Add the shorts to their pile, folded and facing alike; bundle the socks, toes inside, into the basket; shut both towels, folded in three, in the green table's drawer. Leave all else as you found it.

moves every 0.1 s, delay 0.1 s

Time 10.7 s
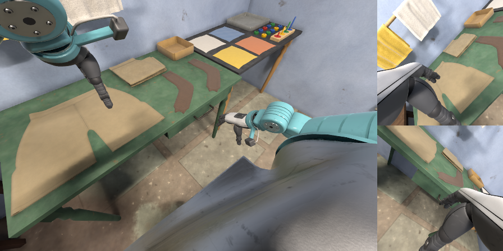C554 R541622328500600500442500581096t515488623i521606624m504606625e613574265 L445555317500600500558500419096t515512623i521394624m504394625e402519251 E464554

hold
E508499
E530496
E561492
E593488
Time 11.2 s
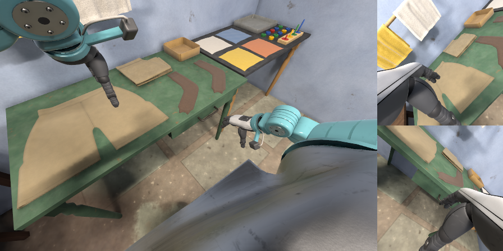C553 R548622325500600500448500585096t515488623i521606624m504606625e615574256 L451555320500600500552500415096t515512623i521394624m504394625e404519258 E468554

E620485
E639482
E647481
E644482
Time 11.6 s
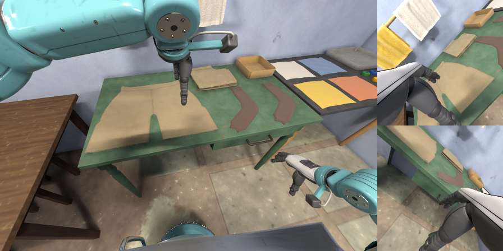C550 R589624286500600500498500600096t515488623i521606624m504606625e612575193 L502556331500600500502500400096t515512623i521394624m504394625e431521301 E498550

E629484
E604487
E571491
hold
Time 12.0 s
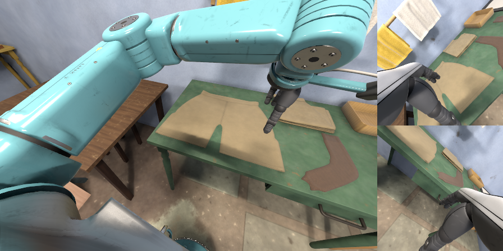C546 R605625230500600500550500587096t515488623i521606624m504606625e577577138 L555558313500600500450500413096t515512623i521394624m504394625e478522325 E530546

hold
hold
hold
hold
hold
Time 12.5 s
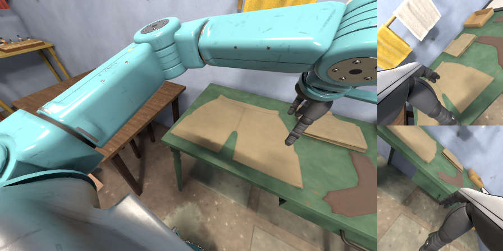C545 R605625220500600500558500582096t515488623i521606624m504606625e568577131 L562558307500600500442500418096t515512623i521394624m504394625e486522326 E535545

hold
E493496
E471483
E439465
E408446
E387434
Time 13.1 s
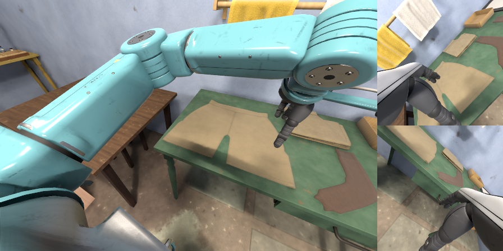C541 R605627231500600500548500588096t515488623i521606624m504606625e578578138 L553559313500600500452500412096t515512623i521394624m504394625e476524323 E529541

E382431
E394439
E423455
hold
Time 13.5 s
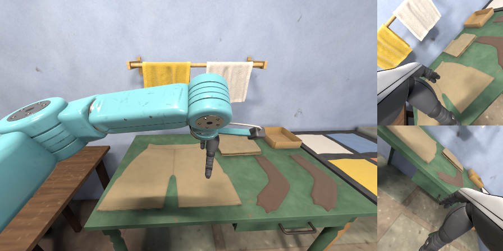C525 R591634279500600500501500600096t515488623i521606624m504606625e611585185 L506566327500600500499500400096t515512623i521394624m504394625e433530299 E501525

hold
hold
hold
hold
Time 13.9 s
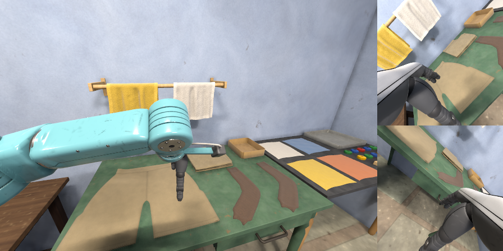C520 R582636292500600500486500599096t515488623i521606624m504606625e616587202 L491568327500600500514500401096t515512623i521394624m504394625e423533289 E492520

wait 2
R498498503500499500500t500505501i500495501m500495500 L497501497500503500500t500496501i500505501m500505500
R497495506500498500500t500510501i500490501m500489500 L494503494500506500500t500490501i500510501m500511500
R494493509500497500500t500511501i500488501m500488500 L491505492500510500500t500490501i500512501m500512500
R492491511500497500500t500513500i500488500m500488500 L488507490500513500500t500487500i500512500m500512500
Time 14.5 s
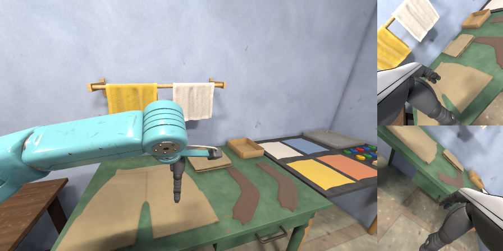C520 R581635293500600500485500599093t515493624i521600625m504601625e617587204 L490569325500600500509500400093t515508624i521400625m504399625e420533288 E492520

R491489513500496500500t500512500i500489500m500488500 L486509487500516500500t500488500i500511500m500512500
R491487515500495500500t500505500i500498500m500498500 L485509486500517500500t500496500i500501500m500501500
R491487516500495500500t501518500i500489500m500493500 L484508485499517500500t500484500i500510500m500506500
R490487516500496500500t500503500i500497500m500497500 L484508485499518500500t500497500i500503500m500503500
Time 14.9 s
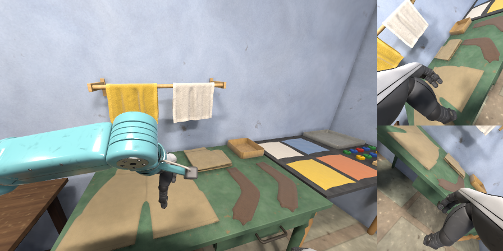C520 R578630299500600500479500598066t515507624i521587626m504588625e621587213 L484572320500600501487501401067t515494624i521413626m504412625e409538285 E492520

R490487516500496500500t500513499i500492499m500494499 L484509486500518500500t500487499i500508499m500506499
R490487516500495500500t499495500i500502500m500499500 L484509486500517500500t500504500i500498500m500502500
R490488516500495500500 L484509485499517500500i500498500
R490488516500495501500t500493500 L484509485499518500500
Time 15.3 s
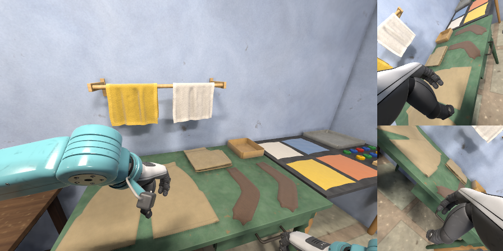C520 R573624306500600500472500596051t515517624i521581625m504583625e625584226 L477576314500600501461501408052t515485624i521419625m504416625e396543279 E492520

R490487516500495501500 L484509486500518500500e476508480
R489487515500495500500 L484509486500517500500
R490487515500495500500 L484509486500517500500
R490487516500495500500 L484509485499518500500
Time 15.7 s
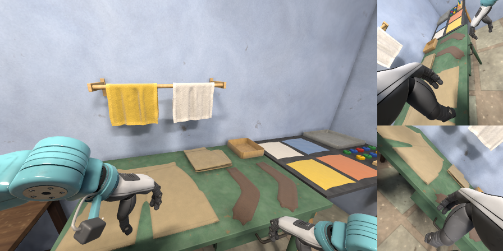C520 R569619312500600500465500594059t515510624i521584626m504584625e628579238 L470580307500600501438500421060t515491625i521416626m504416625e386547270 E492520

R490487516500495500500 L484509485499518500500
R491487516501496500500 L484509486500518500500
R491488516501496500500 L484509486500518500500
R490488515500495501500 L484509485500517500500
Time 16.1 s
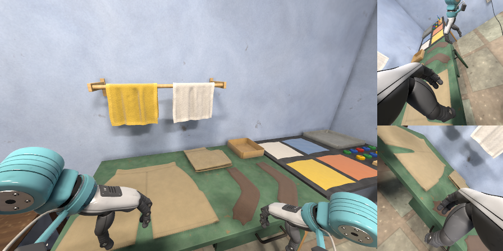C520 R565613319501600500459500591059t515510624i521584626m504584625e628574248 L463584301500600500420500441060t515491625i521416625m504416625e378551261 E492520

R490487516500495501500 L484509486500517500500
R490487516500495500500 L484509486499518500500
R490487516500495500500 L484509485499518500500
R490487516500495500500 L484509485500518501500
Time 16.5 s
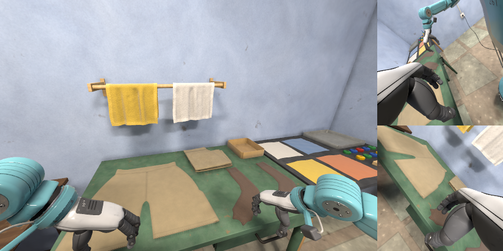C520 R561608326500600500452500588059t515510624i521584626m504584625e624578257 L456587295501600500407501464060t515491625i521416625m504416625e372554253 E492520

R490487515500495500500 L484508486500518501500
R489487515500495500500 L484509486500518500500
R490487516501496500500 L484509486500518500500
R490487516501496500500 L484509485500517500500
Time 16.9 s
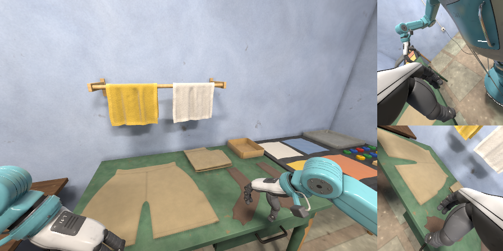C520 R556602333500600499445501584059t515510624i521584626m504584625e618581267 L449591288500600500401500490060t515491625i521416625m504416625e369556246 E492520

R491489514500496500500 L485508487500516500500
R492490513500496500500 L487507489500515501500e497498493
R494492510500497500500 L490506491500512501500
R496494507500498500500 L493504493500508500500
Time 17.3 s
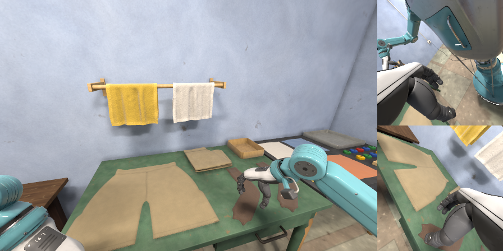C520 R552597339500600500440500580059t515510624i521584626m504584625e612582275 L443595283500600500401500514060t515491625i521416625m504416625e368557242 E492520

L496502496499504500500
R499499501
hold
hold
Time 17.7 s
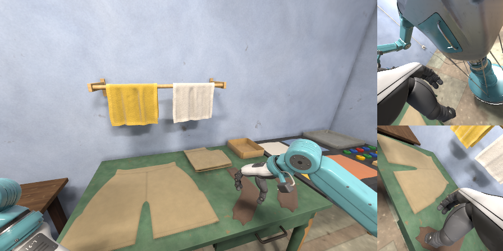C520 R551596341500600500439501579059t515510624i521584626m504584625e611581277 L441596281500600500402500522060t515491625i521416625m504416625e367557241 E492520

E499503
E493519
E483547
E473576
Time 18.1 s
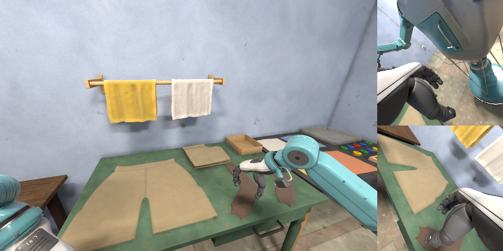C522 R549595342500600500438500578059t515510624i521584626m504584625e610580279 L440595280500600500402500520060t515491625i521416625m504416625e367556239 E491522

E468592
E469587
E478562
hold
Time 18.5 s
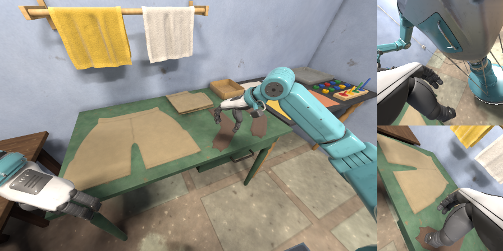C544 R533586350500600500428500570059t515510624i521584626m504584625e602572296 L433586275500600500400500507060t515491625i521416625m504416625e367547224 E484544

hold
hold
hold
hold
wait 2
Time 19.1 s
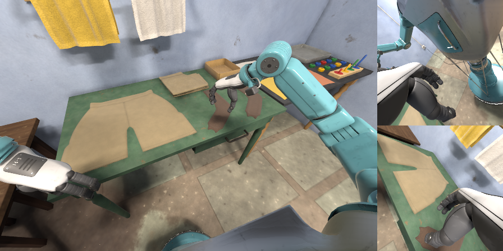C548 R530585352500600500426500568059t515510624i521584626m504584625e600570300 L432585274500600500400500504060t515491625i521416625m504416625e367546222 E482548

B503502502
B509507507
R499500501 B518514513
B526520519
B533526524
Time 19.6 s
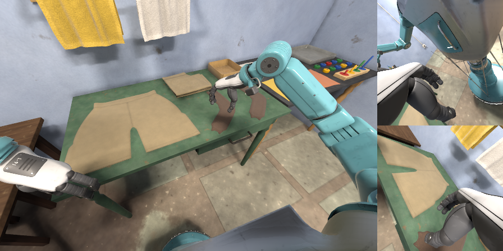C548 R530585352500600500426500568059t515510624i521584626m504584625e599570300 L432584274500600500400500504060t515491625i521416625m504416625e366546222 E482548

B539531529
B544535532
B548538535
B550540537
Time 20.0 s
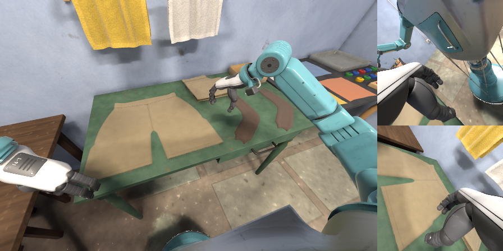C548 R530585352500600500426500568059t515510624i521584626m504584625e600570300 L432584274500600500400500504060t515491625i521416625m504416625e366546222 E482548

B551540538
B550540538
B549539536
B546537534
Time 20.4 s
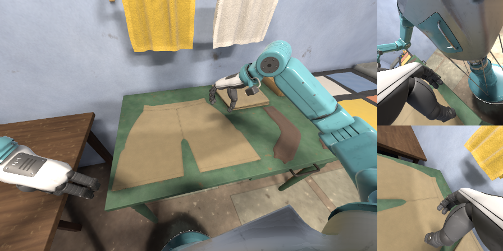C548 R530585352500600500426500568059t515510624i521584626m504584625e600570299 L432585274500600500400500504060t515491625i521416625m504416625e367546222 E482548

B541533531
L501500499 B536529527
B530523522
B523517517
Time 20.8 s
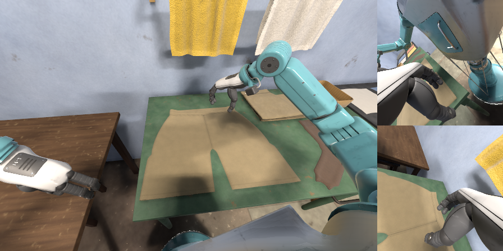C548 R530585352501600500426501568059t515510624i521584626m504584625e600570299 L432585274500600500400500504060t515491625i521416625m504416625e367546222 E482548

B515511511
B506505505
hold
hold
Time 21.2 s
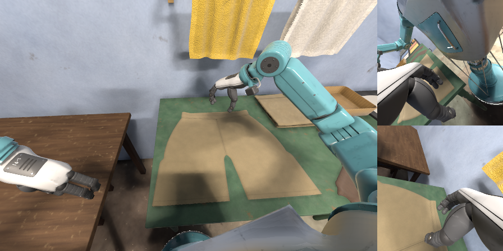C548 R530585352501600500426501568059t515510624i521584626m504584625e600570299 L432585274500600500400500504060t515491625i521416625m504416625e367546221 E482548

hold
hold
hold
hold
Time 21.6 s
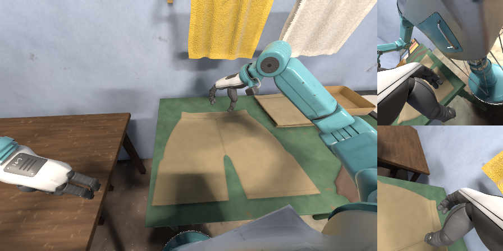C548 R530585352500600500426500568059t515510624i521584626m504584625e600570299 L432585274500600500400500504060t515491625i521416625m504416625e367546222 E482548

R494503505500499500500t500503500i500499500m500498500 L508502502t500499500i500501500m500502500
R486507511500498500500t500505500i500496500m500495500 L516505505500499500500t500496500i500505500m500505500
R479512517500497500500 L524509508m500504500
R474516521500496500500t500504500i500498500m500499500 L531512511500499500500t500496500
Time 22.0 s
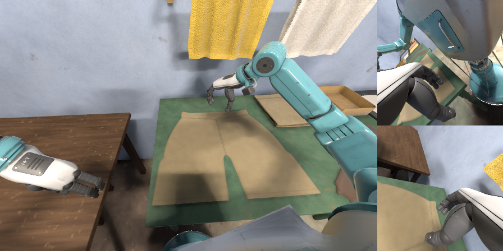C548 R527586354500600500425500566056t515512624i521583626m504582625e597571301 L435586275500600500400500504057t515490625i521417626m504418625e367547225 E482548

R471520524500496500500t501514498i500492499m500496499 L535516512500498500500t500492499i500504499m500503499
R470523525501495500500t499500500i500499500m500499500 L537519513t500499500i500501500m500501500
R471525524501495500500t500497500 L535522513501498500500i500499500
R473526523501495501500i500503500 L533524513501498500500t500502500e516513528
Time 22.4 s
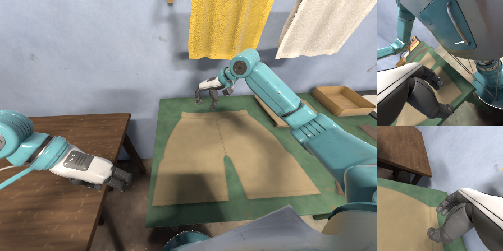C548 R516594364501600499421501561041t516521624i521576625m504578625e584574307 L450592280500600499400500502046t515483624i521422625m504422625e372552238 E482548

R476527520501495501500 L530526512500498499500t500501500i500499500e516513524
R478527518501495500500 L527527512500498499500
R481528516501495500500 L524528512501498500500
R483529515500495500500 L522529512501498500500
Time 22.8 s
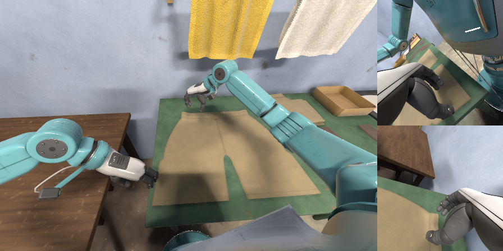C548 R505606373500600500417501555050t515514624i521579625m504579625e572576311 L463604285500600499400500499050t515486624i521421625m504421625e380559249 E482548

R485531513500495500500 L519532511501498500500
R487532511501496501500 L516535510501498500500
R490531509501496501500 L514535509500498499500
R492528507501496500500 L511532509500498499500
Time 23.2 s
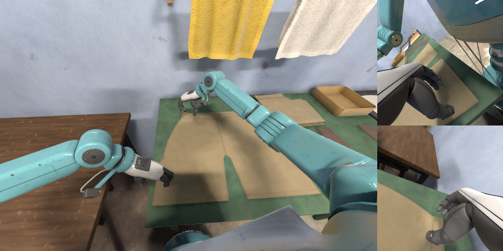C548 R498619379500600500413500549050t515514624i521579625m504579625e561577312 L472618290500600500400500496050t515486624i521421625m504421625e387567255 E482548

R495522505500497500500 L507526507
R497516503500498500500 L504519505501499500500
R499508501 L502511502
R499503500
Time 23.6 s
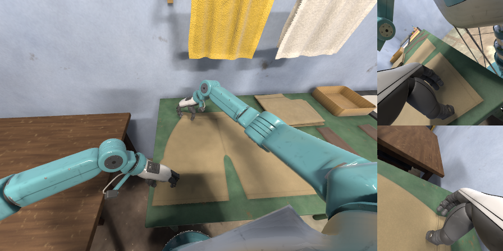C548 R496629381500600500411500545050t515514624i521579625m504579625e555577312 L475629293500600500400500494050t515486624i521421625m504421625e392573256 E482548

hold
R500500500
hold
hold
hold
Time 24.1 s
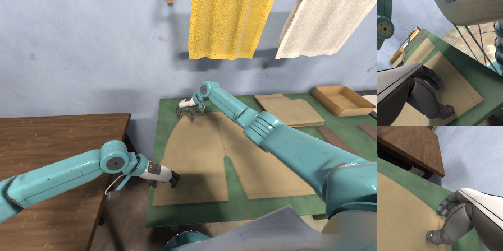C548 R495630381500600500410500544050t515514624i521579625m504579625e554577312 L476630293500600500400500494050t515486624i521421625m504421625e392574256 E482548

R501500500
hold
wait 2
R499502500 L500502500
R499504500 L500504500
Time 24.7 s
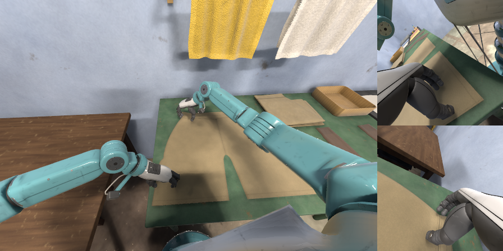C548 R496630381500600500410500545050t515514624i521579625m504579625e554577312 L476630293500600500400500494050t515486624i521421625m504421625e392574256 E482548

R498506500 L500507500
R498508500 L500508500
R498509500 L500509499
R499509500 L500509500
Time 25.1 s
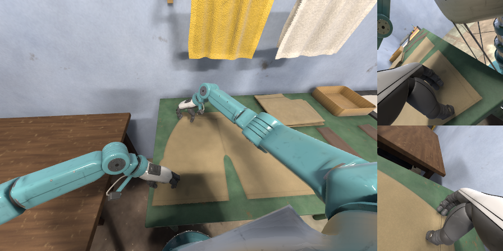C548 R495633381500600500410500545050t515514624i521579625m504579625e553577312 L475633293500600500400500493050t515486624i521421625m504421625e392575255 E482548

R499507501 L500507500
R499506501 L501505500
L501503500
L500501500
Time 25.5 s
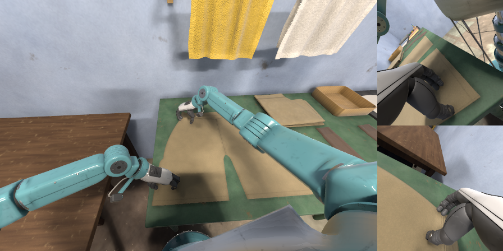C548 R495636382500600500410500545050t515514624i521579625m504579625e551577312 L476636293500600500400500493050t515486624i521421625m504421625e393576255 E482548

hold
hold
R500502500 L500502500
R500504500 L500504500
hold
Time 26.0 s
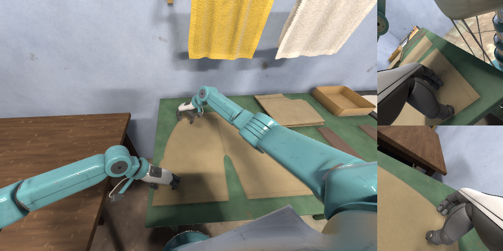C548 R495636382500600500410500545050t515514624i521579625m504579625e551577312 L476636293500600500400500493050t515486624i521421625m504421625e393576255 E482548

Rm500501500 Lm500499500
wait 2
Rt500506500i500495500m500496500 Lt500495500i500505500m500504500
Rt500505500
Ri500495500m500496500 Lt500495500m500504500
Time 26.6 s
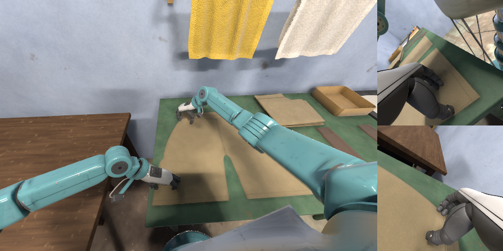C548 R494637382500600500410500545049t515514624i521578625m504578625e550577312 L476637293501600500400501494049t515485625i521421625m504422625e393577255 E482548

Rt500505500i500495500m500496500 Lt500495500i500505500m500504500
Ri500495500m500496500 Li500505500m500504500
Ri500495500m500496500 Lt500495500i500505500m500504500
Rt499505500i500495500m500496501 Lt500495500i500505500m500504500
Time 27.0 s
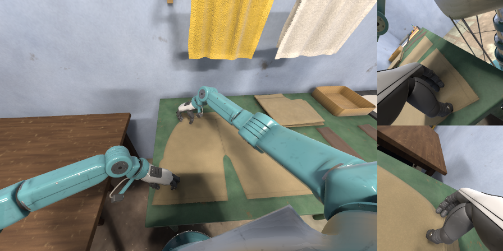C548 R494636382500600500410500545041t516517624i521572625m504573625e550577312 L476636293501600500400501493039t515480625i521426625m504426625e393577255 E482548

Rt499505500i500495500m500496501 Lt500495500i500505500m500505500
Rt499506500i500495500m500496500 Lt500495500i500506500
Rt500506500i500495500m500495500 Lt500495500i500506500m500505500
Rt500506500i500495500m500495500 Lt500495500i500507500m500505500
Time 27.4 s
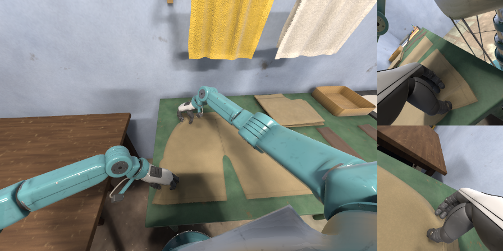C548 R494636382500600500410500545033t515519625i521566626m504569625e550577312 L476636293501600501400501493030t515476625i521430626m504431625e393577255 E482548

Rt500507500i500494500m500495500 Lt500494499i500507499m500505500
Rt500507500i500494500m500495500 Lt500494499i500508499m500505500
Rt499508499i500494500m500495500 Lt500495500i500508499m500505500
Rt499509499i500494500m500495500 Lm500505500
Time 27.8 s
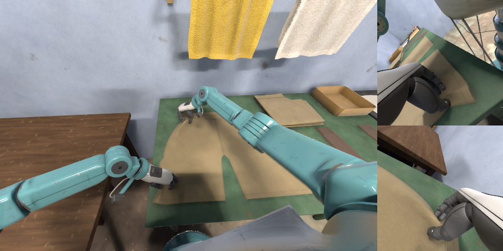C548 R494636382500600500410500545024t516522625i521560626m504563625e550577312 L476636293501600501400501493019t515470624i521435626m504436625e393577255 E482548

Rt499509499i500494500m500495500 Lt500496500i500501500m500505500
Ri500493500m500495500 Lt501494500m500505500
Rt499501500i500493499m500495500 Lt501493500m500505500
Ri500493499m500495500 Lt501493499m500506499
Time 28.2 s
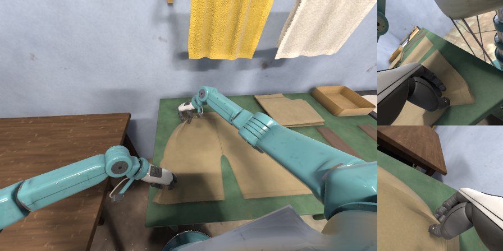C548 R494636382500600500410500545012t516528625i521553626m504557625e550577312 L476636294501600501400501493013t515467625i521436626m504442626e393577255 E482548

Rm500495500 Lm500506499
Ri500498499m500495500 Lt500498499m500506499
Rm500495500 Lm500505500
Rt500511498i499499500m500498499 Lm500505500
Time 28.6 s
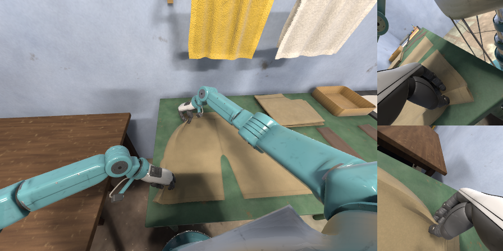C548 R494636382500600500410500545007t516527625i521547624m504551626e550577312 L476636294501600501400501493009t515465625i521435626m504447625e393577255 E482548

Rt502526492i498490495m500494496 Lt501497499i500504499
Rt504538485i497481490m501490494 Lt502483494i500512496m500504497
Rt504539482i498478488m501489494 Lt504469487i499521492m501508494
Rm500489494 Lt505462480i499523489m501511492
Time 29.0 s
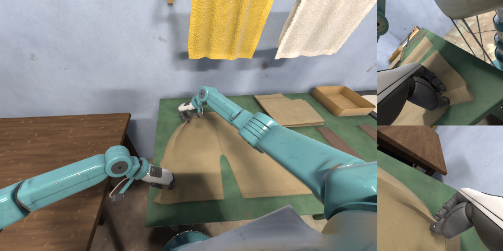C548 R494636382500600500410500545001t515532625i519547624m505548624e550577312 L476636294501600501400501494005t515465625i521440625m504450626e393577255 E482548

Ri497477487m499488493 Lt505466482i499518491m501512493
Rt504539481m501487493
Rt504540481i496476486 Li496516493
Rm502487493 Li492512494
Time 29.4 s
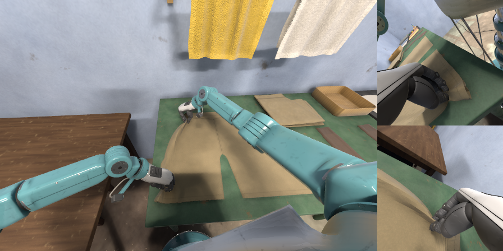C548 R494636382500600500410500545000t516532625i521547624m504548625e550577312 L476636294500600501400501493000t518459623i528448622m508449625e393577255 E482548

Rm502486493
Li493513493
Rt504541480 Li497517491
hold
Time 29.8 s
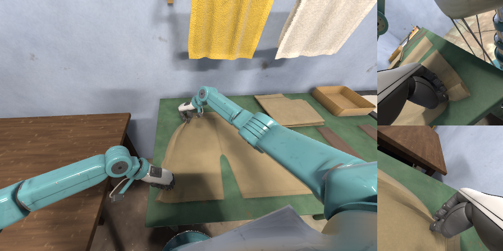C548 R494636382500600500410500545000t516532625i521547624m503547626e550577312 L476637294500600501400501493000t517459623i522445623m508449625e393577255 E482548

Li495516492m497513493
Li493514493
hold
Lt503467482i494515493m501513493
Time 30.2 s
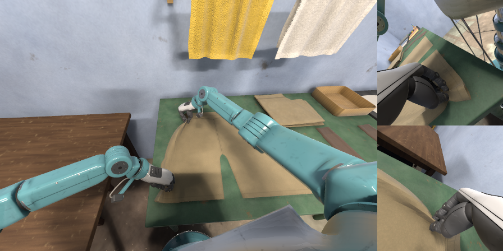C548 R494636382500600500410500544000t516532625i521547624m503547626e550577312 L476637293500600501400500494000t517459623i526447623m504449625e393577255 E482548

hold
Li495516492
Li496518491
Li495517492
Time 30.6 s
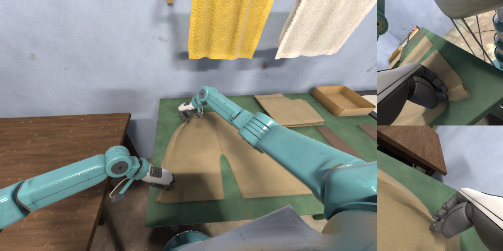C548 R494636382500600500410500544000t516532625i521547624m503547626e550577312 L476637293500600501400500494000t517458623i525445623m504450625e393577255 E482548

hold
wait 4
R500499500 L500497500
R500494500 L500491500e498493504
R501488500 L501483500
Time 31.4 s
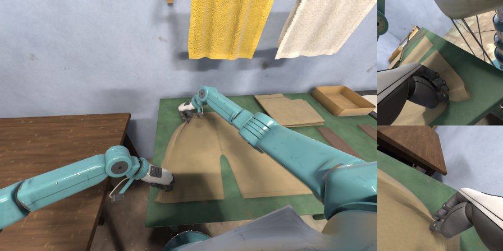C548 R494636382500600500410500545000t516532625i521547624m503547626e551577312 L476636293500600500400500494000t518459623i527447623m505450625e393576255 E482548

R502483500 L503477500
R502482500500501501500 L504475500500500502500
R503484500500502502500 L506475500499500504500
R505486500500502503500 L508476500499500505500
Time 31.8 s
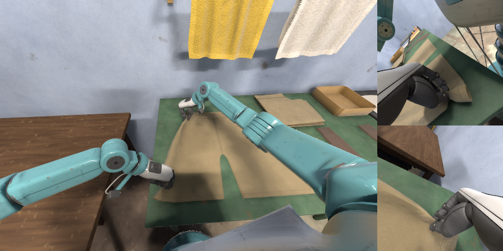C548 R495630382500600500411500545000t516532625i521547624m503547626e554577312 L477627293499600500400499493000t518459623i527447623m505450625e392572257 E482548

R505486500499502503500 L509477501499500505500
R506487501499503503500 L510477501500500505500
R507487501500503504500 L511477501500500505500
R509488500500502504500 L513477501499500506500
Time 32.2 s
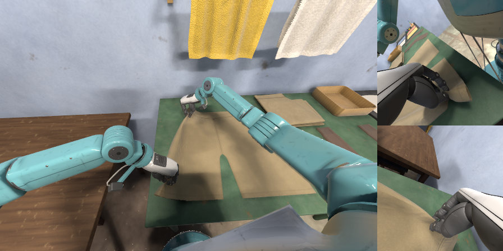C548 R497624382495600499413496548000t516532625i521547624m503547626e558577312 L480617293492600500401492493000t518458623i527447623m505449625e396566264 E482548

R509490500499502503500 L515478501499500505500
R508493500499502502500 L513483501500500504500
R505495500500502502500 L509488500500500503500
L505494500
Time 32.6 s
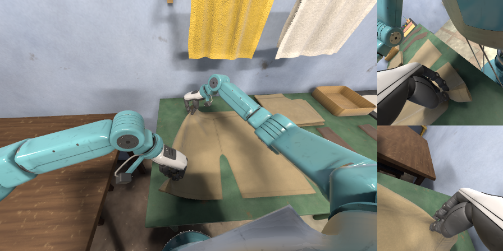C548 R501619382491600499414492551000t516532625i521547624m503547626e563578311 L485608294484599499401484493000t518458623i527447623m505449625e402561271 E482548

hold
R500500500 L500500500
hold
hold
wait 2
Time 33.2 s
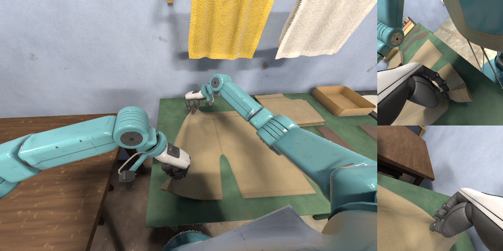C548 R501619382490599500415491552000t516532625i521547624m503547626e564579310 L487606294483599499402483493000t518458623i527447623m505449625e404560272 E482548

hold
B499498500
B497491500
B495479500
B491466500
B488455500
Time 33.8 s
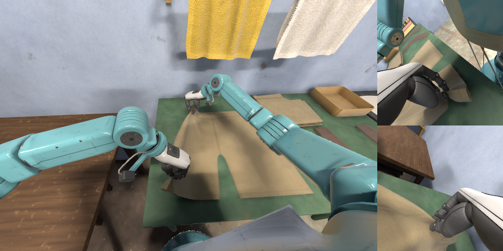C548 R502619382490599500415492552000t516532625i521547624m503547626e565579311 L487606294483599499402483493000t518458623i527447623m505449625e405560273 E482548

B486447501
B486443501
B485442501
B485444500
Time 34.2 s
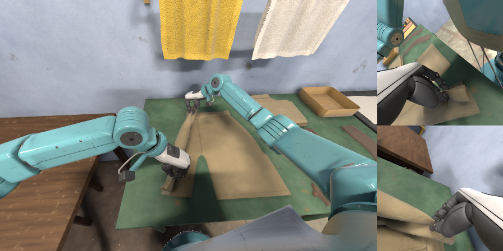C548 R501619382490599500415491552000t516532625i521547624m503547626e564578311 L487606294483599499402483493000t518458623i527447623m505449625e404560272 E482548

B487449500
B489457500
B492467501
B495480501
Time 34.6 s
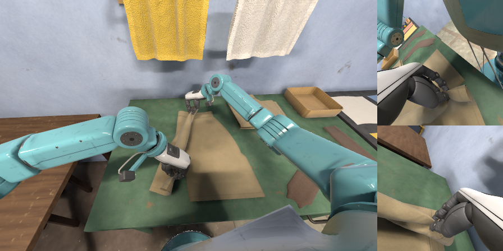C548 R501619382489599500415491552000t516532625i521547624m503547626e564579310 L487606294483598499402483493000t518458623i527447623m505449625e403560272 E482548

B498492500
R498500500
hold
hold
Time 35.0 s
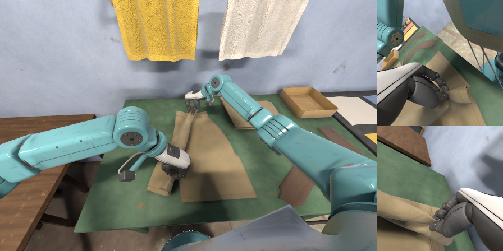C548 R501619382489599500415491552000t516532625i521547624m503547626e564579311 L487606294483599499402483493000t518458623i527447623m505449625e404560272 E482548

hold
hold
hold
hold
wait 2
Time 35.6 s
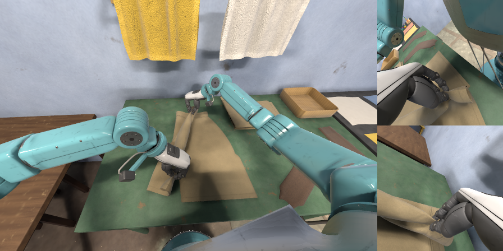C548 R501619382490599500415491552000t516532625i521547624m503547626e564579311 L487606294483599499402483493000t518458623i527447623m505449625e404560272 E482548

R498500500
R497500500 B499498500
R496500500 B499496500
R495500499 B499494500
R493500499 B499493500
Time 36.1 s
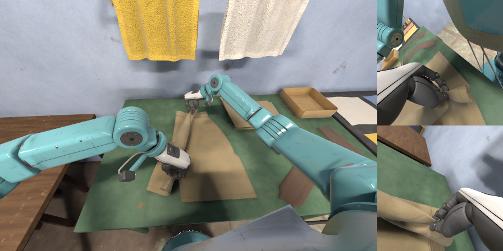C548 R500619382490599500415491552000t516532625i521547624m503547626e564578311 L487606294483599499402483493000t518458623i527447623m505449625e404560272 E482548

R491500500 B498493500
R490499500 B497492500
R490499499 B497490500
R489500499 B497489500
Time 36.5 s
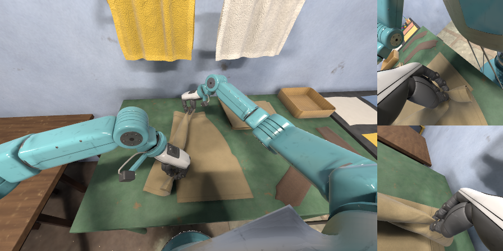C548 R497619381490599499415491552000t516532625i521547624m503547626e561578311 L487606294483599499402483493000t518458623i527447623m505449625e404560272 E482548

R487500500 B497488500
R486499499 B497487500
R486500499 B497487500
R485501499 B497486500
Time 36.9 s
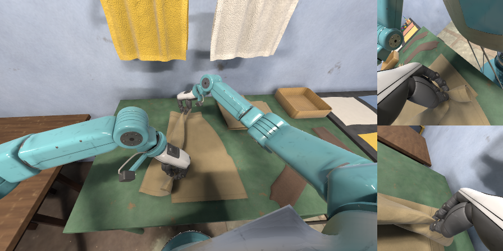C548 R491619381490599499415491552000t516532625i521547624m503547626e557578312 L487606294483599499402483493000t518458623i527447623m505449625e404560272 E482548

R484500499 B496485500
R483499499 B496485500
R484499499 B496485500
R483500499 B496485500
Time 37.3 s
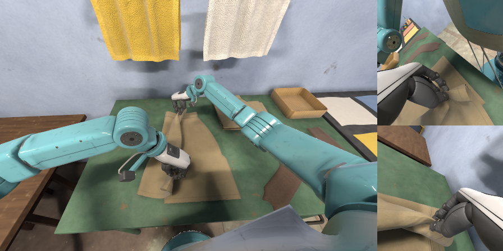C548 R484619381490599499415491552000t516532625i521547624m503547626e552577312 L487606294483599499402483493000t518458623i527447623m505449625e404560272 E482548

R483500499 B496484499
R483500499 B496484499
R483500499 B496484500
R483500499 B496485500
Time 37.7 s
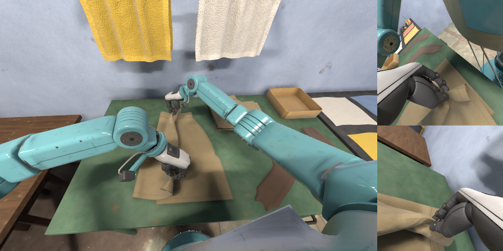C548 R477619380490599499415491552000t516532625i521547624m503547626e545575312 L487606294483599499402483493000t518458623i527447623m505449625e404560272 E482548

R483499499 B496485500
R484500499 B496485500
R485500499 B496486500
R486499499 B497487500
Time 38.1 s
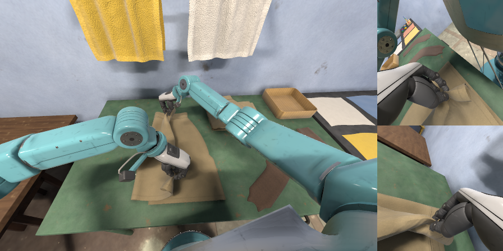C548 R470619380490599499415491552000t516532625i521547624m503547626e539572312 L487606294483599499402483493000t518458623i527447623m505449625e404560272 E482548

R486500499 B497488500
R487500500 B497488500
R488499500 B497489500
R490499500 B498490500
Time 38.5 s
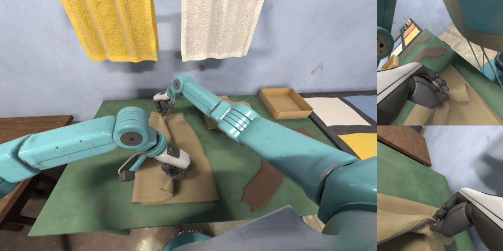C548 R464619379490599499415491552000t516532625i521547624m503547626e533569312 L487606294483599499402483493000t518458623i527447623m505449625e404560272 E482548

R490500499 B498492500
R492501499 B498493500
R493500499 B498494500
R495499500 B499495500
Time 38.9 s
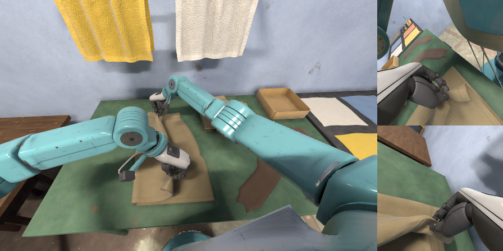C548 R460619379490599499415491552000t516532625i521547624m503547626e528566312 L487606294483599499402483493000t518458623i527447623m505450625e404560272 E482548

R496499500 B499496500
R497500500
B500499500
hold
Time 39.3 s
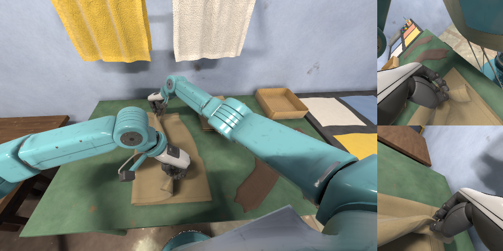C548 R458619379490599499415491552000t516532625i521547624m503547626e526564311 L487606294483599499402483493000t518458623i527447623m505450625e404560272 E482548

hold
hold
hold
hold
R503501500500500501500 L504502500500499502500
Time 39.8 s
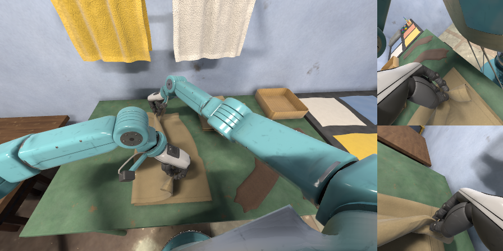C548 R458619379490599500415491552000t516532625i521547624m503547626e526564311 L487606294483599499402483493000t518458623i527447623m505450625e404560272 E482548

R507502500500500503500 L508505501500499504500
R511504500499500505500 L512508501500499506500
R513504499499499507500 L515511501500498508500
R515506499500499508500 L516514502501497510500
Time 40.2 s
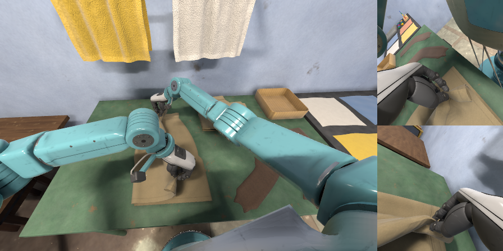C548 R461620379484599499416487552000t516532625i521547624m503547626e530569311 L490609294476597499403476492000t518458623i527447623m505450625e408560275 E482548

R517507499500500508500 L518515502501497510500
R516508500499500508500 L517516502500497510500
R513508500499499508500 L515517502500497511500
R511509499500499508500 L514518502501497510500e531508505
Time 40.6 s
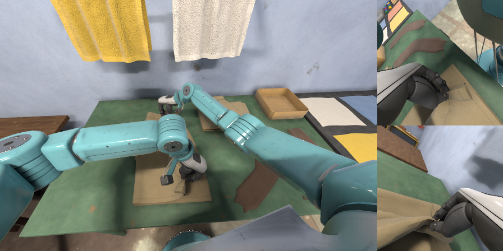C548 R467623379472596498417477551000t516532625i521547624m503547626e540577310 L497616295461592497409461487000t518458623i527447623m505449625e421560280 E482548

R511510499500500508500 L513519501502497510500e530515500
R510511500499500508500 L512520502502497510500e529519497
R510511500499500507500 L511521502502497509500e529519495
R508512500499500506500 L509520502502497508500e526518494
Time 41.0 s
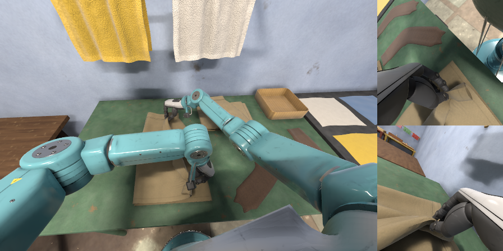C548 R471627378461592497420468551000t516532625i521547624m503547626e544582308 L502624296448585497416448482000t518458623i527447623m505449625e435565281 E482548

R507510500500500506500i496476486 L508518502501497508500e523516493
R504509499500500505500 L506514502501498506500e519513494
R503507500500500503500 L504510502501499504500e512509495
L501505501e506505497
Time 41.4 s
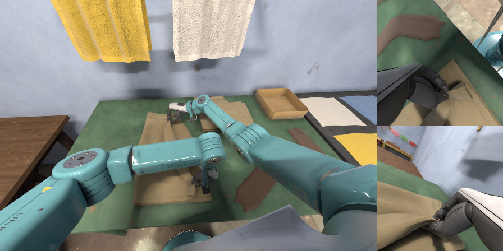C548 R473631378454589497423462551000t516532625i521547625m503547626e544584306 L504631297439579496423440478000t518458623i527447623m505449625e445572278 E482548

L500502500
R500500500500500500500
hold
Rt504540482i496477487 Lt502468483
Rt502530488i498487493m502495495 Lt501478489i493510495m500506495
Rt500509497i500506500m501512500 Lt499500498i495498499m499492499
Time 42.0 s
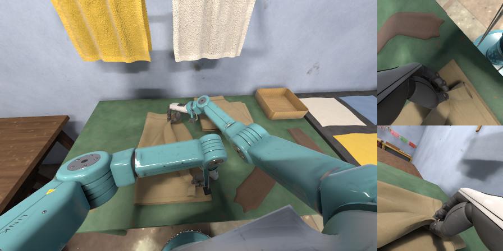C548 R473631378453588497423461551000t516532625i521547625m503547626e544583307 L505632297439579496423440478000t518458623i527447623m505449625e446573277 E482548

Rt499493500i500518502m501517500 Lt498516501i496487502m500487500
Rt499490500i499521500m500521500 Lt499519502i498486502m500484501
Rt499487500i499519499m500514499 Lt499518502i498487502m500486501
Rt500494500i500508499m500506499 Lt500508500i499495500m500493500
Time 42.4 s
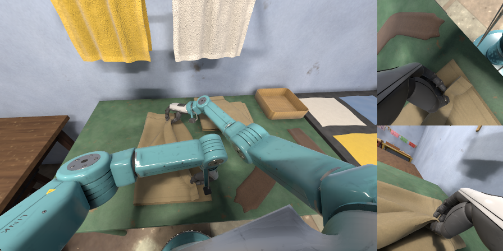C548 R473632378453588497423461551018t515530624i521562626m504564626e544583307 L505632297439579496423440478017t516469624i522435625m504438625e446573277 E482548

Ri500502500 Lt500502500
hold
Rt500501500i500499500
Ri500499500 Lt500499500
hold
Rt500501500i500501500
Rt500506499i500498500m500499500
Rt501510498i500495499m500497500 L501500500
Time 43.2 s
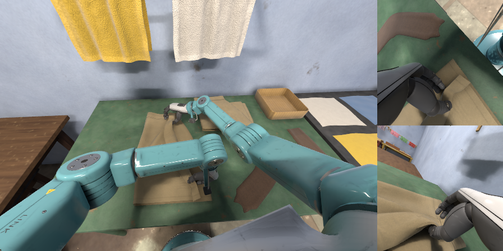C548 R473631378453588497423461551030t515524624i521570625m504570625e544583307 L505632297439579496423440478030t515476624i521431625m504431625e446573277 E482548

R503501500t501511498i500493499 L503500500500500499500
R506501501t500506499i500496499 L506501500500500497500
R511501501t500501500i500499500m500498500 L510501501500500494500
R514501501t499498501 L512500501501500492500
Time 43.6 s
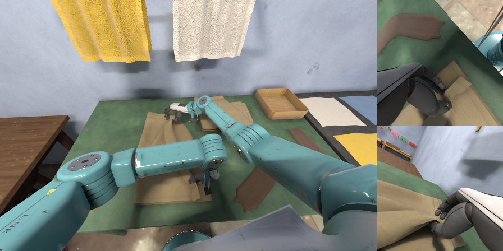C548 R475632378453588497423461551016t516535623i521564624m504567625e545584306 L506632297440580496422441478030t515476624i521431625m504431625e447574277 E482548

R516501501t500497501i500501501 L514500501501500491500
R517500501 L516499501501500490500
R519500502499502498500 L517499501501500489500
R518499501498504496500t500499500 L518498501501500489500
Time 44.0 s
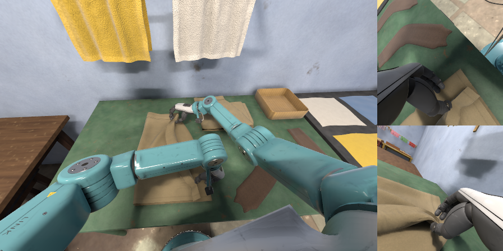C548 R481632379454589497423461551018t516532623i521565625m504566625e549586306 L513632297451587497415452478030t515476624i521431625m504431625e446575276 E482548

R518498501498505495500t499492501i500504501m500504501 L518498501500500489500
R517496501498505495500 L517497501500500488500
R515496501498505494500i500504500m500503500 L512496501501499489500
R513495501498505495500 L508495501501500490500
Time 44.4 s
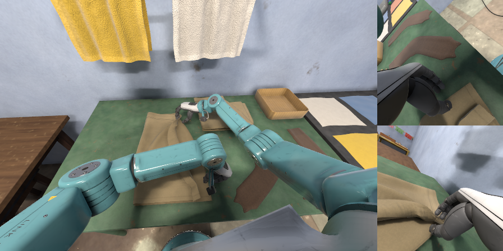C548 R489631379459591498425468557027t515527624i521568626m504569626e557588304 L521631298467594498408467477030t515476624i521430625m504431625e446578274 E482548

R511493498498505495500 L506493500501500491500
R510491496498506495500 L504490501501500493500
R509487495499506495500 L503487500500500494500e491493505
R508485494499506496500 L503485500500500494500e489488508
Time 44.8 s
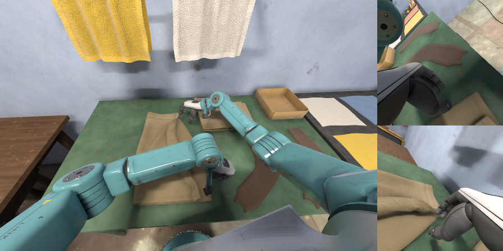C548 R495628379467594498427476564030t515524624i521569625m504569625e563589303 L524628298480598499405480476030t515476624i521430625m504431625e442580273 E482548

R507484494498506496500 L501484500500500494500e489491505
R506484494498505496500 L501484500500500494500e491495502
R503487494499504497500 L500487500500500496500e493495502
R502491495499503498500e507497501 L499491500500500497500e494494503
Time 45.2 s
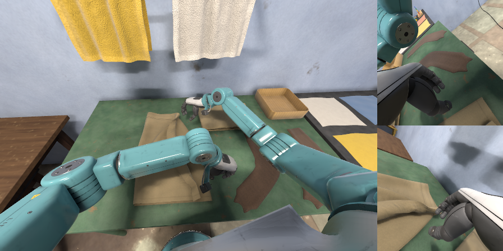C548 R498621376473596499432481571030t515524624i521569625m504569625e568589302 L526621298489599499403489477030t515476624i521430625m504431625e438576276 E482548

L500495500e496496502
R500498500
hold
hold
hold
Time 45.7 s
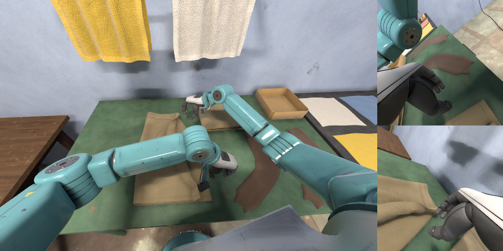C548 R499619375474597499434483573030t515524624i521569625m504569625e570588302 L525619298491600499403491477030t515476624i521430625m504431625e436575277 E482548

hold
hold
R499500500
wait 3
L493497500
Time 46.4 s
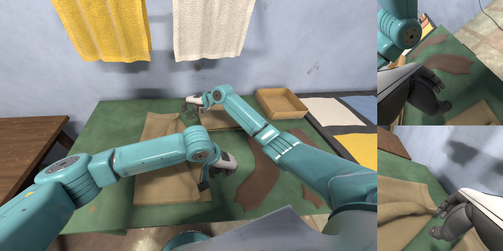C548 R498619375474597499433483573030t515524624i521569625m504569625e570588302 L525619298491600499403491477030t515476624i521430625m504431625e437575277 E482548

L484494499500499499500e481494501
L473490499500498498500e470492500
L466488499500498498500
L460487501500497498500
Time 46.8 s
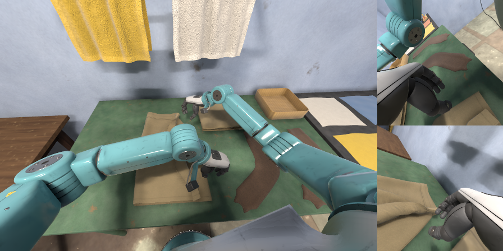C548 R498619375474597499433483573030t515524624i521569625m504569625e570588302 L517616298493600499403493475030t515476624i521430625m504431625e429573277 E482548

L456488502500497497500
L454490502500497497500
L455492502500497497500
L455494503500497498500
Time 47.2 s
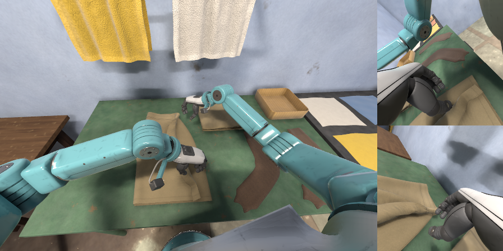C548 R498619375474597499433483573030t515524624i521569625m504569625e570588302 L498611298498600500405498470030t515476624i521430625m504431625e411571271 E482548

L455497503500497499500
L455499505500496499500
L455501506500495500500
L455502508500495500500
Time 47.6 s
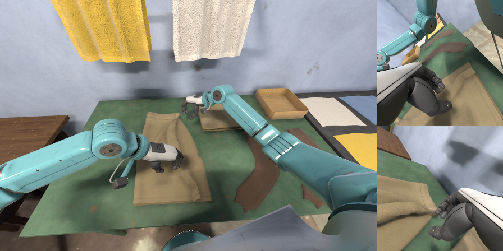C548 R498619375474597499433483573030t515524624i521569625m504569625e570588302 L479610300500600500406500465030t515476624i521430625m504431625e395570261 E482548

L456504509499495500500
L455505510499495500500e478490478
L456506511500495501500
L459507512500495501500
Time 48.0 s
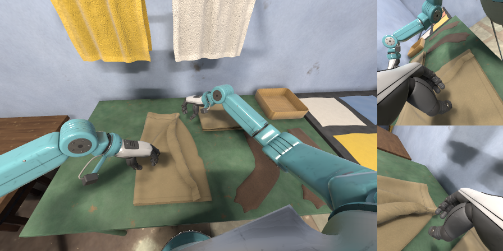C548 R498619375474597499434483573030t515524624i521569625m504569625e570588302 L459611304500600500409500458030t515476624i521430625m504431625e384566251 E482548

L464508511500496500500
L471507509500496500500
L479505506
L490503503
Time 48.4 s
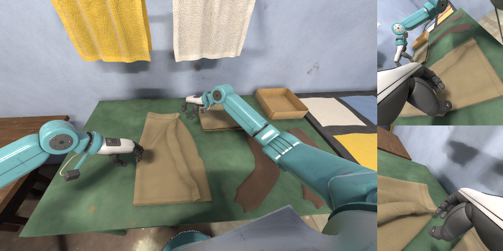C548 R498619375474597499433483573030t515524624i521569625m504569625e570588302 L445614309500600500412500453030t515476624i521430625m504431625e379565244 E482548

L497501501
hold
hold
R498500496499501500500t501495500i500505500m500505500 L501500504500497500500t500506500i500494500m500494500
R497500490499502500500t501489500i500511500m500511500 L501500508500495500500t500512500i500488500m500488500
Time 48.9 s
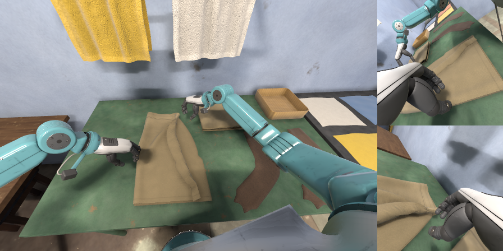C548 R498619375474597499434483573031t515524624i521570625m504570625e570588302 L443615309500600500412500452030t515476624i521430625m504430625e378565243 E482548

R496500484498503501500t500484500i500515500m500516500 L502500511500493500500t500514500i500486500m500486500
R495500480498505501500t500482500i500517500m500517500 L502501514500491500500
R493500478497506501500t500482500i500518500m500518500 L503502516501489500500
R492501477497506501500t500483500i500515501m500518500 L503502517501488500500
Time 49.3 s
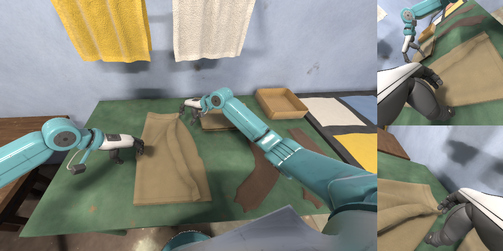C548 R496619367473596498438485577066t515506625i521588626m504588625e571591299 L444615315500600500418500442058t515489624i521416625m504416625e380565245 E482548

R492501477497506501500t500484498i500514499m500516500 L502503517500487500500
R493501478497506501500i500509498 L502504516500487500500
R493501479496506501500 L502505515500488500500
R492501480496506501500 L502506514500488500500
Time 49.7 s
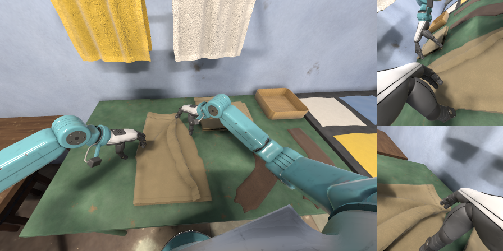C548 R493619358471596496446487583096t515489623i521604625m504606625e572596293 L445616322500600500431500428060t515490624i521416625m504416625e383567249 E482548

R492502482497507500500i500503499 L502506513500487500500
R493503483497507500500 L502506513501487500500
R493502484497506501500 L501507512501488501500
R492503485497506501500 L501508511500488501500
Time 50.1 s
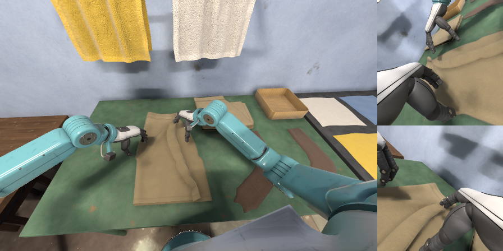C548 R490620350470595494455491589096t515488623i521604625m504606625e570600289 L446619328500600500446500416060t515490624i521416625m504416625e386569252 E482548

R492503487497506501500 L501508510500487500500
R492503488496506501500 L500509510500487500500
R492503489496506501500 L500509509500488500500
R492504490497506501500 L500510508501488500500e507505504
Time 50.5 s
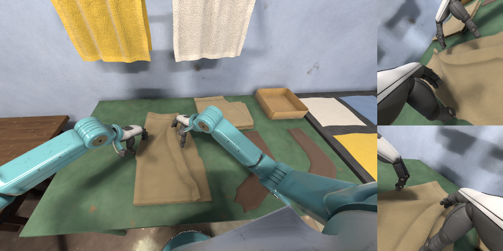C548 R486621344468594492464495593096t515488623i521604625m504606625e567603285 L446623332500600499463499407060t515490624i521416625m504416625e390573254 E482548

R492510491 L500513507501489500500
R492516493 L500515506500490500500
R493521494500501500500 L500518505500492500500
R494524495 L500518504500493500500
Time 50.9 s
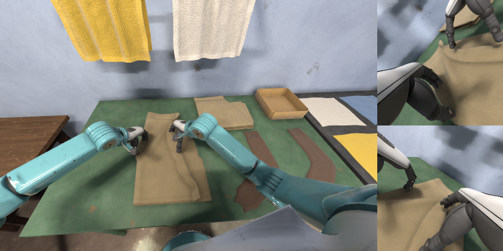C548 R483626341467594492468497595096t515488623i521604625m504606625e564605282 L446629335500600500478500402060t515490624i521416625m504416625e393576255 E482548

R495521497500500500500 L499516503500495501500
R497515498 L500511502500497501500
R499508499 L500506501500498500500
hold
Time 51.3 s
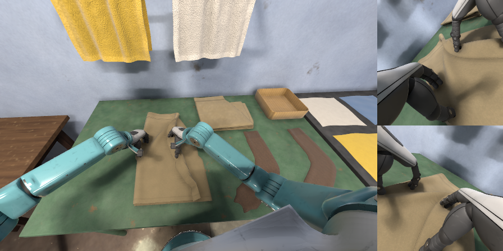C548 R481634339467594492468497595096t515488623i521604625m504606625e562607278 L446635336500600500485500401060t515490624i521416625m504416625e396579255 E482548

R500501500
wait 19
Rm500499499
hold
hold
hold
hold
Rm500500501
hold
Rm500500501
hold
hold
hold
hold
hold
hold
hold
R500502500 L500503500
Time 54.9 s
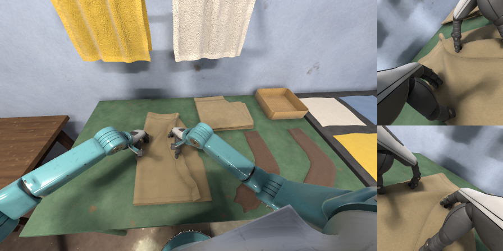C548 R481634339467594492468497595096t515488623i521604625m504606625e563607278 L446635336500600500485500401060t515490624i521416625m504416625e397580255 E482548

R500503500 L500504500
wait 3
Lt500501500
Rm499500500 L500501500i501500500
R502501501
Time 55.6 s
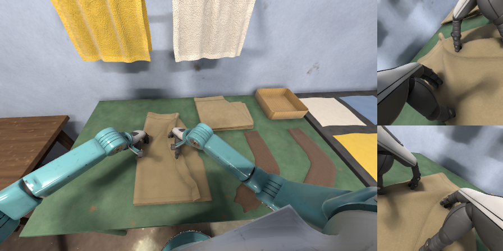C548 R481635339466594492468496595096t515488623i521604625m504606625e563607278 L446636336500600500485500401060t515490624i521416625m504416625e397580255 E482548

R505501502 Lm500500501
R509501503
R510501503
R510501503t500501500
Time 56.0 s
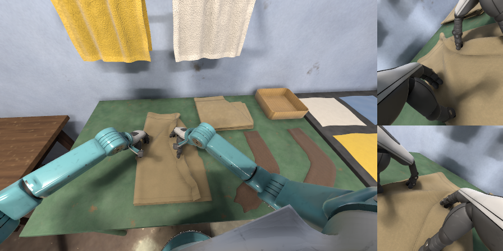C548 R484635340466594492468497595096t516488623i521604625m504607625e565607278 L446636336500600500485500401060t515491624i522416625m504416626e397580255 E482548

R511501503 Lm500499500
R511501503
R510501503 Li499500501
R510501503t499500499
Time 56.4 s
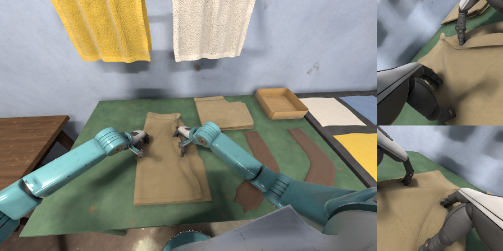C548 R488635341466594492468497595096t516488623i521604625m504607625e568607278 L446636336500600500485500401060t515491624i522416625m504416625e397580255 E482548

R509501503
R507500503 Lt500500501i500501500
R505500502t499502500
Rt499503501i500502499 Li500500499
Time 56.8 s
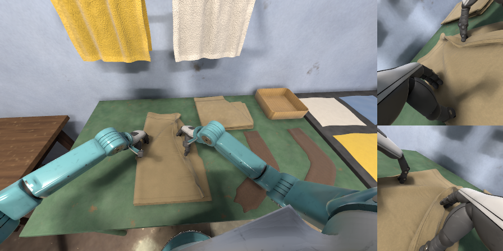C548 R491635342467594492468497595096t515489622i521605625m504606625e571606278 L446636336500600500485500401060t515491625i521416626m504416625e397580255 E482548

Rt500501501m501500500 Lt500501500i500499499
Rt500499501 Lt500495500i500502500m500502500
Ri500503499 Lt501488499i500507500m500505499
Rt500498500i500504499 Lt501483498i500511500m500506499
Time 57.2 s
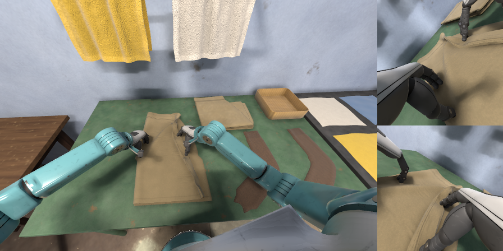C548 R492635342467594492468497595096t515489623i521603625m504606625e571606278 L446636336500600500485500401058t515489625i521416625m504416625e397580255 E482548

Lt501488498i500508499m500506499
Ri500503499 Lt500493499i500506499m500506500
Lt500499500m500506501
Rt501500500i500501500 Li500503500m500505500
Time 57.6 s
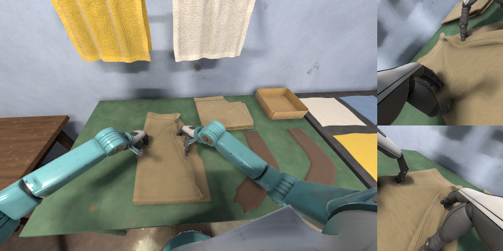C548 R492635342467594492468497595096t515488623i521608623m504606625e571606278 L446636336500600500485500401037t516476623i521425625m504424625e397580255 E482548

Lt499501500m500503500
Ri500499500 Lm500503500
Ri500498501
Lt500502500
hold
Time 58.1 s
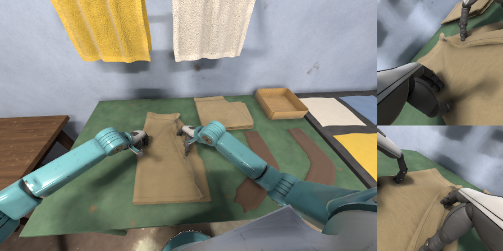C548 R491635342467594492468497595096t515488623i521607624m504606625e571606278 L446636336500600500485500401035t515477624i521427625m504427625e397580255 E482548

Ri500498501
Lt500501501
Ri499499500 Li500500501m500501500
R503501501i499499500
R505501502
R508501502 Li500501500m500502500
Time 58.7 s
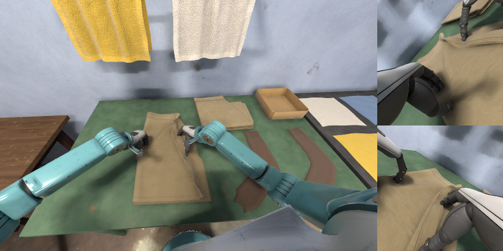C548 R492635343467594492468497595096t516488623i521605624m504606625e571606278 L446636336500600500485500401036t515478624i521427626m504427625e397580255 E482548

R510500502
R512500503i500501500
R512500504 Lt500499500m500502500
R510499504
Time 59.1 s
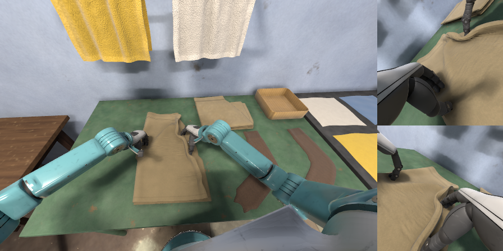C548 R497635344467594492468497595096t516488623i521606624m504606625e575605277 L446636336500600500485500401035t515478624i521427626m504428625e397580255 E482548

R510498503
R509495502
R508491502 Li500501500
R508489503
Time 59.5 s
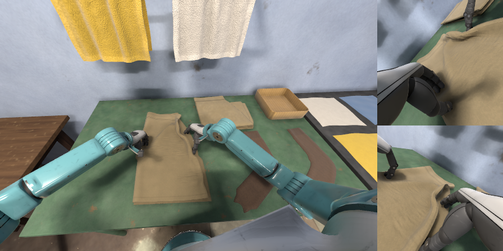C548 R501634345467594492468497595096t516488623i521606624m504606625e578604277 L446636336500600500485500401035t515478624i521427626m504429626e397580255 E482548

R507488503
R507488502501500497500
R506488501502500495500
R505488501503500494500
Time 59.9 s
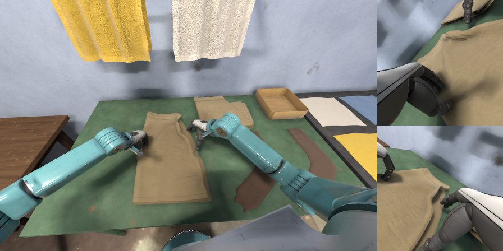C548 R504629346469595493468497595096t516488623i521606624m504606625e580602279 L446636336500600500485500401035t515478624i521427626m504429625e397580255 E482548

R504489501503501493500
R504489501503501493500
R503490501502500494500
R502493501502500495500
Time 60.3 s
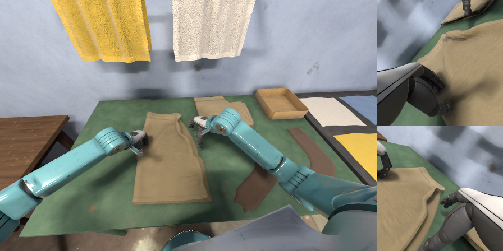C548 R506624346478598497469495595096t516488623i521606624m504606625e580601282 L446636336500600500485500401035t515478624i521427626m504429626e397580255 E482548

R502495501501500496500
hold
R500499500
hold
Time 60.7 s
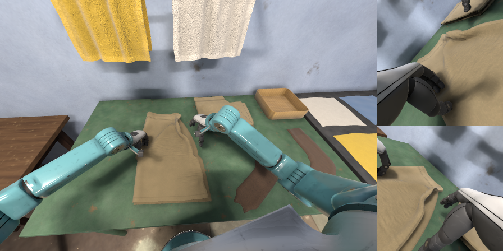C548 R507622346483598499468496595096t516488623i521606624m504606625e580600284 L446636336500600500485500401035t515478624i521427626m504429626e397580255 E482548

Lm500501500
Rt499507501i500497501m500497500
R498500499500501499500t499509501i500492501m500492500 L500501500t500505500i500496500m500496500
R496501497t500509501i500489501m500488500 L500499500t500514500i500488500m500486500
R495502496500501498500t500506500i500495500m500489500 L500498500t500519500i500482500m500480500
R494503495500502498500t500505500i500496500m500495500 L501496500t500518500i500483500m500482500
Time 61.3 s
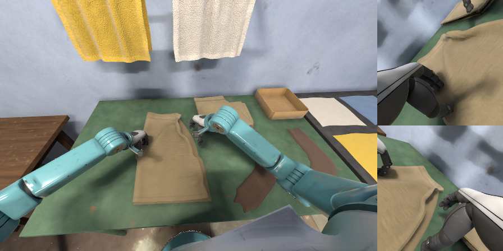C548 R506622346484599499469496595084t515497624i521596626m505597625e579600284 L446635336500600500485500401050t515485625i521420626m504421626e397580255 E482548

R493503495500502497500t500504500 L501495500t500511500i500488499m500487499
R492504494500502497500t500516501i500489501m500495500 L500495500t500504499i500497499m500495499
R492505494500502497500t500502500i501500500m500499500 L500496501m500500499
R493505494500502497500t500498500i501500500m500499500 L501496501t500495500i500503500m500503500
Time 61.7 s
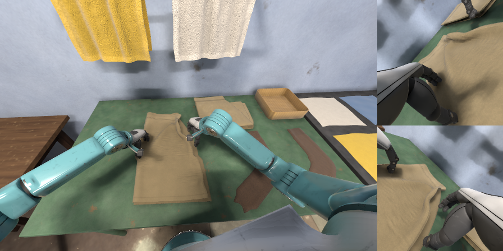C548 R503624343488599499472497596068t515507625i521590626m505591625e575602284 L446634336500600500485500401077t515499624i521407625m504406625e396579255 E482548

R493505495500502497500 L501496500t500500501i500501500m500502500
R493506495500502496500
R493507495500502496500 L500499500t500502500
R494507496500503497500e493501501 L500499500
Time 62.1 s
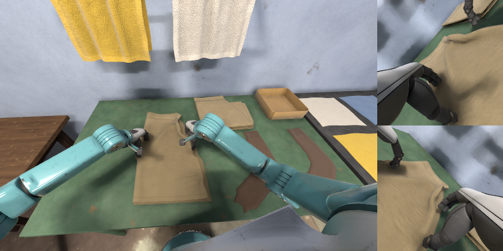C548 R500626341493600499475499597074t515502625i522592626m505592625e571603284 L447632336500600500485500401075t515498625i521409625m504408625e396579256 E482548

R494507497500503497500
R493507497500502497500
R494508497500501497500
R496509497501501497500
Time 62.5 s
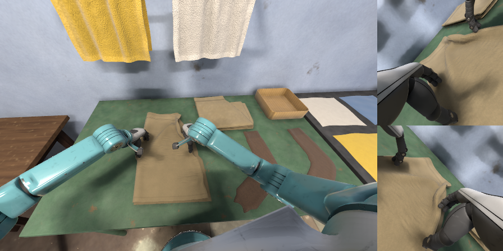C548 R498629340498600500478500598075t515502625i522592626m505592625e567604284 L447632336500600500485500401075t515498624i521409625m504408625e396579256 E482548

R498510498 L500502500
R499510499500501499500 L500504500
R500509500 L500507500
R500508500 L501509500
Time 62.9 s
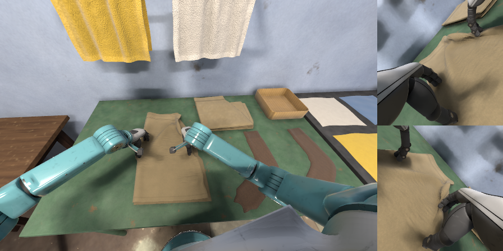C548 R497633339500600500480500598075t515502625i522592626m505592625e565604283 L446633336500600500485500401075t515498624i521409625m504408625e396579256 E482548

R500507500 L501508500
R500505500 L500506500
R500503500 L500504500
Lm500500501
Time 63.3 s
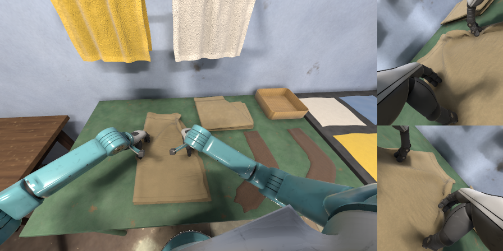C548 R497636339500600500480500598075t515502625i522592626m505592625e565605282 L447636336500600500485500401075t515499624i521409625m504408625e397580255 E482548

Ri499500499
Rm499500500 Li500499500
Lm500499501
Rt500502500i500496500m500497500 Lt500497500i500504500m500503500
Rt500504500i500493501m500495500 Lt500495500i500506500m500505500
Ri500493501m500495500 Lt500495500i500506500
Rt500504500i500494500m500495500 Lt500495500i500506500m500505500
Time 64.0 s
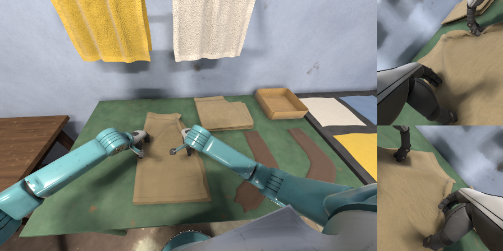C548 R497636339500600501480500598070t515504624i521589625m504588625e565605282 L447636336500600500485500401070t515496624i521412625m504411625e397581255 E482548

Rt500504500m500495500 Lt500495500i500506500m500505500
Rt500505500i500495500m500495500 Lt500495500i500506500m500505500
Ri500494500m500495500 Lt500495500i500505500m500505500
Rt501505500m500495500 Lt500495500i500505500m500505500
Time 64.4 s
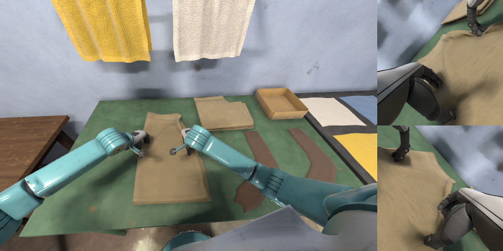C548 R497636339500600501480499598062t515507624i521585625m504583625e565605282 L447636336500600500485500401061t515493624i521418625m504415625e397581255 E482548

Rt501505500i500495500m500495500 Lt500495500i500505500m500505500
Rt500505500i500495500m500495500 Lt500495500i500505500m500505500
Rt500505500i500495500m500495500 Lt500495500i500505500m500505500
Rt500505500i500495500m500495500 Lt500495500i500505500m500505500
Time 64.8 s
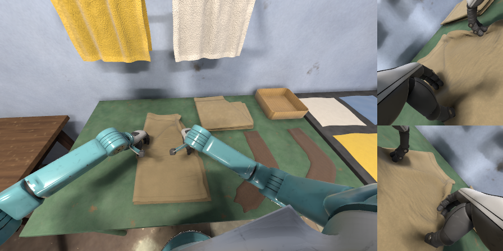C548 R497636339500600501480499598054t515510624i521580625m504577625e565605282 L447636336500600500485500401054t515489624i521422625m504420625e397581255 E482548

Rt500505500i500495500m500495500 Lt500495500i500505500m500505500
Rt500505500i500495500m500495500 Lt500495500i500505500m500505500
Rt500505500i500495500m500495500 Lt500495500i500505500m500505500
Rt500505500i500495500m500495500 Lt500495500i500505500m500505500
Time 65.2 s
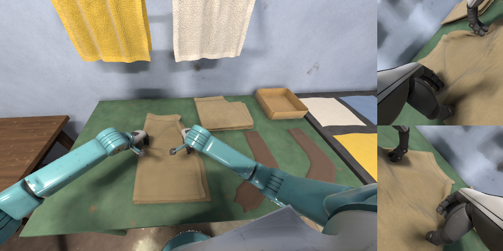C548 R497636339500600501480499598045t515514624i521576625m504572625e565605282 L447636336500600500485500401046t515486624i521426625m504424625e397581255 E482548

Rt500505500i500495500m500495500 Lt500495500i500505500m500505500
Rt500505500i500495500m500494500 Lt500495500i500505500m500505500
Rt500505500i500495500m500494500 Lt500495500i500506500m500505500
Rt500506500i500494500m500494500 Lt500495500i500506500m500505500
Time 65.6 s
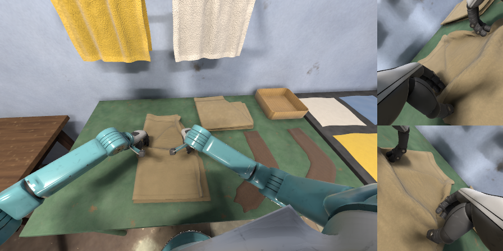C548 R497636339500600501480499598036t515517625i521572626m504566626e565605282 L447636336500600500485500401039t515483625i521430626m504429625e397581255 E482548

Rt500506500i500494500m500494500 Lt500494500i500507500m500505500
Rt500506500i500494500m500494500 Lt500494500i500507500m500505500
Rt500507499i500493499m500494499 Lt500494500i500508499m500505500
Rt500507499i500493499m500493499 Lt500493500i500509499m500505500
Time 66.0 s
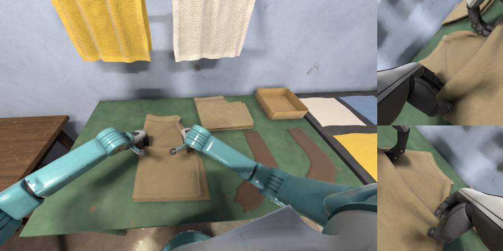C548 R497636339500600501480499598026t515522625i521566626m504559626e565605282 L447636337500600500485500401029t515479625i521435626m504434626e397581256 E482548

Rt500507500i500494500m500494500 Lt500493500i500508499m500506500
Ri500495500m500494500 Lt500492499i500507499m500506499
Rt500506500i500495500m500494500 Lt500491499i500507499m500506499
Rt500508499i500493499m500493499 Lt500496499i499507500m500506500
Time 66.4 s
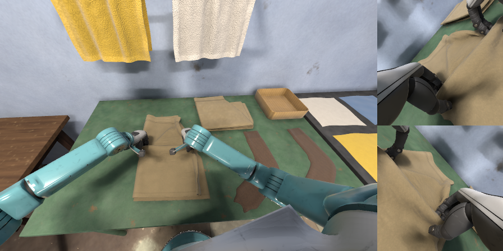C548 R497636339500600501480499598016t515526625i521561626m504554626e565605282 L447636336500600500485500401019t515475625i522442626m504440625e397581256 E482548

Rt500507499i500493500m500493499
Rt500504499i500494499 Li499508499m500505500
Ri500493499m500497498 Li500508498m500506500
Ri500492499 Lm500506500
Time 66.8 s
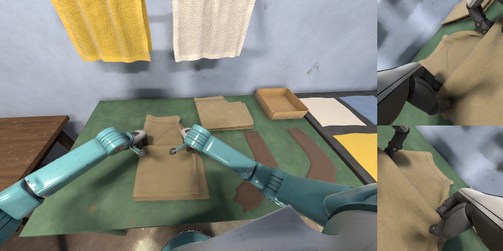C548 R497635339500600501480499598010t515527625i522555626m504549627e565605282 L447636337500600500485500401014t515475625i521447626m504445626e397581256 E482548

Li500503499m500506499
Rt501511498i499494498m501496499 Lt500495499i500503499m500502499
Rt502525492i498486493m501492496 Lt502481495i498511495m500506496
Rt504537484i497478488m501487493 Lt503468489i497519491m501510494
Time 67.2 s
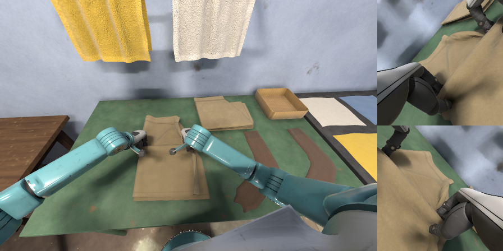C548 R497635339500600501480499598007t515528625i522552626m504548626e565605282 L447636337500600500485500401010t515475625i521451625m504449626e397581256 E482548

Rt505540482i497476487m501486492 Lt505460483i497525486m501513493
Ri497478488 L498503500m501510494
Lt504462483m500510494
Rt505539481i497476487 Lt504462483m500511494
Rt505540481
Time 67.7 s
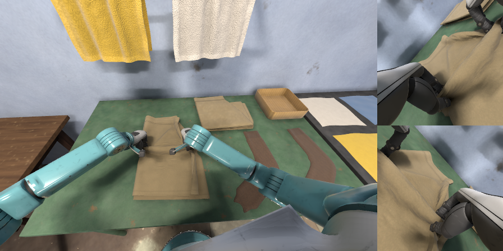C548 R497635339500600501480499598002t515531625i521550625m505547625e565605282 L447636336500600500485500401003t515470624i521453625m505452624e397581256 E482548

hold
Lt504461482i497524486m501511494
Ri496476487
hold
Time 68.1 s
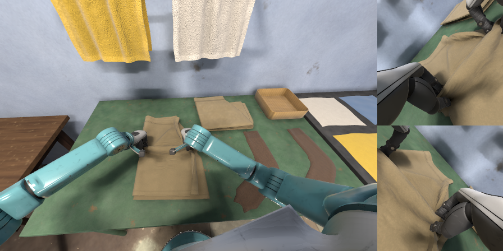C548 R497635339500600501480499598002t515531625i522549625m504547626e565605282 L447636336500600500485500401002t515470624i521453625m504453624e397581256 E482548

hold
R501504500i496476487
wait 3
Ri496476487
L498504500
hold
hold
Rt505541481
hold
hold
Ri496475487
hold
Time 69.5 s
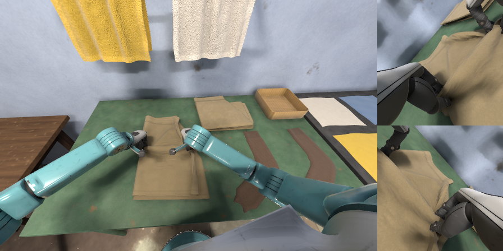C548 R497636339500600501480499598002t515532625i522549625m504547626e565605282 L447636336500600500485500401002t515470624i521453625m505453624e397581256 E482548

R501504501t505541480i496475486
hold
R501504500
hold
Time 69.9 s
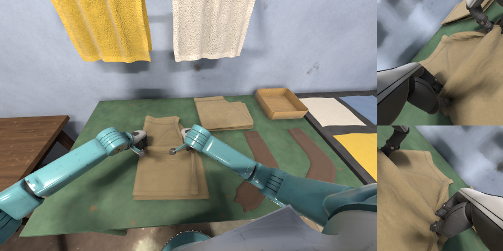C548 R497636339500600501480499598001t515531625i522549625m505547626e565605282 L447636336500600500485500401002t515470624i521453625m505453624e397581256 E482548

L498505500
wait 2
R501500500 L498500500
R501495500 L498495500
R501488501 L498489501
R501482501 L498482501
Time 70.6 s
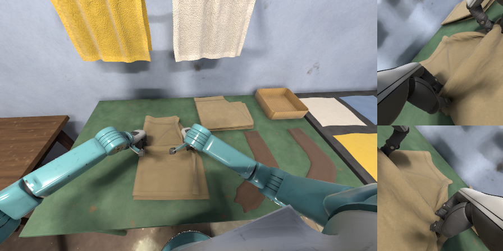C548 R497634339500600500480500598001t515532625i522549625m504547626e565605282 L447634336500600500485500401002t515470624i521453625m505453624e397580255 E482548

R501480500 L499479500
R501480500 L498480500m500512493
R501480500 L498480500e494489503
R501480500 L498480500e494488503
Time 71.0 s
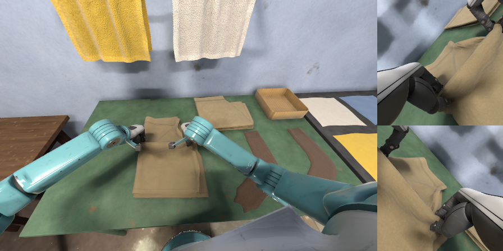C548 R497625339500600500480500598001t515532625i522549625m504547626e564604285 L447626336500600500485500401002t515470624i521453625m505453624e395577256 E482548

R501480500 L498480500
R501481501 L498480500
R501484501 L498483500
R502488500 L498488500
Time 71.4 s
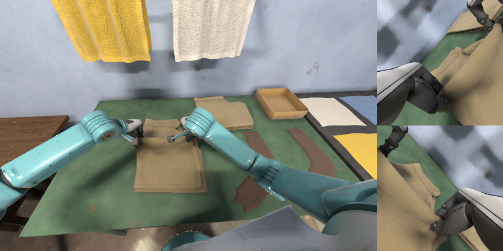C548 R497617339500600500480500598001t515532625i522549625m504547626e562602288 L447617336500600500485500401002t515470624i521452625m504453624e394573258 E482548

L498494500
hold
R501500501
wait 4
R501496500502500500500 L498495500503500500500
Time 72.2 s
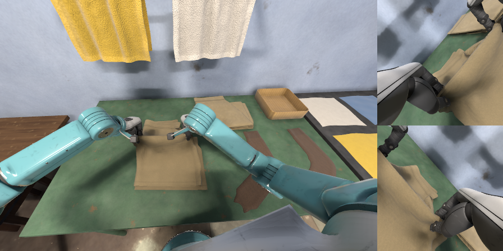C548 R497615339500600500480500598001t515532625i522549625m504547626e561601289 L447615336500600500485500401002t515470624i521452625m504453624e393572258 E482548

R501490499505500500500 L498489500505499501500
R501484499508499500500e506497504 L498484500508499501500
R502480499510499500500 L498480501510499501500
R501477500512499501500 L498476500512499501500
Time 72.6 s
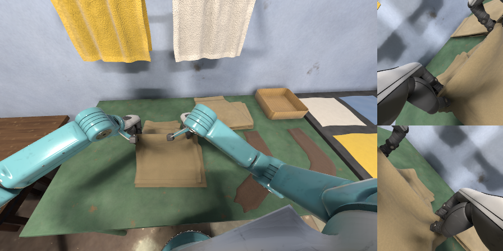C548 R497611339500600507479493598001t515532625i522549625m504547626e562601290 L447611336500600507486507401002t515470624i521452625m504453624e392572257 E482548

R501475500514499501500 L497474500514499501500
R501475499514499500500 L497475499514499501500
R500476500514499500500 L498476498514498501500
R500478500514499500500 L497477498514498501500
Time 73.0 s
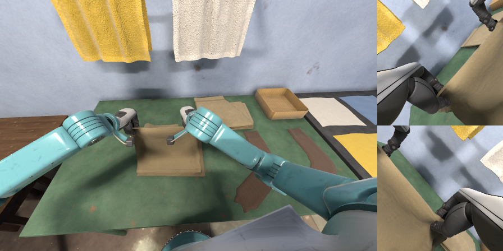C548 R497600339498597526478475594001t515532625i522549625m504548626e564599291 L446601337499597525487525404002t515469624i521452625m504453625e389572253 E482548

R500479500514499501500 L497479498514498501500e493501491
R500480501514497502500 L497481498514497502500
R500481501514496502500 L498481498514496503500
R500481502514495503500 L498481497513495503500
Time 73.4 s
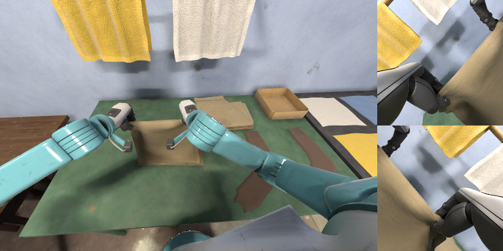C548 R497591340496590544476456587001t515533625i522550625m504548626e566599292 L446591337496589545489544411002t515469624i521452625m504452625e387573250 E482548

R499482502513495503500e515495502 L498481496513495503500
R497483503513495503500 L497482495513495504500
R496483503513495503500 L497483494513495504500
R496485503513495503500 L497485493513494503500
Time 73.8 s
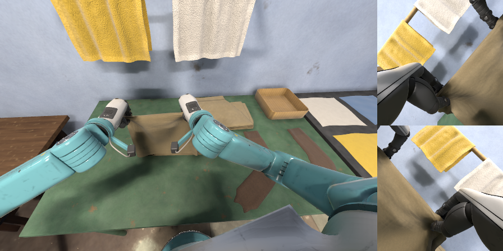C548 R495583342489579560473439575001t515533625i522550626m504548626e571597292 L445583336489579560492560420002t515469624i521452625m504452625e388576248 E482548

R496485504514494503500 L498485492514494503500
R495486505514494503500 L498486492514495503500
R495487505513495503500 L497487492513495504500e501505495
R494489505512495503500 L497489492512495504500
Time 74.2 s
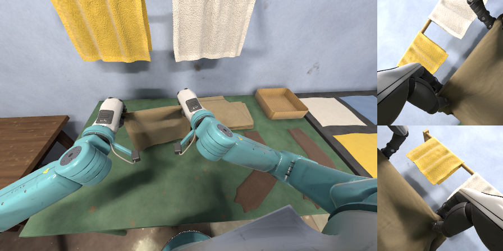C548 R493576344480566573471425559001t515533625i522550626m504548626e576596292 L444576333481565573496574433002t515469624i521452625m504452625e389580246 E482548

R494491505511495503500 L497491493510496503500
R496494504509497502500 L498494494508497502500
R498495503507498502500 L499496495506498501500
R499497501 L499498497
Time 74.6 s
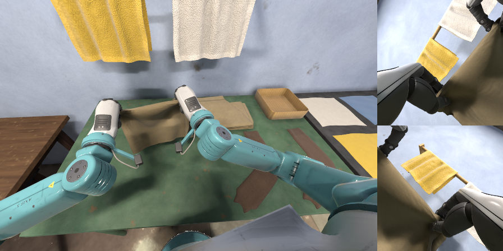C548 R490572346474553581470416546001t515533625i522550626m504548626e578596291 L442572330473553581496583445002t515468624i521452625m504452625e390582244 E482548

Lt505462483
hold
hold
Lm502514492
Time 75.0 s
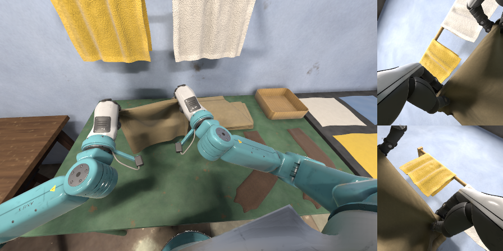C548 R490571346472550582471414543001t515533625i522550626m504548626e579596291 L442572330473551582496584447002t515468624i521451625m504452625e390583244 E482548

hold
hold
hold
Lt505462482
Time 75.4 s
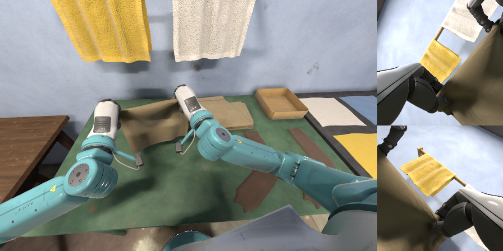C548 R490571346472550582471414543001t515533625i522550626m504548626e579596291 L442572330473551582496584447001t515468624i521451625m503452626e390583244 E482548

hold
hold
hold
hold
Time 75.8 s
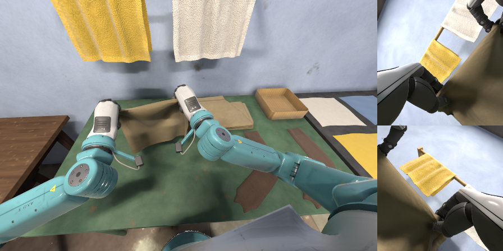C548 R490571346472550582471414543001t515533625i522550626m504548626e579596291 L442572330473551582496584447001t515468624i521451625m503452626e390583244 E482548

hold
hold
hold
hold
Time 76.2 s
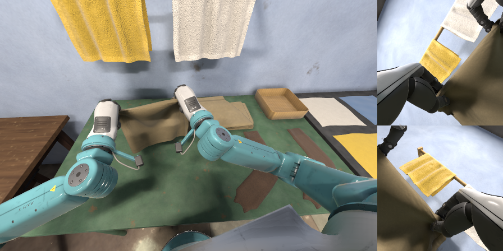C548 R490571346472550582471414543001t515533625i522550626m504548626e579596291 L442572330473551582496584447001t515468624i521451625m503452626e390583244 E482548

hold
B500496497
B498486491
R502500501 B496472482
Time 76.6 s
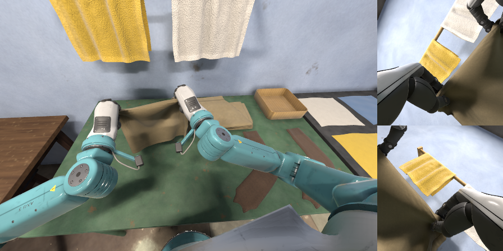C548 R490571346472550582471414543001t515533625i522550626m504548626e579596291 L442572330473551582496584447001t515468624i521451625m503452626e390583243 E482548

B495459474
B494449468
B492443464
B492441463
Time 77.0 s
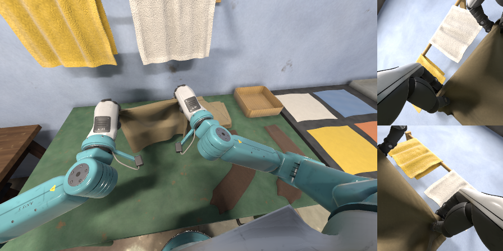C548 R490571346472550582471414543001t515533625i522550626m504548626e575596291 L442572330473551582496584446001t515468624i521451625m503452626e387583241 E482548

B492443464
B493448467
B494456471
B495467478
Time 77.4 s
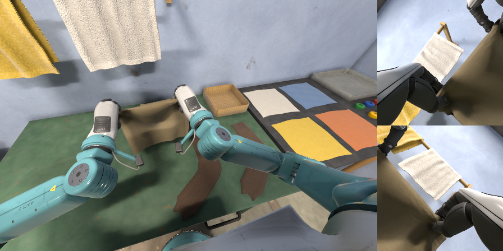C548 R490571346472550582471414543001t515533625i522550626m504548627e575596291 L442572330473551582496584446001t515468624i521451625m503452626e387583242 E482548

B497480487
L497500499501500500500
hold
hold
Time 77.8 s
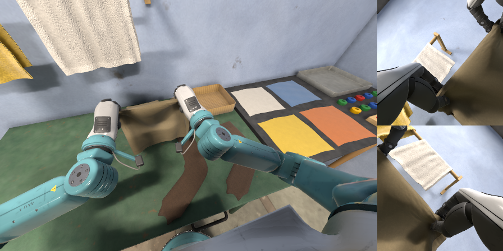C548 R490571346472550582471414543001t515533625i522550626m504548627e579596291 L442571330472550582496585447001t516468624i521451625m503452626e390583244 E482548

hold
hold
hold
hold
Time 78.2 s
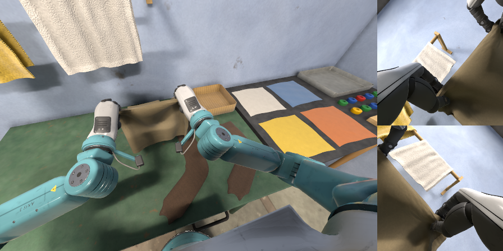C548 R490571347472550582471414543001t515533625i522550626m504548627e579596291 L442572330473550582496585447001t516468624i521451625m503452626e390583244 E482548

hold
hold
R500500500 L500500500
hold
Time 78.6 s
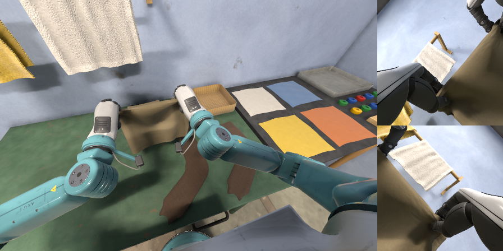C548 R490571347472550582471414543001t515533625i522550626m504548627e579596291 L442572330473550582496585447001t516468624i521451625m503452626e390583244 E482548

E508499
E530495
E555491
E568488
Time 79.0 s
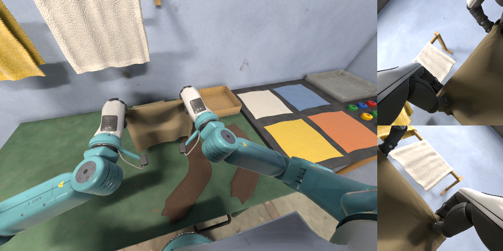C547 R498572347478550584474414545001t515533625i522550625m504548627e583596285 L449572333478550584492585447001t515468624i521451625m503452626e391583251 E486547

E559490
hold
hold
hold
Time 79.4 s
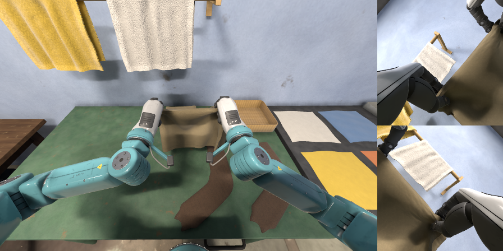C545 R525573343498550586485414549001t515533625i522550625m504548627e593597263 L475573341498550587481585451001t515468624i521451625m503452626e399584275 E499545

hold
hold
hold
hold
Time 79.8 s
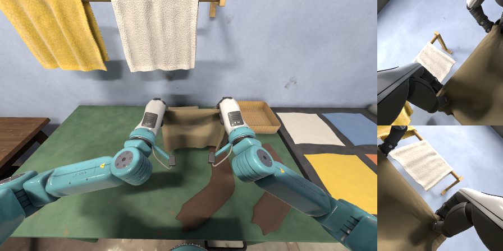C545 R526573343499550586486414550001t515533625i522550625m504548627e594597262 L476573342499550587480585451001t515468624i521451625m503452626e400584276 E500545

hold
hold
hold
hold
R500500504501500500500 L500500504501500500500
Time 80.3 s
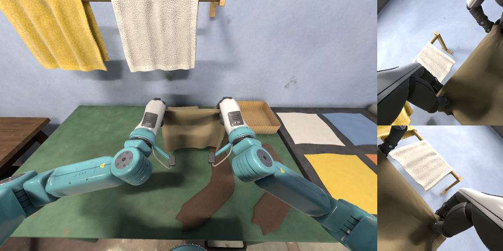C545 R526573343499550586486414550001t515533625i522550625m504548627e594597262 L476573342499550587480585451001t515468624i521451625m503452626e400584276 E500545

R500501510502500500500 L499500510502500500500
R500501516503500500500 L499501516503500500500
R501501521504500500500 L500502521504500500500
R501502524505500500500 L500502525505500500500
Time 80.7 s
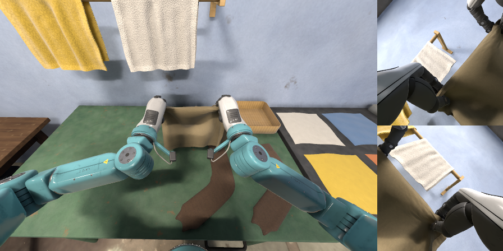C545 R526573348499548588486413547001t515533625i522550625m504548627e593597263 L476573347499547588480586453001t515468624i521451625m503452626e400584276 E500545

R500502527505500500500 L499502527505500500500e504496506
R500502528505500500500 L499502528505500500500e505496507
R501502528505499500500 L500502528505500500500e507497507
R501501528506499500500 L500502528505500501500
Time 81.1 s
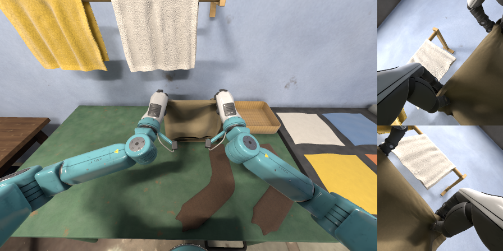C545 R526574360499542591486410541001t515533625i522550626m504549627e590597266 L476574359499541591480589460001t515468624i521451625m503452626e402583278 E500545

R501501528506500500500e490497511 L500501528505500501500
R500501529505500500500e489497512 L499501529505500500500
R500501529505500500500e488497512 L500501529505500500500
R501500528504500500500 L500501528504500500500
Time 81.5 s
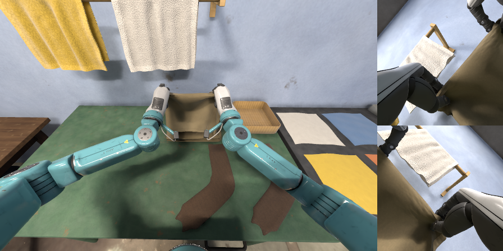C545 R526574372498535594486407534001t515533625i522550626m504549627e586596271 L476574371498534594480592466001t516468624i521451625m503452626e406582282 E500545

R501500528 L500500528
R501499529 L500499529
R501499529 L500499529
R501499528 L500499529e514490512
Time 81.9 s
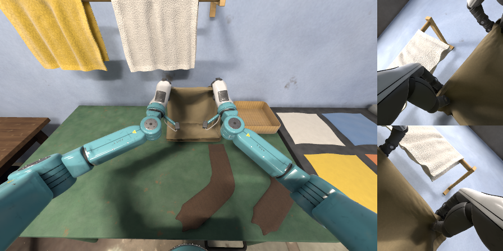C545 R527575385498532595486406532001t515533625i522550626m504549627e580593276 L476574384498532595480593468001t515468624i521451625m503452626e412581286 E500545

R501499528499500500500 L500500528499500500500e515489513
R501499529 L500499528
R501499529499500500500 L500499529499500500500
R501499529 L500499529499500500500
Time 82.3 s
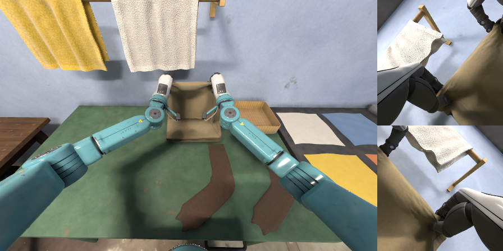C545 R527575397498533594486407533001t515533625i522550626m504549627e574589283 L476575396499533594480592467001t515468624i521451625m503452626e419577291 E500545

R501498529499500500500 L500499529499500500500
R501499529 L500499529
R501499529 L500500529499500500500
R501499527499500500500 L500500526
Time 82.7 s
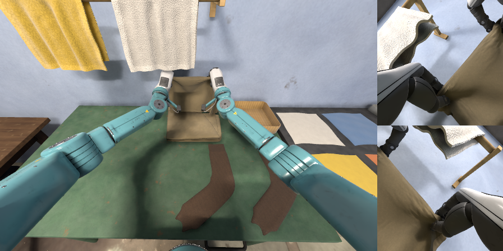C545 R527575409498535594486407534001t515533625i522550626m504549627e566581291 L477574409499534594480592466001t515468624i521451625m503452626e429572295 E500545

R500499523 L500500523499500500500
R500501518499500500500 L501501519
R501499513 L500499513
R502497507 L500497506
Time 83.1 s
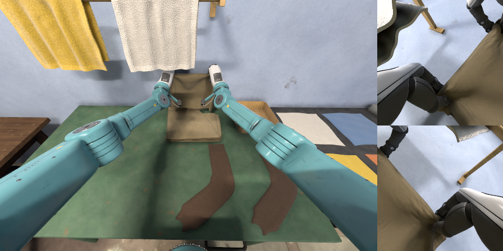C545 R527575419498536593485408535001t515533625i522550625m504549627e555567298 L477575418499535594480592465001t515468624i521451625m503452626e445564299 E500545

R501497502 Le505497500
L499499500500499500500
hold
hold
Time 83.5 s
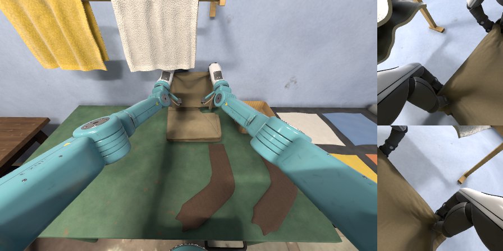C545 R527574420498536593486408535001t515533625i522550625m504549627e551563299 L477574419498536593480591465001t515468624i521451625m503452626e450561299 E500545

hold
hold
hold
hold
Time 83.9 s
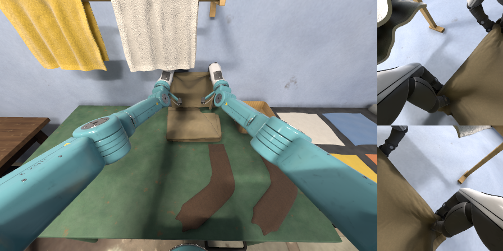C545 R527574420498536593486408536001t515533625i522550625m504549627e551563299 L477574419498536593480591465001t515468624i521451625m503452626e450562299 E500545

hold
hold
hold
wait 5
R500503499 L499504499499500500500
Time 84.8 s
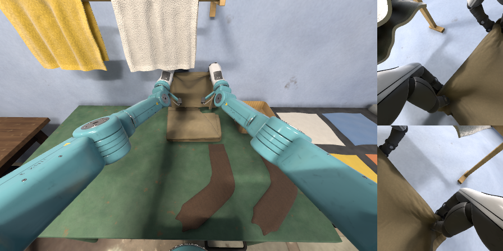C545 R527574420498536593486408536001t515533625i522550625m504549627e551563299 L477574419498536593480591465001t515468624i521451625m503452626e450562299 E500545

R499507497499500500500 L498508498498500500500
R497512496497500499500 L497512496497500500500
R498515495496500500500 L497515495497500500500
R498517493496500500500 L497517493497500500500
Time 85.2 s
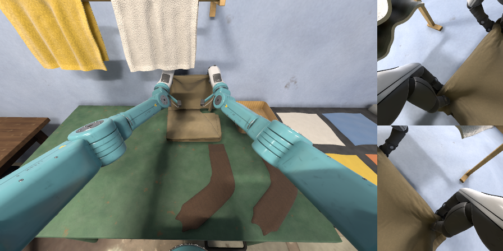C545 R526578419498539592485409538001t515533625i522550625m504549627e552566298 L476578418498539592480590461001t515468624i521451625m503452626e447564299 E500545

R500519490497500500500 L499519490496500500500
R500519488497500500500 L499518488496500500500
R500519487497500500500 L499518487497500500500
R500518487497500500500 L499518486497500500500
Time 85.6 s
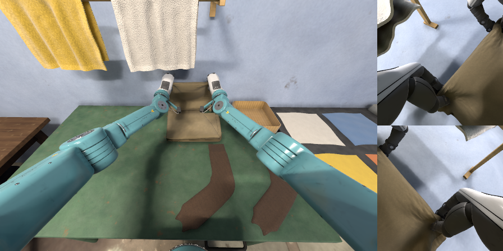C545 R526586414498544590486411543001t515533625i522550625m504549627e557573295 L476586413498544590480588457001t515468624i521451625m503452626e440570297 E500545

R501517486497500499500 L500518486497500500500
R501516485497500499500 L500517486497500500500
R500516485497500500500 L500517485497500500500
R500516485496500500500 L499516485496500500500
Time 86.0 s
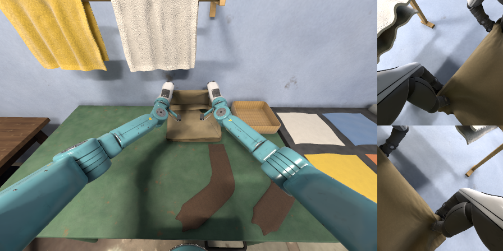C545 R526594408499548588485413547001t515533625i522550625m504549627e561582290 L476594407498548588481586452001t515468624i521451625m503452626e434576294 E500545

R500516485496500500500 L499516485496500500500
R500516484497500500500 L499516485497500500500e487507493
R500516484497500500500 L499516484497500500500e488507493
R500515484496500500500 L499515484496500500500
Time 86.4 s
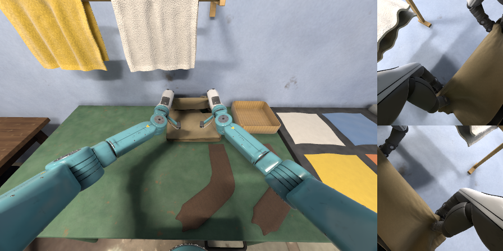C545 R526601401499553585485416552001t515533625i522550625m504548627e564589285 L475601400498553585481583448001t515468624i521451625m503452626e428581291 E500545

R500515484496500500500 L499515483496500500500
R500515483496500500500e511508490 L499515483496500500500
R500515483497500500500 L500515483496500500500
R501514483497500500500 L500514483496500500500
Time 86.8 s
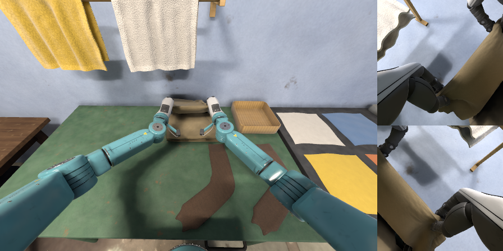C545 R526608394499558582485419557001t515533625i522549625m504548627e568594280 L475608393498558582481580443001t515468624i521451625m503452626e424585287 E500545

R501514483496500499500 L499514483496500500500
R500514483496500499500 L499514483496500500500
R500514483496500500500 L499513483496500500500
R500513483496500500500 L499513483496500500500
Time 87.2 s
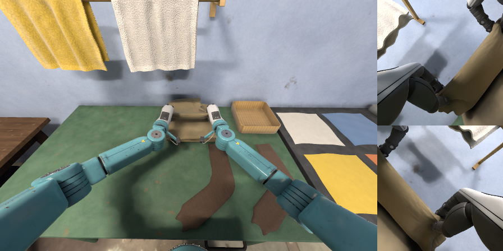C545 R526615386499562578485422561001t515533625i522549625m504548626e571597275 L475615386498562578481577439001t515468624i521451625m503452626e420588283 E500545

R500512483496499500500 L499513483496500500500
R501512484496500500500 L500512483497500500500e492503494
R500511485497500500500 L500510485497500500500
R500508488498500500500 L499508489497500500500
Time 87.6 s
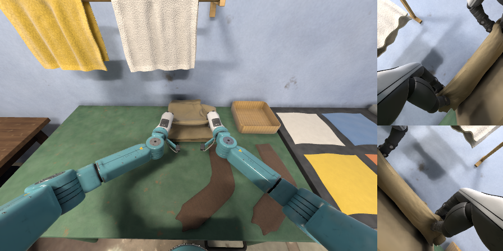C545 R525621378498567574485426566001t515533625i522549625m504548626e575601269 L475621377498567575481573434001t515468624i521451625m503452626e416591279 E500545

R500506491498500500500 L499506492
L500503496
R501501499
hold
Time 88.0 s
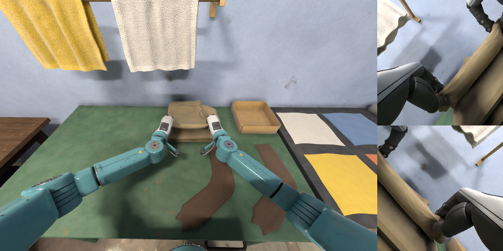C545 R525622376498568573485427567001t515533625i522549625m504548626e576601268 L475622375498568574481572433001t515468624i521451625m503452626e415591278 E500545

hold
R500500500
hold
L499500499
R500501498 L499501497
R500502495501500500500 L499502495
R501504492 L500503493501500500500
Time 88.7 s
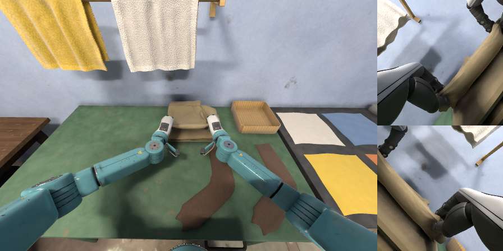C545 R525623376498568573485427567001t515533625i522549625m504548626e576601267 L475623375498568574481572433001t515468624i521451625m503452626e415592278 E500545

R500504491502500500500 L500504491502500500500
R500504491e504503493 L500505490
R500505490502500500500 L499505490501500500500
R501505490 L500505490502500500500
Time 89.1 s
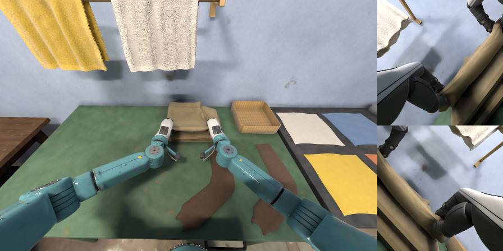C545 R525624372498566575485426565001t515533625i522549625m504548626e577603264 L475624371498566575481573435001t515468624i521451625m503452626e414593276 E500545

R500505491501500500500 L500505490502500500500
R500504493501500499500 L500504492
R500504494501500500500 L499503495501500500500
hold
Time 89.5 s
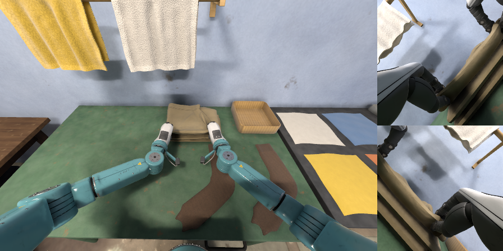C545 R525626369499565576485424564001t515533625i522550625m504548626e577605261 L475626368498565576481575436001t515468624i521451625m503452626e413595273 E500545

hold
hold
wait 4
R500499499t505537483i496475487m501487492 L500500499t504464484i497524487m502512493
R500498499t503523491i498491495m500500496 L500498498t502478492i499509495m501500497
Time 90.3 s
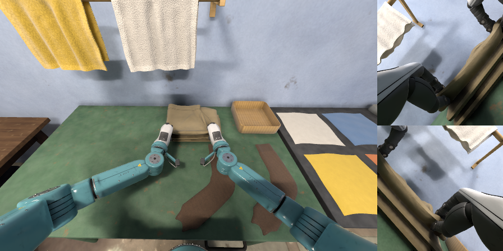C545 R525626368498564577486424563001t515533625i522550626m504548626e577605260 L475626367498564577481575437001t515468624i521451625m503452626e413595273 E500545

R500498499t501498499i500513500m500514499 Lt500501499i500485501m501484500
R500497499t500483500i500525499m500530501 L499497499t499516500i500475500m500474500
R500497499t501479500i500524499m500525500 L500497499t499519501i499477500m501477500
R500497499t500482500i500518499 L500496499t500517501i499482499m500483500
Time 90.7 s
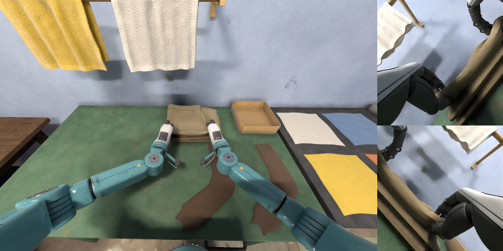C545 R525625367499564577485424564026t515526624i521567625m504568626e578605260 L475625366498564577481575437026t515474624i521434626m504433626e413595272 E500545

R500497499t500494500i500507500m500504499 L500497499t500506500i500493500m500493500
R500497499i500501500 L500498499m500498500
R500497498t500502500 L501498498
R500497498 L501497498t500499500
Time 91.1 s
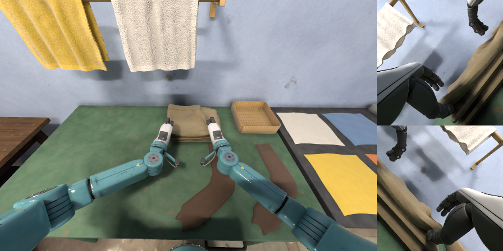C545 R525624367498564576485424564047t515515624i521578625m504577625e578605260 L475624366498564577481575437047t515484624i521423626m504423625e412595272 E500545

R500497499t500501500i500499500 L500497499
R500497498 L500497498
R500496491499500500500 L500496493499500500500
R499494483498500499500 L500494486498500500500e490497498
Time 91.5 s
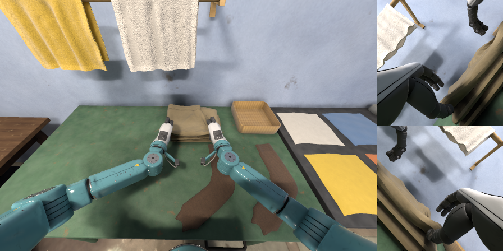C545 R526623366499565576485424564045t515517624i521577625m504577625e579605260 L475623365498564577481575437046t515483624i521423626m504423625e412595272 E500545

R499491475497500499500 L499491478496500500500
R500489471495500500500e517498489 L500489472495501500500
R501490479493500501500 L500489469493503501500
R502492491490501501500 L500489468490506503500
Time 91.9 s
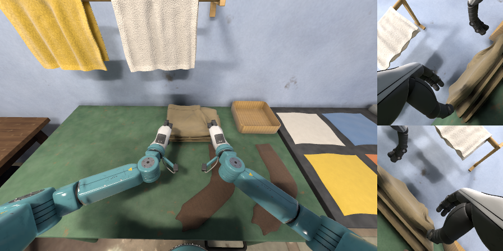C545 R525619355499569572485428568045t515517624i521577625m504577625e584605255 L475619355499569572480571432045t515483624i521423626m504423625e406594270 E500545

R504493499488502500500 L501490468488509504500
R507494502487503500500 L502491468487510504500e478482501
R511494502486503501500 L505491469487511504500e482481505
R515495502486502501500 L507491470487511504500e486482506
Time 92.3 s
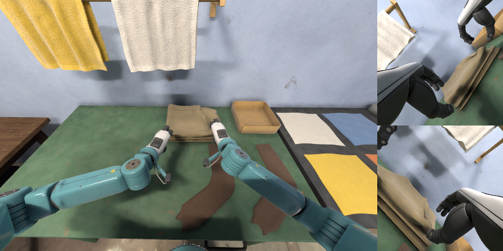C545 R528617354500581559488442580045t515517624i521577625m504577625e587602259 L475615340504581559467557425045t515483624i521423626m504423625e397589268 E500545

R518496502486502501500 L508491470487511504500
R521495501487503501500 L510491471487511505500
R524495501487503501500 L512492472486511505500
R527497502486503501500 L513493473486511504500
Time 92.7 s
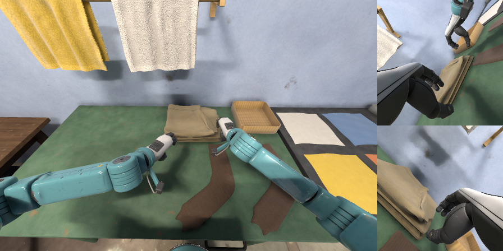C545 R536615353501591541492459591045t515517624i521577625m504577625e592597264 L479612326506591542451539422045t515483624i521423626m504423625e392582271 E500545

R531497502486502501500 L515494473486511504500
R533497502486502500500 L516495474487511504500
R536498502486503500500e519481505 L518495475487511504500
R538498501487503501500 L519496476486510504500
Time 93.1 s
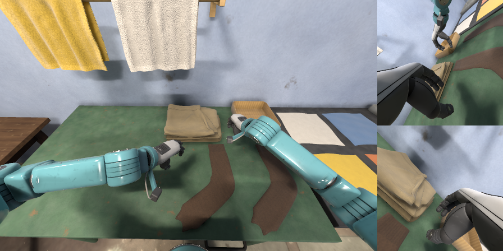C545 R550614353501598522496479598045t515517624i521577625m504577625e599590267 L486609314505597522436520426045t515483624i521423626m504423625e394577277 E500545

R538498502488502501500 L519497479487510504500e517491519
R535499501489502501500 L517498482489509504500e517492517
R528499501491502500500 L514499487492507503500e515495513
R520500501494501500500 L510499491494505502500
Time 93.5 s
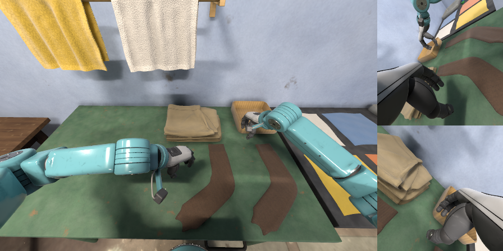C545 R565614353500600504499496600045t515517624i521577625m504577625e606583268 L493608304501600504425504434045t515483624i521423626m504423625e401574284 E500545

R511500501497501500500 L505500495
hold
R500500500500500500500 L500500500
R499500500
hold
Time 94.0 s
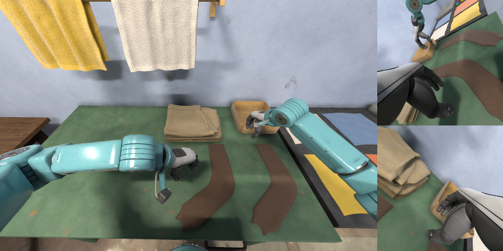C545 R569614353500600500500500600045t515517624i521577625m504577625e607581268 L495608302500600501423500436045t515483624i521423626m504423625e404573287 E500545

B496493502
B491479506
B485465510
B480456513
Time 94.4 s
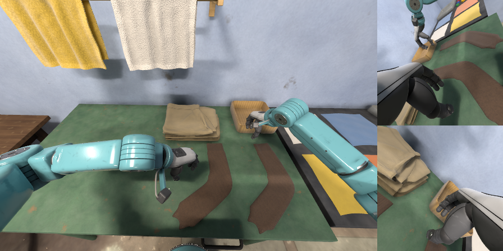C545 R570613353500600500500500600045t515517624i521577625m504577625e606581268 L496608303500600500423500436045t515483624i521423626m504423625e404573288 E500545

B478451515
B478451515
B480456513
L500500500499500500500 B485466510
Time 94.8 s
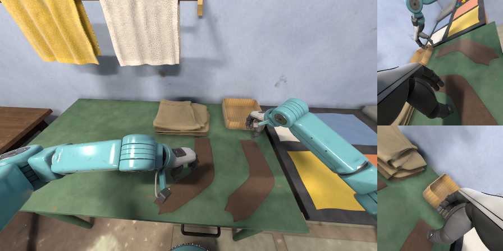C545 R569614353500600500500500600045t515517624i521577625m504577625e605581269 L495608303500600501423500436045t515483624i521423626m504423625e402573289 E500545

B491479506
B497492502
hold
hold
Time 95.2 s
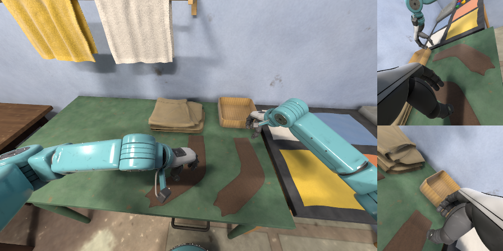C545 R569614353500600500500500600045t515517624i521577625m504577625e607581268 L495608302500600500423500436045t515483624i521423626m504423625e404573287 E500545

hold
L501500500
hold
hold
L501500500
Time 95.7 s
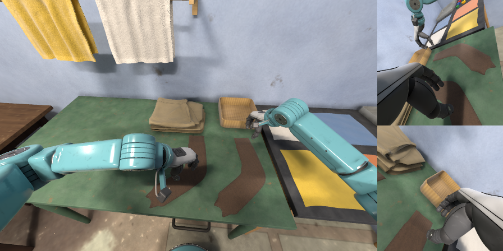C545 R569614353500600500500500600045t515517624i521577625m504577625e607581268 L495608303500600500423500436045t515483624i521423626m504423625e404573287 E500545

R500501501 L507501498
R500503502 L515502495500501500500
R500505502 L523504492
R500507503 L529506491500502500500
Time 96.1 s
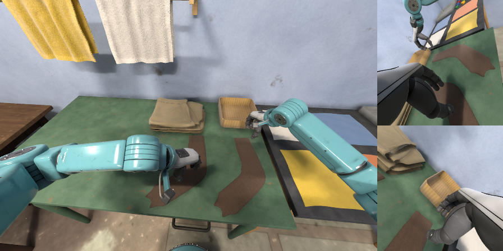C545 R569614354500600500500500600045t515517624i521577625m504577625e607581268 L499609302500600500423500436045t515483624i521423626m504423625e408574288 E500545

R500509503 L533510489
R500511504 L535513489500502500500
R500513504 L534516489500502500500
R500515503 L531518490501503500500
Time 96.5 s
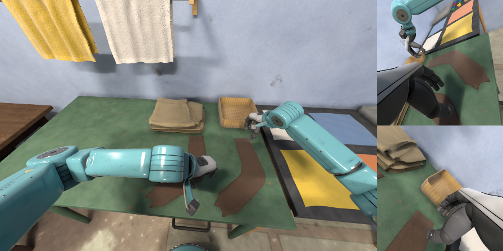C545 R569618355500600500500500600045t515517624i521577625m504577625e606582269 L512613297500600499421499438045t515483624i521423626m504423625e421579290 E500545

R499516503 L529519490
R499517503 L527520491500502499500e523509497
R500518503 L524522492500502499500
R501518503 L522523493500502500500
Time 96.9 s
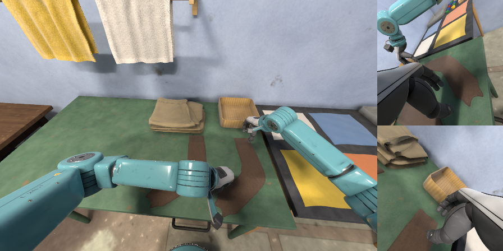C545 R569625357500600500500500600045t515517624i521577625m504577625e604584268 L525621293500600500419500441045t515483624i521423626m504423625e434584289 E500545

R500518503 L519524493
R500518502 L515525494
R500515501 L510521497500500499500
R500511501 L506515498
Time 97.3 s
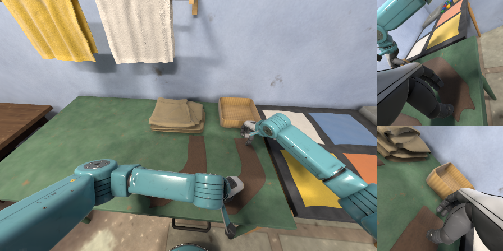C545 R569632358500600500500500600045t515517624i521577625m504577625e602587268 L533631290499600500418499442045t515483624i521423626m504423625e441588286 E500545

R500506501 L503508499
hold
hold
hold
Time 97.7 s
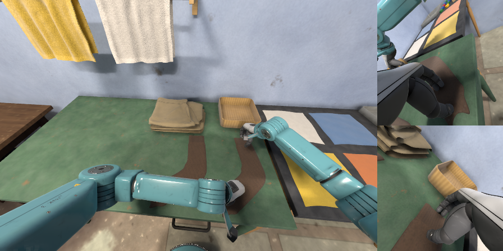C545 R569635358500600500500500600045t515517624i521577625m504577625e601588268 L535635289500600500418500443045t515483624i521423626m504423625e442590284 E500545

hold
R500503500 L500502500
R500505500 L500505500
R500506500 L500506500
R500505500 L500505500
L500503500
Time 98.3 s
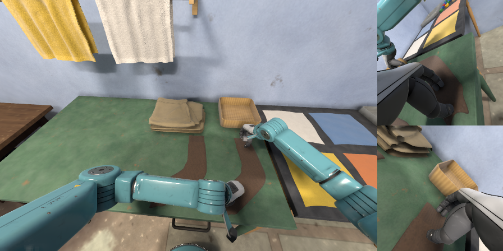C545 R569637358500600500500500600045t515517624i521577625m504577625e601588268 L535637289500600500418500443045t515483624i521423626m504423625e442591284 E500545

L499502500
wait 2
Rt500503500i500498500m500497500 Lt500497500i500503500m500503500
Rt500505500i500496500m500495500 Lt500495500i500506500m500505500
Ri500496500
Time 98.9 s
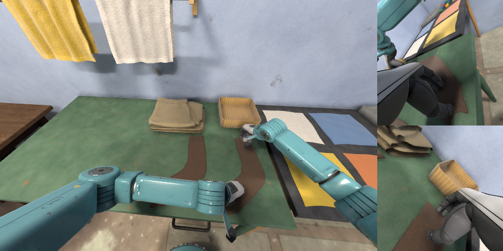C545 R569637358500600501500499600045t515517624i521576625m504576625e600588268 L535637289501600500418500443044t515483624i521423626m504424625e442591284 E500545

Rt500504500i500496500m500495500 Lt500496500i500506500m500505500
Rt500504500i500496500m500495500 Lt500496500i500506500m500505500
Rt500504500i500496500m500495500 Lt500496500i500506500m500505500
Rt500505500i500496500m500495500 Lt500496500i500507500m500505500
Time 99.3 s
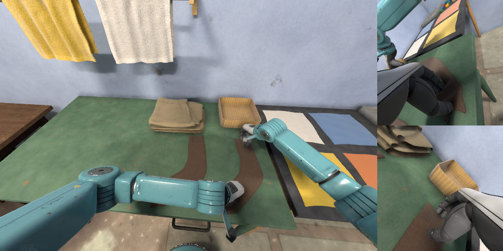C545 R569637358500600500500500600035t515521624i521571625m504570625e600588268 L535637290501600500418501443033t515478624i521429626m504430625e442591284 E500545

Rt500505500i500496500m500496500 Lt500496500i500507500m500505500
Rt500505500i500496500m500496500 Lt500495500i500507499m500505500
Rt500506499i500496500m500496500 Lt500495500i500508499m500505500
Rt500506499i500496500m500496500 Lt500495500i500507499m500505500
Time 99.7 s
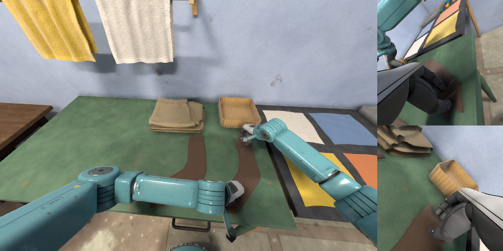C545 R569637358500600500500500600027t515524625i521567625m504565625e600588268 L535637290501600500418501443022t515473625i521436626m504436625e442591284 E500545

Ri500496500m500496500 Lt500495500i500506500m500505500
Rt500505500i500496500m500496500 Lt500495500i500506500m500505500
R500502500i500496500m500496500 Lt500495500i500506500m500505500
Rt500504500i500496500m500496500 Lt500495500i500507499m500505500
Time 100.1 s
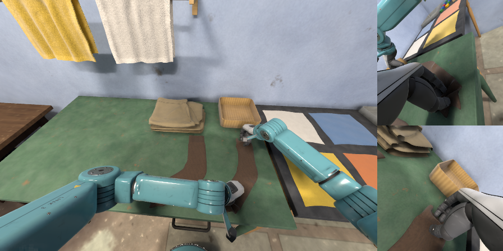C545 R569637358500600500500500600018t516528624i521562625m504560625e600588268 L535637290501600500418500443011t515468625i521442626m504442625e442591284 E500545

Rt500506500i500496500m500496500 Lt500494500i500508499m500505500
Ri500496500m500496500 Lt500494500i500508499m500505500
Rt500507499i500495500m500496500 Lt500493500i500508498m500505500
Rt500503499i500495500m500496500 Lt500492499i500504499m500506499
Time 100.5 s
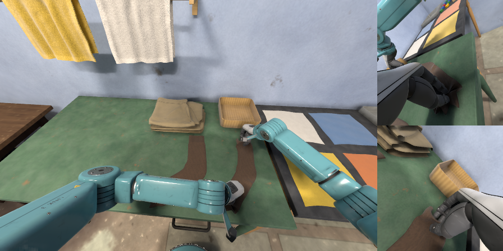C545 R569637358500600500500500600011t515530625i521557625m504555625e600588268 L535637290501600500418500442001t515463625i522447626m504447626e442591284 E500545

Ri500495500m500496500 Lt500489496i499507497m500503498
Ri500495500m500495501 Lt502475490i497517493m500508496
Ri500495499m500495500 Lt504463481i496525487m501512493
Rt500503500i500497499m501500500 Lt505459478i495527485m501513492
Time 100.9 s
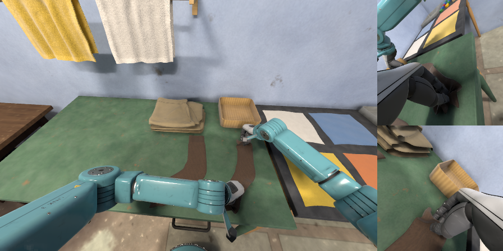C545 R569637358500600500500500600005t516531625i521552626m504550625e600588268 L535637290500600500418500443000t515462625i523449626m504449626e442591284 E500545

Rt501517495i499490496m501497497 Li494523487
Rt503530488i498483492m501493495
Rt504538481i497477487m501489493 Lm500513493
Rm500489494
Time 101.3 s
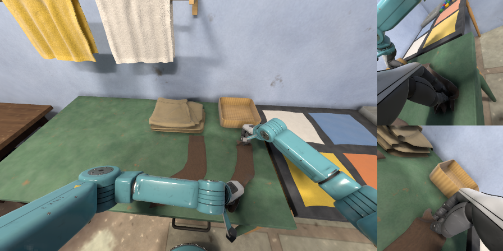C545 R569637358500600500500500600000t516533624i521549625m505548624e600588268 L535637290500600500418500443000t514460625i522454624m504449625e442591284 E500545

hold
Rt504538482i497476487m502490495
hold
Ri497475487m501489494
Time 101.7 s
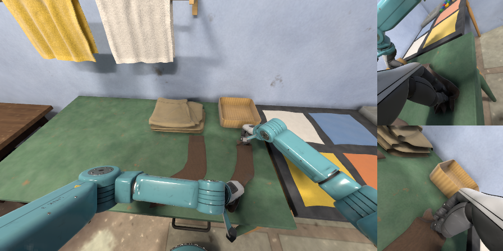C545 R569637358500600500500500600000t516534624i521549625m505546624e600588268 L535637290500600500418500443000t514460625i522454624m505449625e442591284 E500545

Rt504537481i496474486m502489494
Rt504538481
hold
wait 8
R500496498 L500496501
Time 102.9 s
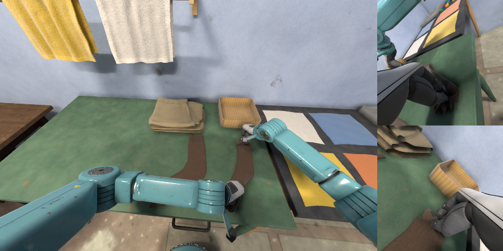C545 R569637358500600500500500600000t517535624i522549625m504545624e600588268 L535637290500600500418500443000t514460625i522454624m505449625e442591284 E500545

R498490495 L500490503
R494482493 L499482505e500489508
R491477491 L498477506e499487510
R488477492 L497478506
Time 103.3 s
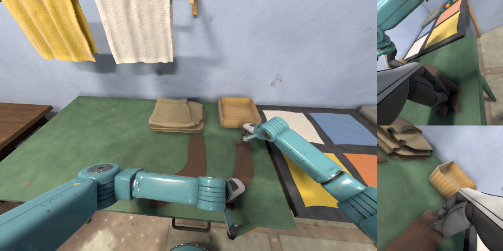C545 R567633356500600500500500600000t517535624i522549625m504545624e602588267 L535633291500600500418500443000t514459625i521455624m505449625e442589285 E500545

R486481494 L495482505
R482485498500501500500 L490485504500501500500
R479489500 L483489504500502500500
R475491501499501500500 L476491504
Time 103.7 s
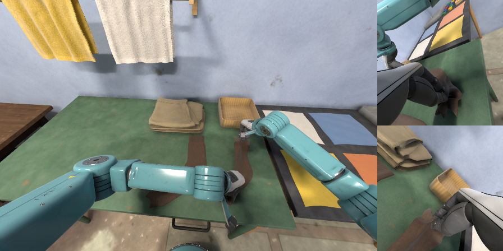C545 R561625353500600500501500600000t517535624i522549625m504545624e601587268 L532625293500600500418500443000t514459625i521455624m505449625e440585289 E500545

R472493501499502500500 L470492504500501500500
R470494501 L465493504500502500500
R469494502500501500500 L462495504e461490499
R468496502500501500500 L461496504500501500500
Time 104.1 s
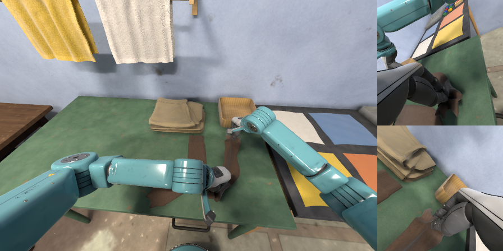C545 R550622354500600500503500600000t517535624i522549625m504545624e594588273 L520621295500600500416500445000t514459625i521455624m505449625e427583289 E500545

R468497502500502500500e479500513 L461497504500501501500
R469498502 L463498504500501501500
R470499503 L466500503500501500500
R470504502 L468504502500501500500
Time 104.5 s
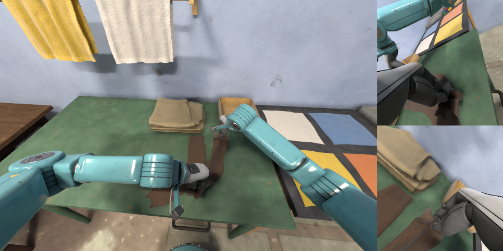C545 R536620355500600500505500600000t517536624i522549625m504545624e584589279 L503620296500600500416500446000t514459625i521455624m505449625e410578286 E500545

R471507502 L470508502
R473511502 L473511503
R475512502 L476512502
R481510502 L481510501
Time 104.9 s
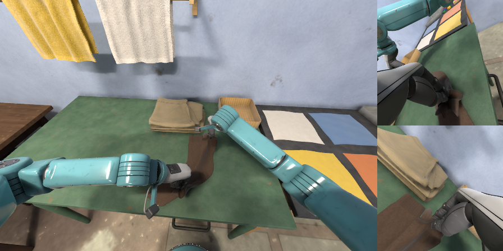C545 R524623356500600500505500600000t517536624i522549625m504545624e574590282 L490623298500600501415500447000t514459625i521455624m505449625e397576280 E500545

R486507502i496474485 L486507501
R493504501501500500500 L493504501
hold
L500501500
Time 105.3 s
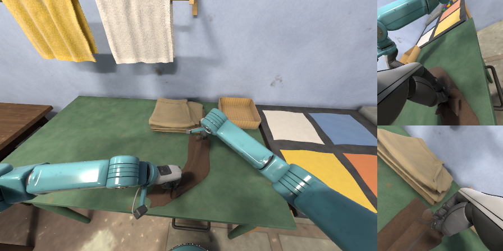C545 R517626357500600500505500600000t517536624i521549625m504545624e569590283 L484626298500600500415500447000t514459625i521455624m505449625e391575276 E500545

hold
hold
hold
R498503500 L498502500
R496505500 L496505500
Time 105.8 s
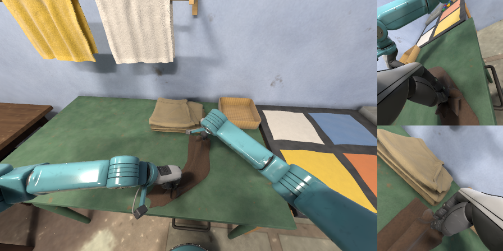C545 R517626357500600500505500600000t517536624i521550625m504545624e569591283 L484626298500600500415500447000t514459625i521455624m505449625e391575275 E500545

R493508500 L493508501
R491510501 L491510501
R490511501 L490511501
R489511501 L490511501
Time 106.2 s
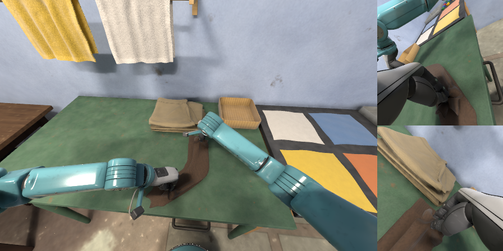C545 R514630357500600500505500600000t517536624i521550625m504545624e567591282 L481630298500600500415500447000t514459625i521455624m505449625e389575273 E500545

R490511501 L490511501
R490510501 L490510501
R492508501 L492508501
R494506500 L494506500
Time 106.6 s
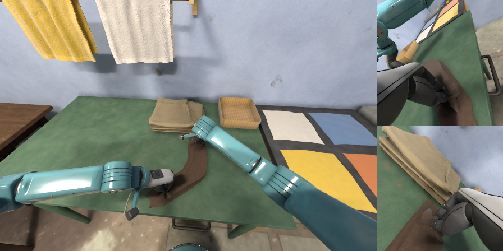C545 R510635357500600500505500600000t517536624i521550625m504545624e562592282 L476634299500600500415500447000t514459625i521455624m505449625e386575270 E500545

L497504500
hold
hold
hold
hold
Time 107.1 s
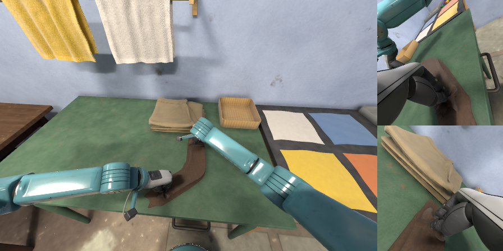C545 R508636357500600500505500600000t517536624i521550625m504545624e561592282 L475636299500600500415500447000t514459625i521455624m505449625e385575269 E500545

R500500501 L499500499
R500500502t502527488i498484492m501498497 L498500499t505475487i498510494m499505496
R500500503t499503498i500506499m500516501 L497500499t502501498i500488502m499487500
R500500503t498483500i500523500m500526501 L497500499t502523501i500468503m499477501
R500500502t499478500i500524500m500528501 L498500498t502529501i501471501m500473500
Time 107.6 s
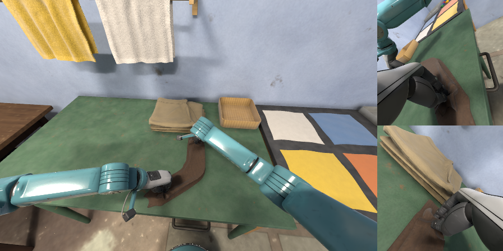C545 R509636358500600500505500600001t516537623i521553625m504553624e561592282 L474636298500600500415500447000t513458623i521449625m504443625e385575268 E500545

R500500502t499479501i500523500 L498500498t501526501i499478500
R501500502t500491500i500510500 L498500499i499489499m500491500
R501500502t500498500i500503500 L497500499t500504499
R500500503 L497500498t500501500
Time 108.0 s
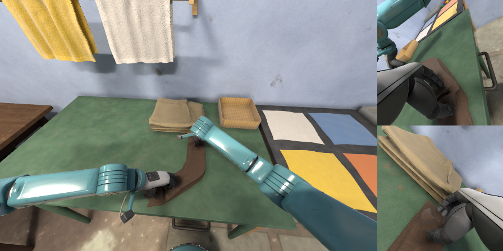C545 R509636359500600500505500600046t515516624i521578625m504576625e560591283 L474636298500600500415500447051t515486625i521421626m504420625e384574268 E500545

L498499498
R500500502 L498499499
R501500503 L498500499
L498500498
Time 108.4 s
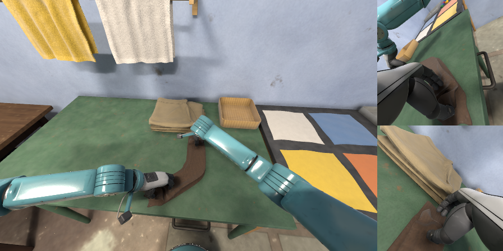C545 R509636360500600500505500600046t515516624i521577626m504577625e560591283 L472636297500600500415500447053t515487625i521419625m504419626e383574267 E500545

R500500502 L497500498
R500500502 L497500499
R500499503 L498500499
L498500498
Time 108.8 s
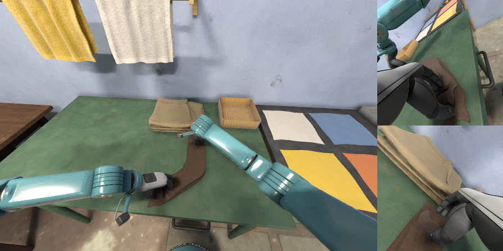C545 R509636361500600500505500600046t515516624i521577626m504577625e559590284 L471636297500600500415500447053t515487625i521419625m504419626e382573266 E500545

R500500502 L497500498
hold
hold
hold
R502492500 L500501500
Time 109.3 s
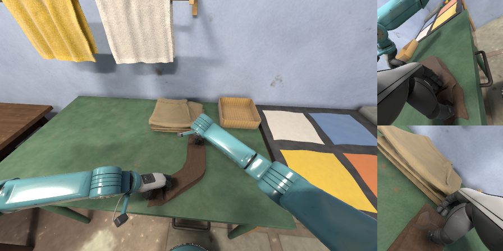C545 R509635362500600500505500600046t515516624i521577626m504577625e559590284 L471636296500600500415500447053t515487625i521419625m504419626e381573265 E500545

R503484499 L500502500e501498503
R506478498e510494505 L500503500
R510476497 L500503501
R514477497499499500500 L501503500
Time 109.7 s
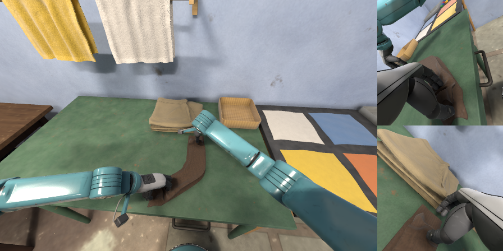C545 R510630361500600500505500600046t515516624i521577626m504577625e561589285 L471636296500600500415500447053t515487625i521419625m504419626e381572266 E500545

R517482497499497500500 L501503500
R522485497500497500500 L500502500
R526487496500497500500 L500502500i501500500m501500500
R530489495500497500500
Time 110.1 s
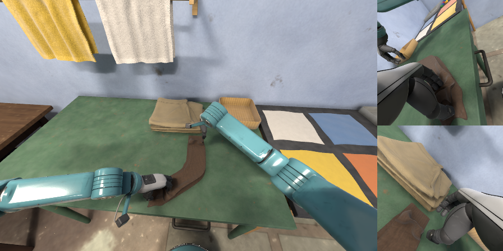C545 R518621360500600500502500600046t515516624i521577626m504577625e569588285 L471637296500600500415500447052t515487625i521420625m504420625e381573266 E500545

R534491494500497500500 L500502500
R538493494499497500500
R540495494499497500500 L499503499m500499500
R534496496500498500500
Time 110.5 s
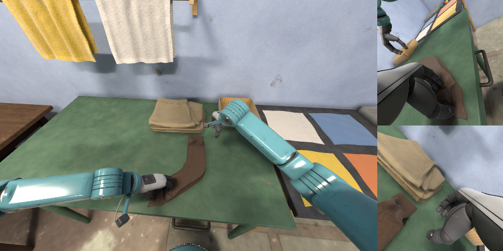C545 R534617357500600500497500600046t515516624i521577626m504577625e585587280 L471637296500600501415501447052t515487625i521420625m504420625e381573265 E500545

R526498497e522496492 Li500499500
R514500498
hold
R500500500
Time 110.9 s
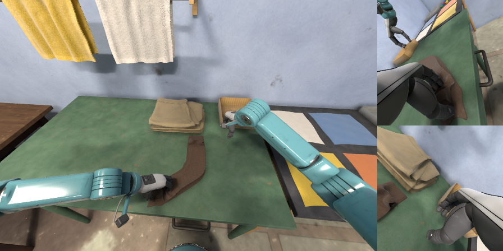C545 R543616356500600500495500600046t515516624i521577626m504577625e591586278 L471637296501600501415501447052t515487625i521420625m504420625e381573265 E500545

hold
Lt500497499i500502500m500502500
L501502500t500495499i500505500m500504500
R500500500500499500500 Lt500495500m500504500
L501502500t500496500i500505500m500504500
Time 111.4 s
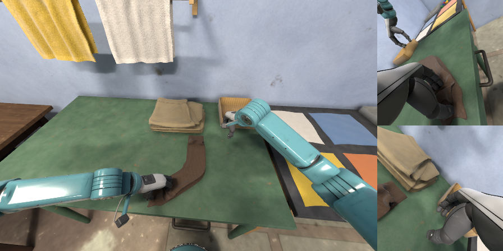C545 R544616356500600500495500600046t515516624i521577626m504577625e591586278 L471637296501600501415501447048t515484624i521421625m504421625e381573265 E500545

Lt500497500i500505500m500504500
L500503501t500496500i500505500m500504500
L501503501i500505500m500504500
Lt500497500i500505500m500504500
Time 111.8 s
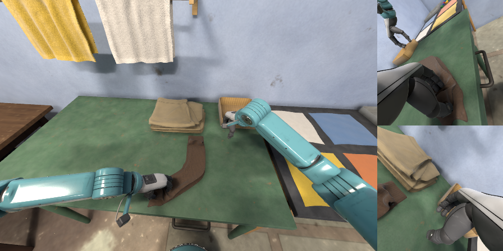C545 R544616356500600500495500600046t515516624i521577626m504577625e591586278 L472637297501600501415501447039t515480624i521426625m504426625e382573266 E500545

L500502500t500497500i500505500m500504501
L500502500t500496500i500505500m500504501
L500503501i500505500m500504500
L500503501t500496500i500505500m500505500
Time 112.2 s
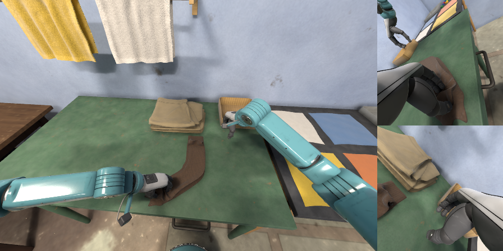C545 R544616356500600500495500600046t515516624i521577626m504577625e591586278 L472637297501600501415501447031t515477624i521431625m504430625e382574266 E500545

L500503501t500496500i500505500m500505500
L500503500t500496500i500505500m500504500
L500503500t500496500i500505500m500505500
L500503500t499496500i500506500m500505500
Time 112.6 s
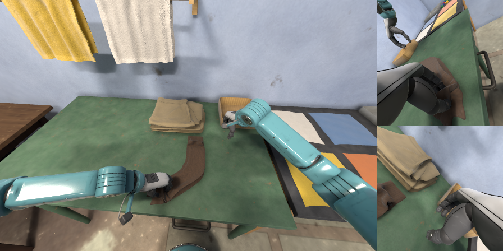C545 R544616356500600500495500600046t515516624i521577626m504577625e591586278 L473637297501600501415501447022t516472624i521436626m504436625e383574267 E500545

L500503501t499496500i500506500
L500503501t500496500i500506500m500505500
L500503500t500496500i500506500m500505500
L500503500t500495500i500507499
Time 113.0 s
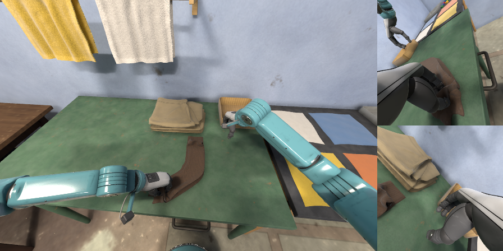C545 R544616356500600500495500600046t515516624i521577626m504577625e591586278 L474637298501600501415501447012t515468624i521442626m504441625e383574268 E500545

L500503500t500495500i500507499m500505500
L500503501t500495500i500507499m500505500
Lt500493499i500503499m500505500
Lt500497499i500500499m500505500
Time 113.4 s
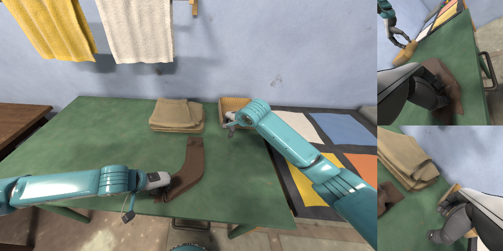C545 R544616356500600500495500600046t515516624i521577626m504577625e591586278 L474637298500600501415501447004t515466625i521447626m504446625e384574268 E500545

Lm500506500
Lt500494498i500501499m500501499
Lt502480494i499511496m500504497
Lt504466487i498520491m501507495
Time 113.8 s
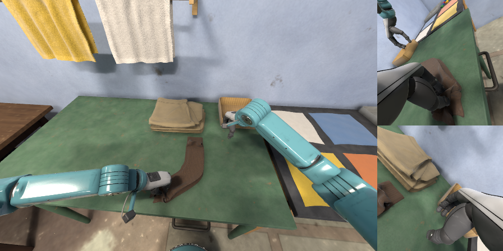C545 R544616356500600500495500600046t515516624i521577626m504577625e591586278 L474637298500600501415501447003t515468625i521450625m504450625e384574268 E500545

Lt505458479i496526486m501512493
L499501499
L500497500i497526486
L500492501
L502485501
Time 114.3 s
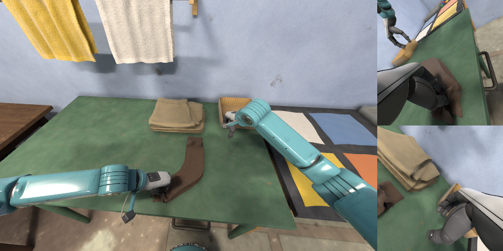C545 R544616356500600500495500600046t515516624i521577626m504577625e591586277 L474637298500600500415500447000t515465625i522450626m502450625e384574268 E500545

L504481502t506459480
L506481504
L508482505
L511483507t505460479
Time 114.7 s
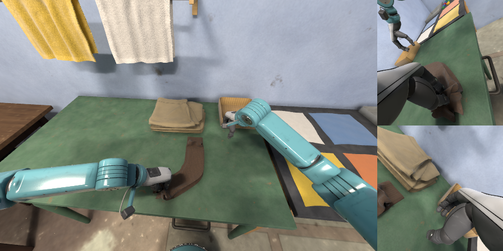C545 R544616356500600500495500600046t515516624i521577626m504577625e591586278 L476629299500600500415500447000t515465625i521449626m502450625e385572271 E500545

L512485508
L511489507
L508493505
L504497503
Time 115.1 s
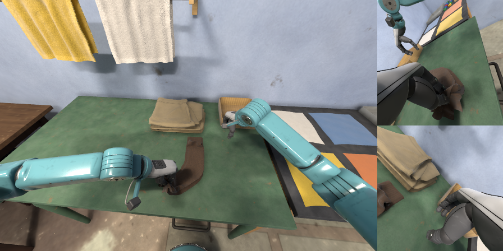C545 R544616356500600500495500600046t515516624i521577626m504577625e591586277 L480623302500600500415500447000t515465625i521449626m502450625e388571276 E500545

hold
hold
hold
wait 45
L503500502499500501500
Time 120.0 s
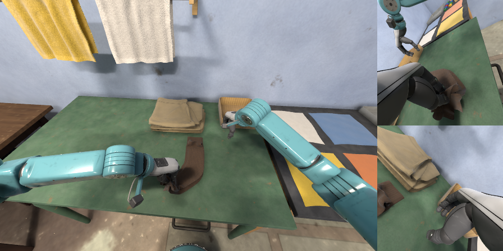C545 R544616356500600500495500600046t515516624i521577626m504577625e591586277 L481622303500600500415500447000t515465625i521449626m502450625e389571277 E500545

L506500505498500502500
L509501508497500504500
L510501510497500506500
L512502511496500506500
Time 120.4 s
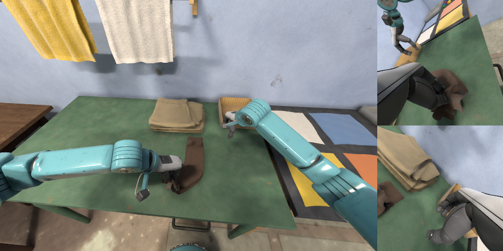C545 R544616356500600500495500600046t515516624i521577626m504577625e591586277 L484623305495600497415494447000t515465625i521449626m502450625e393571280 E500545

L513503512496500507500
L513505511496500507500e525495519
L513505511496500507500
L512506510496500507500
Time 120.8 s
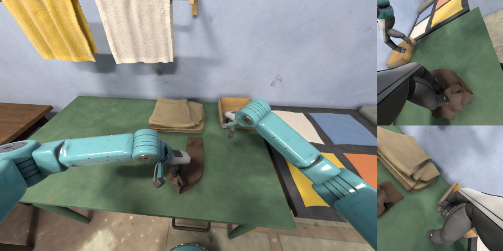C545 R544616356500600500495500600046t515516624i521577626m504577625e591586277 L489624310485598491416482448000t515465625i521449626m502450625e403570288 E500545

L512508508496500506500
L511510508496500506500
L511512507496500506500
L510512506497500506500
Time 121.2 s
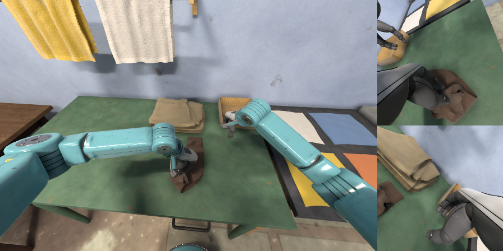C545 R544616356500600500495500600046t515516624i521577626m504577625e591586278 L494628313476596485419471450000t515465625i521449626m502450625e414569293 E500545

L509512505497500505500
L506510504498500504500
L504507502498500503500
L503504501
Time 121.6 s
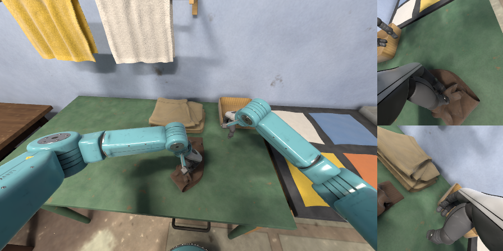C545 R544616356500600500495500600046t515516624i521577626m504577625e591586277 L497632315469593481421463451000t515465625i521449626m502450625e422570295 E500545

hold
L500500500
hold
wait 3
L504501501
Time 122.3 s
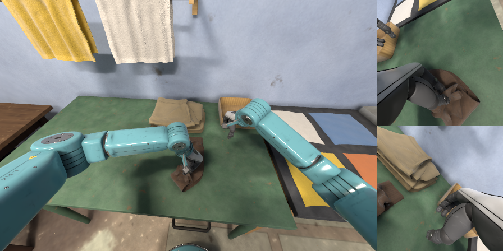C545 R544616356500600500495500600046t515516624i521577626m504577625e591586277 L497633315468593480421462451000t515465625i521449626m502450625e424571295 E500545

L507502502
L509502503
L509502503
hold
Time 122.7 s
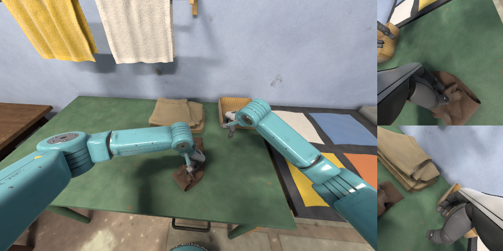C545 R544616356500600500495500600046t515516624i521577626m504577625e591586277 L500634316468593480421462451000t515465625i521449626m502450625e426571296 E500545

hold
hold
L500500500
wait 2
L501499501t505463482i497524488m503509495
L503498502t502481492i499508496m502498498
L504497502t500506499i500486500m500482501
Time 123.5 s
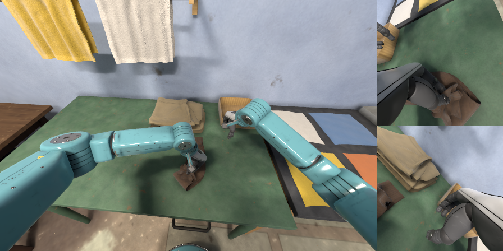C545 R544616356500600500495500600046t515516624i521577626m504577625e591586278 L501634316468593480421462451000t515465625i521449626m503450625e428571296 E500545

L503497502t500517500i500479501m500478501
L503497502t500520500i499479500m500479500
L503497502t500514500i500485499m501489500
L503497502t500505500i500494499m500497500
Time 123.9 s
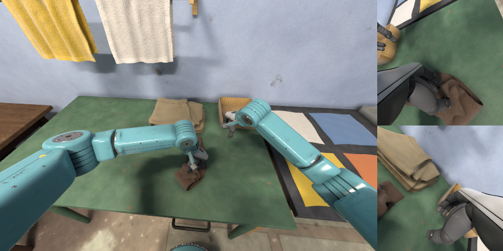C545 R544616356500600500495500600046t515516624i521577626m504577625e591586277 L503632317468593480421462451032t515477625i521431627m504429626e429570296 E500545

L503497502t501500500i500499499
L503497502t500499500
L503497502
hold
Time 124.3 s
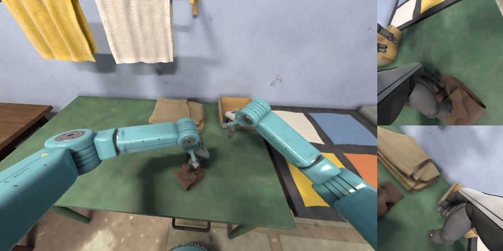C545 R544616356500600500495500600046t515516624i521577626m504577625e591586277 L504631318468593480421462451041t515481624i521426625m504425626e431570297 E500545

hold
hold
L499493500502500498500
L499485499503500496500
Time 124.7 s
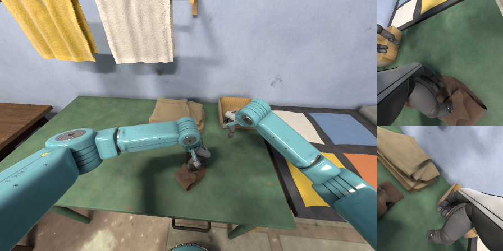C545 R544616356500600500495500600046t515516624i521577626m504577625e591586277 L505630318468593480421463451040t515481624i521426625m504425626e431570297 E500545

L497480498504500493500
L495481497505500492500
L492488496505499492500
L489496493505498492500
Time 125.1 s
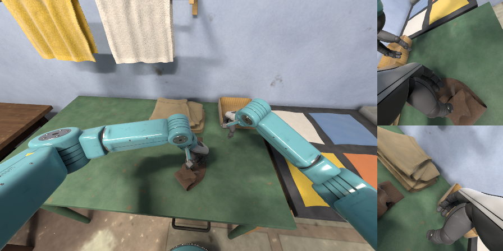C545 R544616356500600500495500600046t515516624i521577626m504577625e591586277 L503623318478597487418475449040t515481624i521426625m504425626e424568297 E500545

L484500490505498492500
L480500487505498491500e465504484
L475499484505498491500
L473500482505498492500
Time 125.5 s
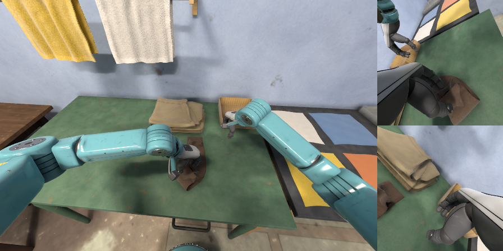C545 R544616356500600500495500600046t515516624i521577626m504577625e591586277 L496622313491599494417490445040t515481624i521426625m504425626e411571291 E500545

L476501485504499494500
L481500489503499496500
L490500494
L497500498
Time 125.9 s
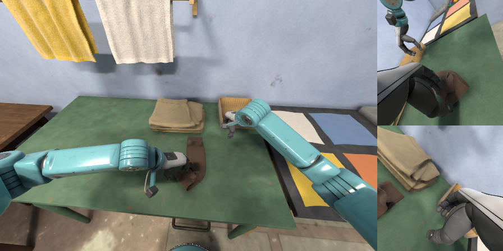C545 R544616356500600500495500600046t515516624i521577626m504577625e591586277 L487622308500600500418500443040t515481624i521426625m504425626e396572282 E500545

L500500500500500500500
L500500500
hold
Lt500502500i500497500m500498500
L503503501500500499500
L505505502501499499500
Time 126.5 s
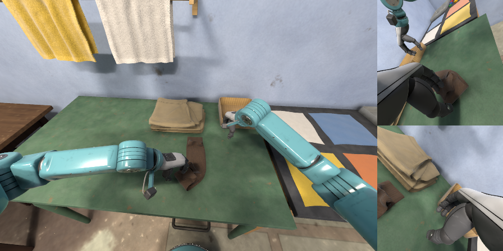C545 R544616356500600500495500600046t515516624i521577626m504577625e591586277 L487623308500600500418500443042t515482624i521425625m504425626e395572281 E500545

L508508502501498498500
L509511503502497498500
L508513503502497498500
L508513502502498497500
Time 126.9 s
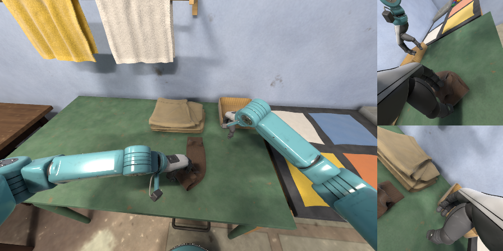C545 R544616356500600500495500600046t515516624i521577626m504577625e591586277 L491627309503600502420503440044t515483624i521423625m504424626e397576281 E500545

L505513502502498497500
L503513501502498498500
L502514500502498498500
L500514500
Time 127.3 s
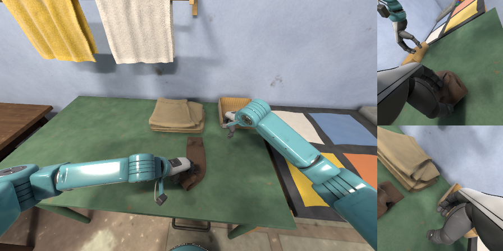C545 R544616356500600500495500600046t515516624i521577626m504577625e591586277 L493632309506600505422508438044t515483624i521423625m504424626e399580278 E500545

L500511500
L500509500
hold
Lm500499500
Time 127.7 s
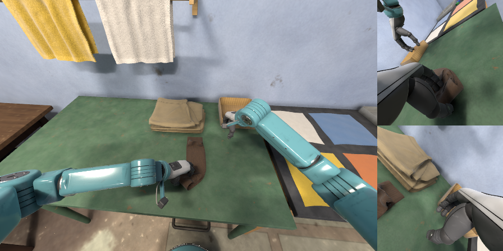C545 R544616356500600500495500600046t515516624i521577626m504577625e591586278 L493636310507600506423509437044t515483624i521423625m504424625e399583277 E500545

Li500500501
Lm500498500
Lt500497500i500502501m500502501
L500503500t500495500i500505500m500504501
Lt500495500i500506500
L500503500t500495500i500507500m500505500
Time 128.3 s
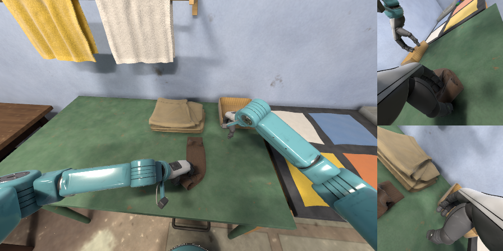C545 R544616356500600500495500600046t515516624i521577626m504577625e591586278 L493636310508599506423510438039t515480624i521426626m504426625e399583276 E500545

L500503500t500496500i500507500m500505500
L500504500t500496500i500507499m500505500
L500504500499500500500t500496500i500508499m500505500
Lt500496500i500507499m500505500
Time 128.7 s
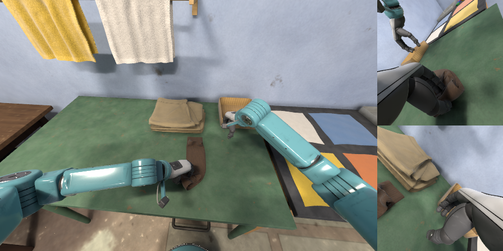C545 R544616356500600500495500600046t515516624i521577626m504577625e591586278 L494636310508599507423510438029t515475624i521432626m504431625e400583277 E500545

L499504500t500495500i500506500m500505500
L499504500500500501500t500495500i500506500m500505500
L500504500t500495500i500506500m500505500
Lt500495500i500507499m500505500
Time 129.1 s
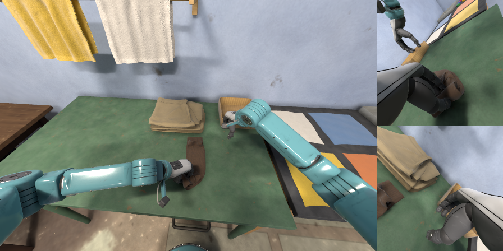C545 R544616356500600500495500600046t515516624i521577626m504577625e591586278 L494636311509599507422511438019t515471625i521437626m504436625e400583277 E500545

Lt500495500i500508499m500505500
L499504500499500500500t500494500i500503499m500505500
Lt500494499m500505500
L499505500t500493499m500505500
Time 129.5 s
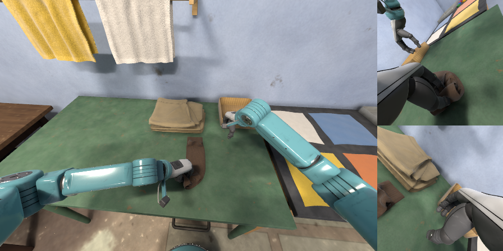C545 R544616356500600500495500600046t515516624i521577626m504577625e591586278 L495636311509599507422512438011t515467625i521441626m504441626e400584277 E500545

Lt500492499m500501500
L500505500500499500500t500491497i500505498m500503498
Lt502477491i499515495m501508496
L500504500t504465483i499523490m501513494
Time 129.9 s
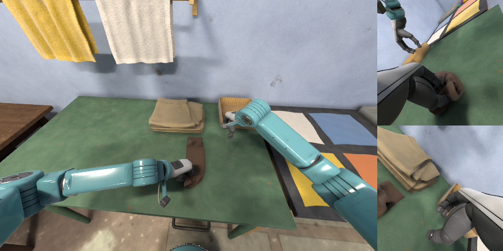C545 R544616356500600500495500600046t515516624i521577626m504577625e591586278 L495636311510599508423513438007t515464625i521441625m504442625e401584277 E500545

L500504501t505464481i498524489m501514494
Lt505464481i500523489
hold
hold
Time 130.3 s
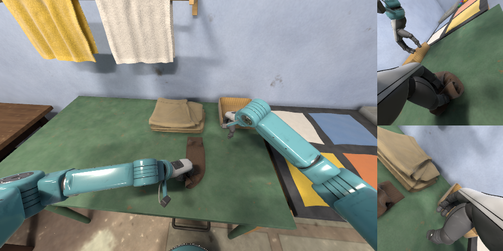C545 R544616356500600500495500600046t515516624i521577626m504577625e591586278 L496636311510599508423513438004t516463624i521444625m504445624e401584277 E500545

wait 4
L501500501498499502500e503496506
L502495502496497504500
L504491503495495506500
L506487504494494507500i499523489
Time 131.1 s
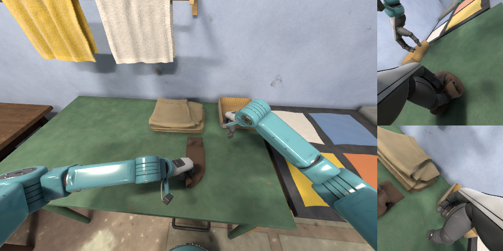C545 R544616356500600500495500600046t515516624i521577626m504577625e591586277 L496635312506600505424508435003t516463624i521444625m504445625e402583279 E500545

L506487505493494508500
L506489506492493508500t504463481
L506492507492492507500
L506494508493491506500
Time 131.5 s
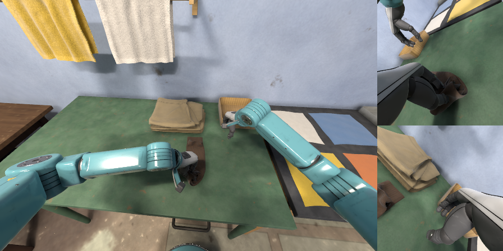C545 R544616356500600500495500600046t515516624i521577626m504577625e591586277 L498630314495600494431492428003t515463624i520444625m504445625e410580285 E500545

L506496508493491505500
L507497509493491505500
L506498510493491506500
L506498511493491506500
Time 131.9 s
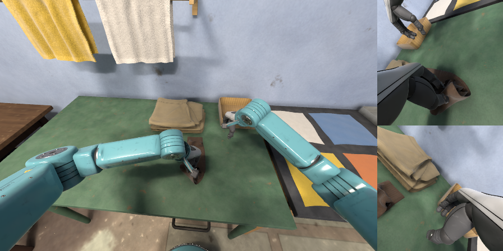C545 R544616356500600500495500600046t515516624i521577626m504577625e591586278 L501628317488598482443479421003t515463625i520444625m504445625e419578290 E500545

L505499509494493505500
L504500506496495503500
hold
L500500501
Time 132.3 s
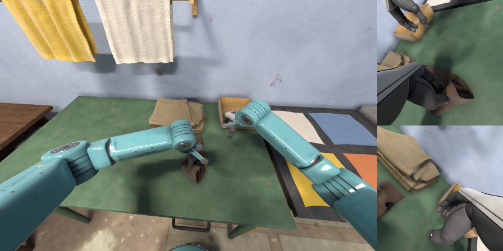C545 R544616356500600500495500600046t515516624i521577626m504577625e591586277 L502628320485595473452469418003t515463625i520445625m504445625e427577293 E500545

hold
hold
hold
L500500500
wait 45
L501501502498498501500
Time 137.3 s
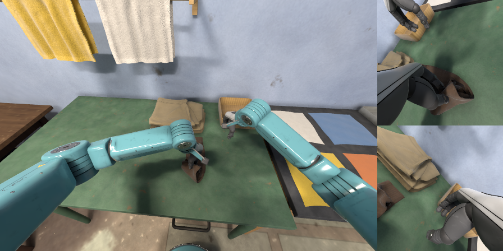C545 R544616356500600500495500600046t515516624i521577626m504577625e591586277 L502628320485595474452469418003t515463625i520445625m504445625e427577293 E500545

L502502505497495501500
L503503508495493502500
L503504509494492502500
L503505510494491502500
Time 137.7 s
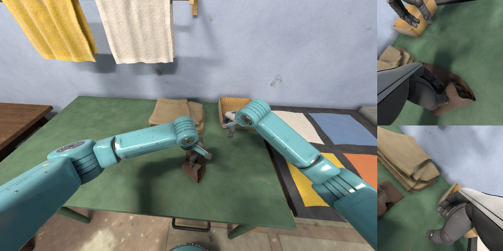C545 R544616356500600500495500600046t515516624i521577626m504577625e591586277 L503629322485593467459464416003t515463625i520445625m504445625e430576294 E500545

L503505510494491503500
L503505511494491503500
L503505510493491502500
L503505510493490502500
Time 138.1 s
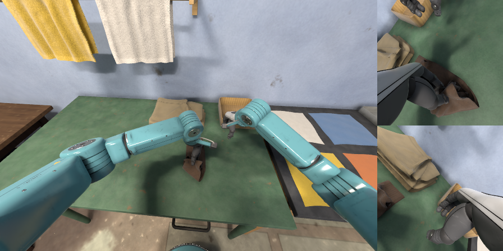C545 R544616356500600500495500600046t515516624i521577626m504577625e591586277 L505631326487589456472454416003t514463625i520445624m504445625e437576295 E500545

L503504510494491502500
L502503509496493502500
L501503506497495502500
L501502503498497501500
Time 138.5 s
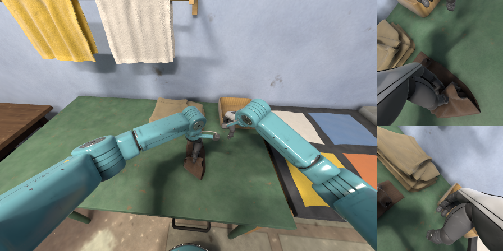C545 R544616356500600500495500600046t515516624i521577626m504577625e591586277 L506632330490584447484446417003t514463625i520445624m504445625e444574295 E500545

hold
hold
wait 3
L499501501
hold
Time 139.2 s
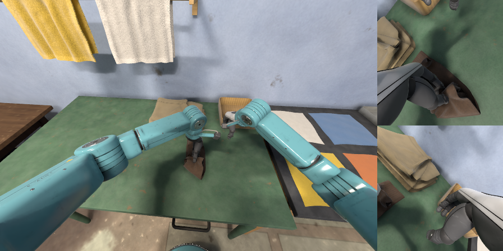C545 R544616356500600500495500600046t515516624i521577626m504577625e591586277 L506632330490584446485445418003t514463625i520445624m504445625e446574295 E500545

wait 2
L500499501t505467483i499519491m500510495
L500498501t503485493i500505497m500499498
L500497502t501507499i500489500m500487500
L500498502t500515500i499483501m501485501
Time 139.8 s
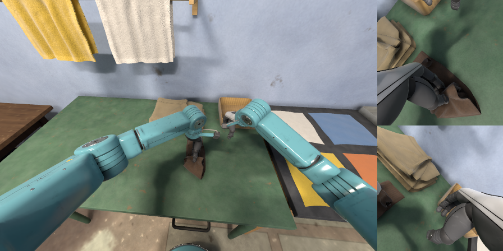C545 R544616356500600500495500600046t515516624i521577626m504577625e591586277 L506632331490584446485445418004t515463624i522445624m504444625e446573295 E500545

L500498502t500518501i499483501m500485501
L501497502i500490501m500493501
L501497502t500504500i500498500m500498500
L500498502
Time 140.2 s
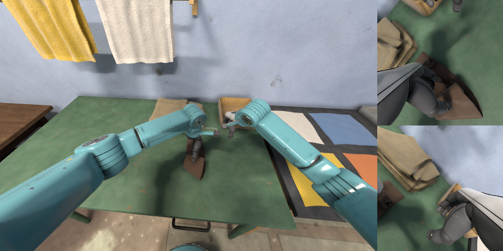C545 R544616356500600500495500600046t515516624i521577626m504577625e591586277 L506631331490584446485445418037t515479624i521427625m504427625e447573295 E500545

L500498502
L500498501t500499500
L500498501
hold
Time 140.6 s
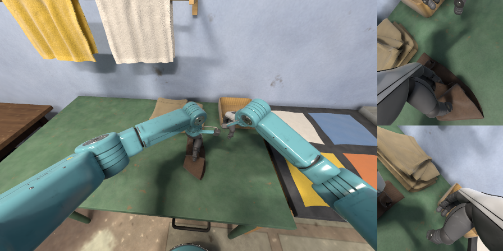C545 R544616356500600500495500600046t515516624i521577626m504577625e591586277 L506630332490584446485445418036t515479624i521428625m504428625e447572296 E500545

hold
hold
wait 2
L501493503502501500500
L501485506504502499500
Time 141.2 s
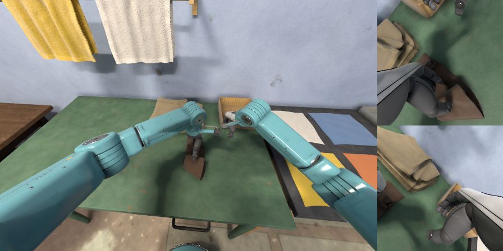C545 R544616356500600500495500600046t515516624i521577626m504577625e591586277 L506630332490584446485445417036t515478624i521428625m504428625e447572296 E500545

L499479507506504499500e490489506
L497477506507505498500
L492478504509508497500
L486481501510510496500
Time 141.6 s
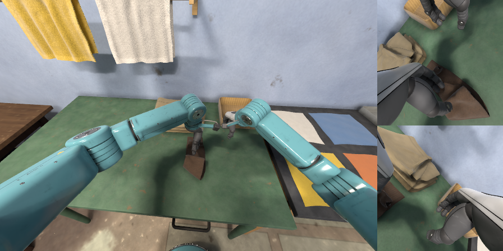C545 R544616356500600500495500600046t515516624i521577626m504577625e591586277 L505621335489589456478454414036t515478624i521428625m504428625e443568298 E500545

L478483498510512496500
L471486497510512496500
L467489498510512496500
L465492498510512496500
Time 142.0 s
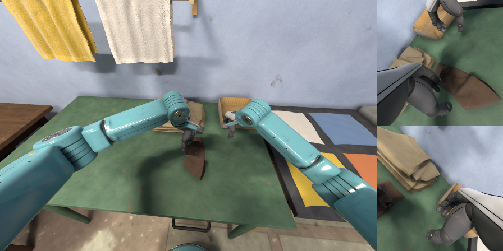C545 R544616356500600500495500600046t515516624i521577626m504577625e591586277 L495614336489595473461470413036t515478624i521428625m504428625e427568297 E500545

L466494497508512496500
L466496497506511496500
L465498497505511496500
L464499495505512496500e458495478
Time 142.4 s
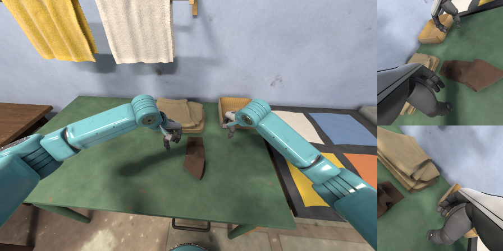C545 R544616356500600500495500600046t515516624i521577626m504577625e591586277 L480612335491599486445484418036t515478624i521428625m504428625e408569291 E500545

L463498494505512495500
L462498494505511495500
L463499494504510496500
L466500494504509497500
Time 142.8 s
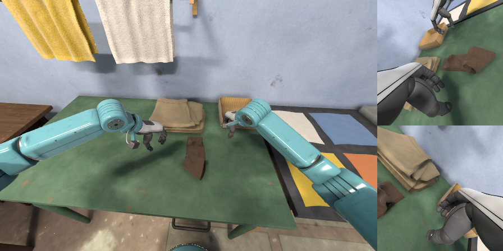C545 R544616356500600500495500600046t515516624i521577626m504577625e592586277 L464611333497600495430494428036t515478624i521428625m504428625e390566280 E500545

L473500495503507497500
L481500496502505498500
L490500499501503499500
hold
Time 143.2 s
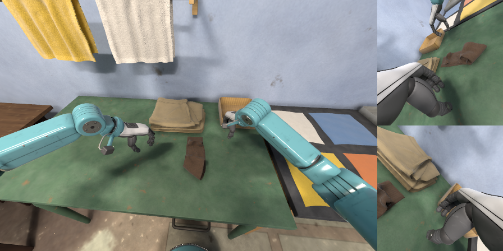C545 R544616356500600500495500600046t515516624i521577626m504577625e592586278 L454611331500600500424500435036t515478624i521428625m504428625e380564270 E500545

hold
L500500500
L501500499t500503500i500497500m500497500
L506500497500498500500t500505500i500495500m500495500
L513501495500497500500i500496500
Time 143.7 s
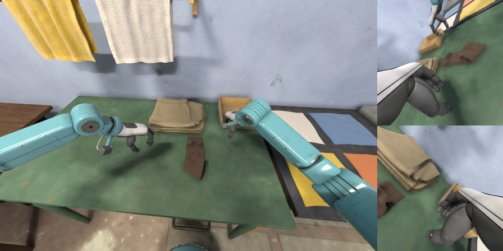C545 R544616356500600500495500600046t515516624i521577626m504577625e591586277 L453611331500600500423500436036t515479624i521427625m504427625e380564270 E500545

L521501492501495499500
L527502490501493499500
L531503489501492499500
L533505489501491499500
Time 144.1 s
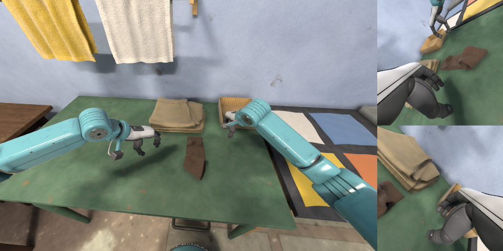C545 R544616356500600500495500600046t515516624i521577626m504577625e591586278 L462611328501600501428501430045t515483624i521423625m504423625e383567272 E500545

L534507490501491499500
L533507491502491499500
L532508492502490499500e526517511
L531509493501490499500
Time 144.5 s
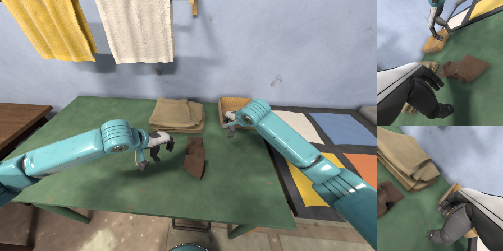C545 R544616356500600500495500600046t515516624i521577626m504577625e591586277 L476614324502600503439504421045t515483624i521423625m504423625e392575277 E500545

L531510494501491499500
L530512494501491499500
L530513496502491499500
L530515497503492499500
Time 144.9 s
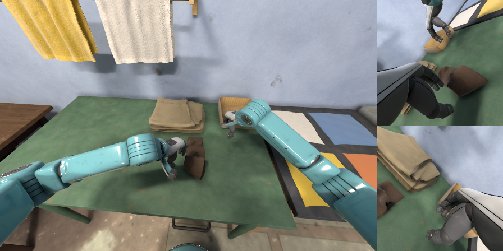C545 R544616356500600500495500600046t515516624i521577626m504577625e591586277 L489619321503600505451506413045t515483624i521423625m504423625e405583281 E500545

L529519498503493499500
L526522499503494498500
L516524499503496499500e516512495
L506524500502498499500e505508494
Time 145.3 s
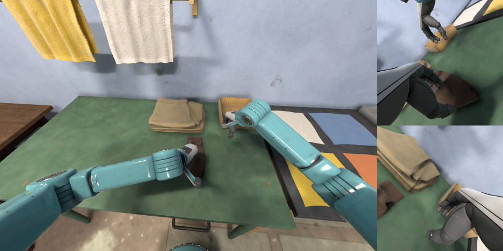C545 R544616356500600500495500600046t515516624i521577626m504577625e591586277 L502626320504599509461510409045t515483624i521423625m504423625e418591280 E500545

L501521500501499499500e501506494
L500517500
L500509500
hold
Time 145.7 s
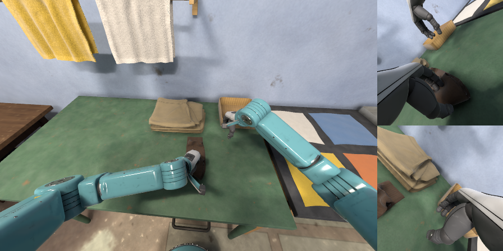C545 R544616356500600500495500600046t515516624i521577626m504577625e591586278 L504635321505599512463512408045t515483624i521423625m504423625e420594278 E500545

L499503499
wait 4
Lt500496500i500503500m500503500
L500503501t500494500i500505500m500504500
Lm500504500
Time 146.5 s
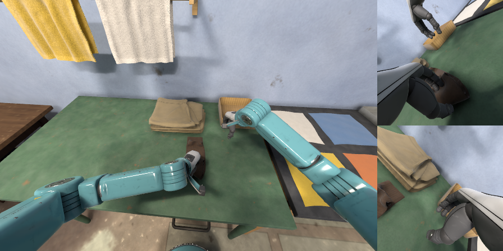C545 R544616356500600500495500600046t515516624i521577626m504577625e591586278 L504636321505599512463513408044t515483624i521424625m504423625e420594278 E500545

L500503500500500500500t500496500i500505500m500504500
L499503500t500496500i500505500m500504500
L499503500i500505500m500504500
Lt500496500i500505500m500504501
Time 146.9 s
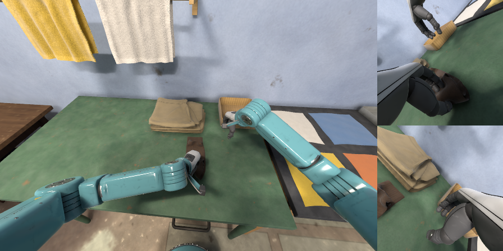C545 R544616356500600500495500600046t515516624i521577626m504577625e591586278 L504636321506599513463514408034t515477624i521428625m504427625e420594277 E500545

L500503500500500500500t500496500i500505500m500504501
L500503501t500496500i500506500m500504500
Lt500496500i500506500m500505500
L499504500t500496500i500507500m500505500
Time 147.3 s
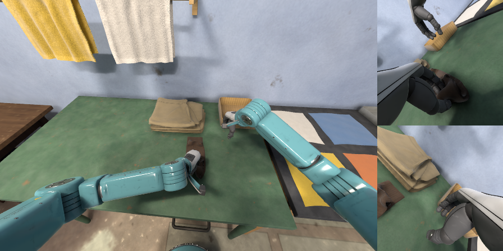C545 R544616356500600500495500600046t515516624i521577626m504577625e591586278 L504635322506599514463516408027t515473624i521432626m504431625e420594277 E500545

L499504500500500501500t500496500i500508499m500505500
L499504500t500495500i500509499m500505500
Lt500495500i500509499m500506500
L499505500499500500500t499494500i500502499
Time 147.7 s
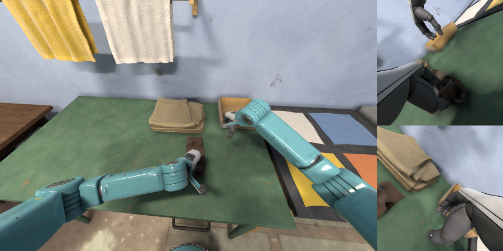C545 R544616356500600500495500600046t515516624i521577626m504577625e591586278 L505635322506599515463517408019t516470625i521437626m504435625e420594277 E500545

L499505500t499494500m500506500
L499505500500500500500t500492499m500501499
L499505500t500491499
L499505500t500495498m500502499
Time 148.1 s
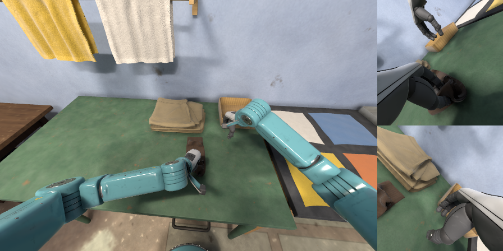C545 R544616356500600500495500600046t515516624i521577626m504577625e591586278 L505635323507598516463518409014t515467626i521438625m504437626e420594277 E500545

L499505501t501483494i499510497m501507498
Lt503470486i499519493m501512496
Lt504463480i499524489m501515494
Lt504466482
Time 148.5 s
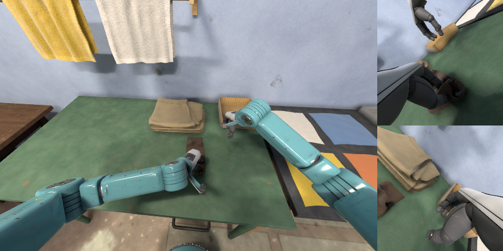C545 R544616356500600500495500600046t515516624i521577626m504577625e591586278 L505635323507598517463518409006t516461624i521440625m504439625e420594277 E500545

hold
Li504522491
hold
hold
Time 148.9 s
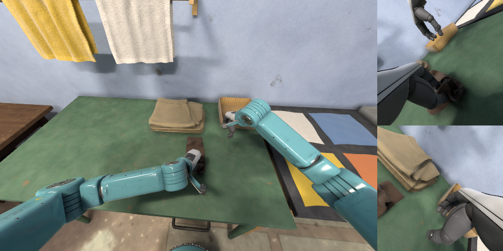C545 R544616356500600500495500600046t515516624i521577626m504577625e591586278 L505636323507598516463518409004t514460624i516441624m504441624e420594277 E500545

hold
hold
R503500499 L499501500498500501500
R508500497500499500500 L500497501496500502500
R513501494500498500500 L502492503494499503500
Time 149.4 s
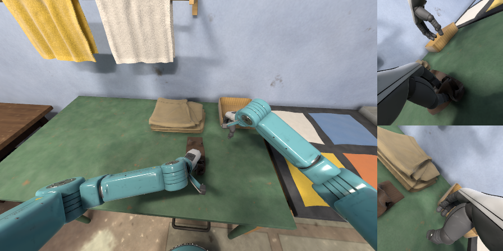C545 R544616356500600500495500600046t515516624i521577626m504577625e592586277 L505635323507599516463517409004t516460624i519441625m505441624e420594277 E500545

R515501491500497500500 L503488506493498503500
R517500490500497500500 L503487508493498503500t504466481
R517500491500497500500 L502488509492498503500
R517500491499497500500 L502489510491498503500
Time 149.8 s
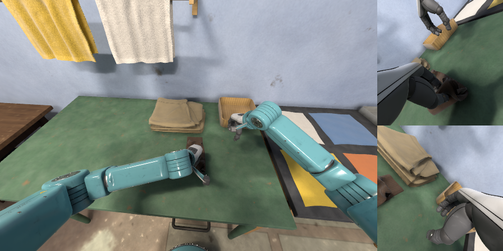C545 R550616352500600501491499600046t515516624i521577626m504577625e598586273 L506631325502600507465507407004t516461624i519441625m505442624e424591282 E500545

R516500491500497500500 L502491512491498503500
R516501491500497500500 L501492515491498503500
R516500491 L501493517490498504500
R517500492500498500500 L501495520489498504500
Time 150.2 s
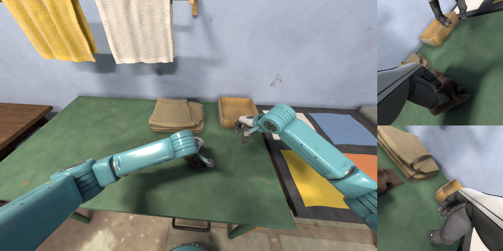C545 R557616348500600500486500599046t515516624i521577626m504577625e605584268 L506627329498600493468493406004t516461624i519442624m505442624e430587287 E500545

R516500492500497500500 L501496522489498503500t504465481
R513500493 L500497519492498502500
R509501495 L500498514494499502500
R504500497 L500499508
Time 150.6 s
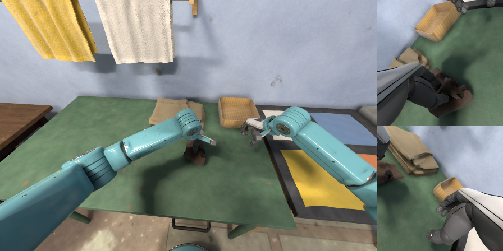C545 R564616345500600500483500599046t515516624i521577626m504577625e610582263 L506625337493597478471477407004t516461624i519442624m505442624e438581291 E500545

R501500499
hold
hold
hold
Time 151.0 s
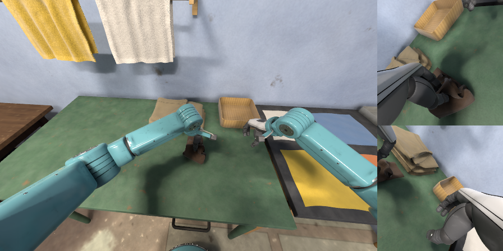C545 R565616344500600500483500599046t515516624i521577626m504577625e611582262 L506625339492597475471474408004t516461624i519442624m505442624e440579292 E500545

hold
R500500500500499500500
hold
hold
L500500502499500500500
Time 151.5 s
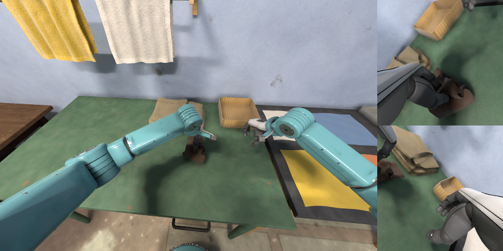C545 R565616344500600500482500598046t515516624i521577626m504577625e611582262 L506625339492597475471474408004t516461624i519442624m505442624e439579292 E500545

L500501505498499501500
L501501509497499501500
L502502513495499501500
L502503515495499502500e516485507
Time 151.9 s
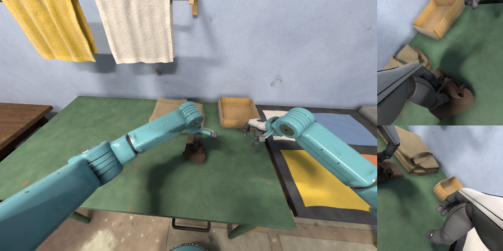C545 R565616344500600500482500598046t515516624i521577626m504577625e611582262 L507625342492596472473471408004t516461624i519442624m505442624e442578293 E500545

L502504514495500502500e516483507
L502504514495500501500e517484506
L501504513495499501500e519485504
L501505513496499502500m500510496e523484502
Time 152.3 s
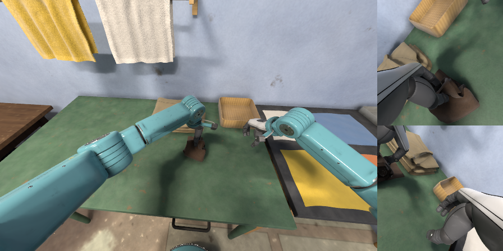C545 R565616344500600500482500598046t515516624i521577626m504577625e611582262 L507627348490593464474463411004t516461624i519442624m505443624e449571296 E500545

L501507512496499502500e527483500
L501507510496499501500
L500505508i501522490m501510495
L500503505499499500500
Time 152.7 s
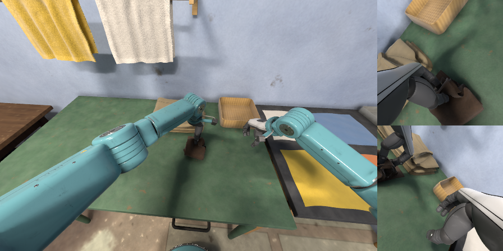C545 R565616344500600500482500598046t515516624i521577626m504577625e611582262 L508629352489590458476457413003t515461624i519442624m504443624e460564296 E500545

hold
L500500500
hold
hold
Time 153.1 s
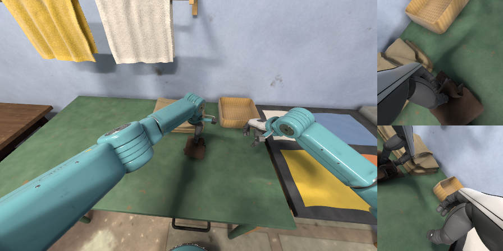C545 R565616344500600500482500598046t515516624i521577626m504577625e611582262 L508630353489590458476456413003t515461624i517442624m505443624e464562295 E500545

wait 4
L500499501
L500498501501500500500t504474487i503516493m500505497
Lt502497497i503501499m499494500
L499499501t500515500i503488501m499486501e496496502
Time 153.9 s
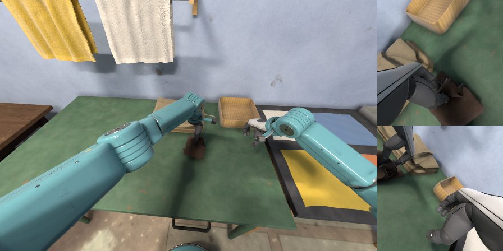C545 R565616344500600500482500598046t515516624i521577626m504577625e611582262 L508629353489590458476457413004t515461624i517442624m505443624e464562295 E500545

L500498501501500500500t500518500i503485501m499485501e497495503
L500497502t500519501i502485501e496497502
L501498501t500509500i501493500m500496500e497497500
L500498501501500499500t500502500i500499500e497499503
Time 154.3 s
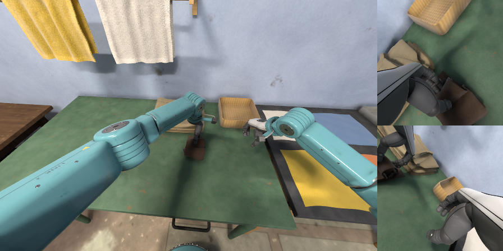C545 R565616344500600500482500598046t515516624i521577626m504577625e611582262 L508629354489591460476458412034t515477624i521428625m504428625e462561296 E500545

L500498501e496498501
L500498500e497498501
hold
hold
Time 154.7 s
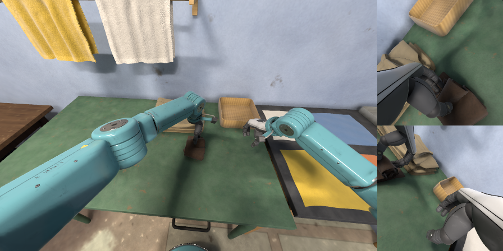C545 R565616344500600500482500598046t515516624i521577626m504577625e611582262 L508628354489591460476459412037t515479624i521427625m504427625e461561297 E500545

hold
hold
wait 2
L500499501501500500500
L500493502502500500500
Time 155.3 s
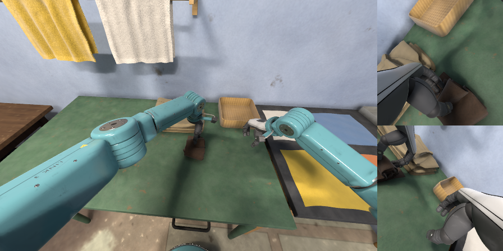C545 R565616344500600500482500598046t515516624i521577626m504577625e611582262 L508628354490591461476459412037t515479624i521427625m504427625e461561297 E500545

L499485503504501499500
L499478504507503498500
L496474502508504497500e467491510
L488474499508507497500
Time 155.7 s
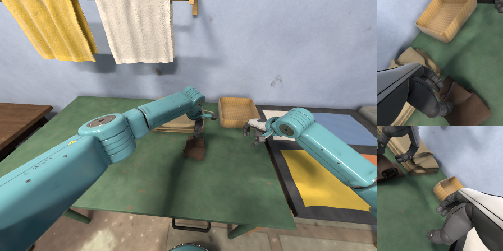C545 R565616344500600500482500598046t515516624i521577626m504577625e611582262 L508621356490594468473467410037t515479624i521427625m504427625e454560299 E500545

L478476495508510497500
L467479492508511496500
L460482490507511496500
L459489490506512497500
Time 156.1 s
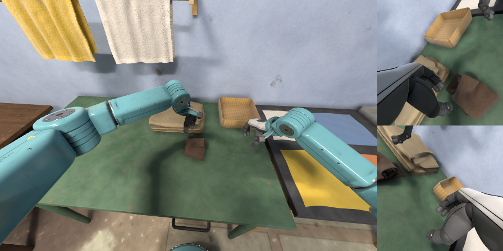C545 R565616344500600500482500598046t515516624i521577626m504577625e611582262 L496611354492598482459480411037t515479624i521427625m504427625e433557301 E500545

L461495490506512497500e449499487
L462498490504511497500
L462499490503510497500
L463500490502510497500
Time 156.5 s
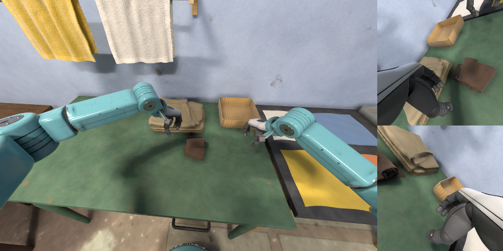C545 R565616344500600500482500598046t515516624i521577626m504577625e611582262 L480608350494599492444490418037t515479624i521427625m504427625e410557296 E500545

L463501489502510498500
L462500489503509498500
L462500489503509497500
L464500489502509497500
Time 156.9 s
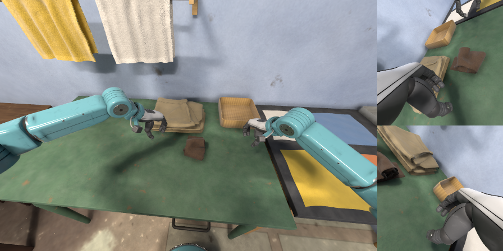C545 R565616344500600500482500598046t515516624i521577626m504577625e611582262 L463608346497600497432496427037t515479624i521427625m504427625e393557286 E500545

L468500490502508498500
L475500493501507499500
L482501495501505499500
L491501497
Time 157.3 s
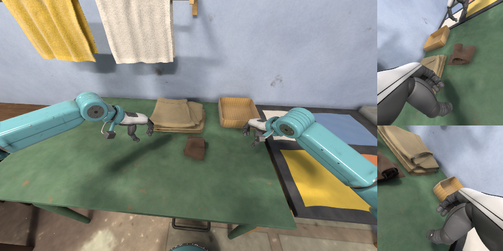C545 R565616344500600500482500598046t515516624i521577626m504577625e611582262 L451608342500600500424500435037t515479624i521427625m504427625e383557277 E500545

L497500499
hold
hold
R495500500500501500500t500498500i500502500m500503500
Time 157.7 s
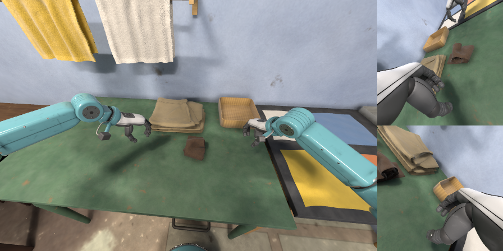C545 R565616344500600500482500598046t515516624i521577626m504577625e611582262 L449608342500600500423500436037t515479624i521427625m504427625e381557275 E500545

R490500500t500492500i500508500m500508500
R484500501500502500500t500487500i500513500m500513500
R480500501t500483500i500517500m500516500
R477500501500502500500t500482500i500517500m500518500
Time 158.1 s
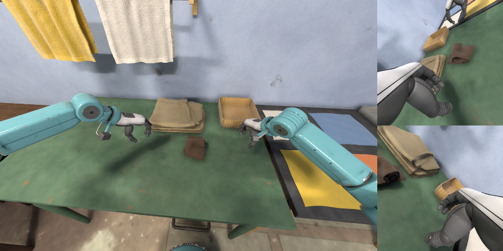C545 R560616344500600500485500599065t515507624i521587626m504587625e609583263 L449608342500600500423500436037t515479624i521427625m504427625e381556275 E500545

R475500501500503500500t500483499i500515499m500517500
R473501501500503500500i500509498
R473501501500503500500
R474501501500503500500
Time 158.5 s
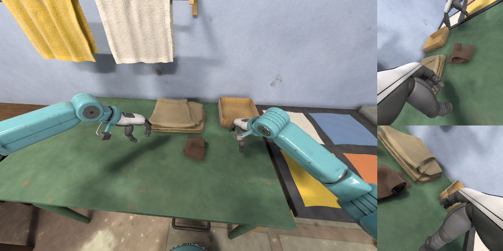C545 R549616345500600500488500599096t515489623i521603625m504606626e602587268 L449608342500600500423500436037t515479624i521427625m504427625e381556275 E500545

R475501501500503500500
R475501501500503500500
R475501501500503500500
R475501501500503500500e481502511
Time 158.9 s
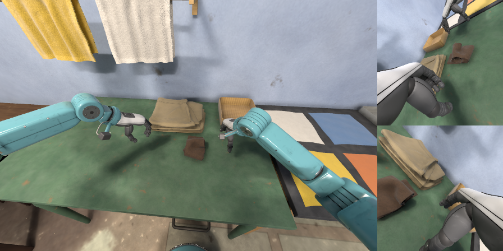C545 R538616345500600500493500600096t515488623i521601626m504606625e593590273 L449608342500600500424500436037t515479624i521427625m504427625e381556275 E500545

R475502501500503500500
R475502502500503500500
R475502502500503500500
R474503502500502500500
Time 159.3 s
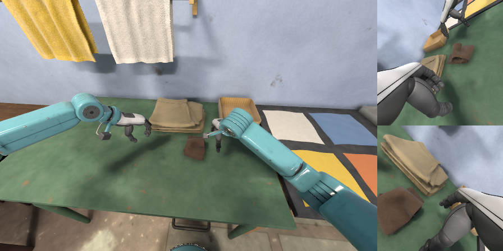C545 R527617346500600500498500600096t515488623i521601626m504606625e584591277 L449608342500600500424500436037t515479624i521427625m504427625e381556275 E500545

R472504503500502500500
R470507503500503500500
R471509502500503500500
R474511502501502500500
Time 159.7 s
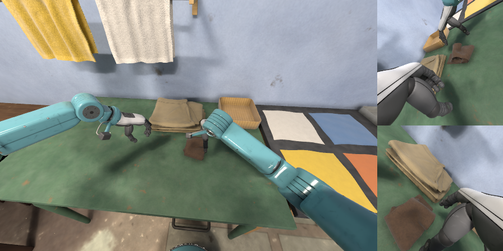C545 R515620347500600500502500600096t515488623i521601626m504606625e573592281 L449608342500600500424500436037t515479624i521427625m504427625e381556275 E500545

R480513502501502500500
R488516501500502500500
R495518500
R498519500
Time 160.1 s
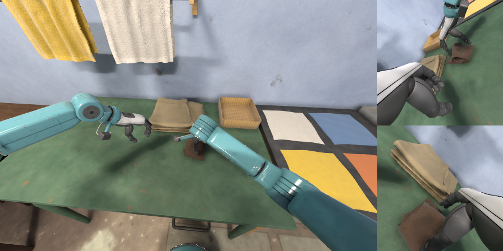C545 R508626348500600500505500600096t515488623i521601626m504606625e565593281 L449608342500600500423500436037t515479624i521427625m504427625e381556275 E500545

R500520500e501503496
R500518500e502503497
R500514500e501503497
R500508499
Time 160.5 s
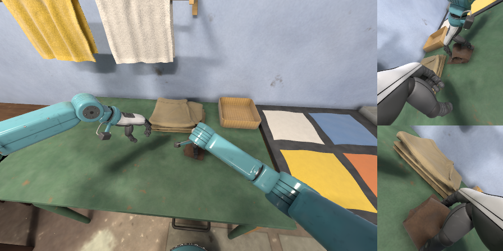C545 R507634348500600500505500600096t515488623i521601626m504606625e564595279 L449608342500600500423500436037t515479624i521427625m504427625e381556275 E500545

hold
R500500500500501500500
hold
hold
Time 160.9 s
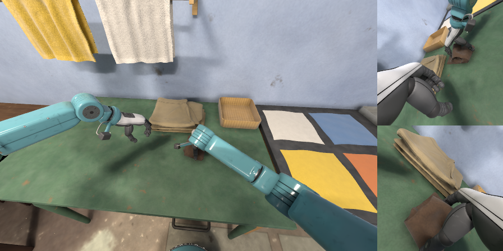C545 R507635347500600500506500600096t515488623i521601626m504606625e564595279 L449608342500600500423500436037t515479624i521427625m504427625e381556275 E500545

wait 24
R500502500501500500500
R500505500
R500507499502500500500
R500506499
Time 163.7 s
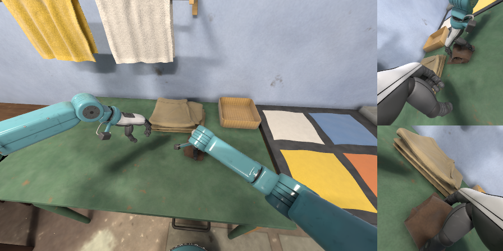C545 R507636348500600501506499600096t515488623i521602625m504606625e564596278 L449608342500600500423500436037t515479624i521427625m504427625e381556275 E500545

hold
hold
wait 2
Rt500506502i500501500m500498500
Rt500513502i500495500m500493500
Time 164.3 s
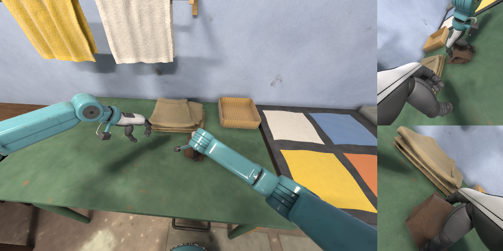C545 R507637347500600502506498600096t515488623i521602625m504606625e564596277 L449608342500600500423500436037t515479624i521427625m504427625e381556275 E500545

R500501501t500517502i500490500m500488500
Ri500489500m500488500
Rt500510500i500490500m500488500
R500500500t500510500i500489500m500488500
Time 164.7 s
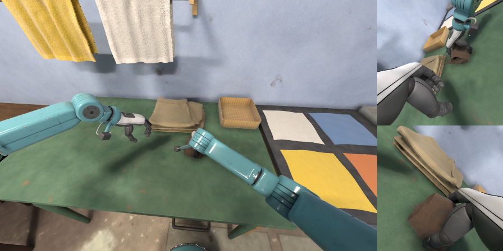C545 R507637348500600502506498600074t515504625i521592626m504594625e564596278 L449608342500600500424500436037t515479624i521427625m504427625e381556275 E500545

Rt500510500i500489500m500488500
Rt500511500i500490500m500488500
Rt500509500i500489500m500488500
Rt500509500i500488500m500488500
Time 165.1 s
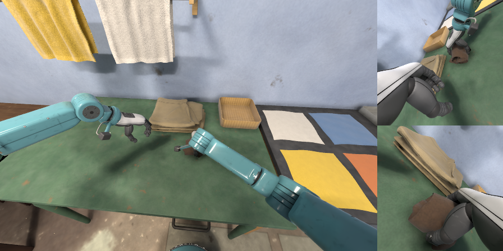C545 R507637348500600502506498600050t515515625i521579626m504580626e564596278 L449608342500600500423500436037t515479624i521427625m504427625e381556275 E500545

Rt500509500i500487500m500488500
Rt500511500i500487500m500487500
Rt500512499i500493499m500494499
Rt500506499i500494499m500494499
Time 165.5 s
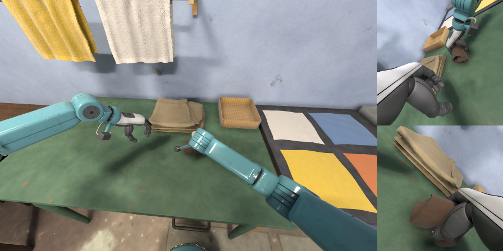C545 R507637348500600502506498600027t515524625i521565626m504566626e564596278 L449608342500600500423500436037t515479624i521427625m504427625e381556275 E500545

Rt501507499m500495499
Ri500496499m500498499
Rt502520494i499487496m500494498
Rt504533487i499479492m500490496
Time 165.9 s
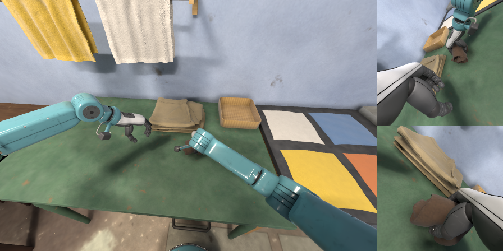C545 R507637348500600502506498600021t515527625i521563625m504563625e564596278 L449608342500600500423500436037t515479624i521427625m504427625e381556275 E500545

Rt504537483i499476490m501488495
Rt504531486
Rt504527487i499481491
Rt504525488i501482492
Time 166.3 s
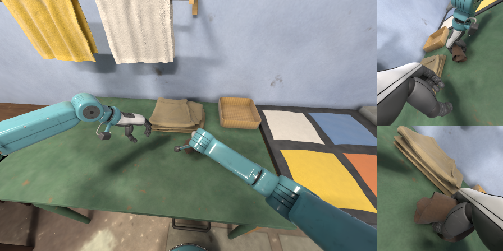C545 R507637348500600502506498600006t514537622i519557624m505559624e564596277 L449608342500600500423500436037t515479624i521427625m504427625e381556275 E500545

R500500501t504523490i503483493m500492497
Rt504520492i503485495m500493498
Rt502517494i499487496m499494498
Rt502514496i498489497m499495499
R500500501t502511497i500491497m500496499
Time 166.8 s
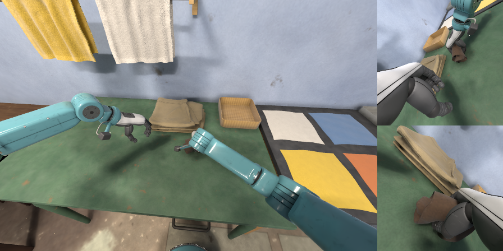C545 R507637348500600502506498600006t515537622i521557625m504559624e564596278 L449608342500600500424500436037t515479624i521427625m504427625e381556275 E500545

Rt501508498i500493498m500497499
Rt501505499i500495499
Rt501504499i499496499m500498499
Rt501503499i499497499m500499500
R500500501t500502499i500498499
Rt500502500i500498500
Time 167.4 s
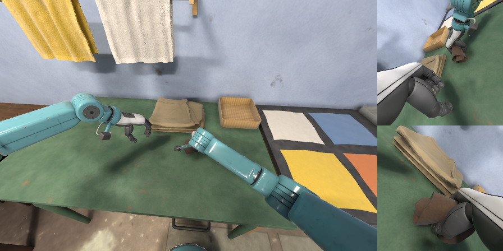C545 R507637348500600502506498600010t515533624i521558625m504559625e564596278 L449608342500600500424500436037t515479624i521427625m504427625e381556275 E500545

hold
Rt501504500
Rt501504499
R501500501
hold
Rt500503500
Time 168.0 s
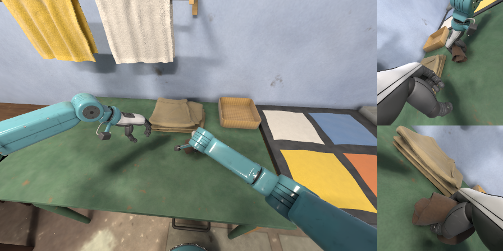C545 R507637348500600502506498600012t515532624i521558626m504559625e564596278 L449608342500600500423500436037t515479624i521427625m504427625e381556275 E500545

Ri500498499
hold
R500500501
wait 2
Rt500503499
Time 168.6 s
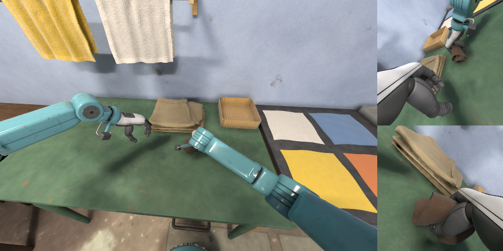C545 R508637349500600502506498600012t515531625i521558625m504559625e564596278 L449608342500600500423500436037t515479624i521427625m504427625e381556275 E500545

R500500501
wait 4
Rt501509498i500494498m500498499
Rt502521493i499487495m500494497
Rt504532486i499479491m501490495
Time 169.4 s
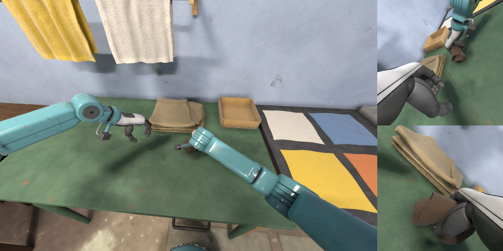C545 R508637349500600502506498600010t515533624i521557625m504559625e564596278 L449608342500600500423500436037t515479624i521427625m504427625e381556275 E500545

Rt505535483i498477489m501488495
hold
hold
Rt505532484
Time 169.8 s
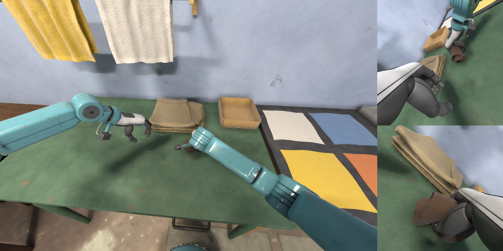C545 R508637349500600502506498600004t515537623i522555624m505557624e564596278 L449608342500600500423500436037t515479624i521427625m504427625e381556275 E500545

Rt504530485i497479490
Rt504529486i497481491m500490495
Rt503527488i497482492m500491496
Rt503526489
Rt503525489i497483493
Rt503524490m500492496
R500498500i499483493
R500492500t503523491m500492497
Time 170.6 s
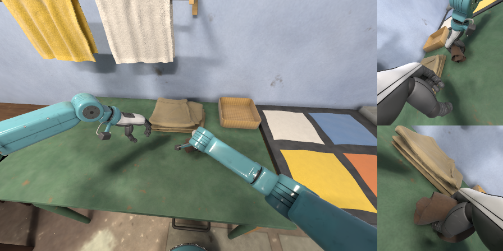C545 R508637349500600502506498600005t515537623i521556625m504557625e564596278 L449608342500600500423500436037t515479624i521427625m504427625e381556275 E500545

R501485499
R502479498t503522491i498484494
R504476499501500500500i498485494
R509476499t503521492
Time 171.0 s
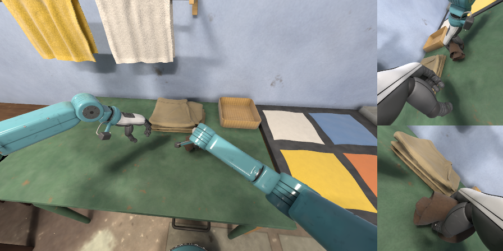C545 R508631349500600502506498600005t515536623i522556625m504557625e565595279 L449608342500600500423500436037t515479624i521427625m504427625e381556275 E500545

R515478499502500500500i499485494m501493497
R521479500t503520493
R527479500502500500500i499486495e525494500
R531481500503500500500t502520493e529493498
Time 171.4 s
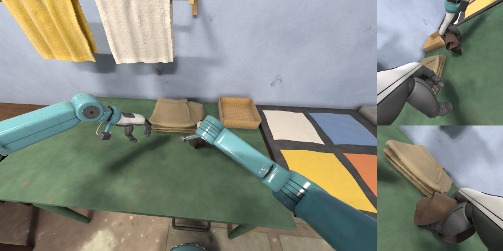C545 R514622348500600505506495600005t515536624i522556625m505557625e570593280 L449608342500600500423500436037t515479624i521427625m504427625e381556275 E500545

R534483500t502519493i498487495
R535486501502500499500m500494497
R534489502502500499500t502518494
R531493502502500500500
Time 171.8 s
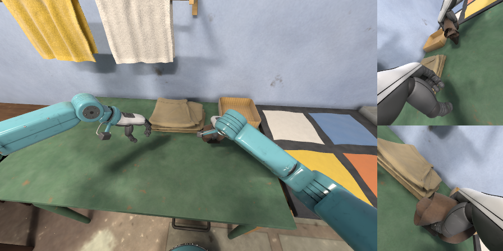C545 R528614349501600509506491599006t515536624i521556625m505557625e583591278 L449608342500600500423500436037t515479624i521427625m504427625e381557275 E500545

R530495503503500500500
R529496506504500500500
R528496509504500500500
R528497512504500499500
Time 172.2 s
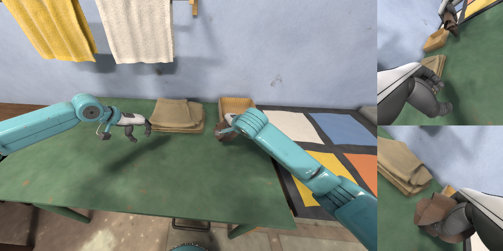C545 R541611350501599513506487599006t515536624i521556625m505557625e593589273 L449609342500600500423500436037t515479624i521427625m504427625e381557275 E500545

R529497514504500499500i499488495
R529497516504500500500
R528498517504500500500e515491495
R526499517504500500500
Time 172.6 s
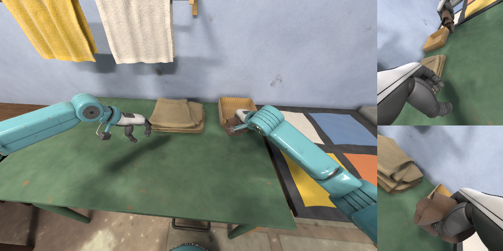C545 R554610356501598519505481598005t515536624i521556625m505557625e599587270 L449608342500600500423500436037t515479624i521427625m504427625e381557275 E500545

R521499516504500500500i500487495
R516500512503500500500t502519493
R510500507i499487495
R505500503t502518493
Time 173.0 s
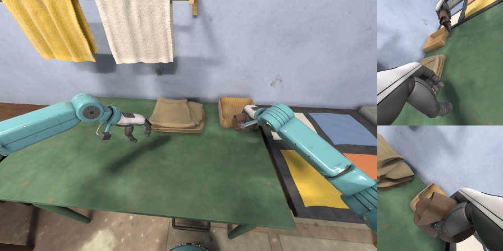C545 R563610363501597524505476597005t515536624i522556625m505557625e603584269 L449609342500600500424500436037t515479624i521427625m504427625e381557275 E500545

Rt502519493
Ri499486495m500493497
Rt503520493
Ri499485494
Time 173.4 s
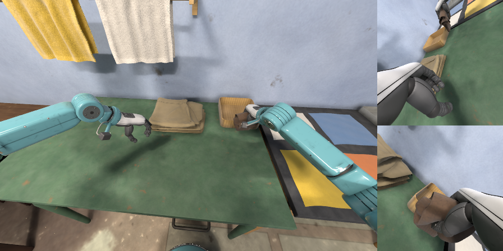C545 R565610364501597524505476597005t515537624i521556625m505557625e604584269 L449609342500600500424500436037t515479624i521427625m504427625e381557275 E500545

Rt503519493i499486494
Rt502518494i499487495
Rt502517494m500494497 B501500500
Ri498488495 B502500500
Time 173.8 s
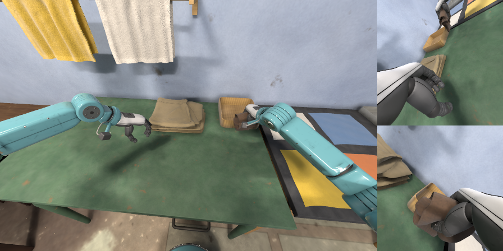C545 R565610364501597524505476597005t515536624i522556625m505557625e603584269 L449609342500600500423500436037t515479624i521427625m504427625e381557275 E500545

Rt502516494 B503500500
B505501500
Rt502517494 B507501500
Rt502520493i498486495m500493497 B508500500
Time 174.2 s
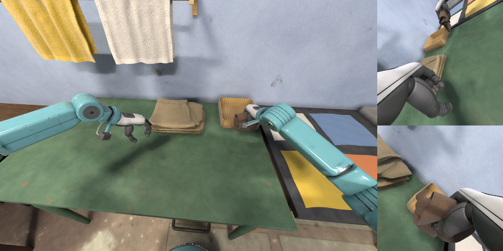C545 R565610364501597524505476597005t515536624i522556625m505557625e603584269 L449609342500600500423500436037t515479624i521427625m504427625e381557275 E500545

Rt503521492i498485494 B508500500
Ri499485494 B509500500
Rt503520492 B510500500
Rt503519493i500486494 B510500500
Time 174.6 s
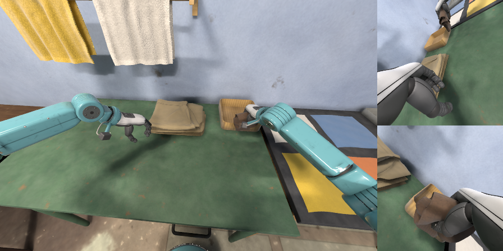C545 R565610364501597524505476597005t514537624i520556625m505557625e603584269 L449609342500600500424500436037t515479624i521427625m504427625e381557275 E500545

B510500499
B509500499
B509500500
B508500500
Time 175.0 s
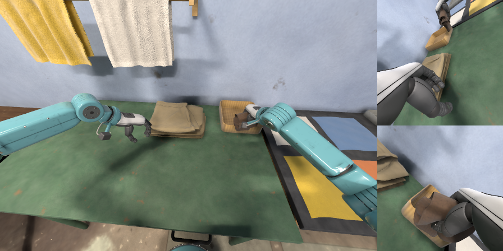C545 R565610364501597524505476597005t515537624i522556625m505557625e603584269 L449609342500600500424500436037t515479624i521427625m504427625e381557275 E500545

B507500500
B506500500
B505500500
B504500500
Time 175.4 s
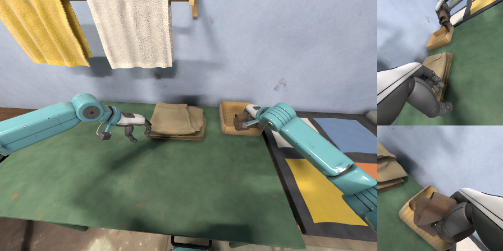C545 R565610364501597524505476597005t515537624i522556625m505557625e603584269 L449609342500600500424500436037t515479624i521427625m504427625e381557275 E500545

hold
hold
B501500500
hold
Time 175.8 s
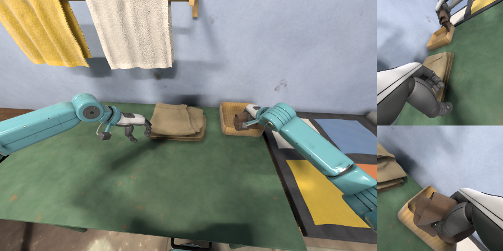C545 R565610364501597524505476597005t515537624i522556625m505557625e603584269 L449609342500600500423500436037t515479624i521427625m504427625e381557275 E500545

hold
hold
hold
hold
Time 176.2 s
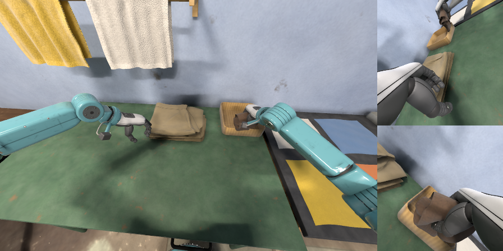C545 R565610364501597524505476597005t515537624i522556625m505557625e603584269 L449609342500600500423500436037t515479624i521427625m504427625e381557275 E500545

hold
hold
R500500501
R502500505
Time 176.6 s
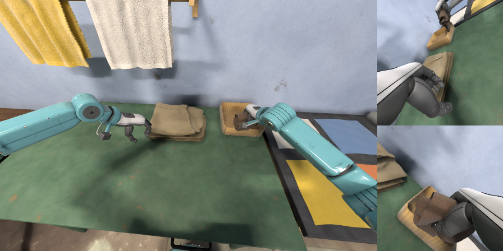C545 R565610364501597524505476597005t515537624i522556625m505557625e603584269 L449609342500600500423500436037t515479624i521427625m504427625e381557275 E500545

R504500510501500500500
R506500517502500500500
R507500522503499500500
R509500525503499500500
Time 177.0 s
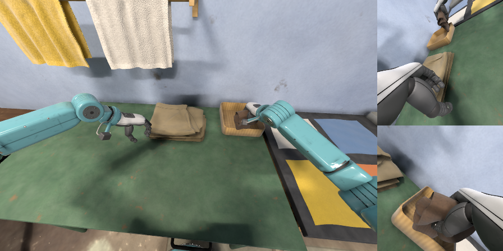C545 R567610370501597526505474597005t515537624i522556625m505557625e602583271 L449609342500600500424500436037t515479624i521427625m504427625e381557275 E500545

R509501526503500500500
R508501526504500500500
R508501526504499500500
R507501525503499499500
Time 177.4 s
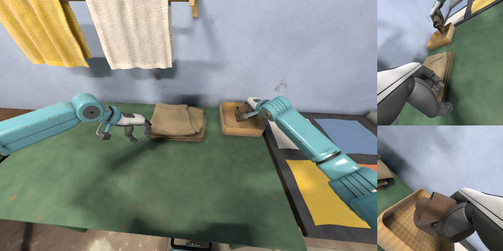C545 R570610381501595530504470595005t515537624i522556625m505557625e598582276 L449609342500600500424500436037t515479624i521427625m504427625e381557275 E500545

R506501524503500499500
R505503523503500500500
R505505522503500500500
R504511523
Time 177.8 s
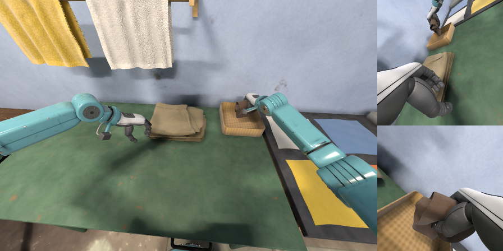C545 R573611392501594533504467594005t515537624i522556625m505557625e593579282 L449609342500600500424500436037t515479624i521427625m504427625e381557275 E500545

R503518523502500500500
R503523520
R502524514
R501524505
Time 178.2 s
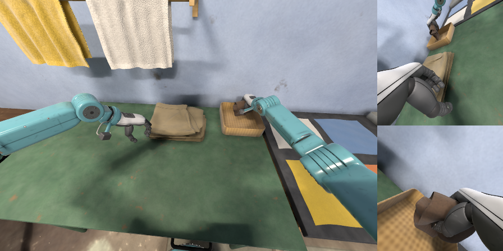C545 R574619401501594535504465594005t515537624i522556625m505557625e584576289 L449609342500600500424500436037t515479624i521427625m504427625e381557275 E500545

R500524498499500500500
R500523492
R499520490499500500500
R500516489499500500500
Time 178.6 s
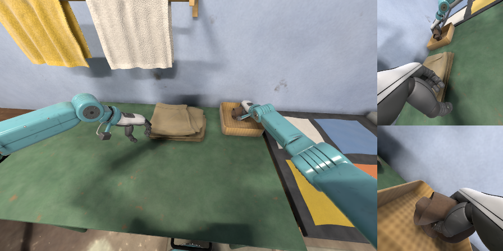C545 R574630399501594534504466594005t515537624i522556625m505557625e579577290 L449609342500600500423500436037t515479624i521427625m504427625e381557275 E500545

R500511490499500500500
R500506494
hold
hold
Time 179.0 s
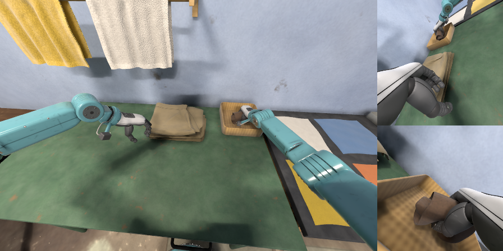C545 R574634396501594533504467594005t515537624i522556625m505557625e581581287 L449609342500600500424500436037t515479624i521427625m504427625e381557275 E500545

hold
Rt502518493i499487495m500494497
R500499501499500500500t501506498i499499499m499504500
Rt500482502i500521502m499517501
Rt500466501i499533501m500529501
R500499500t501464500i499531500m500526500
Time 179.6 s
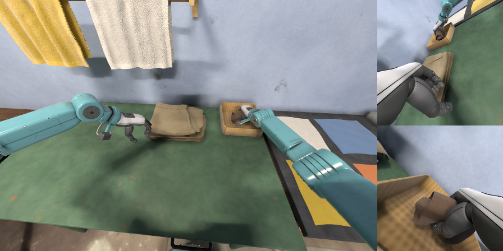C545 R574633396501595532504468595023t515529625i522567627m504567626e581580288 L449609342500600500424500436037t515479624i521427625m504427625e381557275 E500545

R500499501t501473498i499522498m500519499
R500499501499500500500t500490499i500509499m500510499
Ri500503499
R500499500t500501500i500499500
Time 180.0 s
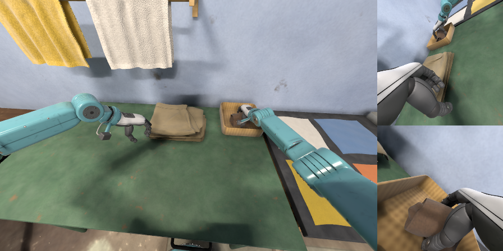C545 R574633396501595531504469595080t515498624i521594626m504592625e580580288 L449609342500600500424500436037t515479624i521427625m504427625e381557275 E500545

Rt500502500m500501500
R500499501
R500499501499500500500
hold
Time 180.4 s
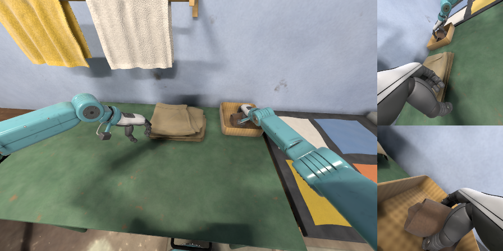C545 R574632397501595531504469595078t515500624i521593626m504593625e580579288 L449609342500600500423500436037t515479624i521427625m504427625e381557275 E500545

hold
R500499501
hold
R500499501499500500500
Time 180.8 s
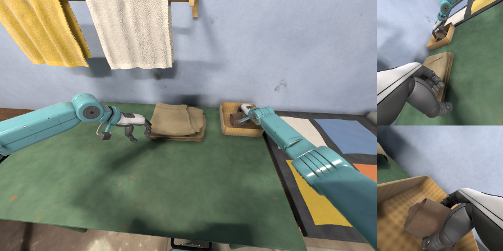C545 R574632397501595530504470595078t515500624i521593626m504593625e580579289 L449609342500600500423500436037t515479624i521427625m504427625e381557275 E500545

R500499500
hold
R500499500
hold
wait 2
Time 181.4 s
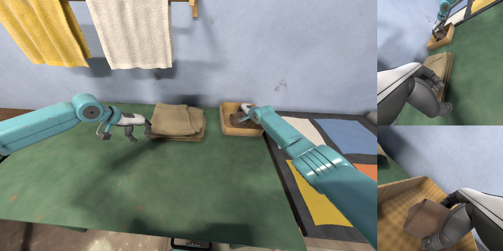C545 R574632397501596530504470595078t515500624i521593626m504593625e580578289 L449609342500600500423500436037t515479624i521427625m504427625e381557275 E500545

hold
R500495500
R500488500
R500482499
R500477499
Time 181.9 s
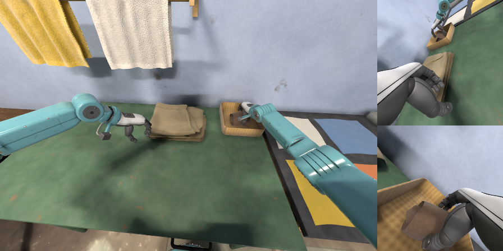C545 R574628397501596530504470595078t515500624i521593626m504593625e581578289 L449609342500600500423500436037t515479624i521427625m504427625e381557275 E500545

R500473497e516495496
R500470495501500500500
R498470490502500500500
R497471487502500500500
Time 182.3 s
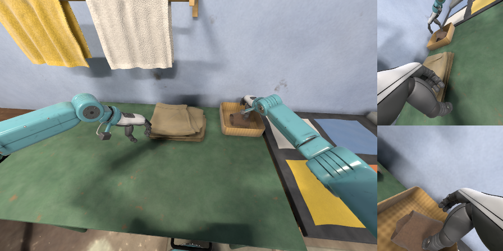C545 R574616395501595531504469595078t515500624i521593626m504593625e587577287 L449609342500600500423500436037t515479624i521427625m504427625e381557275 E500545

R496475484502500500500
R495481482502500500500
R494484481503500500500
R494485479503500500500
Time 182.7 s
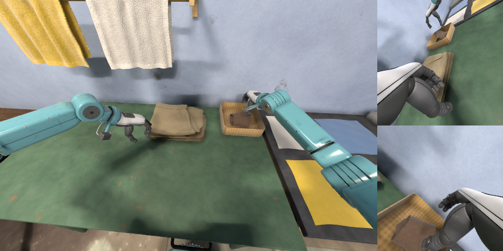C545 R572606388502594534504466594078t515500624i521593626m504593625e595578282 L449609342500600500423500436037t515479624i521427625m504427625e381557275 E500545

R493486476502499500500
R491487474502499500500
R490489471503500500500
R489491470503500500500
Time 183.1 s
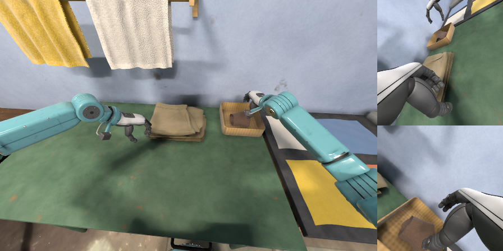C545 R568600378502592538503462592078t515500624i521593626m504593625e601581275 L449609342500600500423500436037t515479624i521427625m504427625e381557275 E500545

R489493470502500500500e512504484
R490496472502500500500e511503485
R492498477
R494499484501500500500
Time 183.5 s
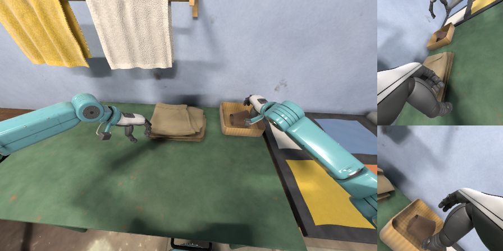C545 R564597365502591542503458591078t515500624i521593626m504593625e606583268 L449609342500600500423500436037t515479624i521427625m504427625e381557275 E500545

R497500492
hold
hold
R499500500
B497503500
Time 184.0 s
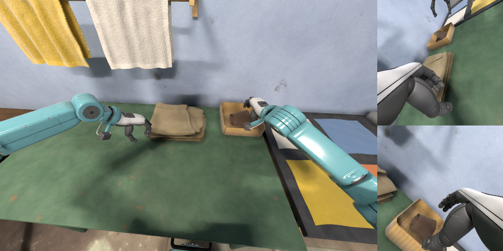C545 R563597362502590543503457590078t515500624i521593626m504593625e607584265 L449608342500600500424500436037t515479624i521427625m504427625e381557275 E500545

B490508499
B483515498
B477521497
B471526496
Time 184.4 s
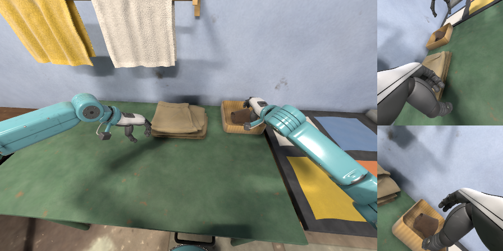C545 R563597362502591542503458590078t515500624i521593626m504593625e608584267 L449608342500600500424500436037t515479624i521427625m504427625e382557276 E500545

B465530495
B460534494
B457538494
B454541494
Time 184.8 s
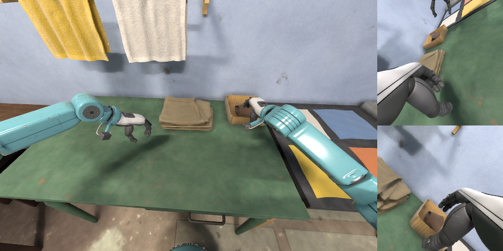C545 R563597362502591542503458590078t515500624i521593626m504593625e609584268 L449608342500600500424500436037t515479624i521427625m504427625e383557277 E500545

B451543494
B450544494
B449544493
B450543493
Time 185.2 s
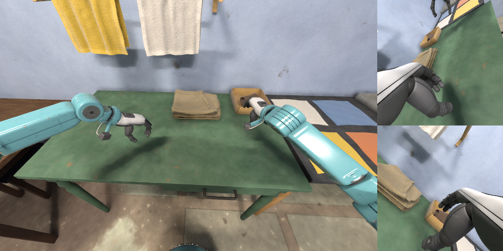C545 R563597362502590543503457590078t515500624i521593626m504593625e609584269 L449608342500600500424500436037t515479624i521427625m504427625e383557278 E500545

B451542494
B454541494
B457538494
B461535495
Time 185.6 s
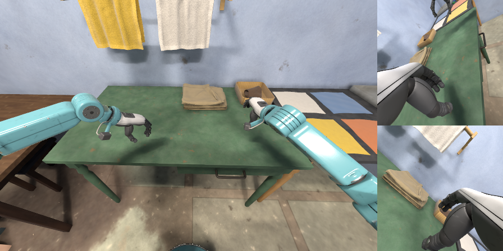C545 R563597362502590543503457590078t515500624i521593626m504593625e609584268 L449608342500600500424500436037t515479624i521427625m504427625e383557277 E500545

B465531495
B470526496
B476520497
B483515498
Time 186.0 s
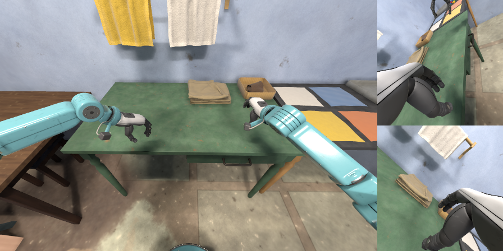C545 R563597362502590543503457590078t515500624i521593626m504593625e608584267 L449608342500600500423500436037t515479624i521427625m504427625e382557276 E500545

B490509498
hold
hold
hold
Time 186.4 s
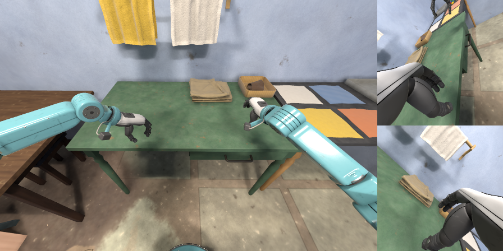C545 R563597362502590543503457590078t515500624i521593626m504593625e607584265 L449608342500600500423500436037t515479624i521427625m504427625e381557275 E500545

R500500500
hold
hold
hold
E492502
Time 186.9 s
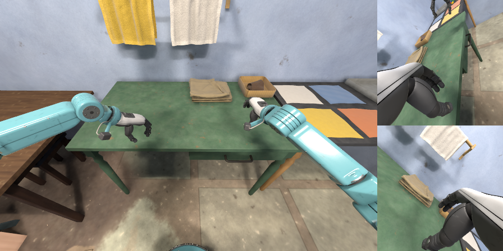C545 R563597362502591542503458590078t515500624i521593626m504593625e607584265 L449608342500600500424500436037t515479624i521427625m504427625e381557275 E500545

E469508
E442514
E426518
E433517
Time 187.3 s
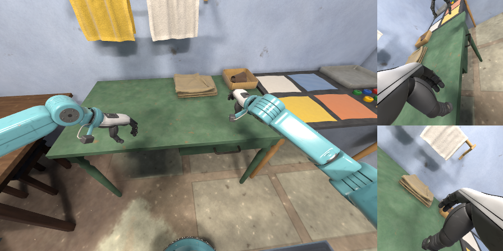C547 R541596371495591542489458590078t515500624i521593626m504593625e600583282 L432608333500600500434500425037t515479624i521427625m504427625e375556257 E491547

E457511
hold
hold
hold
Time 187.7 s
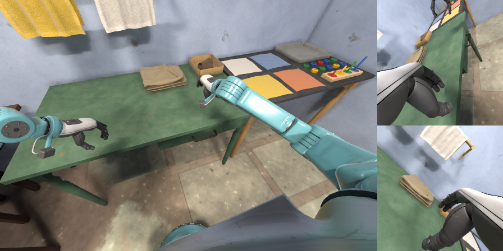C550 R514595377487591541473458586078t515500624i521593626m504593625e588582301 L414607320500600500450500414037t515479624i521427625m504427625e372555234 E480550

hold
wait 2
R503503493501500500500t500505500i500497500m500496500
R506506485503500501500t500511500i500491500m500491500
R510511478505499502500t500513500i500489500m500488500
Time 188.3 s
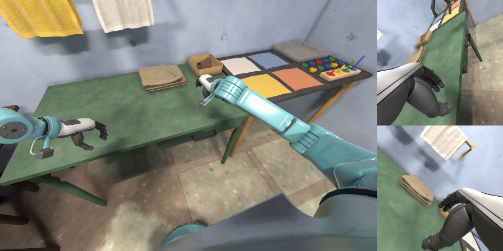C550 R514596376487590541472457586076t515501624i521592626m504592625e589583300 L414607319500600500450500413037t515479624i521427625m504427625e372555233 E480550

R513515473506499502500t500512500i500489500m500488500
R514520470506499502500t500511500i500489500m500488500
R514523469507499503500t500510500i500488500m500489500
R513526472508499503500t500508500i500495500m500495500
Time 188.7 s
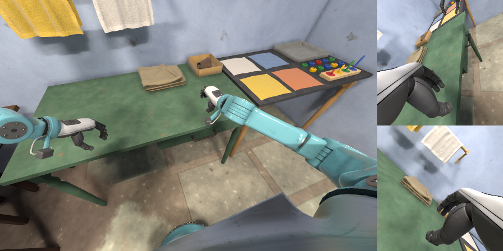C550 R518602365484586548472449582048t515516624i521579626m504578626e598586289 L414607319500600500450500413037t515479624i521427625m504427625e372555233 E480550

R512527475508499502500t500502500i500495500m500496500e515508465
R510529480508500502500t500499500i500499500m500499500e508510466
R508531484508500503500t500505499i500493499m500496499e501515464
R507535487508500503500t500501500i500499500m500499500e494520461
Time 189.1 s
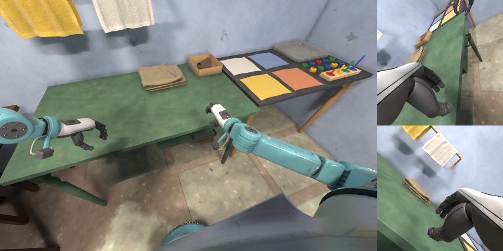C550 R523613354480579558474439575035t515521624i521571626m504571626e604590274 L414607319500600500450500413037t515479624i521427625m504427625e372555233 E480550

R507538488509500503500t500506499i500496499m500498499e487523458
R506540490509500503500t500499500i500502500m500501500e478524457
R505543492509500503500e477520468
R504543495508500502500t500498501e482513489
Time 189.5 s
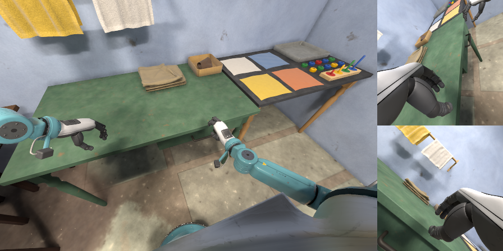C550 R526629350476570567477429566028t515525624i521568625m504569625e599599256 L414607319500600500450500413037t515479624i521427625m504427625e372555233 E480550

R501541499508500502500e487508506
R500535504508500503500
R498531505507500503500
R498524505505500502500
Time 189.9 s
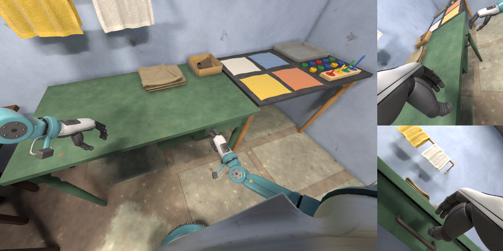C550 R527646349474561575480421557032t515523625i521570625m504570625e592603256 L414607319500600500450500413037t515479624i521427625m504427625e372555233 E480550

R498517505503500501500
R499509503
hold
R500500500500500500500
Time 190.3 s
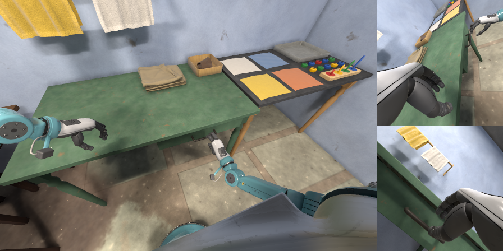C550 R526654351473556578481417553032t515523625i521570625m504570625e587605261 L414607319500600500450500413037t515479624i521427625m504427625e372555233 E480550

hold
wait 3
R501500501
hold
hold
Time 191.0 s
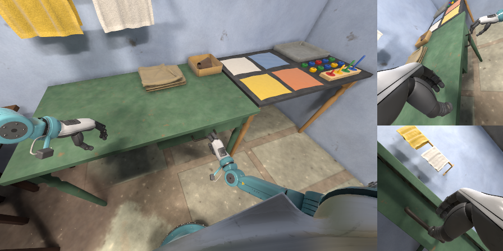C550 R526654351473556578481417553032t515523625i521570625m504570625e587605261 L414607319500600500450500413037t515479624i521427625m504427625e372555233 E480550

hold
R499502503
R498504506
R497507509
R496509512
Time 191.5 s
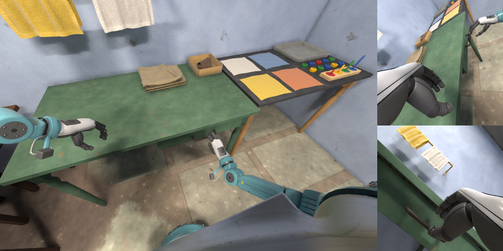C550 R526655353473556578481417553032t515523625i521570625m504570625e586606263 L414607319500600500450500413037t515479624i521427625m504427625e372555233 E480550

R495509513
R495509513
R496509513
R496509513
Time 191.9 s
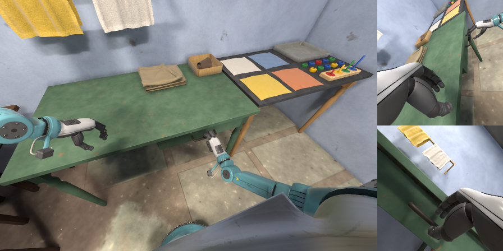C550 R524659358473556578481417553032t515523625i521570625m504570625e580607268 L414607319500600500450500413037t515479624i521427625m504427625e372555233 E480550

R496507510
R497505507
hold
R500501501
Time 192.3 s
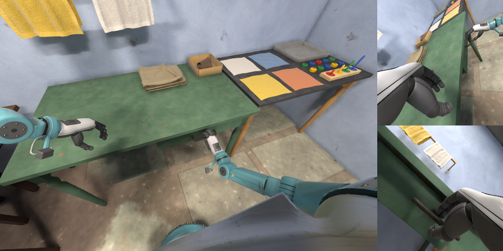C550 R523662362472556578481417553032t515523625i521570625m504570625e575607273 L414607319500600500450500413037t515479624i521427625m504427625e372555233 E480550

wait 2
Rt500504500i500498500m500498500
Rt500506500i500496500m500496500
Rt500506500i500496500m500496500
Rt500505500i500496500m500496500
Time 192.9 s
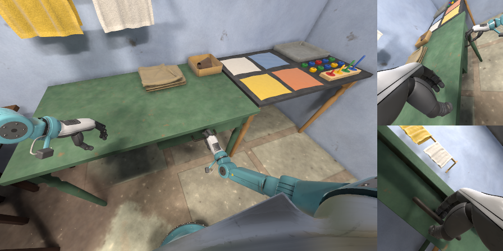C550 R523662363473556578481417553027t515526625i521568625m504568625e575607273 L414607319500600500450500413037t515479624i521427625m504427625e372555233 E480550

Rt500505500i500496500m500496500
Rt500505500i500496500m500496500
Rt500505500i500496500m500496500
Rt500505500i500496500m500496500
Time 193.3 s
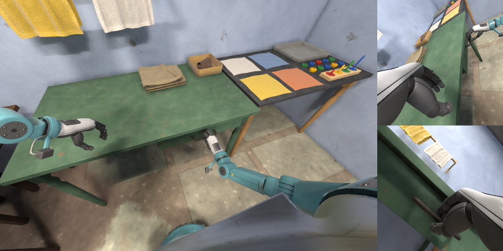C550 R523662363473556578481417553016t516533625i521563625m504563625e575607273 L414607319500600500450500413037t515479624i521427625m504427625e372555233 E480550

Rt500505500i500495500m500495500
Rt499505500i500495500m500495500
Rt500500499i500495500m500495500
Ri500495500m500495500
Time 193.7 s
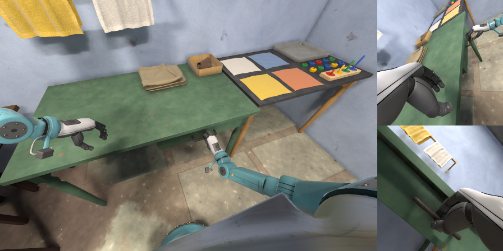C550 R523662363473556578481417553006t515537625i521558625m504558625e575607273 L414607319500600500450500413037t515479624i521427625m504427625e372555233 E480550

Ri500495500m500495500
Rt500501500i500497500m500499500
R500500500t501515495i500492496m500497498
Rt503529488i499484492m501494496
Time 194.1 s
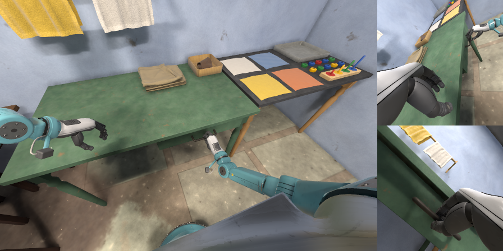C550 R523662363473556578481417553003t515535624i521554626m504553626e575607273 L414607319500600500450500413037t515479624i521427625m504427625e372555233 E480550

Rt504536481i498478488m501490494
Rt504533482
Rt504531483i497478488m500491495
Rt504530484m500493496
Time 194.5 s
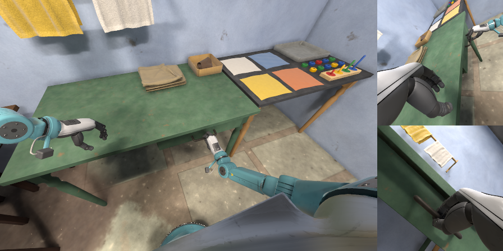C550 R523663363473557578481418553000t516542622i522552624m505550623e574607273 L414607319500600500450500413037t515479624i521427625m504427625e372555233 E480550

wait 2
R501496497
R502496495
R503496492
R503496491
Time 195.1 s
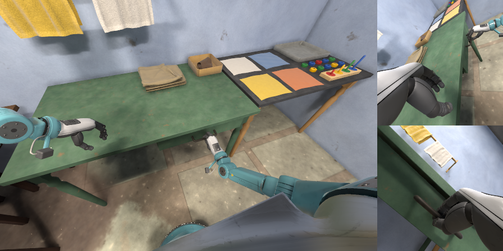C550 R523663362473556578481417553000t515542623i521551624m505549623e575607273 L414607319500600500450500413037t515479624i521427625m504427625e372555233 E480550

R503496490
R504496490
R504496490
R503496491
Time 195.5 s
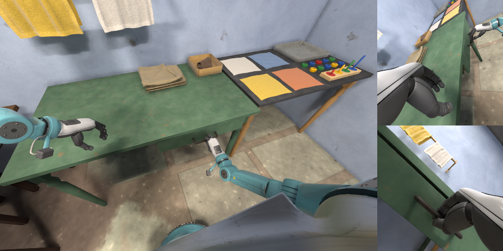C550 R524663359473556578481417553000t515542623i521551624m505549623e577607270 L414607319500600500450500413037t515479624i521427625m504427625e372555233 E480550

R503496492
R502496494
R502496496
R501496497
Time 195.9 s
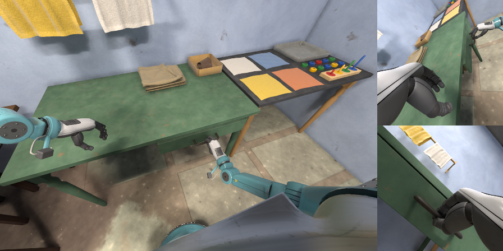C550 R525663356473556578481417553000t515542623i521551624m505549623e579607268 L414607319500600500450500413037t515479624i521427625m504427625e372555233 E480550

hold
hold
R502497494
R504498490
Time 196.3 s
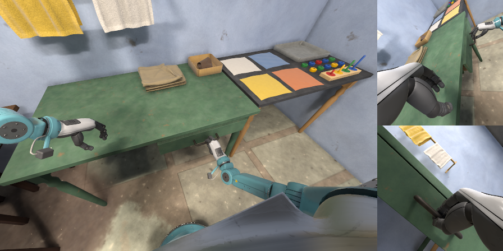C550 R525663356473556578481417553000t515542623i521551624m505549623e579607268 L414607319500600500450500413037t515479624i521427625m504427625e372555233 E480550

R506499484
R508500480
R510500476t505529484i497478488m500494497
R510499474
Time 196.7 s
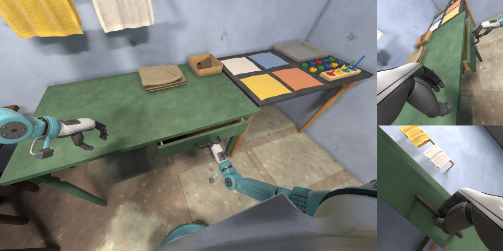C550 R527663349473556578482417553000t515544622i522551624m505549623e582607265 L414607319500600500450500413037t515479624i521427625m504427625e372555233 E480550

R511499473e514497480
R511499473
R510499472
R511499472i497477488
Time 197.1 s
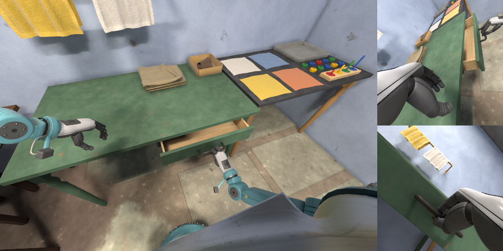C550 R531664339473556578482417553000t516544622i522551624m504549623e587606258 L414607319500600500450500413037t515479624i521427625m504427625e372555233 E480550

R511499472
R511499472
R511499472i497476487
R511499473
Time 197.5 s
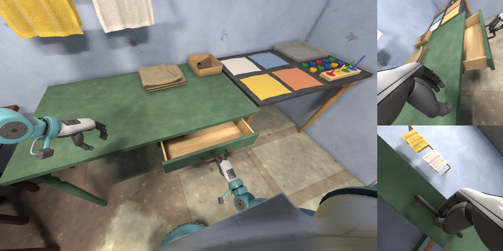C550 R535664328473556578482417553000t516544622i521552625m504549623e592604251 L414607319500600500450500413037t515479624i521427625m504427625e372555233 E480550

R510499474
R509499476
R508499481
R506499486
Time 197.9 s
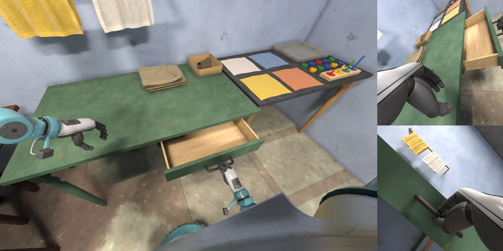C550 R538664318473556578482417553000t516544622i522551625m504549623e595602246 L414607319500600500450500413037t515479624i521427625m504427625e372555233 E480550

R504499491
hold
hold
Rt506528485i497475486m501495498
Rt505526487i497478488m501496499
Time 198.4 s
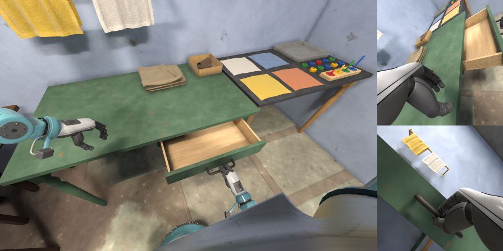C550 R539664316473556578482417553000t516544622i522551625m504549623e596601245 L414607319500600500450500413037t515479624i521427625m504427625e372555233 E480550

R503499496t504521490i498481490m500498499
R504499492t504518493i498483492m500497498
R505499488499500499500t504516494i498484493
R506499486498500499500t504515494i499485493m500497498
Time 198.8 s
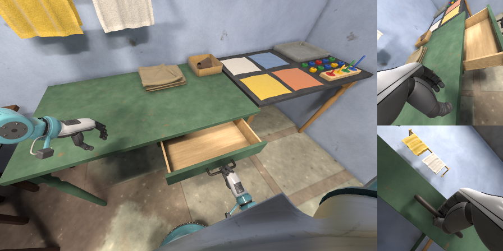C550 R540663314473556578482417553000t516543623i521552625m505549623e597601244 L414607319500600500450500413037t515479624i521427625m504427625e372555233 E480550

R505499487t503514495m500498499
R503499489t502513495i495486493
Rt501513495
R501499496t502513495i497487494
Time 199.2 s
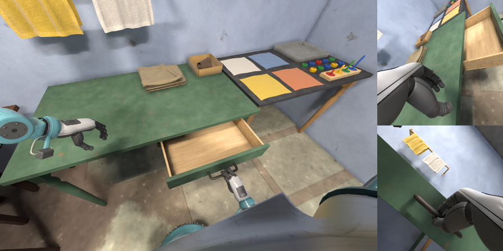C550 R541663310473558577481418555000t516543623i520552625m505549623e599599242 L414607319500600500450500413037t515479624i521427625m504427625e372555233 E480550

Rt502514494i502488495m500499499
Ri502490496
R501499497t501513495i499490496
R502499495499500500500e502498494
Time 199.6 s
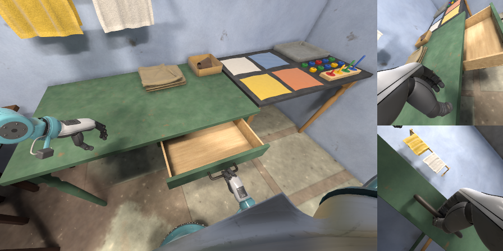C550 R541663310473558577481418554000t516543623i520552625m504549623e599599242 L414607319500600500450500413037t515479624i521427625m504427625e372555233 E480550

R503499492
R504499488499500499500
R505499486499499499500
R505499486t502512495i499488495
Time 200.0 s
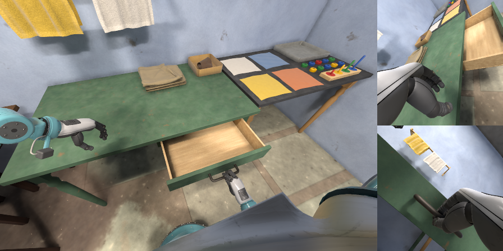C550 R543663307473559576480419556000t516543623i521553625m504549623e600598240 L414607319500600500450500413037t515479624i521427625m504427625e372555233 E480550

R504499489499500500500
R502499493
hold
hold
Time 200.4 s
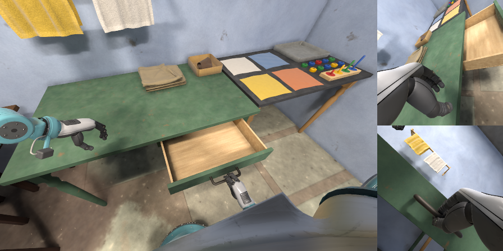C550 R544663305473560576480420557000t516543623i521552625m504549623e601597239 L414607319500600500450500413037t515479624i521427625m504427625e372555233 E480550

R502499495
R503499492499500499500
R503499489
R504499488499500500500t502512495
R504499489499499500500
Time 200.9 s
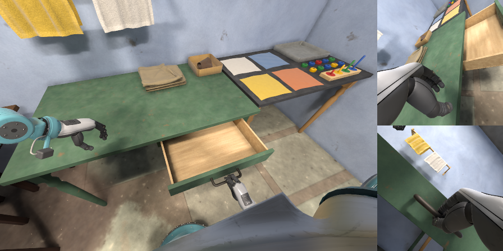C550 R544663303474561575480421557000t516543623i521552625m504549623e602596238 L414607319500600500450500413037t515479624i521427625m504427625e372555233 E480550

R503499491t503512495
R502499494
hold
hold
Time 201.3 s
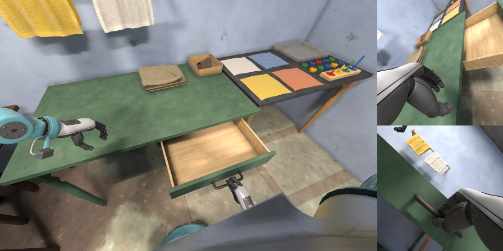C550 R545663300473561574480421558000t516543623i521552625m504549623e603595237 L414607319500600500450500413037t515479624i521427625m504427625e372555233 E480550

R502499494499500499500
R502499492
R503499489
R504499488499500500500
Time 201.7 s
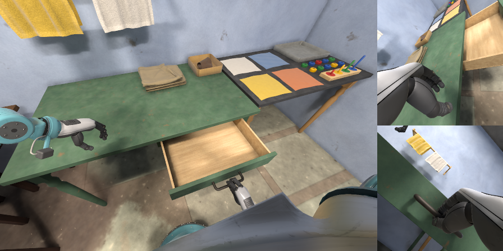C550 R546663298474562574479422558000t516543623i521552625m504549623e603595236 L414607319500600500450500413037t515479624i521427625m504427625e372555233 E480550

R504499488
R503499491499500499500
R502499494t503512495
hold
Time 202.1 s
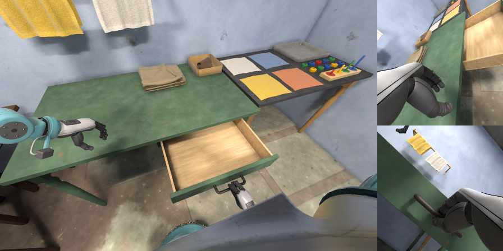C550 R547663295474563573479423560000t516543623i521552625m504549623e604594235 L414607319500600500450500413037t515479624i521427625m504427625e372555233 E480550

hold
R501499495
R502499492499500500500
R504499489t504512495
R504499488499500500500
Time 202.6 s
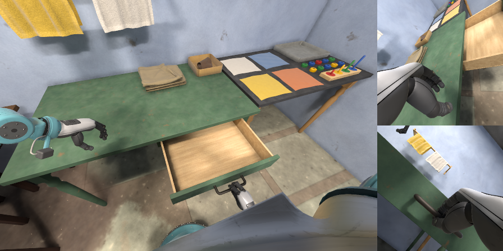C550 R547663294475564573479423560000t517543623i521552625m504549623e604593234 L414607319500600500450500413037t515479624i521427625m504427625e372555233 E480550

R504499489
R503499491499500499500
R502499493
hold
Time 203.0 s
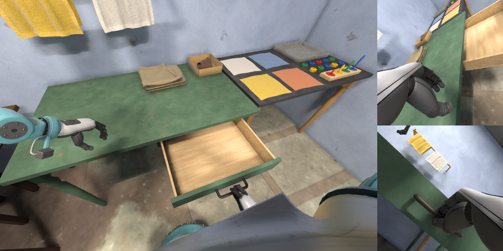C550 R549663291475565572478424561000t517542623i521552625m504549623e605592233 L414607319500600500450500413037t515479624i521427625m504427625e372555233 E480550

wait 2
Rt502506498i499494498m500499500
Rt500499500i500499500m500499500
Ri500501500m500501500
Rt500499500i500501500m500502500
Rt500499499i500502499m500503499
Rt500497500i500502500m500503500
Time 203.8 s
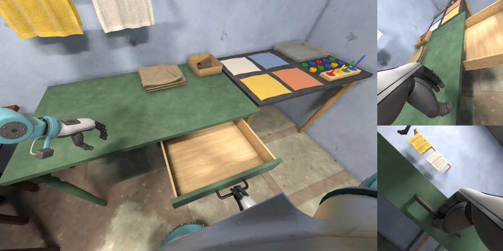C550 R549663290475565572478424561000t517540624i521554626m504551624e605592233 L414607319500600500450500413037t515479624i521427625m504427625e372555233 E480550

Rt500490500i500510499m500511500
Rt499484501i500517499m500514500
Rt499482501i500518500m500520500
Rt499488501i500511501m500514501
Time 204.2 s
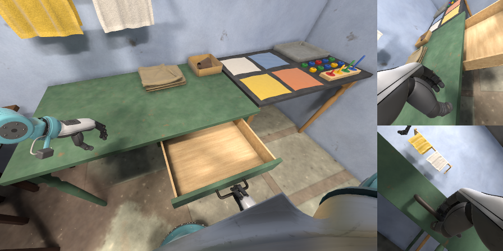C550 R549663290475565572478424561015t516532624i521563625m504561624e606592233 L414607319500600500450500413037t515479624i521427625m504427625e372555233 E480550

Rm500508501
Rm500502501
Rt500499500
hold
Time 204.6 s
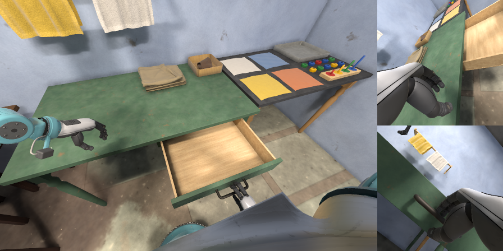C550 R549663290475565572478424561040t515520624i521574626m504575625e606592233 L414607319500600500450500413037t515479624i521427625m504427625e372555233 E480550

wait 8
R501497496
R503494492
R505491487
R506487485
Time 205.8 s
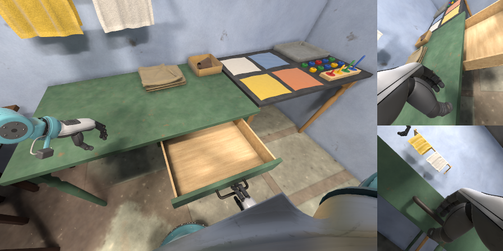C550 R550661287475565572478424561040t515520624i521574626m504575625e607590232 L414607319500600500450500413037t515479624i521427625m504427625e372555233 E480550

R505485487
R504484490499500500500
R504481492
R505480495499500500500e512483497
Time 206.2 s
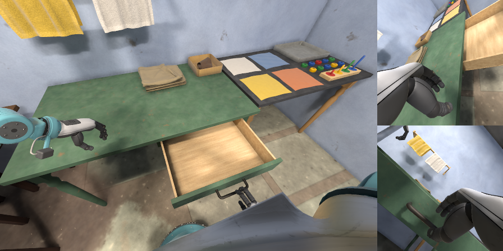C550 R552655282475566571478425562040t515520624i521574626m504575625e611585230 L414607319500600500450500413037t515479624i521427625m504427625e372555233 E480550

R504483497499500500500
R502488499
R501494500
R500498500
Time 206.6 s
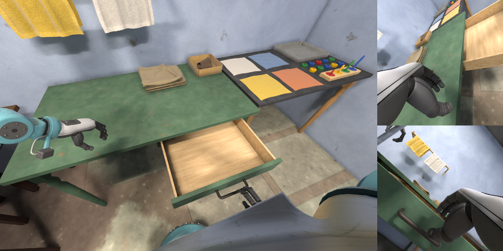C550 R553649281475567570478426563040t515520624i521574626m504575625e615579230 L414607319500600500450500413037t515479624i521427625m504427625e372555233 E480550

hold
R500500500
hold
R500497500 L500496500
R500491500e503492504 L500490500e503499498
R501484500e503485505 L500483500e506496497
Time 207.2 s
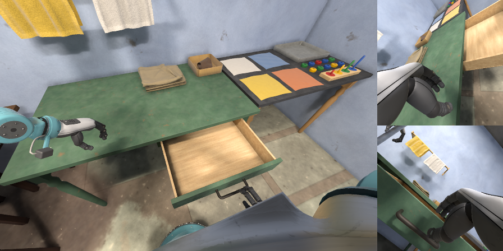C550 R553648281475567570478425563040t515520624i521574626m504575625e616579230 L413606319500600500450500413037t515479624i521427625m504427625e372555233 E480550

R501478500e503480504 L500478499e506490497
R500475500e504478503 L500475499e505487498
R499475501e504479502 L500475500e505486498
R500479500e503480501 L500478501e505485499
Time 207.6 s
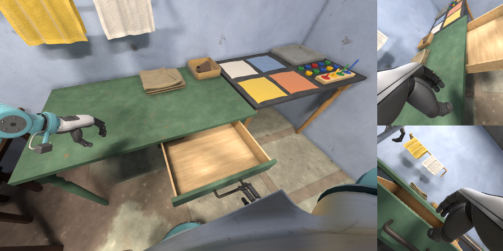C550 R552646284475566570478425563040t515520624i521574626m504575625e616580235 L413605322500600500450500413037t515479624i521427625m504427625e374560235 E480550

R500480499e502481500 L500480500e504485499
R500481500e501482500 L500482500e504485498
R500481500e501481500 L500481500e504485498
R500480500e501481500 L500480500e504484499
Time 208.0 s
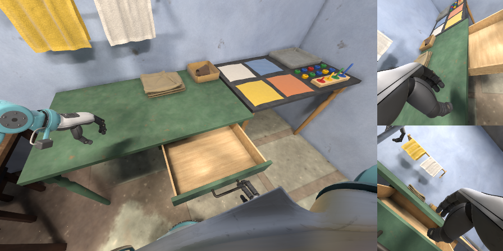C550 R551646286475567570478425563040t515520624i521574626m504575625e617580237 L412605325500600500450500413037t515479624i521427625m504427625e375562237 E480550

R500479500e502480500 L500479500e504484499
R500480500e501481500 L500481500e504484499
R500481500e501481499 L500481501e504484499
R500481500e501481500 L500481500e504485499
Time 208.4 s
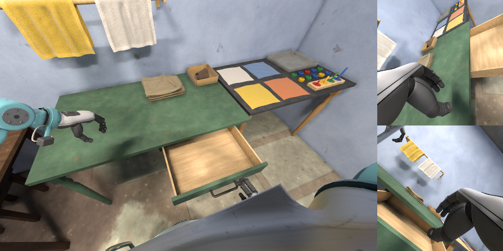C550 R551646288475567570478425563040t515520624i521574626m504575625e616581239 L411605327500600500450500413037t515479624i521427625m504427625e376564239 E480550

R500480500e501480500 L500481500e504486499
R500480500e501480500 L500481500e505486499
R500482500e500481500 L500483500e505486499
R500487500e498484499 L500487500e506488499
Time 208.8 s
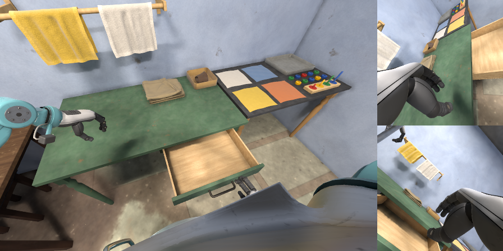C550 R550647290475567570478425563040t515520624i521574626m504575625e616581241 L410605328500600500450500413037t515479624i521427625m504427625e377567240 E480550

R500493500 L500493500e505495500
Le503501500
hold
hold
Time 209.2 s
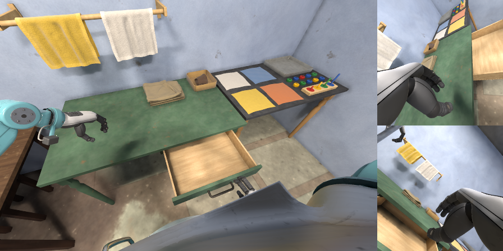C550 R550649291475567570478425563040t515520624i521574626m504575625e615582241 L410608329500600500450500413037t515479624i521427625m504427625e379569241 E480550

hold
hold
R498495505499499502500t500498500i500501500m500501500 L501497502501498498500t500502500i500497500m500498500
R495489512497499504500 L502494503502496495500
R492484519496499506500t500499500 L504491505503493492500
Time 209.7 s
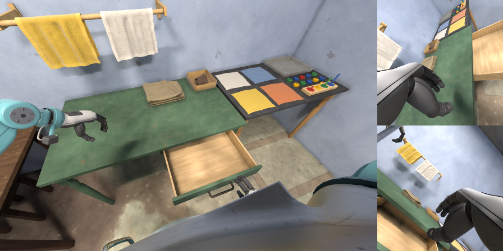C550 R549648291474567570479426563040t515520624i521575626m504575625e616581242 L410607329501600501451501413038t515480624i521427625m504427625e379569241 E480550

R489480524495498508500 L505489506504491489500
R488476528494497510500 L507488507505490488500
R487473531493497512500 L508486508506489487500
R486473533493497512500 L508486508506488486500
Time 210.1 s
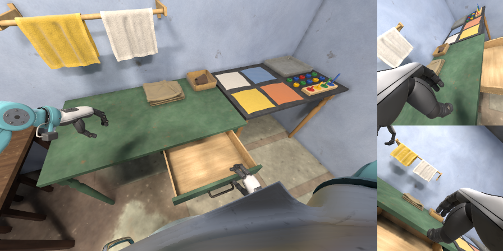C550 R545640301465568564485428568042t515518624i521575626m504576625e619577249 L413602332515599507463513408041t515481624i521424625m504425625e379570238 E480550

R486473533493497512500 L507485507506488485500
R486472532494498512500 L507486507506488486500
R486472532494498512500 L508486507506488486500
R486473532493497511500 L509486508506488486500
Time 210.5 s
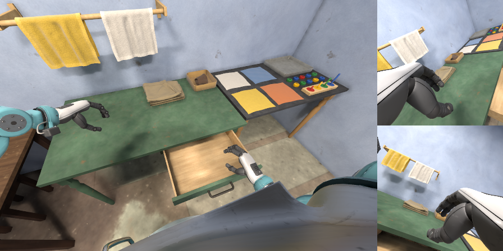C550 R538628315450567555495434575042t515518624i521575626m504576625e622571259 L417596336533592520484527405041t515481624i521424625m504425625e379573235 E480550

R486474532493497511500 L509486508506488486500
R486474533493498512500 L508487507506488486500
R487473533494498512500 L508487507506488486500
R486473532494497512500 L509487507506488486500
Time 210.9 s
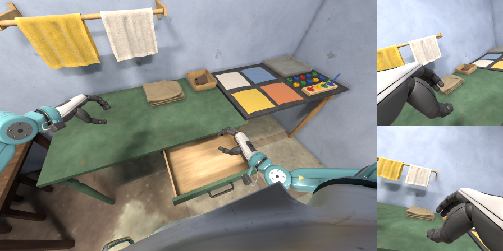C550 R531616329437562546503443582042t515518624i521575626m504576625e622568268 L421589340546581535508535407041t515481624i521424625m504425625e381578233 E480550

R486473532493497512500 L509487508506488486500
R486474532493498512500e495499518 L509487508506488486500
R486474532493498511500e493502517 L509487507506489486500
R486474533493497511500e492505516 L509487507505489486500
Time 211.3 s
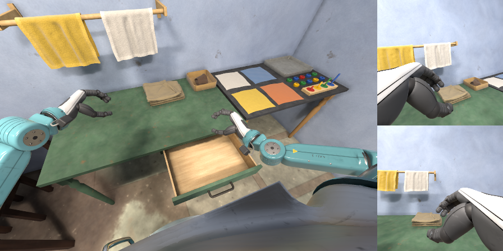C550 R525604342424554537509452587042t515518624i521575626m504576625e620567275 L425583344554567551532539414041t515481624i521424625m504425625e388587233 E480550

R486474533494497512500e490509515 L510487508505488486500
R486474532494498512500e488510516 L510487508506487486500
R486474532493498511500e487506519 L510487508506488486500
R486474532493498511500e486502523 L510487507506488486500
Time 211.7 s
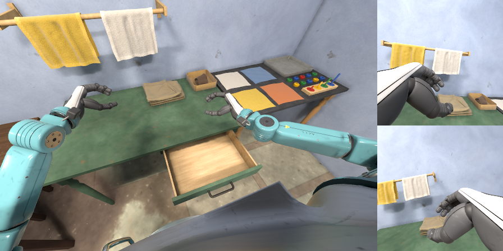C550 R518592356414543529512463592042t515518624i521575626m504576625e616570282 L429577347557550565555536425041t515481624i521424625m504425625e401597235 E480550

R486474532493498512500e485499525 L509487507506488486500
R486475532493497512500e484497526 L510488508506488486500e540512509
R486474532493497512500e483495526 L511487508506488486500e533506510
R485474532493498511500e482493526 L511487508506488486500e531504510
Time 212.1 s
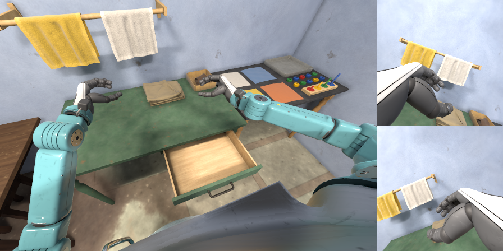C550 R512581370407530521514476596042t515518624i521575626m504576625e609570292 L433570351553532579574528439041t515481624i521424625m504425625e419605239 E480550

R485474532493498511500e481491526 L511487508506488486500e531502511
R485475532494498511500 L511487508505488486500e531500512
R486475532494498511500 L511487508505488487500e530498513
R487476529494498511500 L510488508505489488500e528496512
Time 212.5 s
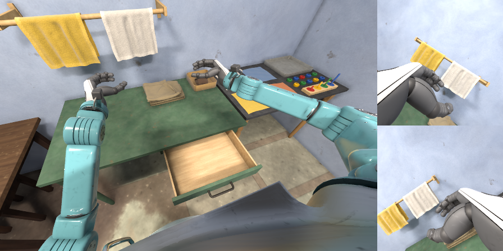C550 R505569384402515515513488598042t515518624i521575626m504576625e601566304 L438564355543515589588515455041t515481624i521424625m504425625e432606243 E480550

R488478526494498510500 L509489507505490489500e524495511
R490484520495499507500 L507492505504492491500e518495509
R493489514497500505500 L505494504503494494500e513496506
R496494507 L503496502502497497500e507498504
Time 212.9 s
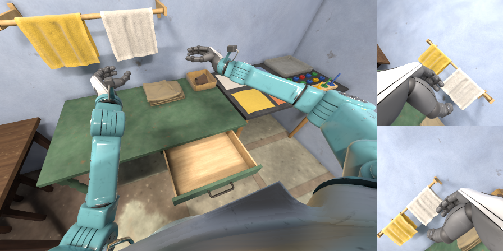C550 R500560395401502511511498599042t515518624i521575626m504576625e593561312 L441559358530502595595503470041t515481624i521424625m504425625e443604248 E480550

hold
R500500500500500500500
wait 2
E501498
E509481
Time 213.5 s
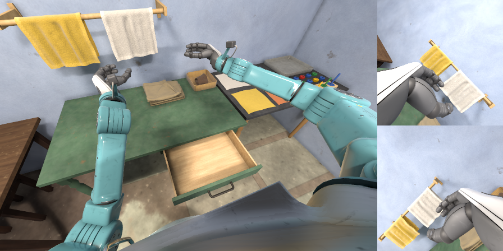C550 R499558397401500511511499599042t515518624i521575626m504576625e591560314 L442558358528500596596500472041t515481624i521424625m504425625e444603249 E480550

E523453
E536425
E542413
E537423
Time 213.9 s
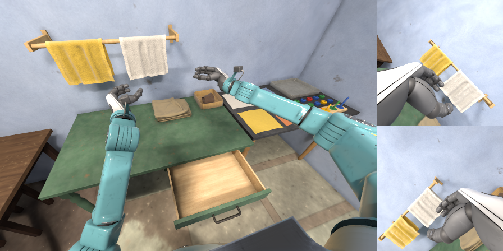C541 R512561394402500519519499598042t515518624i521575626m504576625e598564304 L452561361535500594594500465041t515481624i521424625m504425625e446607251 E484541

E524451
hold
hold
hold
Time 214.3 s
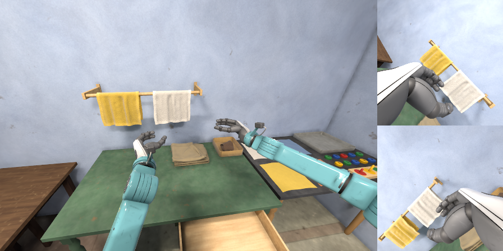C525 R533568389405500531531499595042t515518624i521575626m504576625e607570289 L470567364547500588588501453041t515481624i521424625m504425625e449613256 E492525

hold
hold
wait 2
Le490499504
Le481498507
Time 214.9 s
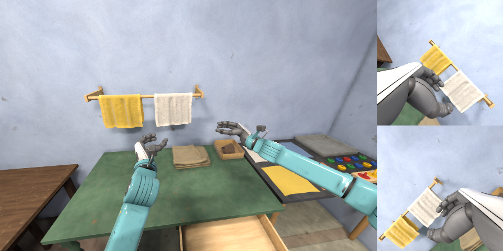C525 R534568389405500531531499595042t515518624i521575626m504576625e607570288 L470568364547500588588500453041t515481624i521424625m504425625e450613256 E492525

Le481497507
hold
hold
hold
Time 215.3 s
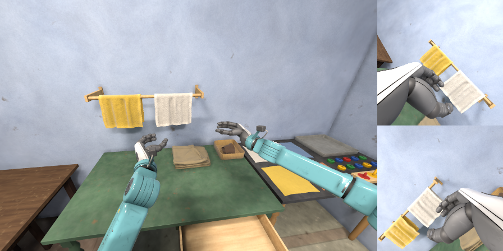C525 R534568389405500531531499595042t515518624i521575626m504576625e607571288 L470568364547500588588500453041t515481624i521424625m504425625e443612258 E492525

B502503500
B506511498
B511523496
B516536495
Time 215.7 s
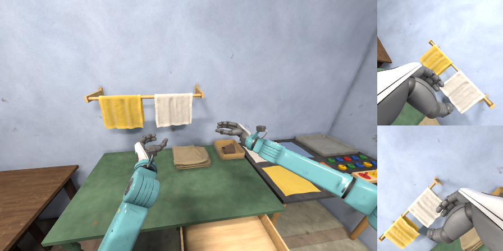C525 R534568389405500531531499595042t515518624i521575626m504576625e607571288 L470568364547500588588501453041t515481624i521424625m504425625e443612258 E492525

B520545494
B523551493
B525554492
B525553492
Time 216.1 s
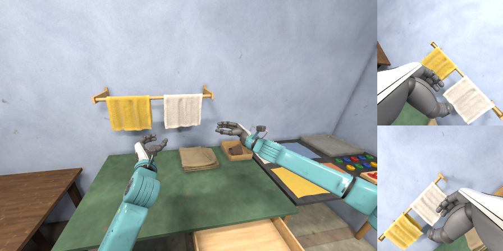C525 R534568389405500531531499595042t515518624i521575626m504576625e610571288 L470568364547500588588500453041t515481624i521424625m504425625e446612257 E492525

B523550492
R501500500 B521544493
B517536495
L502500500 B511525497
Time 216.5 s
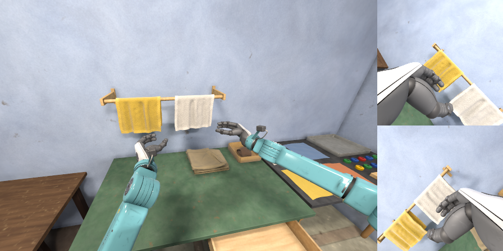C525 R534568389405500531531499595042t515518624i521575626m504576625e609571288 L470568364548500588588500452041t515481624i521424625m504425625e446612257 E492525

B506513498
B505504498
B512501494
B524503489
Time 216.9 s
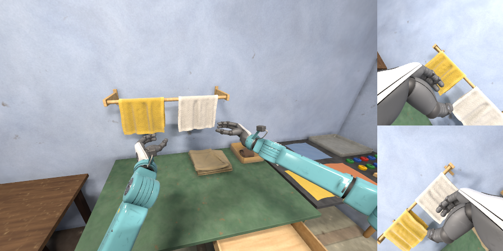C525 R534568389405500531531499595042t515518624i521575626m504576625e607571289 L470568364548500588588501452041t515481624i521424625m504425625e443613258 E492525

B537507483
B548510478
B555511475
B559510473
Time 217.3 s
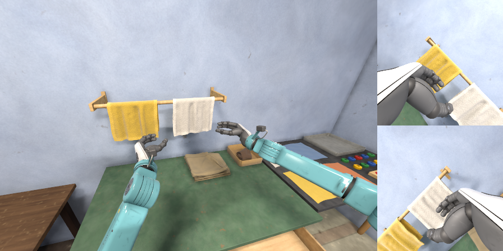C525 R534568389405500531531499595042t515518624i521575626m504576625e607571286 L470568364547500588588500453041t515481624i521424625m504425625e444613255 E492525

B559510473
B557510474
B552509476
B544508479
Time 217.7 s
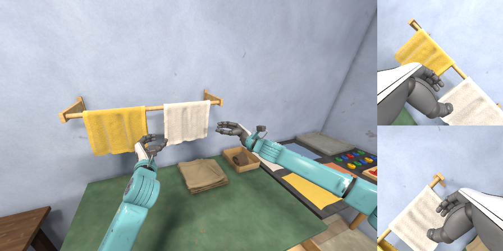C525 R534568389405500531531499595042t515518624i521575626m504576625e607571286 L470568364547500588588500453041t515481624i521424625m504425625e444612254 E492525

B533506484
L501499497500500500500 B521504490
B509502496
hold
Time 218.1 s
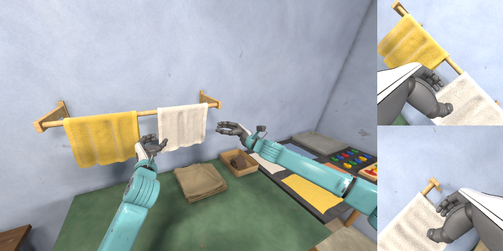C525 R534568389405500531531499595042t515518624i521575626m504576625e607570287 L470568363547500588588500453041t515481624i521424625m504425625e443612257 E492525

hold
hold
hold
hold
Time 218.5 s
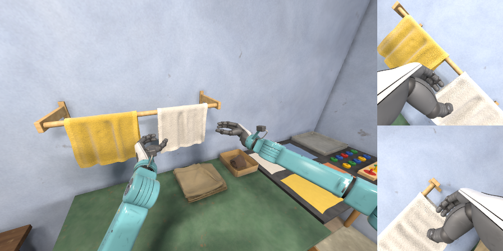C525 R534568389405500531531499595042t515518624i521575626m504576625e607571288 L470568364547500588588500453041t515481624i521424625m504425625e443613258 E492525

hold
hold
R499499505 L499500506e496497505
R497498511 L498501512e492494510
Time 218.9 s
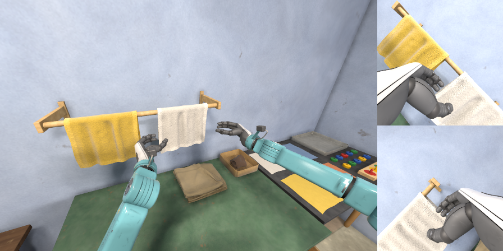C525 R534568389405500531531499595042t515518624i521575626m504576625e607571288 L470568364547500588588500453041t515481624i521424625m504425625e443613258 E492525

R494497518 L496501519e487490516
R493497522 L495501524500501500500e484487519
R492497524500501500500 L494500526e483485521
R492497524 L494500526e484483520
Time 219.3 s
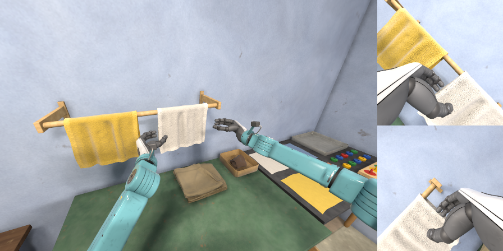C525 R532567397405500531531499595042t515518624i521575626m504576625e602568294 L468568373548500588588500452041t515481624i521424625m504425625e438609264 E492525

R491498524499501500500 L493500526e486482519
R491498524 L492500526e492484517
R490499525 L492501525e498486514
R490500524 L493500524
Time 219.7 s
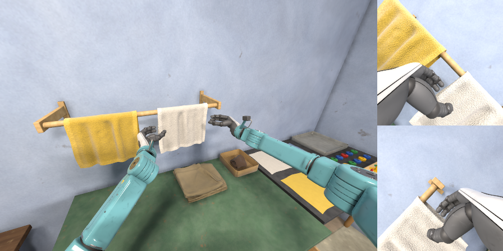C525 R527566409405500532532500595042t515518624i521575626m504576625e588563303 L465569385548500588588500452041t515481624i521424625m504425625e433600274 E492525

R491500519 L494499520
R494500513 L496500514
R497499507 L498500507
hold
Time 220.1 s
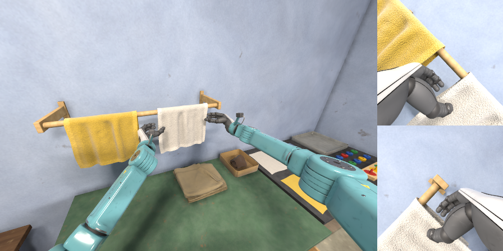C525 R524566415405500532532500595042t515518624i521575626m504576625e579562307 L463569392548500588588500452041t515481624i521424625m504425625e434596277 E492525

hold
hold
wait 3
R500501499 L501500499
hold
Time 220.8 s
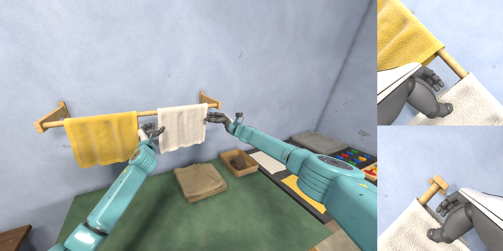C525 R524566415405500532532500595042t515518624i521575626m504576625e578561307 L463569392548500588588500452041t515481624i521424625m504425625e434596277 E492525

R500500500
hold
R499500500
R498500499 L501500501
R496500499 L503500502
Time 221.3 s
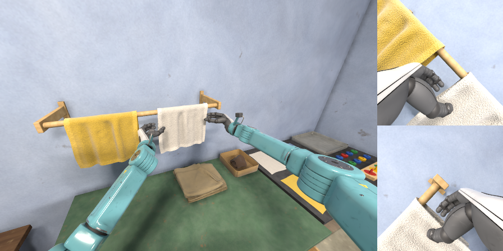C525 R524566415405500532532500595042t515518624i521575626m504576625e578561307 L463569392548500588588500452041t515481624i521424625m504425625e434596277 E492525

R495500498 L506500502
R492500497 L507500503
R492500497 L508499503e501495504
R492500497 L508499503e499494505
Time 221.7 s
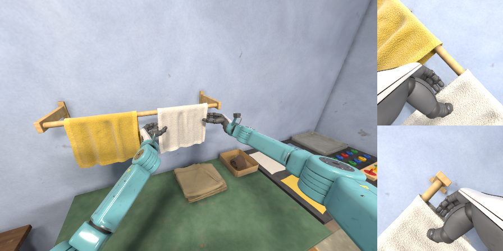C525 R521566414405500532532500595042t515518624i521575626m504576625e578562307 L466569393548500588588500452041t515481624i521424625m504425625e436596278 E492525

R492500497 L507500504e500494505
R492500497 L507501504e501494504
R494500498 L506500503e499494504
R495500499 L504500501e498496503
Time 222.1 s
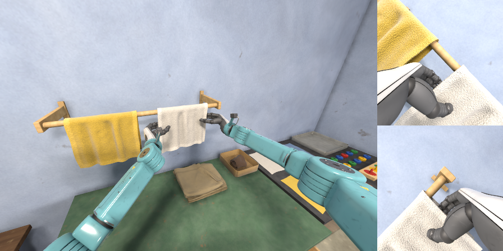C525 R518566413405500533533500595042t515518624i521575626m504576625e579563307 L469568394548500588588500452041t515481624i521424625m504425625e436593280 E492525

R497500499 L502500501
hold
L501500500500501500500
hold
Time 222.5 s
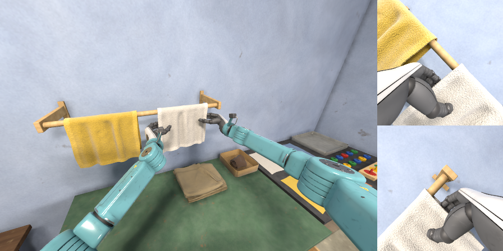C525 R517566413405500532532500595042t515518624i521575626m504576625e578563307 L470568395548500588588500452041t515481624i521424625m504425625e436591281 E492525

hold
Rt500503500i500497500m500497500 Lt500497500i500502500m500502500
Rt500505500i500494500m500495500 Lt500495500i500504500m500504500
Rt500505500 Li500504500
Rt500505500i500494500m500495500 Lt500496500i500504500m500504500
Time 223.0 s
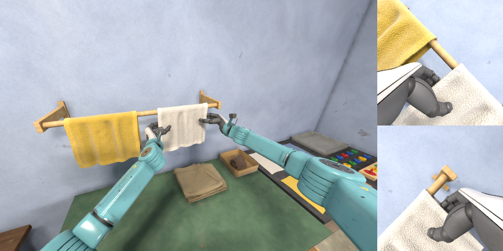C525 R517566413405500532532500595035t515522624i521571626m504572625e578563307 L470568395549500587587500451036t515478624i521427625m504428625e436592281 E492525

Rt500504500i500494500m500495500 Lt500497500i500504500m500504500
Rt500504500i500494500m500495500 Lt500497500i500504500m500504500
Rt500504500i500494500m500495500 Lt500497500i500504500m500504500
Rt500505500i500494500m500495500 Lt500497500i500504500m500504500
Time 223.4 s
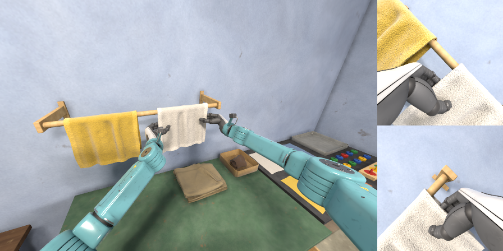C525 R517566413405500532532500595024t515526625i521564626m504566625e578563307 L470568395549500587587500451027t516474624i521432625m504432625e436592281 E492525

Rt500505500i500494500m500495500 Lt500497500i500504500m500504500
Rt500505500i500494500m500495500 Lt500497500i500504500m500504500
Rt500505500i500494500m500495500 Lt499497500i500504500m500504500
Rt499505500i500493500m500495500 Lt499497500i500504500m500504500
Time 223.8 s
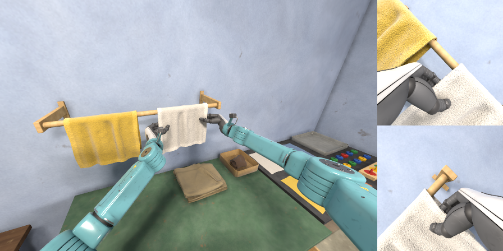C525 R517566413405500532532500595012t516532625i521557626m504560625e578563307 L470568395549500587587500451019t516471624i521437625m504437625e436592281 E492525

Rt499505500i500493499m500495500 Lt500497500i500504500m500504500
Rt500505500i500492498m500495500 Lt500496500i500504500m500504500
Rt500506500m500495500 Lt500496500i500504500m500504500
Rt500507500m500495500 Lt500496500i500505500m500504500
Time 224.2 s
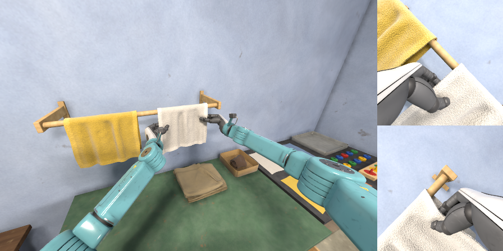C525 R517566413405500532532500595002t515536625i522552626m504554625e578563307 L470568395549500587587500451010t515467624i521441625m504442625e436592281 E492525

Rt500503499i499498499m500495500 Lt500496500i500505500m500505500
Rm500494500 Lt500496500i500505500m500505500
Rt501512496i499492497m500497498 Lt500496500i500505500m500505500
Rt503527490i498484494m500494496 Lt500495500i500505499m500505500
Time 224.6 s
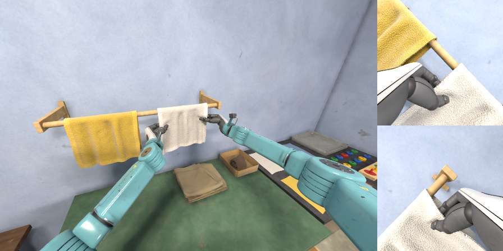C525 R517566413405500532532500595000t515536625i521552626m504549626e578563307 L470568395549500587587500451002t515464624i521446626m504447625e436592281 E492525

Rt505539481i497476488m501490492 Lt500494500i500507499m500505500
Rt506540479i496474486m501488492 Lt500492498i499506498m500503499
Lt502476491i498516494m501508496
Rt505539479 Lt504463482i497525488m501513492
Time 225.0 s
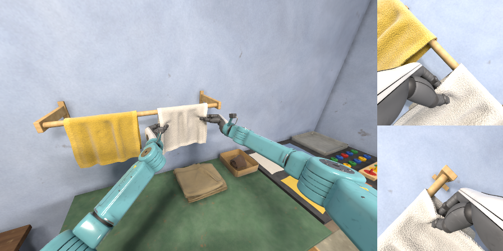C525 R517566413405500532532500595000t515540625i522551626m506551626e578563307 L470568395549500587587500451000t515464626i522448626m504450626e436592281 E492525

Lt505460478i496528485m501514491
Lm500514492
hold
Lt505460479
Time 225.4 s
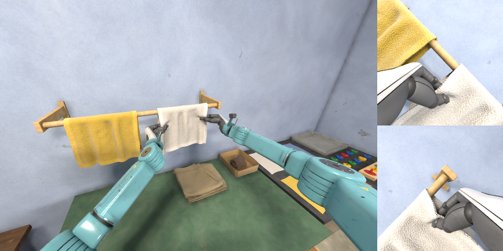C525 R517566413405500532532500595000t515540625i522551626m506552626e578563307 L470568395549500587587500451000t515463625i522449626m505451625e436592281 E492525

hold
hold
hold
hold
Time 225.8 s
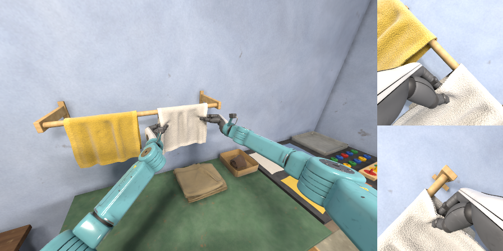C525 R517566413405500532532500595000t515540625i522551626m506552626e578563307 L470568395549500587587500451000t515463625i522449626m505452625e436592281 E492525

hold
hold
hold
hold
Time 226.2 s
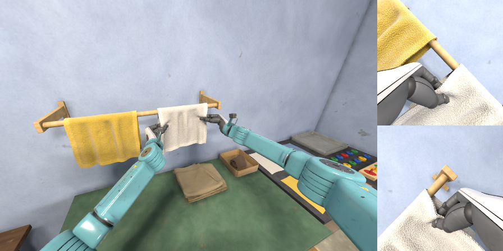C525 R517566413405500532532500595000t515540625i522551626m506552626e578563307 L470568395549500587587500451000t515463625i522449626m505452625e436592281 E492525

hold
hold
hold
hold
hold
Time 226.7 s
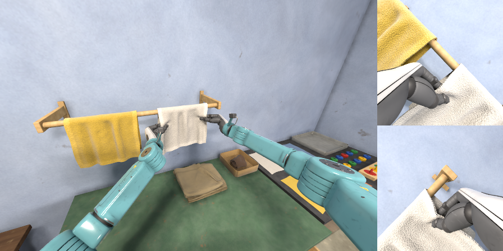C525 R517566413405500532532500595000t515540625i522551626m506552626e578563307 L470568395549500587587500451000t515463625i522449626m505452625e436592281 E492525

hold
hold
hold
hold
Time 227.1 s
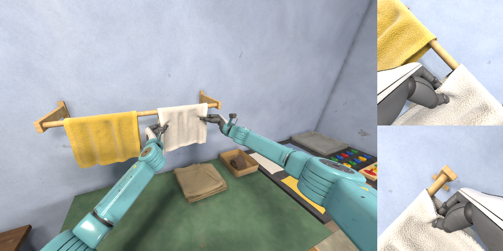C525 R517566413405500532532500595000t515540625i522551626m506552626e578563307 L470568395549500587587500451000t515463625i522449626m505452625e436592281 E492525

hold
R501499498 L500499498
R502497495 L501497495
R504496492 L503495492
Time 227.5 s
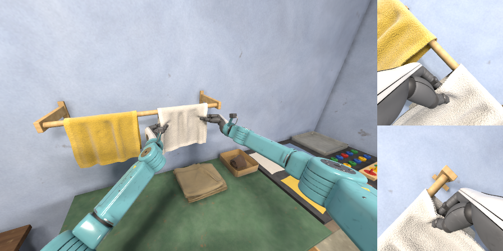C525 R517565412405500533533500595000t515540625i522551626m506552626e579563306 L470568394549500587587500451000t515463625i522449626m505452625e436592281 E492525

R505495491 L504493489
R505494490 L504493489
R504494489 L503494489
R504494489 L504493489
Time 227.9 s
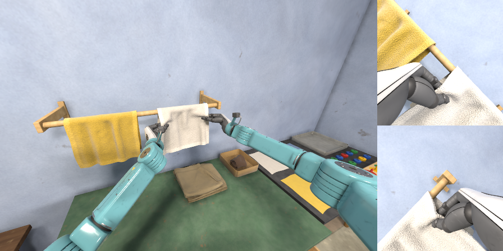C525 R519563407405500533533500595000t515540625i522551626m506552626e587563304 L472565389549500587587500451000t515463625i522449626m505452625e435594279 E492525

R505494489 L504493489
R505494489 L504493489
R504494490 L504494490
R504496492 L503495492e498500499
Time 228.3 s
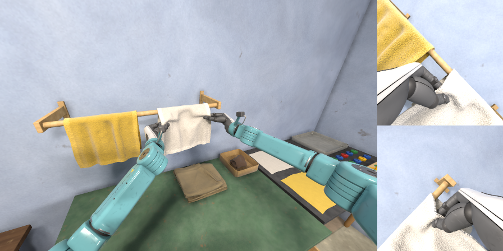C525 R521561403406500533533500594000t515540625i522551626m506552626e591563301 L473562385549500587587500451000t515463625i522449626m505452625e435595278 E492525

R503497494 L502495494e498499500
L501497497e499500500
R500500499
hold
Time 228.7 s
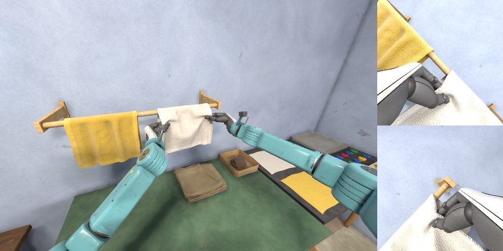C525 R522560401405500533533500595000t515540625i522551626m506552626e594563300 L474561383549500587587500451000t515463625i522449626m505452625e434596278 E492525

hold
hold
hold
hold
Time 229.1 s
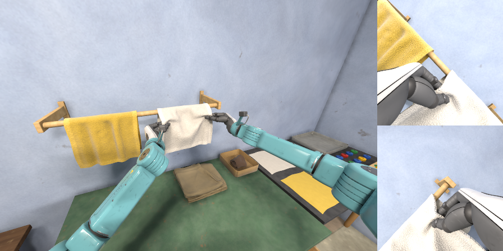C525 R522560401405500532532500595000t515540625i522551626m506552626e594563300 L474561383549500587587500451000t515463625i522449626m505452625e435596278 E492525

hold
hold
hold
hold
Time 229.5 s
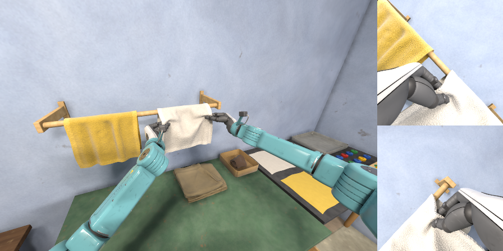C525 R522560401405500532532500595000t515540625i522551626m506552626e594563300 L474561383549500587587500451000t515463625i522449626m505452625e435596278 E492525

hold
hold
hold
hold
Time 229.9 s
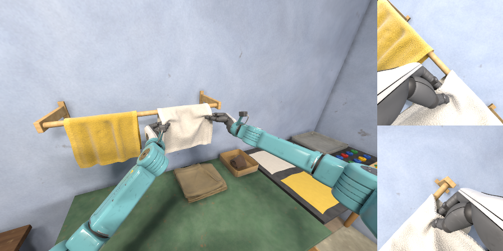C525 R522560401405500532532500595000t515540625i522551626m506552626e594563300 L474561383549500587587500451000t515463625i522449626m505452625e435596278 E492525

hold
hold
hold
hold
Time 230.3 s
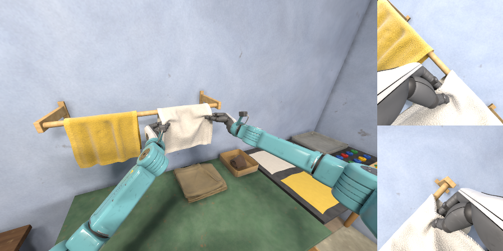C525 R522560401405500532532500595000t515540625i522551626m506552626e594563300 L474561383549500587587500451000t515463625i522449626m505452625e435596278 E492525

hold
hold
hold
hold
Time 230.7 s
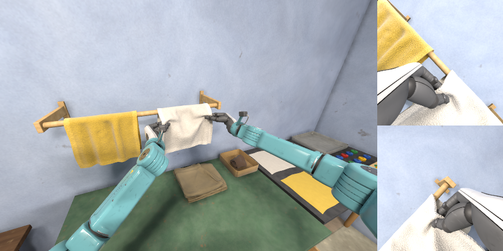C525 R522560401405500532532500595000t515540625i522551626m506552626e594563300 L474561383549500587587500451000t515463625i522449626m505452625e435596278 E492525

hold
R501496497 L501495497
R502491495 L501490494
R504485492 L502484491
R506481489 L503479488
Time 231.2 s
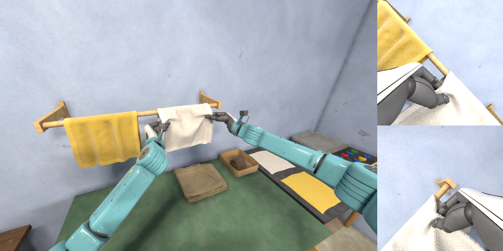C525 R523558400405500533533500595000t515540625i522551626m506552626e596561299 L474559381549500587587500451000t515463625i522449626m505452625e435595278 E492525

R507478487 L504475486
R507474486e515486492 L505473485e500491507
R506474485 L505472485e494485511
R506474485 L505473485e493484511
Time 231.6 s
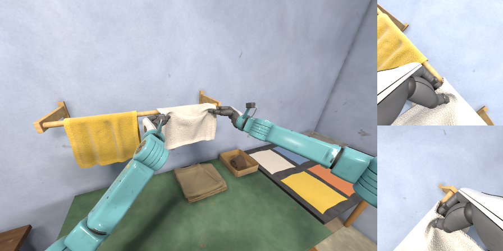C525 R525548395405500533533500595000t515540625i522551626m506552626e602556296 L476549376549500587587500451000t515463625i522449626m505452625e435593280 E492525

R506473485501500500500 L505473485501500500500e499486509
R506473485502500501500 L506472485502500501500e498485509
R506473485503500501500 L507472485503500501500e495482510
R506472485503500501500 L506473485503500501500e497483509
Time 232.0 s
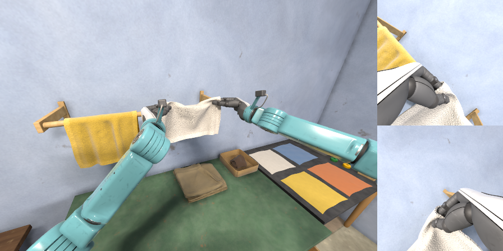C525 R528537388406499533533499594000t515540625i522551626m506552626e607549293 L478537369549499587587501451000t515463625i522449626m505452625e433587284 E492525

R506472485502500501500 L505473485502500501500e503486508
R506473485502499501500 L506473485502500501500e505486508
R506473485503499501500 L506472485503500501500e499479509
R506472485503500501500 L506472485503500501500e497477509
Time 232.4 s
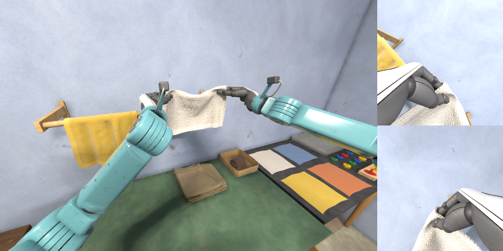C525 R530525382406497533533496594000t515540625i522551626m506552626e612544288 L481525363549496587587504452000t515463625i522449626m505452625e434580288 E492525

R505472485503500501500 L506473485503500501500e501480508
R505473485503500501500 L506473485503500501500e505483507
R506471485504500502500 L506471486503500502500e506483506
R506470486504500502500 L506470486504500502500e505480506
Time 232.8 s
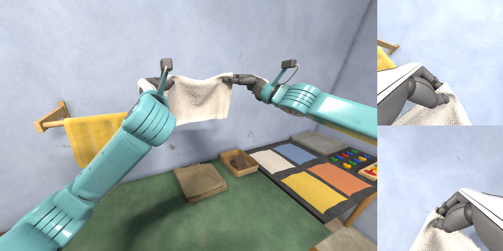C525 R533513375406494532533492594000t515540625i522551626m506552626e615539285 L483513356548493587587508452000t515463625i522449626m505452625e434571291 E492525

R505470486504500502500 L505470486505500501500e498475506
R505472486504500502500 L505471486505500501500e497474505
R506474485504500502500 L505474485504500502500e501478504
R507477483505500501500 L507478483504501502500e504483503
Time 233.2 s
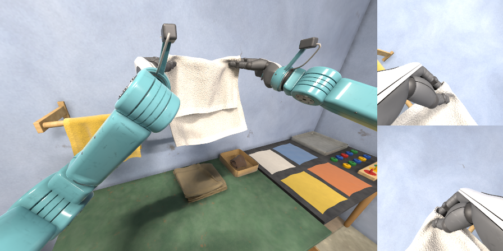C525 R535500369406489532533487593000t515540625i522551626m506552626e617536281 L486500350549489587587513453000t515463625i522449626m505452625e434561294 E492525

R508483481504500501500 L508482481504501502500e501483502
R508487481503500501500 L507486481503500501500e497480502
R506490483502500501500 L506491483502500501500e499485501
R504494487502499501500 L505495487502500501500e503491500
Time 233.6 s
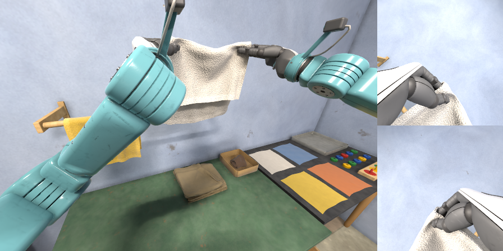C525 R538492361406486531534483593000t515540625i522551626m506552626e620535277 L489491342549485586587517453000t515463625i522449626m505452625e435553295 E492525

R502497493 L503497493
hold
hold
hold
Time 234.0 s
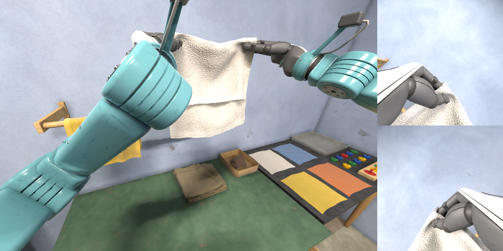C525 R539490358406484530533481592000t515540625i522551626m506552626e621536275 L490490339549484585586519453000t515463625i522449626m505452625e435551295 E492525

hold
hold
hold
hold
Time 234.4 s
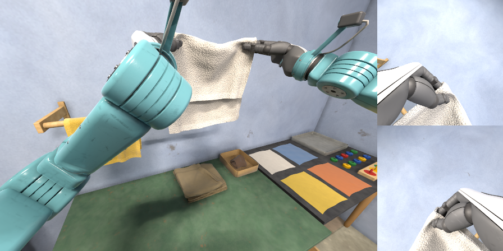C525 R539490358406484530533481593000t515540625i522551626m506552626e621536275 L490490339549484585586519453000t515463625i522449626m505452625e435551295 E492525

hold
hold
hold
hold
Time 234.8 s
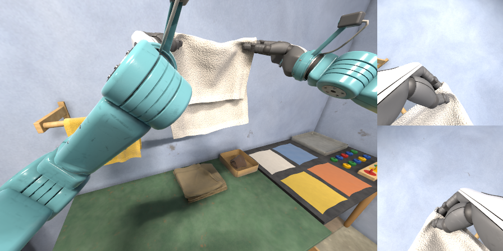C525 R539490358406484530533481593000t515540625i522551626m506552626e621536275 L490490339550484585586519453000t515463625i522449626m505452625e435551295 E492525

R500500500500501500500
hold
hold
hold
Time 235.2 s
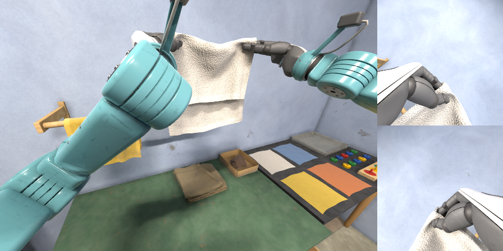C525 R539491358406484531534481592000t515540625i522551626m506552626e621536275 L490490339549484585586519453000t515463625i522449626m505452625e435551295 E492525

hold
hold
hold
hold
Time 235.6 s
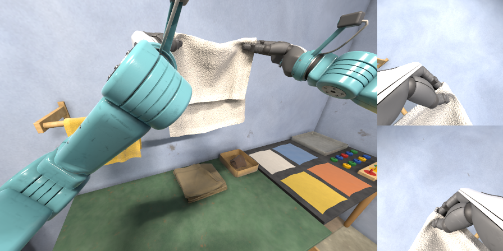C525 R539491358406484531534481592000t515540625i522551626m506552626e621536275 L490490339549484585586519453000t515463625i522449626m505452625e435551295 E492525

hold
hold
hold
hold
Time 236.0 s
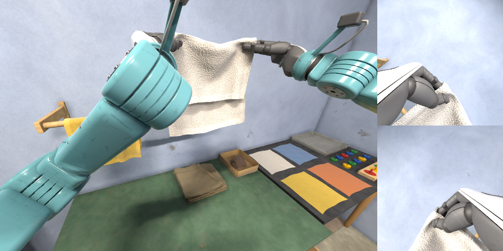C525 R539490358406484531534481592000t515540625i522551626m506552626e621536275 L490490339549484585586519453000t515463625i522449626m505452625e435551295 E492525

hold
hold
hold
hold
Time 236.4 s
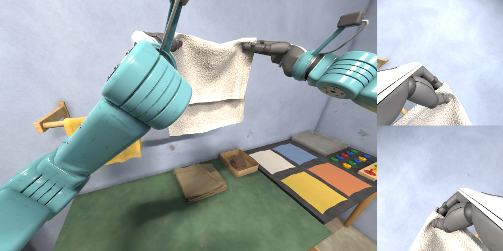C525 R539490358406484531534481592000t515540625i522551626m506552626e621536275 L490490339549484585586519453000t515463625i522449626m505452625e435551295 E492525

hold
hold
hold
hold
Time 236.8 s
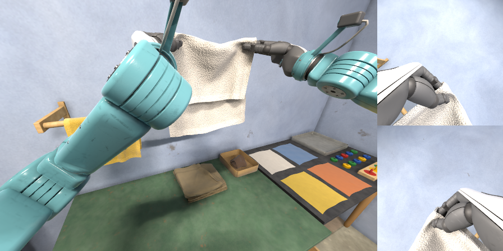C525 R539490358406484531534481592000t515540625i522551626m506552626e621536275 L490490339549484585586519453000t515463625i522449626m505452625e435551295 E492525

hold
hold
hold
hold
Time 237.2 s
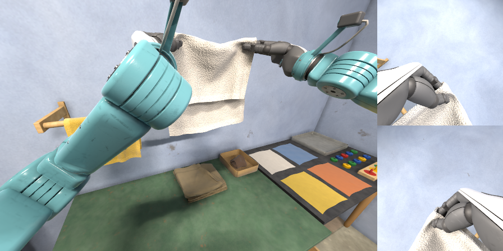C525 R539490358406484531534481592000t515540625i522551626m506552626e621536275 L490490339549484585586519453000t515463625i522449626m505452625e435551295 E492525

hold
hold
hold
hold
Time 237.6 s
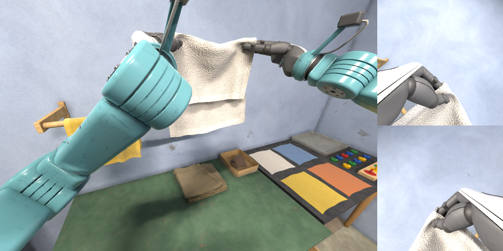C525 R539490358406484531534481592000t515540625i522551626m506552626e621536275 L490490339549484585586519453000t515463625i522449626m505452625e435551295 E492525

hold
hold
hold
R496505498499500500500 L495505500498500499500
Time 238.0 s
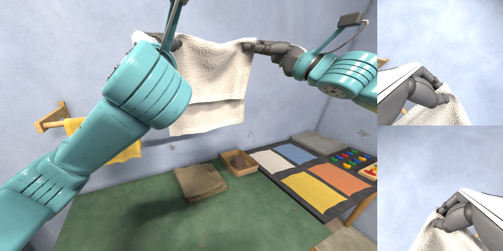C525 R539490358406484531534481592000t515540625i522551626m506552626e621536275 L490490339549484585586519453000t515463625i522449626m505452625e435551295 E492525

R491511496497501499500 L489511500497501499500
R486518494495502499500 L483518500496502499500
R481524492494503498500 L479524499495503499500
R478528490494503498500 L476529498493503498500e477523494
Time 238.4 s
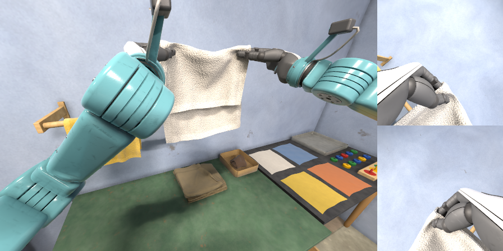C525 R535496356407487534536486592000t515540625i522551626m506552626e621537275 L485496339551488585586515451000t515463625i522449626m505452625e432555294 E492525

R477531489493503498500 L474531498492503498500e475523492
R477533488492503498500 L475532497492503498500e476525490
R477533488492504498500 L476533497492504498500e477526487
R479533489492504498500 L477533496492504498500e477526485
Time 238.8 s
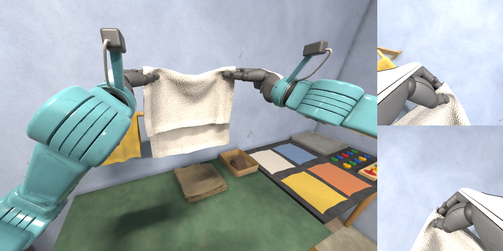C525 R525510351408494540540495592000t515540625i522551626m506552626e619539278 L474510337555496583583507445000t515463625i522449626m505452625e422566291 E492525

R480533489492503498500e490512515 L478533496492503498500e478525484
R482534489492503498500 L480533496492503498500
R483534490492503497500e487521517 L482533496492504499500
R484533490492503497500e484526518 L484534496492504499500
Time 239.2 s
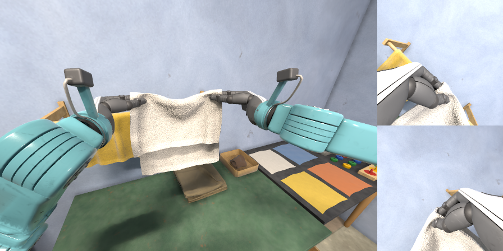C525 R517525347411501545545504589000t515540625i522551626m506552626e615543284 L465525335560504580580497440000t515463625i522449626m505452625e412577284 E492525

R486535490492504498500e484526516 L485534496492503498500
R488534490492504498500e483526514 L486534496492503498500
R490534491492503498500e483529511 L488534497492504498500
R492534492493503498500e483532508 L490535498492504498500
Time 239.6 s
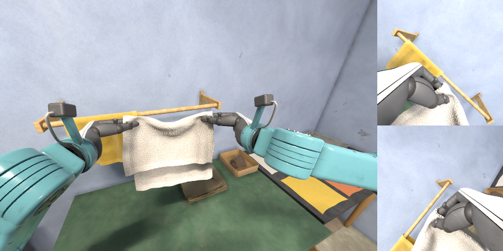C525 R512540343413510549550513586000t515540625i522551626m506552626e608555291 L459540334564511576577488437000t515463625i522449626m505452625e404587274 E492525

R493535493492504498500e483533506 L492535498492503498500t505459479
R495535493490503498500e485532502 L495535497490502498500
R497535493489501498500e488531497 L496534497489501498500
R499535492488500498500e490531494 L497535496487500498500
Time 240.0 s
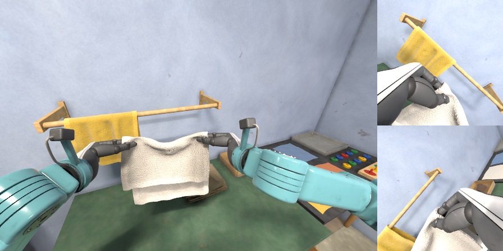C525 R509556339416519551554523581000t515540625i522551626m506552626e602569293 L456556332568519571574477436000t515463625i522449626m505452625e398594263 E492525

R499535492487500498500e491528493 L498536495487500499500
R499536491487500498500e494522492 L499536493487500499500
R500536490487500498500e499514492 L499536492487500498500
R501536489486500498500 L500536490486500498500
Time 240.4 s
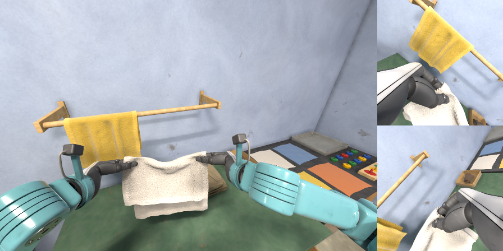C525 R509572336417531546555536575000t514540625i522551626m506552626e598580290 L455571330568530566573464442000t515463625i522449626m505452625e397598257 E492525

R502536490487500498500 L501536489486500498500e498507487
R502536489487500498500 L502536488487500498500e498507486
R502537488487500498500 L503537487487500499500e500508486
R503538488487500498500 L504537486487500499500e501508486
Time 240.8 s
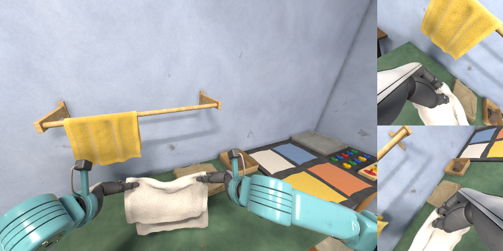C525 R509588330417541539556549567000t514540625i522550626m506552626e599585287 L456588324569541559572451451000t515463625i522449626m505452625e396602251 E492525

R504537488487500498500 L504536486487500498500e501508486
R504534488487500498500 L504534487488500498500
R503530490489500498500 L504531488489500499500
R503524492492500499500 L504524490491501499500
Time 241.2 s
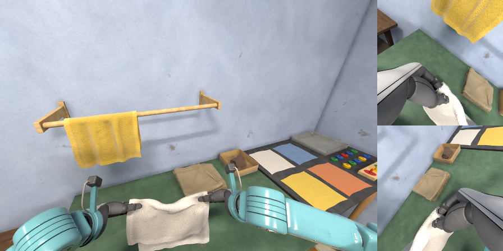C525 R511604325419550530557559557000t514540625i522550626m506552625e601588282 L458603318570549551570441461000t515463625i522449626m505452625e397606245 E492525

R502517494494500499500 L503517493494501499500
R501509497 L501508497497500500500
L500503499
R500500500499500500500
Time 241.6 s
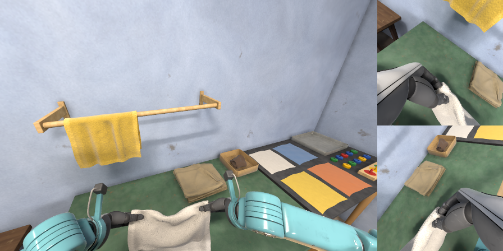C525 R511610323419553526558562553000t514541625i522550626m506552625e602590280 L459610316571553547570437465000t515463625i522449626m505452625e398607242 E492525

hold
hold
hold
hold
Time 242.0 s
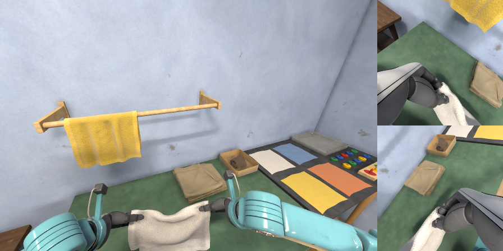C525 R512610323419553526558563552000t514541625i522550626m506552625e602590280 L459610316571553547570437465000t515463625i522449626m505452625e398608242 E492525

E501509
E507533
E514565
E520594
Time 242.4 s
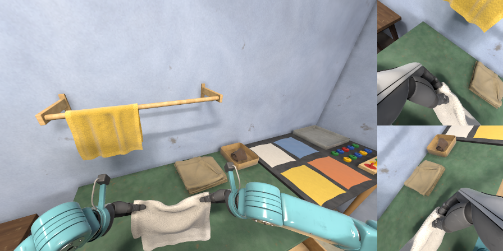C529 R513608323420553527559563551000t514541625i522550626m506552625e603588279 L460608317572553546569437464000t515463625i522449626m505452625e398606244 E493529

E523609
E523605
E518582
E511549
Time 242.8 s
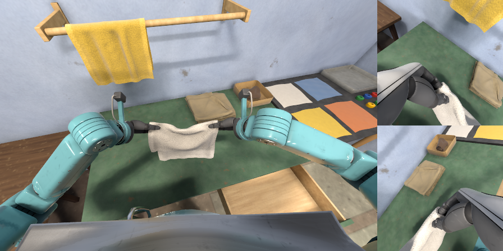C555 R522598326423553535563563545000t514541625i522550626m506552625e607579273 L469598325576553539565437458000t515463625i522449626m505452625e400596258 E499555

hold
hold
hold
hold
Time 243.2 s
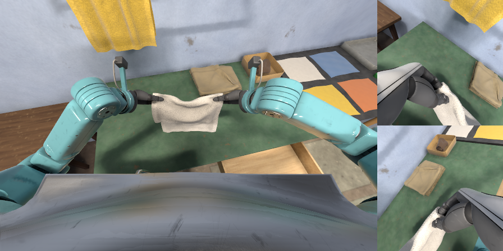C562 R525596327424553537564563544000t514541625i522550626m506552625e608576272 L471596327577553537564437456000t515463625i522449626m505452625e401594263 E500562

hold
hold
hold
hold
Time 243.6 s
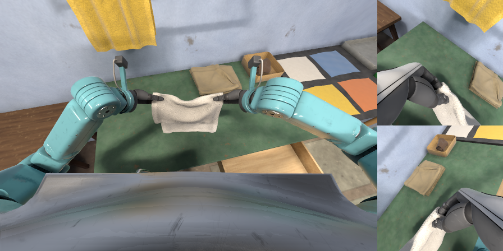C562 R525596327424553537564563544000t514541625i522550626m506552625e608576272 L471596327577553537564437456000t515463625i522449626m505452625e401594263 E500562

B497499501
B489496504
B478493508
B466489512
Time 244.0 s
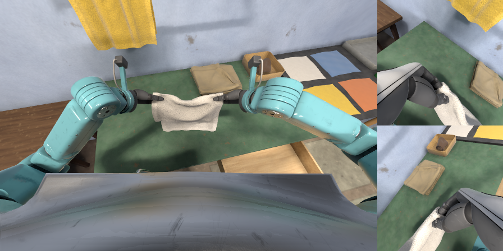C562 R525596327424553537565563543000t514541625i522550626m506552625e608576272 L472596327577553536564437456000t515463625i522449626m505452625e401594263 E500562

R501499497 B457485515
B450483518
B445481520
B442480521
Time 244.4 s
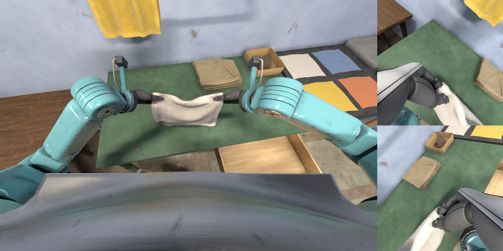C562 R525596327424553537564563544000t514541625i522550626m506552625e608576274 L471596327577553537564437456000t514463625i522449626m505452625e401594267 E500562

B441480521
B443480520
B447481519
B453484517
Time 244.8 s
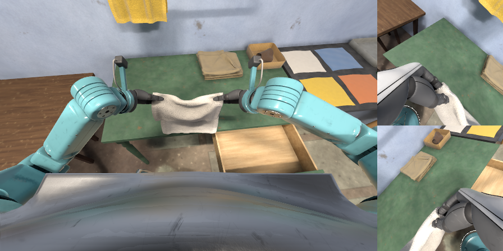C562 R525596327424553537564563544000t514541625i522550626m506552625e608576275 L471596327577553537564437456000t514463625i522449626m505452625e401594267 E500562

B461487514
B471491511
R500500502500500500500 B483494507
B494497502
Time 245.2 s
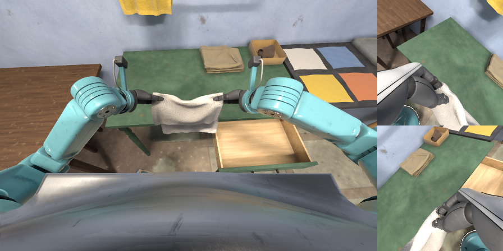C562 R525596327424553537564563544000t514541625i522550626m506552625e608576274 L471596328577553537564438456000t514463625i522449626m505452625e401594265 E500562

B499495500
R499501502 B499488501
B497479502
B496470503
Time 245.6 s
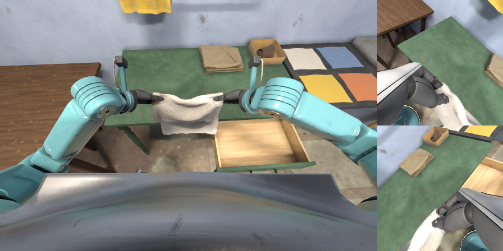C562 R525596327424553537565563544000t514541625i522550626m506552625e608576272 L472596327577553536564437456000t514463625i522449626m505452625e401594263 E500562

B495461504
B494454505
B493448505
B492443505
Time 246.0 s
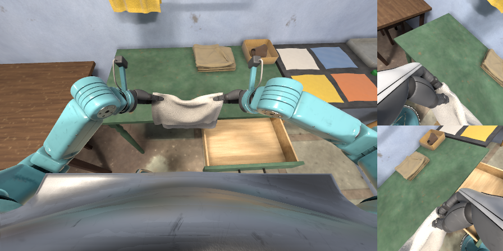C562 R525596327424553537565563544000t514541625i522550626m506552625e606576272 L472596327577553537564437456000t514463625i522449626m505452625e399594263 E500562

B492439506
B492436507
B492434507
B491433506
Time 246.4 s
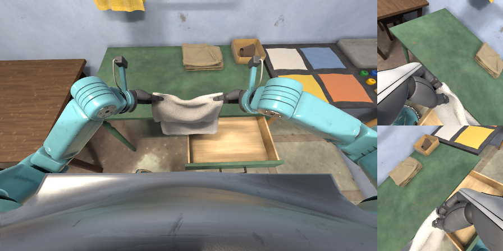C562 R525596327424553537565563544000t514541625i522550626m506552625e605576272 L471596327577553537564437456000t514463625i522449626m505452625e398594264 E500562

B491434506
B492435506
B493438506
B493443506
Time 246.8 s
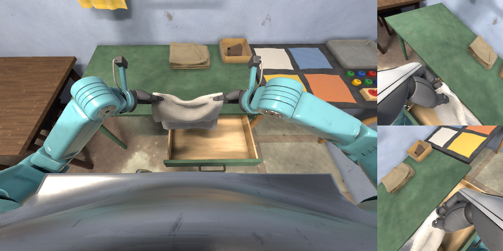C562 R525596327424553537564563544000t514541625i522550626m506552625e605576272 L471596327577553537564437456000t514463625i522449626m505452625e398594264 E500562

B493448506
B494454505
B495461504
B496468503
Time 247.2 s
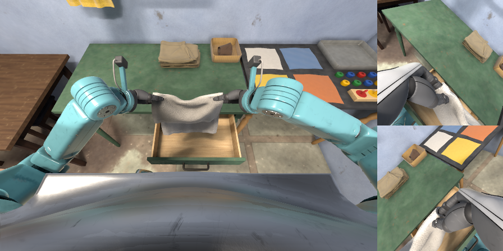C562 R525596327423553537564563544000t514541625i522550626m506552625e606576272 L471596327577553537564438456000t514463625i522449626m505452625e399594264 E500562

B497476502
B498485501
hold
hold
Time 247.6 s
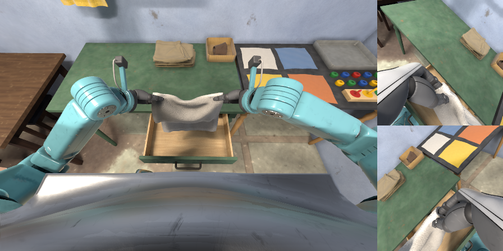C562 R525596327423552537564563544000t514541625i522550626m506552625e608576272 L471596327576553537564438456000t514463625i522449626m505452625e401594263 E500562

hold
hold
hold
hold
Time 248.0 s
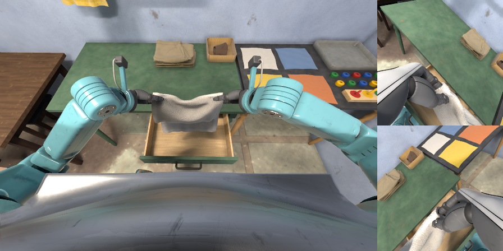C562 R525596327424553537564563544000t514541625i522550626m506552625e608576272 L471596327577553537564437456000t514463625i522449626m505452625e401594263 E500562

hold
hold
hold
hold
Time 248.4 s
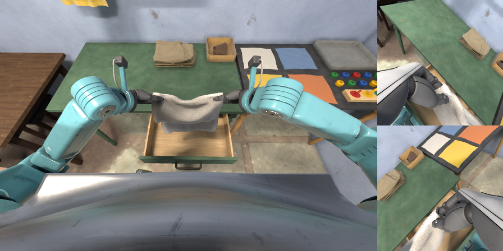C562 R525596327424553537564563544000t514541625i522550626m506552625e608576272 L471596327577553537564437456000t514463625i522449626m505452625e401594263 E500562

hold
hold
hold
hold
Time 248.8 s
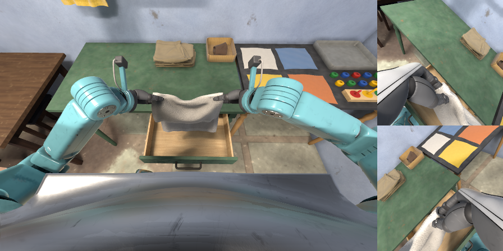C562 R525596327424553537564563544000t514541625i522550626m506552625e608576272 L471596327577553537564437456000t514463625i522449626m505452625e401594263 E500562

hold
hold
hold
hold
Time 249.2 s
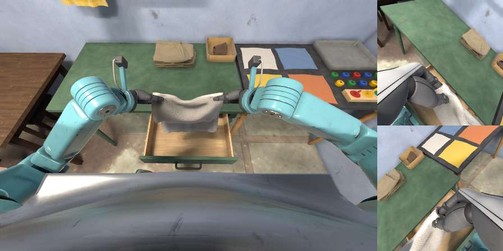C562 R525596327424553537564563544000t514541625i522550626m506552625e608576272 L471596327577553537564437456000t514463625i522449626m505452625e401594263 E500562

hold
hold
hold
hold
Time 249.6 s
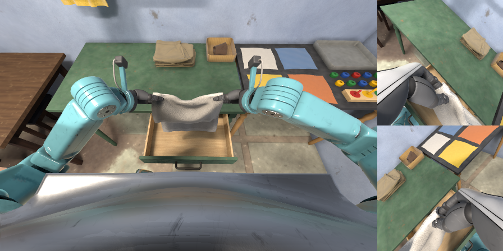C562 R525596327424553537564563544000t514541625i522550626m506552625e608576272 L471596327577553537564437456000t514463625i522449626m505452625e401594263 E500562

hold
hold
hold
hold
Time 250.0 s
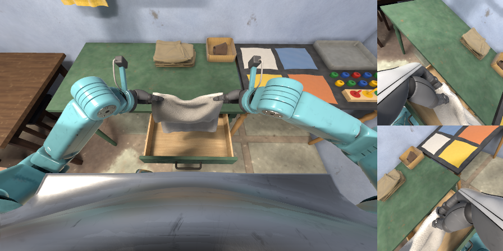C562 R525596327424553537564563544000t514541625i522550626m506552625e608576272 L471596327577553537564437456000t514463625i522449626m505452625e401594263 E500562

hold
hold
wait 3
R500503499499500500500 L500503499499500500500
R501507497498500500500 L499507498498500500500
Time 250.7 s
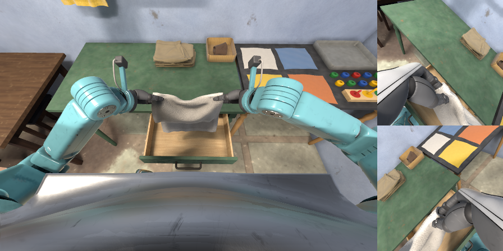C562 R525596327424553537564563544000t514541625i522550626m506552625e608576272 L471596327577553537564437456000t514463625i522449626m505452625e401594263 E500562

R501512496496500500500 L499512496496500500500
R502515495495500500500 L499514495495500500500
R502517494494500500500 L499517495494500500500
R502519493494500500500 L498519494494501500500
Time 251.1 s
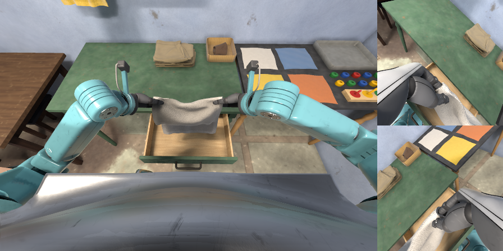C562 R525601326424554534564565540000t514541625i522550626m506552625e609577270 L471601326577555534564435459000t514463625i522449626m505452625e401594261 E500562

R501519493494501500500 L498520493494501500500
R501519492494501500500 L498519493494500500500
R501519492494500500500 L499519494494500500500
R501520492493500500500 L500520493493500500500
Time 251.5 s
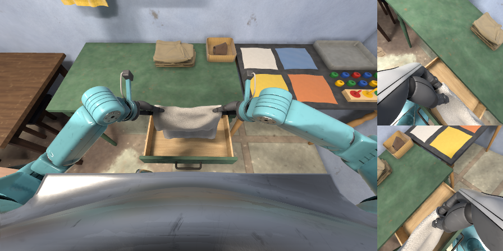C562 R526609322424557530565568534000t514541625i522550626m506552625e609579268 L470609323577557528564432465000t514462625i522449626m505452625e400595257 E500562

R500520493494500500500e500502497 L500520493494500500500
R500520493495500500500e500502497 L500519493494500500500
R500519492495500500500 L499519492495500500500e497500495
R500519492494500500500 L500519492495500500500
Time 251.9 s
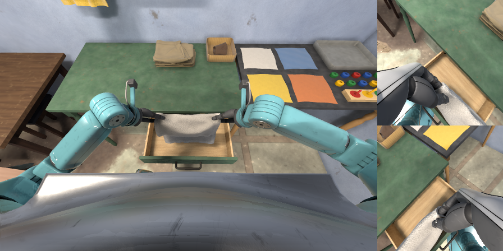C562 R526618319424560525565571528000t514541625i522550626m506552625e609581266 L470618320577560523564429471000t514462625i522449626m505452625e401597254 E500562

R500519492494500500500 L500520492495500500500
R500519492495500500500 L500519492494500500500
R500518493495500500500 L500517492495500500500
R500515494496500500500 L500516493496500501500
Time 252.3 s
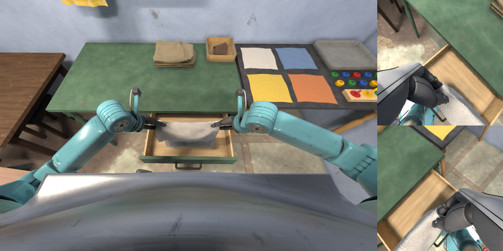C562 R526626315424561520564573522000t514541625i522550626m506552625e608583264 L470626316577561518564426477000t514462625i522449626m505452625e400597252 E500562

R500512494497500500500 L500513495497500501500
R500509496497500500500 L500509497497500500500
L500504498
R500501500
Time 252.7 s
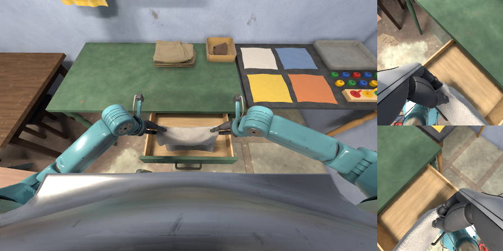C562 R526632313424562517564574518000t514541625i522550626m506552625e607584263 L470632314577562515564426481000t514462625i522449626m505452625e401598250 E500562

hold
hold
hold
hold
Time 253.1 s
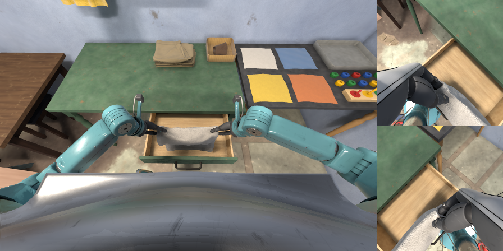C562 R526632313424562516564574517000t514541625i522550626m506552625e607584263 L470632313577562514564426481000t514462625i522449626m505452625e401598250 E500562

L499499501
hold
hold
hold
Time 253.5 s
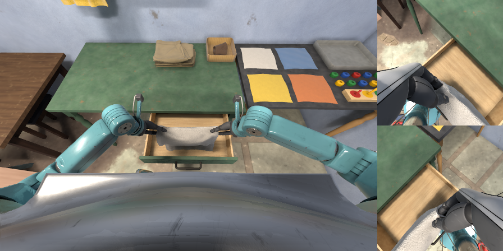C562 R526632313424562516564574517000t514541625i522550626m506552625e607584262 L470632314577562514564426481000t514462625i522449626m505452625e400598250 E500562

hold
hold
hold
hold
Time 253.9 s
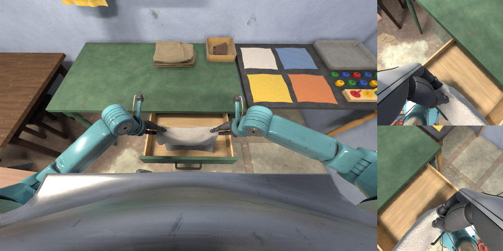C562 R526632313424562516564574517000t514541625i522550626m506552625e607584262 L470632314577562514564426481000t514462625i522449626m505452625e400598250 E500562

hold
hold
hold
hold
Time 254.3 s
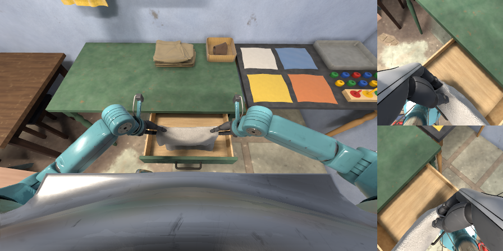C562 R526632313424562516564574517000t514541625i522550626m506552625e607584263 L470632314577562514564426481000t514462625i522449626m505452625e400598250 E500562

hold
hold
hold
hold
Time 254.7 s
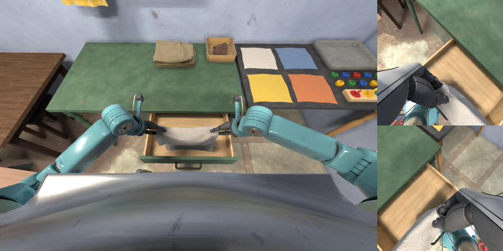C562 R526632313424562516564574517000t514541625i522550626m506552625e607584262 L470632314577562514564426481000t514462625i522449626m505452625e400598250 E500562

hold
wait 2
L500501500
R500502502 L500503502
R500505504 L500505504
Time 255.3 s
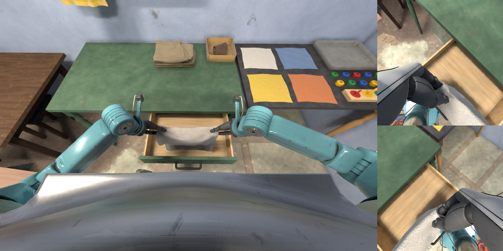C562 R526632313424562516564574517000t514541625i522550626m506552625e607584262 L470632314577562514564426481000t514462625i522449626m505452625e400598250 E500562

R500508506499500500500 L500507506499500500500
R500510508 L500509508
R500512510499500500500 L500512510499500500500
R500513512499500500500 L500513512499500500500
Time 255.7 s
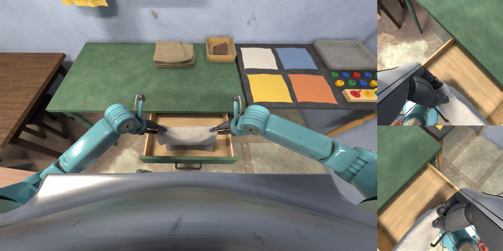C562 R526635315424562516564575517000t514541625i522550626m506552625e606585263 L470635316577563514564425481000t514462625i522449626m505452625e402598251 E500562

R501513512499500500500 L500513512499500500500
R501513512499500500500e495500507 L500513512499500500500
R500513512 L500513512
R500512512 L500513512499500500500
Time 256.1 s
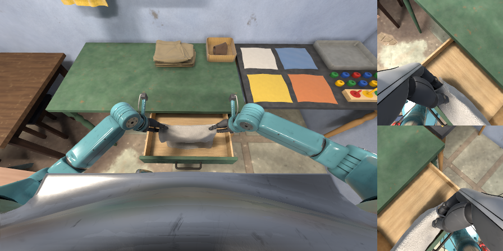C562 R526641320423563515564575516000t514541625i522550626m506552625e604586265 L470641321577563513564425482000t514462625i522449626m505452625e404599254 E500562

R500512512499500500500 L500513512
R501513512 L500512512
R501513512 L500512512
R500513512 L500512513499499500500
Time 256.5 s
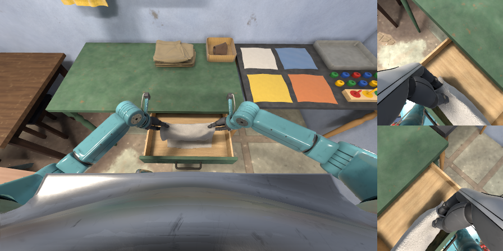C562 R526646326423563514564575515000t514541625i522550626m506552625e600587268 L470646326577563512564425483000t514462625i522449626m505452625e407599257 E500562

R500512512499500499500 L500513513
R500512513 L500513512
R500512513499501500500 L500512512499500500500
R501513512 L500513512
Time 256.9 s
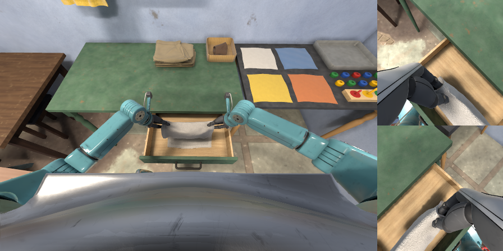C562 R526652331424563513565575514000t514541625i522550626m506552625e596588270 L470652332577563512564425484000t514462625i522449626m505452625e411600260 E500562

R500513512 L500513512e506497511
R501513512 L500512512
R500512513 L499512513
R501512513499500500500 L500513512
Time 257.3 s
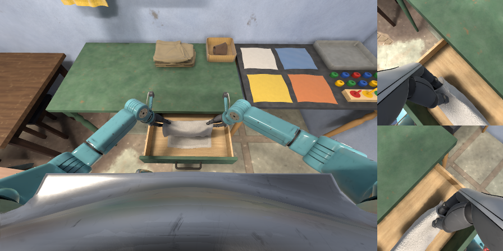C562 R526658336424563513564575514000t514541625i522550626m506552625e592590273 L470658337577563511564424485000t514462625i522449626m505452625e414599265 E500562

R500512512 L500512512
R500513512 L500512512
R500512513 L500512513499500500500
R500512513 L500512513
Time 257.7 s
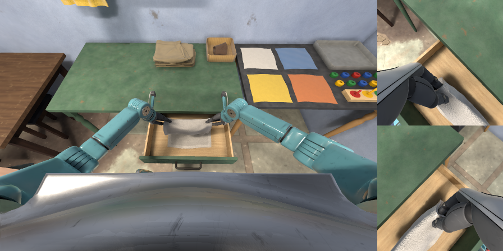C562 R526663342423563513564575513000t514541625i522550626m506552625e587590276 L471663343577563511564424485000t514462625i522449626m505452625e418598269 E500562

R501512513 L500512513
R501512512 L500513512
R500511511 L500511512
R500510510 L500510510
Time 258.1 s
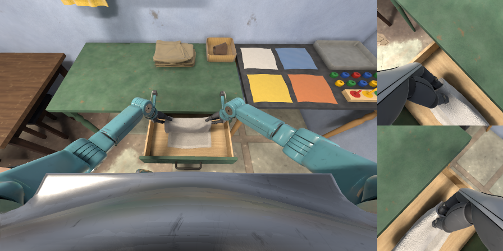C562 R526669347423563513564576513000t514541625i522550626m506552625e580591279 L471669348577563510564424486000t514462625i522449626m505452625e424597275 E500562

R500508508499500499500 L500508508
R500505506 L500505505
R500502503500500500500 L499502503
L500501501
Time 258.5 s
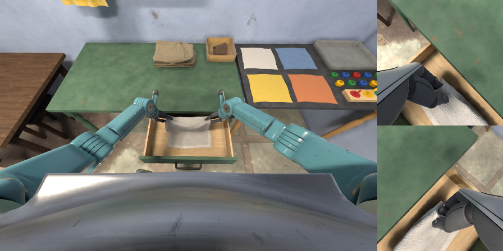C562 R526672351424564512565575512000t514541625i522550626m506552625e574590282 L471672352577563510564424486000t514462625i522449626m505452625e428595278 E500562

hold
hold
R500501500
hold
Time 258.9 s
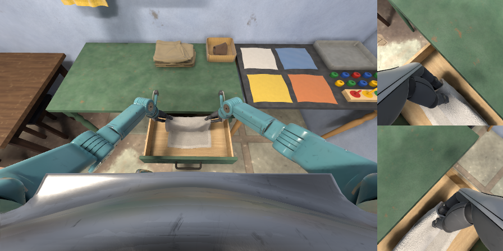C562 R526672351424563512565575513000t514541625i522550626m506552625e574590282 L471672352577563510564424486000t514462625i522449626m505452625e429595279 E500562

R500501499 L500501499
R500502497 L500503497
R501505495 L501505495
R501508492501500500500 L501508492
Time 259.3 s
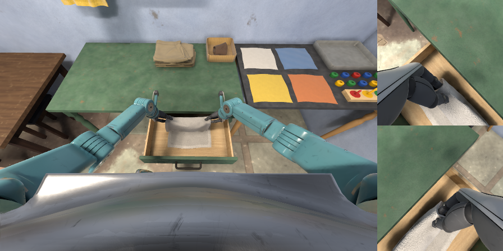C562 R526673350424563512565575513000t514541625i522550626m506552625e574590282 L471673351577563510564424486000t514462625i522449626m505452625e429595278 E500562

R501510490502500500500 L501510490501500500500
R501511489 L500511488502500501500
R500511488501500499500 L500511487
R500511487502500499500e505504493 L500512487501500501500
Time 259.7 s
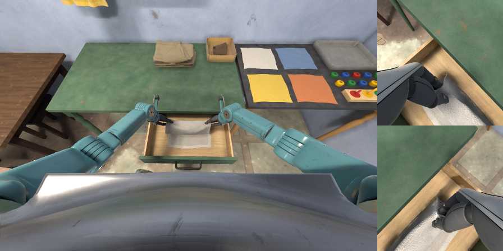C562 R527677347424563513565575514000t514541625i522550626m506552625e575593279 L471677348577563511564425484000t514462625i522449626m505452625e428597275 E500562

R500512487 L500512487502499501500
R500512488501501499500 L500511488
R500512487501501499500 L500511487501500501500
R499511486502500499500 L499512487501500501500
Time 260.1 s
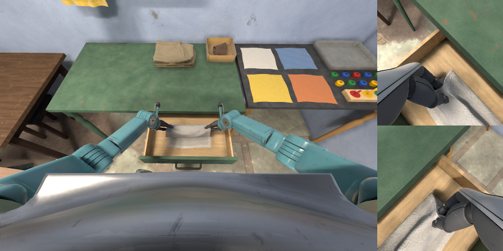C562 R527682341425564515566574515000t514541625i522550626m506552625e576595276 L471682342576564513565426483000t514462625i522449626m505452625e427600270 E500562

R500511487502500499500 L500512487502500501500
R500511487 L500511487
R500511486501501499500 L500510486502499501500
R500510486502501498500 L500510486502499501500
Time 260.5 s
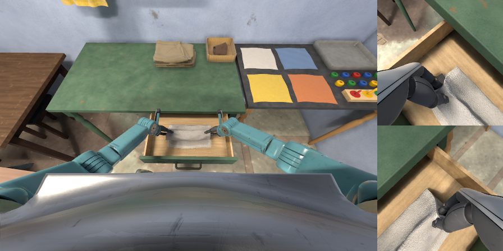C562 R527687335426565517567573517000t514541625i522550626m506552625e577597272 L471687336575565514566427481000t514462625i522449626m505452625e427602266 E500562

R500510486502500498500 L500510486502500502500
R500510486502500498500 L500510486502500502500
R499510486502501499500 L500510486502499501500
R499509486502501499500 L500510485502499501500e497503490
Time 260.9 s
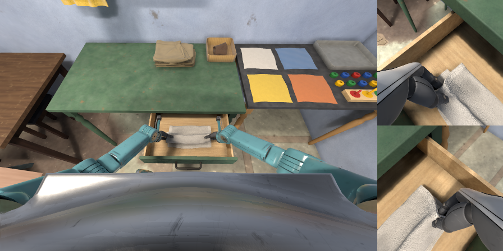C562 R527692329427566519569570518000t514541625i522550626m506551625e577600267 L471691330573566517568430479000t514462625i522449626m505452625e427604260 E500562

R500509485502500498500 L500509486502500502500
R500508487502500498500 L500508487502500502500
R500506489502501499500 L500506489
R500505492 L500505491501500500500
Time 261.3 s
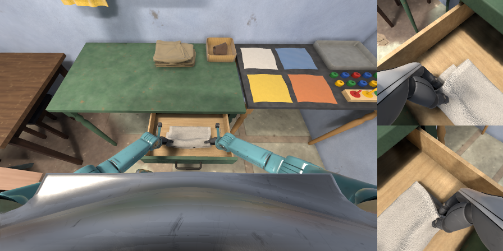C562 R527695324429567521571568520000t514541625i522550626m506551625e577602262 L471695324572567520570432478000t514462625i522449626m505452625e426606256 E500562

R500504495501500499500 L500503495501500501500
R500502497
L500500500
hold
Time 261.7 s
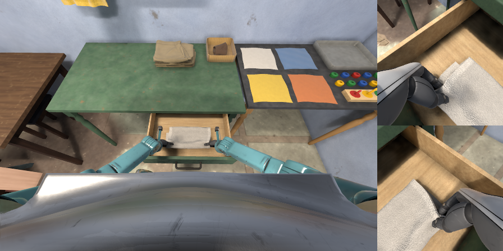C562 R526697321430567523571567521000t514541625i522550626m506551625e576603260 L471697322571567521570433477000t514462625i522449626m505452625e426606254 E500562

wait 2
Rt505534482i496478488m499489494 Lt505463481i496524488m500510494
R501499500500500499500t503516492i498493496m499500498 L499499500500499501500t503481491i498508496m500498498
R501498500500501498500t501492499i499512500m499513500 L499499500500499502500t501505498i499488499m499484500
R501499500500501498500t501481500i500520500m500515500 L500499499t501515500i500480500m498479501
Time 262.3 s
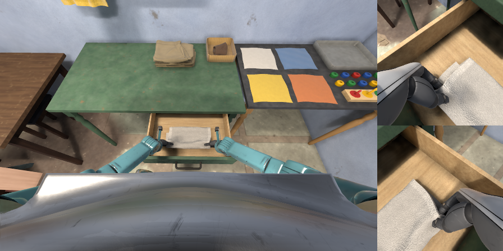C562 R527697321430568523572567521000t514541624i522551626m504552625e576603260 L471697322570568521571433477000t514463625i522449626m507452625e426606253 E500562

R501499500t502479500i499520499m500518500 L499499500500499502500t502518500i500479499m498481500
R501499500500500498500t501485500m500511500e502499503 L499498500t501514501i500486500
R501499500500501498500t500495500i500504500m500505500 L500498500500500501500t500505500i500496500m499496500
R500499501500501499500 L499499500500500502500
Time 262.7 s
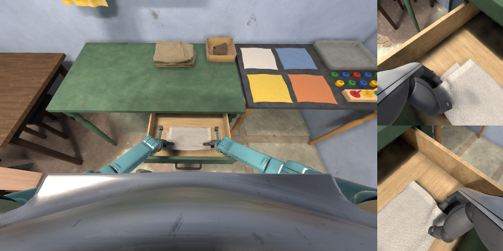C562 R527696321432570523574564520034t516522624i521571625m504571625e577603260 L470696322569570522573435478034t516478624i521428625m504429625e427606253 E500562

R500499500t500501501 Lt500499500
Ri500499500 Lt500499500
Rt500501500
hold
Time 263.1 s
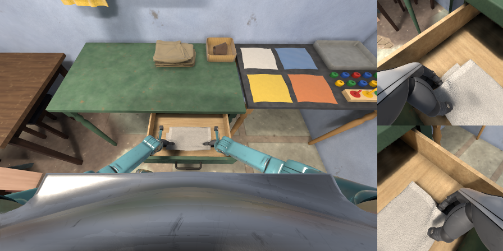C562 R527696321433570524574564520035t515522625i521571625m504571625e577603260 L470696322567571522574436478035t515478624i522428625m504429625e427606253 E500562

R501500500500500499500 L499500500
R505500499500501497500 L495500500500499503500
R508499499500502494500 L491500500500498506500
R510499500500502493500 L490499500500497507500
R510499500500502493500 L490499500500497507500
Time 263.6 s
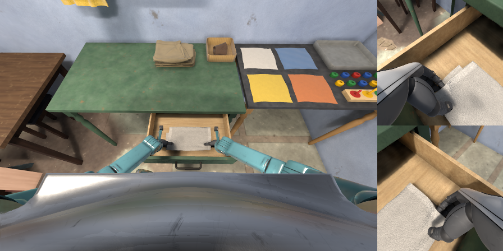C562 R529696321437574525578560519034t515522624i521571625m504571625e577603259 L468696322564574523577440479035t515478624i522428625m504429625e427607252 E500562

R510499500500503492500 L490499500500498507500
R509499500500503492500 L491499500500498508500
R507499500500502493500 L492499499500497508500
R507499500500502493500 L494499500500497507500
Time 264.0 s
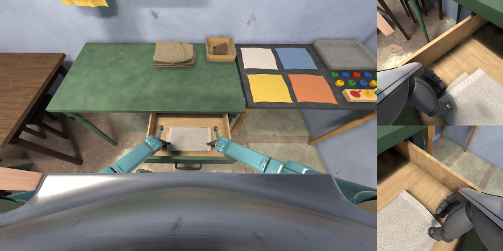C562 R534696321447580527585551516034t515522624i521571625m504571625e576603259 L463696322555580525584448482035t515478624i522428625m504429625e428607251 E500562

R506498500500502494500 L494498500500498506500
R505496500500502494500 L494496501501498506500
R504493500500502495500 L495492500501499505500
R504489500500502495500 L496489499500499505500
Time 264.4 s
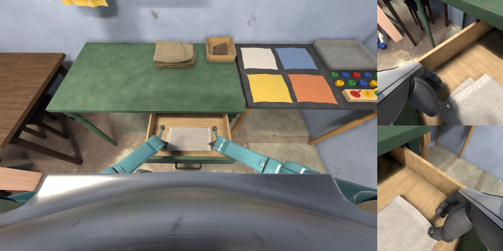C562 R537695321455585528590543513034t515522624i521571625m504571625e575603259 L460695322545585527589457485035t515478624i522428625m504429625e429607251 E500562

R504487500500501495500 L496487500500498505500
R503486500500501496500e506497503 L497486500500498504500
R502486500501501498500 L498486500501500502500
R502485501502500500500 L499485501502501500500e489499496
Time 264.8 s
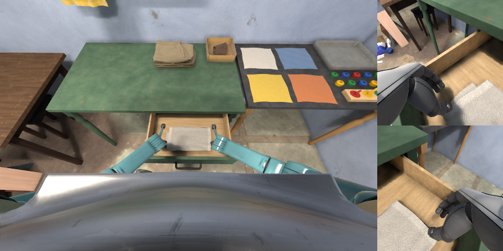C562 R539690321462588529592536511034t515522624i521571625m504571625e577603260 L458689322539588528592463487035t515478624i522428625m504429625e428607250 E500562

R501480501504499502500 L499480502504501498500e485499494
R501475502505499503500e517498489 L499475502505501497500e484499490
R501472502506499503500e515499485 L498473502506501497500e484498489
R501472502506498503500 L499472502506501497500
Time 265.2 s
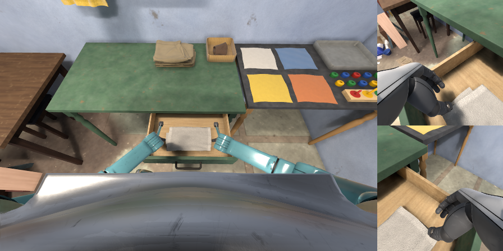C562 R540681322460585534592538513034t515522624i521571625m504571625e583601257 L458681323541585532591462484035t515478624i522428625m504429625e422607246 E500562

R502472503506498503500 L499472502506501496500
R502473503505499503500 L499473503505502496500
R501478502504499503500 L499478502504502497500
R500485501503499502500 L500485501503501498500
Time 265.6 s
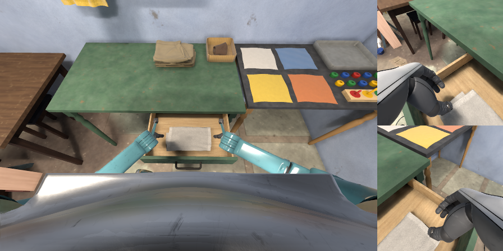C562 R540668323456580540590540519034t515522624i521571625m504571625e590600253 L457668324546580539589459479035t515478624i522428625m504429625e416606242 E500562

R500493500502499501500 L499492501502500499500
R500498500501500501500
hold
hold
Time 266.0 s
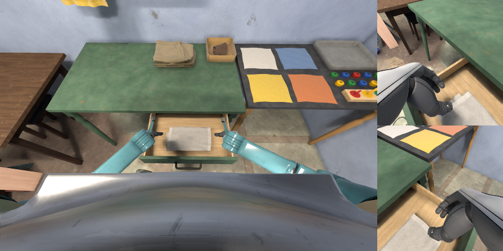C562 R540664323454578542589541521034t515522624i521571625m504571625e592599252 L457664325548578541588458477035t515478624i522428625m504429625e414605241 E500562

R499493504502499500500t500496500i500503500m500503500 L501493503502501500500t500503500i500497500m500497500
R498484508505498500500i500504500m500504500 L500484507505501499500t500504500i500496500m500496500e493498502
R498475512507498501500 L499475512507502499500e490496503
R496468515509497502500e504499497 L499469515509503498500e489496503
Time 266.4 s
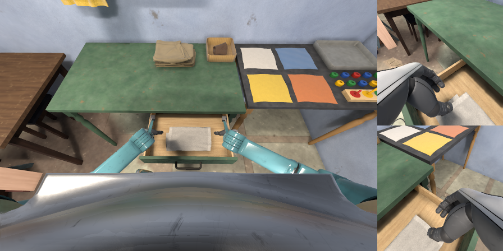C562 R540661325453577544588541523039t515520624i521574625m504574625e593599252 L457661326549576543587459475039t515480624i522426625m504426625e413605241 E500562

R495462518511496503500 L500462518511504498500e489495503
R495459519512496503500 L499458520512504498500e489495505
R496457521513496502500 L500457521512504497500e489494506
R495457522513496502500 L500458521512504497500e490494507
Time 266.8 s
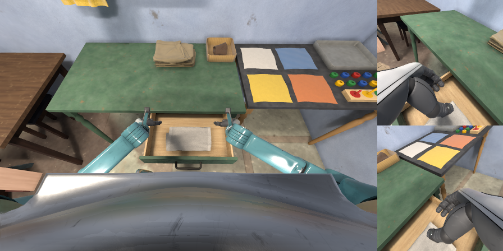C562 R538645333448567552585540534042t515519624i521575625m504575625e596597252 L457645334553568551585461464042t515482624i522425625m504425625e408603243 E500562

R495457521512496503500 L499457521513504497500e490494508
R495457521512496503500 L499457521513504497500e491495509
R495458521513496502500 L499458520513504497500e492495510
R495458522513496502500 L499457521513503498500e493494511
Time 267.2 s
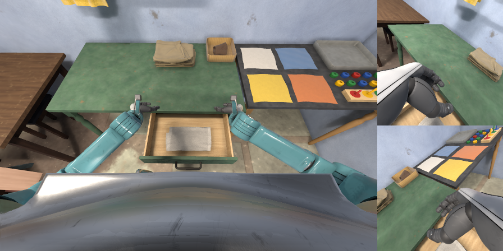C562 R535626342442555560582535546042t515519624i521575625m504575625e598594256 L457626343559555559580465452042t515482624i522425625m504425625e404600247 E500562

R495458521513496503500 L500457521512504498500e494493512
R496458521513496503500 L500457521512504497500e494493513
R496457522513496502500 L499458521513504497500e494493514
R495457522512496502500 L499458521513504497500e495493514
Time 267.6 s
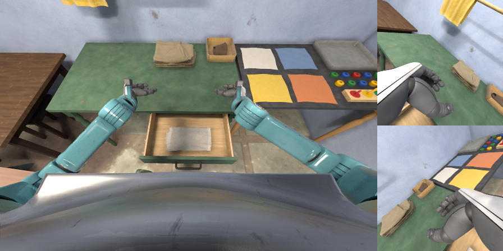C562 R533607352437541566577528557042t515519624i521575625m504575625e599591261 L457606352564541565576472442042t515482624i522425625m504425625e401598252 E500562

R494458521512496503500 L499458521513504497500e496492516
R495458521513496503500 L499458521512504498500
R496457522513496502500 L499458521512504498500
R495457522512496502500 L499457522513504497500
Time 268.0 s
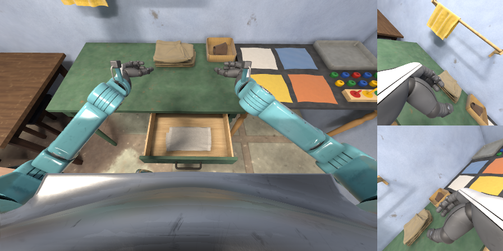C562 R531587361432526568573519566042t515519624i521575625m504575625e599588267 L457587362570526567572481433042t515482624i522425625m504425625e399594259 E500562

R495458522512496503500e496491517 L500457522513503497500e500491519
R495459521513496503500e497490517 L500458521512503497500
R496461520512496502500 L499461519511504498500
R496465518510496502500 L499466517510503498500
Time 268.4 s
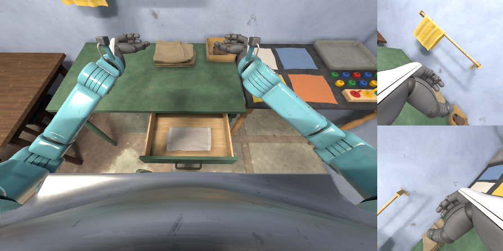C562 R528568371427511567568508573042t515519624i521575625m504575625e597585275 L457568371574511566567492426042t515482624i522425625m504425625e399590267 E500562

R497472514508497502500 L499473514508502498500
R498481509506499501500 L500481510506502499500
R499491505 L500490505504501499500
L500497501
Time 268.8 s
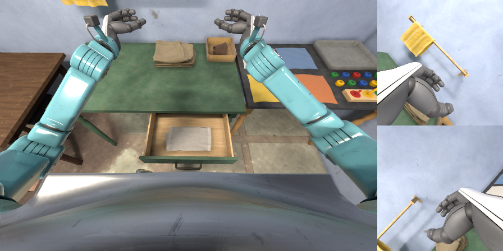C562 R527556377424501565565500576042t515519624i521575625m504575625e595582280 L457556377577501564564499423042t515482624i522425625m504425625e400587273 E500562

R500499500
hold
L500500500
hold
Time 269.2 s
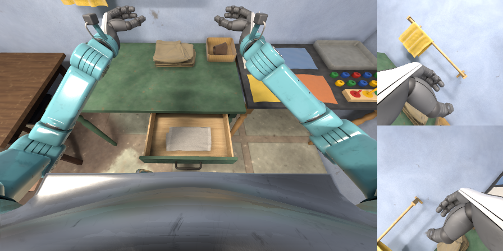C562 R527555377424500565565500576042t515519624i521575625m504575625e595582280 L457555377577500564564500423042t515482624i522425625m504425625e400587273 E500562

B500502500
B501508500
B503517499
R498501500500499500500 B504526499
B505534499
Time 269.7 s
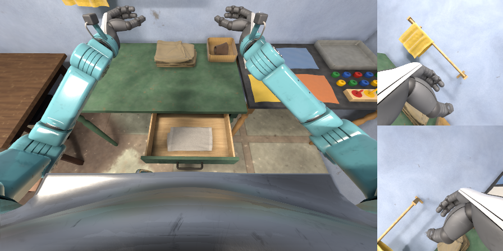C562 R527555377424500565565500576042t515519624i521575625m504575625e594582281 L457554377577500564564500423042t515482624i522425625m504425625e400587274 E500562

R498500500 B506541499
B507547499
B507553499
B508558498
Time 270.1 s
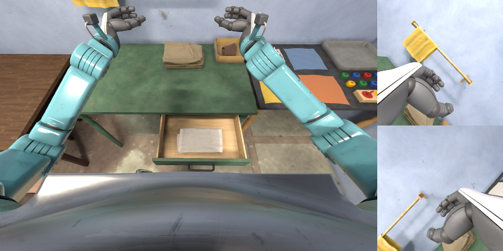C562 R527555377423500564564500577042t515519624i521575625m504575625e594582280 L457555377577500564564500423042t515482624i522425625m504425625e400587273 E500562

B509562498
B509565498
B510566498
B510567498
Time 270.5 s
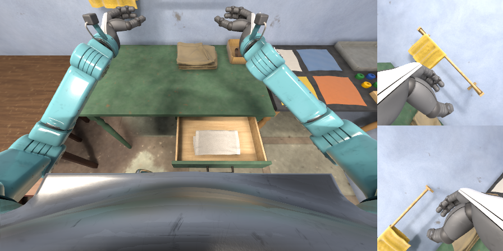C562 R527555377423500564564500577042t515519624i521575625m504575625e595582280 L457555377577500564564500423042t515482624i522425625m504425625e400587273 E500562

B509566498
B509565498
B509562498
B509558498
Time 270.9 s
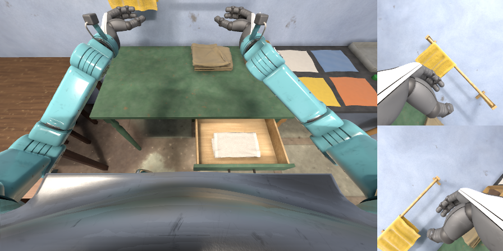C562 R527555377424500564564500576042t515519624i521575625m504575625e595582280 L457555377577500564564500423042t515482624i522425625m504425625e401587273 E500562

B508553499
B507548499
B506541499
B505534499
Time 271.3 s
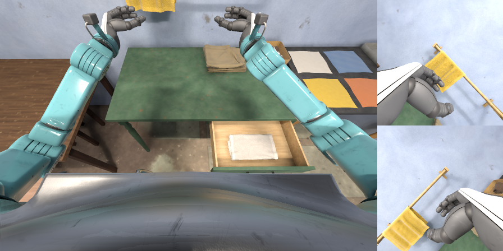C562 R527555377424500564564500576042t515519624i521575625m504575625e595582280 L457555377577500564564500423042t515482624i522425625m504425625e401587273 E500562

B503526499
B502517499
B501509500
B503503500
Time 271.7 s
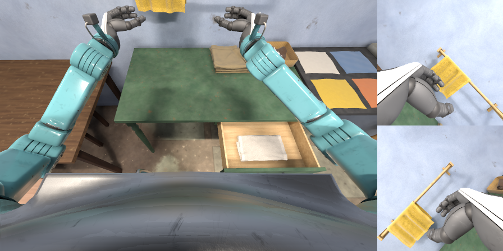C562 R527555377424500564564500576042t515519624i521575625m504575625e595582280 L457555377577500564564500423042t515482624i522425625m504425625e401587273 E500562

B511503500
B523507500
B535511500
B544514500
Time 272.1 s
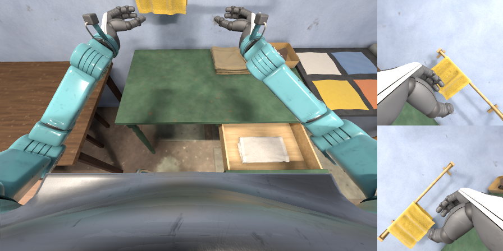C562 R527554377424500564564500576042t515519624i521575625m504575625e594582281 L457554378577500564564500423042t515482624i522425625m504425625e400587275 E500562

B551516501
B557518501
R500500501 B559518500
B559518500
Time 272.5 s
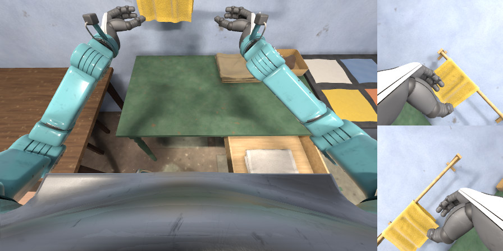C562 R527555377424500564564500576042t515519624i521575625m504575625e595582281 L457554378577500564564500423042t515482624i522425625m504425625e400587274 E500562

B556517501
B551516501
B544514500
B535511500
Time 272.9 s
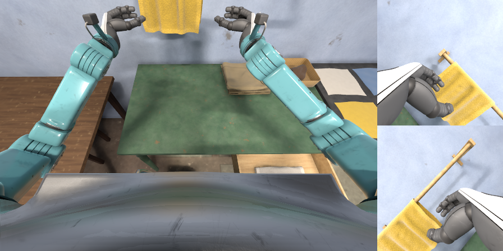C562 R527555377424500564564500576042t515519624i521575625m504575625e595582280 L457555377577500564564500423042t515482624i522425625m504425625e400587273 E500562

B524507500
B512504500
hold
hold
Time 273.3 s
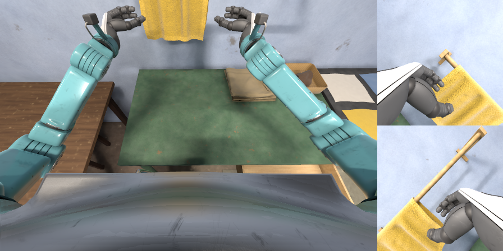C562 R527555377424501564564500576042t515519624i521575625m504575625e595582279 L457555377577500564564500423042t515482624i522425625m504425625e401587272 E500562

hold
hold
hold
hold
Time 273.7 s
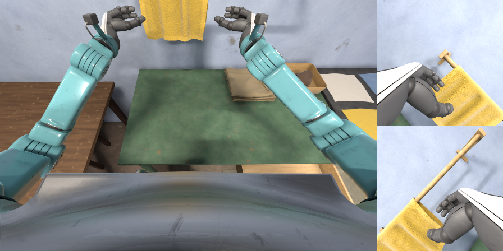C562 R527555377424500564564500576042t515519624i521575625m504575625e595582280 L457555377577500564564500423042t515482624i522425625m504425625e400587273 E500562

hold
hold
hold
E500491
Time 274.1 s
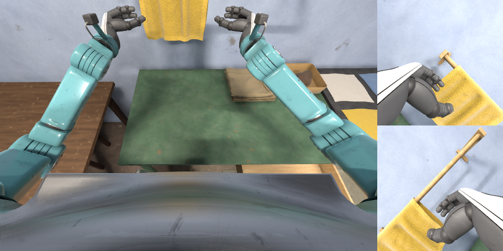C562 R527555377424500564564500576042t515519624i521575625m504575625e595582280 L457555377577500564564500423042t515482624i522425625m504425625e400587273 E500562

E500468
E500436
E500408
E500396
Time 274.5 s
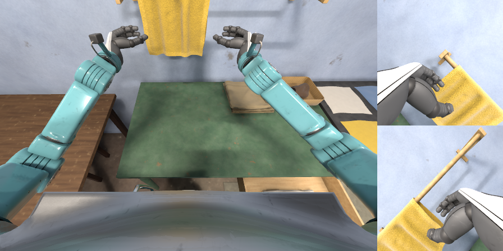C555 R527557375424500564564500576042t515519624i521575625m504575625e595584278 L457557376577500564564500423042t515482624i522425625m504425625e400589271 E500555

E500403
E500429
hold
hold
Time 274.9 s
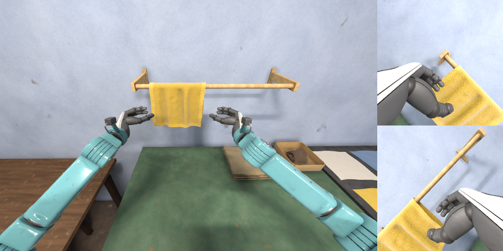C531 R527566370424500564564500576042t515519624i521575625m504575625e595593273 L457566371577500564564500423042t515482624i522425625m504425625e400598267 E500531

hold
hold
hold
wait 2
R498500504 L498500504
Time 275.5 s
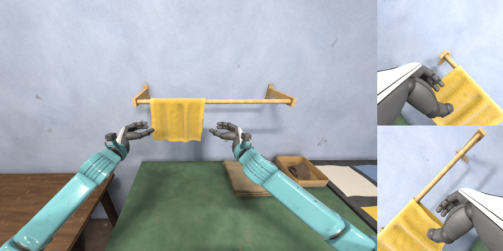C528 R527567370424500564564500576042t515519624i521575625m504575625e595594273 L457567371577500564564500423042t515482624i522425625m504425625e400600266 E500528

R495500510 L496500509
R492501516 L493500516
R491502520 L492500520
R491501521 L493500521500499500500
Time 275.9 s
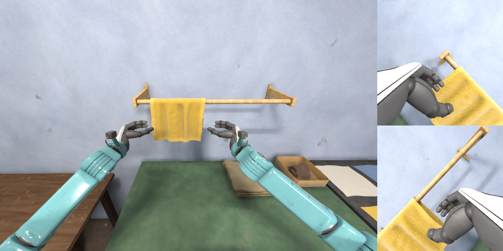C528 R525568374423500564564500577042t515519624i521575625m504575625e592594276 L455567374577500564564500423042t515482624i522425625m504425625e400598268 E500528

R491501521 L494500521
R492500522e487492513 L495500522
R494501522 L496500522
R495500522 L498500522
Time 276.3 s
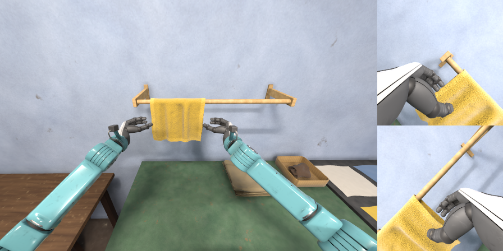C528 R521568384423500564564500577042t515519624i521575625m504575625e585592281 L453567384577500564564500423042t515482624i522425625m504425625e402595274 E500528

R496500522500500500500 L499500522
R497500523 L500500523
R497500522 L500500522
R497499518 L501500518
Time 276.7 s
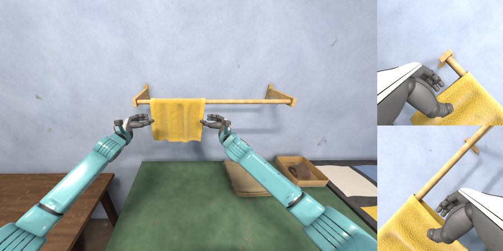C528 R519568393423500564564500577042t515519624i521575625m504575625e579589287 L452567394577500564564500423042t515482624i522425625m504425625e406591280 E500528

R498500513500500500500 L501500513
R498500506 L502500507
R497500502 L504500502e502498503
R494500500 L507500500
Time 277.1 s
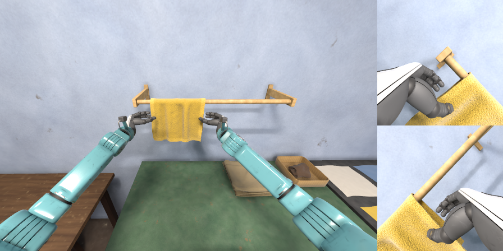C528 R518568399423500564564500577042t515519624i521575625m504575625e575586289 L453567400577500564564500423042t515482624i522425625m504425625e409588284 E500528

R492500500 L508500500
R491500500e496499502 L508500500
R491500500 L508500500
R491500500 L509500500
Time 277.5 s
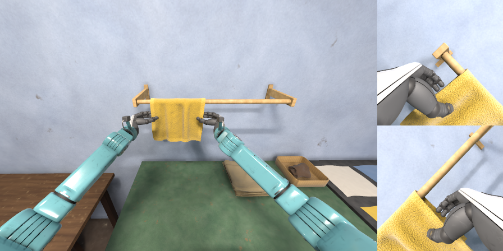C528 R515568399423500564564500577042t515519624i521575625m504575625e572586290 L456567400576500565565500424042t515482624i522425625m504425625e411588285 E500528

R491500499 L509500500
R493500499 L507500500
R495500500 L504500500
L502500500
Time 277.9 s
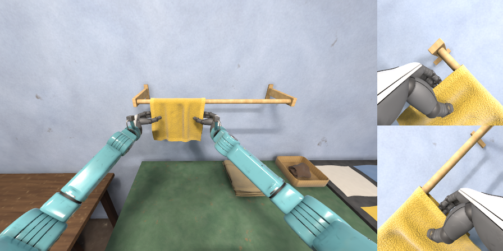C528 R511568399423500564564500577042t515519624i521575625m504575625e570586291 L460567400576500565565500424042t515482624i522425625m504425625e414589286 E500528

R499500500 L501500500
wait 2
Rt500504500i500498500m500498500 Lt500496500i500503500m500503500
Rt500506500i500495500m500496500 Lt500494500i500505500m500505500
Lt500494500m500505500
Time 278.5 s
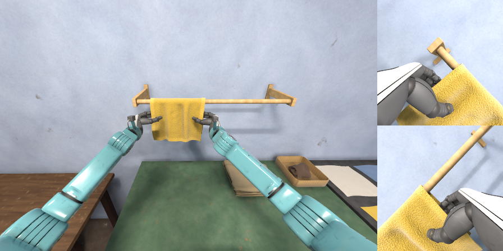C528 R511568399423500564564500577041t515519624i521575625m504575625e569586291 L460567400576500565565500424041t515481624i522425625m504425625e414589286 E500528

Rt500504500i500495500m500496500 Lt500495500i500505500m500505500
Rt500504500i500495500m500496500 Lt500496500i500505500m500505500
Ri500495500m500496500 Lt500496500i500505500m500505500
Rt500504500i500495500m500496500 Lt500496500i500505500m500505500
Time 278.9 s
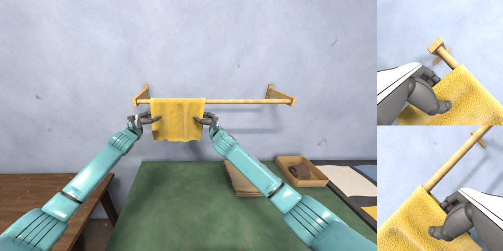C528 R511568399423500564564500577029t515525624i521569625m504570625e569586291 L460567400576500565565500424028t516475624i522431625m504432625e414589286 E500528

Rt500504500i500495500m500496500 Lt500496500i500505500m500505500
Rt500504500i500495500m500496500 Lt500496500i500505500m500505500
Rt500504500i500495500m500496500 Lt499496500i500505500m500505500
Rt499504500i500495500m500496500 Lt499495500i500505500m500506500
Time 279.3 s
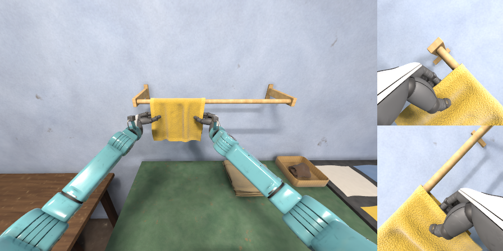C528 R511568399423500564564500577019t516530624i521562625m504565625e569586291 L460567400576500565565500424017t516470625i522438625m504438625e414589286 E500528

Rt499504500i500495500m500496500 Lt500495500i500505500m500506500
Rt500504500i500495500m500496500 Lt500495500i500506500m500506500
Rt500504500i500495500m500496500 Lt500495500i500506500m500506500
Rt500504500i500494500m500496500 Lt500495500i500506500m500506500
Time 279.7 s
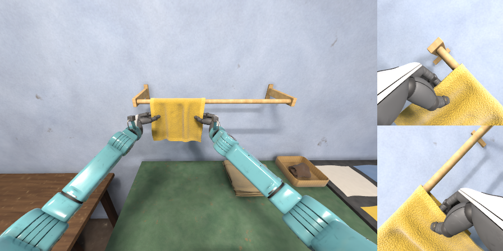C528 R511568399423500564564500577008t515535624i521556626m504560625e569586291 L460567400576500565565500424004t515464625i522445626m504446626e414589286 E500528

Rt500504500i500494500m500496500 Lt500495499i500506499m500506499
Rt500505500i500494499m500496500 Lt500494499i499507498m500505499
Rt500506499i500493498m500496500 Lt500494499i499504499m501502499
Rt500505499i499496499m500495500 Lt501483494i498512495m501505497
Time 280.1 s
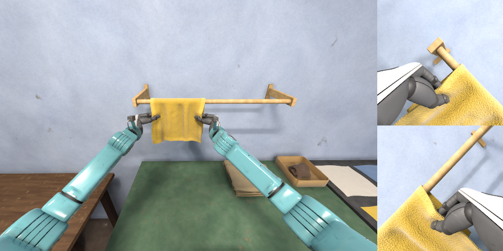C528 R511568399423500564564500577003t515536625i522552626m504556625e569586291 L460567400576500565565500424000t515463625i522448626m503450626e414589286 E500528

Rt500503499m500495500 Lt503469486i497521490m501511494
Rm500494500 Lt505460479i497528486m501514492
Rm500494499
Rt502519494i499488496m500495497
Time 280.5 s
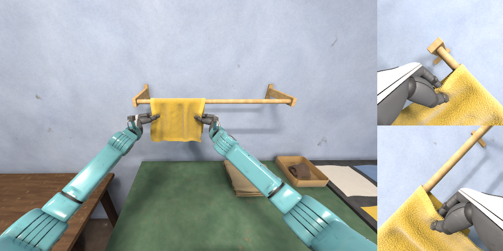C528 R511568399423500564564500577002t515535626i521551626m504552626e569586291 L460567400576500565565500424000t515461625i522449626m502453625e414589286 E500528

Rt504533487i498480491m500492494 Li496527486m501512493
Rt506543478i496473485m501488491
Rm501487492
hold
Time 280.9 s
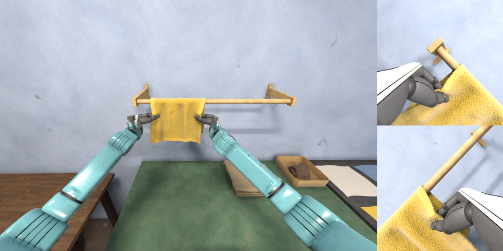C528 R511568399423500564564500577000t515536625i521551626m503551626e569586291 L460567400576500565565500424000t516461625i522449626m505453625e414589286 E500528

Ri496472485 Lt504461479
hold
hold
hold
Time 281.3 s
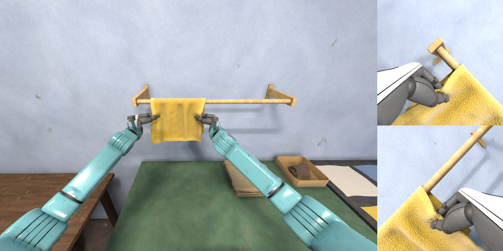C528 R511568399423500564564500577000t516537625i522552626m508551626e569586291 L460567400576500565565500424000t516461625i522449626m505453625e414589286 E500528

hold
hold
hold
hold
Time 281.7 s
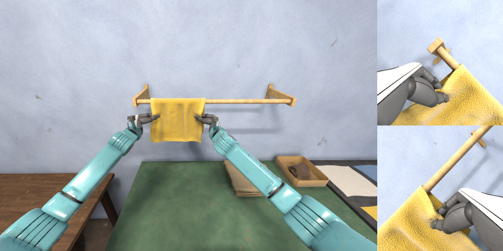C528 R511568399423500564564500577000t516537625i522552626m508551626e569586291 L460567400576500565565500424000t516461625i522449626m505453625e414589286 E500528

hold
hold
hold
hold
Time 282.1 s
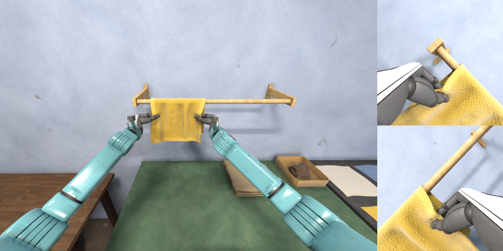C528 R511568399423500564564500577000t516537625i522552626m508551626e569586291 L460567400576500565565500424000t516461625i522449626m505453625e414589286 E500528

hold
hold
hold
hold
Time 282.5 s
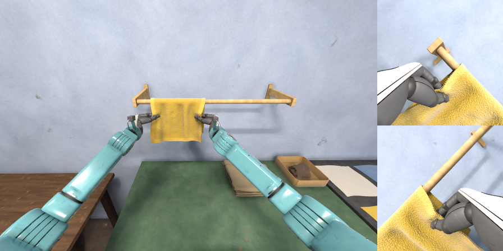C528 R511568399423500564564500577000t516537625i522552626m508551626e569586291 L460567400576500565565500424000t516461625i522449626m505452625e414589286 E500528

hold
hold
hold
R500500496 L500500495
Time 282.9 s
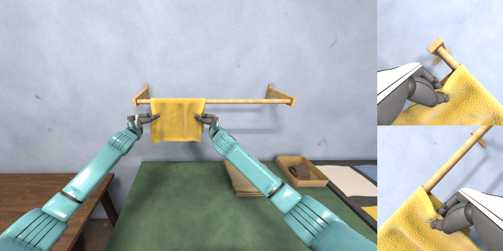C528 R511568399423500564564500577000t516537625i522552626m508551626e569586291 L460567400576500565565500424000t516461625i522449626m505452625e414589286 E500528

R501499491 L500500490
R501498486 L499498486
R501496484 L499497483
R501495483 L499496482
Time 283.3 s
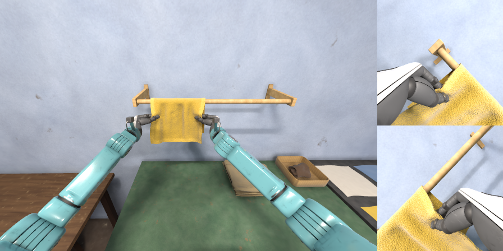C528 R511567396423500564564500577000t516537625i522552626m508551626e571588289 L460567396576500565565500424000t516461625i522449626m505452625e413591283 E500528

R501492484e512502495 L499495483e490503491
R501490485e512499497 L499491484
R501489486 L499489485
R501490489 L499489489
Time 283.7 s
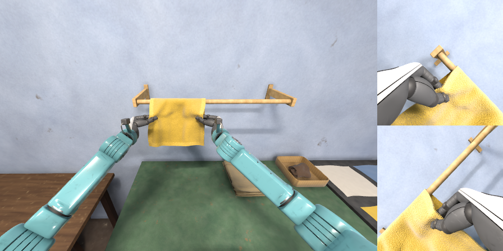C528 R512564389423500564564500577000t516537625i522552626m508551626e576589287 L460564388576500565565500424000t516461625i522449626m505452625e409593280 E500528

R500491493 L500492492
R500495496 L500496496
L500499499
R500500500
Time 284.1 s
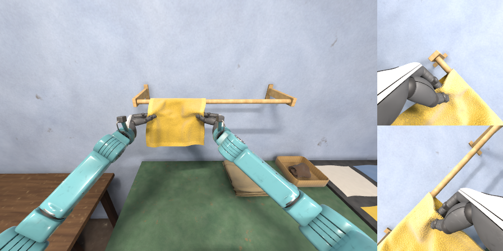C528 R512561385423500564564500577000t516537625i522552626m508551626e578589287 L459561385576500565565500424000t516461625i522449626m505452625e407593278 E500528

hold
hold
hold
hold
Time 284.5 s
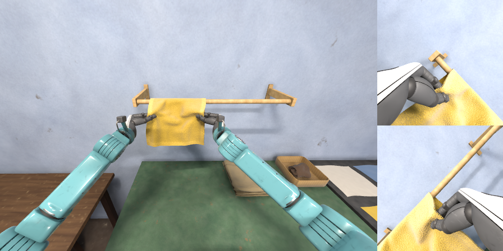C528 R512561385423500564564500577000t516537625i522552626m508551626e578589287 L459561385576500565565500424000t516461625i522449626m505452625e407593278 E500528

hold
hold
hold
hold
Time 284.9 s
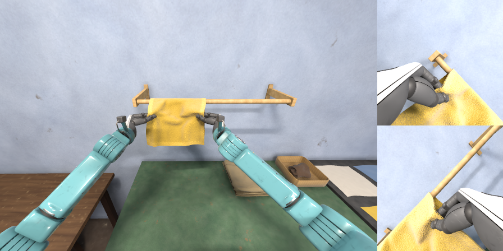C528 R512561385423500564564500577000t516537625i522552626m508551626e578589287 L459561385576500565565500424000t516461625i522449626m505452625e407593278 E500528

hold
hold
hold
hold
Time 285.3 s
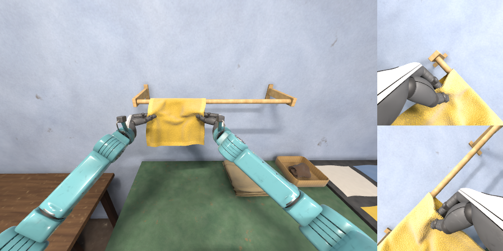C528 R512561385423500564564500577000t516537625i522552626m508551626e578589287 L459561385576500565565500424000t516461625i522449626m505452625e407593278 E500528

hold
hold
hold
hold
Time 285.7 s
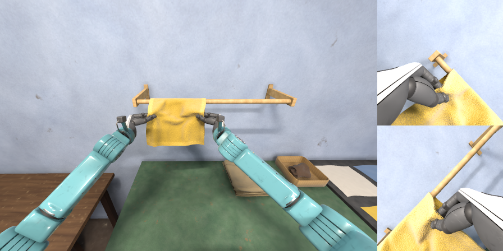C528 R512561385423500564564500577000t516537625i522552626m508551626e578589287 L459561385576500565565500424000t516461625i522449626m505452625e407593278 E500528

hold
hold
hold
hold
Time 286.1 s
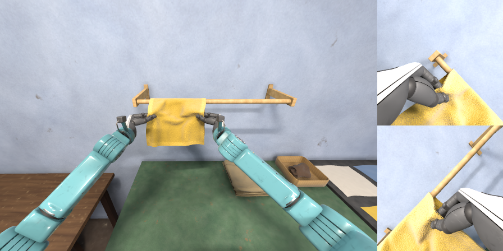C528 R512561385423500564564500577000t516537625i522552626m508551626e578589287 L459561385576500565565500424000t516461625i522449626m505452625e407593278 E500528

hold
hold
hold
hold
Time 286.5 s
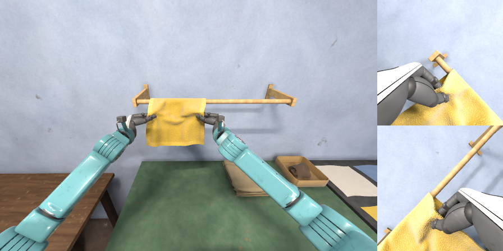C528 R512561385423500564564500577000t516537625i522552626m508551626e578589287 L459561385576500565565500424000t516461625i522449626m505452625e407593278 E500528

R501495497 L499495497
R501489495 L499489494
R502483492 L499482491
R503478489 L498478489
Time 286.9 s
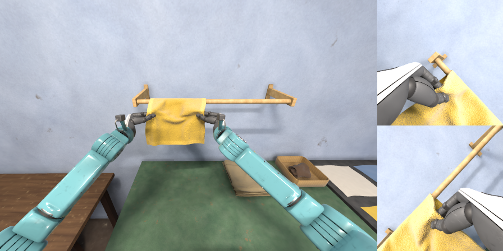C528 R512558384423500564564500577000t516537625i522552626m508551626e578588287 L459559384576500565565500424000t516461625i522449626m505452625e406593278 E500528

R503474486e510488504 L498474487e490489503
R502471485 L498471485e489487503
R502471485 L498470485e491487504
R501471485 L499471485e493488504
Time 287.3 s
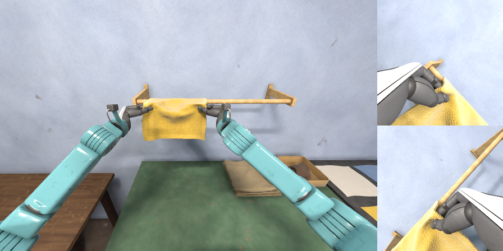C528 R513548379423500564564500577000t516537625i522552626m508551626e582584289 L458548378576500565565500424000t516461625i522449626m505452625e402588279 E500528

R501471485502500500500 L500471485501500500500e494489504
R500470484 L500471484502500500500e495490504
R500471484503500500500 L500470484503500500500e496490505
R500471485503500500500 L500471484503500500500e496489505
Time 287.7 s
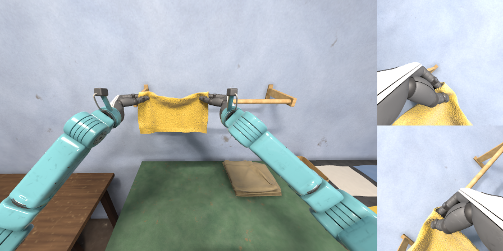C528 R513535372423499564564499577000t516537625i522552626m508551626e584579291 L458535372576499565565501424000t516461625i522449626m505452625e399584281 E500528

R500471485503500500500 L500471485503500500500
R500470484503500500500 L500471485503500500500
R500471484503499500500 L500472484503500500500
R500471484503499500500e500485505 L500471483503500500500
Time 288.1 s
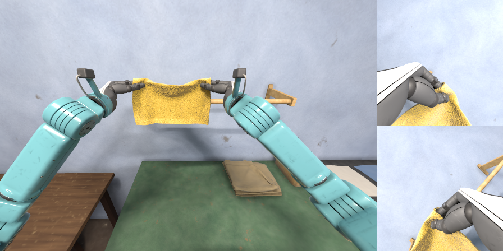C528 R513522365423496564564495576000t516537625i522552626m508551626e583574293 L458522365576496565565504424000t516461625i522449626m505452625e398579284 E500528

R500471484503500500500e500483506 L500470484503500500500
R500471484503500500500e499483506 L501470484503500500500
R500470484503500500500e497483506 L500470485504500500500
R500469484504500500500e497482506 L500469485504500500500
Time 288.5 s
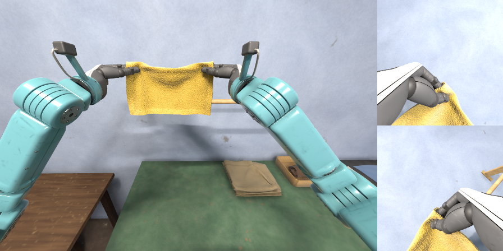C528 R513510358423494564564492577000t516537625i522552626m508551626e583567296 L458510358576493565565508424000t516461625i522449626m505453625e398573287 E500528

R500471483504500500500e497484505 L500471483504500500500
R500474483504500500500e497485504 L501474482504500500500
R500480481504500501500e498488503 L501480480503501500500
R500486480 L500487480502501500500
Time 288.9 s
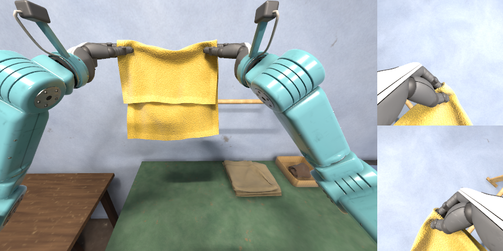C528 R513497351423490563564488576000t516537625i522552626m508551626e582560298 L458497351576489564565512425000t516461625i522449626m505453625e398566289 E500528

R501491482502500500500 L499492483502500500500
R500494486 L500494486
R500498493 L501497492
R500500498
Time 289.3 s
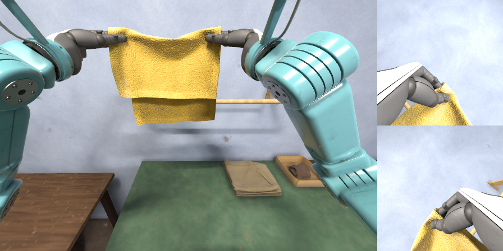C528 R514492343423488563564486575000t516537625i522552626m508551626e582557299 L458492343576488564565514425000t516461625i522449626m505453625e398563290 E500528

hold
hold
hold
hold
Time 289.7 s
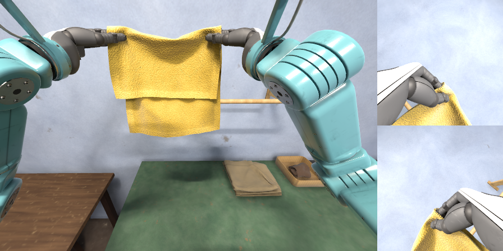C528 R513492343423488563564486575000t516537625i522552626m508551626e581557299 L458492342576488564565514425000t516461625i522449626m505453625e398563290 E500528

hold
hold
hold
hold
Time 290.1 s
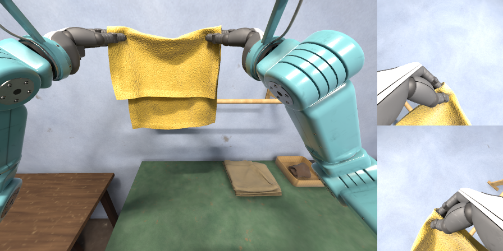C528 R514492343423488563564486575000t516537625i522552626m508551626e581557299 L458492342576488564565514425000t516461625i522449626m505453625e398563290 E500528

hold
hold
hold
hold
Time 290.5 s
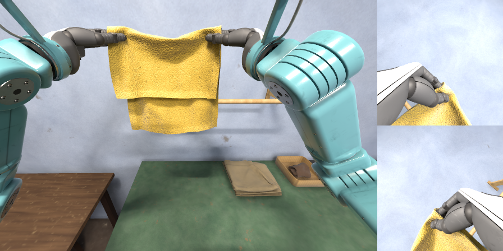C528 R514492343423488563564486575000t516537625i522552626m508551626e581557299 L458492342576488564565514425000t516461625i522449626m505453625e398563290 E500528

hold
hold
hold
hold
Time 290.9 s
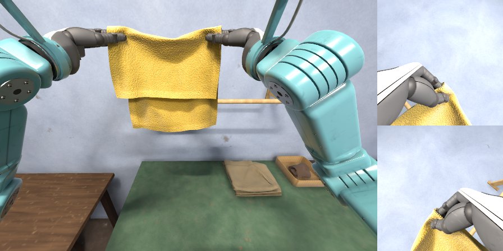C528 R514492343423488563564486575000t516537625i522552626m508551626e581557299 L458492342576488564565514425000t516461625i522449626m505453625e398563290 E500528

hold
hold
hold
hold
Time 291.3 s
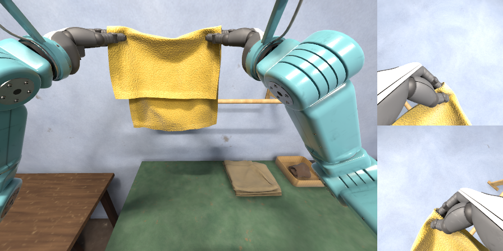C528 R514492343423488563564486575000t516537625i522552626m508551626e581557299 L458492342576488564565514425000t516461625i522449626m505453625e398563290 E500528

hold
hold
hold
hold
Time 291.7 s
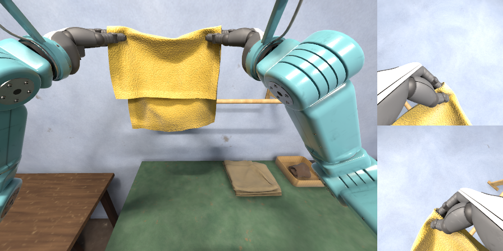C528 R514492343423488563564486575000t516537625i522552626m508551626e581557299 L458492342576488564565514425000t516461625i522449626m505453625e398563290 E500528

hold
hold
hold
hold
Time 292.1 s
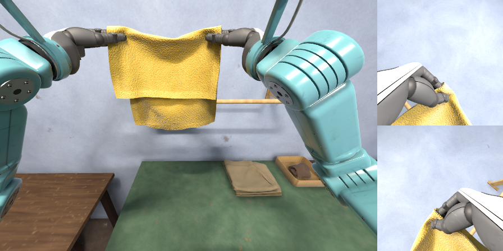C528 R514492343423488563564486575000t516537625i522552626m508551626e581557299 L458492342576488564565514425000t516461625i522449626m505453625e398563290 E500528

hold
hold
hold
hold
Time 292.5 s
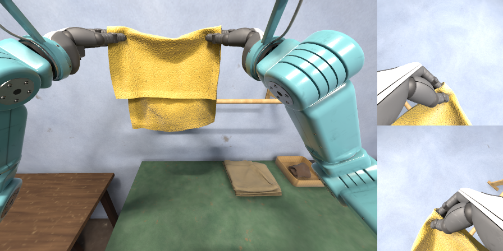C528 R514492343423488563564486575000t516537625i522552626m508551626e581557299 L458492342576488564565514425000t516461625i522449626m505453625e398563290 E500528

hold
hold
hold
hold
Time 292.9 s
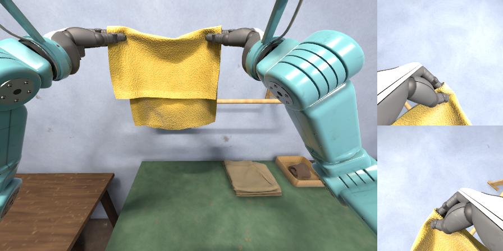C528 R514492343423488563564486575000t516537625i522552626m508551626e581557299 L458492342576488564565514425000t516461625i522449626m505453625e398563290 E500528

hold
hold
hold
hold
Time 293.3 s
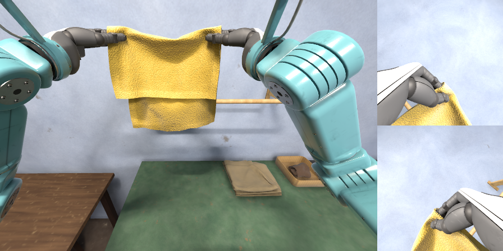C528 R514492343423488563564486575000t516537625i522552626m508551626e581557299 L458492342576488564565514425000t516461625i522449626m505453625e398563290 E500528

hold
hold
hold
hold
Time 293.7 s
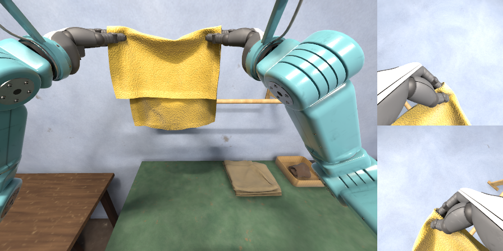C528 R514492343423488563564486575000t516537625i522552626m508551626e581557299 L458492342576488564565514425000t516461625i522449626m505453625e398563290 E500528

hold
hold
hold
L500501500
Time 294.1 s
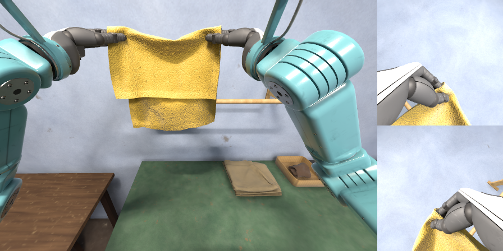C528 R514492343423488563564486575000t516537625i522552626m508551626e581557299 L458492342576488564565514425000t516461625i522449626m505453625e398563290 E500528

R502506500499500500500 L502506500499500500500e496501497
R505513500497500500500 L504513500497500500500e498504497
R508521499495500500500 L507521500495500500500e501509498
R511528500494500500500 L510528500494500500500e502513498
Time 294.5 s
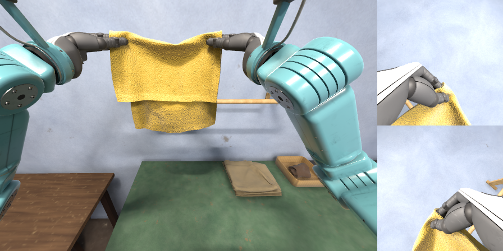C528 R515495343423489563564487576000t516537625i522552626m508551626e583559298 L459495342576489564565513425000t516461625i522449626m505453625e397564289 E500528

R513533500493500500500 L511533500493500500500
R513535500492500500500 L511535500492500500500
R512536500491500500500e516518487 L511537500491500500500
R512537500491501500500e517516486 L511537500491501500500
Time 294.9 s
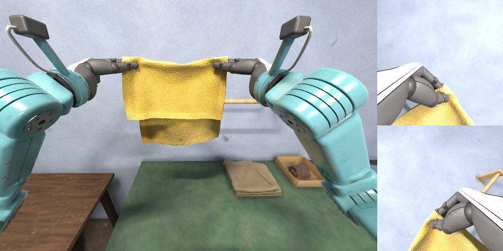C528 R520509343423495564564495577000t516537625i522552626m508551626e588567294 L463509342576495565565505424000t516461625i522449626m505452625e398570288 E500528

R511537499491501499500 L510537500491501500500
R510537500491500499500 L509537500492500501500
R509537500492500500500 L508537500492500501500e501514492
R508537500492500500500 L507537500491500500500e499513492
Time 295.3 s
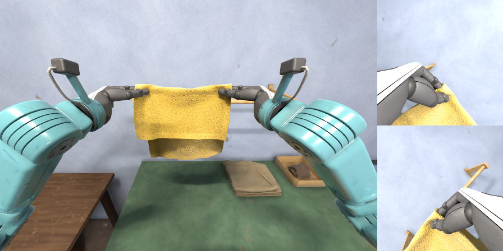C528 R524526343424504564565505576000t516537625i522552626m508551626e595575287 L468526342577504564564495424000t516461625i522449626m505453625e400578285 E500528

R507537499491500500500 L506537500491500500500e499514491
R506536499491500500500 L504537501491500500500
R504536500492500500500e508512485 L503536501491500500500
R502537500491500500500e507511486 L502536500491500500500
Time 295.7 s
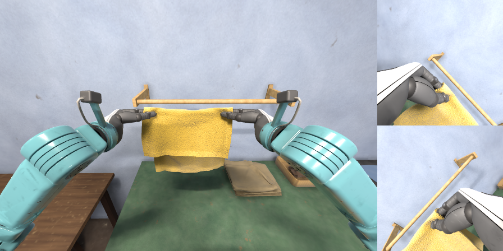C528 R528542342424512563565515575000t516537625i522552626m508551626e599582280 L470542342577512563564486425000t516461625i522449626m505453625e400584281 E500528

R501536498489500499500e504509489 L500536499489500500500
R500536497488500499500e502508491 L500536498488500500500
R500536496487500500500e501508492 L500537496487500500500
R500536494486501500500e501508493 L500536494487500500500
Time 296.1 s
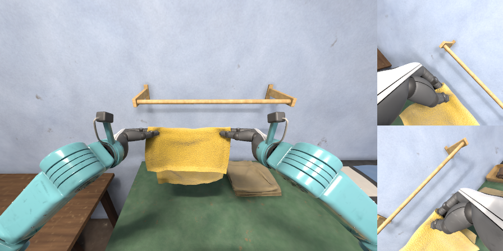C528 R528558341424522561565526572000t515537625i522552626m508552626e601587275 L471558342577522560564474428000t516461625i522449626m505453625e399589277 E500528

R500536492486500500500e501507492 L500535492487500500500
R500536491487500500500e502508490 L500536491486500500500
R500536490487500500500e502508490 L500536489486501500500
R500536488487500500500e502507490 L500536488487500501500
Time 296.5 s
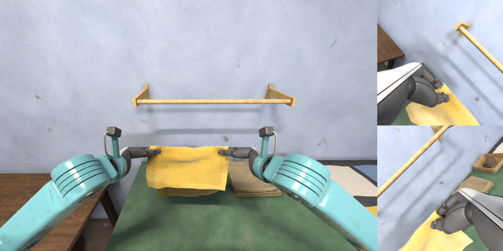C528 R528574338424533555565540565000t515537625i522552626m508552626e602590271 L471574339577533555564460434000t516461625i522449626m505453625e398593272 E500528

R501536487487500499500 L500536487487500501500m500513493
R500536486487500499500 L500536486487500500500
R500536485487500500500 L499536485487500500500
R500535484487500500500 L500535484487500500500e496505489
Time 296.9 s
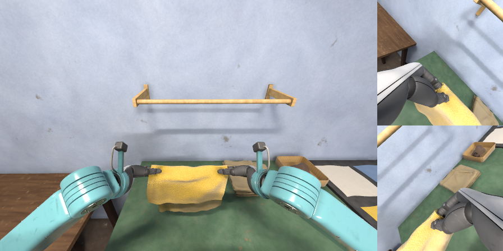C528 R528591332424544548565551556000t515537625i522552626m508552626e603594266 L471591333577543547564448443000t516461625i522449626m505453625e398597267 E500528

R500532486488500500500 L500532485488500500500
R500529487489500500500 L500529487489500500500
R500523490491500500500 L499523490491500500500
R500516493494500500500e502500496 L500516493494500500500
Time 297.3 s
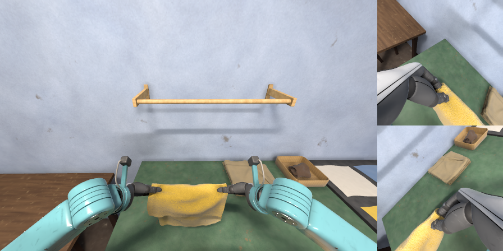C528 R528605326424551540565561546000t515537625i522551626m508552626e603597261 L471605326577551539564439453000t516461625i522449626m505453625e396600262 E500528

R500508496497500500500 L500508496497500501500
hold
hold
hold
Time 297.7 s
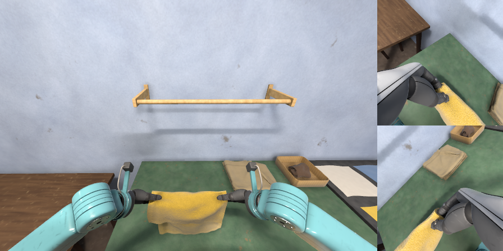C528 R528610324424553537565564542000t515537625i522551626m508552626e604598260 L471610324576553536564437457000t516461625i522449626m505453625e396601260 E500528

hold
R500500500
hold
E500510
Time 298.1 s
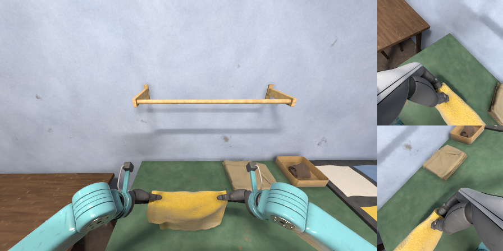C528 R528610324424553537565563542000t515537625i522551626m508552626e604598260 L471610324576553536564437457000t516461625i522449626m505453625e396601260 E500528

E500535
E500567
E500594
E500605
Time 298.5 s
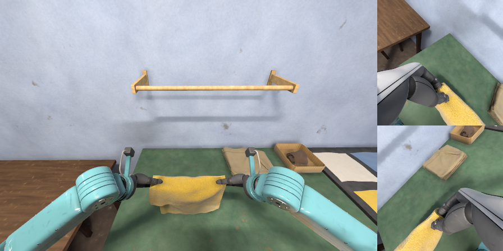C535 R528607324424553537565563542000t515537625i522551626m508552626e604595261 L471607325576553536564437457000t516461625i522449626m505453625e396598261 E500535

E500595
E500567
hold
hold
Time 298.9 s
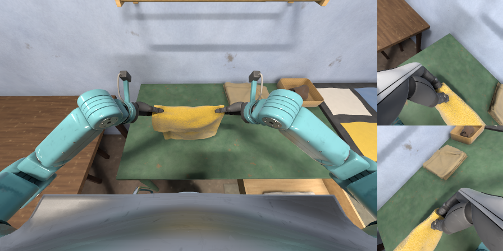C559 R528598330424553537565563542000t515537625i522551626m508552626e604586266 L471598330576553536564437457000t516461625i522449626m505453625e396589266 E500559

hold
hold
hold
hold
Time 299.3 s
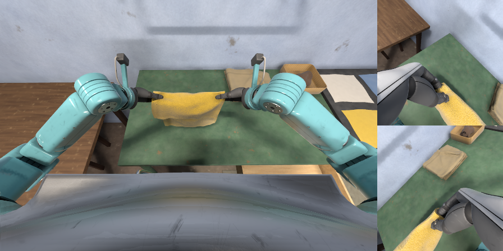C562 R528597330424553537565563542000t515537625i522551626m508552626e604585267 L471597331576553536564437457000t516461625i522449626m505453625e396588267 E500562

hold
hold
hold
B494498500
B484495500
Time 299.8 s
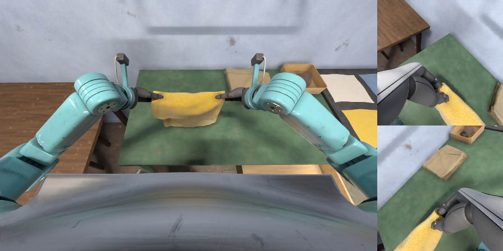C562 R528597330424553537565563542000t515537625i522551626m508552626e604585267 L471597331576553536564437457000t516461625i522449626m505453625e396588267 E500562

B472491501
B462487501
L500499498500500500500 B453484501
L500500499 B446481501
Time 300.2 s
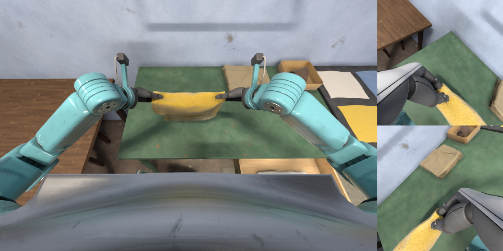C562 R528597330424553537565563542000t515537625i522551626m508552626e604585266 L471597331577553536564437457000t516461625i522449626m505453625e397588267 E500562

B442480501
B441480501
B443481501
B447482501
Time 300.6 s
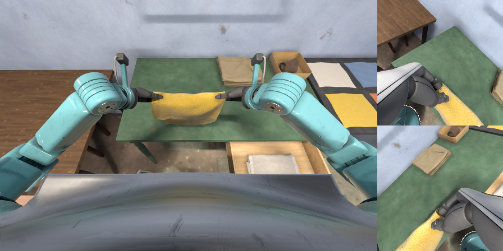C562 R528597331424553537565563542000t515537625i522551626m508552626e603585267 L471597331577553536564437457000t516461625i522449626m505453625e396588267 E500562

B452484501
B460486501
B470490501
B482494500
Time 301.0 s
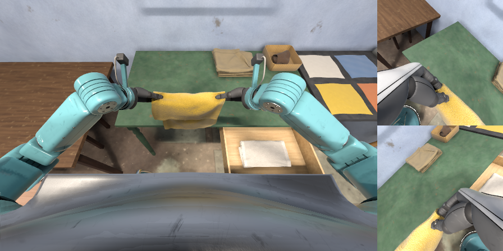C562 R528597331424553537565563542000t515537625i522551626m508552626e603585267 L471597331577553536564437457000t516461625i522449626m505453625e396588268 E500562

B493497500
B499495500
B500488500
B498479500
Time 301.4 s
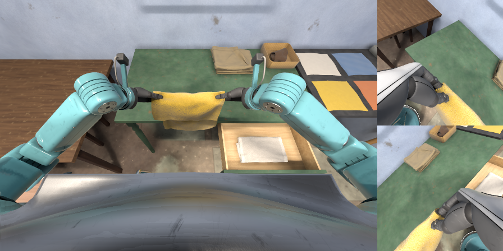C562 R528597330424553537565563542000t515537625i522551626m508552626e604585266 L471597331577553536564437457000t516461625i522449626m505453625e397588267 E500562

L503499499 B495470500
B493461500
B493454500
B492449500
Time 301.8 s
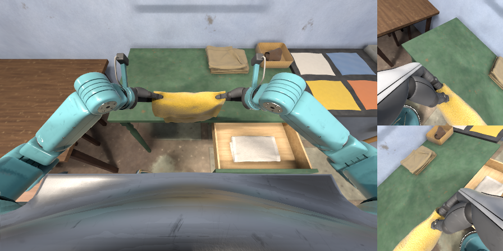C562 R528597330424553537565563542000t515537625i522551626m508552626e604585267 L471597331577553536564437457000t516461625i522449626m505453625e397588267 E500562

B492444500
B491439500
B491436500
B490434500
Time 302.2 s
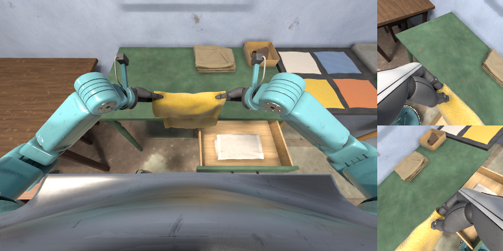C562 R528597330424553537565563542000t515537625i522551626m508552626e604585267 L471597331577553536564437457000t516461625i522449626m505453625e397588267 E500562

B490433500
B490433500
B491435500
B491438500
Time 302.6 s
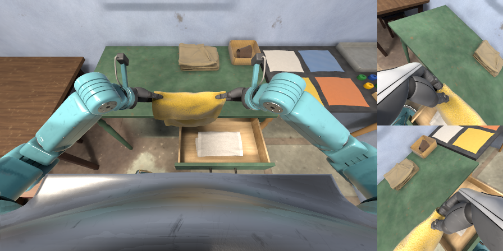C562 R528597330424553537565563542000t515537625i522551626m508552626e604585267 L471597331577553536564437457000t516461625i522449626m505453625e396588267 E500562

B492442500
B492447500
B493453500
B494460500
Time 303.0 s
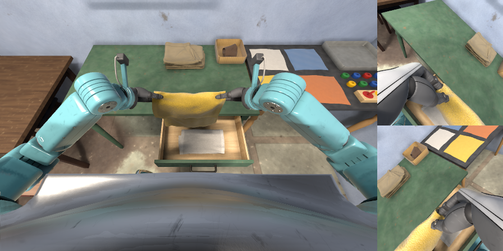C562 R528597330424553537565564542000t515537625i522551626m508552626e603585267 L471597331576554536564437457000t516461625i522449626m505453625e396588267 E500562

B496467500
B497475500
B497483500
B498492500
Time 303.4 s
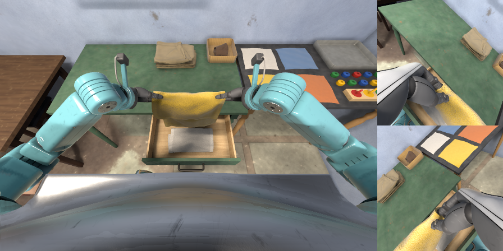C562 R528597330424553537565564542000t515537625i522551626m508552626e603585267 L471597331576554536564437457000t516461625i522449626m505453625e396588267 E500562

hold
hold
hold
hold
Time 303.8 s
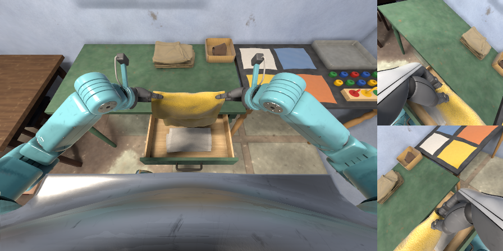C562 R528597330424553537565563542000t515537625i522551626m508552626e604585267 L471597331577553536564437457000t516461625i522449626m505453625e397588267 E500562

hold
hold
hold
hold
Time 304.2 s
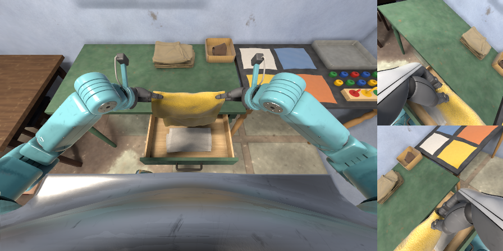C562 R528597330424553537565563542000t515537625i522551626m508552626e604585267 L471597331577553536564437457000t516461625i522449626m505453625e396588267 E500562

hold
hold
hold
hold
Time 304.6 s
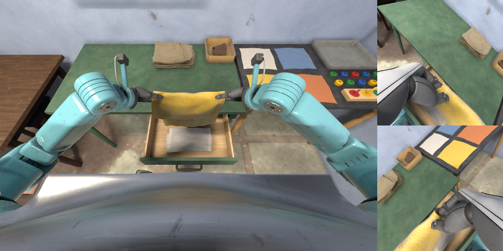C562 R528597330424553537565563542000t515537625i522551626m508552626e604585267 L471597331577553536564437457000t516461625i522449626m505453625e396588267 E500562

hold
hold
hold
hold
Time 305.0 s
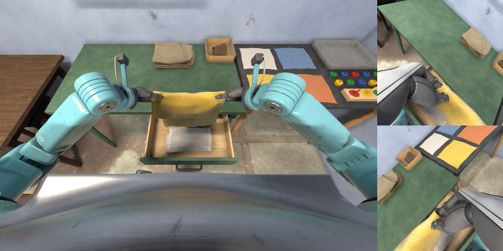C562 R528597330424553537565563542000t515537625i522551626m508552626e604585267 L471597331577553536564437457000t516461625i522449626m505453625e396588267 E500562

hold
hold
hold
hold
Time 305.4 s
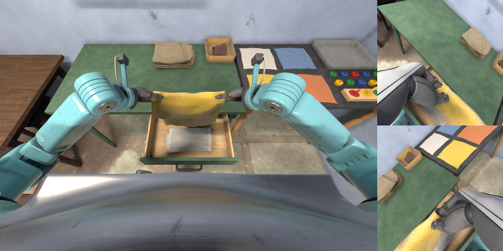C562 R528597330424553537565563542000t515537625i522551626m508552626e604585267 L471597331577553536564437457000t516461625i522449626m505453625e396588267 E500562

hold
hold
hold
hold
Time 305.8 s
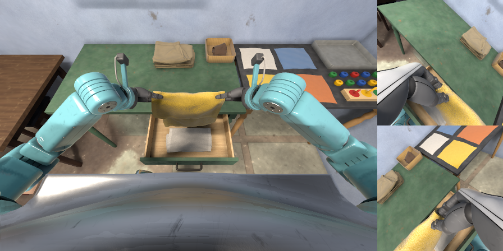C562 R528597330424553537565563542000t515537625i522551626m508552626e604585267 L471597331577553536564437457000t516461625i522449626m505453625e396588267 E500562

hold
hold
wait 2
R500503498499500500500 L500502498499500500500
R500506496498500500500 L500505496498500500500
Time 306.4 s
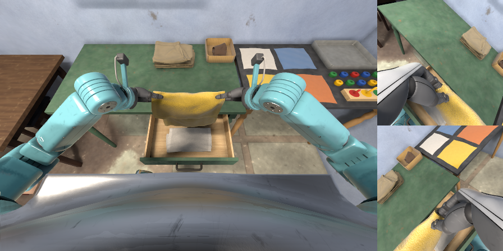C562 R528597330424553537565563542000t515537625i522551626m508552626e604585267 L471597331577553536564437457000t516461625i522449626m505453625e396588267 E500562

R500509494497500500500 L499509494497500500500
R499511492496500500500 L499512492496500500500
R499513491495500500500 L499514490495500500500
R499515490494500500500 L499515489494500500500
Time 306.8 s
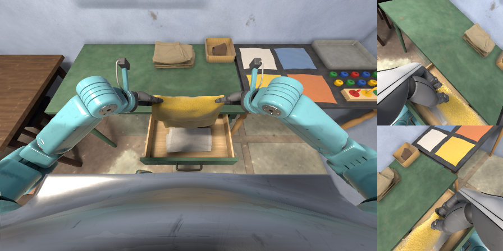C562 R528601328424555534565565540000t515537625i522551626m508552626e604586265 L471601328577555534564435460000t516461625i522449626m505453625e396589265 E500562

R500516489494500500500 L499515489494500500500
R500515489494499500500 L499515490494500500500
R500515490494499500500 L500516490494500500500
R500516490494500500500 L500516490494500500500
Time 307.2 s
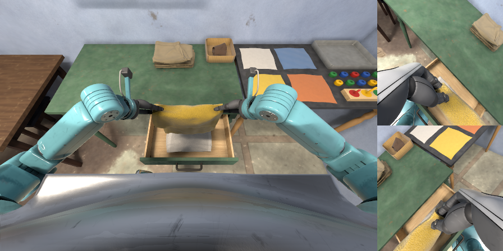C562 R527607323423557529564569534000t514537625i522551626m508552626e604587262 L470607323577557529564432465000t516461625i522449626m505453625e395590262 E500562

R500516490494500500500 L500516489494500500500
R500516490495500500500 L500515489494500500500
R500516490495500500500 L500516490495500500500
R500516490495500500500 L500516491495500500500
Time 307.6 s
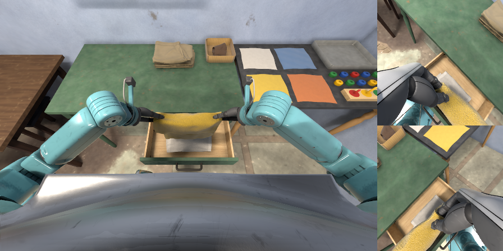C562 R527614319423559524564571528000t514537625i522551626m508552626e604589259 L470614319577560524564429472000t516461625i522449626m505454625e395591259 E500562

R500515491495500500500e502500496 L500516490495500500500e497500495
R500516491495500500500 L500516490495500500500
R501515491495500500500 L499515492495500500500
R500513492495500500500 L499513493495500500500
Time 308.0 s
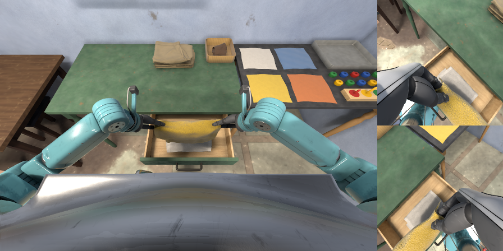C562 R527622314423561520564573523000t514537625i522551626m508552626e604589257 L470621314577561519564427477000t516461625i522449626m505454625e395592256 E500562

R500510494 L500510494496500500500
R500507496498500500500 L500507496
R500504498 L500504498499500500500
R500501499
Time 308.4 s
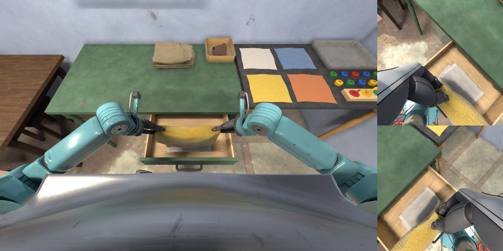C562 R527626312423562516564574519000t514537625i522551626m508552626e604590255 L470626312577562516564425481000t516461625i522449626m505454625e395593254 E500562

hold
hold
hold
hold
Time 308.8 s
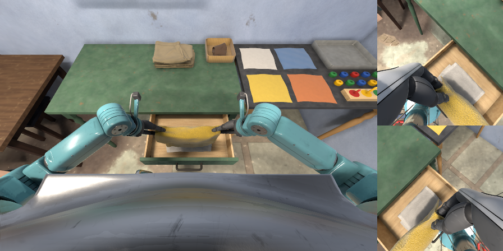C562 R527626311423562516564574519000t514537625i522551626m508552626e604590255 L470627311577562516564425481000t516461625i522449626m505454625e395593254 E500562

hold
hold
hold
hold
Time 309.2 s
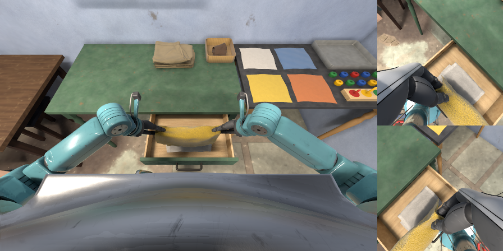C562 R527626311423562516564574519000t514537625i522551626m508552626e604590255 L470627311577562516564425481000t516461625i522449626m505454625e395593254 E500562

hold
hold
hold
hold
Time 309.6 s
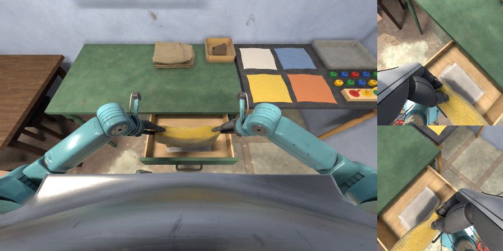C562 R527626311423562516564574519000t514537625i522551626m508552626e604590255 L470627311577562516564425481000t516461625i522449626m505454625e395593254 E500562

hold
hold
hold
hold
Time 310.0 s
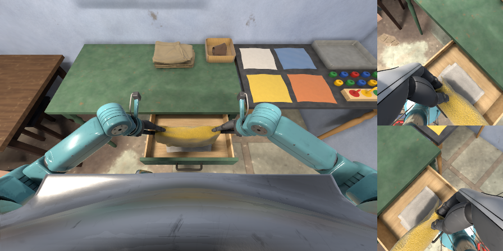C562 R527626311423562516564574519000t514537625i522551626m508552626e604590255 L470627311577562516564425481000t516461625i522449626m505454625e395593254 E500562

hold
hold
R500499503 L500499503
R500499507 L500498507
R500498511 L500498511
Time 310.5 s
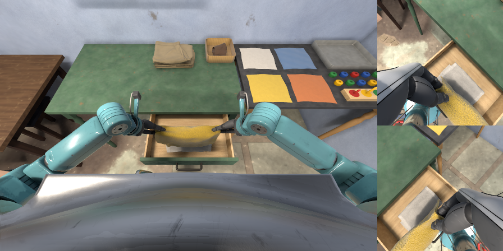C562 R527626312423562516564574519000t514537625i522551626m508552626e604590256 L470626312577562516564425481000t516461625i522449626m505454625e395593255 E500562

R500499514 L500499513
R501501515499500499500 L500501514
R500504514 L500504514499500500500
R500509513 L500510513
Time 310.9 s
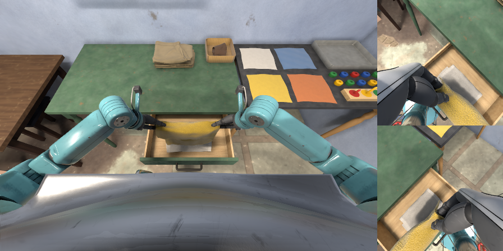C562 R527627319424563515565574518000t514537625i522551626m508552626e601591260 L470627319577562515564425482000t516461625i522449626m505454625e397593259 E500562

R500514512499500500500 L500514512
R500515511 L500515511499500500500
R500515511 L499515511
R501514511499500500500 L499514512499500501500
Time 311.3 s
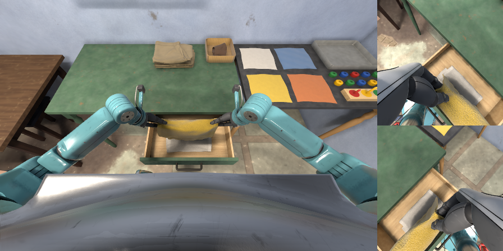C562 R527632323424563515564574517000t514537625i522551626m508552626e599591261 L470632323577562514564425483000t516461625i522449626m505454625e399594260 E500562

R500513512 L500513512
R500513512 L500513512499500500500
R500514511 L500514512
R500514511499500500500e495500507 L500514511
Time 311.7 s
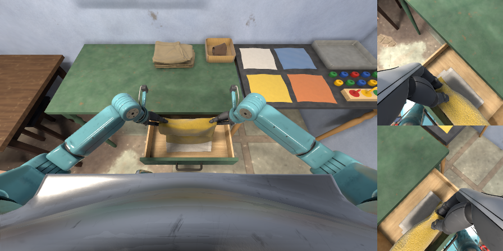C562 R527638328423563514564575516000t514537625i522551626m508552626e597593263 L470638328577563513564425484000t516461625i522449626m505454625e402594262 E500562

R500514512 L500513511
R501513512499500500500 L500513512499500500500
R500513511 L500513512
R500513512 L499513511
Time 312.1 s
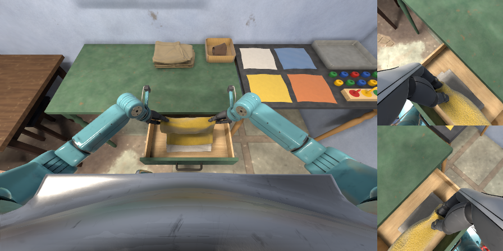C562 R527644333423563513564575515000t514537625i522551626m508552626e594593266 L470644333577563512564425484000t516461625i522449626m505454625e405595265 E500562

R500513512 L500514511499499500500e506498509
R500513512499500500500 L500514512e507498510
R501514512 L499513513e509500508
R500513512 L500513512
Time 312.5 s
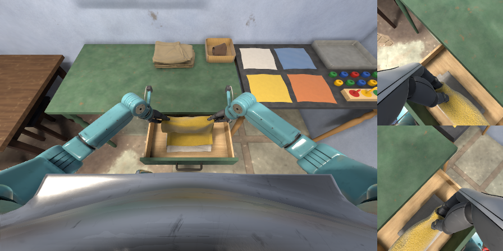C562 R527650338423563512564575515000t514537625i522551626m508552626e590593269 L470650339577563512564424485000t516461625i522449626m505454625e408595268 E500562

R500513512 L499513512500500501500
R500513512 L500513511
R501513512 L500513512499500500500
R500513512500501500500 L500513512
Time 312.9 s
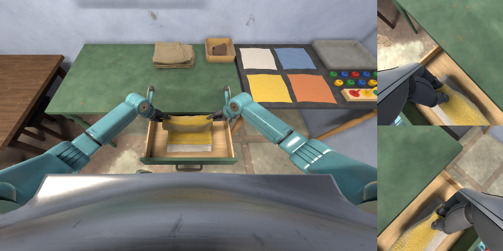C562 R527656344423563512564575515000t514537625i522551626m508552626e585594272 L470656344577563512564425486000t516461625i522449626m505454625e413595271 E500562

R500513512499501499500 L499513512
R500512512 L500513512
R501513512 L500513512
R501513511500500500500 L500512511
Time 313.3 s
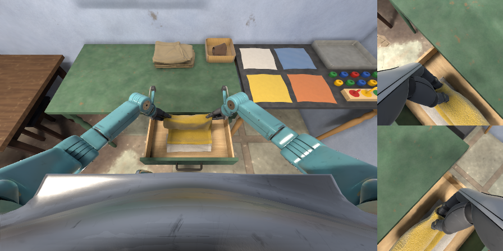C562 R528662349424563512565575513000t514537625i522551626m508552626e580593276 L470662349577563511564424486000t516461625i522449626m505454625e418594275 E500562

R500510510 L500510510
R500508508 L500508508
R500505506 L500505506499500500500
R500503503 L499503503
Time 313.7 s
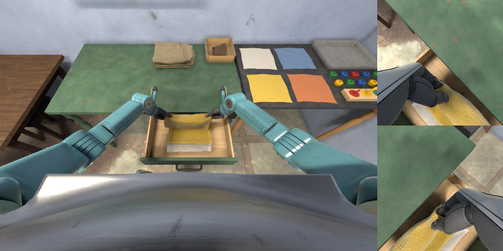C562 R528666353423563512564575513000t514537625i522551626m508552626e575592279 L470666353577563511564424486000t516461625i522449626m505454625e423593279 E500562

hold
hold
hold
hold
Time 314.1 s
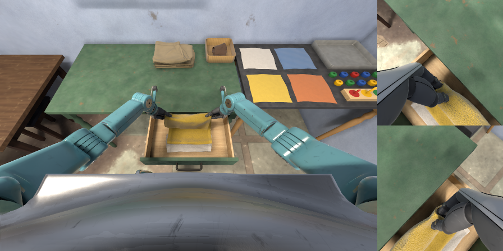C562 R527666353423563512564575513000t514537625i522551626m508552626e573592280 L470666353577563511564424487000t516461625i522449626m505454625e424593280 E500562

hold
hold
hold
R500497497 L500497497
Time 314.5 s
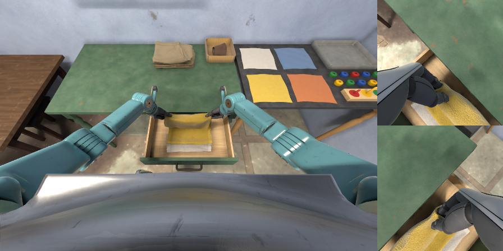C562 R527666353424563512564575513000t514537625i522551626m508552626e573592280 L470666353577563511564424487000t516461625i522449626m505454625e424593280 E500562

R500494494 L500494494
R500490491 L500491491
R500488489 L500488489501500500500
R500486487 L500485488
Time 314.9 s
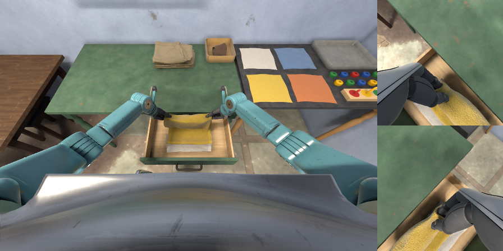C562 R528663351424564512565575513000t514537625i522551626m508552626e576593278 L470663351577563511564424486000t516461625i522449626m505454625e421594278 E500562

R500484486 L500484486
R500483486e518499491 L500483485
R500484486 L500484485500500500500
R500483486501500500500 L500484486e485498492
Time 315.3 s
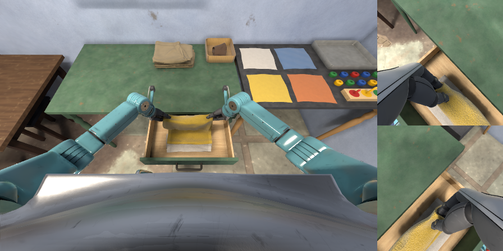C562 R528656345424564512565575513000t514537625i522551626m508552626e583593274 L470656344577563512564425486000t516461625i522449626m505454625e415595273 E500562

R500483486 L500483486
R500483485 L500483486
R500483486 L500483486501500500500
R500483486501499501500 L500483486
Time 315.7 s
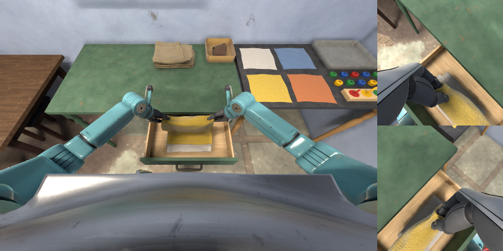C562 R527649338424564513565575514000t514537625i522551626m508552626e589593270 L470649338576563512564425486000t516461625i522449626m505454625e409595269 E500562

R500483486 L500483486501501500500
R501484486501500500500 L500484486501501499500
R500484486501500500500 L500483486501500499500
R500483486501500500500 L500483486501500500500
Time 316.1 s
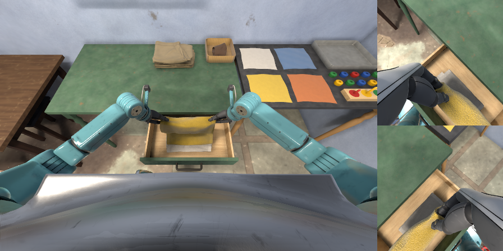C562 R528642332424563514565575516000t514537625i522551626m508552626e594593266 L470642332577563513564425484000t516461625i522449626m505454625e405595265 E500562

R500482486501500500500 L500483486501500500500
R500482487502500500500 L500483487501500500500
R499482487 L500482487501500500500
R500482488501499500500 L500481489502500500500
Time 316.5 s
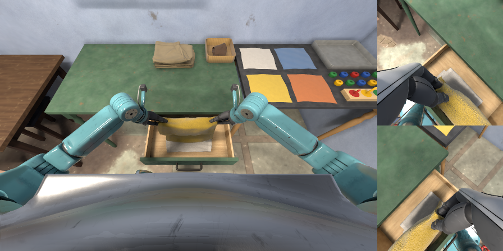C562 R527634326424563516565574517000t514537625i522551626m508552626e598592263 L470634326577563515564425483000t516461625i522449626m505454625e401594262 E500562

R500482490502499500500e509494499 L500481490
R500481491 L500481491502501500500
R500481491502500500500 L500481491502501500500
R500481493503500500500 L500482492502500500500e493495501
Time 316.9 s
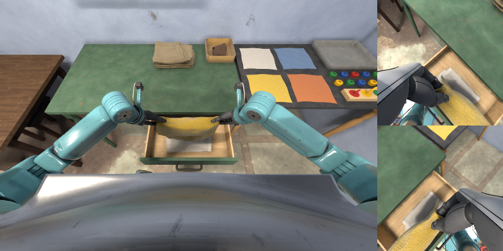C562 R527626322424562517565574520000t514537625i522551626m508552626e601590262 L470626322577562517564426480000t516461625i522449626m505454625e398593260 E500562

R500483494 L500483494502500500500
R500487496501500500500 L500486496502500500500
R500491497501500501500 L500490497
R500494494 L500495494
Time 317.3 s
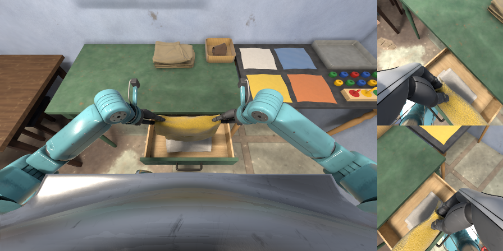C562 R527619320424562519565573522000t514537625i522551626m508552626e602589262 L470619320576562519564427478000t516461625i522449626m505454625e396591261 E500562

R500497491 L500497491
R500499489 L500499490
R500499489 L500499490
R500499489 L500499489
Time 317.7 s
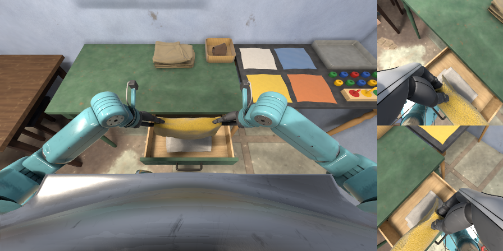C562 R527618315423561519564573522000t514537625i522551626m508552626e604589259 L470618315576562519564427478000t516461625i522449626m505454625e395591259 E500562

R500499490 L500499489
R500499490 L500499489
R500499489 L500499489
R500499489 L500499490
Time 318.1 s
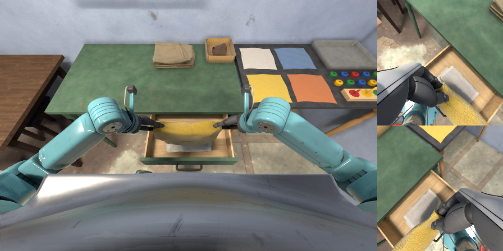C562 R527617311423561519564573522000t514537625i522551626m508552626e605589257 L470618311577562519564427478000t516461625i522449626m505454625e394592257 E500562

R500499490 L500499490
R501499494
hold
R500500500
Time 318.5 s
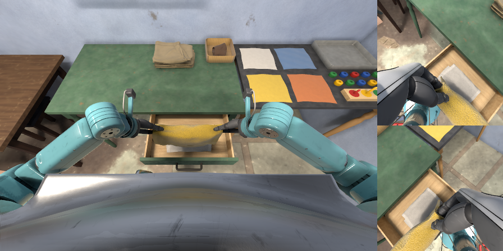C562 R527617308423561519564573522000t514537625i522551626m508552626e606589255 L470617308576562519564427478000t516461625i522449626m505454625e393592255 E500562

hold
hold
hold
hold
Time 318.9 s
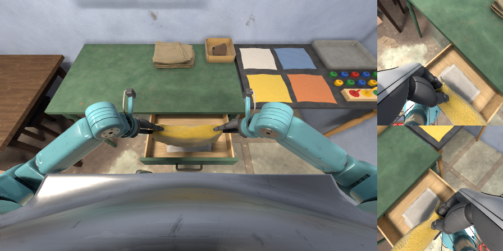C562 R527617308423561519564573522000t514537625i522551626m508552626e606589255 L470617308577562519564427478000t516461625i522449626m505454625e393592255 E500562

hold
hold
hold
hold
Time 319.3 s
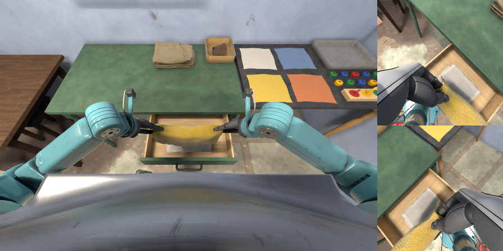C562 R527617308423561519564573522000t514537625i522551626m508552626e606589255 L470617308577562519564427478000t516461625i522449626m505454625e393592255 E500562

hold
hold
hold
hold
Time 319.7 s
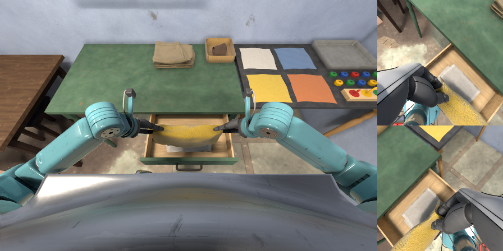C562 R527617308423561519564574522000t514537625i522551626m508552626e606589255 L470617308577562519564427478000t516461625i522449626m505454625e393592255 E500562

hold
hold
hold
hold
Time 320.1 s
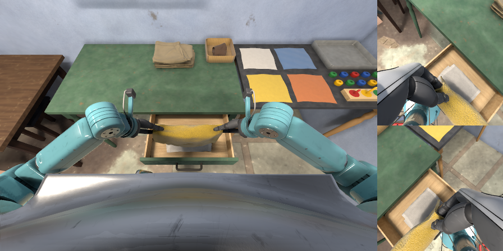C562 R527617308423561519564574522000t514537625i522551626m508552626e606589255 L470617308577562519564427478000t516461625i522449626m505454625e393592255 E500562

hold
hold
hold
hold
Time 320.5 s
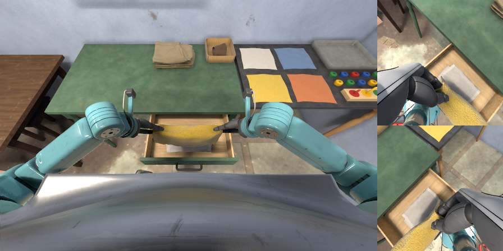C562 R527617308423561519564574522000t514537625i522551626m508552626e606589255 L470617308577562519564427478000t516461625i522449626m505454625e393592255 E500562

hold
hold
hold
hold
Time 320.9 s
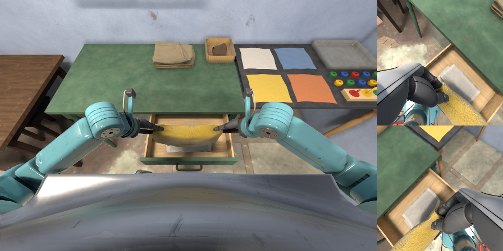C562 R527617308423561519564573522000t514537625i522551626m508552626e606589255 L470617308577562519564427478000t516461625i522449626m505454625e393592255 E500562

hold
hold
hold
hold
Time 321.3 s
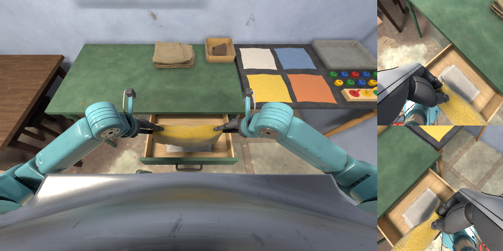C562 R527617308423561519564573522000t514537625i522551626m508552626e606589255 L470617308577562519564427478000t516461625i522449626m505454625e393592255 E500562

hold
hold
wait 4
R500501498 L500501497
R500503495 L500503494
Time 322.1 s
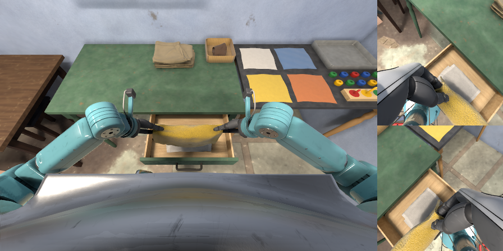C562 R527617308423561519564573522000t514537625i522551626m508552626e606589255 L470617308577562519564427478000t516461625i522449626m505454625e393592255 E500562

R500505492 L500505491
R500506490499500500500 L500507490499500500500
R500508489 L499508490
R500510490499500500500 L499510490499500500500
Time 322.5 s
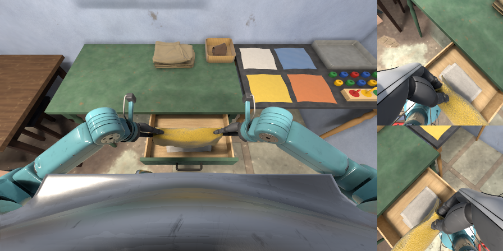C562 R527619305423561518564574521000t514537625i522551626m508552626e606589253 L470619305577562518564427478000t516461625i522449626m505454625e393592252 E500562

R500511492e503499495 L500510491499500500500
R501511493499500500500 L500511493498500500500
R501511496498500500500 L500511496
R500512498 L500512498499500500500
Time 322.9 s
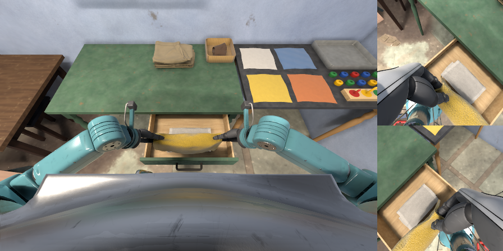C562 R527623301423562518564574521000t514537625i522551626m508552626e608589250 L470623301577562517564426479000t516461625i522449626m505454625e392592248 E500562

R499513500 L499514500499500500500e499499498
R500514501499500500500 L500514501499500500500e499499499
R500513502 L500512502499500500500
R501510503499500500500 L500510503499500500500
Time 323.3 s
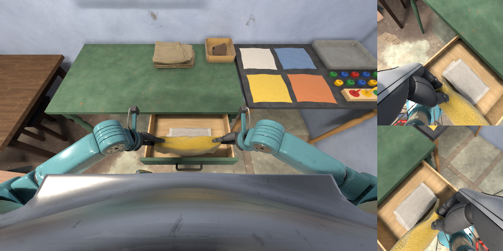C562 R527629301423562516564574519000t514537625i522551626m508552626e607590248 L470629301577562516564426480000t516461625i522449626m505454625e391592247 E500562

R501507506 L500507506
R500504510 L500504510
R500503514 L500503514
R500503516 L500504516
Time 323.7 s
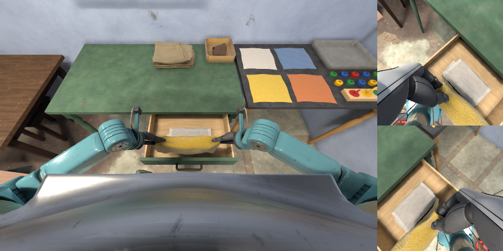C562 R527633303423562516564575518000t514537625i522551626m508552626e606591249 L470633303577562516564426481000t516461625i522449626m505454625e392593248 E500562

R500503515 L499504515
R500504513 L499503514
R500505513 L500504513499500500500
R500505513499500500500 L500505513
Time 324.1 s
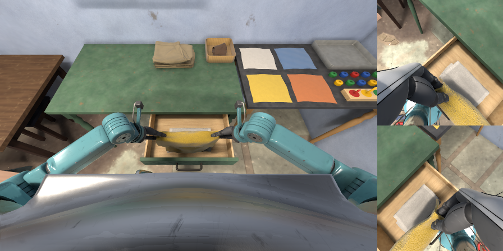C562 R527634309423562516564575518000t514537625i522551626m508552626e604591252 L470634310577562515564426481000t516461625i522449626m505454625e395594251 E500562

R500505513 L500505512
R500505512 L500505512499500500500
R500506511 L500506512
R501506512499500499500 L499507512
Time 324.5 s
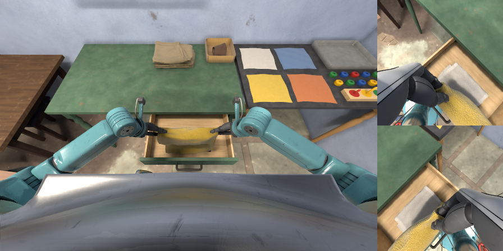C562 R527637315423562515564575518000t514537625i522551626m508552626e602592255 L470637315577562514564425482000t516461625i522449626m505454625e397594254 E500562

R501506512 L500507511
R500507511 L500506511
R500507511 L500507511499500500500
R500508511 L499508511
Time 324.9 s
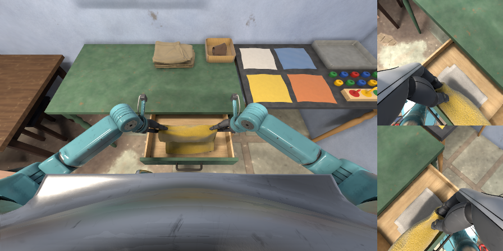C562 R527639320424563514565574517000t514537625i522551626m508552626e599593258 L470640320577562514564425482000t516461625i522449626m505454625e399595257 E500562

R500508510499500500500 L500508511
R500508510e497499507 L500508511
R500508511 L500508510
R500509510 L500509510
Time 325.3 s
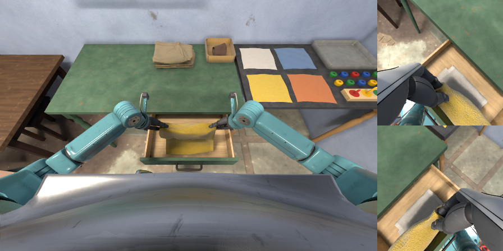C562 R527643325424563514564575516000t514537625i522551626m508552626e597593261 L470643325577563513564425483000t516461625i522449626m505454625e401595259 E500562

R500509509 L500508509499499500500e503499507
R500508508 L499508508
R500506506 L499506506
R501504504 L500504504
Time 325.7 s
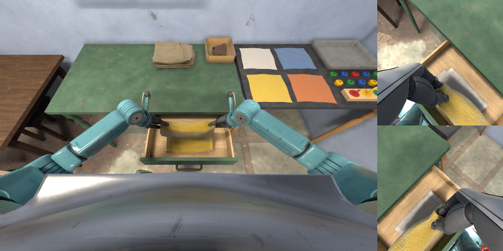C562 R527647329424563514564575516000t514537625i522551626m508552626e595594263 L470647329577563513564425484000t516461625i522449626m505454625e403595262 E500562

R501502502 L500502502
hold
hold
hold
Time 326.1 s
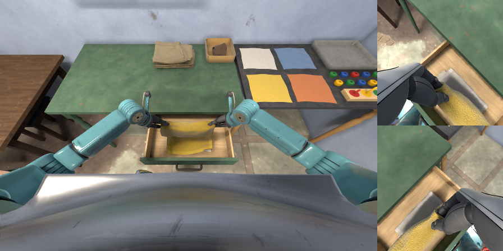C562 R528648330424563514564575516000t514537625i522551626m508552626e594594263 L470648330577563514564425484000t516461625i522449626m505454625e404595263 E500562

hold
R500500500499500500500
hold
hold
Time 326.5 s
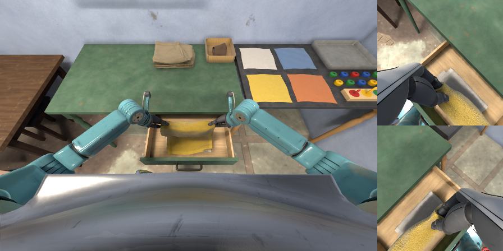C562 R527648330424563513564575516000t514537625i522551626m508552626e594594263 L470648330577563514564425484000t516461625i522449626m505454625e404595263 E500562

hold
hold
hold
hold
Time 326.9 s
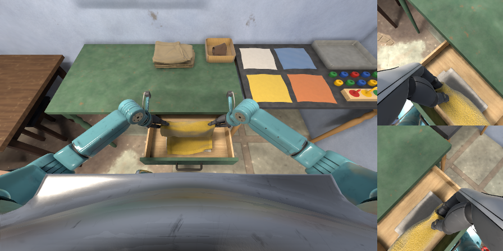C562 R527648330424563513564575516000t514537625i522551626m508552626e594594264 L470648330577563514564425484000t516461625i522449626m505454625e404595263 E500562

hold
hold
hold
hold
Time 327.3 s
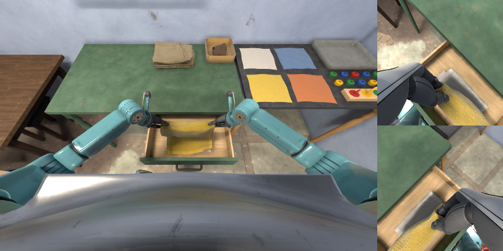C562 R527648330424563513564575516000t514537625i522551626m508552626e594594263 L470648330577563514564425484000t516461625i522449626m505454625e404595262 E500562

R500500502 L500500502
R500500504 L500500505
R500500508 L500500508
R500499510 L500500509
R500499512 L500500511
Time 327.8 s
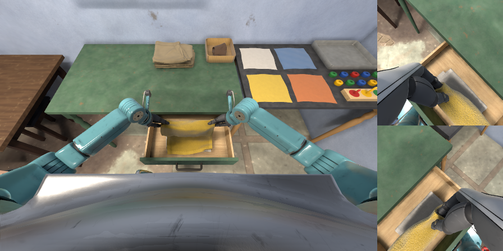C562 R527648332424563513564575516000t514537625i522551626m508552626e593594265 L470648332577563514564425484000t516461625i522449626m505454625e405595264 E500562

R500500512 L500499513
R500500513 L500500513499500500500
R500500513 L500500513
R501500513499500500500 L500500513
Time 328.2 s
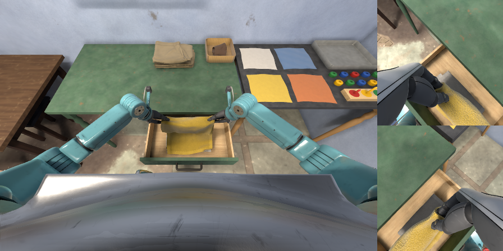C562 R527648337424563513564575516000t514537625i522551626m508552626e591593268 L470648337577563513564425485000t516461625i522449626m505454625e407595267 E500562

R500500513 L500499513
R500500513 L500499513
R500500513 L499500513499500500500
R500500512 L500500512
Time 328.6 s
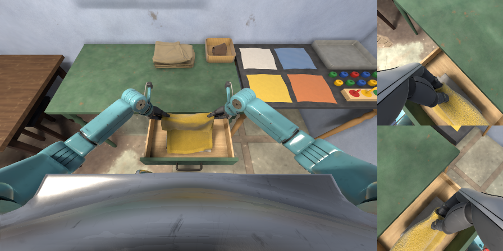C562 R527648343423563512564575515000t514537625i522551626m508552626e588592272 L470648343577563513564425485000t516461625i522449626m505454625e410594271 E500562

R500500510 L500500510
R501499508 L500500508
R500500506 L500500506
R500500503
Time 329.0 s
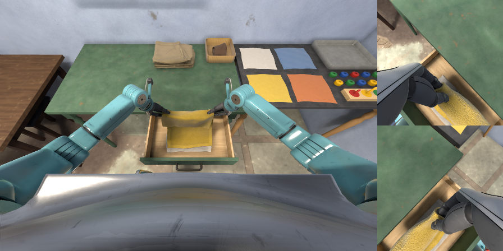C562 R528648347423563512564575515000t514537625i522551626m508552626e586591275 L470648347577563512564425485000t516460625i522449626m505454625e412593274 E500562

hold
hold
L500500500
hold
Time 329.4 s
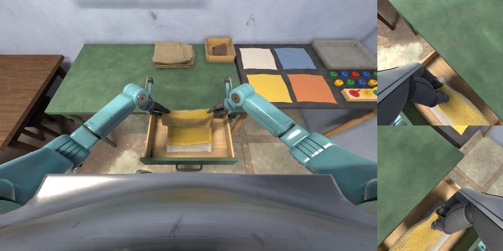C562 R527648348423563513564575515000t514537625i522551626m508552626e585591275 L470648348577563512564425485000t516460625i522449626m505454625e413593275 E500562

hold
hold
hold
hold
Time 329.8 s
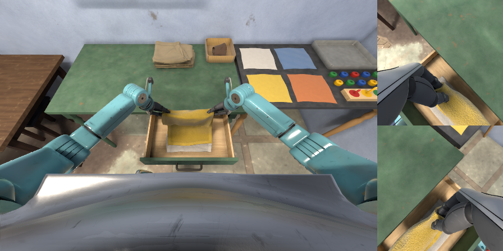C562 R527648348424563513564575515000t514537625i522551626m508552626e585591275 L470648348577563512564425485000t516460625i522449626m505454625e413593275 E500562

hold
hold
hold
hold
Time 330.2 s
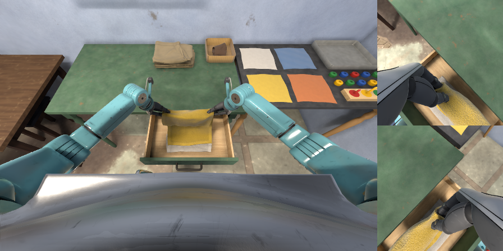C562 R528648348424563513564575515000t514537625i522551626m508552626e585591275 L470648348577563512564425485000t516460625i522449626m505454625e413593275 E500562

hold
hold
hold
hold
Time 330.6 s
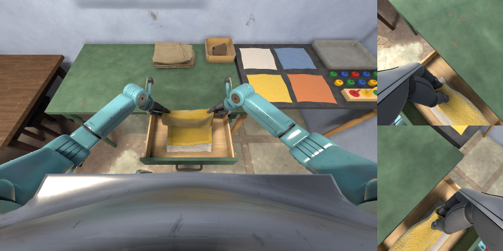C562 R528648348424563513564575515000t514537625i522551626m508552626e585591275 L470648348577563512564425485000t516460625i522449626m505454625e413593275 E500562

hold
hold
hold
R500503501 L500503501
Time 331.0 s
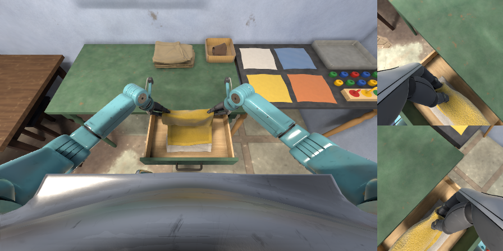C562 R528648348424563513564575515000t514537625i522551626m508552626e585591275 L470648348577563512564425485000t516460625i522449626m505454625e413593275 E500562

R500506502499500500500 L500506502
R500510504 L500510504
R500513505 L499513505
R500515505 L499515505
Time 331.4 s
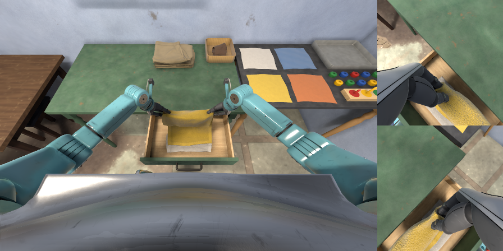C562 R528651349423563512564575514000t514537625i522551626m508552626e584592276 L470651349577563512564425485000t516460625i522449626m505454625e414593276 E500562

R500515505 L500515504499500500500
R501515505 L500515505
R500514504 L500514505
R500514505499500500500 L500514505
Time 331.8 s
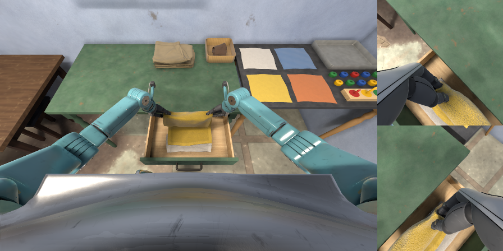C562 R528658351423563512564575514000t514537625i522551626m508552626e580592277 L470658351577563512564424486000t516460625i522449626m505454625e418593277 E500562

R500514505 L500514505
R500514505 L500515505499500501500
R500514505 L499514505
R501512504 L500511504
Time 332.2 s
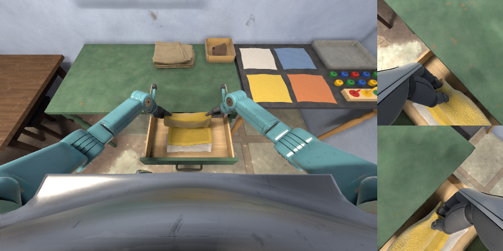C562 R527664353423563511564576514000t514536625i522551626m508552626e575592280 L470664353577563511564425487000t516460625i522449626m505454625e422593279 E500562

R500508503 L500508502
R501504501 L500504501
hold
R500500500
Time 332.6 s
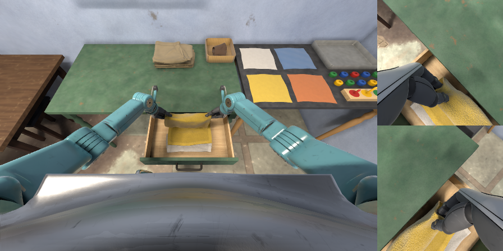C562 R528667354423563511564575514000t514536625i522551626m508552626e572592281 L470667354577563511564425487000t516460625i522449626m505454625e426593281 E500562

hold
hold
hold
hold
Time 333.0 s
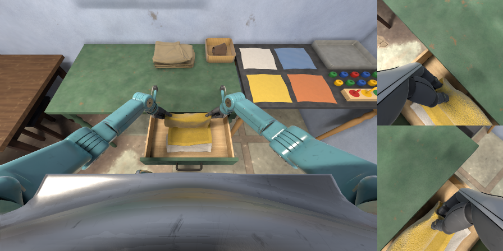C562 R528667354423563511564575514000t514536625i522551626m508552626e572592281 L470667354576563511564425487000t516460625i522449626m505454625e426592281 E500562

hold
R500503499 L500503500
R500506499 L500506499
R500509497 L500509497
R501511496 L500511495
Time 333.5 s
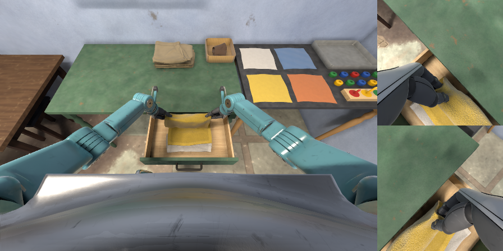C562 R527668354423563511564575514000t514536625i522551626m508552626e572592281 L470668354576564511564425487000t516460625i522449626m505454625e426593281 E500562

R501512493 L500512494
R500513491e502503496 L500512492501500500500
R500512490501500500500e503504494 L500512490
R501511489502501500500e504505491 L500511488502500500500
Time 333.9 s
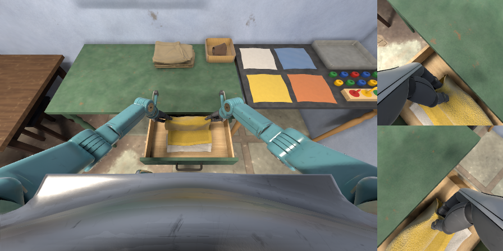C562 R527673351423563511564575514000t514536625i522551626m508552626e571593280 L470673352576563511564425486000t516460625i522449626m505454625e427594279 E500562

R500510488502501499500e504506490 L500510488
R500510487502500499500 L500511487502500501500
R500510487 L500510487e493505490
R500510486501500499500 L500509486502499501500
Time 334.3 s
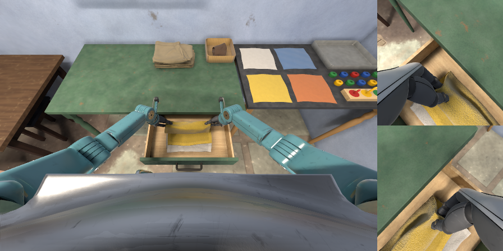C562 R527678346424564514565574515000t514537625i522551626m508552626e573596276 L470678347576564513565426484000t516460625i522449626m505454625e426597275 E500562

R500509487502500498500 L500508487502499501500
R500508486 L500509486501500501500
R500508486502501499500 L500508487501500501500
R500508486502501499500 L500508486502500501500
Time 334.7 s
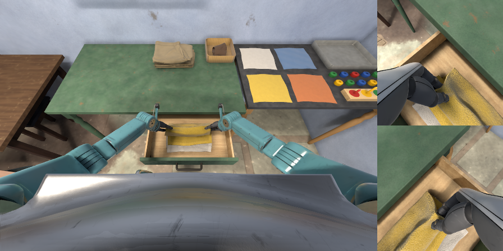C562 R528682341425565515566573517000t514537625i522551626m508552626e574598271 L470682341575564515566427483000t516461625i522449626m505454625e423599270 E500562

R500509486502500499500 L500509486502500502500
R500508486502500499500 L500509486502499502500
R500508486502501498500 L500508486502499501500
R500508486502501498500 L500508486502500501500
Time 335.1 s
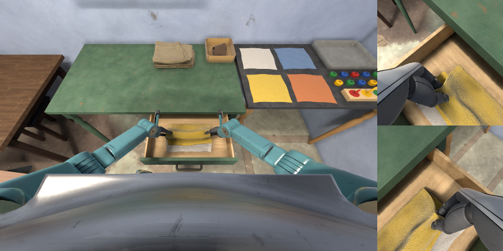C562 R527685335426565517568571519000t514537625i522551626m508552626e576601265 L470686335573566517568429481000t516461625i522449626m505454625e422601265 E500562

R500508486502500499500 L500508486502500502500
R500508486502500499500 L500508486502499502500
R500507487502500498500 L500507487502499501500
R500506488502500498500 L500506488502500501500
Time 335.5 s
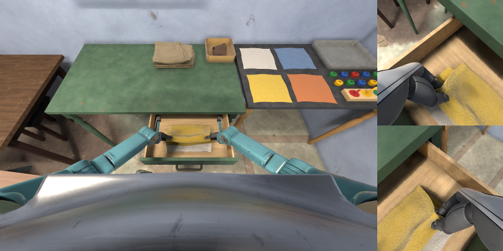C562 R527689329428566520569569520000t514537625i522551626m508552626e577603260 L470689329572567520570431479000t516461625i522449626m505454625e422604259 E500562

R500505491 L500504491
R500503494501501500500 L500503493501500501500
R500502497
hold
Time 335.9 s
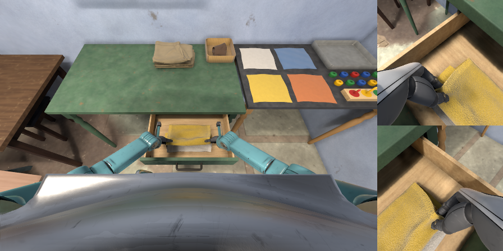C562 R527691325429567522571567521000t514537625i522551626m508552626e577604256 L470691325571567521570433478000t516461625i522449626m505454625e421605256 E500562

hold
hold
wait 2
R500500498 L500501498
R500501496 L500502496
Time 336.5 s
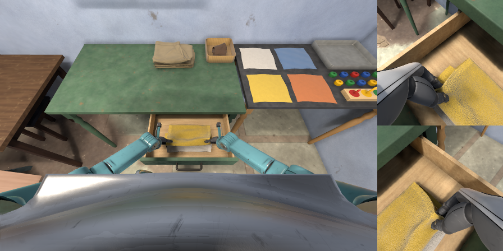C562 R527691324429567522571567521000t514537625i522551626m508552626e577604256 L470691324571567522571433478000t516461625i522449626m505454625e421605255 E500562

R501503493 L500503493e497500497
R500503492 L499503492e496500496
R500503492 L499502493e497500496
R500502494 L500502494
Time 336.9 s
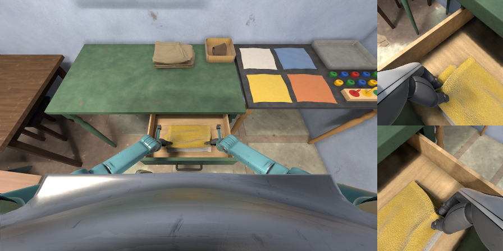C562 R527692321429567522571568521000t514537625i522551626m508552626e577604254 L470692321571567522571433478000t516461625i522449626m505454625e421605254 E500562

R501501497
hold
hold
R500500500
hold
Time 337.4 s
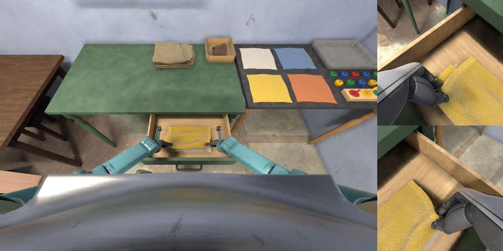C562 R527693320429567522571568521000t514537625i522551626m508552626e577605253 L470693320571567521571433478000t516461625i522449626m505454625e420605253 E500562

Rt506540479i496473486m497486492 Lm500511493
R500499500500500499500t504528487i498483492m496493495 L499499500500499501500t503473487i497516492m500503496
R501499500500500498500t502505496i499504498m498508498 Lt500497497i499494500m499488500
R501499500t502487499i500518500m501516499 L499499500500500501500t499516500i500482500m499474503
R501499500500501498500t503484500i501520500m501515500 L499499500500500502500t499519500i498480500m499478501
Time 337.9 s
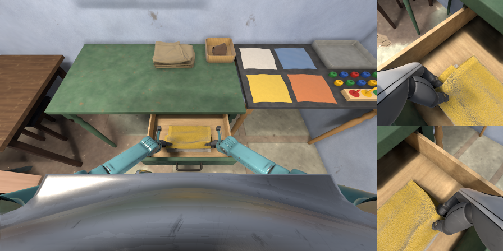C562 R528693320430568522572566521001t512537624i520552626m503554625e577605253 L470693320570568522571433478000t516460624i523447626m505451625e420605253 E500562

Rt502483501i501518500m501513501 L499499500500499502500t499519500i498483498m500484499
R500499500500501499500t501493501i500507500 L500499500500499502500t500508500i499493499m500495498
R500499500500500498500t500499500m500503500 L500499500t500502500i500499500m500499500
R500499500500500498500i500499500e502499502 L500499500500500501500
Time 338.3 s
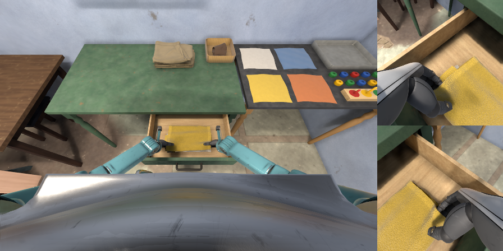C562 R528692320432570523573565520035t515521624i521572625m505571625e577605253 L470692320568570523573435479036t515479624i521428625m504428625e421605253 E500562

L499499500500500501500t500499500m500501500
hold
hold
hold
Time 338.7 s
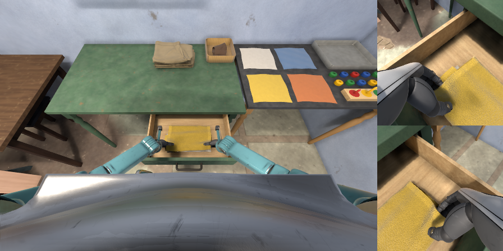C562 R528692320433571523574564520034t515522624i521571625m504572625e577605253 L469692320567571523574436479034t515478624i521429626m504429625e421605252 E500562

R505499500500501497500 L496500500500499503500
R510499499500502494500 L491500500500498506500
R511499499500502493500 L489499499500497507500
R510499500500502493500 L490499499500497508500
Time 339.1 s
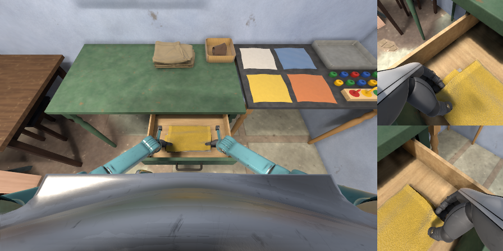C562 R531692320438574524578559519034t515522624i521571625m504572625e577605253 L467692320563574524578440481034t515478624i521429626m504429625e421605252 E500562

R509499500500503492500 L491499499500498508500
R509500500500503492500 L492499500500498507500
R508499500500503493500 L492499500500498507500
R507499500500502493500 L493499500500498507500
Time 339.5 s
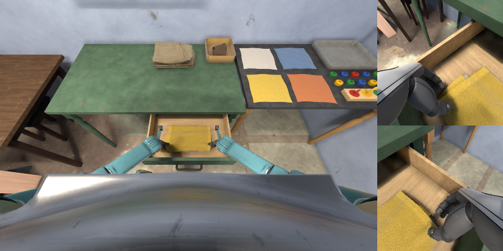C562 R536692320448581526585550516034t515522624i521571625m504572625e577605253 L462692320553581526585450483034t515478624i521429626m504429625e422606251 E500562

R505498500500502494500 L494498500500498506500
R505496500500502494500 L495496500500498506500
R505492500500502495500 L495492500500498506500
R505489499500501495500 L495490500500498505500
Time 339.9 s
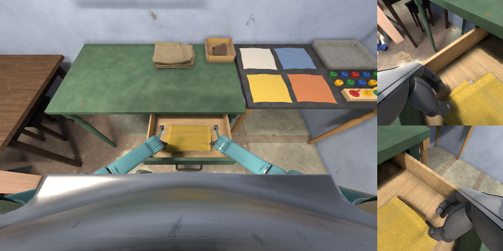C562 R538690320456585528590542513034t515522624i521571625m504572625e575605253 L459690320544585528590458486034t515478624i521429626m504429625e423606251 E500562

R504487499500501495500 L496487500500498505500
R503486500500501496500 L497486500500499504500e495498501
R502486501501501498500 L498486500501499502500e492498500
R501485501503500500500 L499485501503500500500
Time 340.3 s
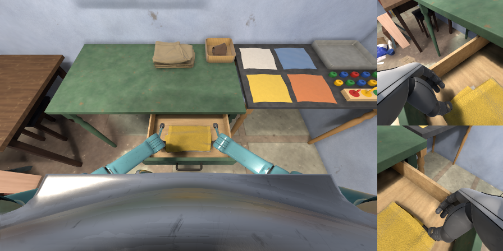C562 R540685320462588529592536512034t515522624i521571625m504572625e577605252 L457685320538588529592464488034t515478624i521429626m504429625e422606251 E500562

R501480501504499502500e514497496 L499480501504501498500
R502475502505499503500e518495495 L499474502505502497500
R501473503506499503500e518495494 L499472503506502497500
R501472502506499503500 L499473502506501496500
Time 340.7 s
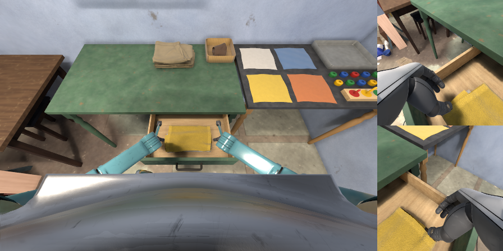C562 R541675321459585534591538515034t515522624i521571625m504572625e582604250 L457675321541585534591462484034t515478624i521429626m504429625e416605249 E500562

R501472502506498504500 L499472502506501496500
R501473503506498503500 L498473502505501497500
R501478502504499502500 L499478502504501498500
R501484501503499502500 L500485502503501498500
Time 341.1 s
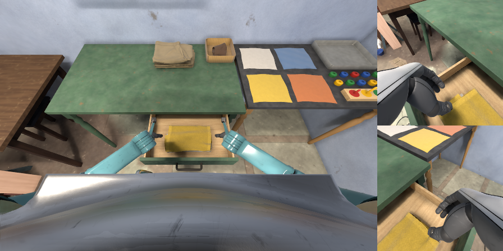C562 R541663322455580540589540521034t515522624i521571625m504572625e589602247 L457663322546580540589459479034t515478624i521429626m504429625e410603245 E500562

R500492501 L499492501
hold
L500500500501500500500
hold
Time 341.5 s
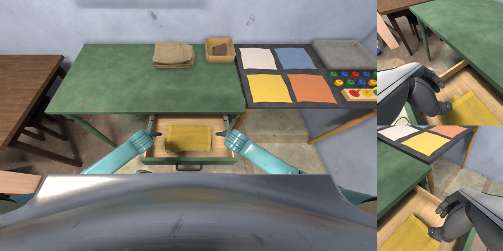C562 R541660323453578541588541522034t515522624i521571625m504572625e591601246 L457660323547578541588459478034t515478624i521429626m504429625e408603245 E500562

L500501500500500500500
Rt500499500i500501500m500501500 L500500500t500503500i500497500m500497500
R499500500500498499500 L502500500500503501500t500505500i500495500m500495500
R498500500501495497500 L503500500500506503500e497498505
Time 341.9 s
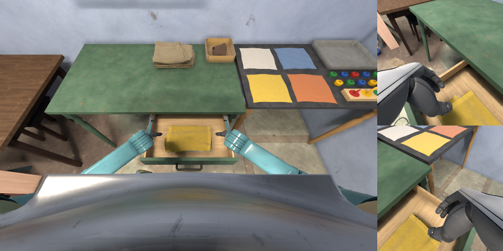C562 R541660323453578541588541522035t515522624i521572625m504572625e591601246 L457660323547578541588459477037t515479624i521427626m504427625e408603244 E500562

R497500500501491494500 L504500500501509506500
R495500500501488493500 L505500500501511507500
R494500500501486492500e503496509 L506500501501513508500
R493500500501485491500e502496510 L506500500501515509500
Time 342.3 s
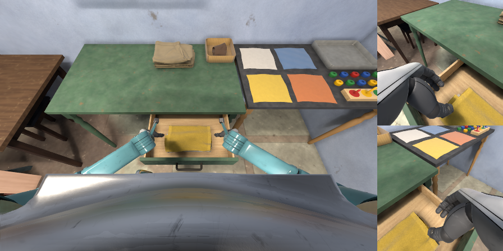C562 R539660322454582535587533536036t515521624i521572625m504573625e591601247 L459660322546582535587467464044t515483624i521424626m504424625e407602246 E500562

R493500501501485490500e501497509 L507500500501516510500
R492501500501485490500e501498508 L507500500501516510500
R492500500501485491500 L508500500501515509500
R493500500501484491500 L508500500501515509500
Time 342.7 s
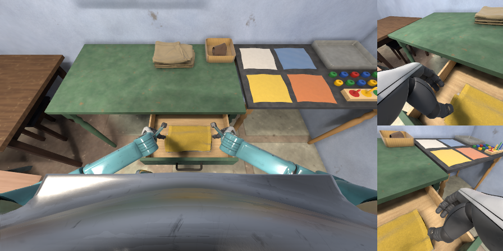C562 R536661322460588527581520555036t515521624i521572625m504573625e592600251 L462661322540588527580480444044t515483624i521424626m504424625e407601250 E500562

R493500499501484491500 L508500499501516509500
R492500499501485491500 L507500500501516510500
R492500500501485490500 L507500500501515510500e498496511
R492501500501484490500 L508500500501515509500
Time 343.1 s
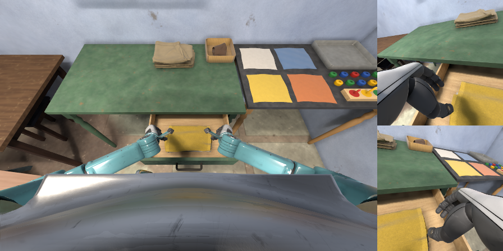C562 R533661322467592520568508573036t515521624i521572625m504573625e592599255 L465661322532593520567492426044t515483624i521424626m504424625e406600253 E500562

R492500500501484491500 L508501499501516509500
R492500499501484491500 L508501499501516509500
R492500500501485491500e500496511 L507500500501515509500
R492501499501485491500 L508500499501515509500
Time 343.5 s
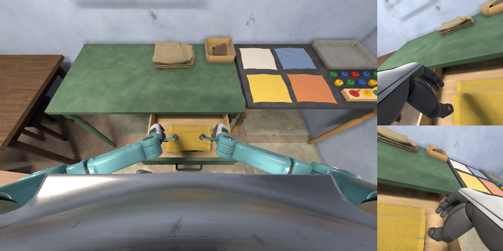C562 R530661321477596515549498587036t515521624i521572625m504573625e592598258 L468661321523596515548501413044t515483624i521424626m504424625e406599257 E500562

R493500500501485491500 L508500499501516509500
R492500499501484491500 L508500499501516510500
R492501499501484490500 L508501499501515510500
R492501499501485491500 L508501499501515509500e501496511
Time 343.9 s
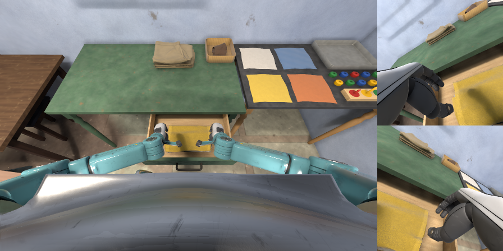C562 R527661321488599512526492596036t515521624i521572625m504573625e591596262 L471661321512599512526509404044t515483624i521424626m504424625e406598260 E500562

R492500499501486492500 L507500500501514508500
R493500499501487492500 L506500500501513507500
R495500500501490494500 L506500499501510506500
R497500499500493496500 L504501499500507504500
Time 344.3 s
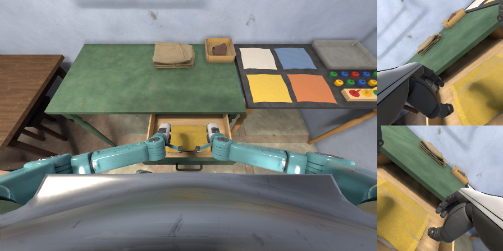C562 R524662321498599512505488599036t515521624i521572625m504573625e590595265 L473662320503599512505512401044t515483624i521424626m504424625e407596264 E500562

R498500500 L502500500500504502500
L500500500500501501500
R500500500500500500500
hold
hold
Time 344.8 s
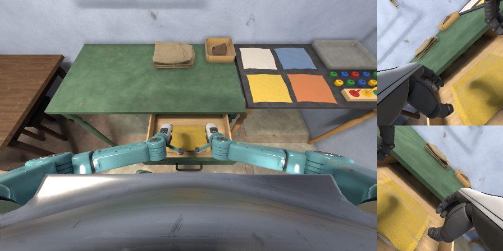C562 R524662321500599512500488599036t515521624i521572625m504573625e590595266 L474662320500599512500512401044t515483624i521424626m504424625e407596265 E500562

R500504500e499508492 L501504500e502509491
R500511500e496521482 L501511500e505522480
R500519499e494532476 L500518499e507531476
R500524499e492535475 L499524499e508534476
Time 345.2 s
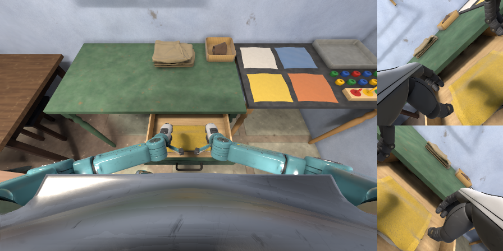C562 R524662320500599512500488599036t515521624i521572625m504573625e589596262 L474662320500599512500512401044t515483624i521424626m504424625e409597261 E500562

R500527500e490534477 L500527500500500500500e510533477
R500524501e492530482 L500524500e509530482
R500520500e494528486 L500520500e507527487
R500520500e494527487 L500520501e507527487
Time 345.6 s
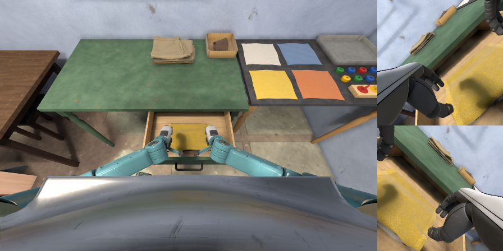C562 R524664318500599512500488599036t515521624i521572625m504573625e585601251 L474664318500599512500512401044t515483624i521424626m504424625e412602250 E500562

R500521500e493527487 L500521500e507526488
R499521500e492526487 L500520500e508526488
R500519500e492526487 L500519500e508525487
R500519500e490526486 L500520500e510526486
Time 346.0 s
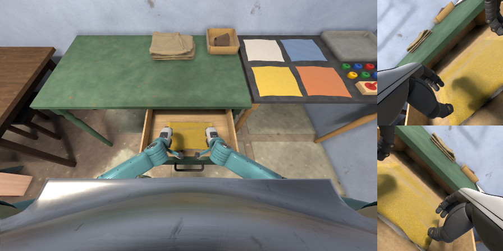C562 R524664316500599512500488599036t515521624i521572625m504573625e582604243 L474664316500599512500512401044t515483624i521424626m504424625e415604242 E500562

R500518500e489526484 L500519500e512526484
R499514500e488526484 L501514500e513525484
R500507500e487517484 L500506500e514516484
Re490506488 Le510506489
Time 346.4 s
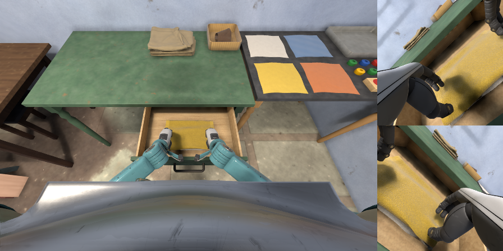C562 R524662313500599512500488599036t515521624i521572625m504573625e578606234 L474662313500599512500512401044t515483624i521424626m504424625e420606233 E500562

R500500500 L500500500
hold
hold
R500502500 L500502500
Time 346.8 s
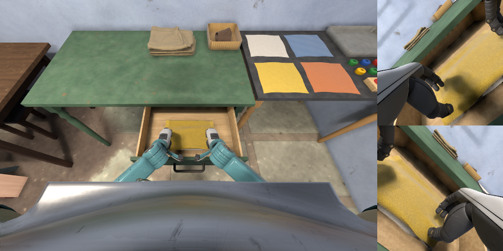C562 R524661313500599512500488599036t515521624i521572625m504573625e575608231 L474661313500599512500512401044t515483624i521424626m504424625e423608231 E500562

R500504500 L500504500
R500506500 L500507500
R500508500 L500508500
R500509499 L500508500
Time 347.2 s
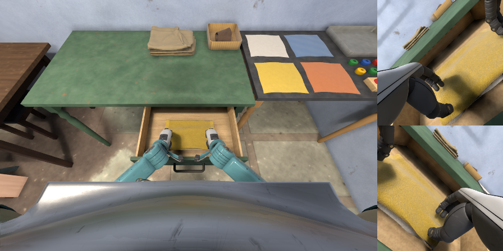C562 R524663314500599512500488599036t515521624i521572625m504573625e575608231 L474663313500599512500512401044t515483624i521424626m504424625e423608231 E500562

R500509499 L500508500
R500508500 L500508500
R500508500 L500508500
R500506500 L500507500
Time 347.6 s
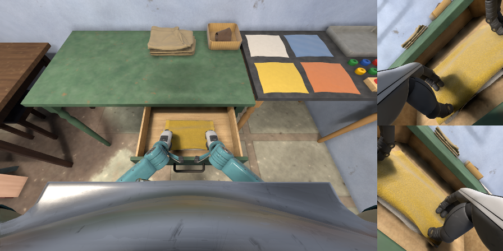C562 R524667313500599512500488599036t515521624i521572625m504573625e574608231 L474667313500599512500512401044t515483624i521424626m504424625e424608231 E500562

R500505500 L500505500
R500503500
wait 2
R500501499t500505500i500495500m500495500 L500501499t500494500i500505500m500505500
R500501498 L500501498
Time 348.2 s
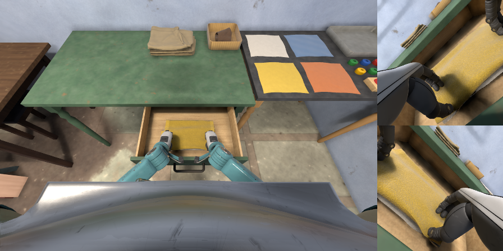C562 R524669313500599512500488599036t515522624i521572625m504572625e574608231 L474668313500599512500512401044t515483624i521424626m504424625e424608231 E500562

R500501498i500495500 L500501497t500494500i500506500
R501501498t500504500i500495500m500495500 L500501496t500496500i500506500m500505500
R500501498i500495500m500495500 L500501496t500496500i500506500m500505500
R500501497t500504500i500495500m500495500 L500501497t500496500i500506500m500505500
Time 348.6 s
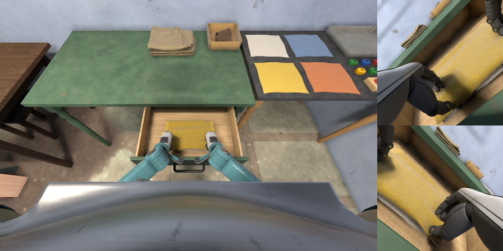C562 R524669313500599512500488599026t515527624i521567625m504568625e574608231 L474669312500599512500512401033t515476624i521429626m504428625e424608230 E500562

Rt500504500i500494500m500495500 L500501497t500496500i500507500m500505500
R500500498t500504500i500494500m500495500 L500501497t500496500i500507500m500505500
R500500498t500504500i500494500m500495500 L500501497t500496500i500507499m500505500
R500501498t499504500i500493500m500494500 L500501497t500495500i500508499m500506500
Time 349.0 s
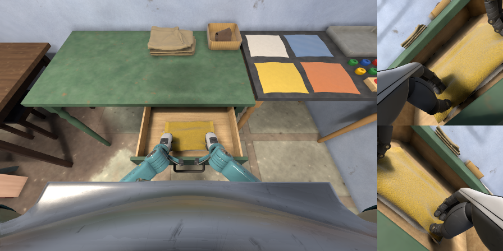C562 R524669312500599512500488599016t516531624i521561626m504562626e574608230 L474669311500599512500512401023t515473625i522436626m504434626e424608229 E500562

R500501498t499505500i500493500m500494500 L500501497t500495500i500508500m500506500
R500501498t500505500i500493499m500494499 L500501497t500495500m500506500
R500501497t500506500i500492499m500493499 L500501497t500494499i499508499m500506499
Rt500506499i500493498m500493499 L500501497t499494499i499509498m500507499
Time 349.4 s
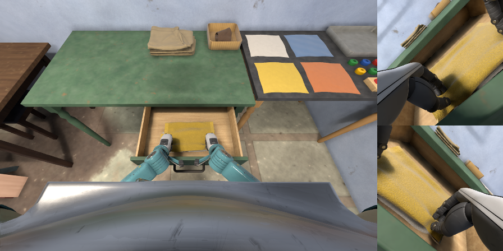C562 R524669311500599512500488599006t515534625i521554626m504556626e574608229 L474669310500599512500512401012t516468625i522443627m504440626e424608228 E500562

Rt500507499i500493498 Li500509498m500506499
Rt500503499i499497499m500493499 Lt500495500m500505500
Rt501511497i498493498m500496498 Lt500495500i500503499m500505500
Rt502526490i497484493m501491495 Lt500499500m500505500
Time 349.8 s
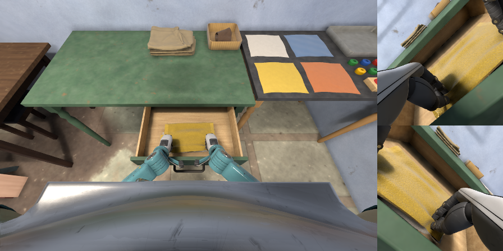C562 R524669310500599512500488599003t515535626i522552626m504552627e574608229 L474669309500599512500512401003t515465625i522448626m504446625e424608227 E500562

Rt505538482i497475488m501488492 Li499502499m500506499
Rt506540479i499473486m501486492 Lt500489497i499508497m501503498
R501500500 Lt502474490i498517493m501507495
Rt506540479 Lt504462482i497525488m501510493
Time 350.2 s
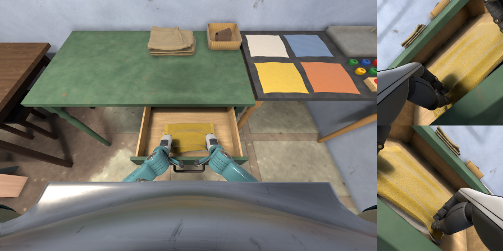C562 R524669310500599512500488599000t514536625i520551626m503548624e574608229 L474669309500599512500512401002t515466625i522448626m504450626e424608227 E500562

Lt505461480i498527486m501512493
L499501500
Lt505461480i498527486
hold
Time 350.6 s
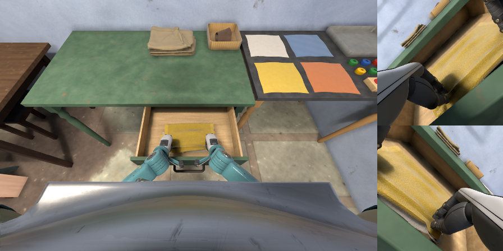C562 R524669310500599512500488599000t516536625i522551626m508549625e574608229 L474669309500599512500512401000t515463625i521449626m502452624e424608227 E500562

R500499500 L500499500
R500497501 L500497501
R500495502 L500495503
R500492504 L500492505
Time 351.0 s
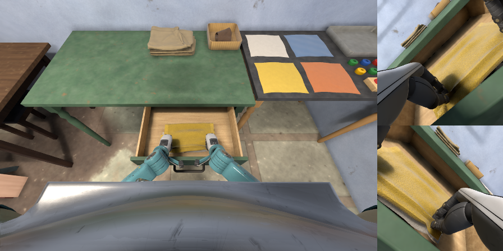C562 R524668310500599512500488599000t516536625i522551626m508549625e574608229 L474668309500599512500512401000t515463625i521449626m502452624e424608227 E500562

R500490504 L500490505
R500490504499500500500 L500490505
R500489504 L500489505
R500489504 L500489505499500500500
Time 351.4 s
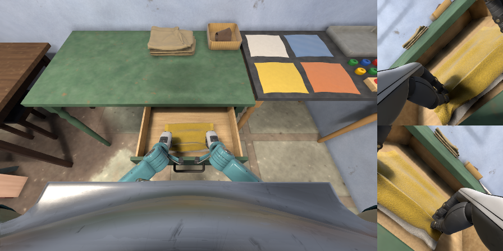C562 R524664312500599511500489599000t516536625i522551626m508549625e575608230 L474664311500599512500512401000t515463625i521449626m502452624e423608229 E500562

R500490504 L500490505
R500490504 L500490505
R500491503499500500500 L500491504
R500493502 L499493504
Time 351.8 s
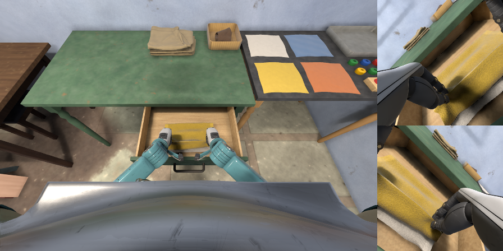C562 R524659314500599511500489599000t516536625i522551626m508549625e575608231 L474660313500599511500511401000t515463625i521449626m502452624e423608230 E500562

R500496502 L499496502
R500498501 L500498501
hold
hold
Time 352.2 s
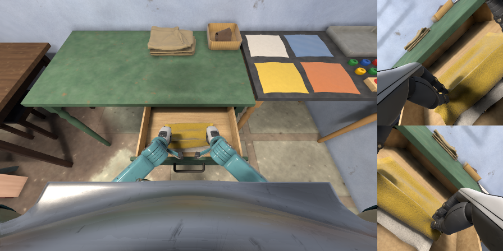C562 R524658314500599510500490599000t516536625i522551626m508549625e575608232 L474658314500599511500511401000t515463625i521449626m502452624e423608231 E500562

hold
R500497501 L500497502499500500500
R500494503 L500494503e497500507
R500490506 L500490506
R500488508499500500500e502499511 L500488507499500500500
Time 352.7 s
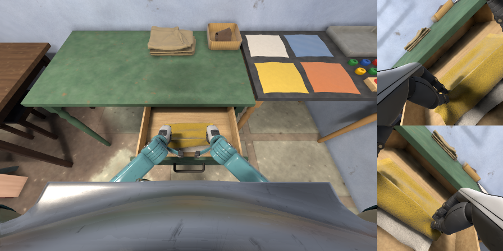C562 R524655315500599510500490599000t516536625i522551626m508549625e575608233 L474655315500599510500510401000t515463625i521449626m502452624e423608233 E500562

R500485509 L500485509
R500485510498500500500 L500484511499500500500
R500485511 L499485512498500500500
R500485513499500500500 L499486512
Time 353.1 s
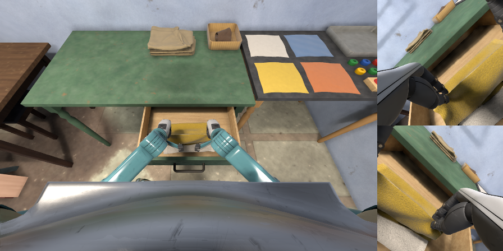C562 R524650319500600508500492600000t516536625i522551626m508549625e575608237 L474650319500600509500509400000t515463625i521449626m502452624e423608237 E500562

R501486513499500500500 L500486512499500500500
R501487513498500500500 L500487513498500500500
R500488514498500500500 L500487514498500500500
R500488515497500500500 L500488514498500500500
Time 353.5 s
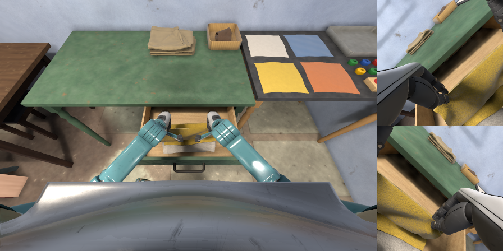C562 R524644325500600506500494600000t516536625i522551626m508549625e574607243 L474644325500600506500506400000t515463625i521449626m502452624e425608243 E500562

R500488515497500500500 L500489515497500500500
R500489516498500500500 L500489516497500500500
R500491515498500500500 L500490516498500500500
R500492514498500500500 L500492514498500500500e497494520
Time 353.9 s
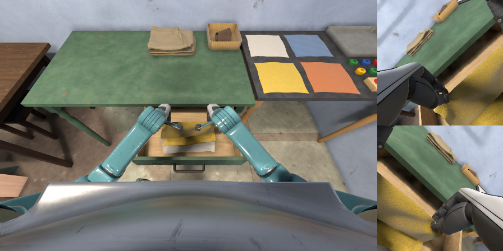C562 R524639331500600502500498600000t516536625i522551626m508549625e571606250 L474639331500600502500502400000t515463625i521449626m502452624e427607250 E500562

R500493511 L500494511e493493519
R500496508499500500500 L499496508499500500500e494495514
R500498504 Le497498507
L500499501
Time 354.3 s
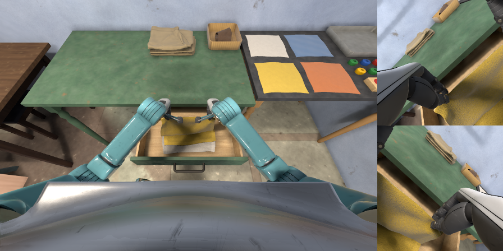C562 R524637335500600500500500600000t516536625i522551626m508549625e570605256 L474637335500600500500500400000t515463625i521449626m502452624e426604257 E500562

hold
hold
hold
hold
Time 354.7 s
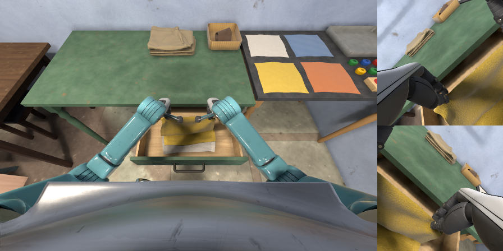C562 R524636335500600500500500600000t516536625i522551626m508549625e570605256 L474637335500600500500500400000t515463625i521449626m502452624e425604258 E500562

hold
hold
hold
hold
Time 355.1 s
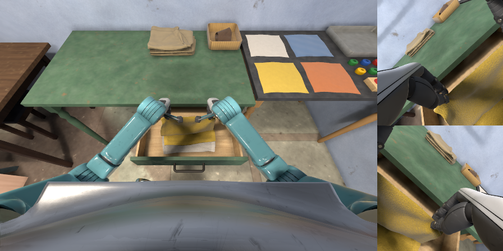C562 R524637335500600500500500600000t516536625i522551626m508549625e570605256 L474637335500600500500500400000t515463625i521449626m502452624e425604258 E500562

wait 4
R500500502501500500500 L500499502501500500500
R500500505502500500500 L500497505502500500500
R500499508504500500500 L500495507504500500500
R500499510505500500500 L500494509505500500500
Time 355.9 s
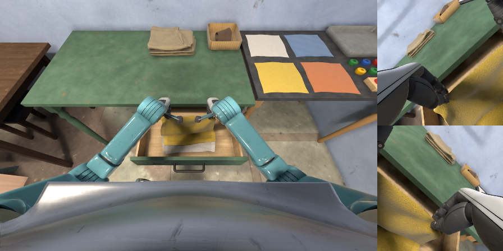C562 R524637336500600502500498600000t516536625i522551626m508549625e570605256 L474636336500600502500502400000t515463625i521449626m502452624e425604258 E500562

R501500511505500500500 L500495510505500500500
R500500511505500500500 L500496511505500500500
R500500511505500500500 L499498511505500500500
R500501511505500500500 L500499510505500500500
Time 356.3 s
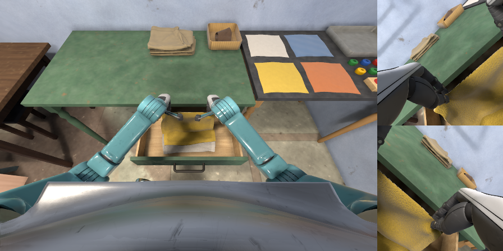C562 R524636341500600509500491600000t516536625i522551626m508549625e570605257 L474634341500600509500509400000t515463625i521449626m502452624e425604259 E500562

R500502511505500500500 L500500511505500500500
R500503511504500500500 L500501511504500500500
R500503512504500500500 L500501511504500500500
R500503511504500500500e502498504 L500501511504500500500
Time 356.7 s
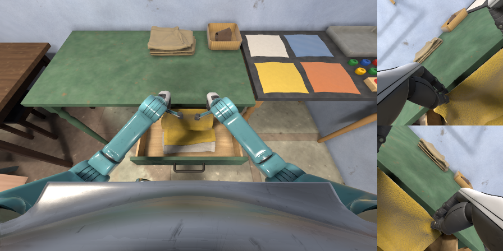C562 R524637346500599516500484599000t516537625i522551626m508549625e569604258 L474634346500599516500516401000t515463625i521449626m502452624e426604260 E500562

R500502509504500500500e504497505 L500501509503500500500
R501502506e505497505 L500500506503500500500
R501502503501500500500 L500500503
hold
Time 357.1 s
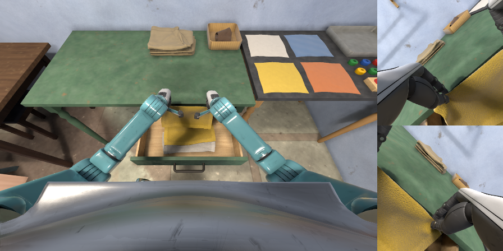C562 R524638350500598520500480598000t516537625i522552626m508549625e570603260 L474634350500598521500521402000t515463625i521449626m502452624e426603261 E500562

L499500500
hold
hold
hold
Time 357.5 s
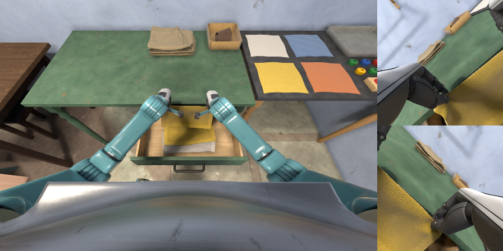C562 R524638351500598521500479598000t516537625i522552626m508549625e570603260 L474634350500598521500521402000t515463625i521449626m502452624e426603261 E500562

hold
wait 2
R500498501501500500500 L500499501
R500496502 L500498501
R500494502502500500500 L500497501
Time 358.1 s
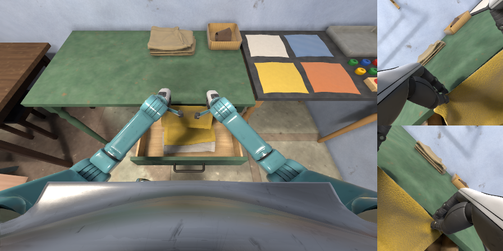C562 R524638351500598521500479598000t516537625i522552626m508549625e570603260 L474634350500598521500521402000t515463625i521449626m502452624e426603261 E500562

R500492503502500500500 L500497501501500500500
R500492503502500500500 L500497501
R500492504502500500500 L500497501
R500494503502500500500 L500497502
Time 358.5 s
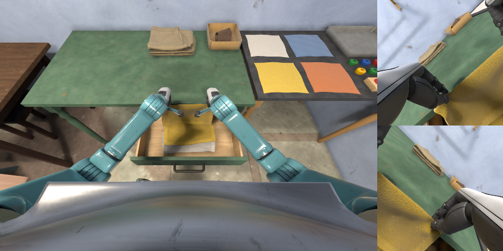C562 R524635352500597524500476597000t516537625i522552626m508549625e570603261 L474633351500598522500522402000t515463625i521449626m502452624e426603261 E500562

R500495502502500500500 L500498501501500500500
L500499500
hold
hold
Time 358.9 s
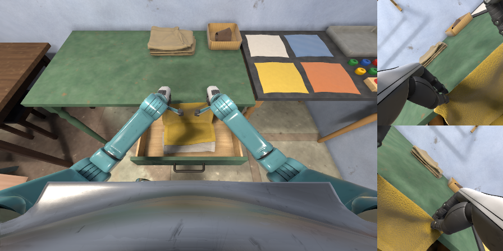C562 R524633353500597526500474597000t516537625i522552626m508549625e570603261 L474632351500597523500523403000t515463625i521449626m502452624e426603262 E500562

hold
hold
hold
hold
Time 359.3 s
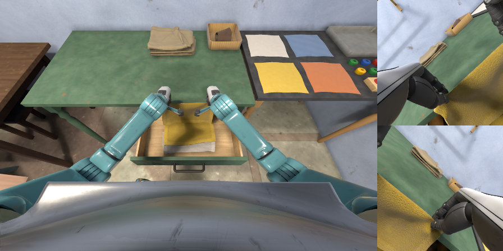C562 R524633353500597526500474597000t516537625i522552626m508549625e570603261 L474632351500597523500523403000t515463625i521449626m502452624e426603262 E500562

hold
hold
hold
hold
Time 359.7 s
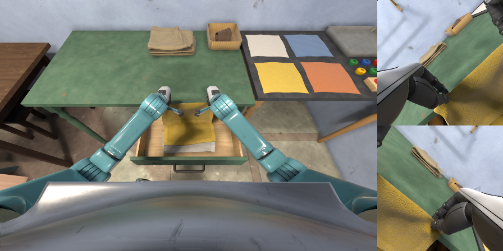C562 R524633353500597526500474597000t516537625i522552626m508549625e570603261 L474632351500597523500523403000t515463625i521449626m502452624e426603262 E500562

hold
R500502498 L500502498
R500504496 L500504496
R500506494 L499506493
R500508492 L499508492
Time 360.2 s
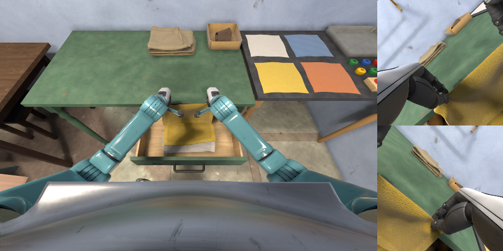C562 R524634352500597526500474597000t516537625i522552626m508549625e570603260 L474633350500597523500523403000t515463625i521449626m502452624e426603261 E500562

R500509489 L500510490
R501509487 L500510488
R501509487 L500509486
R500509486 L500508486
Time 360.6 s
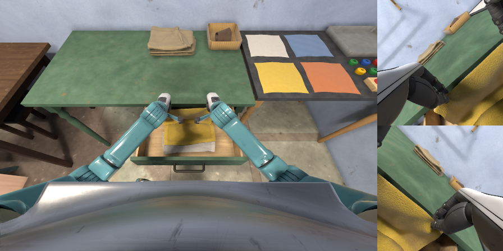C562 R524638347500597526500474597000t516537625i522552626m508549625e571605256 L474637345500597523500523403000t515463625i521449626m502452624e425605257 E500562

R500508486 L500508486
R500508486 L500508486
R500509487 L500509486e494501490
R500509487 L500509487
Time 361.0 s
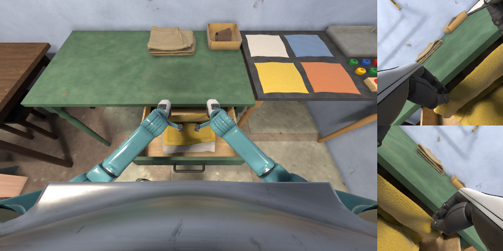C562 R524642341500597526500474597000t516537625i522552626m508549625e572606250 L474641339500597523500523403000t515463625i521449626m502452624e424606251 E500562

R500510487499500500500 L500510487
R500510487e505501492 L500510487
R500510487 L500511487501500500500
R501509488 L500510488
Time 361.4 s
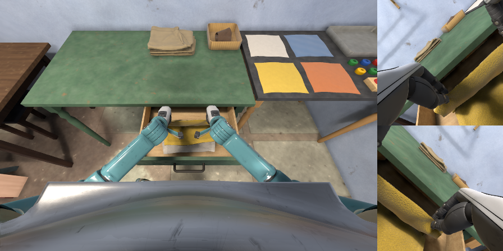C562 R524646336500597525500475597000t516537625i522552626m508549625e573607246 L474645334500597523500523403000t515463625i521449626m502452624e423607247 E500562

R500510487499500500500 L499510488
R500510488 L499511488
R500510488 L500511488
R500510488 L500511488
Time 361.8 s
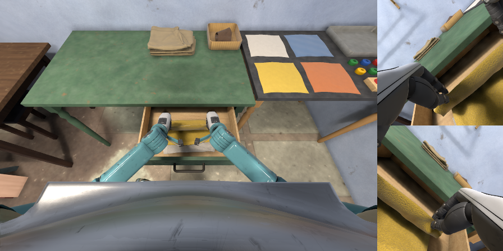C562 R524650330500597525500475597000t516537625i522552626m508549625e574607242 L474650328500597524500524403000t515463625i522449626m502452624e422607241 E500562

R500511488 L500511489
R500511489 L500512489
R500511489 L500512489
R500511488 L500511488
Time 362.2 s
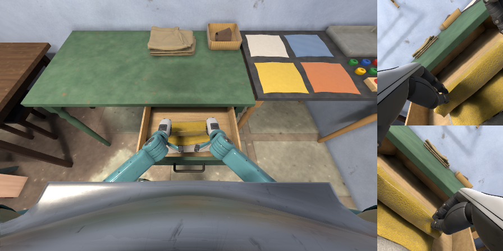C562 R524655325500597525500475597000t516537625i522552626m508549625e574608237 L474655324500597524500524403000t515463625i522449626m502452624e422608237 E500562

R500511488 L500511488
R501511489 L500512489
R500511490 L500512490
R500510491 L500510492
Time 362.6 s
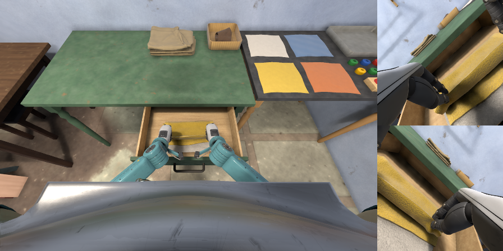C562 R524660320500597524500476597000t516537625i522552626m508549625e574608233 L474660319500597524500524403000t515463625i522449626m502452624e422608233 E500562

R500507493 L500507493
R500505496 L500505495
R500503498
hold
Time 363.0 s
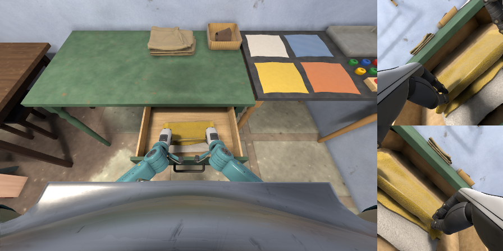C562 R524663318500597525500475597000t516537625i522552626m508549625e574608230 L474663316500597524500524403000t515463625i521449626m502452624e422608230 E500562

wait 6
Rt504535483i497477489m497490494 Lt504465482i497523488m503507495
R500499499t501517493i499493496m497501498 L500500499t502484493i499504498m502497499
Rt500494498i500512499m498514500 L500500498t500507499i500487500m500486500
R501500498t499485499i499518500m500521501 L500500498t500516500i500481500m500481501
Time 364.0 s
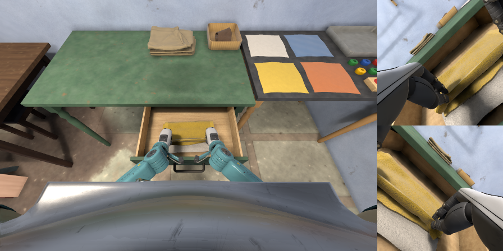C562 R524662317500597525500475597000t516537625i522552626m504549624e574608230 L474663316500597524500524403000t515462625i522448626m504450624e422608230 E500562

R501500498t500482500i499521499m500521501 L500500498t500518500i499481498m500480501
R500499498t500488501i500512500m500512501 L500500498t500512500i500488499m501488501
Rt500496500i500504499m500504500 L500499498t500504500i500496500m500496500
R500500498i500499500 L500499498
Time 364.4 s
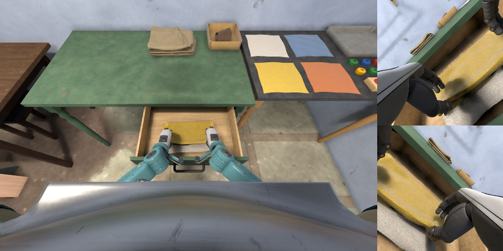C562 R524662317500597525500475597035t515522624i521572625m504571625e574608229 L474663315500597524500524403034t515478624i521428625m504428625e422608229 E500562

R500500498t500501500 Li500501500m500501500
R500499498 L500499499501500500500i500501500
R500495498 L500495498
R500491498 L500491498e495499501
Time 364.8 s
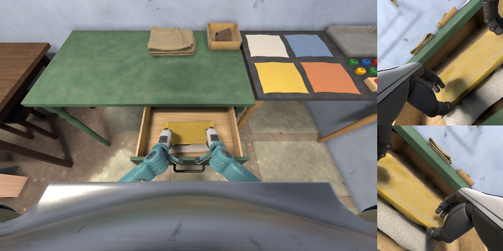C562 R524662316500597525500475597035t515522624i521572625m504572625e574608229 L474662314500597524500524403035t515478624i521428625m504429625e422608228 E500562

R500486498 L500486498
R500482497e507498501 L500482497
R500481496500499500500e509498501 L499481496500501501500
R501481496500497499500e509498500 L498481496500503501500
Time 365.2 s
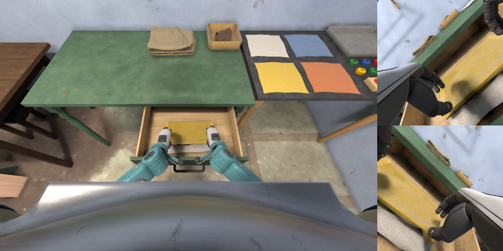C562 R524656315500597525500475597034t515522624i521571625m504572625e576607228 L474656313500597525500525403035t515478624i521429625m504429625e420607228 E500562

R503481496500497499500 L497481496499503501500
R505481496500497499500 L495481495500503501500
R507482496500497500500 L493482495500503501500
R509482495500497499500 L492482495500503501500
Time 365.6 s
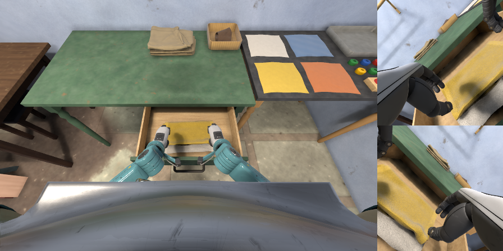C562 R525648313500597525496475597034t515522624i521571625m504572625e581606228 L473648311500597525496525403035t515478624i521429625m504429625e416606227 E500562

R510482495500497499500 L490482496500503501500
R511483495499497499500 L489483496500503500500
R509486496 L490486496500502500500
R507490497500499500500 L493490497500502501500
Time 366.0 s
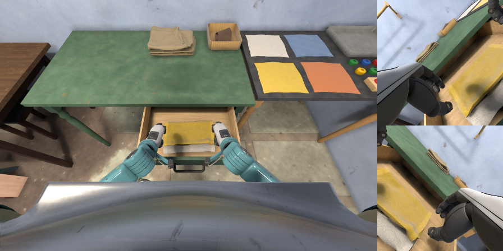C562 R529640311500597524491476597034t515522624i521571625m504572625e587604227 L468640309500597525491524403035t515478624i521429625m504429625e409604227 E500562

hold
R501499500500499500500 L499499500
hold
hold
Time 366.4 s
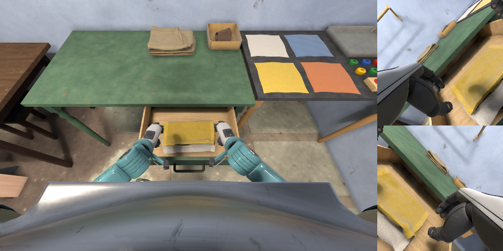C562 R531637310500597524490476597034t515522624i521571625m504572625e589603227 L467638309500597525489524404035t515478624i521429625m504429625e407603227 E500562

R497502503 L503502502
R494503506500499499500 L507503506500501500500
R490505509500498499500 L511505509500503500500
R487508511500497499500 L515508511500503501500
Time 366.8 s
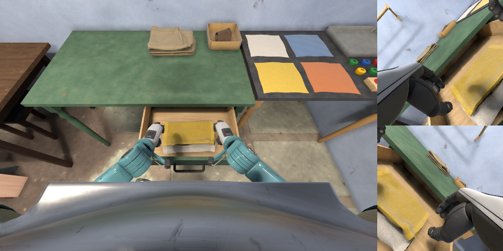C562 R530638311500597524489476596034t515522624i521571625m504572625e588603228 L468638310500597525489524404035t515478624i521429625m504429625e408603228 E500562

R486510512500496499500 L516510511500503501500e511504515
R485510512500496500500 L516510511500504501500
R485511511500496500500 L516511510500504501500
R487512509500496499500e493502513 L515512509500504500500
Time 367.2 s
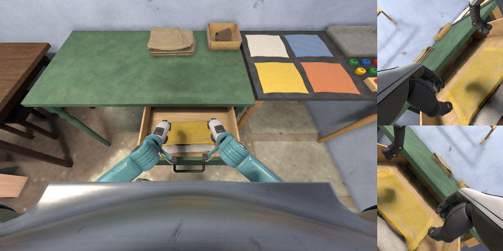C562 R524642316500597524484476596034t515522624i521571625m504572625e584605233 L474643314500597524483524404035t515478624i521429625m504429625e413605234 E500562

R488513508500496499500 L514513507500504500500
R489514506500496499500 L512513507500504501500
R491513505500496499500 L510514505500504501500
R492514504500496499500 L509514504500504501500
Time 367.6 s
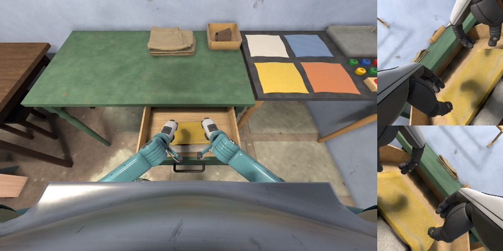C562 R519648320500597524478477595034t515522624i521571625m504572625e580606238 L480648318500597524477524405035t515478624i521429625m504429625e417606238 E500562

R494514503500496500500 L507514502500504501500
R496514502500496500500 L504514502500504501500
R498515501500497499500 L502514501500504500500
R498515500500497499500 L501515500500503500500
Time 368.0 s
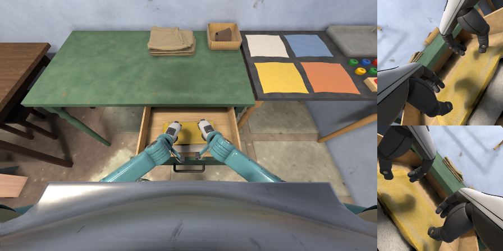C562 R516654321500597524472477593034t515522624i521571625m504572625e579606240 L483654319500597524471523407035t515478624i521429625m504429625e419607240 E500562

R499516497 L500517497
R500517495 L501517495
R500516493 L501516494
R500514493 L500514493
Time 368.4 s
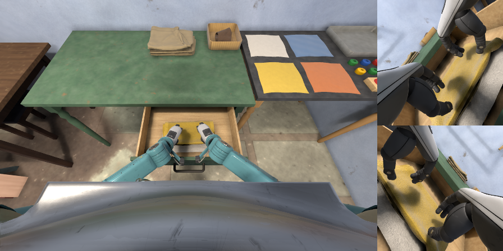C562 R516661320500597524469477592034t515522624i521571625m504572625e578607239 L484661318500597524469523408035t515478624i521429625m504429625e420607239 E500562

R500512494 L500512494
R500509495 L499509496
L500504498
R500501500
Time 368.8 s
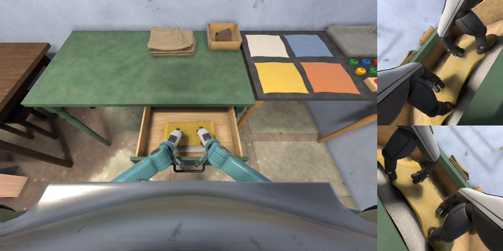C562 R516666318500597524469477592034t515522624i521571625m504572625e576607237 L484666316500597524469523408035t516478624i521429625m504429625e421608236 E500562

hold
R500500500
R500499500
R500494500e505499502 L500494500
R500488500e507498502 L500487499
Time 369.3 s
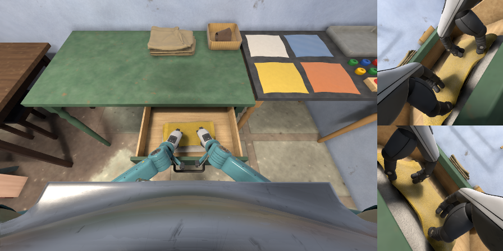C562 R516666318500597524469477592034t515522624i521571625m504572625e576607237 L484666316500597524469523408035t515478624i521429625m504429625e421608236 E500562

R500481499e507498501 L500481499e491498503
R501476498e508498500 L499477498
R501476498500501500500e507498499 L499476498
R503478497 L497478498500499500500
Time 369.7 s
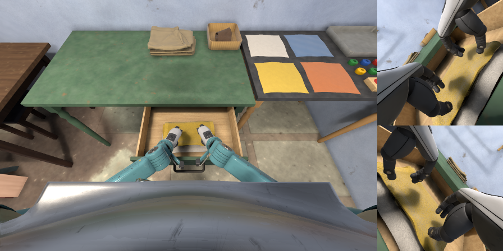C562 R516657317500597524469477592034t515522624i521571625m504572625e579606237 L484658315500597524469523408035t515478624i521429625m504429625e418607237 E500562

R506481495500502501500 L493480496500498500500
R510481493 L489481494500497499500
R514482491500502500500 L484482492
R518484489500502500500 L480483491500498500500
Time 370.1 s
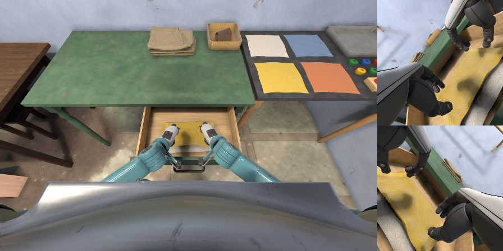C562 R519649315500597524472477593034t515522624i521571625m504572625e583605235 L480649313501597524472523407035t515478624i521429625m504429625e415606235 E500562

R521485487500503501500 L477485490500498500500
R522487486 L475487489500498500500
R520490488500502500500 L478490491500498500500
R515494491 L483494494
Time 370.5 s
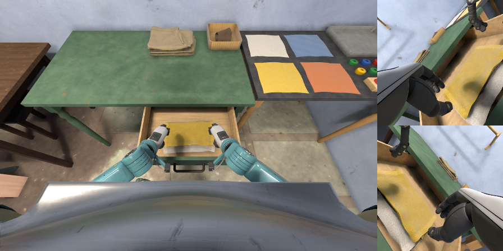C562 R528643309500597524475477594034t515522624i521571625m504572625e591602230 L470643309500597524474524406035t515478624i521429625m504429625e406602231 E500562

R508497496 L491498497500499500500
R503499499
L500500500
hold
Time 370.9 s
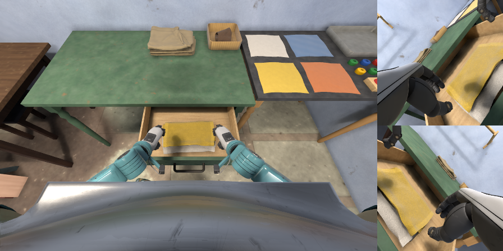C562 R531641307500597524476477594034t515522624i521571625m504572625e595600227 L467642307500597524476524406035t515478624i521429625m504429625e402600228 E500562

R500500498t500496500i500503500m500503500 Lt500503500i500497500m500497500
R503500492t500491500i500509500m500509500e506496495 L499499500t500508500i500491500m500491500
R508500484t500486500i500514500m500514500e511492489 L499497499t500514500i500486500m500486500
R513500476501500500500t500483500i500517500m500517500e516488480 L498495499t500517500i500483500m500483500
R515501469t500481500i500518500m500518500e518484473 L497494499t500518500i500483500m500482500
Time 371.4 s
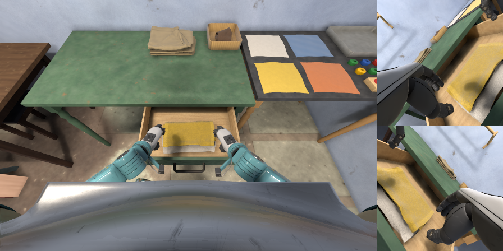C562 R533641304500597524476477594050t515515624i521580625m504580625e597598225 L466641307500597524476524406050t515485624i521420626m504421625e402600228 E500562

R517501465t500482500i500515500m500518500e520479471 L495493499t500516500i500486500m500482500
R518500463t500484499i500514499m500515500e520476471 L495493499t500516499i500486499m500484500
R517500465i500509499e518475473 L495492499i500490499
R515501467e515476476 L496492499
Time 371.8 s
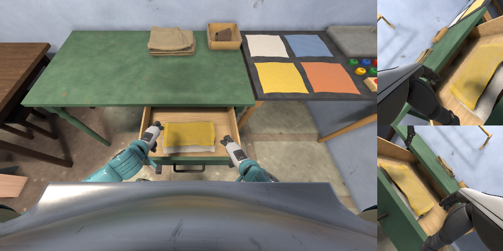C562 R540641289500597525476476594094t515492624i521601625m504602625e606589213 L465638307500597524476524406093t515507624i521400626m504398626e399599228 E500562

R513501471501500500500e512477480 L496493499
R510501474 L495493499
R508501477 L495492499
R506501480 L495492499
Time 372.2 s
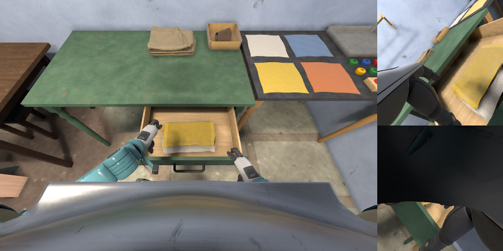C562 R545642276500597526476475594096t515488623i521604625m504606625e611580203 L463635306500597524476524406096t515512623i521396625m504394625e397597228 E500562

R504503484 L495492500
R502508486501500500500 L496492500e492495504
R501520488502501500500 L496492499e492495504
R500532491503501500500 L495493499e494496501
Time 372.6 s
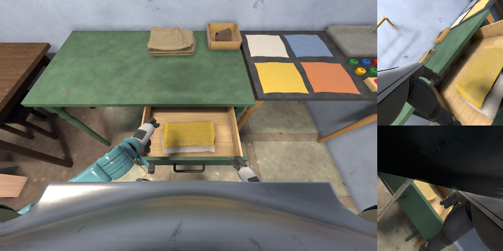C562 R547643269500596526476474594096t515488623i521604625m504606625e612575198 L461631306500597524476524406096t515512623i521396625m504394625e394596229 E500562

R500536494 L495493499
R500535497501499500500 L496492499
R500531499501499500500e487514501 L496492499
R500527500501500500500e489513503 L496494499
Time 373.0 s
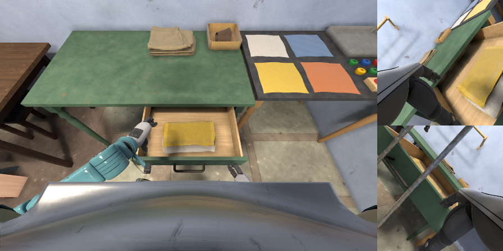C562 R547658266500596529476471593096t515488623i521604625m504606625e605580194 L459628306500597524476524406096t515512623i521396625m504394625e392594229 E500562

R500521501 L497495500
R500515502 L498497500
R500508501500500500500
hold
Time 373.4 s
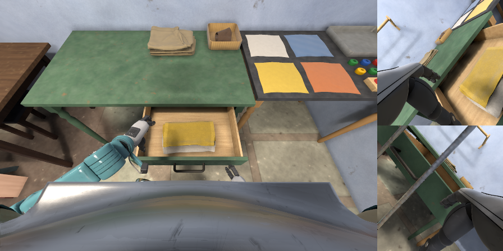C562 R547667266500595530476470592096t515488623i521604625m504606625e601584195 L457626305500597524476524406096t515512623i521396625m504394625e391593230 E500562

hold
L500500500
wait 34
R501500503
R501500506501500500500
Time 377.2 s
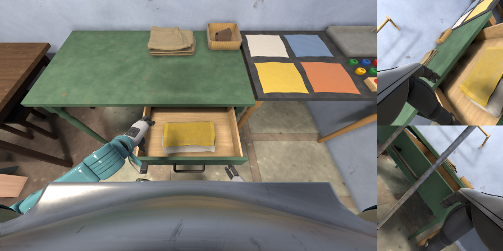C562 R547668266500595531476470592096t515488623i521604625m504606625e601585195 L457626305500597524476524406096t515512623i521396625m504394625e391593230 E500562

R501500509
R501501511
R502501513
R502500512
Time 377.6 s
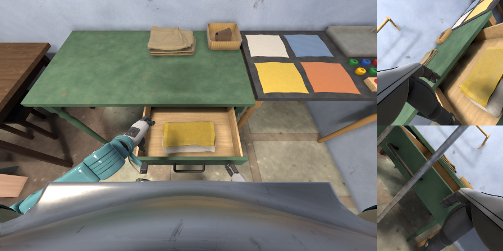C562 R548668270500595531476469592096t515488623i521604625m504606625e600586197 L457626305500597524476524406096t515512623i521396625m504394625e391593230 E500562

R503500512m500503499 L500500500
R502501510m499504499
R502501506m499506499
R501500503500501500500m498506499
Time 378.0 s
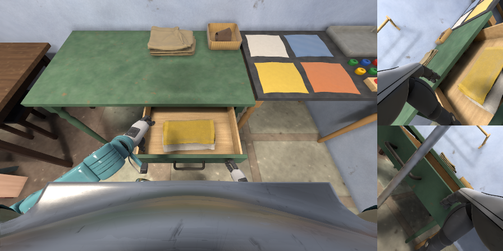C562 R548668274500595532476469592096t515488623i521604625m505603626e601587199 L457626305500597524476524406096t515512623i521396625m504394625e391593230 E500562

Rm498506499
hold
R502500502m497507499
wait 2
Rm497506498
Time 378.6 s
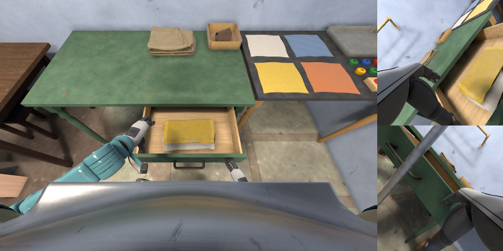C562 R548668274500595532476469592096t515488623i521604625m504606626e600587199 L457626305500597524476524406096t515512623i521396625m504394625e391593230 E500562

Rm497506498
hold
hold
hold
Rm498506498
hold
hold
hold
hold
hold
hold
hold
hold
hold
Rm498505499
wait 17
Rm499504499
hold
hold
hold
hold
Rm498504499
hold
hold
hold
hold
R501500506
R502500510
R504501515501500500500
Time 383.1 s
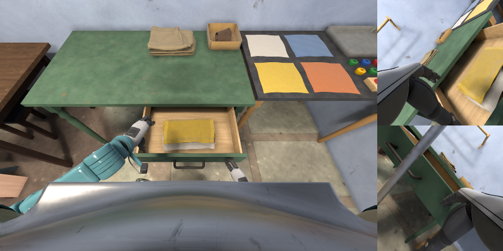C562 R548668275500595532476469592096t515488623i521604625m504606626e600587199 L457626305500597524476524406096t515512623i521396625m504394625e391593230 E500562

R505501519
R505502523501501500500
R505502525501501500500
R504502525501501500500
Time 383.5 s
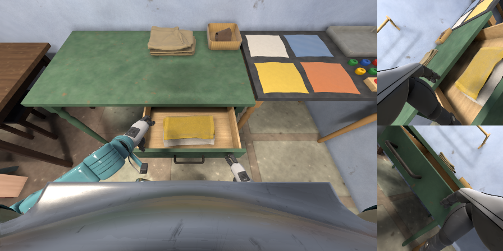C562 R549668281499594533475468591096t515488623i521604625m504606625e600590203 L457626305500597524476524406096t515512623i521396625m504394625e391593230 E500562

R504502525501501500500
R503502525502501500500e499508517
R503503526
R502503526502501500500
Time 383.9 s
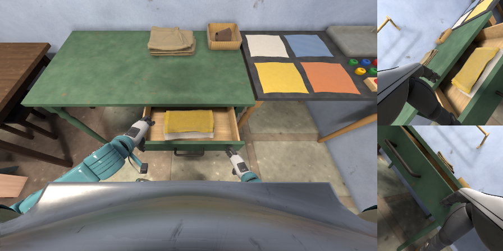C562 R550669291499593536476465591096t515488623i521604625m504606625e599593209 L457626305500597524476524406096t515512623i521396625m504394625e391593230 E500562

R502503525502502500500
R501503524502502501500m498505498
R501504525502502501500
R501504525502502500500m498506499
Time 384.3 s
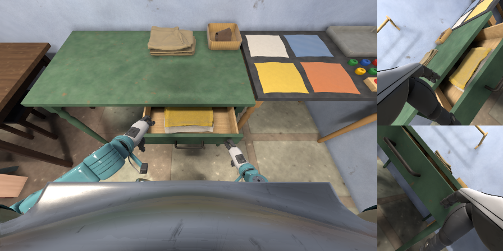C562 R550670301499592539477462590096t515488623i521604625m504605625e597596214 L457626305500597524476524406096t515512623i521396625m504394625e391593230 E500562

R501504525502502500500
R501504525502502501500
R501504525502502501500
R500504525502502500500e490507517
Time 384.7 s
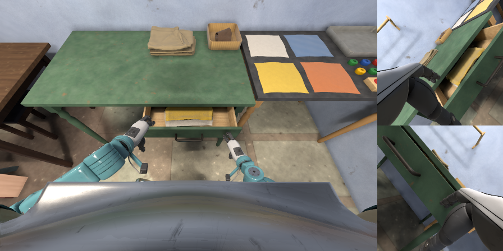C562 R550672311500591542479458589096t515488623i521604625m503607625e592600219 L457626305500597524476524406096t515512623i521396625m504394625e391593230 E500562

R500505524502502500500m499504500e490507517
R500505524502502501500m500504500e489507517
R500504525502501501500
R500504525502501501500
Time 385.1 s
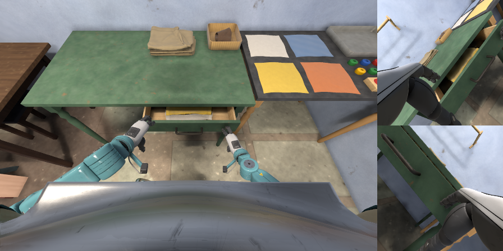C562 R550673321500589546481455587096t515488623i521604625m503607625e588603225 L457626305500597524476524406096t515512623i521396625m504394625e391593230 E500562

R500505525502502501500
R500505524502502500500m501503499
R500504525502501500500
R500504525502501501500
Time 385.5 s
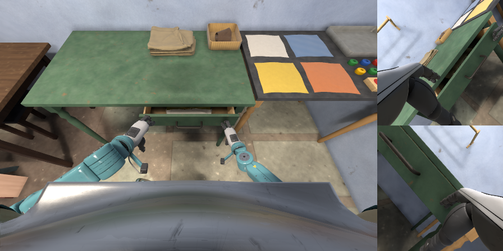C562 R550674331500587550484451586096t515488623i521604625m503607625e583606232 L457626305500597524476524406096t515512623i521396625m504394625e391593230 E500562

R500504524502501501500
R500504522502501501500
R499504520m500504500
R500504517501501500500
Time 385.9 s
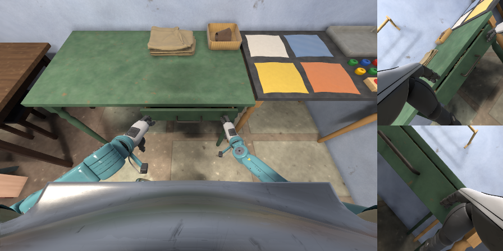C562 R549675340500584554485447584096t515488623i521604625m504606625e580606241 L457626305500597524476524406096t515512623i521396625m504394625e391593230 E500562

R500503513
hold
R500501504m500503500
hold
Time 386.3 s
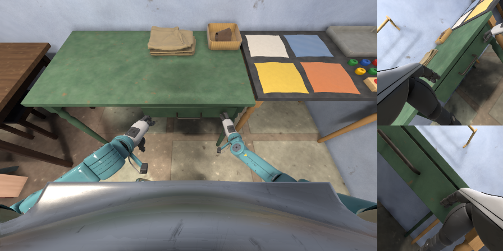C562 R549676345500584555486446583096t515488623i521604625m504607625e578606247 L457626305500597524476524406096t515512623i521396625m504394625e391593230 E500562

hold
hold
hold
hold
hold
hold
hold
hold
hold
Rm501503499
hold
hold
hold
Rm500503500
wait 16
Rm500504500
hold
hold
R500501503
R500501504
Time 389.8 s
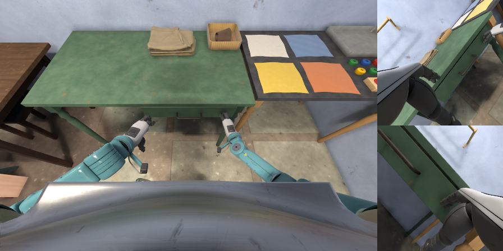C562 R549676345500584555486446583096t515488623i521604625m504606626e578606247 L457626305500597524476524406096t515512623i521396625m504394625e391593230 E500562

R501501505
R501501506
R500501506m500504499
R500501506
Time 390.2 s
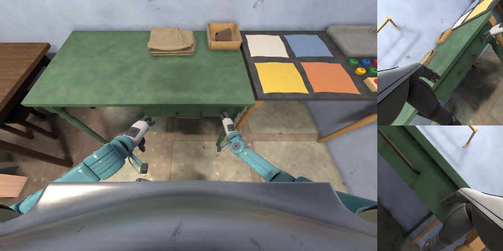C562 R549676346500584555486446583096t515488623i521604625m505606626e578605248 L457626305500597524476524406096t515512623i521396625m504394625e391593230 E500562

R500501506
R500501506
R500501506
R500501506
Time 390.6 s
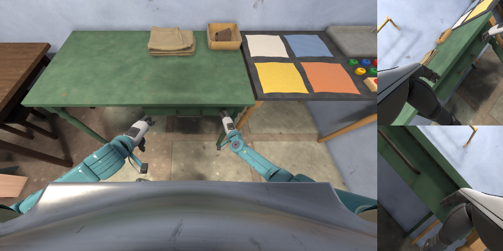C562 R549676348500584555486446583096t515488623i521604625m504606625e577605250 L457626305500597524476524406096t515512623i521396625m504394625e391593230 E500562

R500501505m499504499
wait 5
Rm500504500
hold
hold
hold
hold
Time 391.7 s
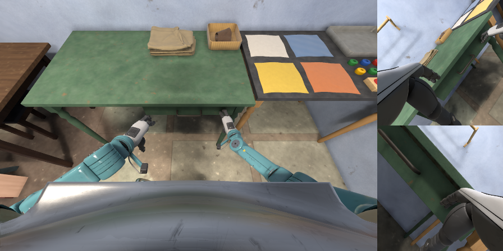C562 R549676349500584555486446583096t515488623i521604625m504606625e577605251 L457626305500597524476524406096t515512623i521396625m504394625e391593230 E500562

hold
hold
hold
Rm501503499
hold
hold
hold
Rm500503500
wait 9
R500501503
R500501504
R501501504
R501501504m500504500
R501501505
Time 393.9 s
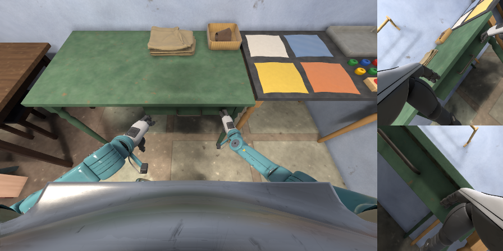C562 R549676350500584555486446583096t515488623i521604625m504605625e577605252 L457626305500597524476524406096t515512623i521396625m504394625e391593230 E500562

R501501505m500505500
Rm500507499
R501502505
Rm499508499
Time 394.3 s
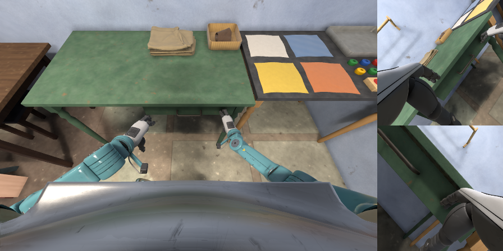C562 R549676350500583556486445582096t515488623i521604625m505603626e577605253 L457626305500597524476524406096t515512623i521396625m504394625e391593230 E500562

Rm499509499
Rm499510499
hold
Rm499511498
Rm499511498
Rm499512498
hold
Rm499513497
hold
Rm499513497
Rm499513497
Rm499514497
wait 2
Rm499514497
hold
Rm499515496
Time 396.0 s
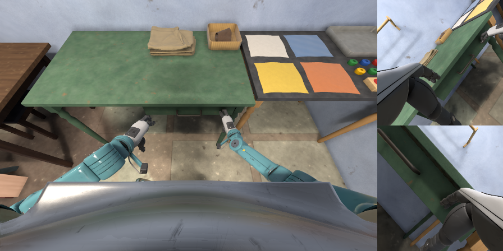C562 R549676350500583555486445582096t515488623i521604625m504605625e577605253 L457626305500597524476524406096t515512623i521396625m504394625e391593230 E500562

hold
hold
hold
Rm499515497
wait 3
Rm498515497
hold
hold
R501500501m499516497
R501499494498500500500
R501497486498500500500
R501495478498499500500m500509497
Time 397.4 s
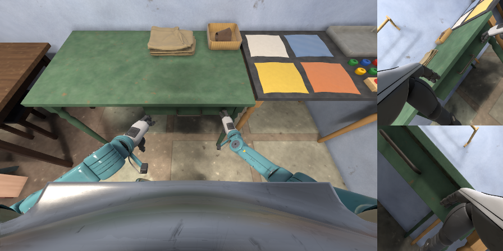C562 R549676348500584554486446583096t515488623i521604625m503612625e577605250 L457626305500597524476524406096t515512623i521396625m504394625e391593230 E500562

R501494472497498499500m500496500
R501492470496499499500m501488502
R501490471496499499500m501488502
R500488472496498499500
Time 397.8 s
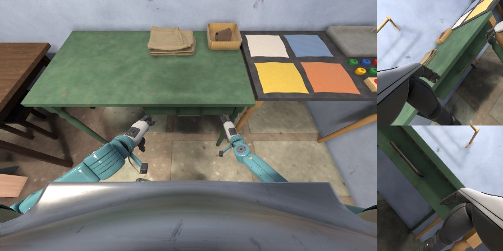C562 R549674337500586551485450585096t515488623i521604625m503615624e580606237 L457626305500597524476524406096t515512623i521396625m504394625e391593230 E500562

R500486473496498499500m500496501
R500485473496498499500
R500482474495498499500
R499480475495498499500e531483494
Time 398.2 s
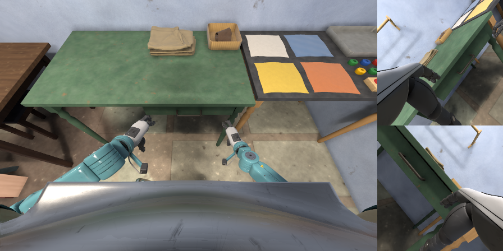C562 R550668325500589546482455587096t515488623i521604625m504607625e589603227 L457626305500597524476524406096t515512623i521396625m504394625e391593230 E500562

R499478475495498499500
R499476476495498499500
R499476479496498500500
R499478482496498500500
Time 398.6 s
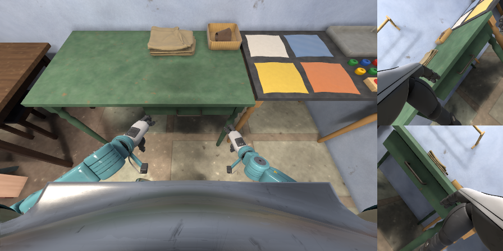C562 R549658314500592539478462590096t515488623i521604625m504606625e601596224 L457626305500597524476524406096t515512623i521396625m504394625e391593230 E500562

R499481487497499499500
R499486491498499499500
R499493496
R500498499
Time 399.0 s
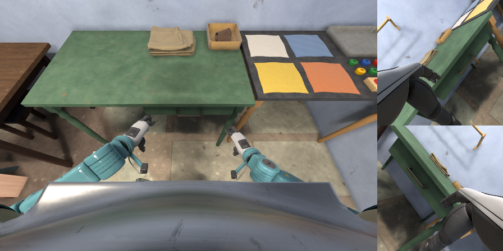C562 R549650307500594534476467591096t515488623i521604625m504606625e608591223 L457626305500597524476524406096t515512623i521396625m504394625e391593230 E500562

hold
hold
hold
hold
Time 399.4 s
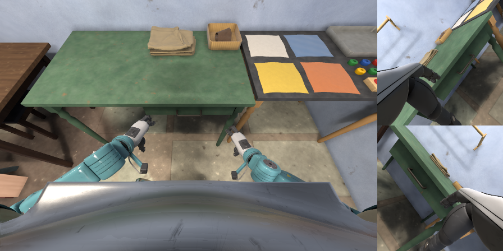C562 R549649307500594534476467591096t515488623i521604625m504606625e608590223 L457626305500597524476524406096t515512623i521396625m504394625e391593230 E500562

hold
hold
hold
hold
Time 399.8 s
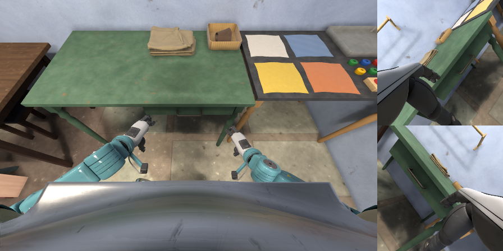C562 R549649307500594534476467591096t515488623i521604625m504606625e608590223 L457626305500597524476524406096t515512623i521396625m504394625e391593230 E500562

hold
hold
hold
hold
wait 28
done
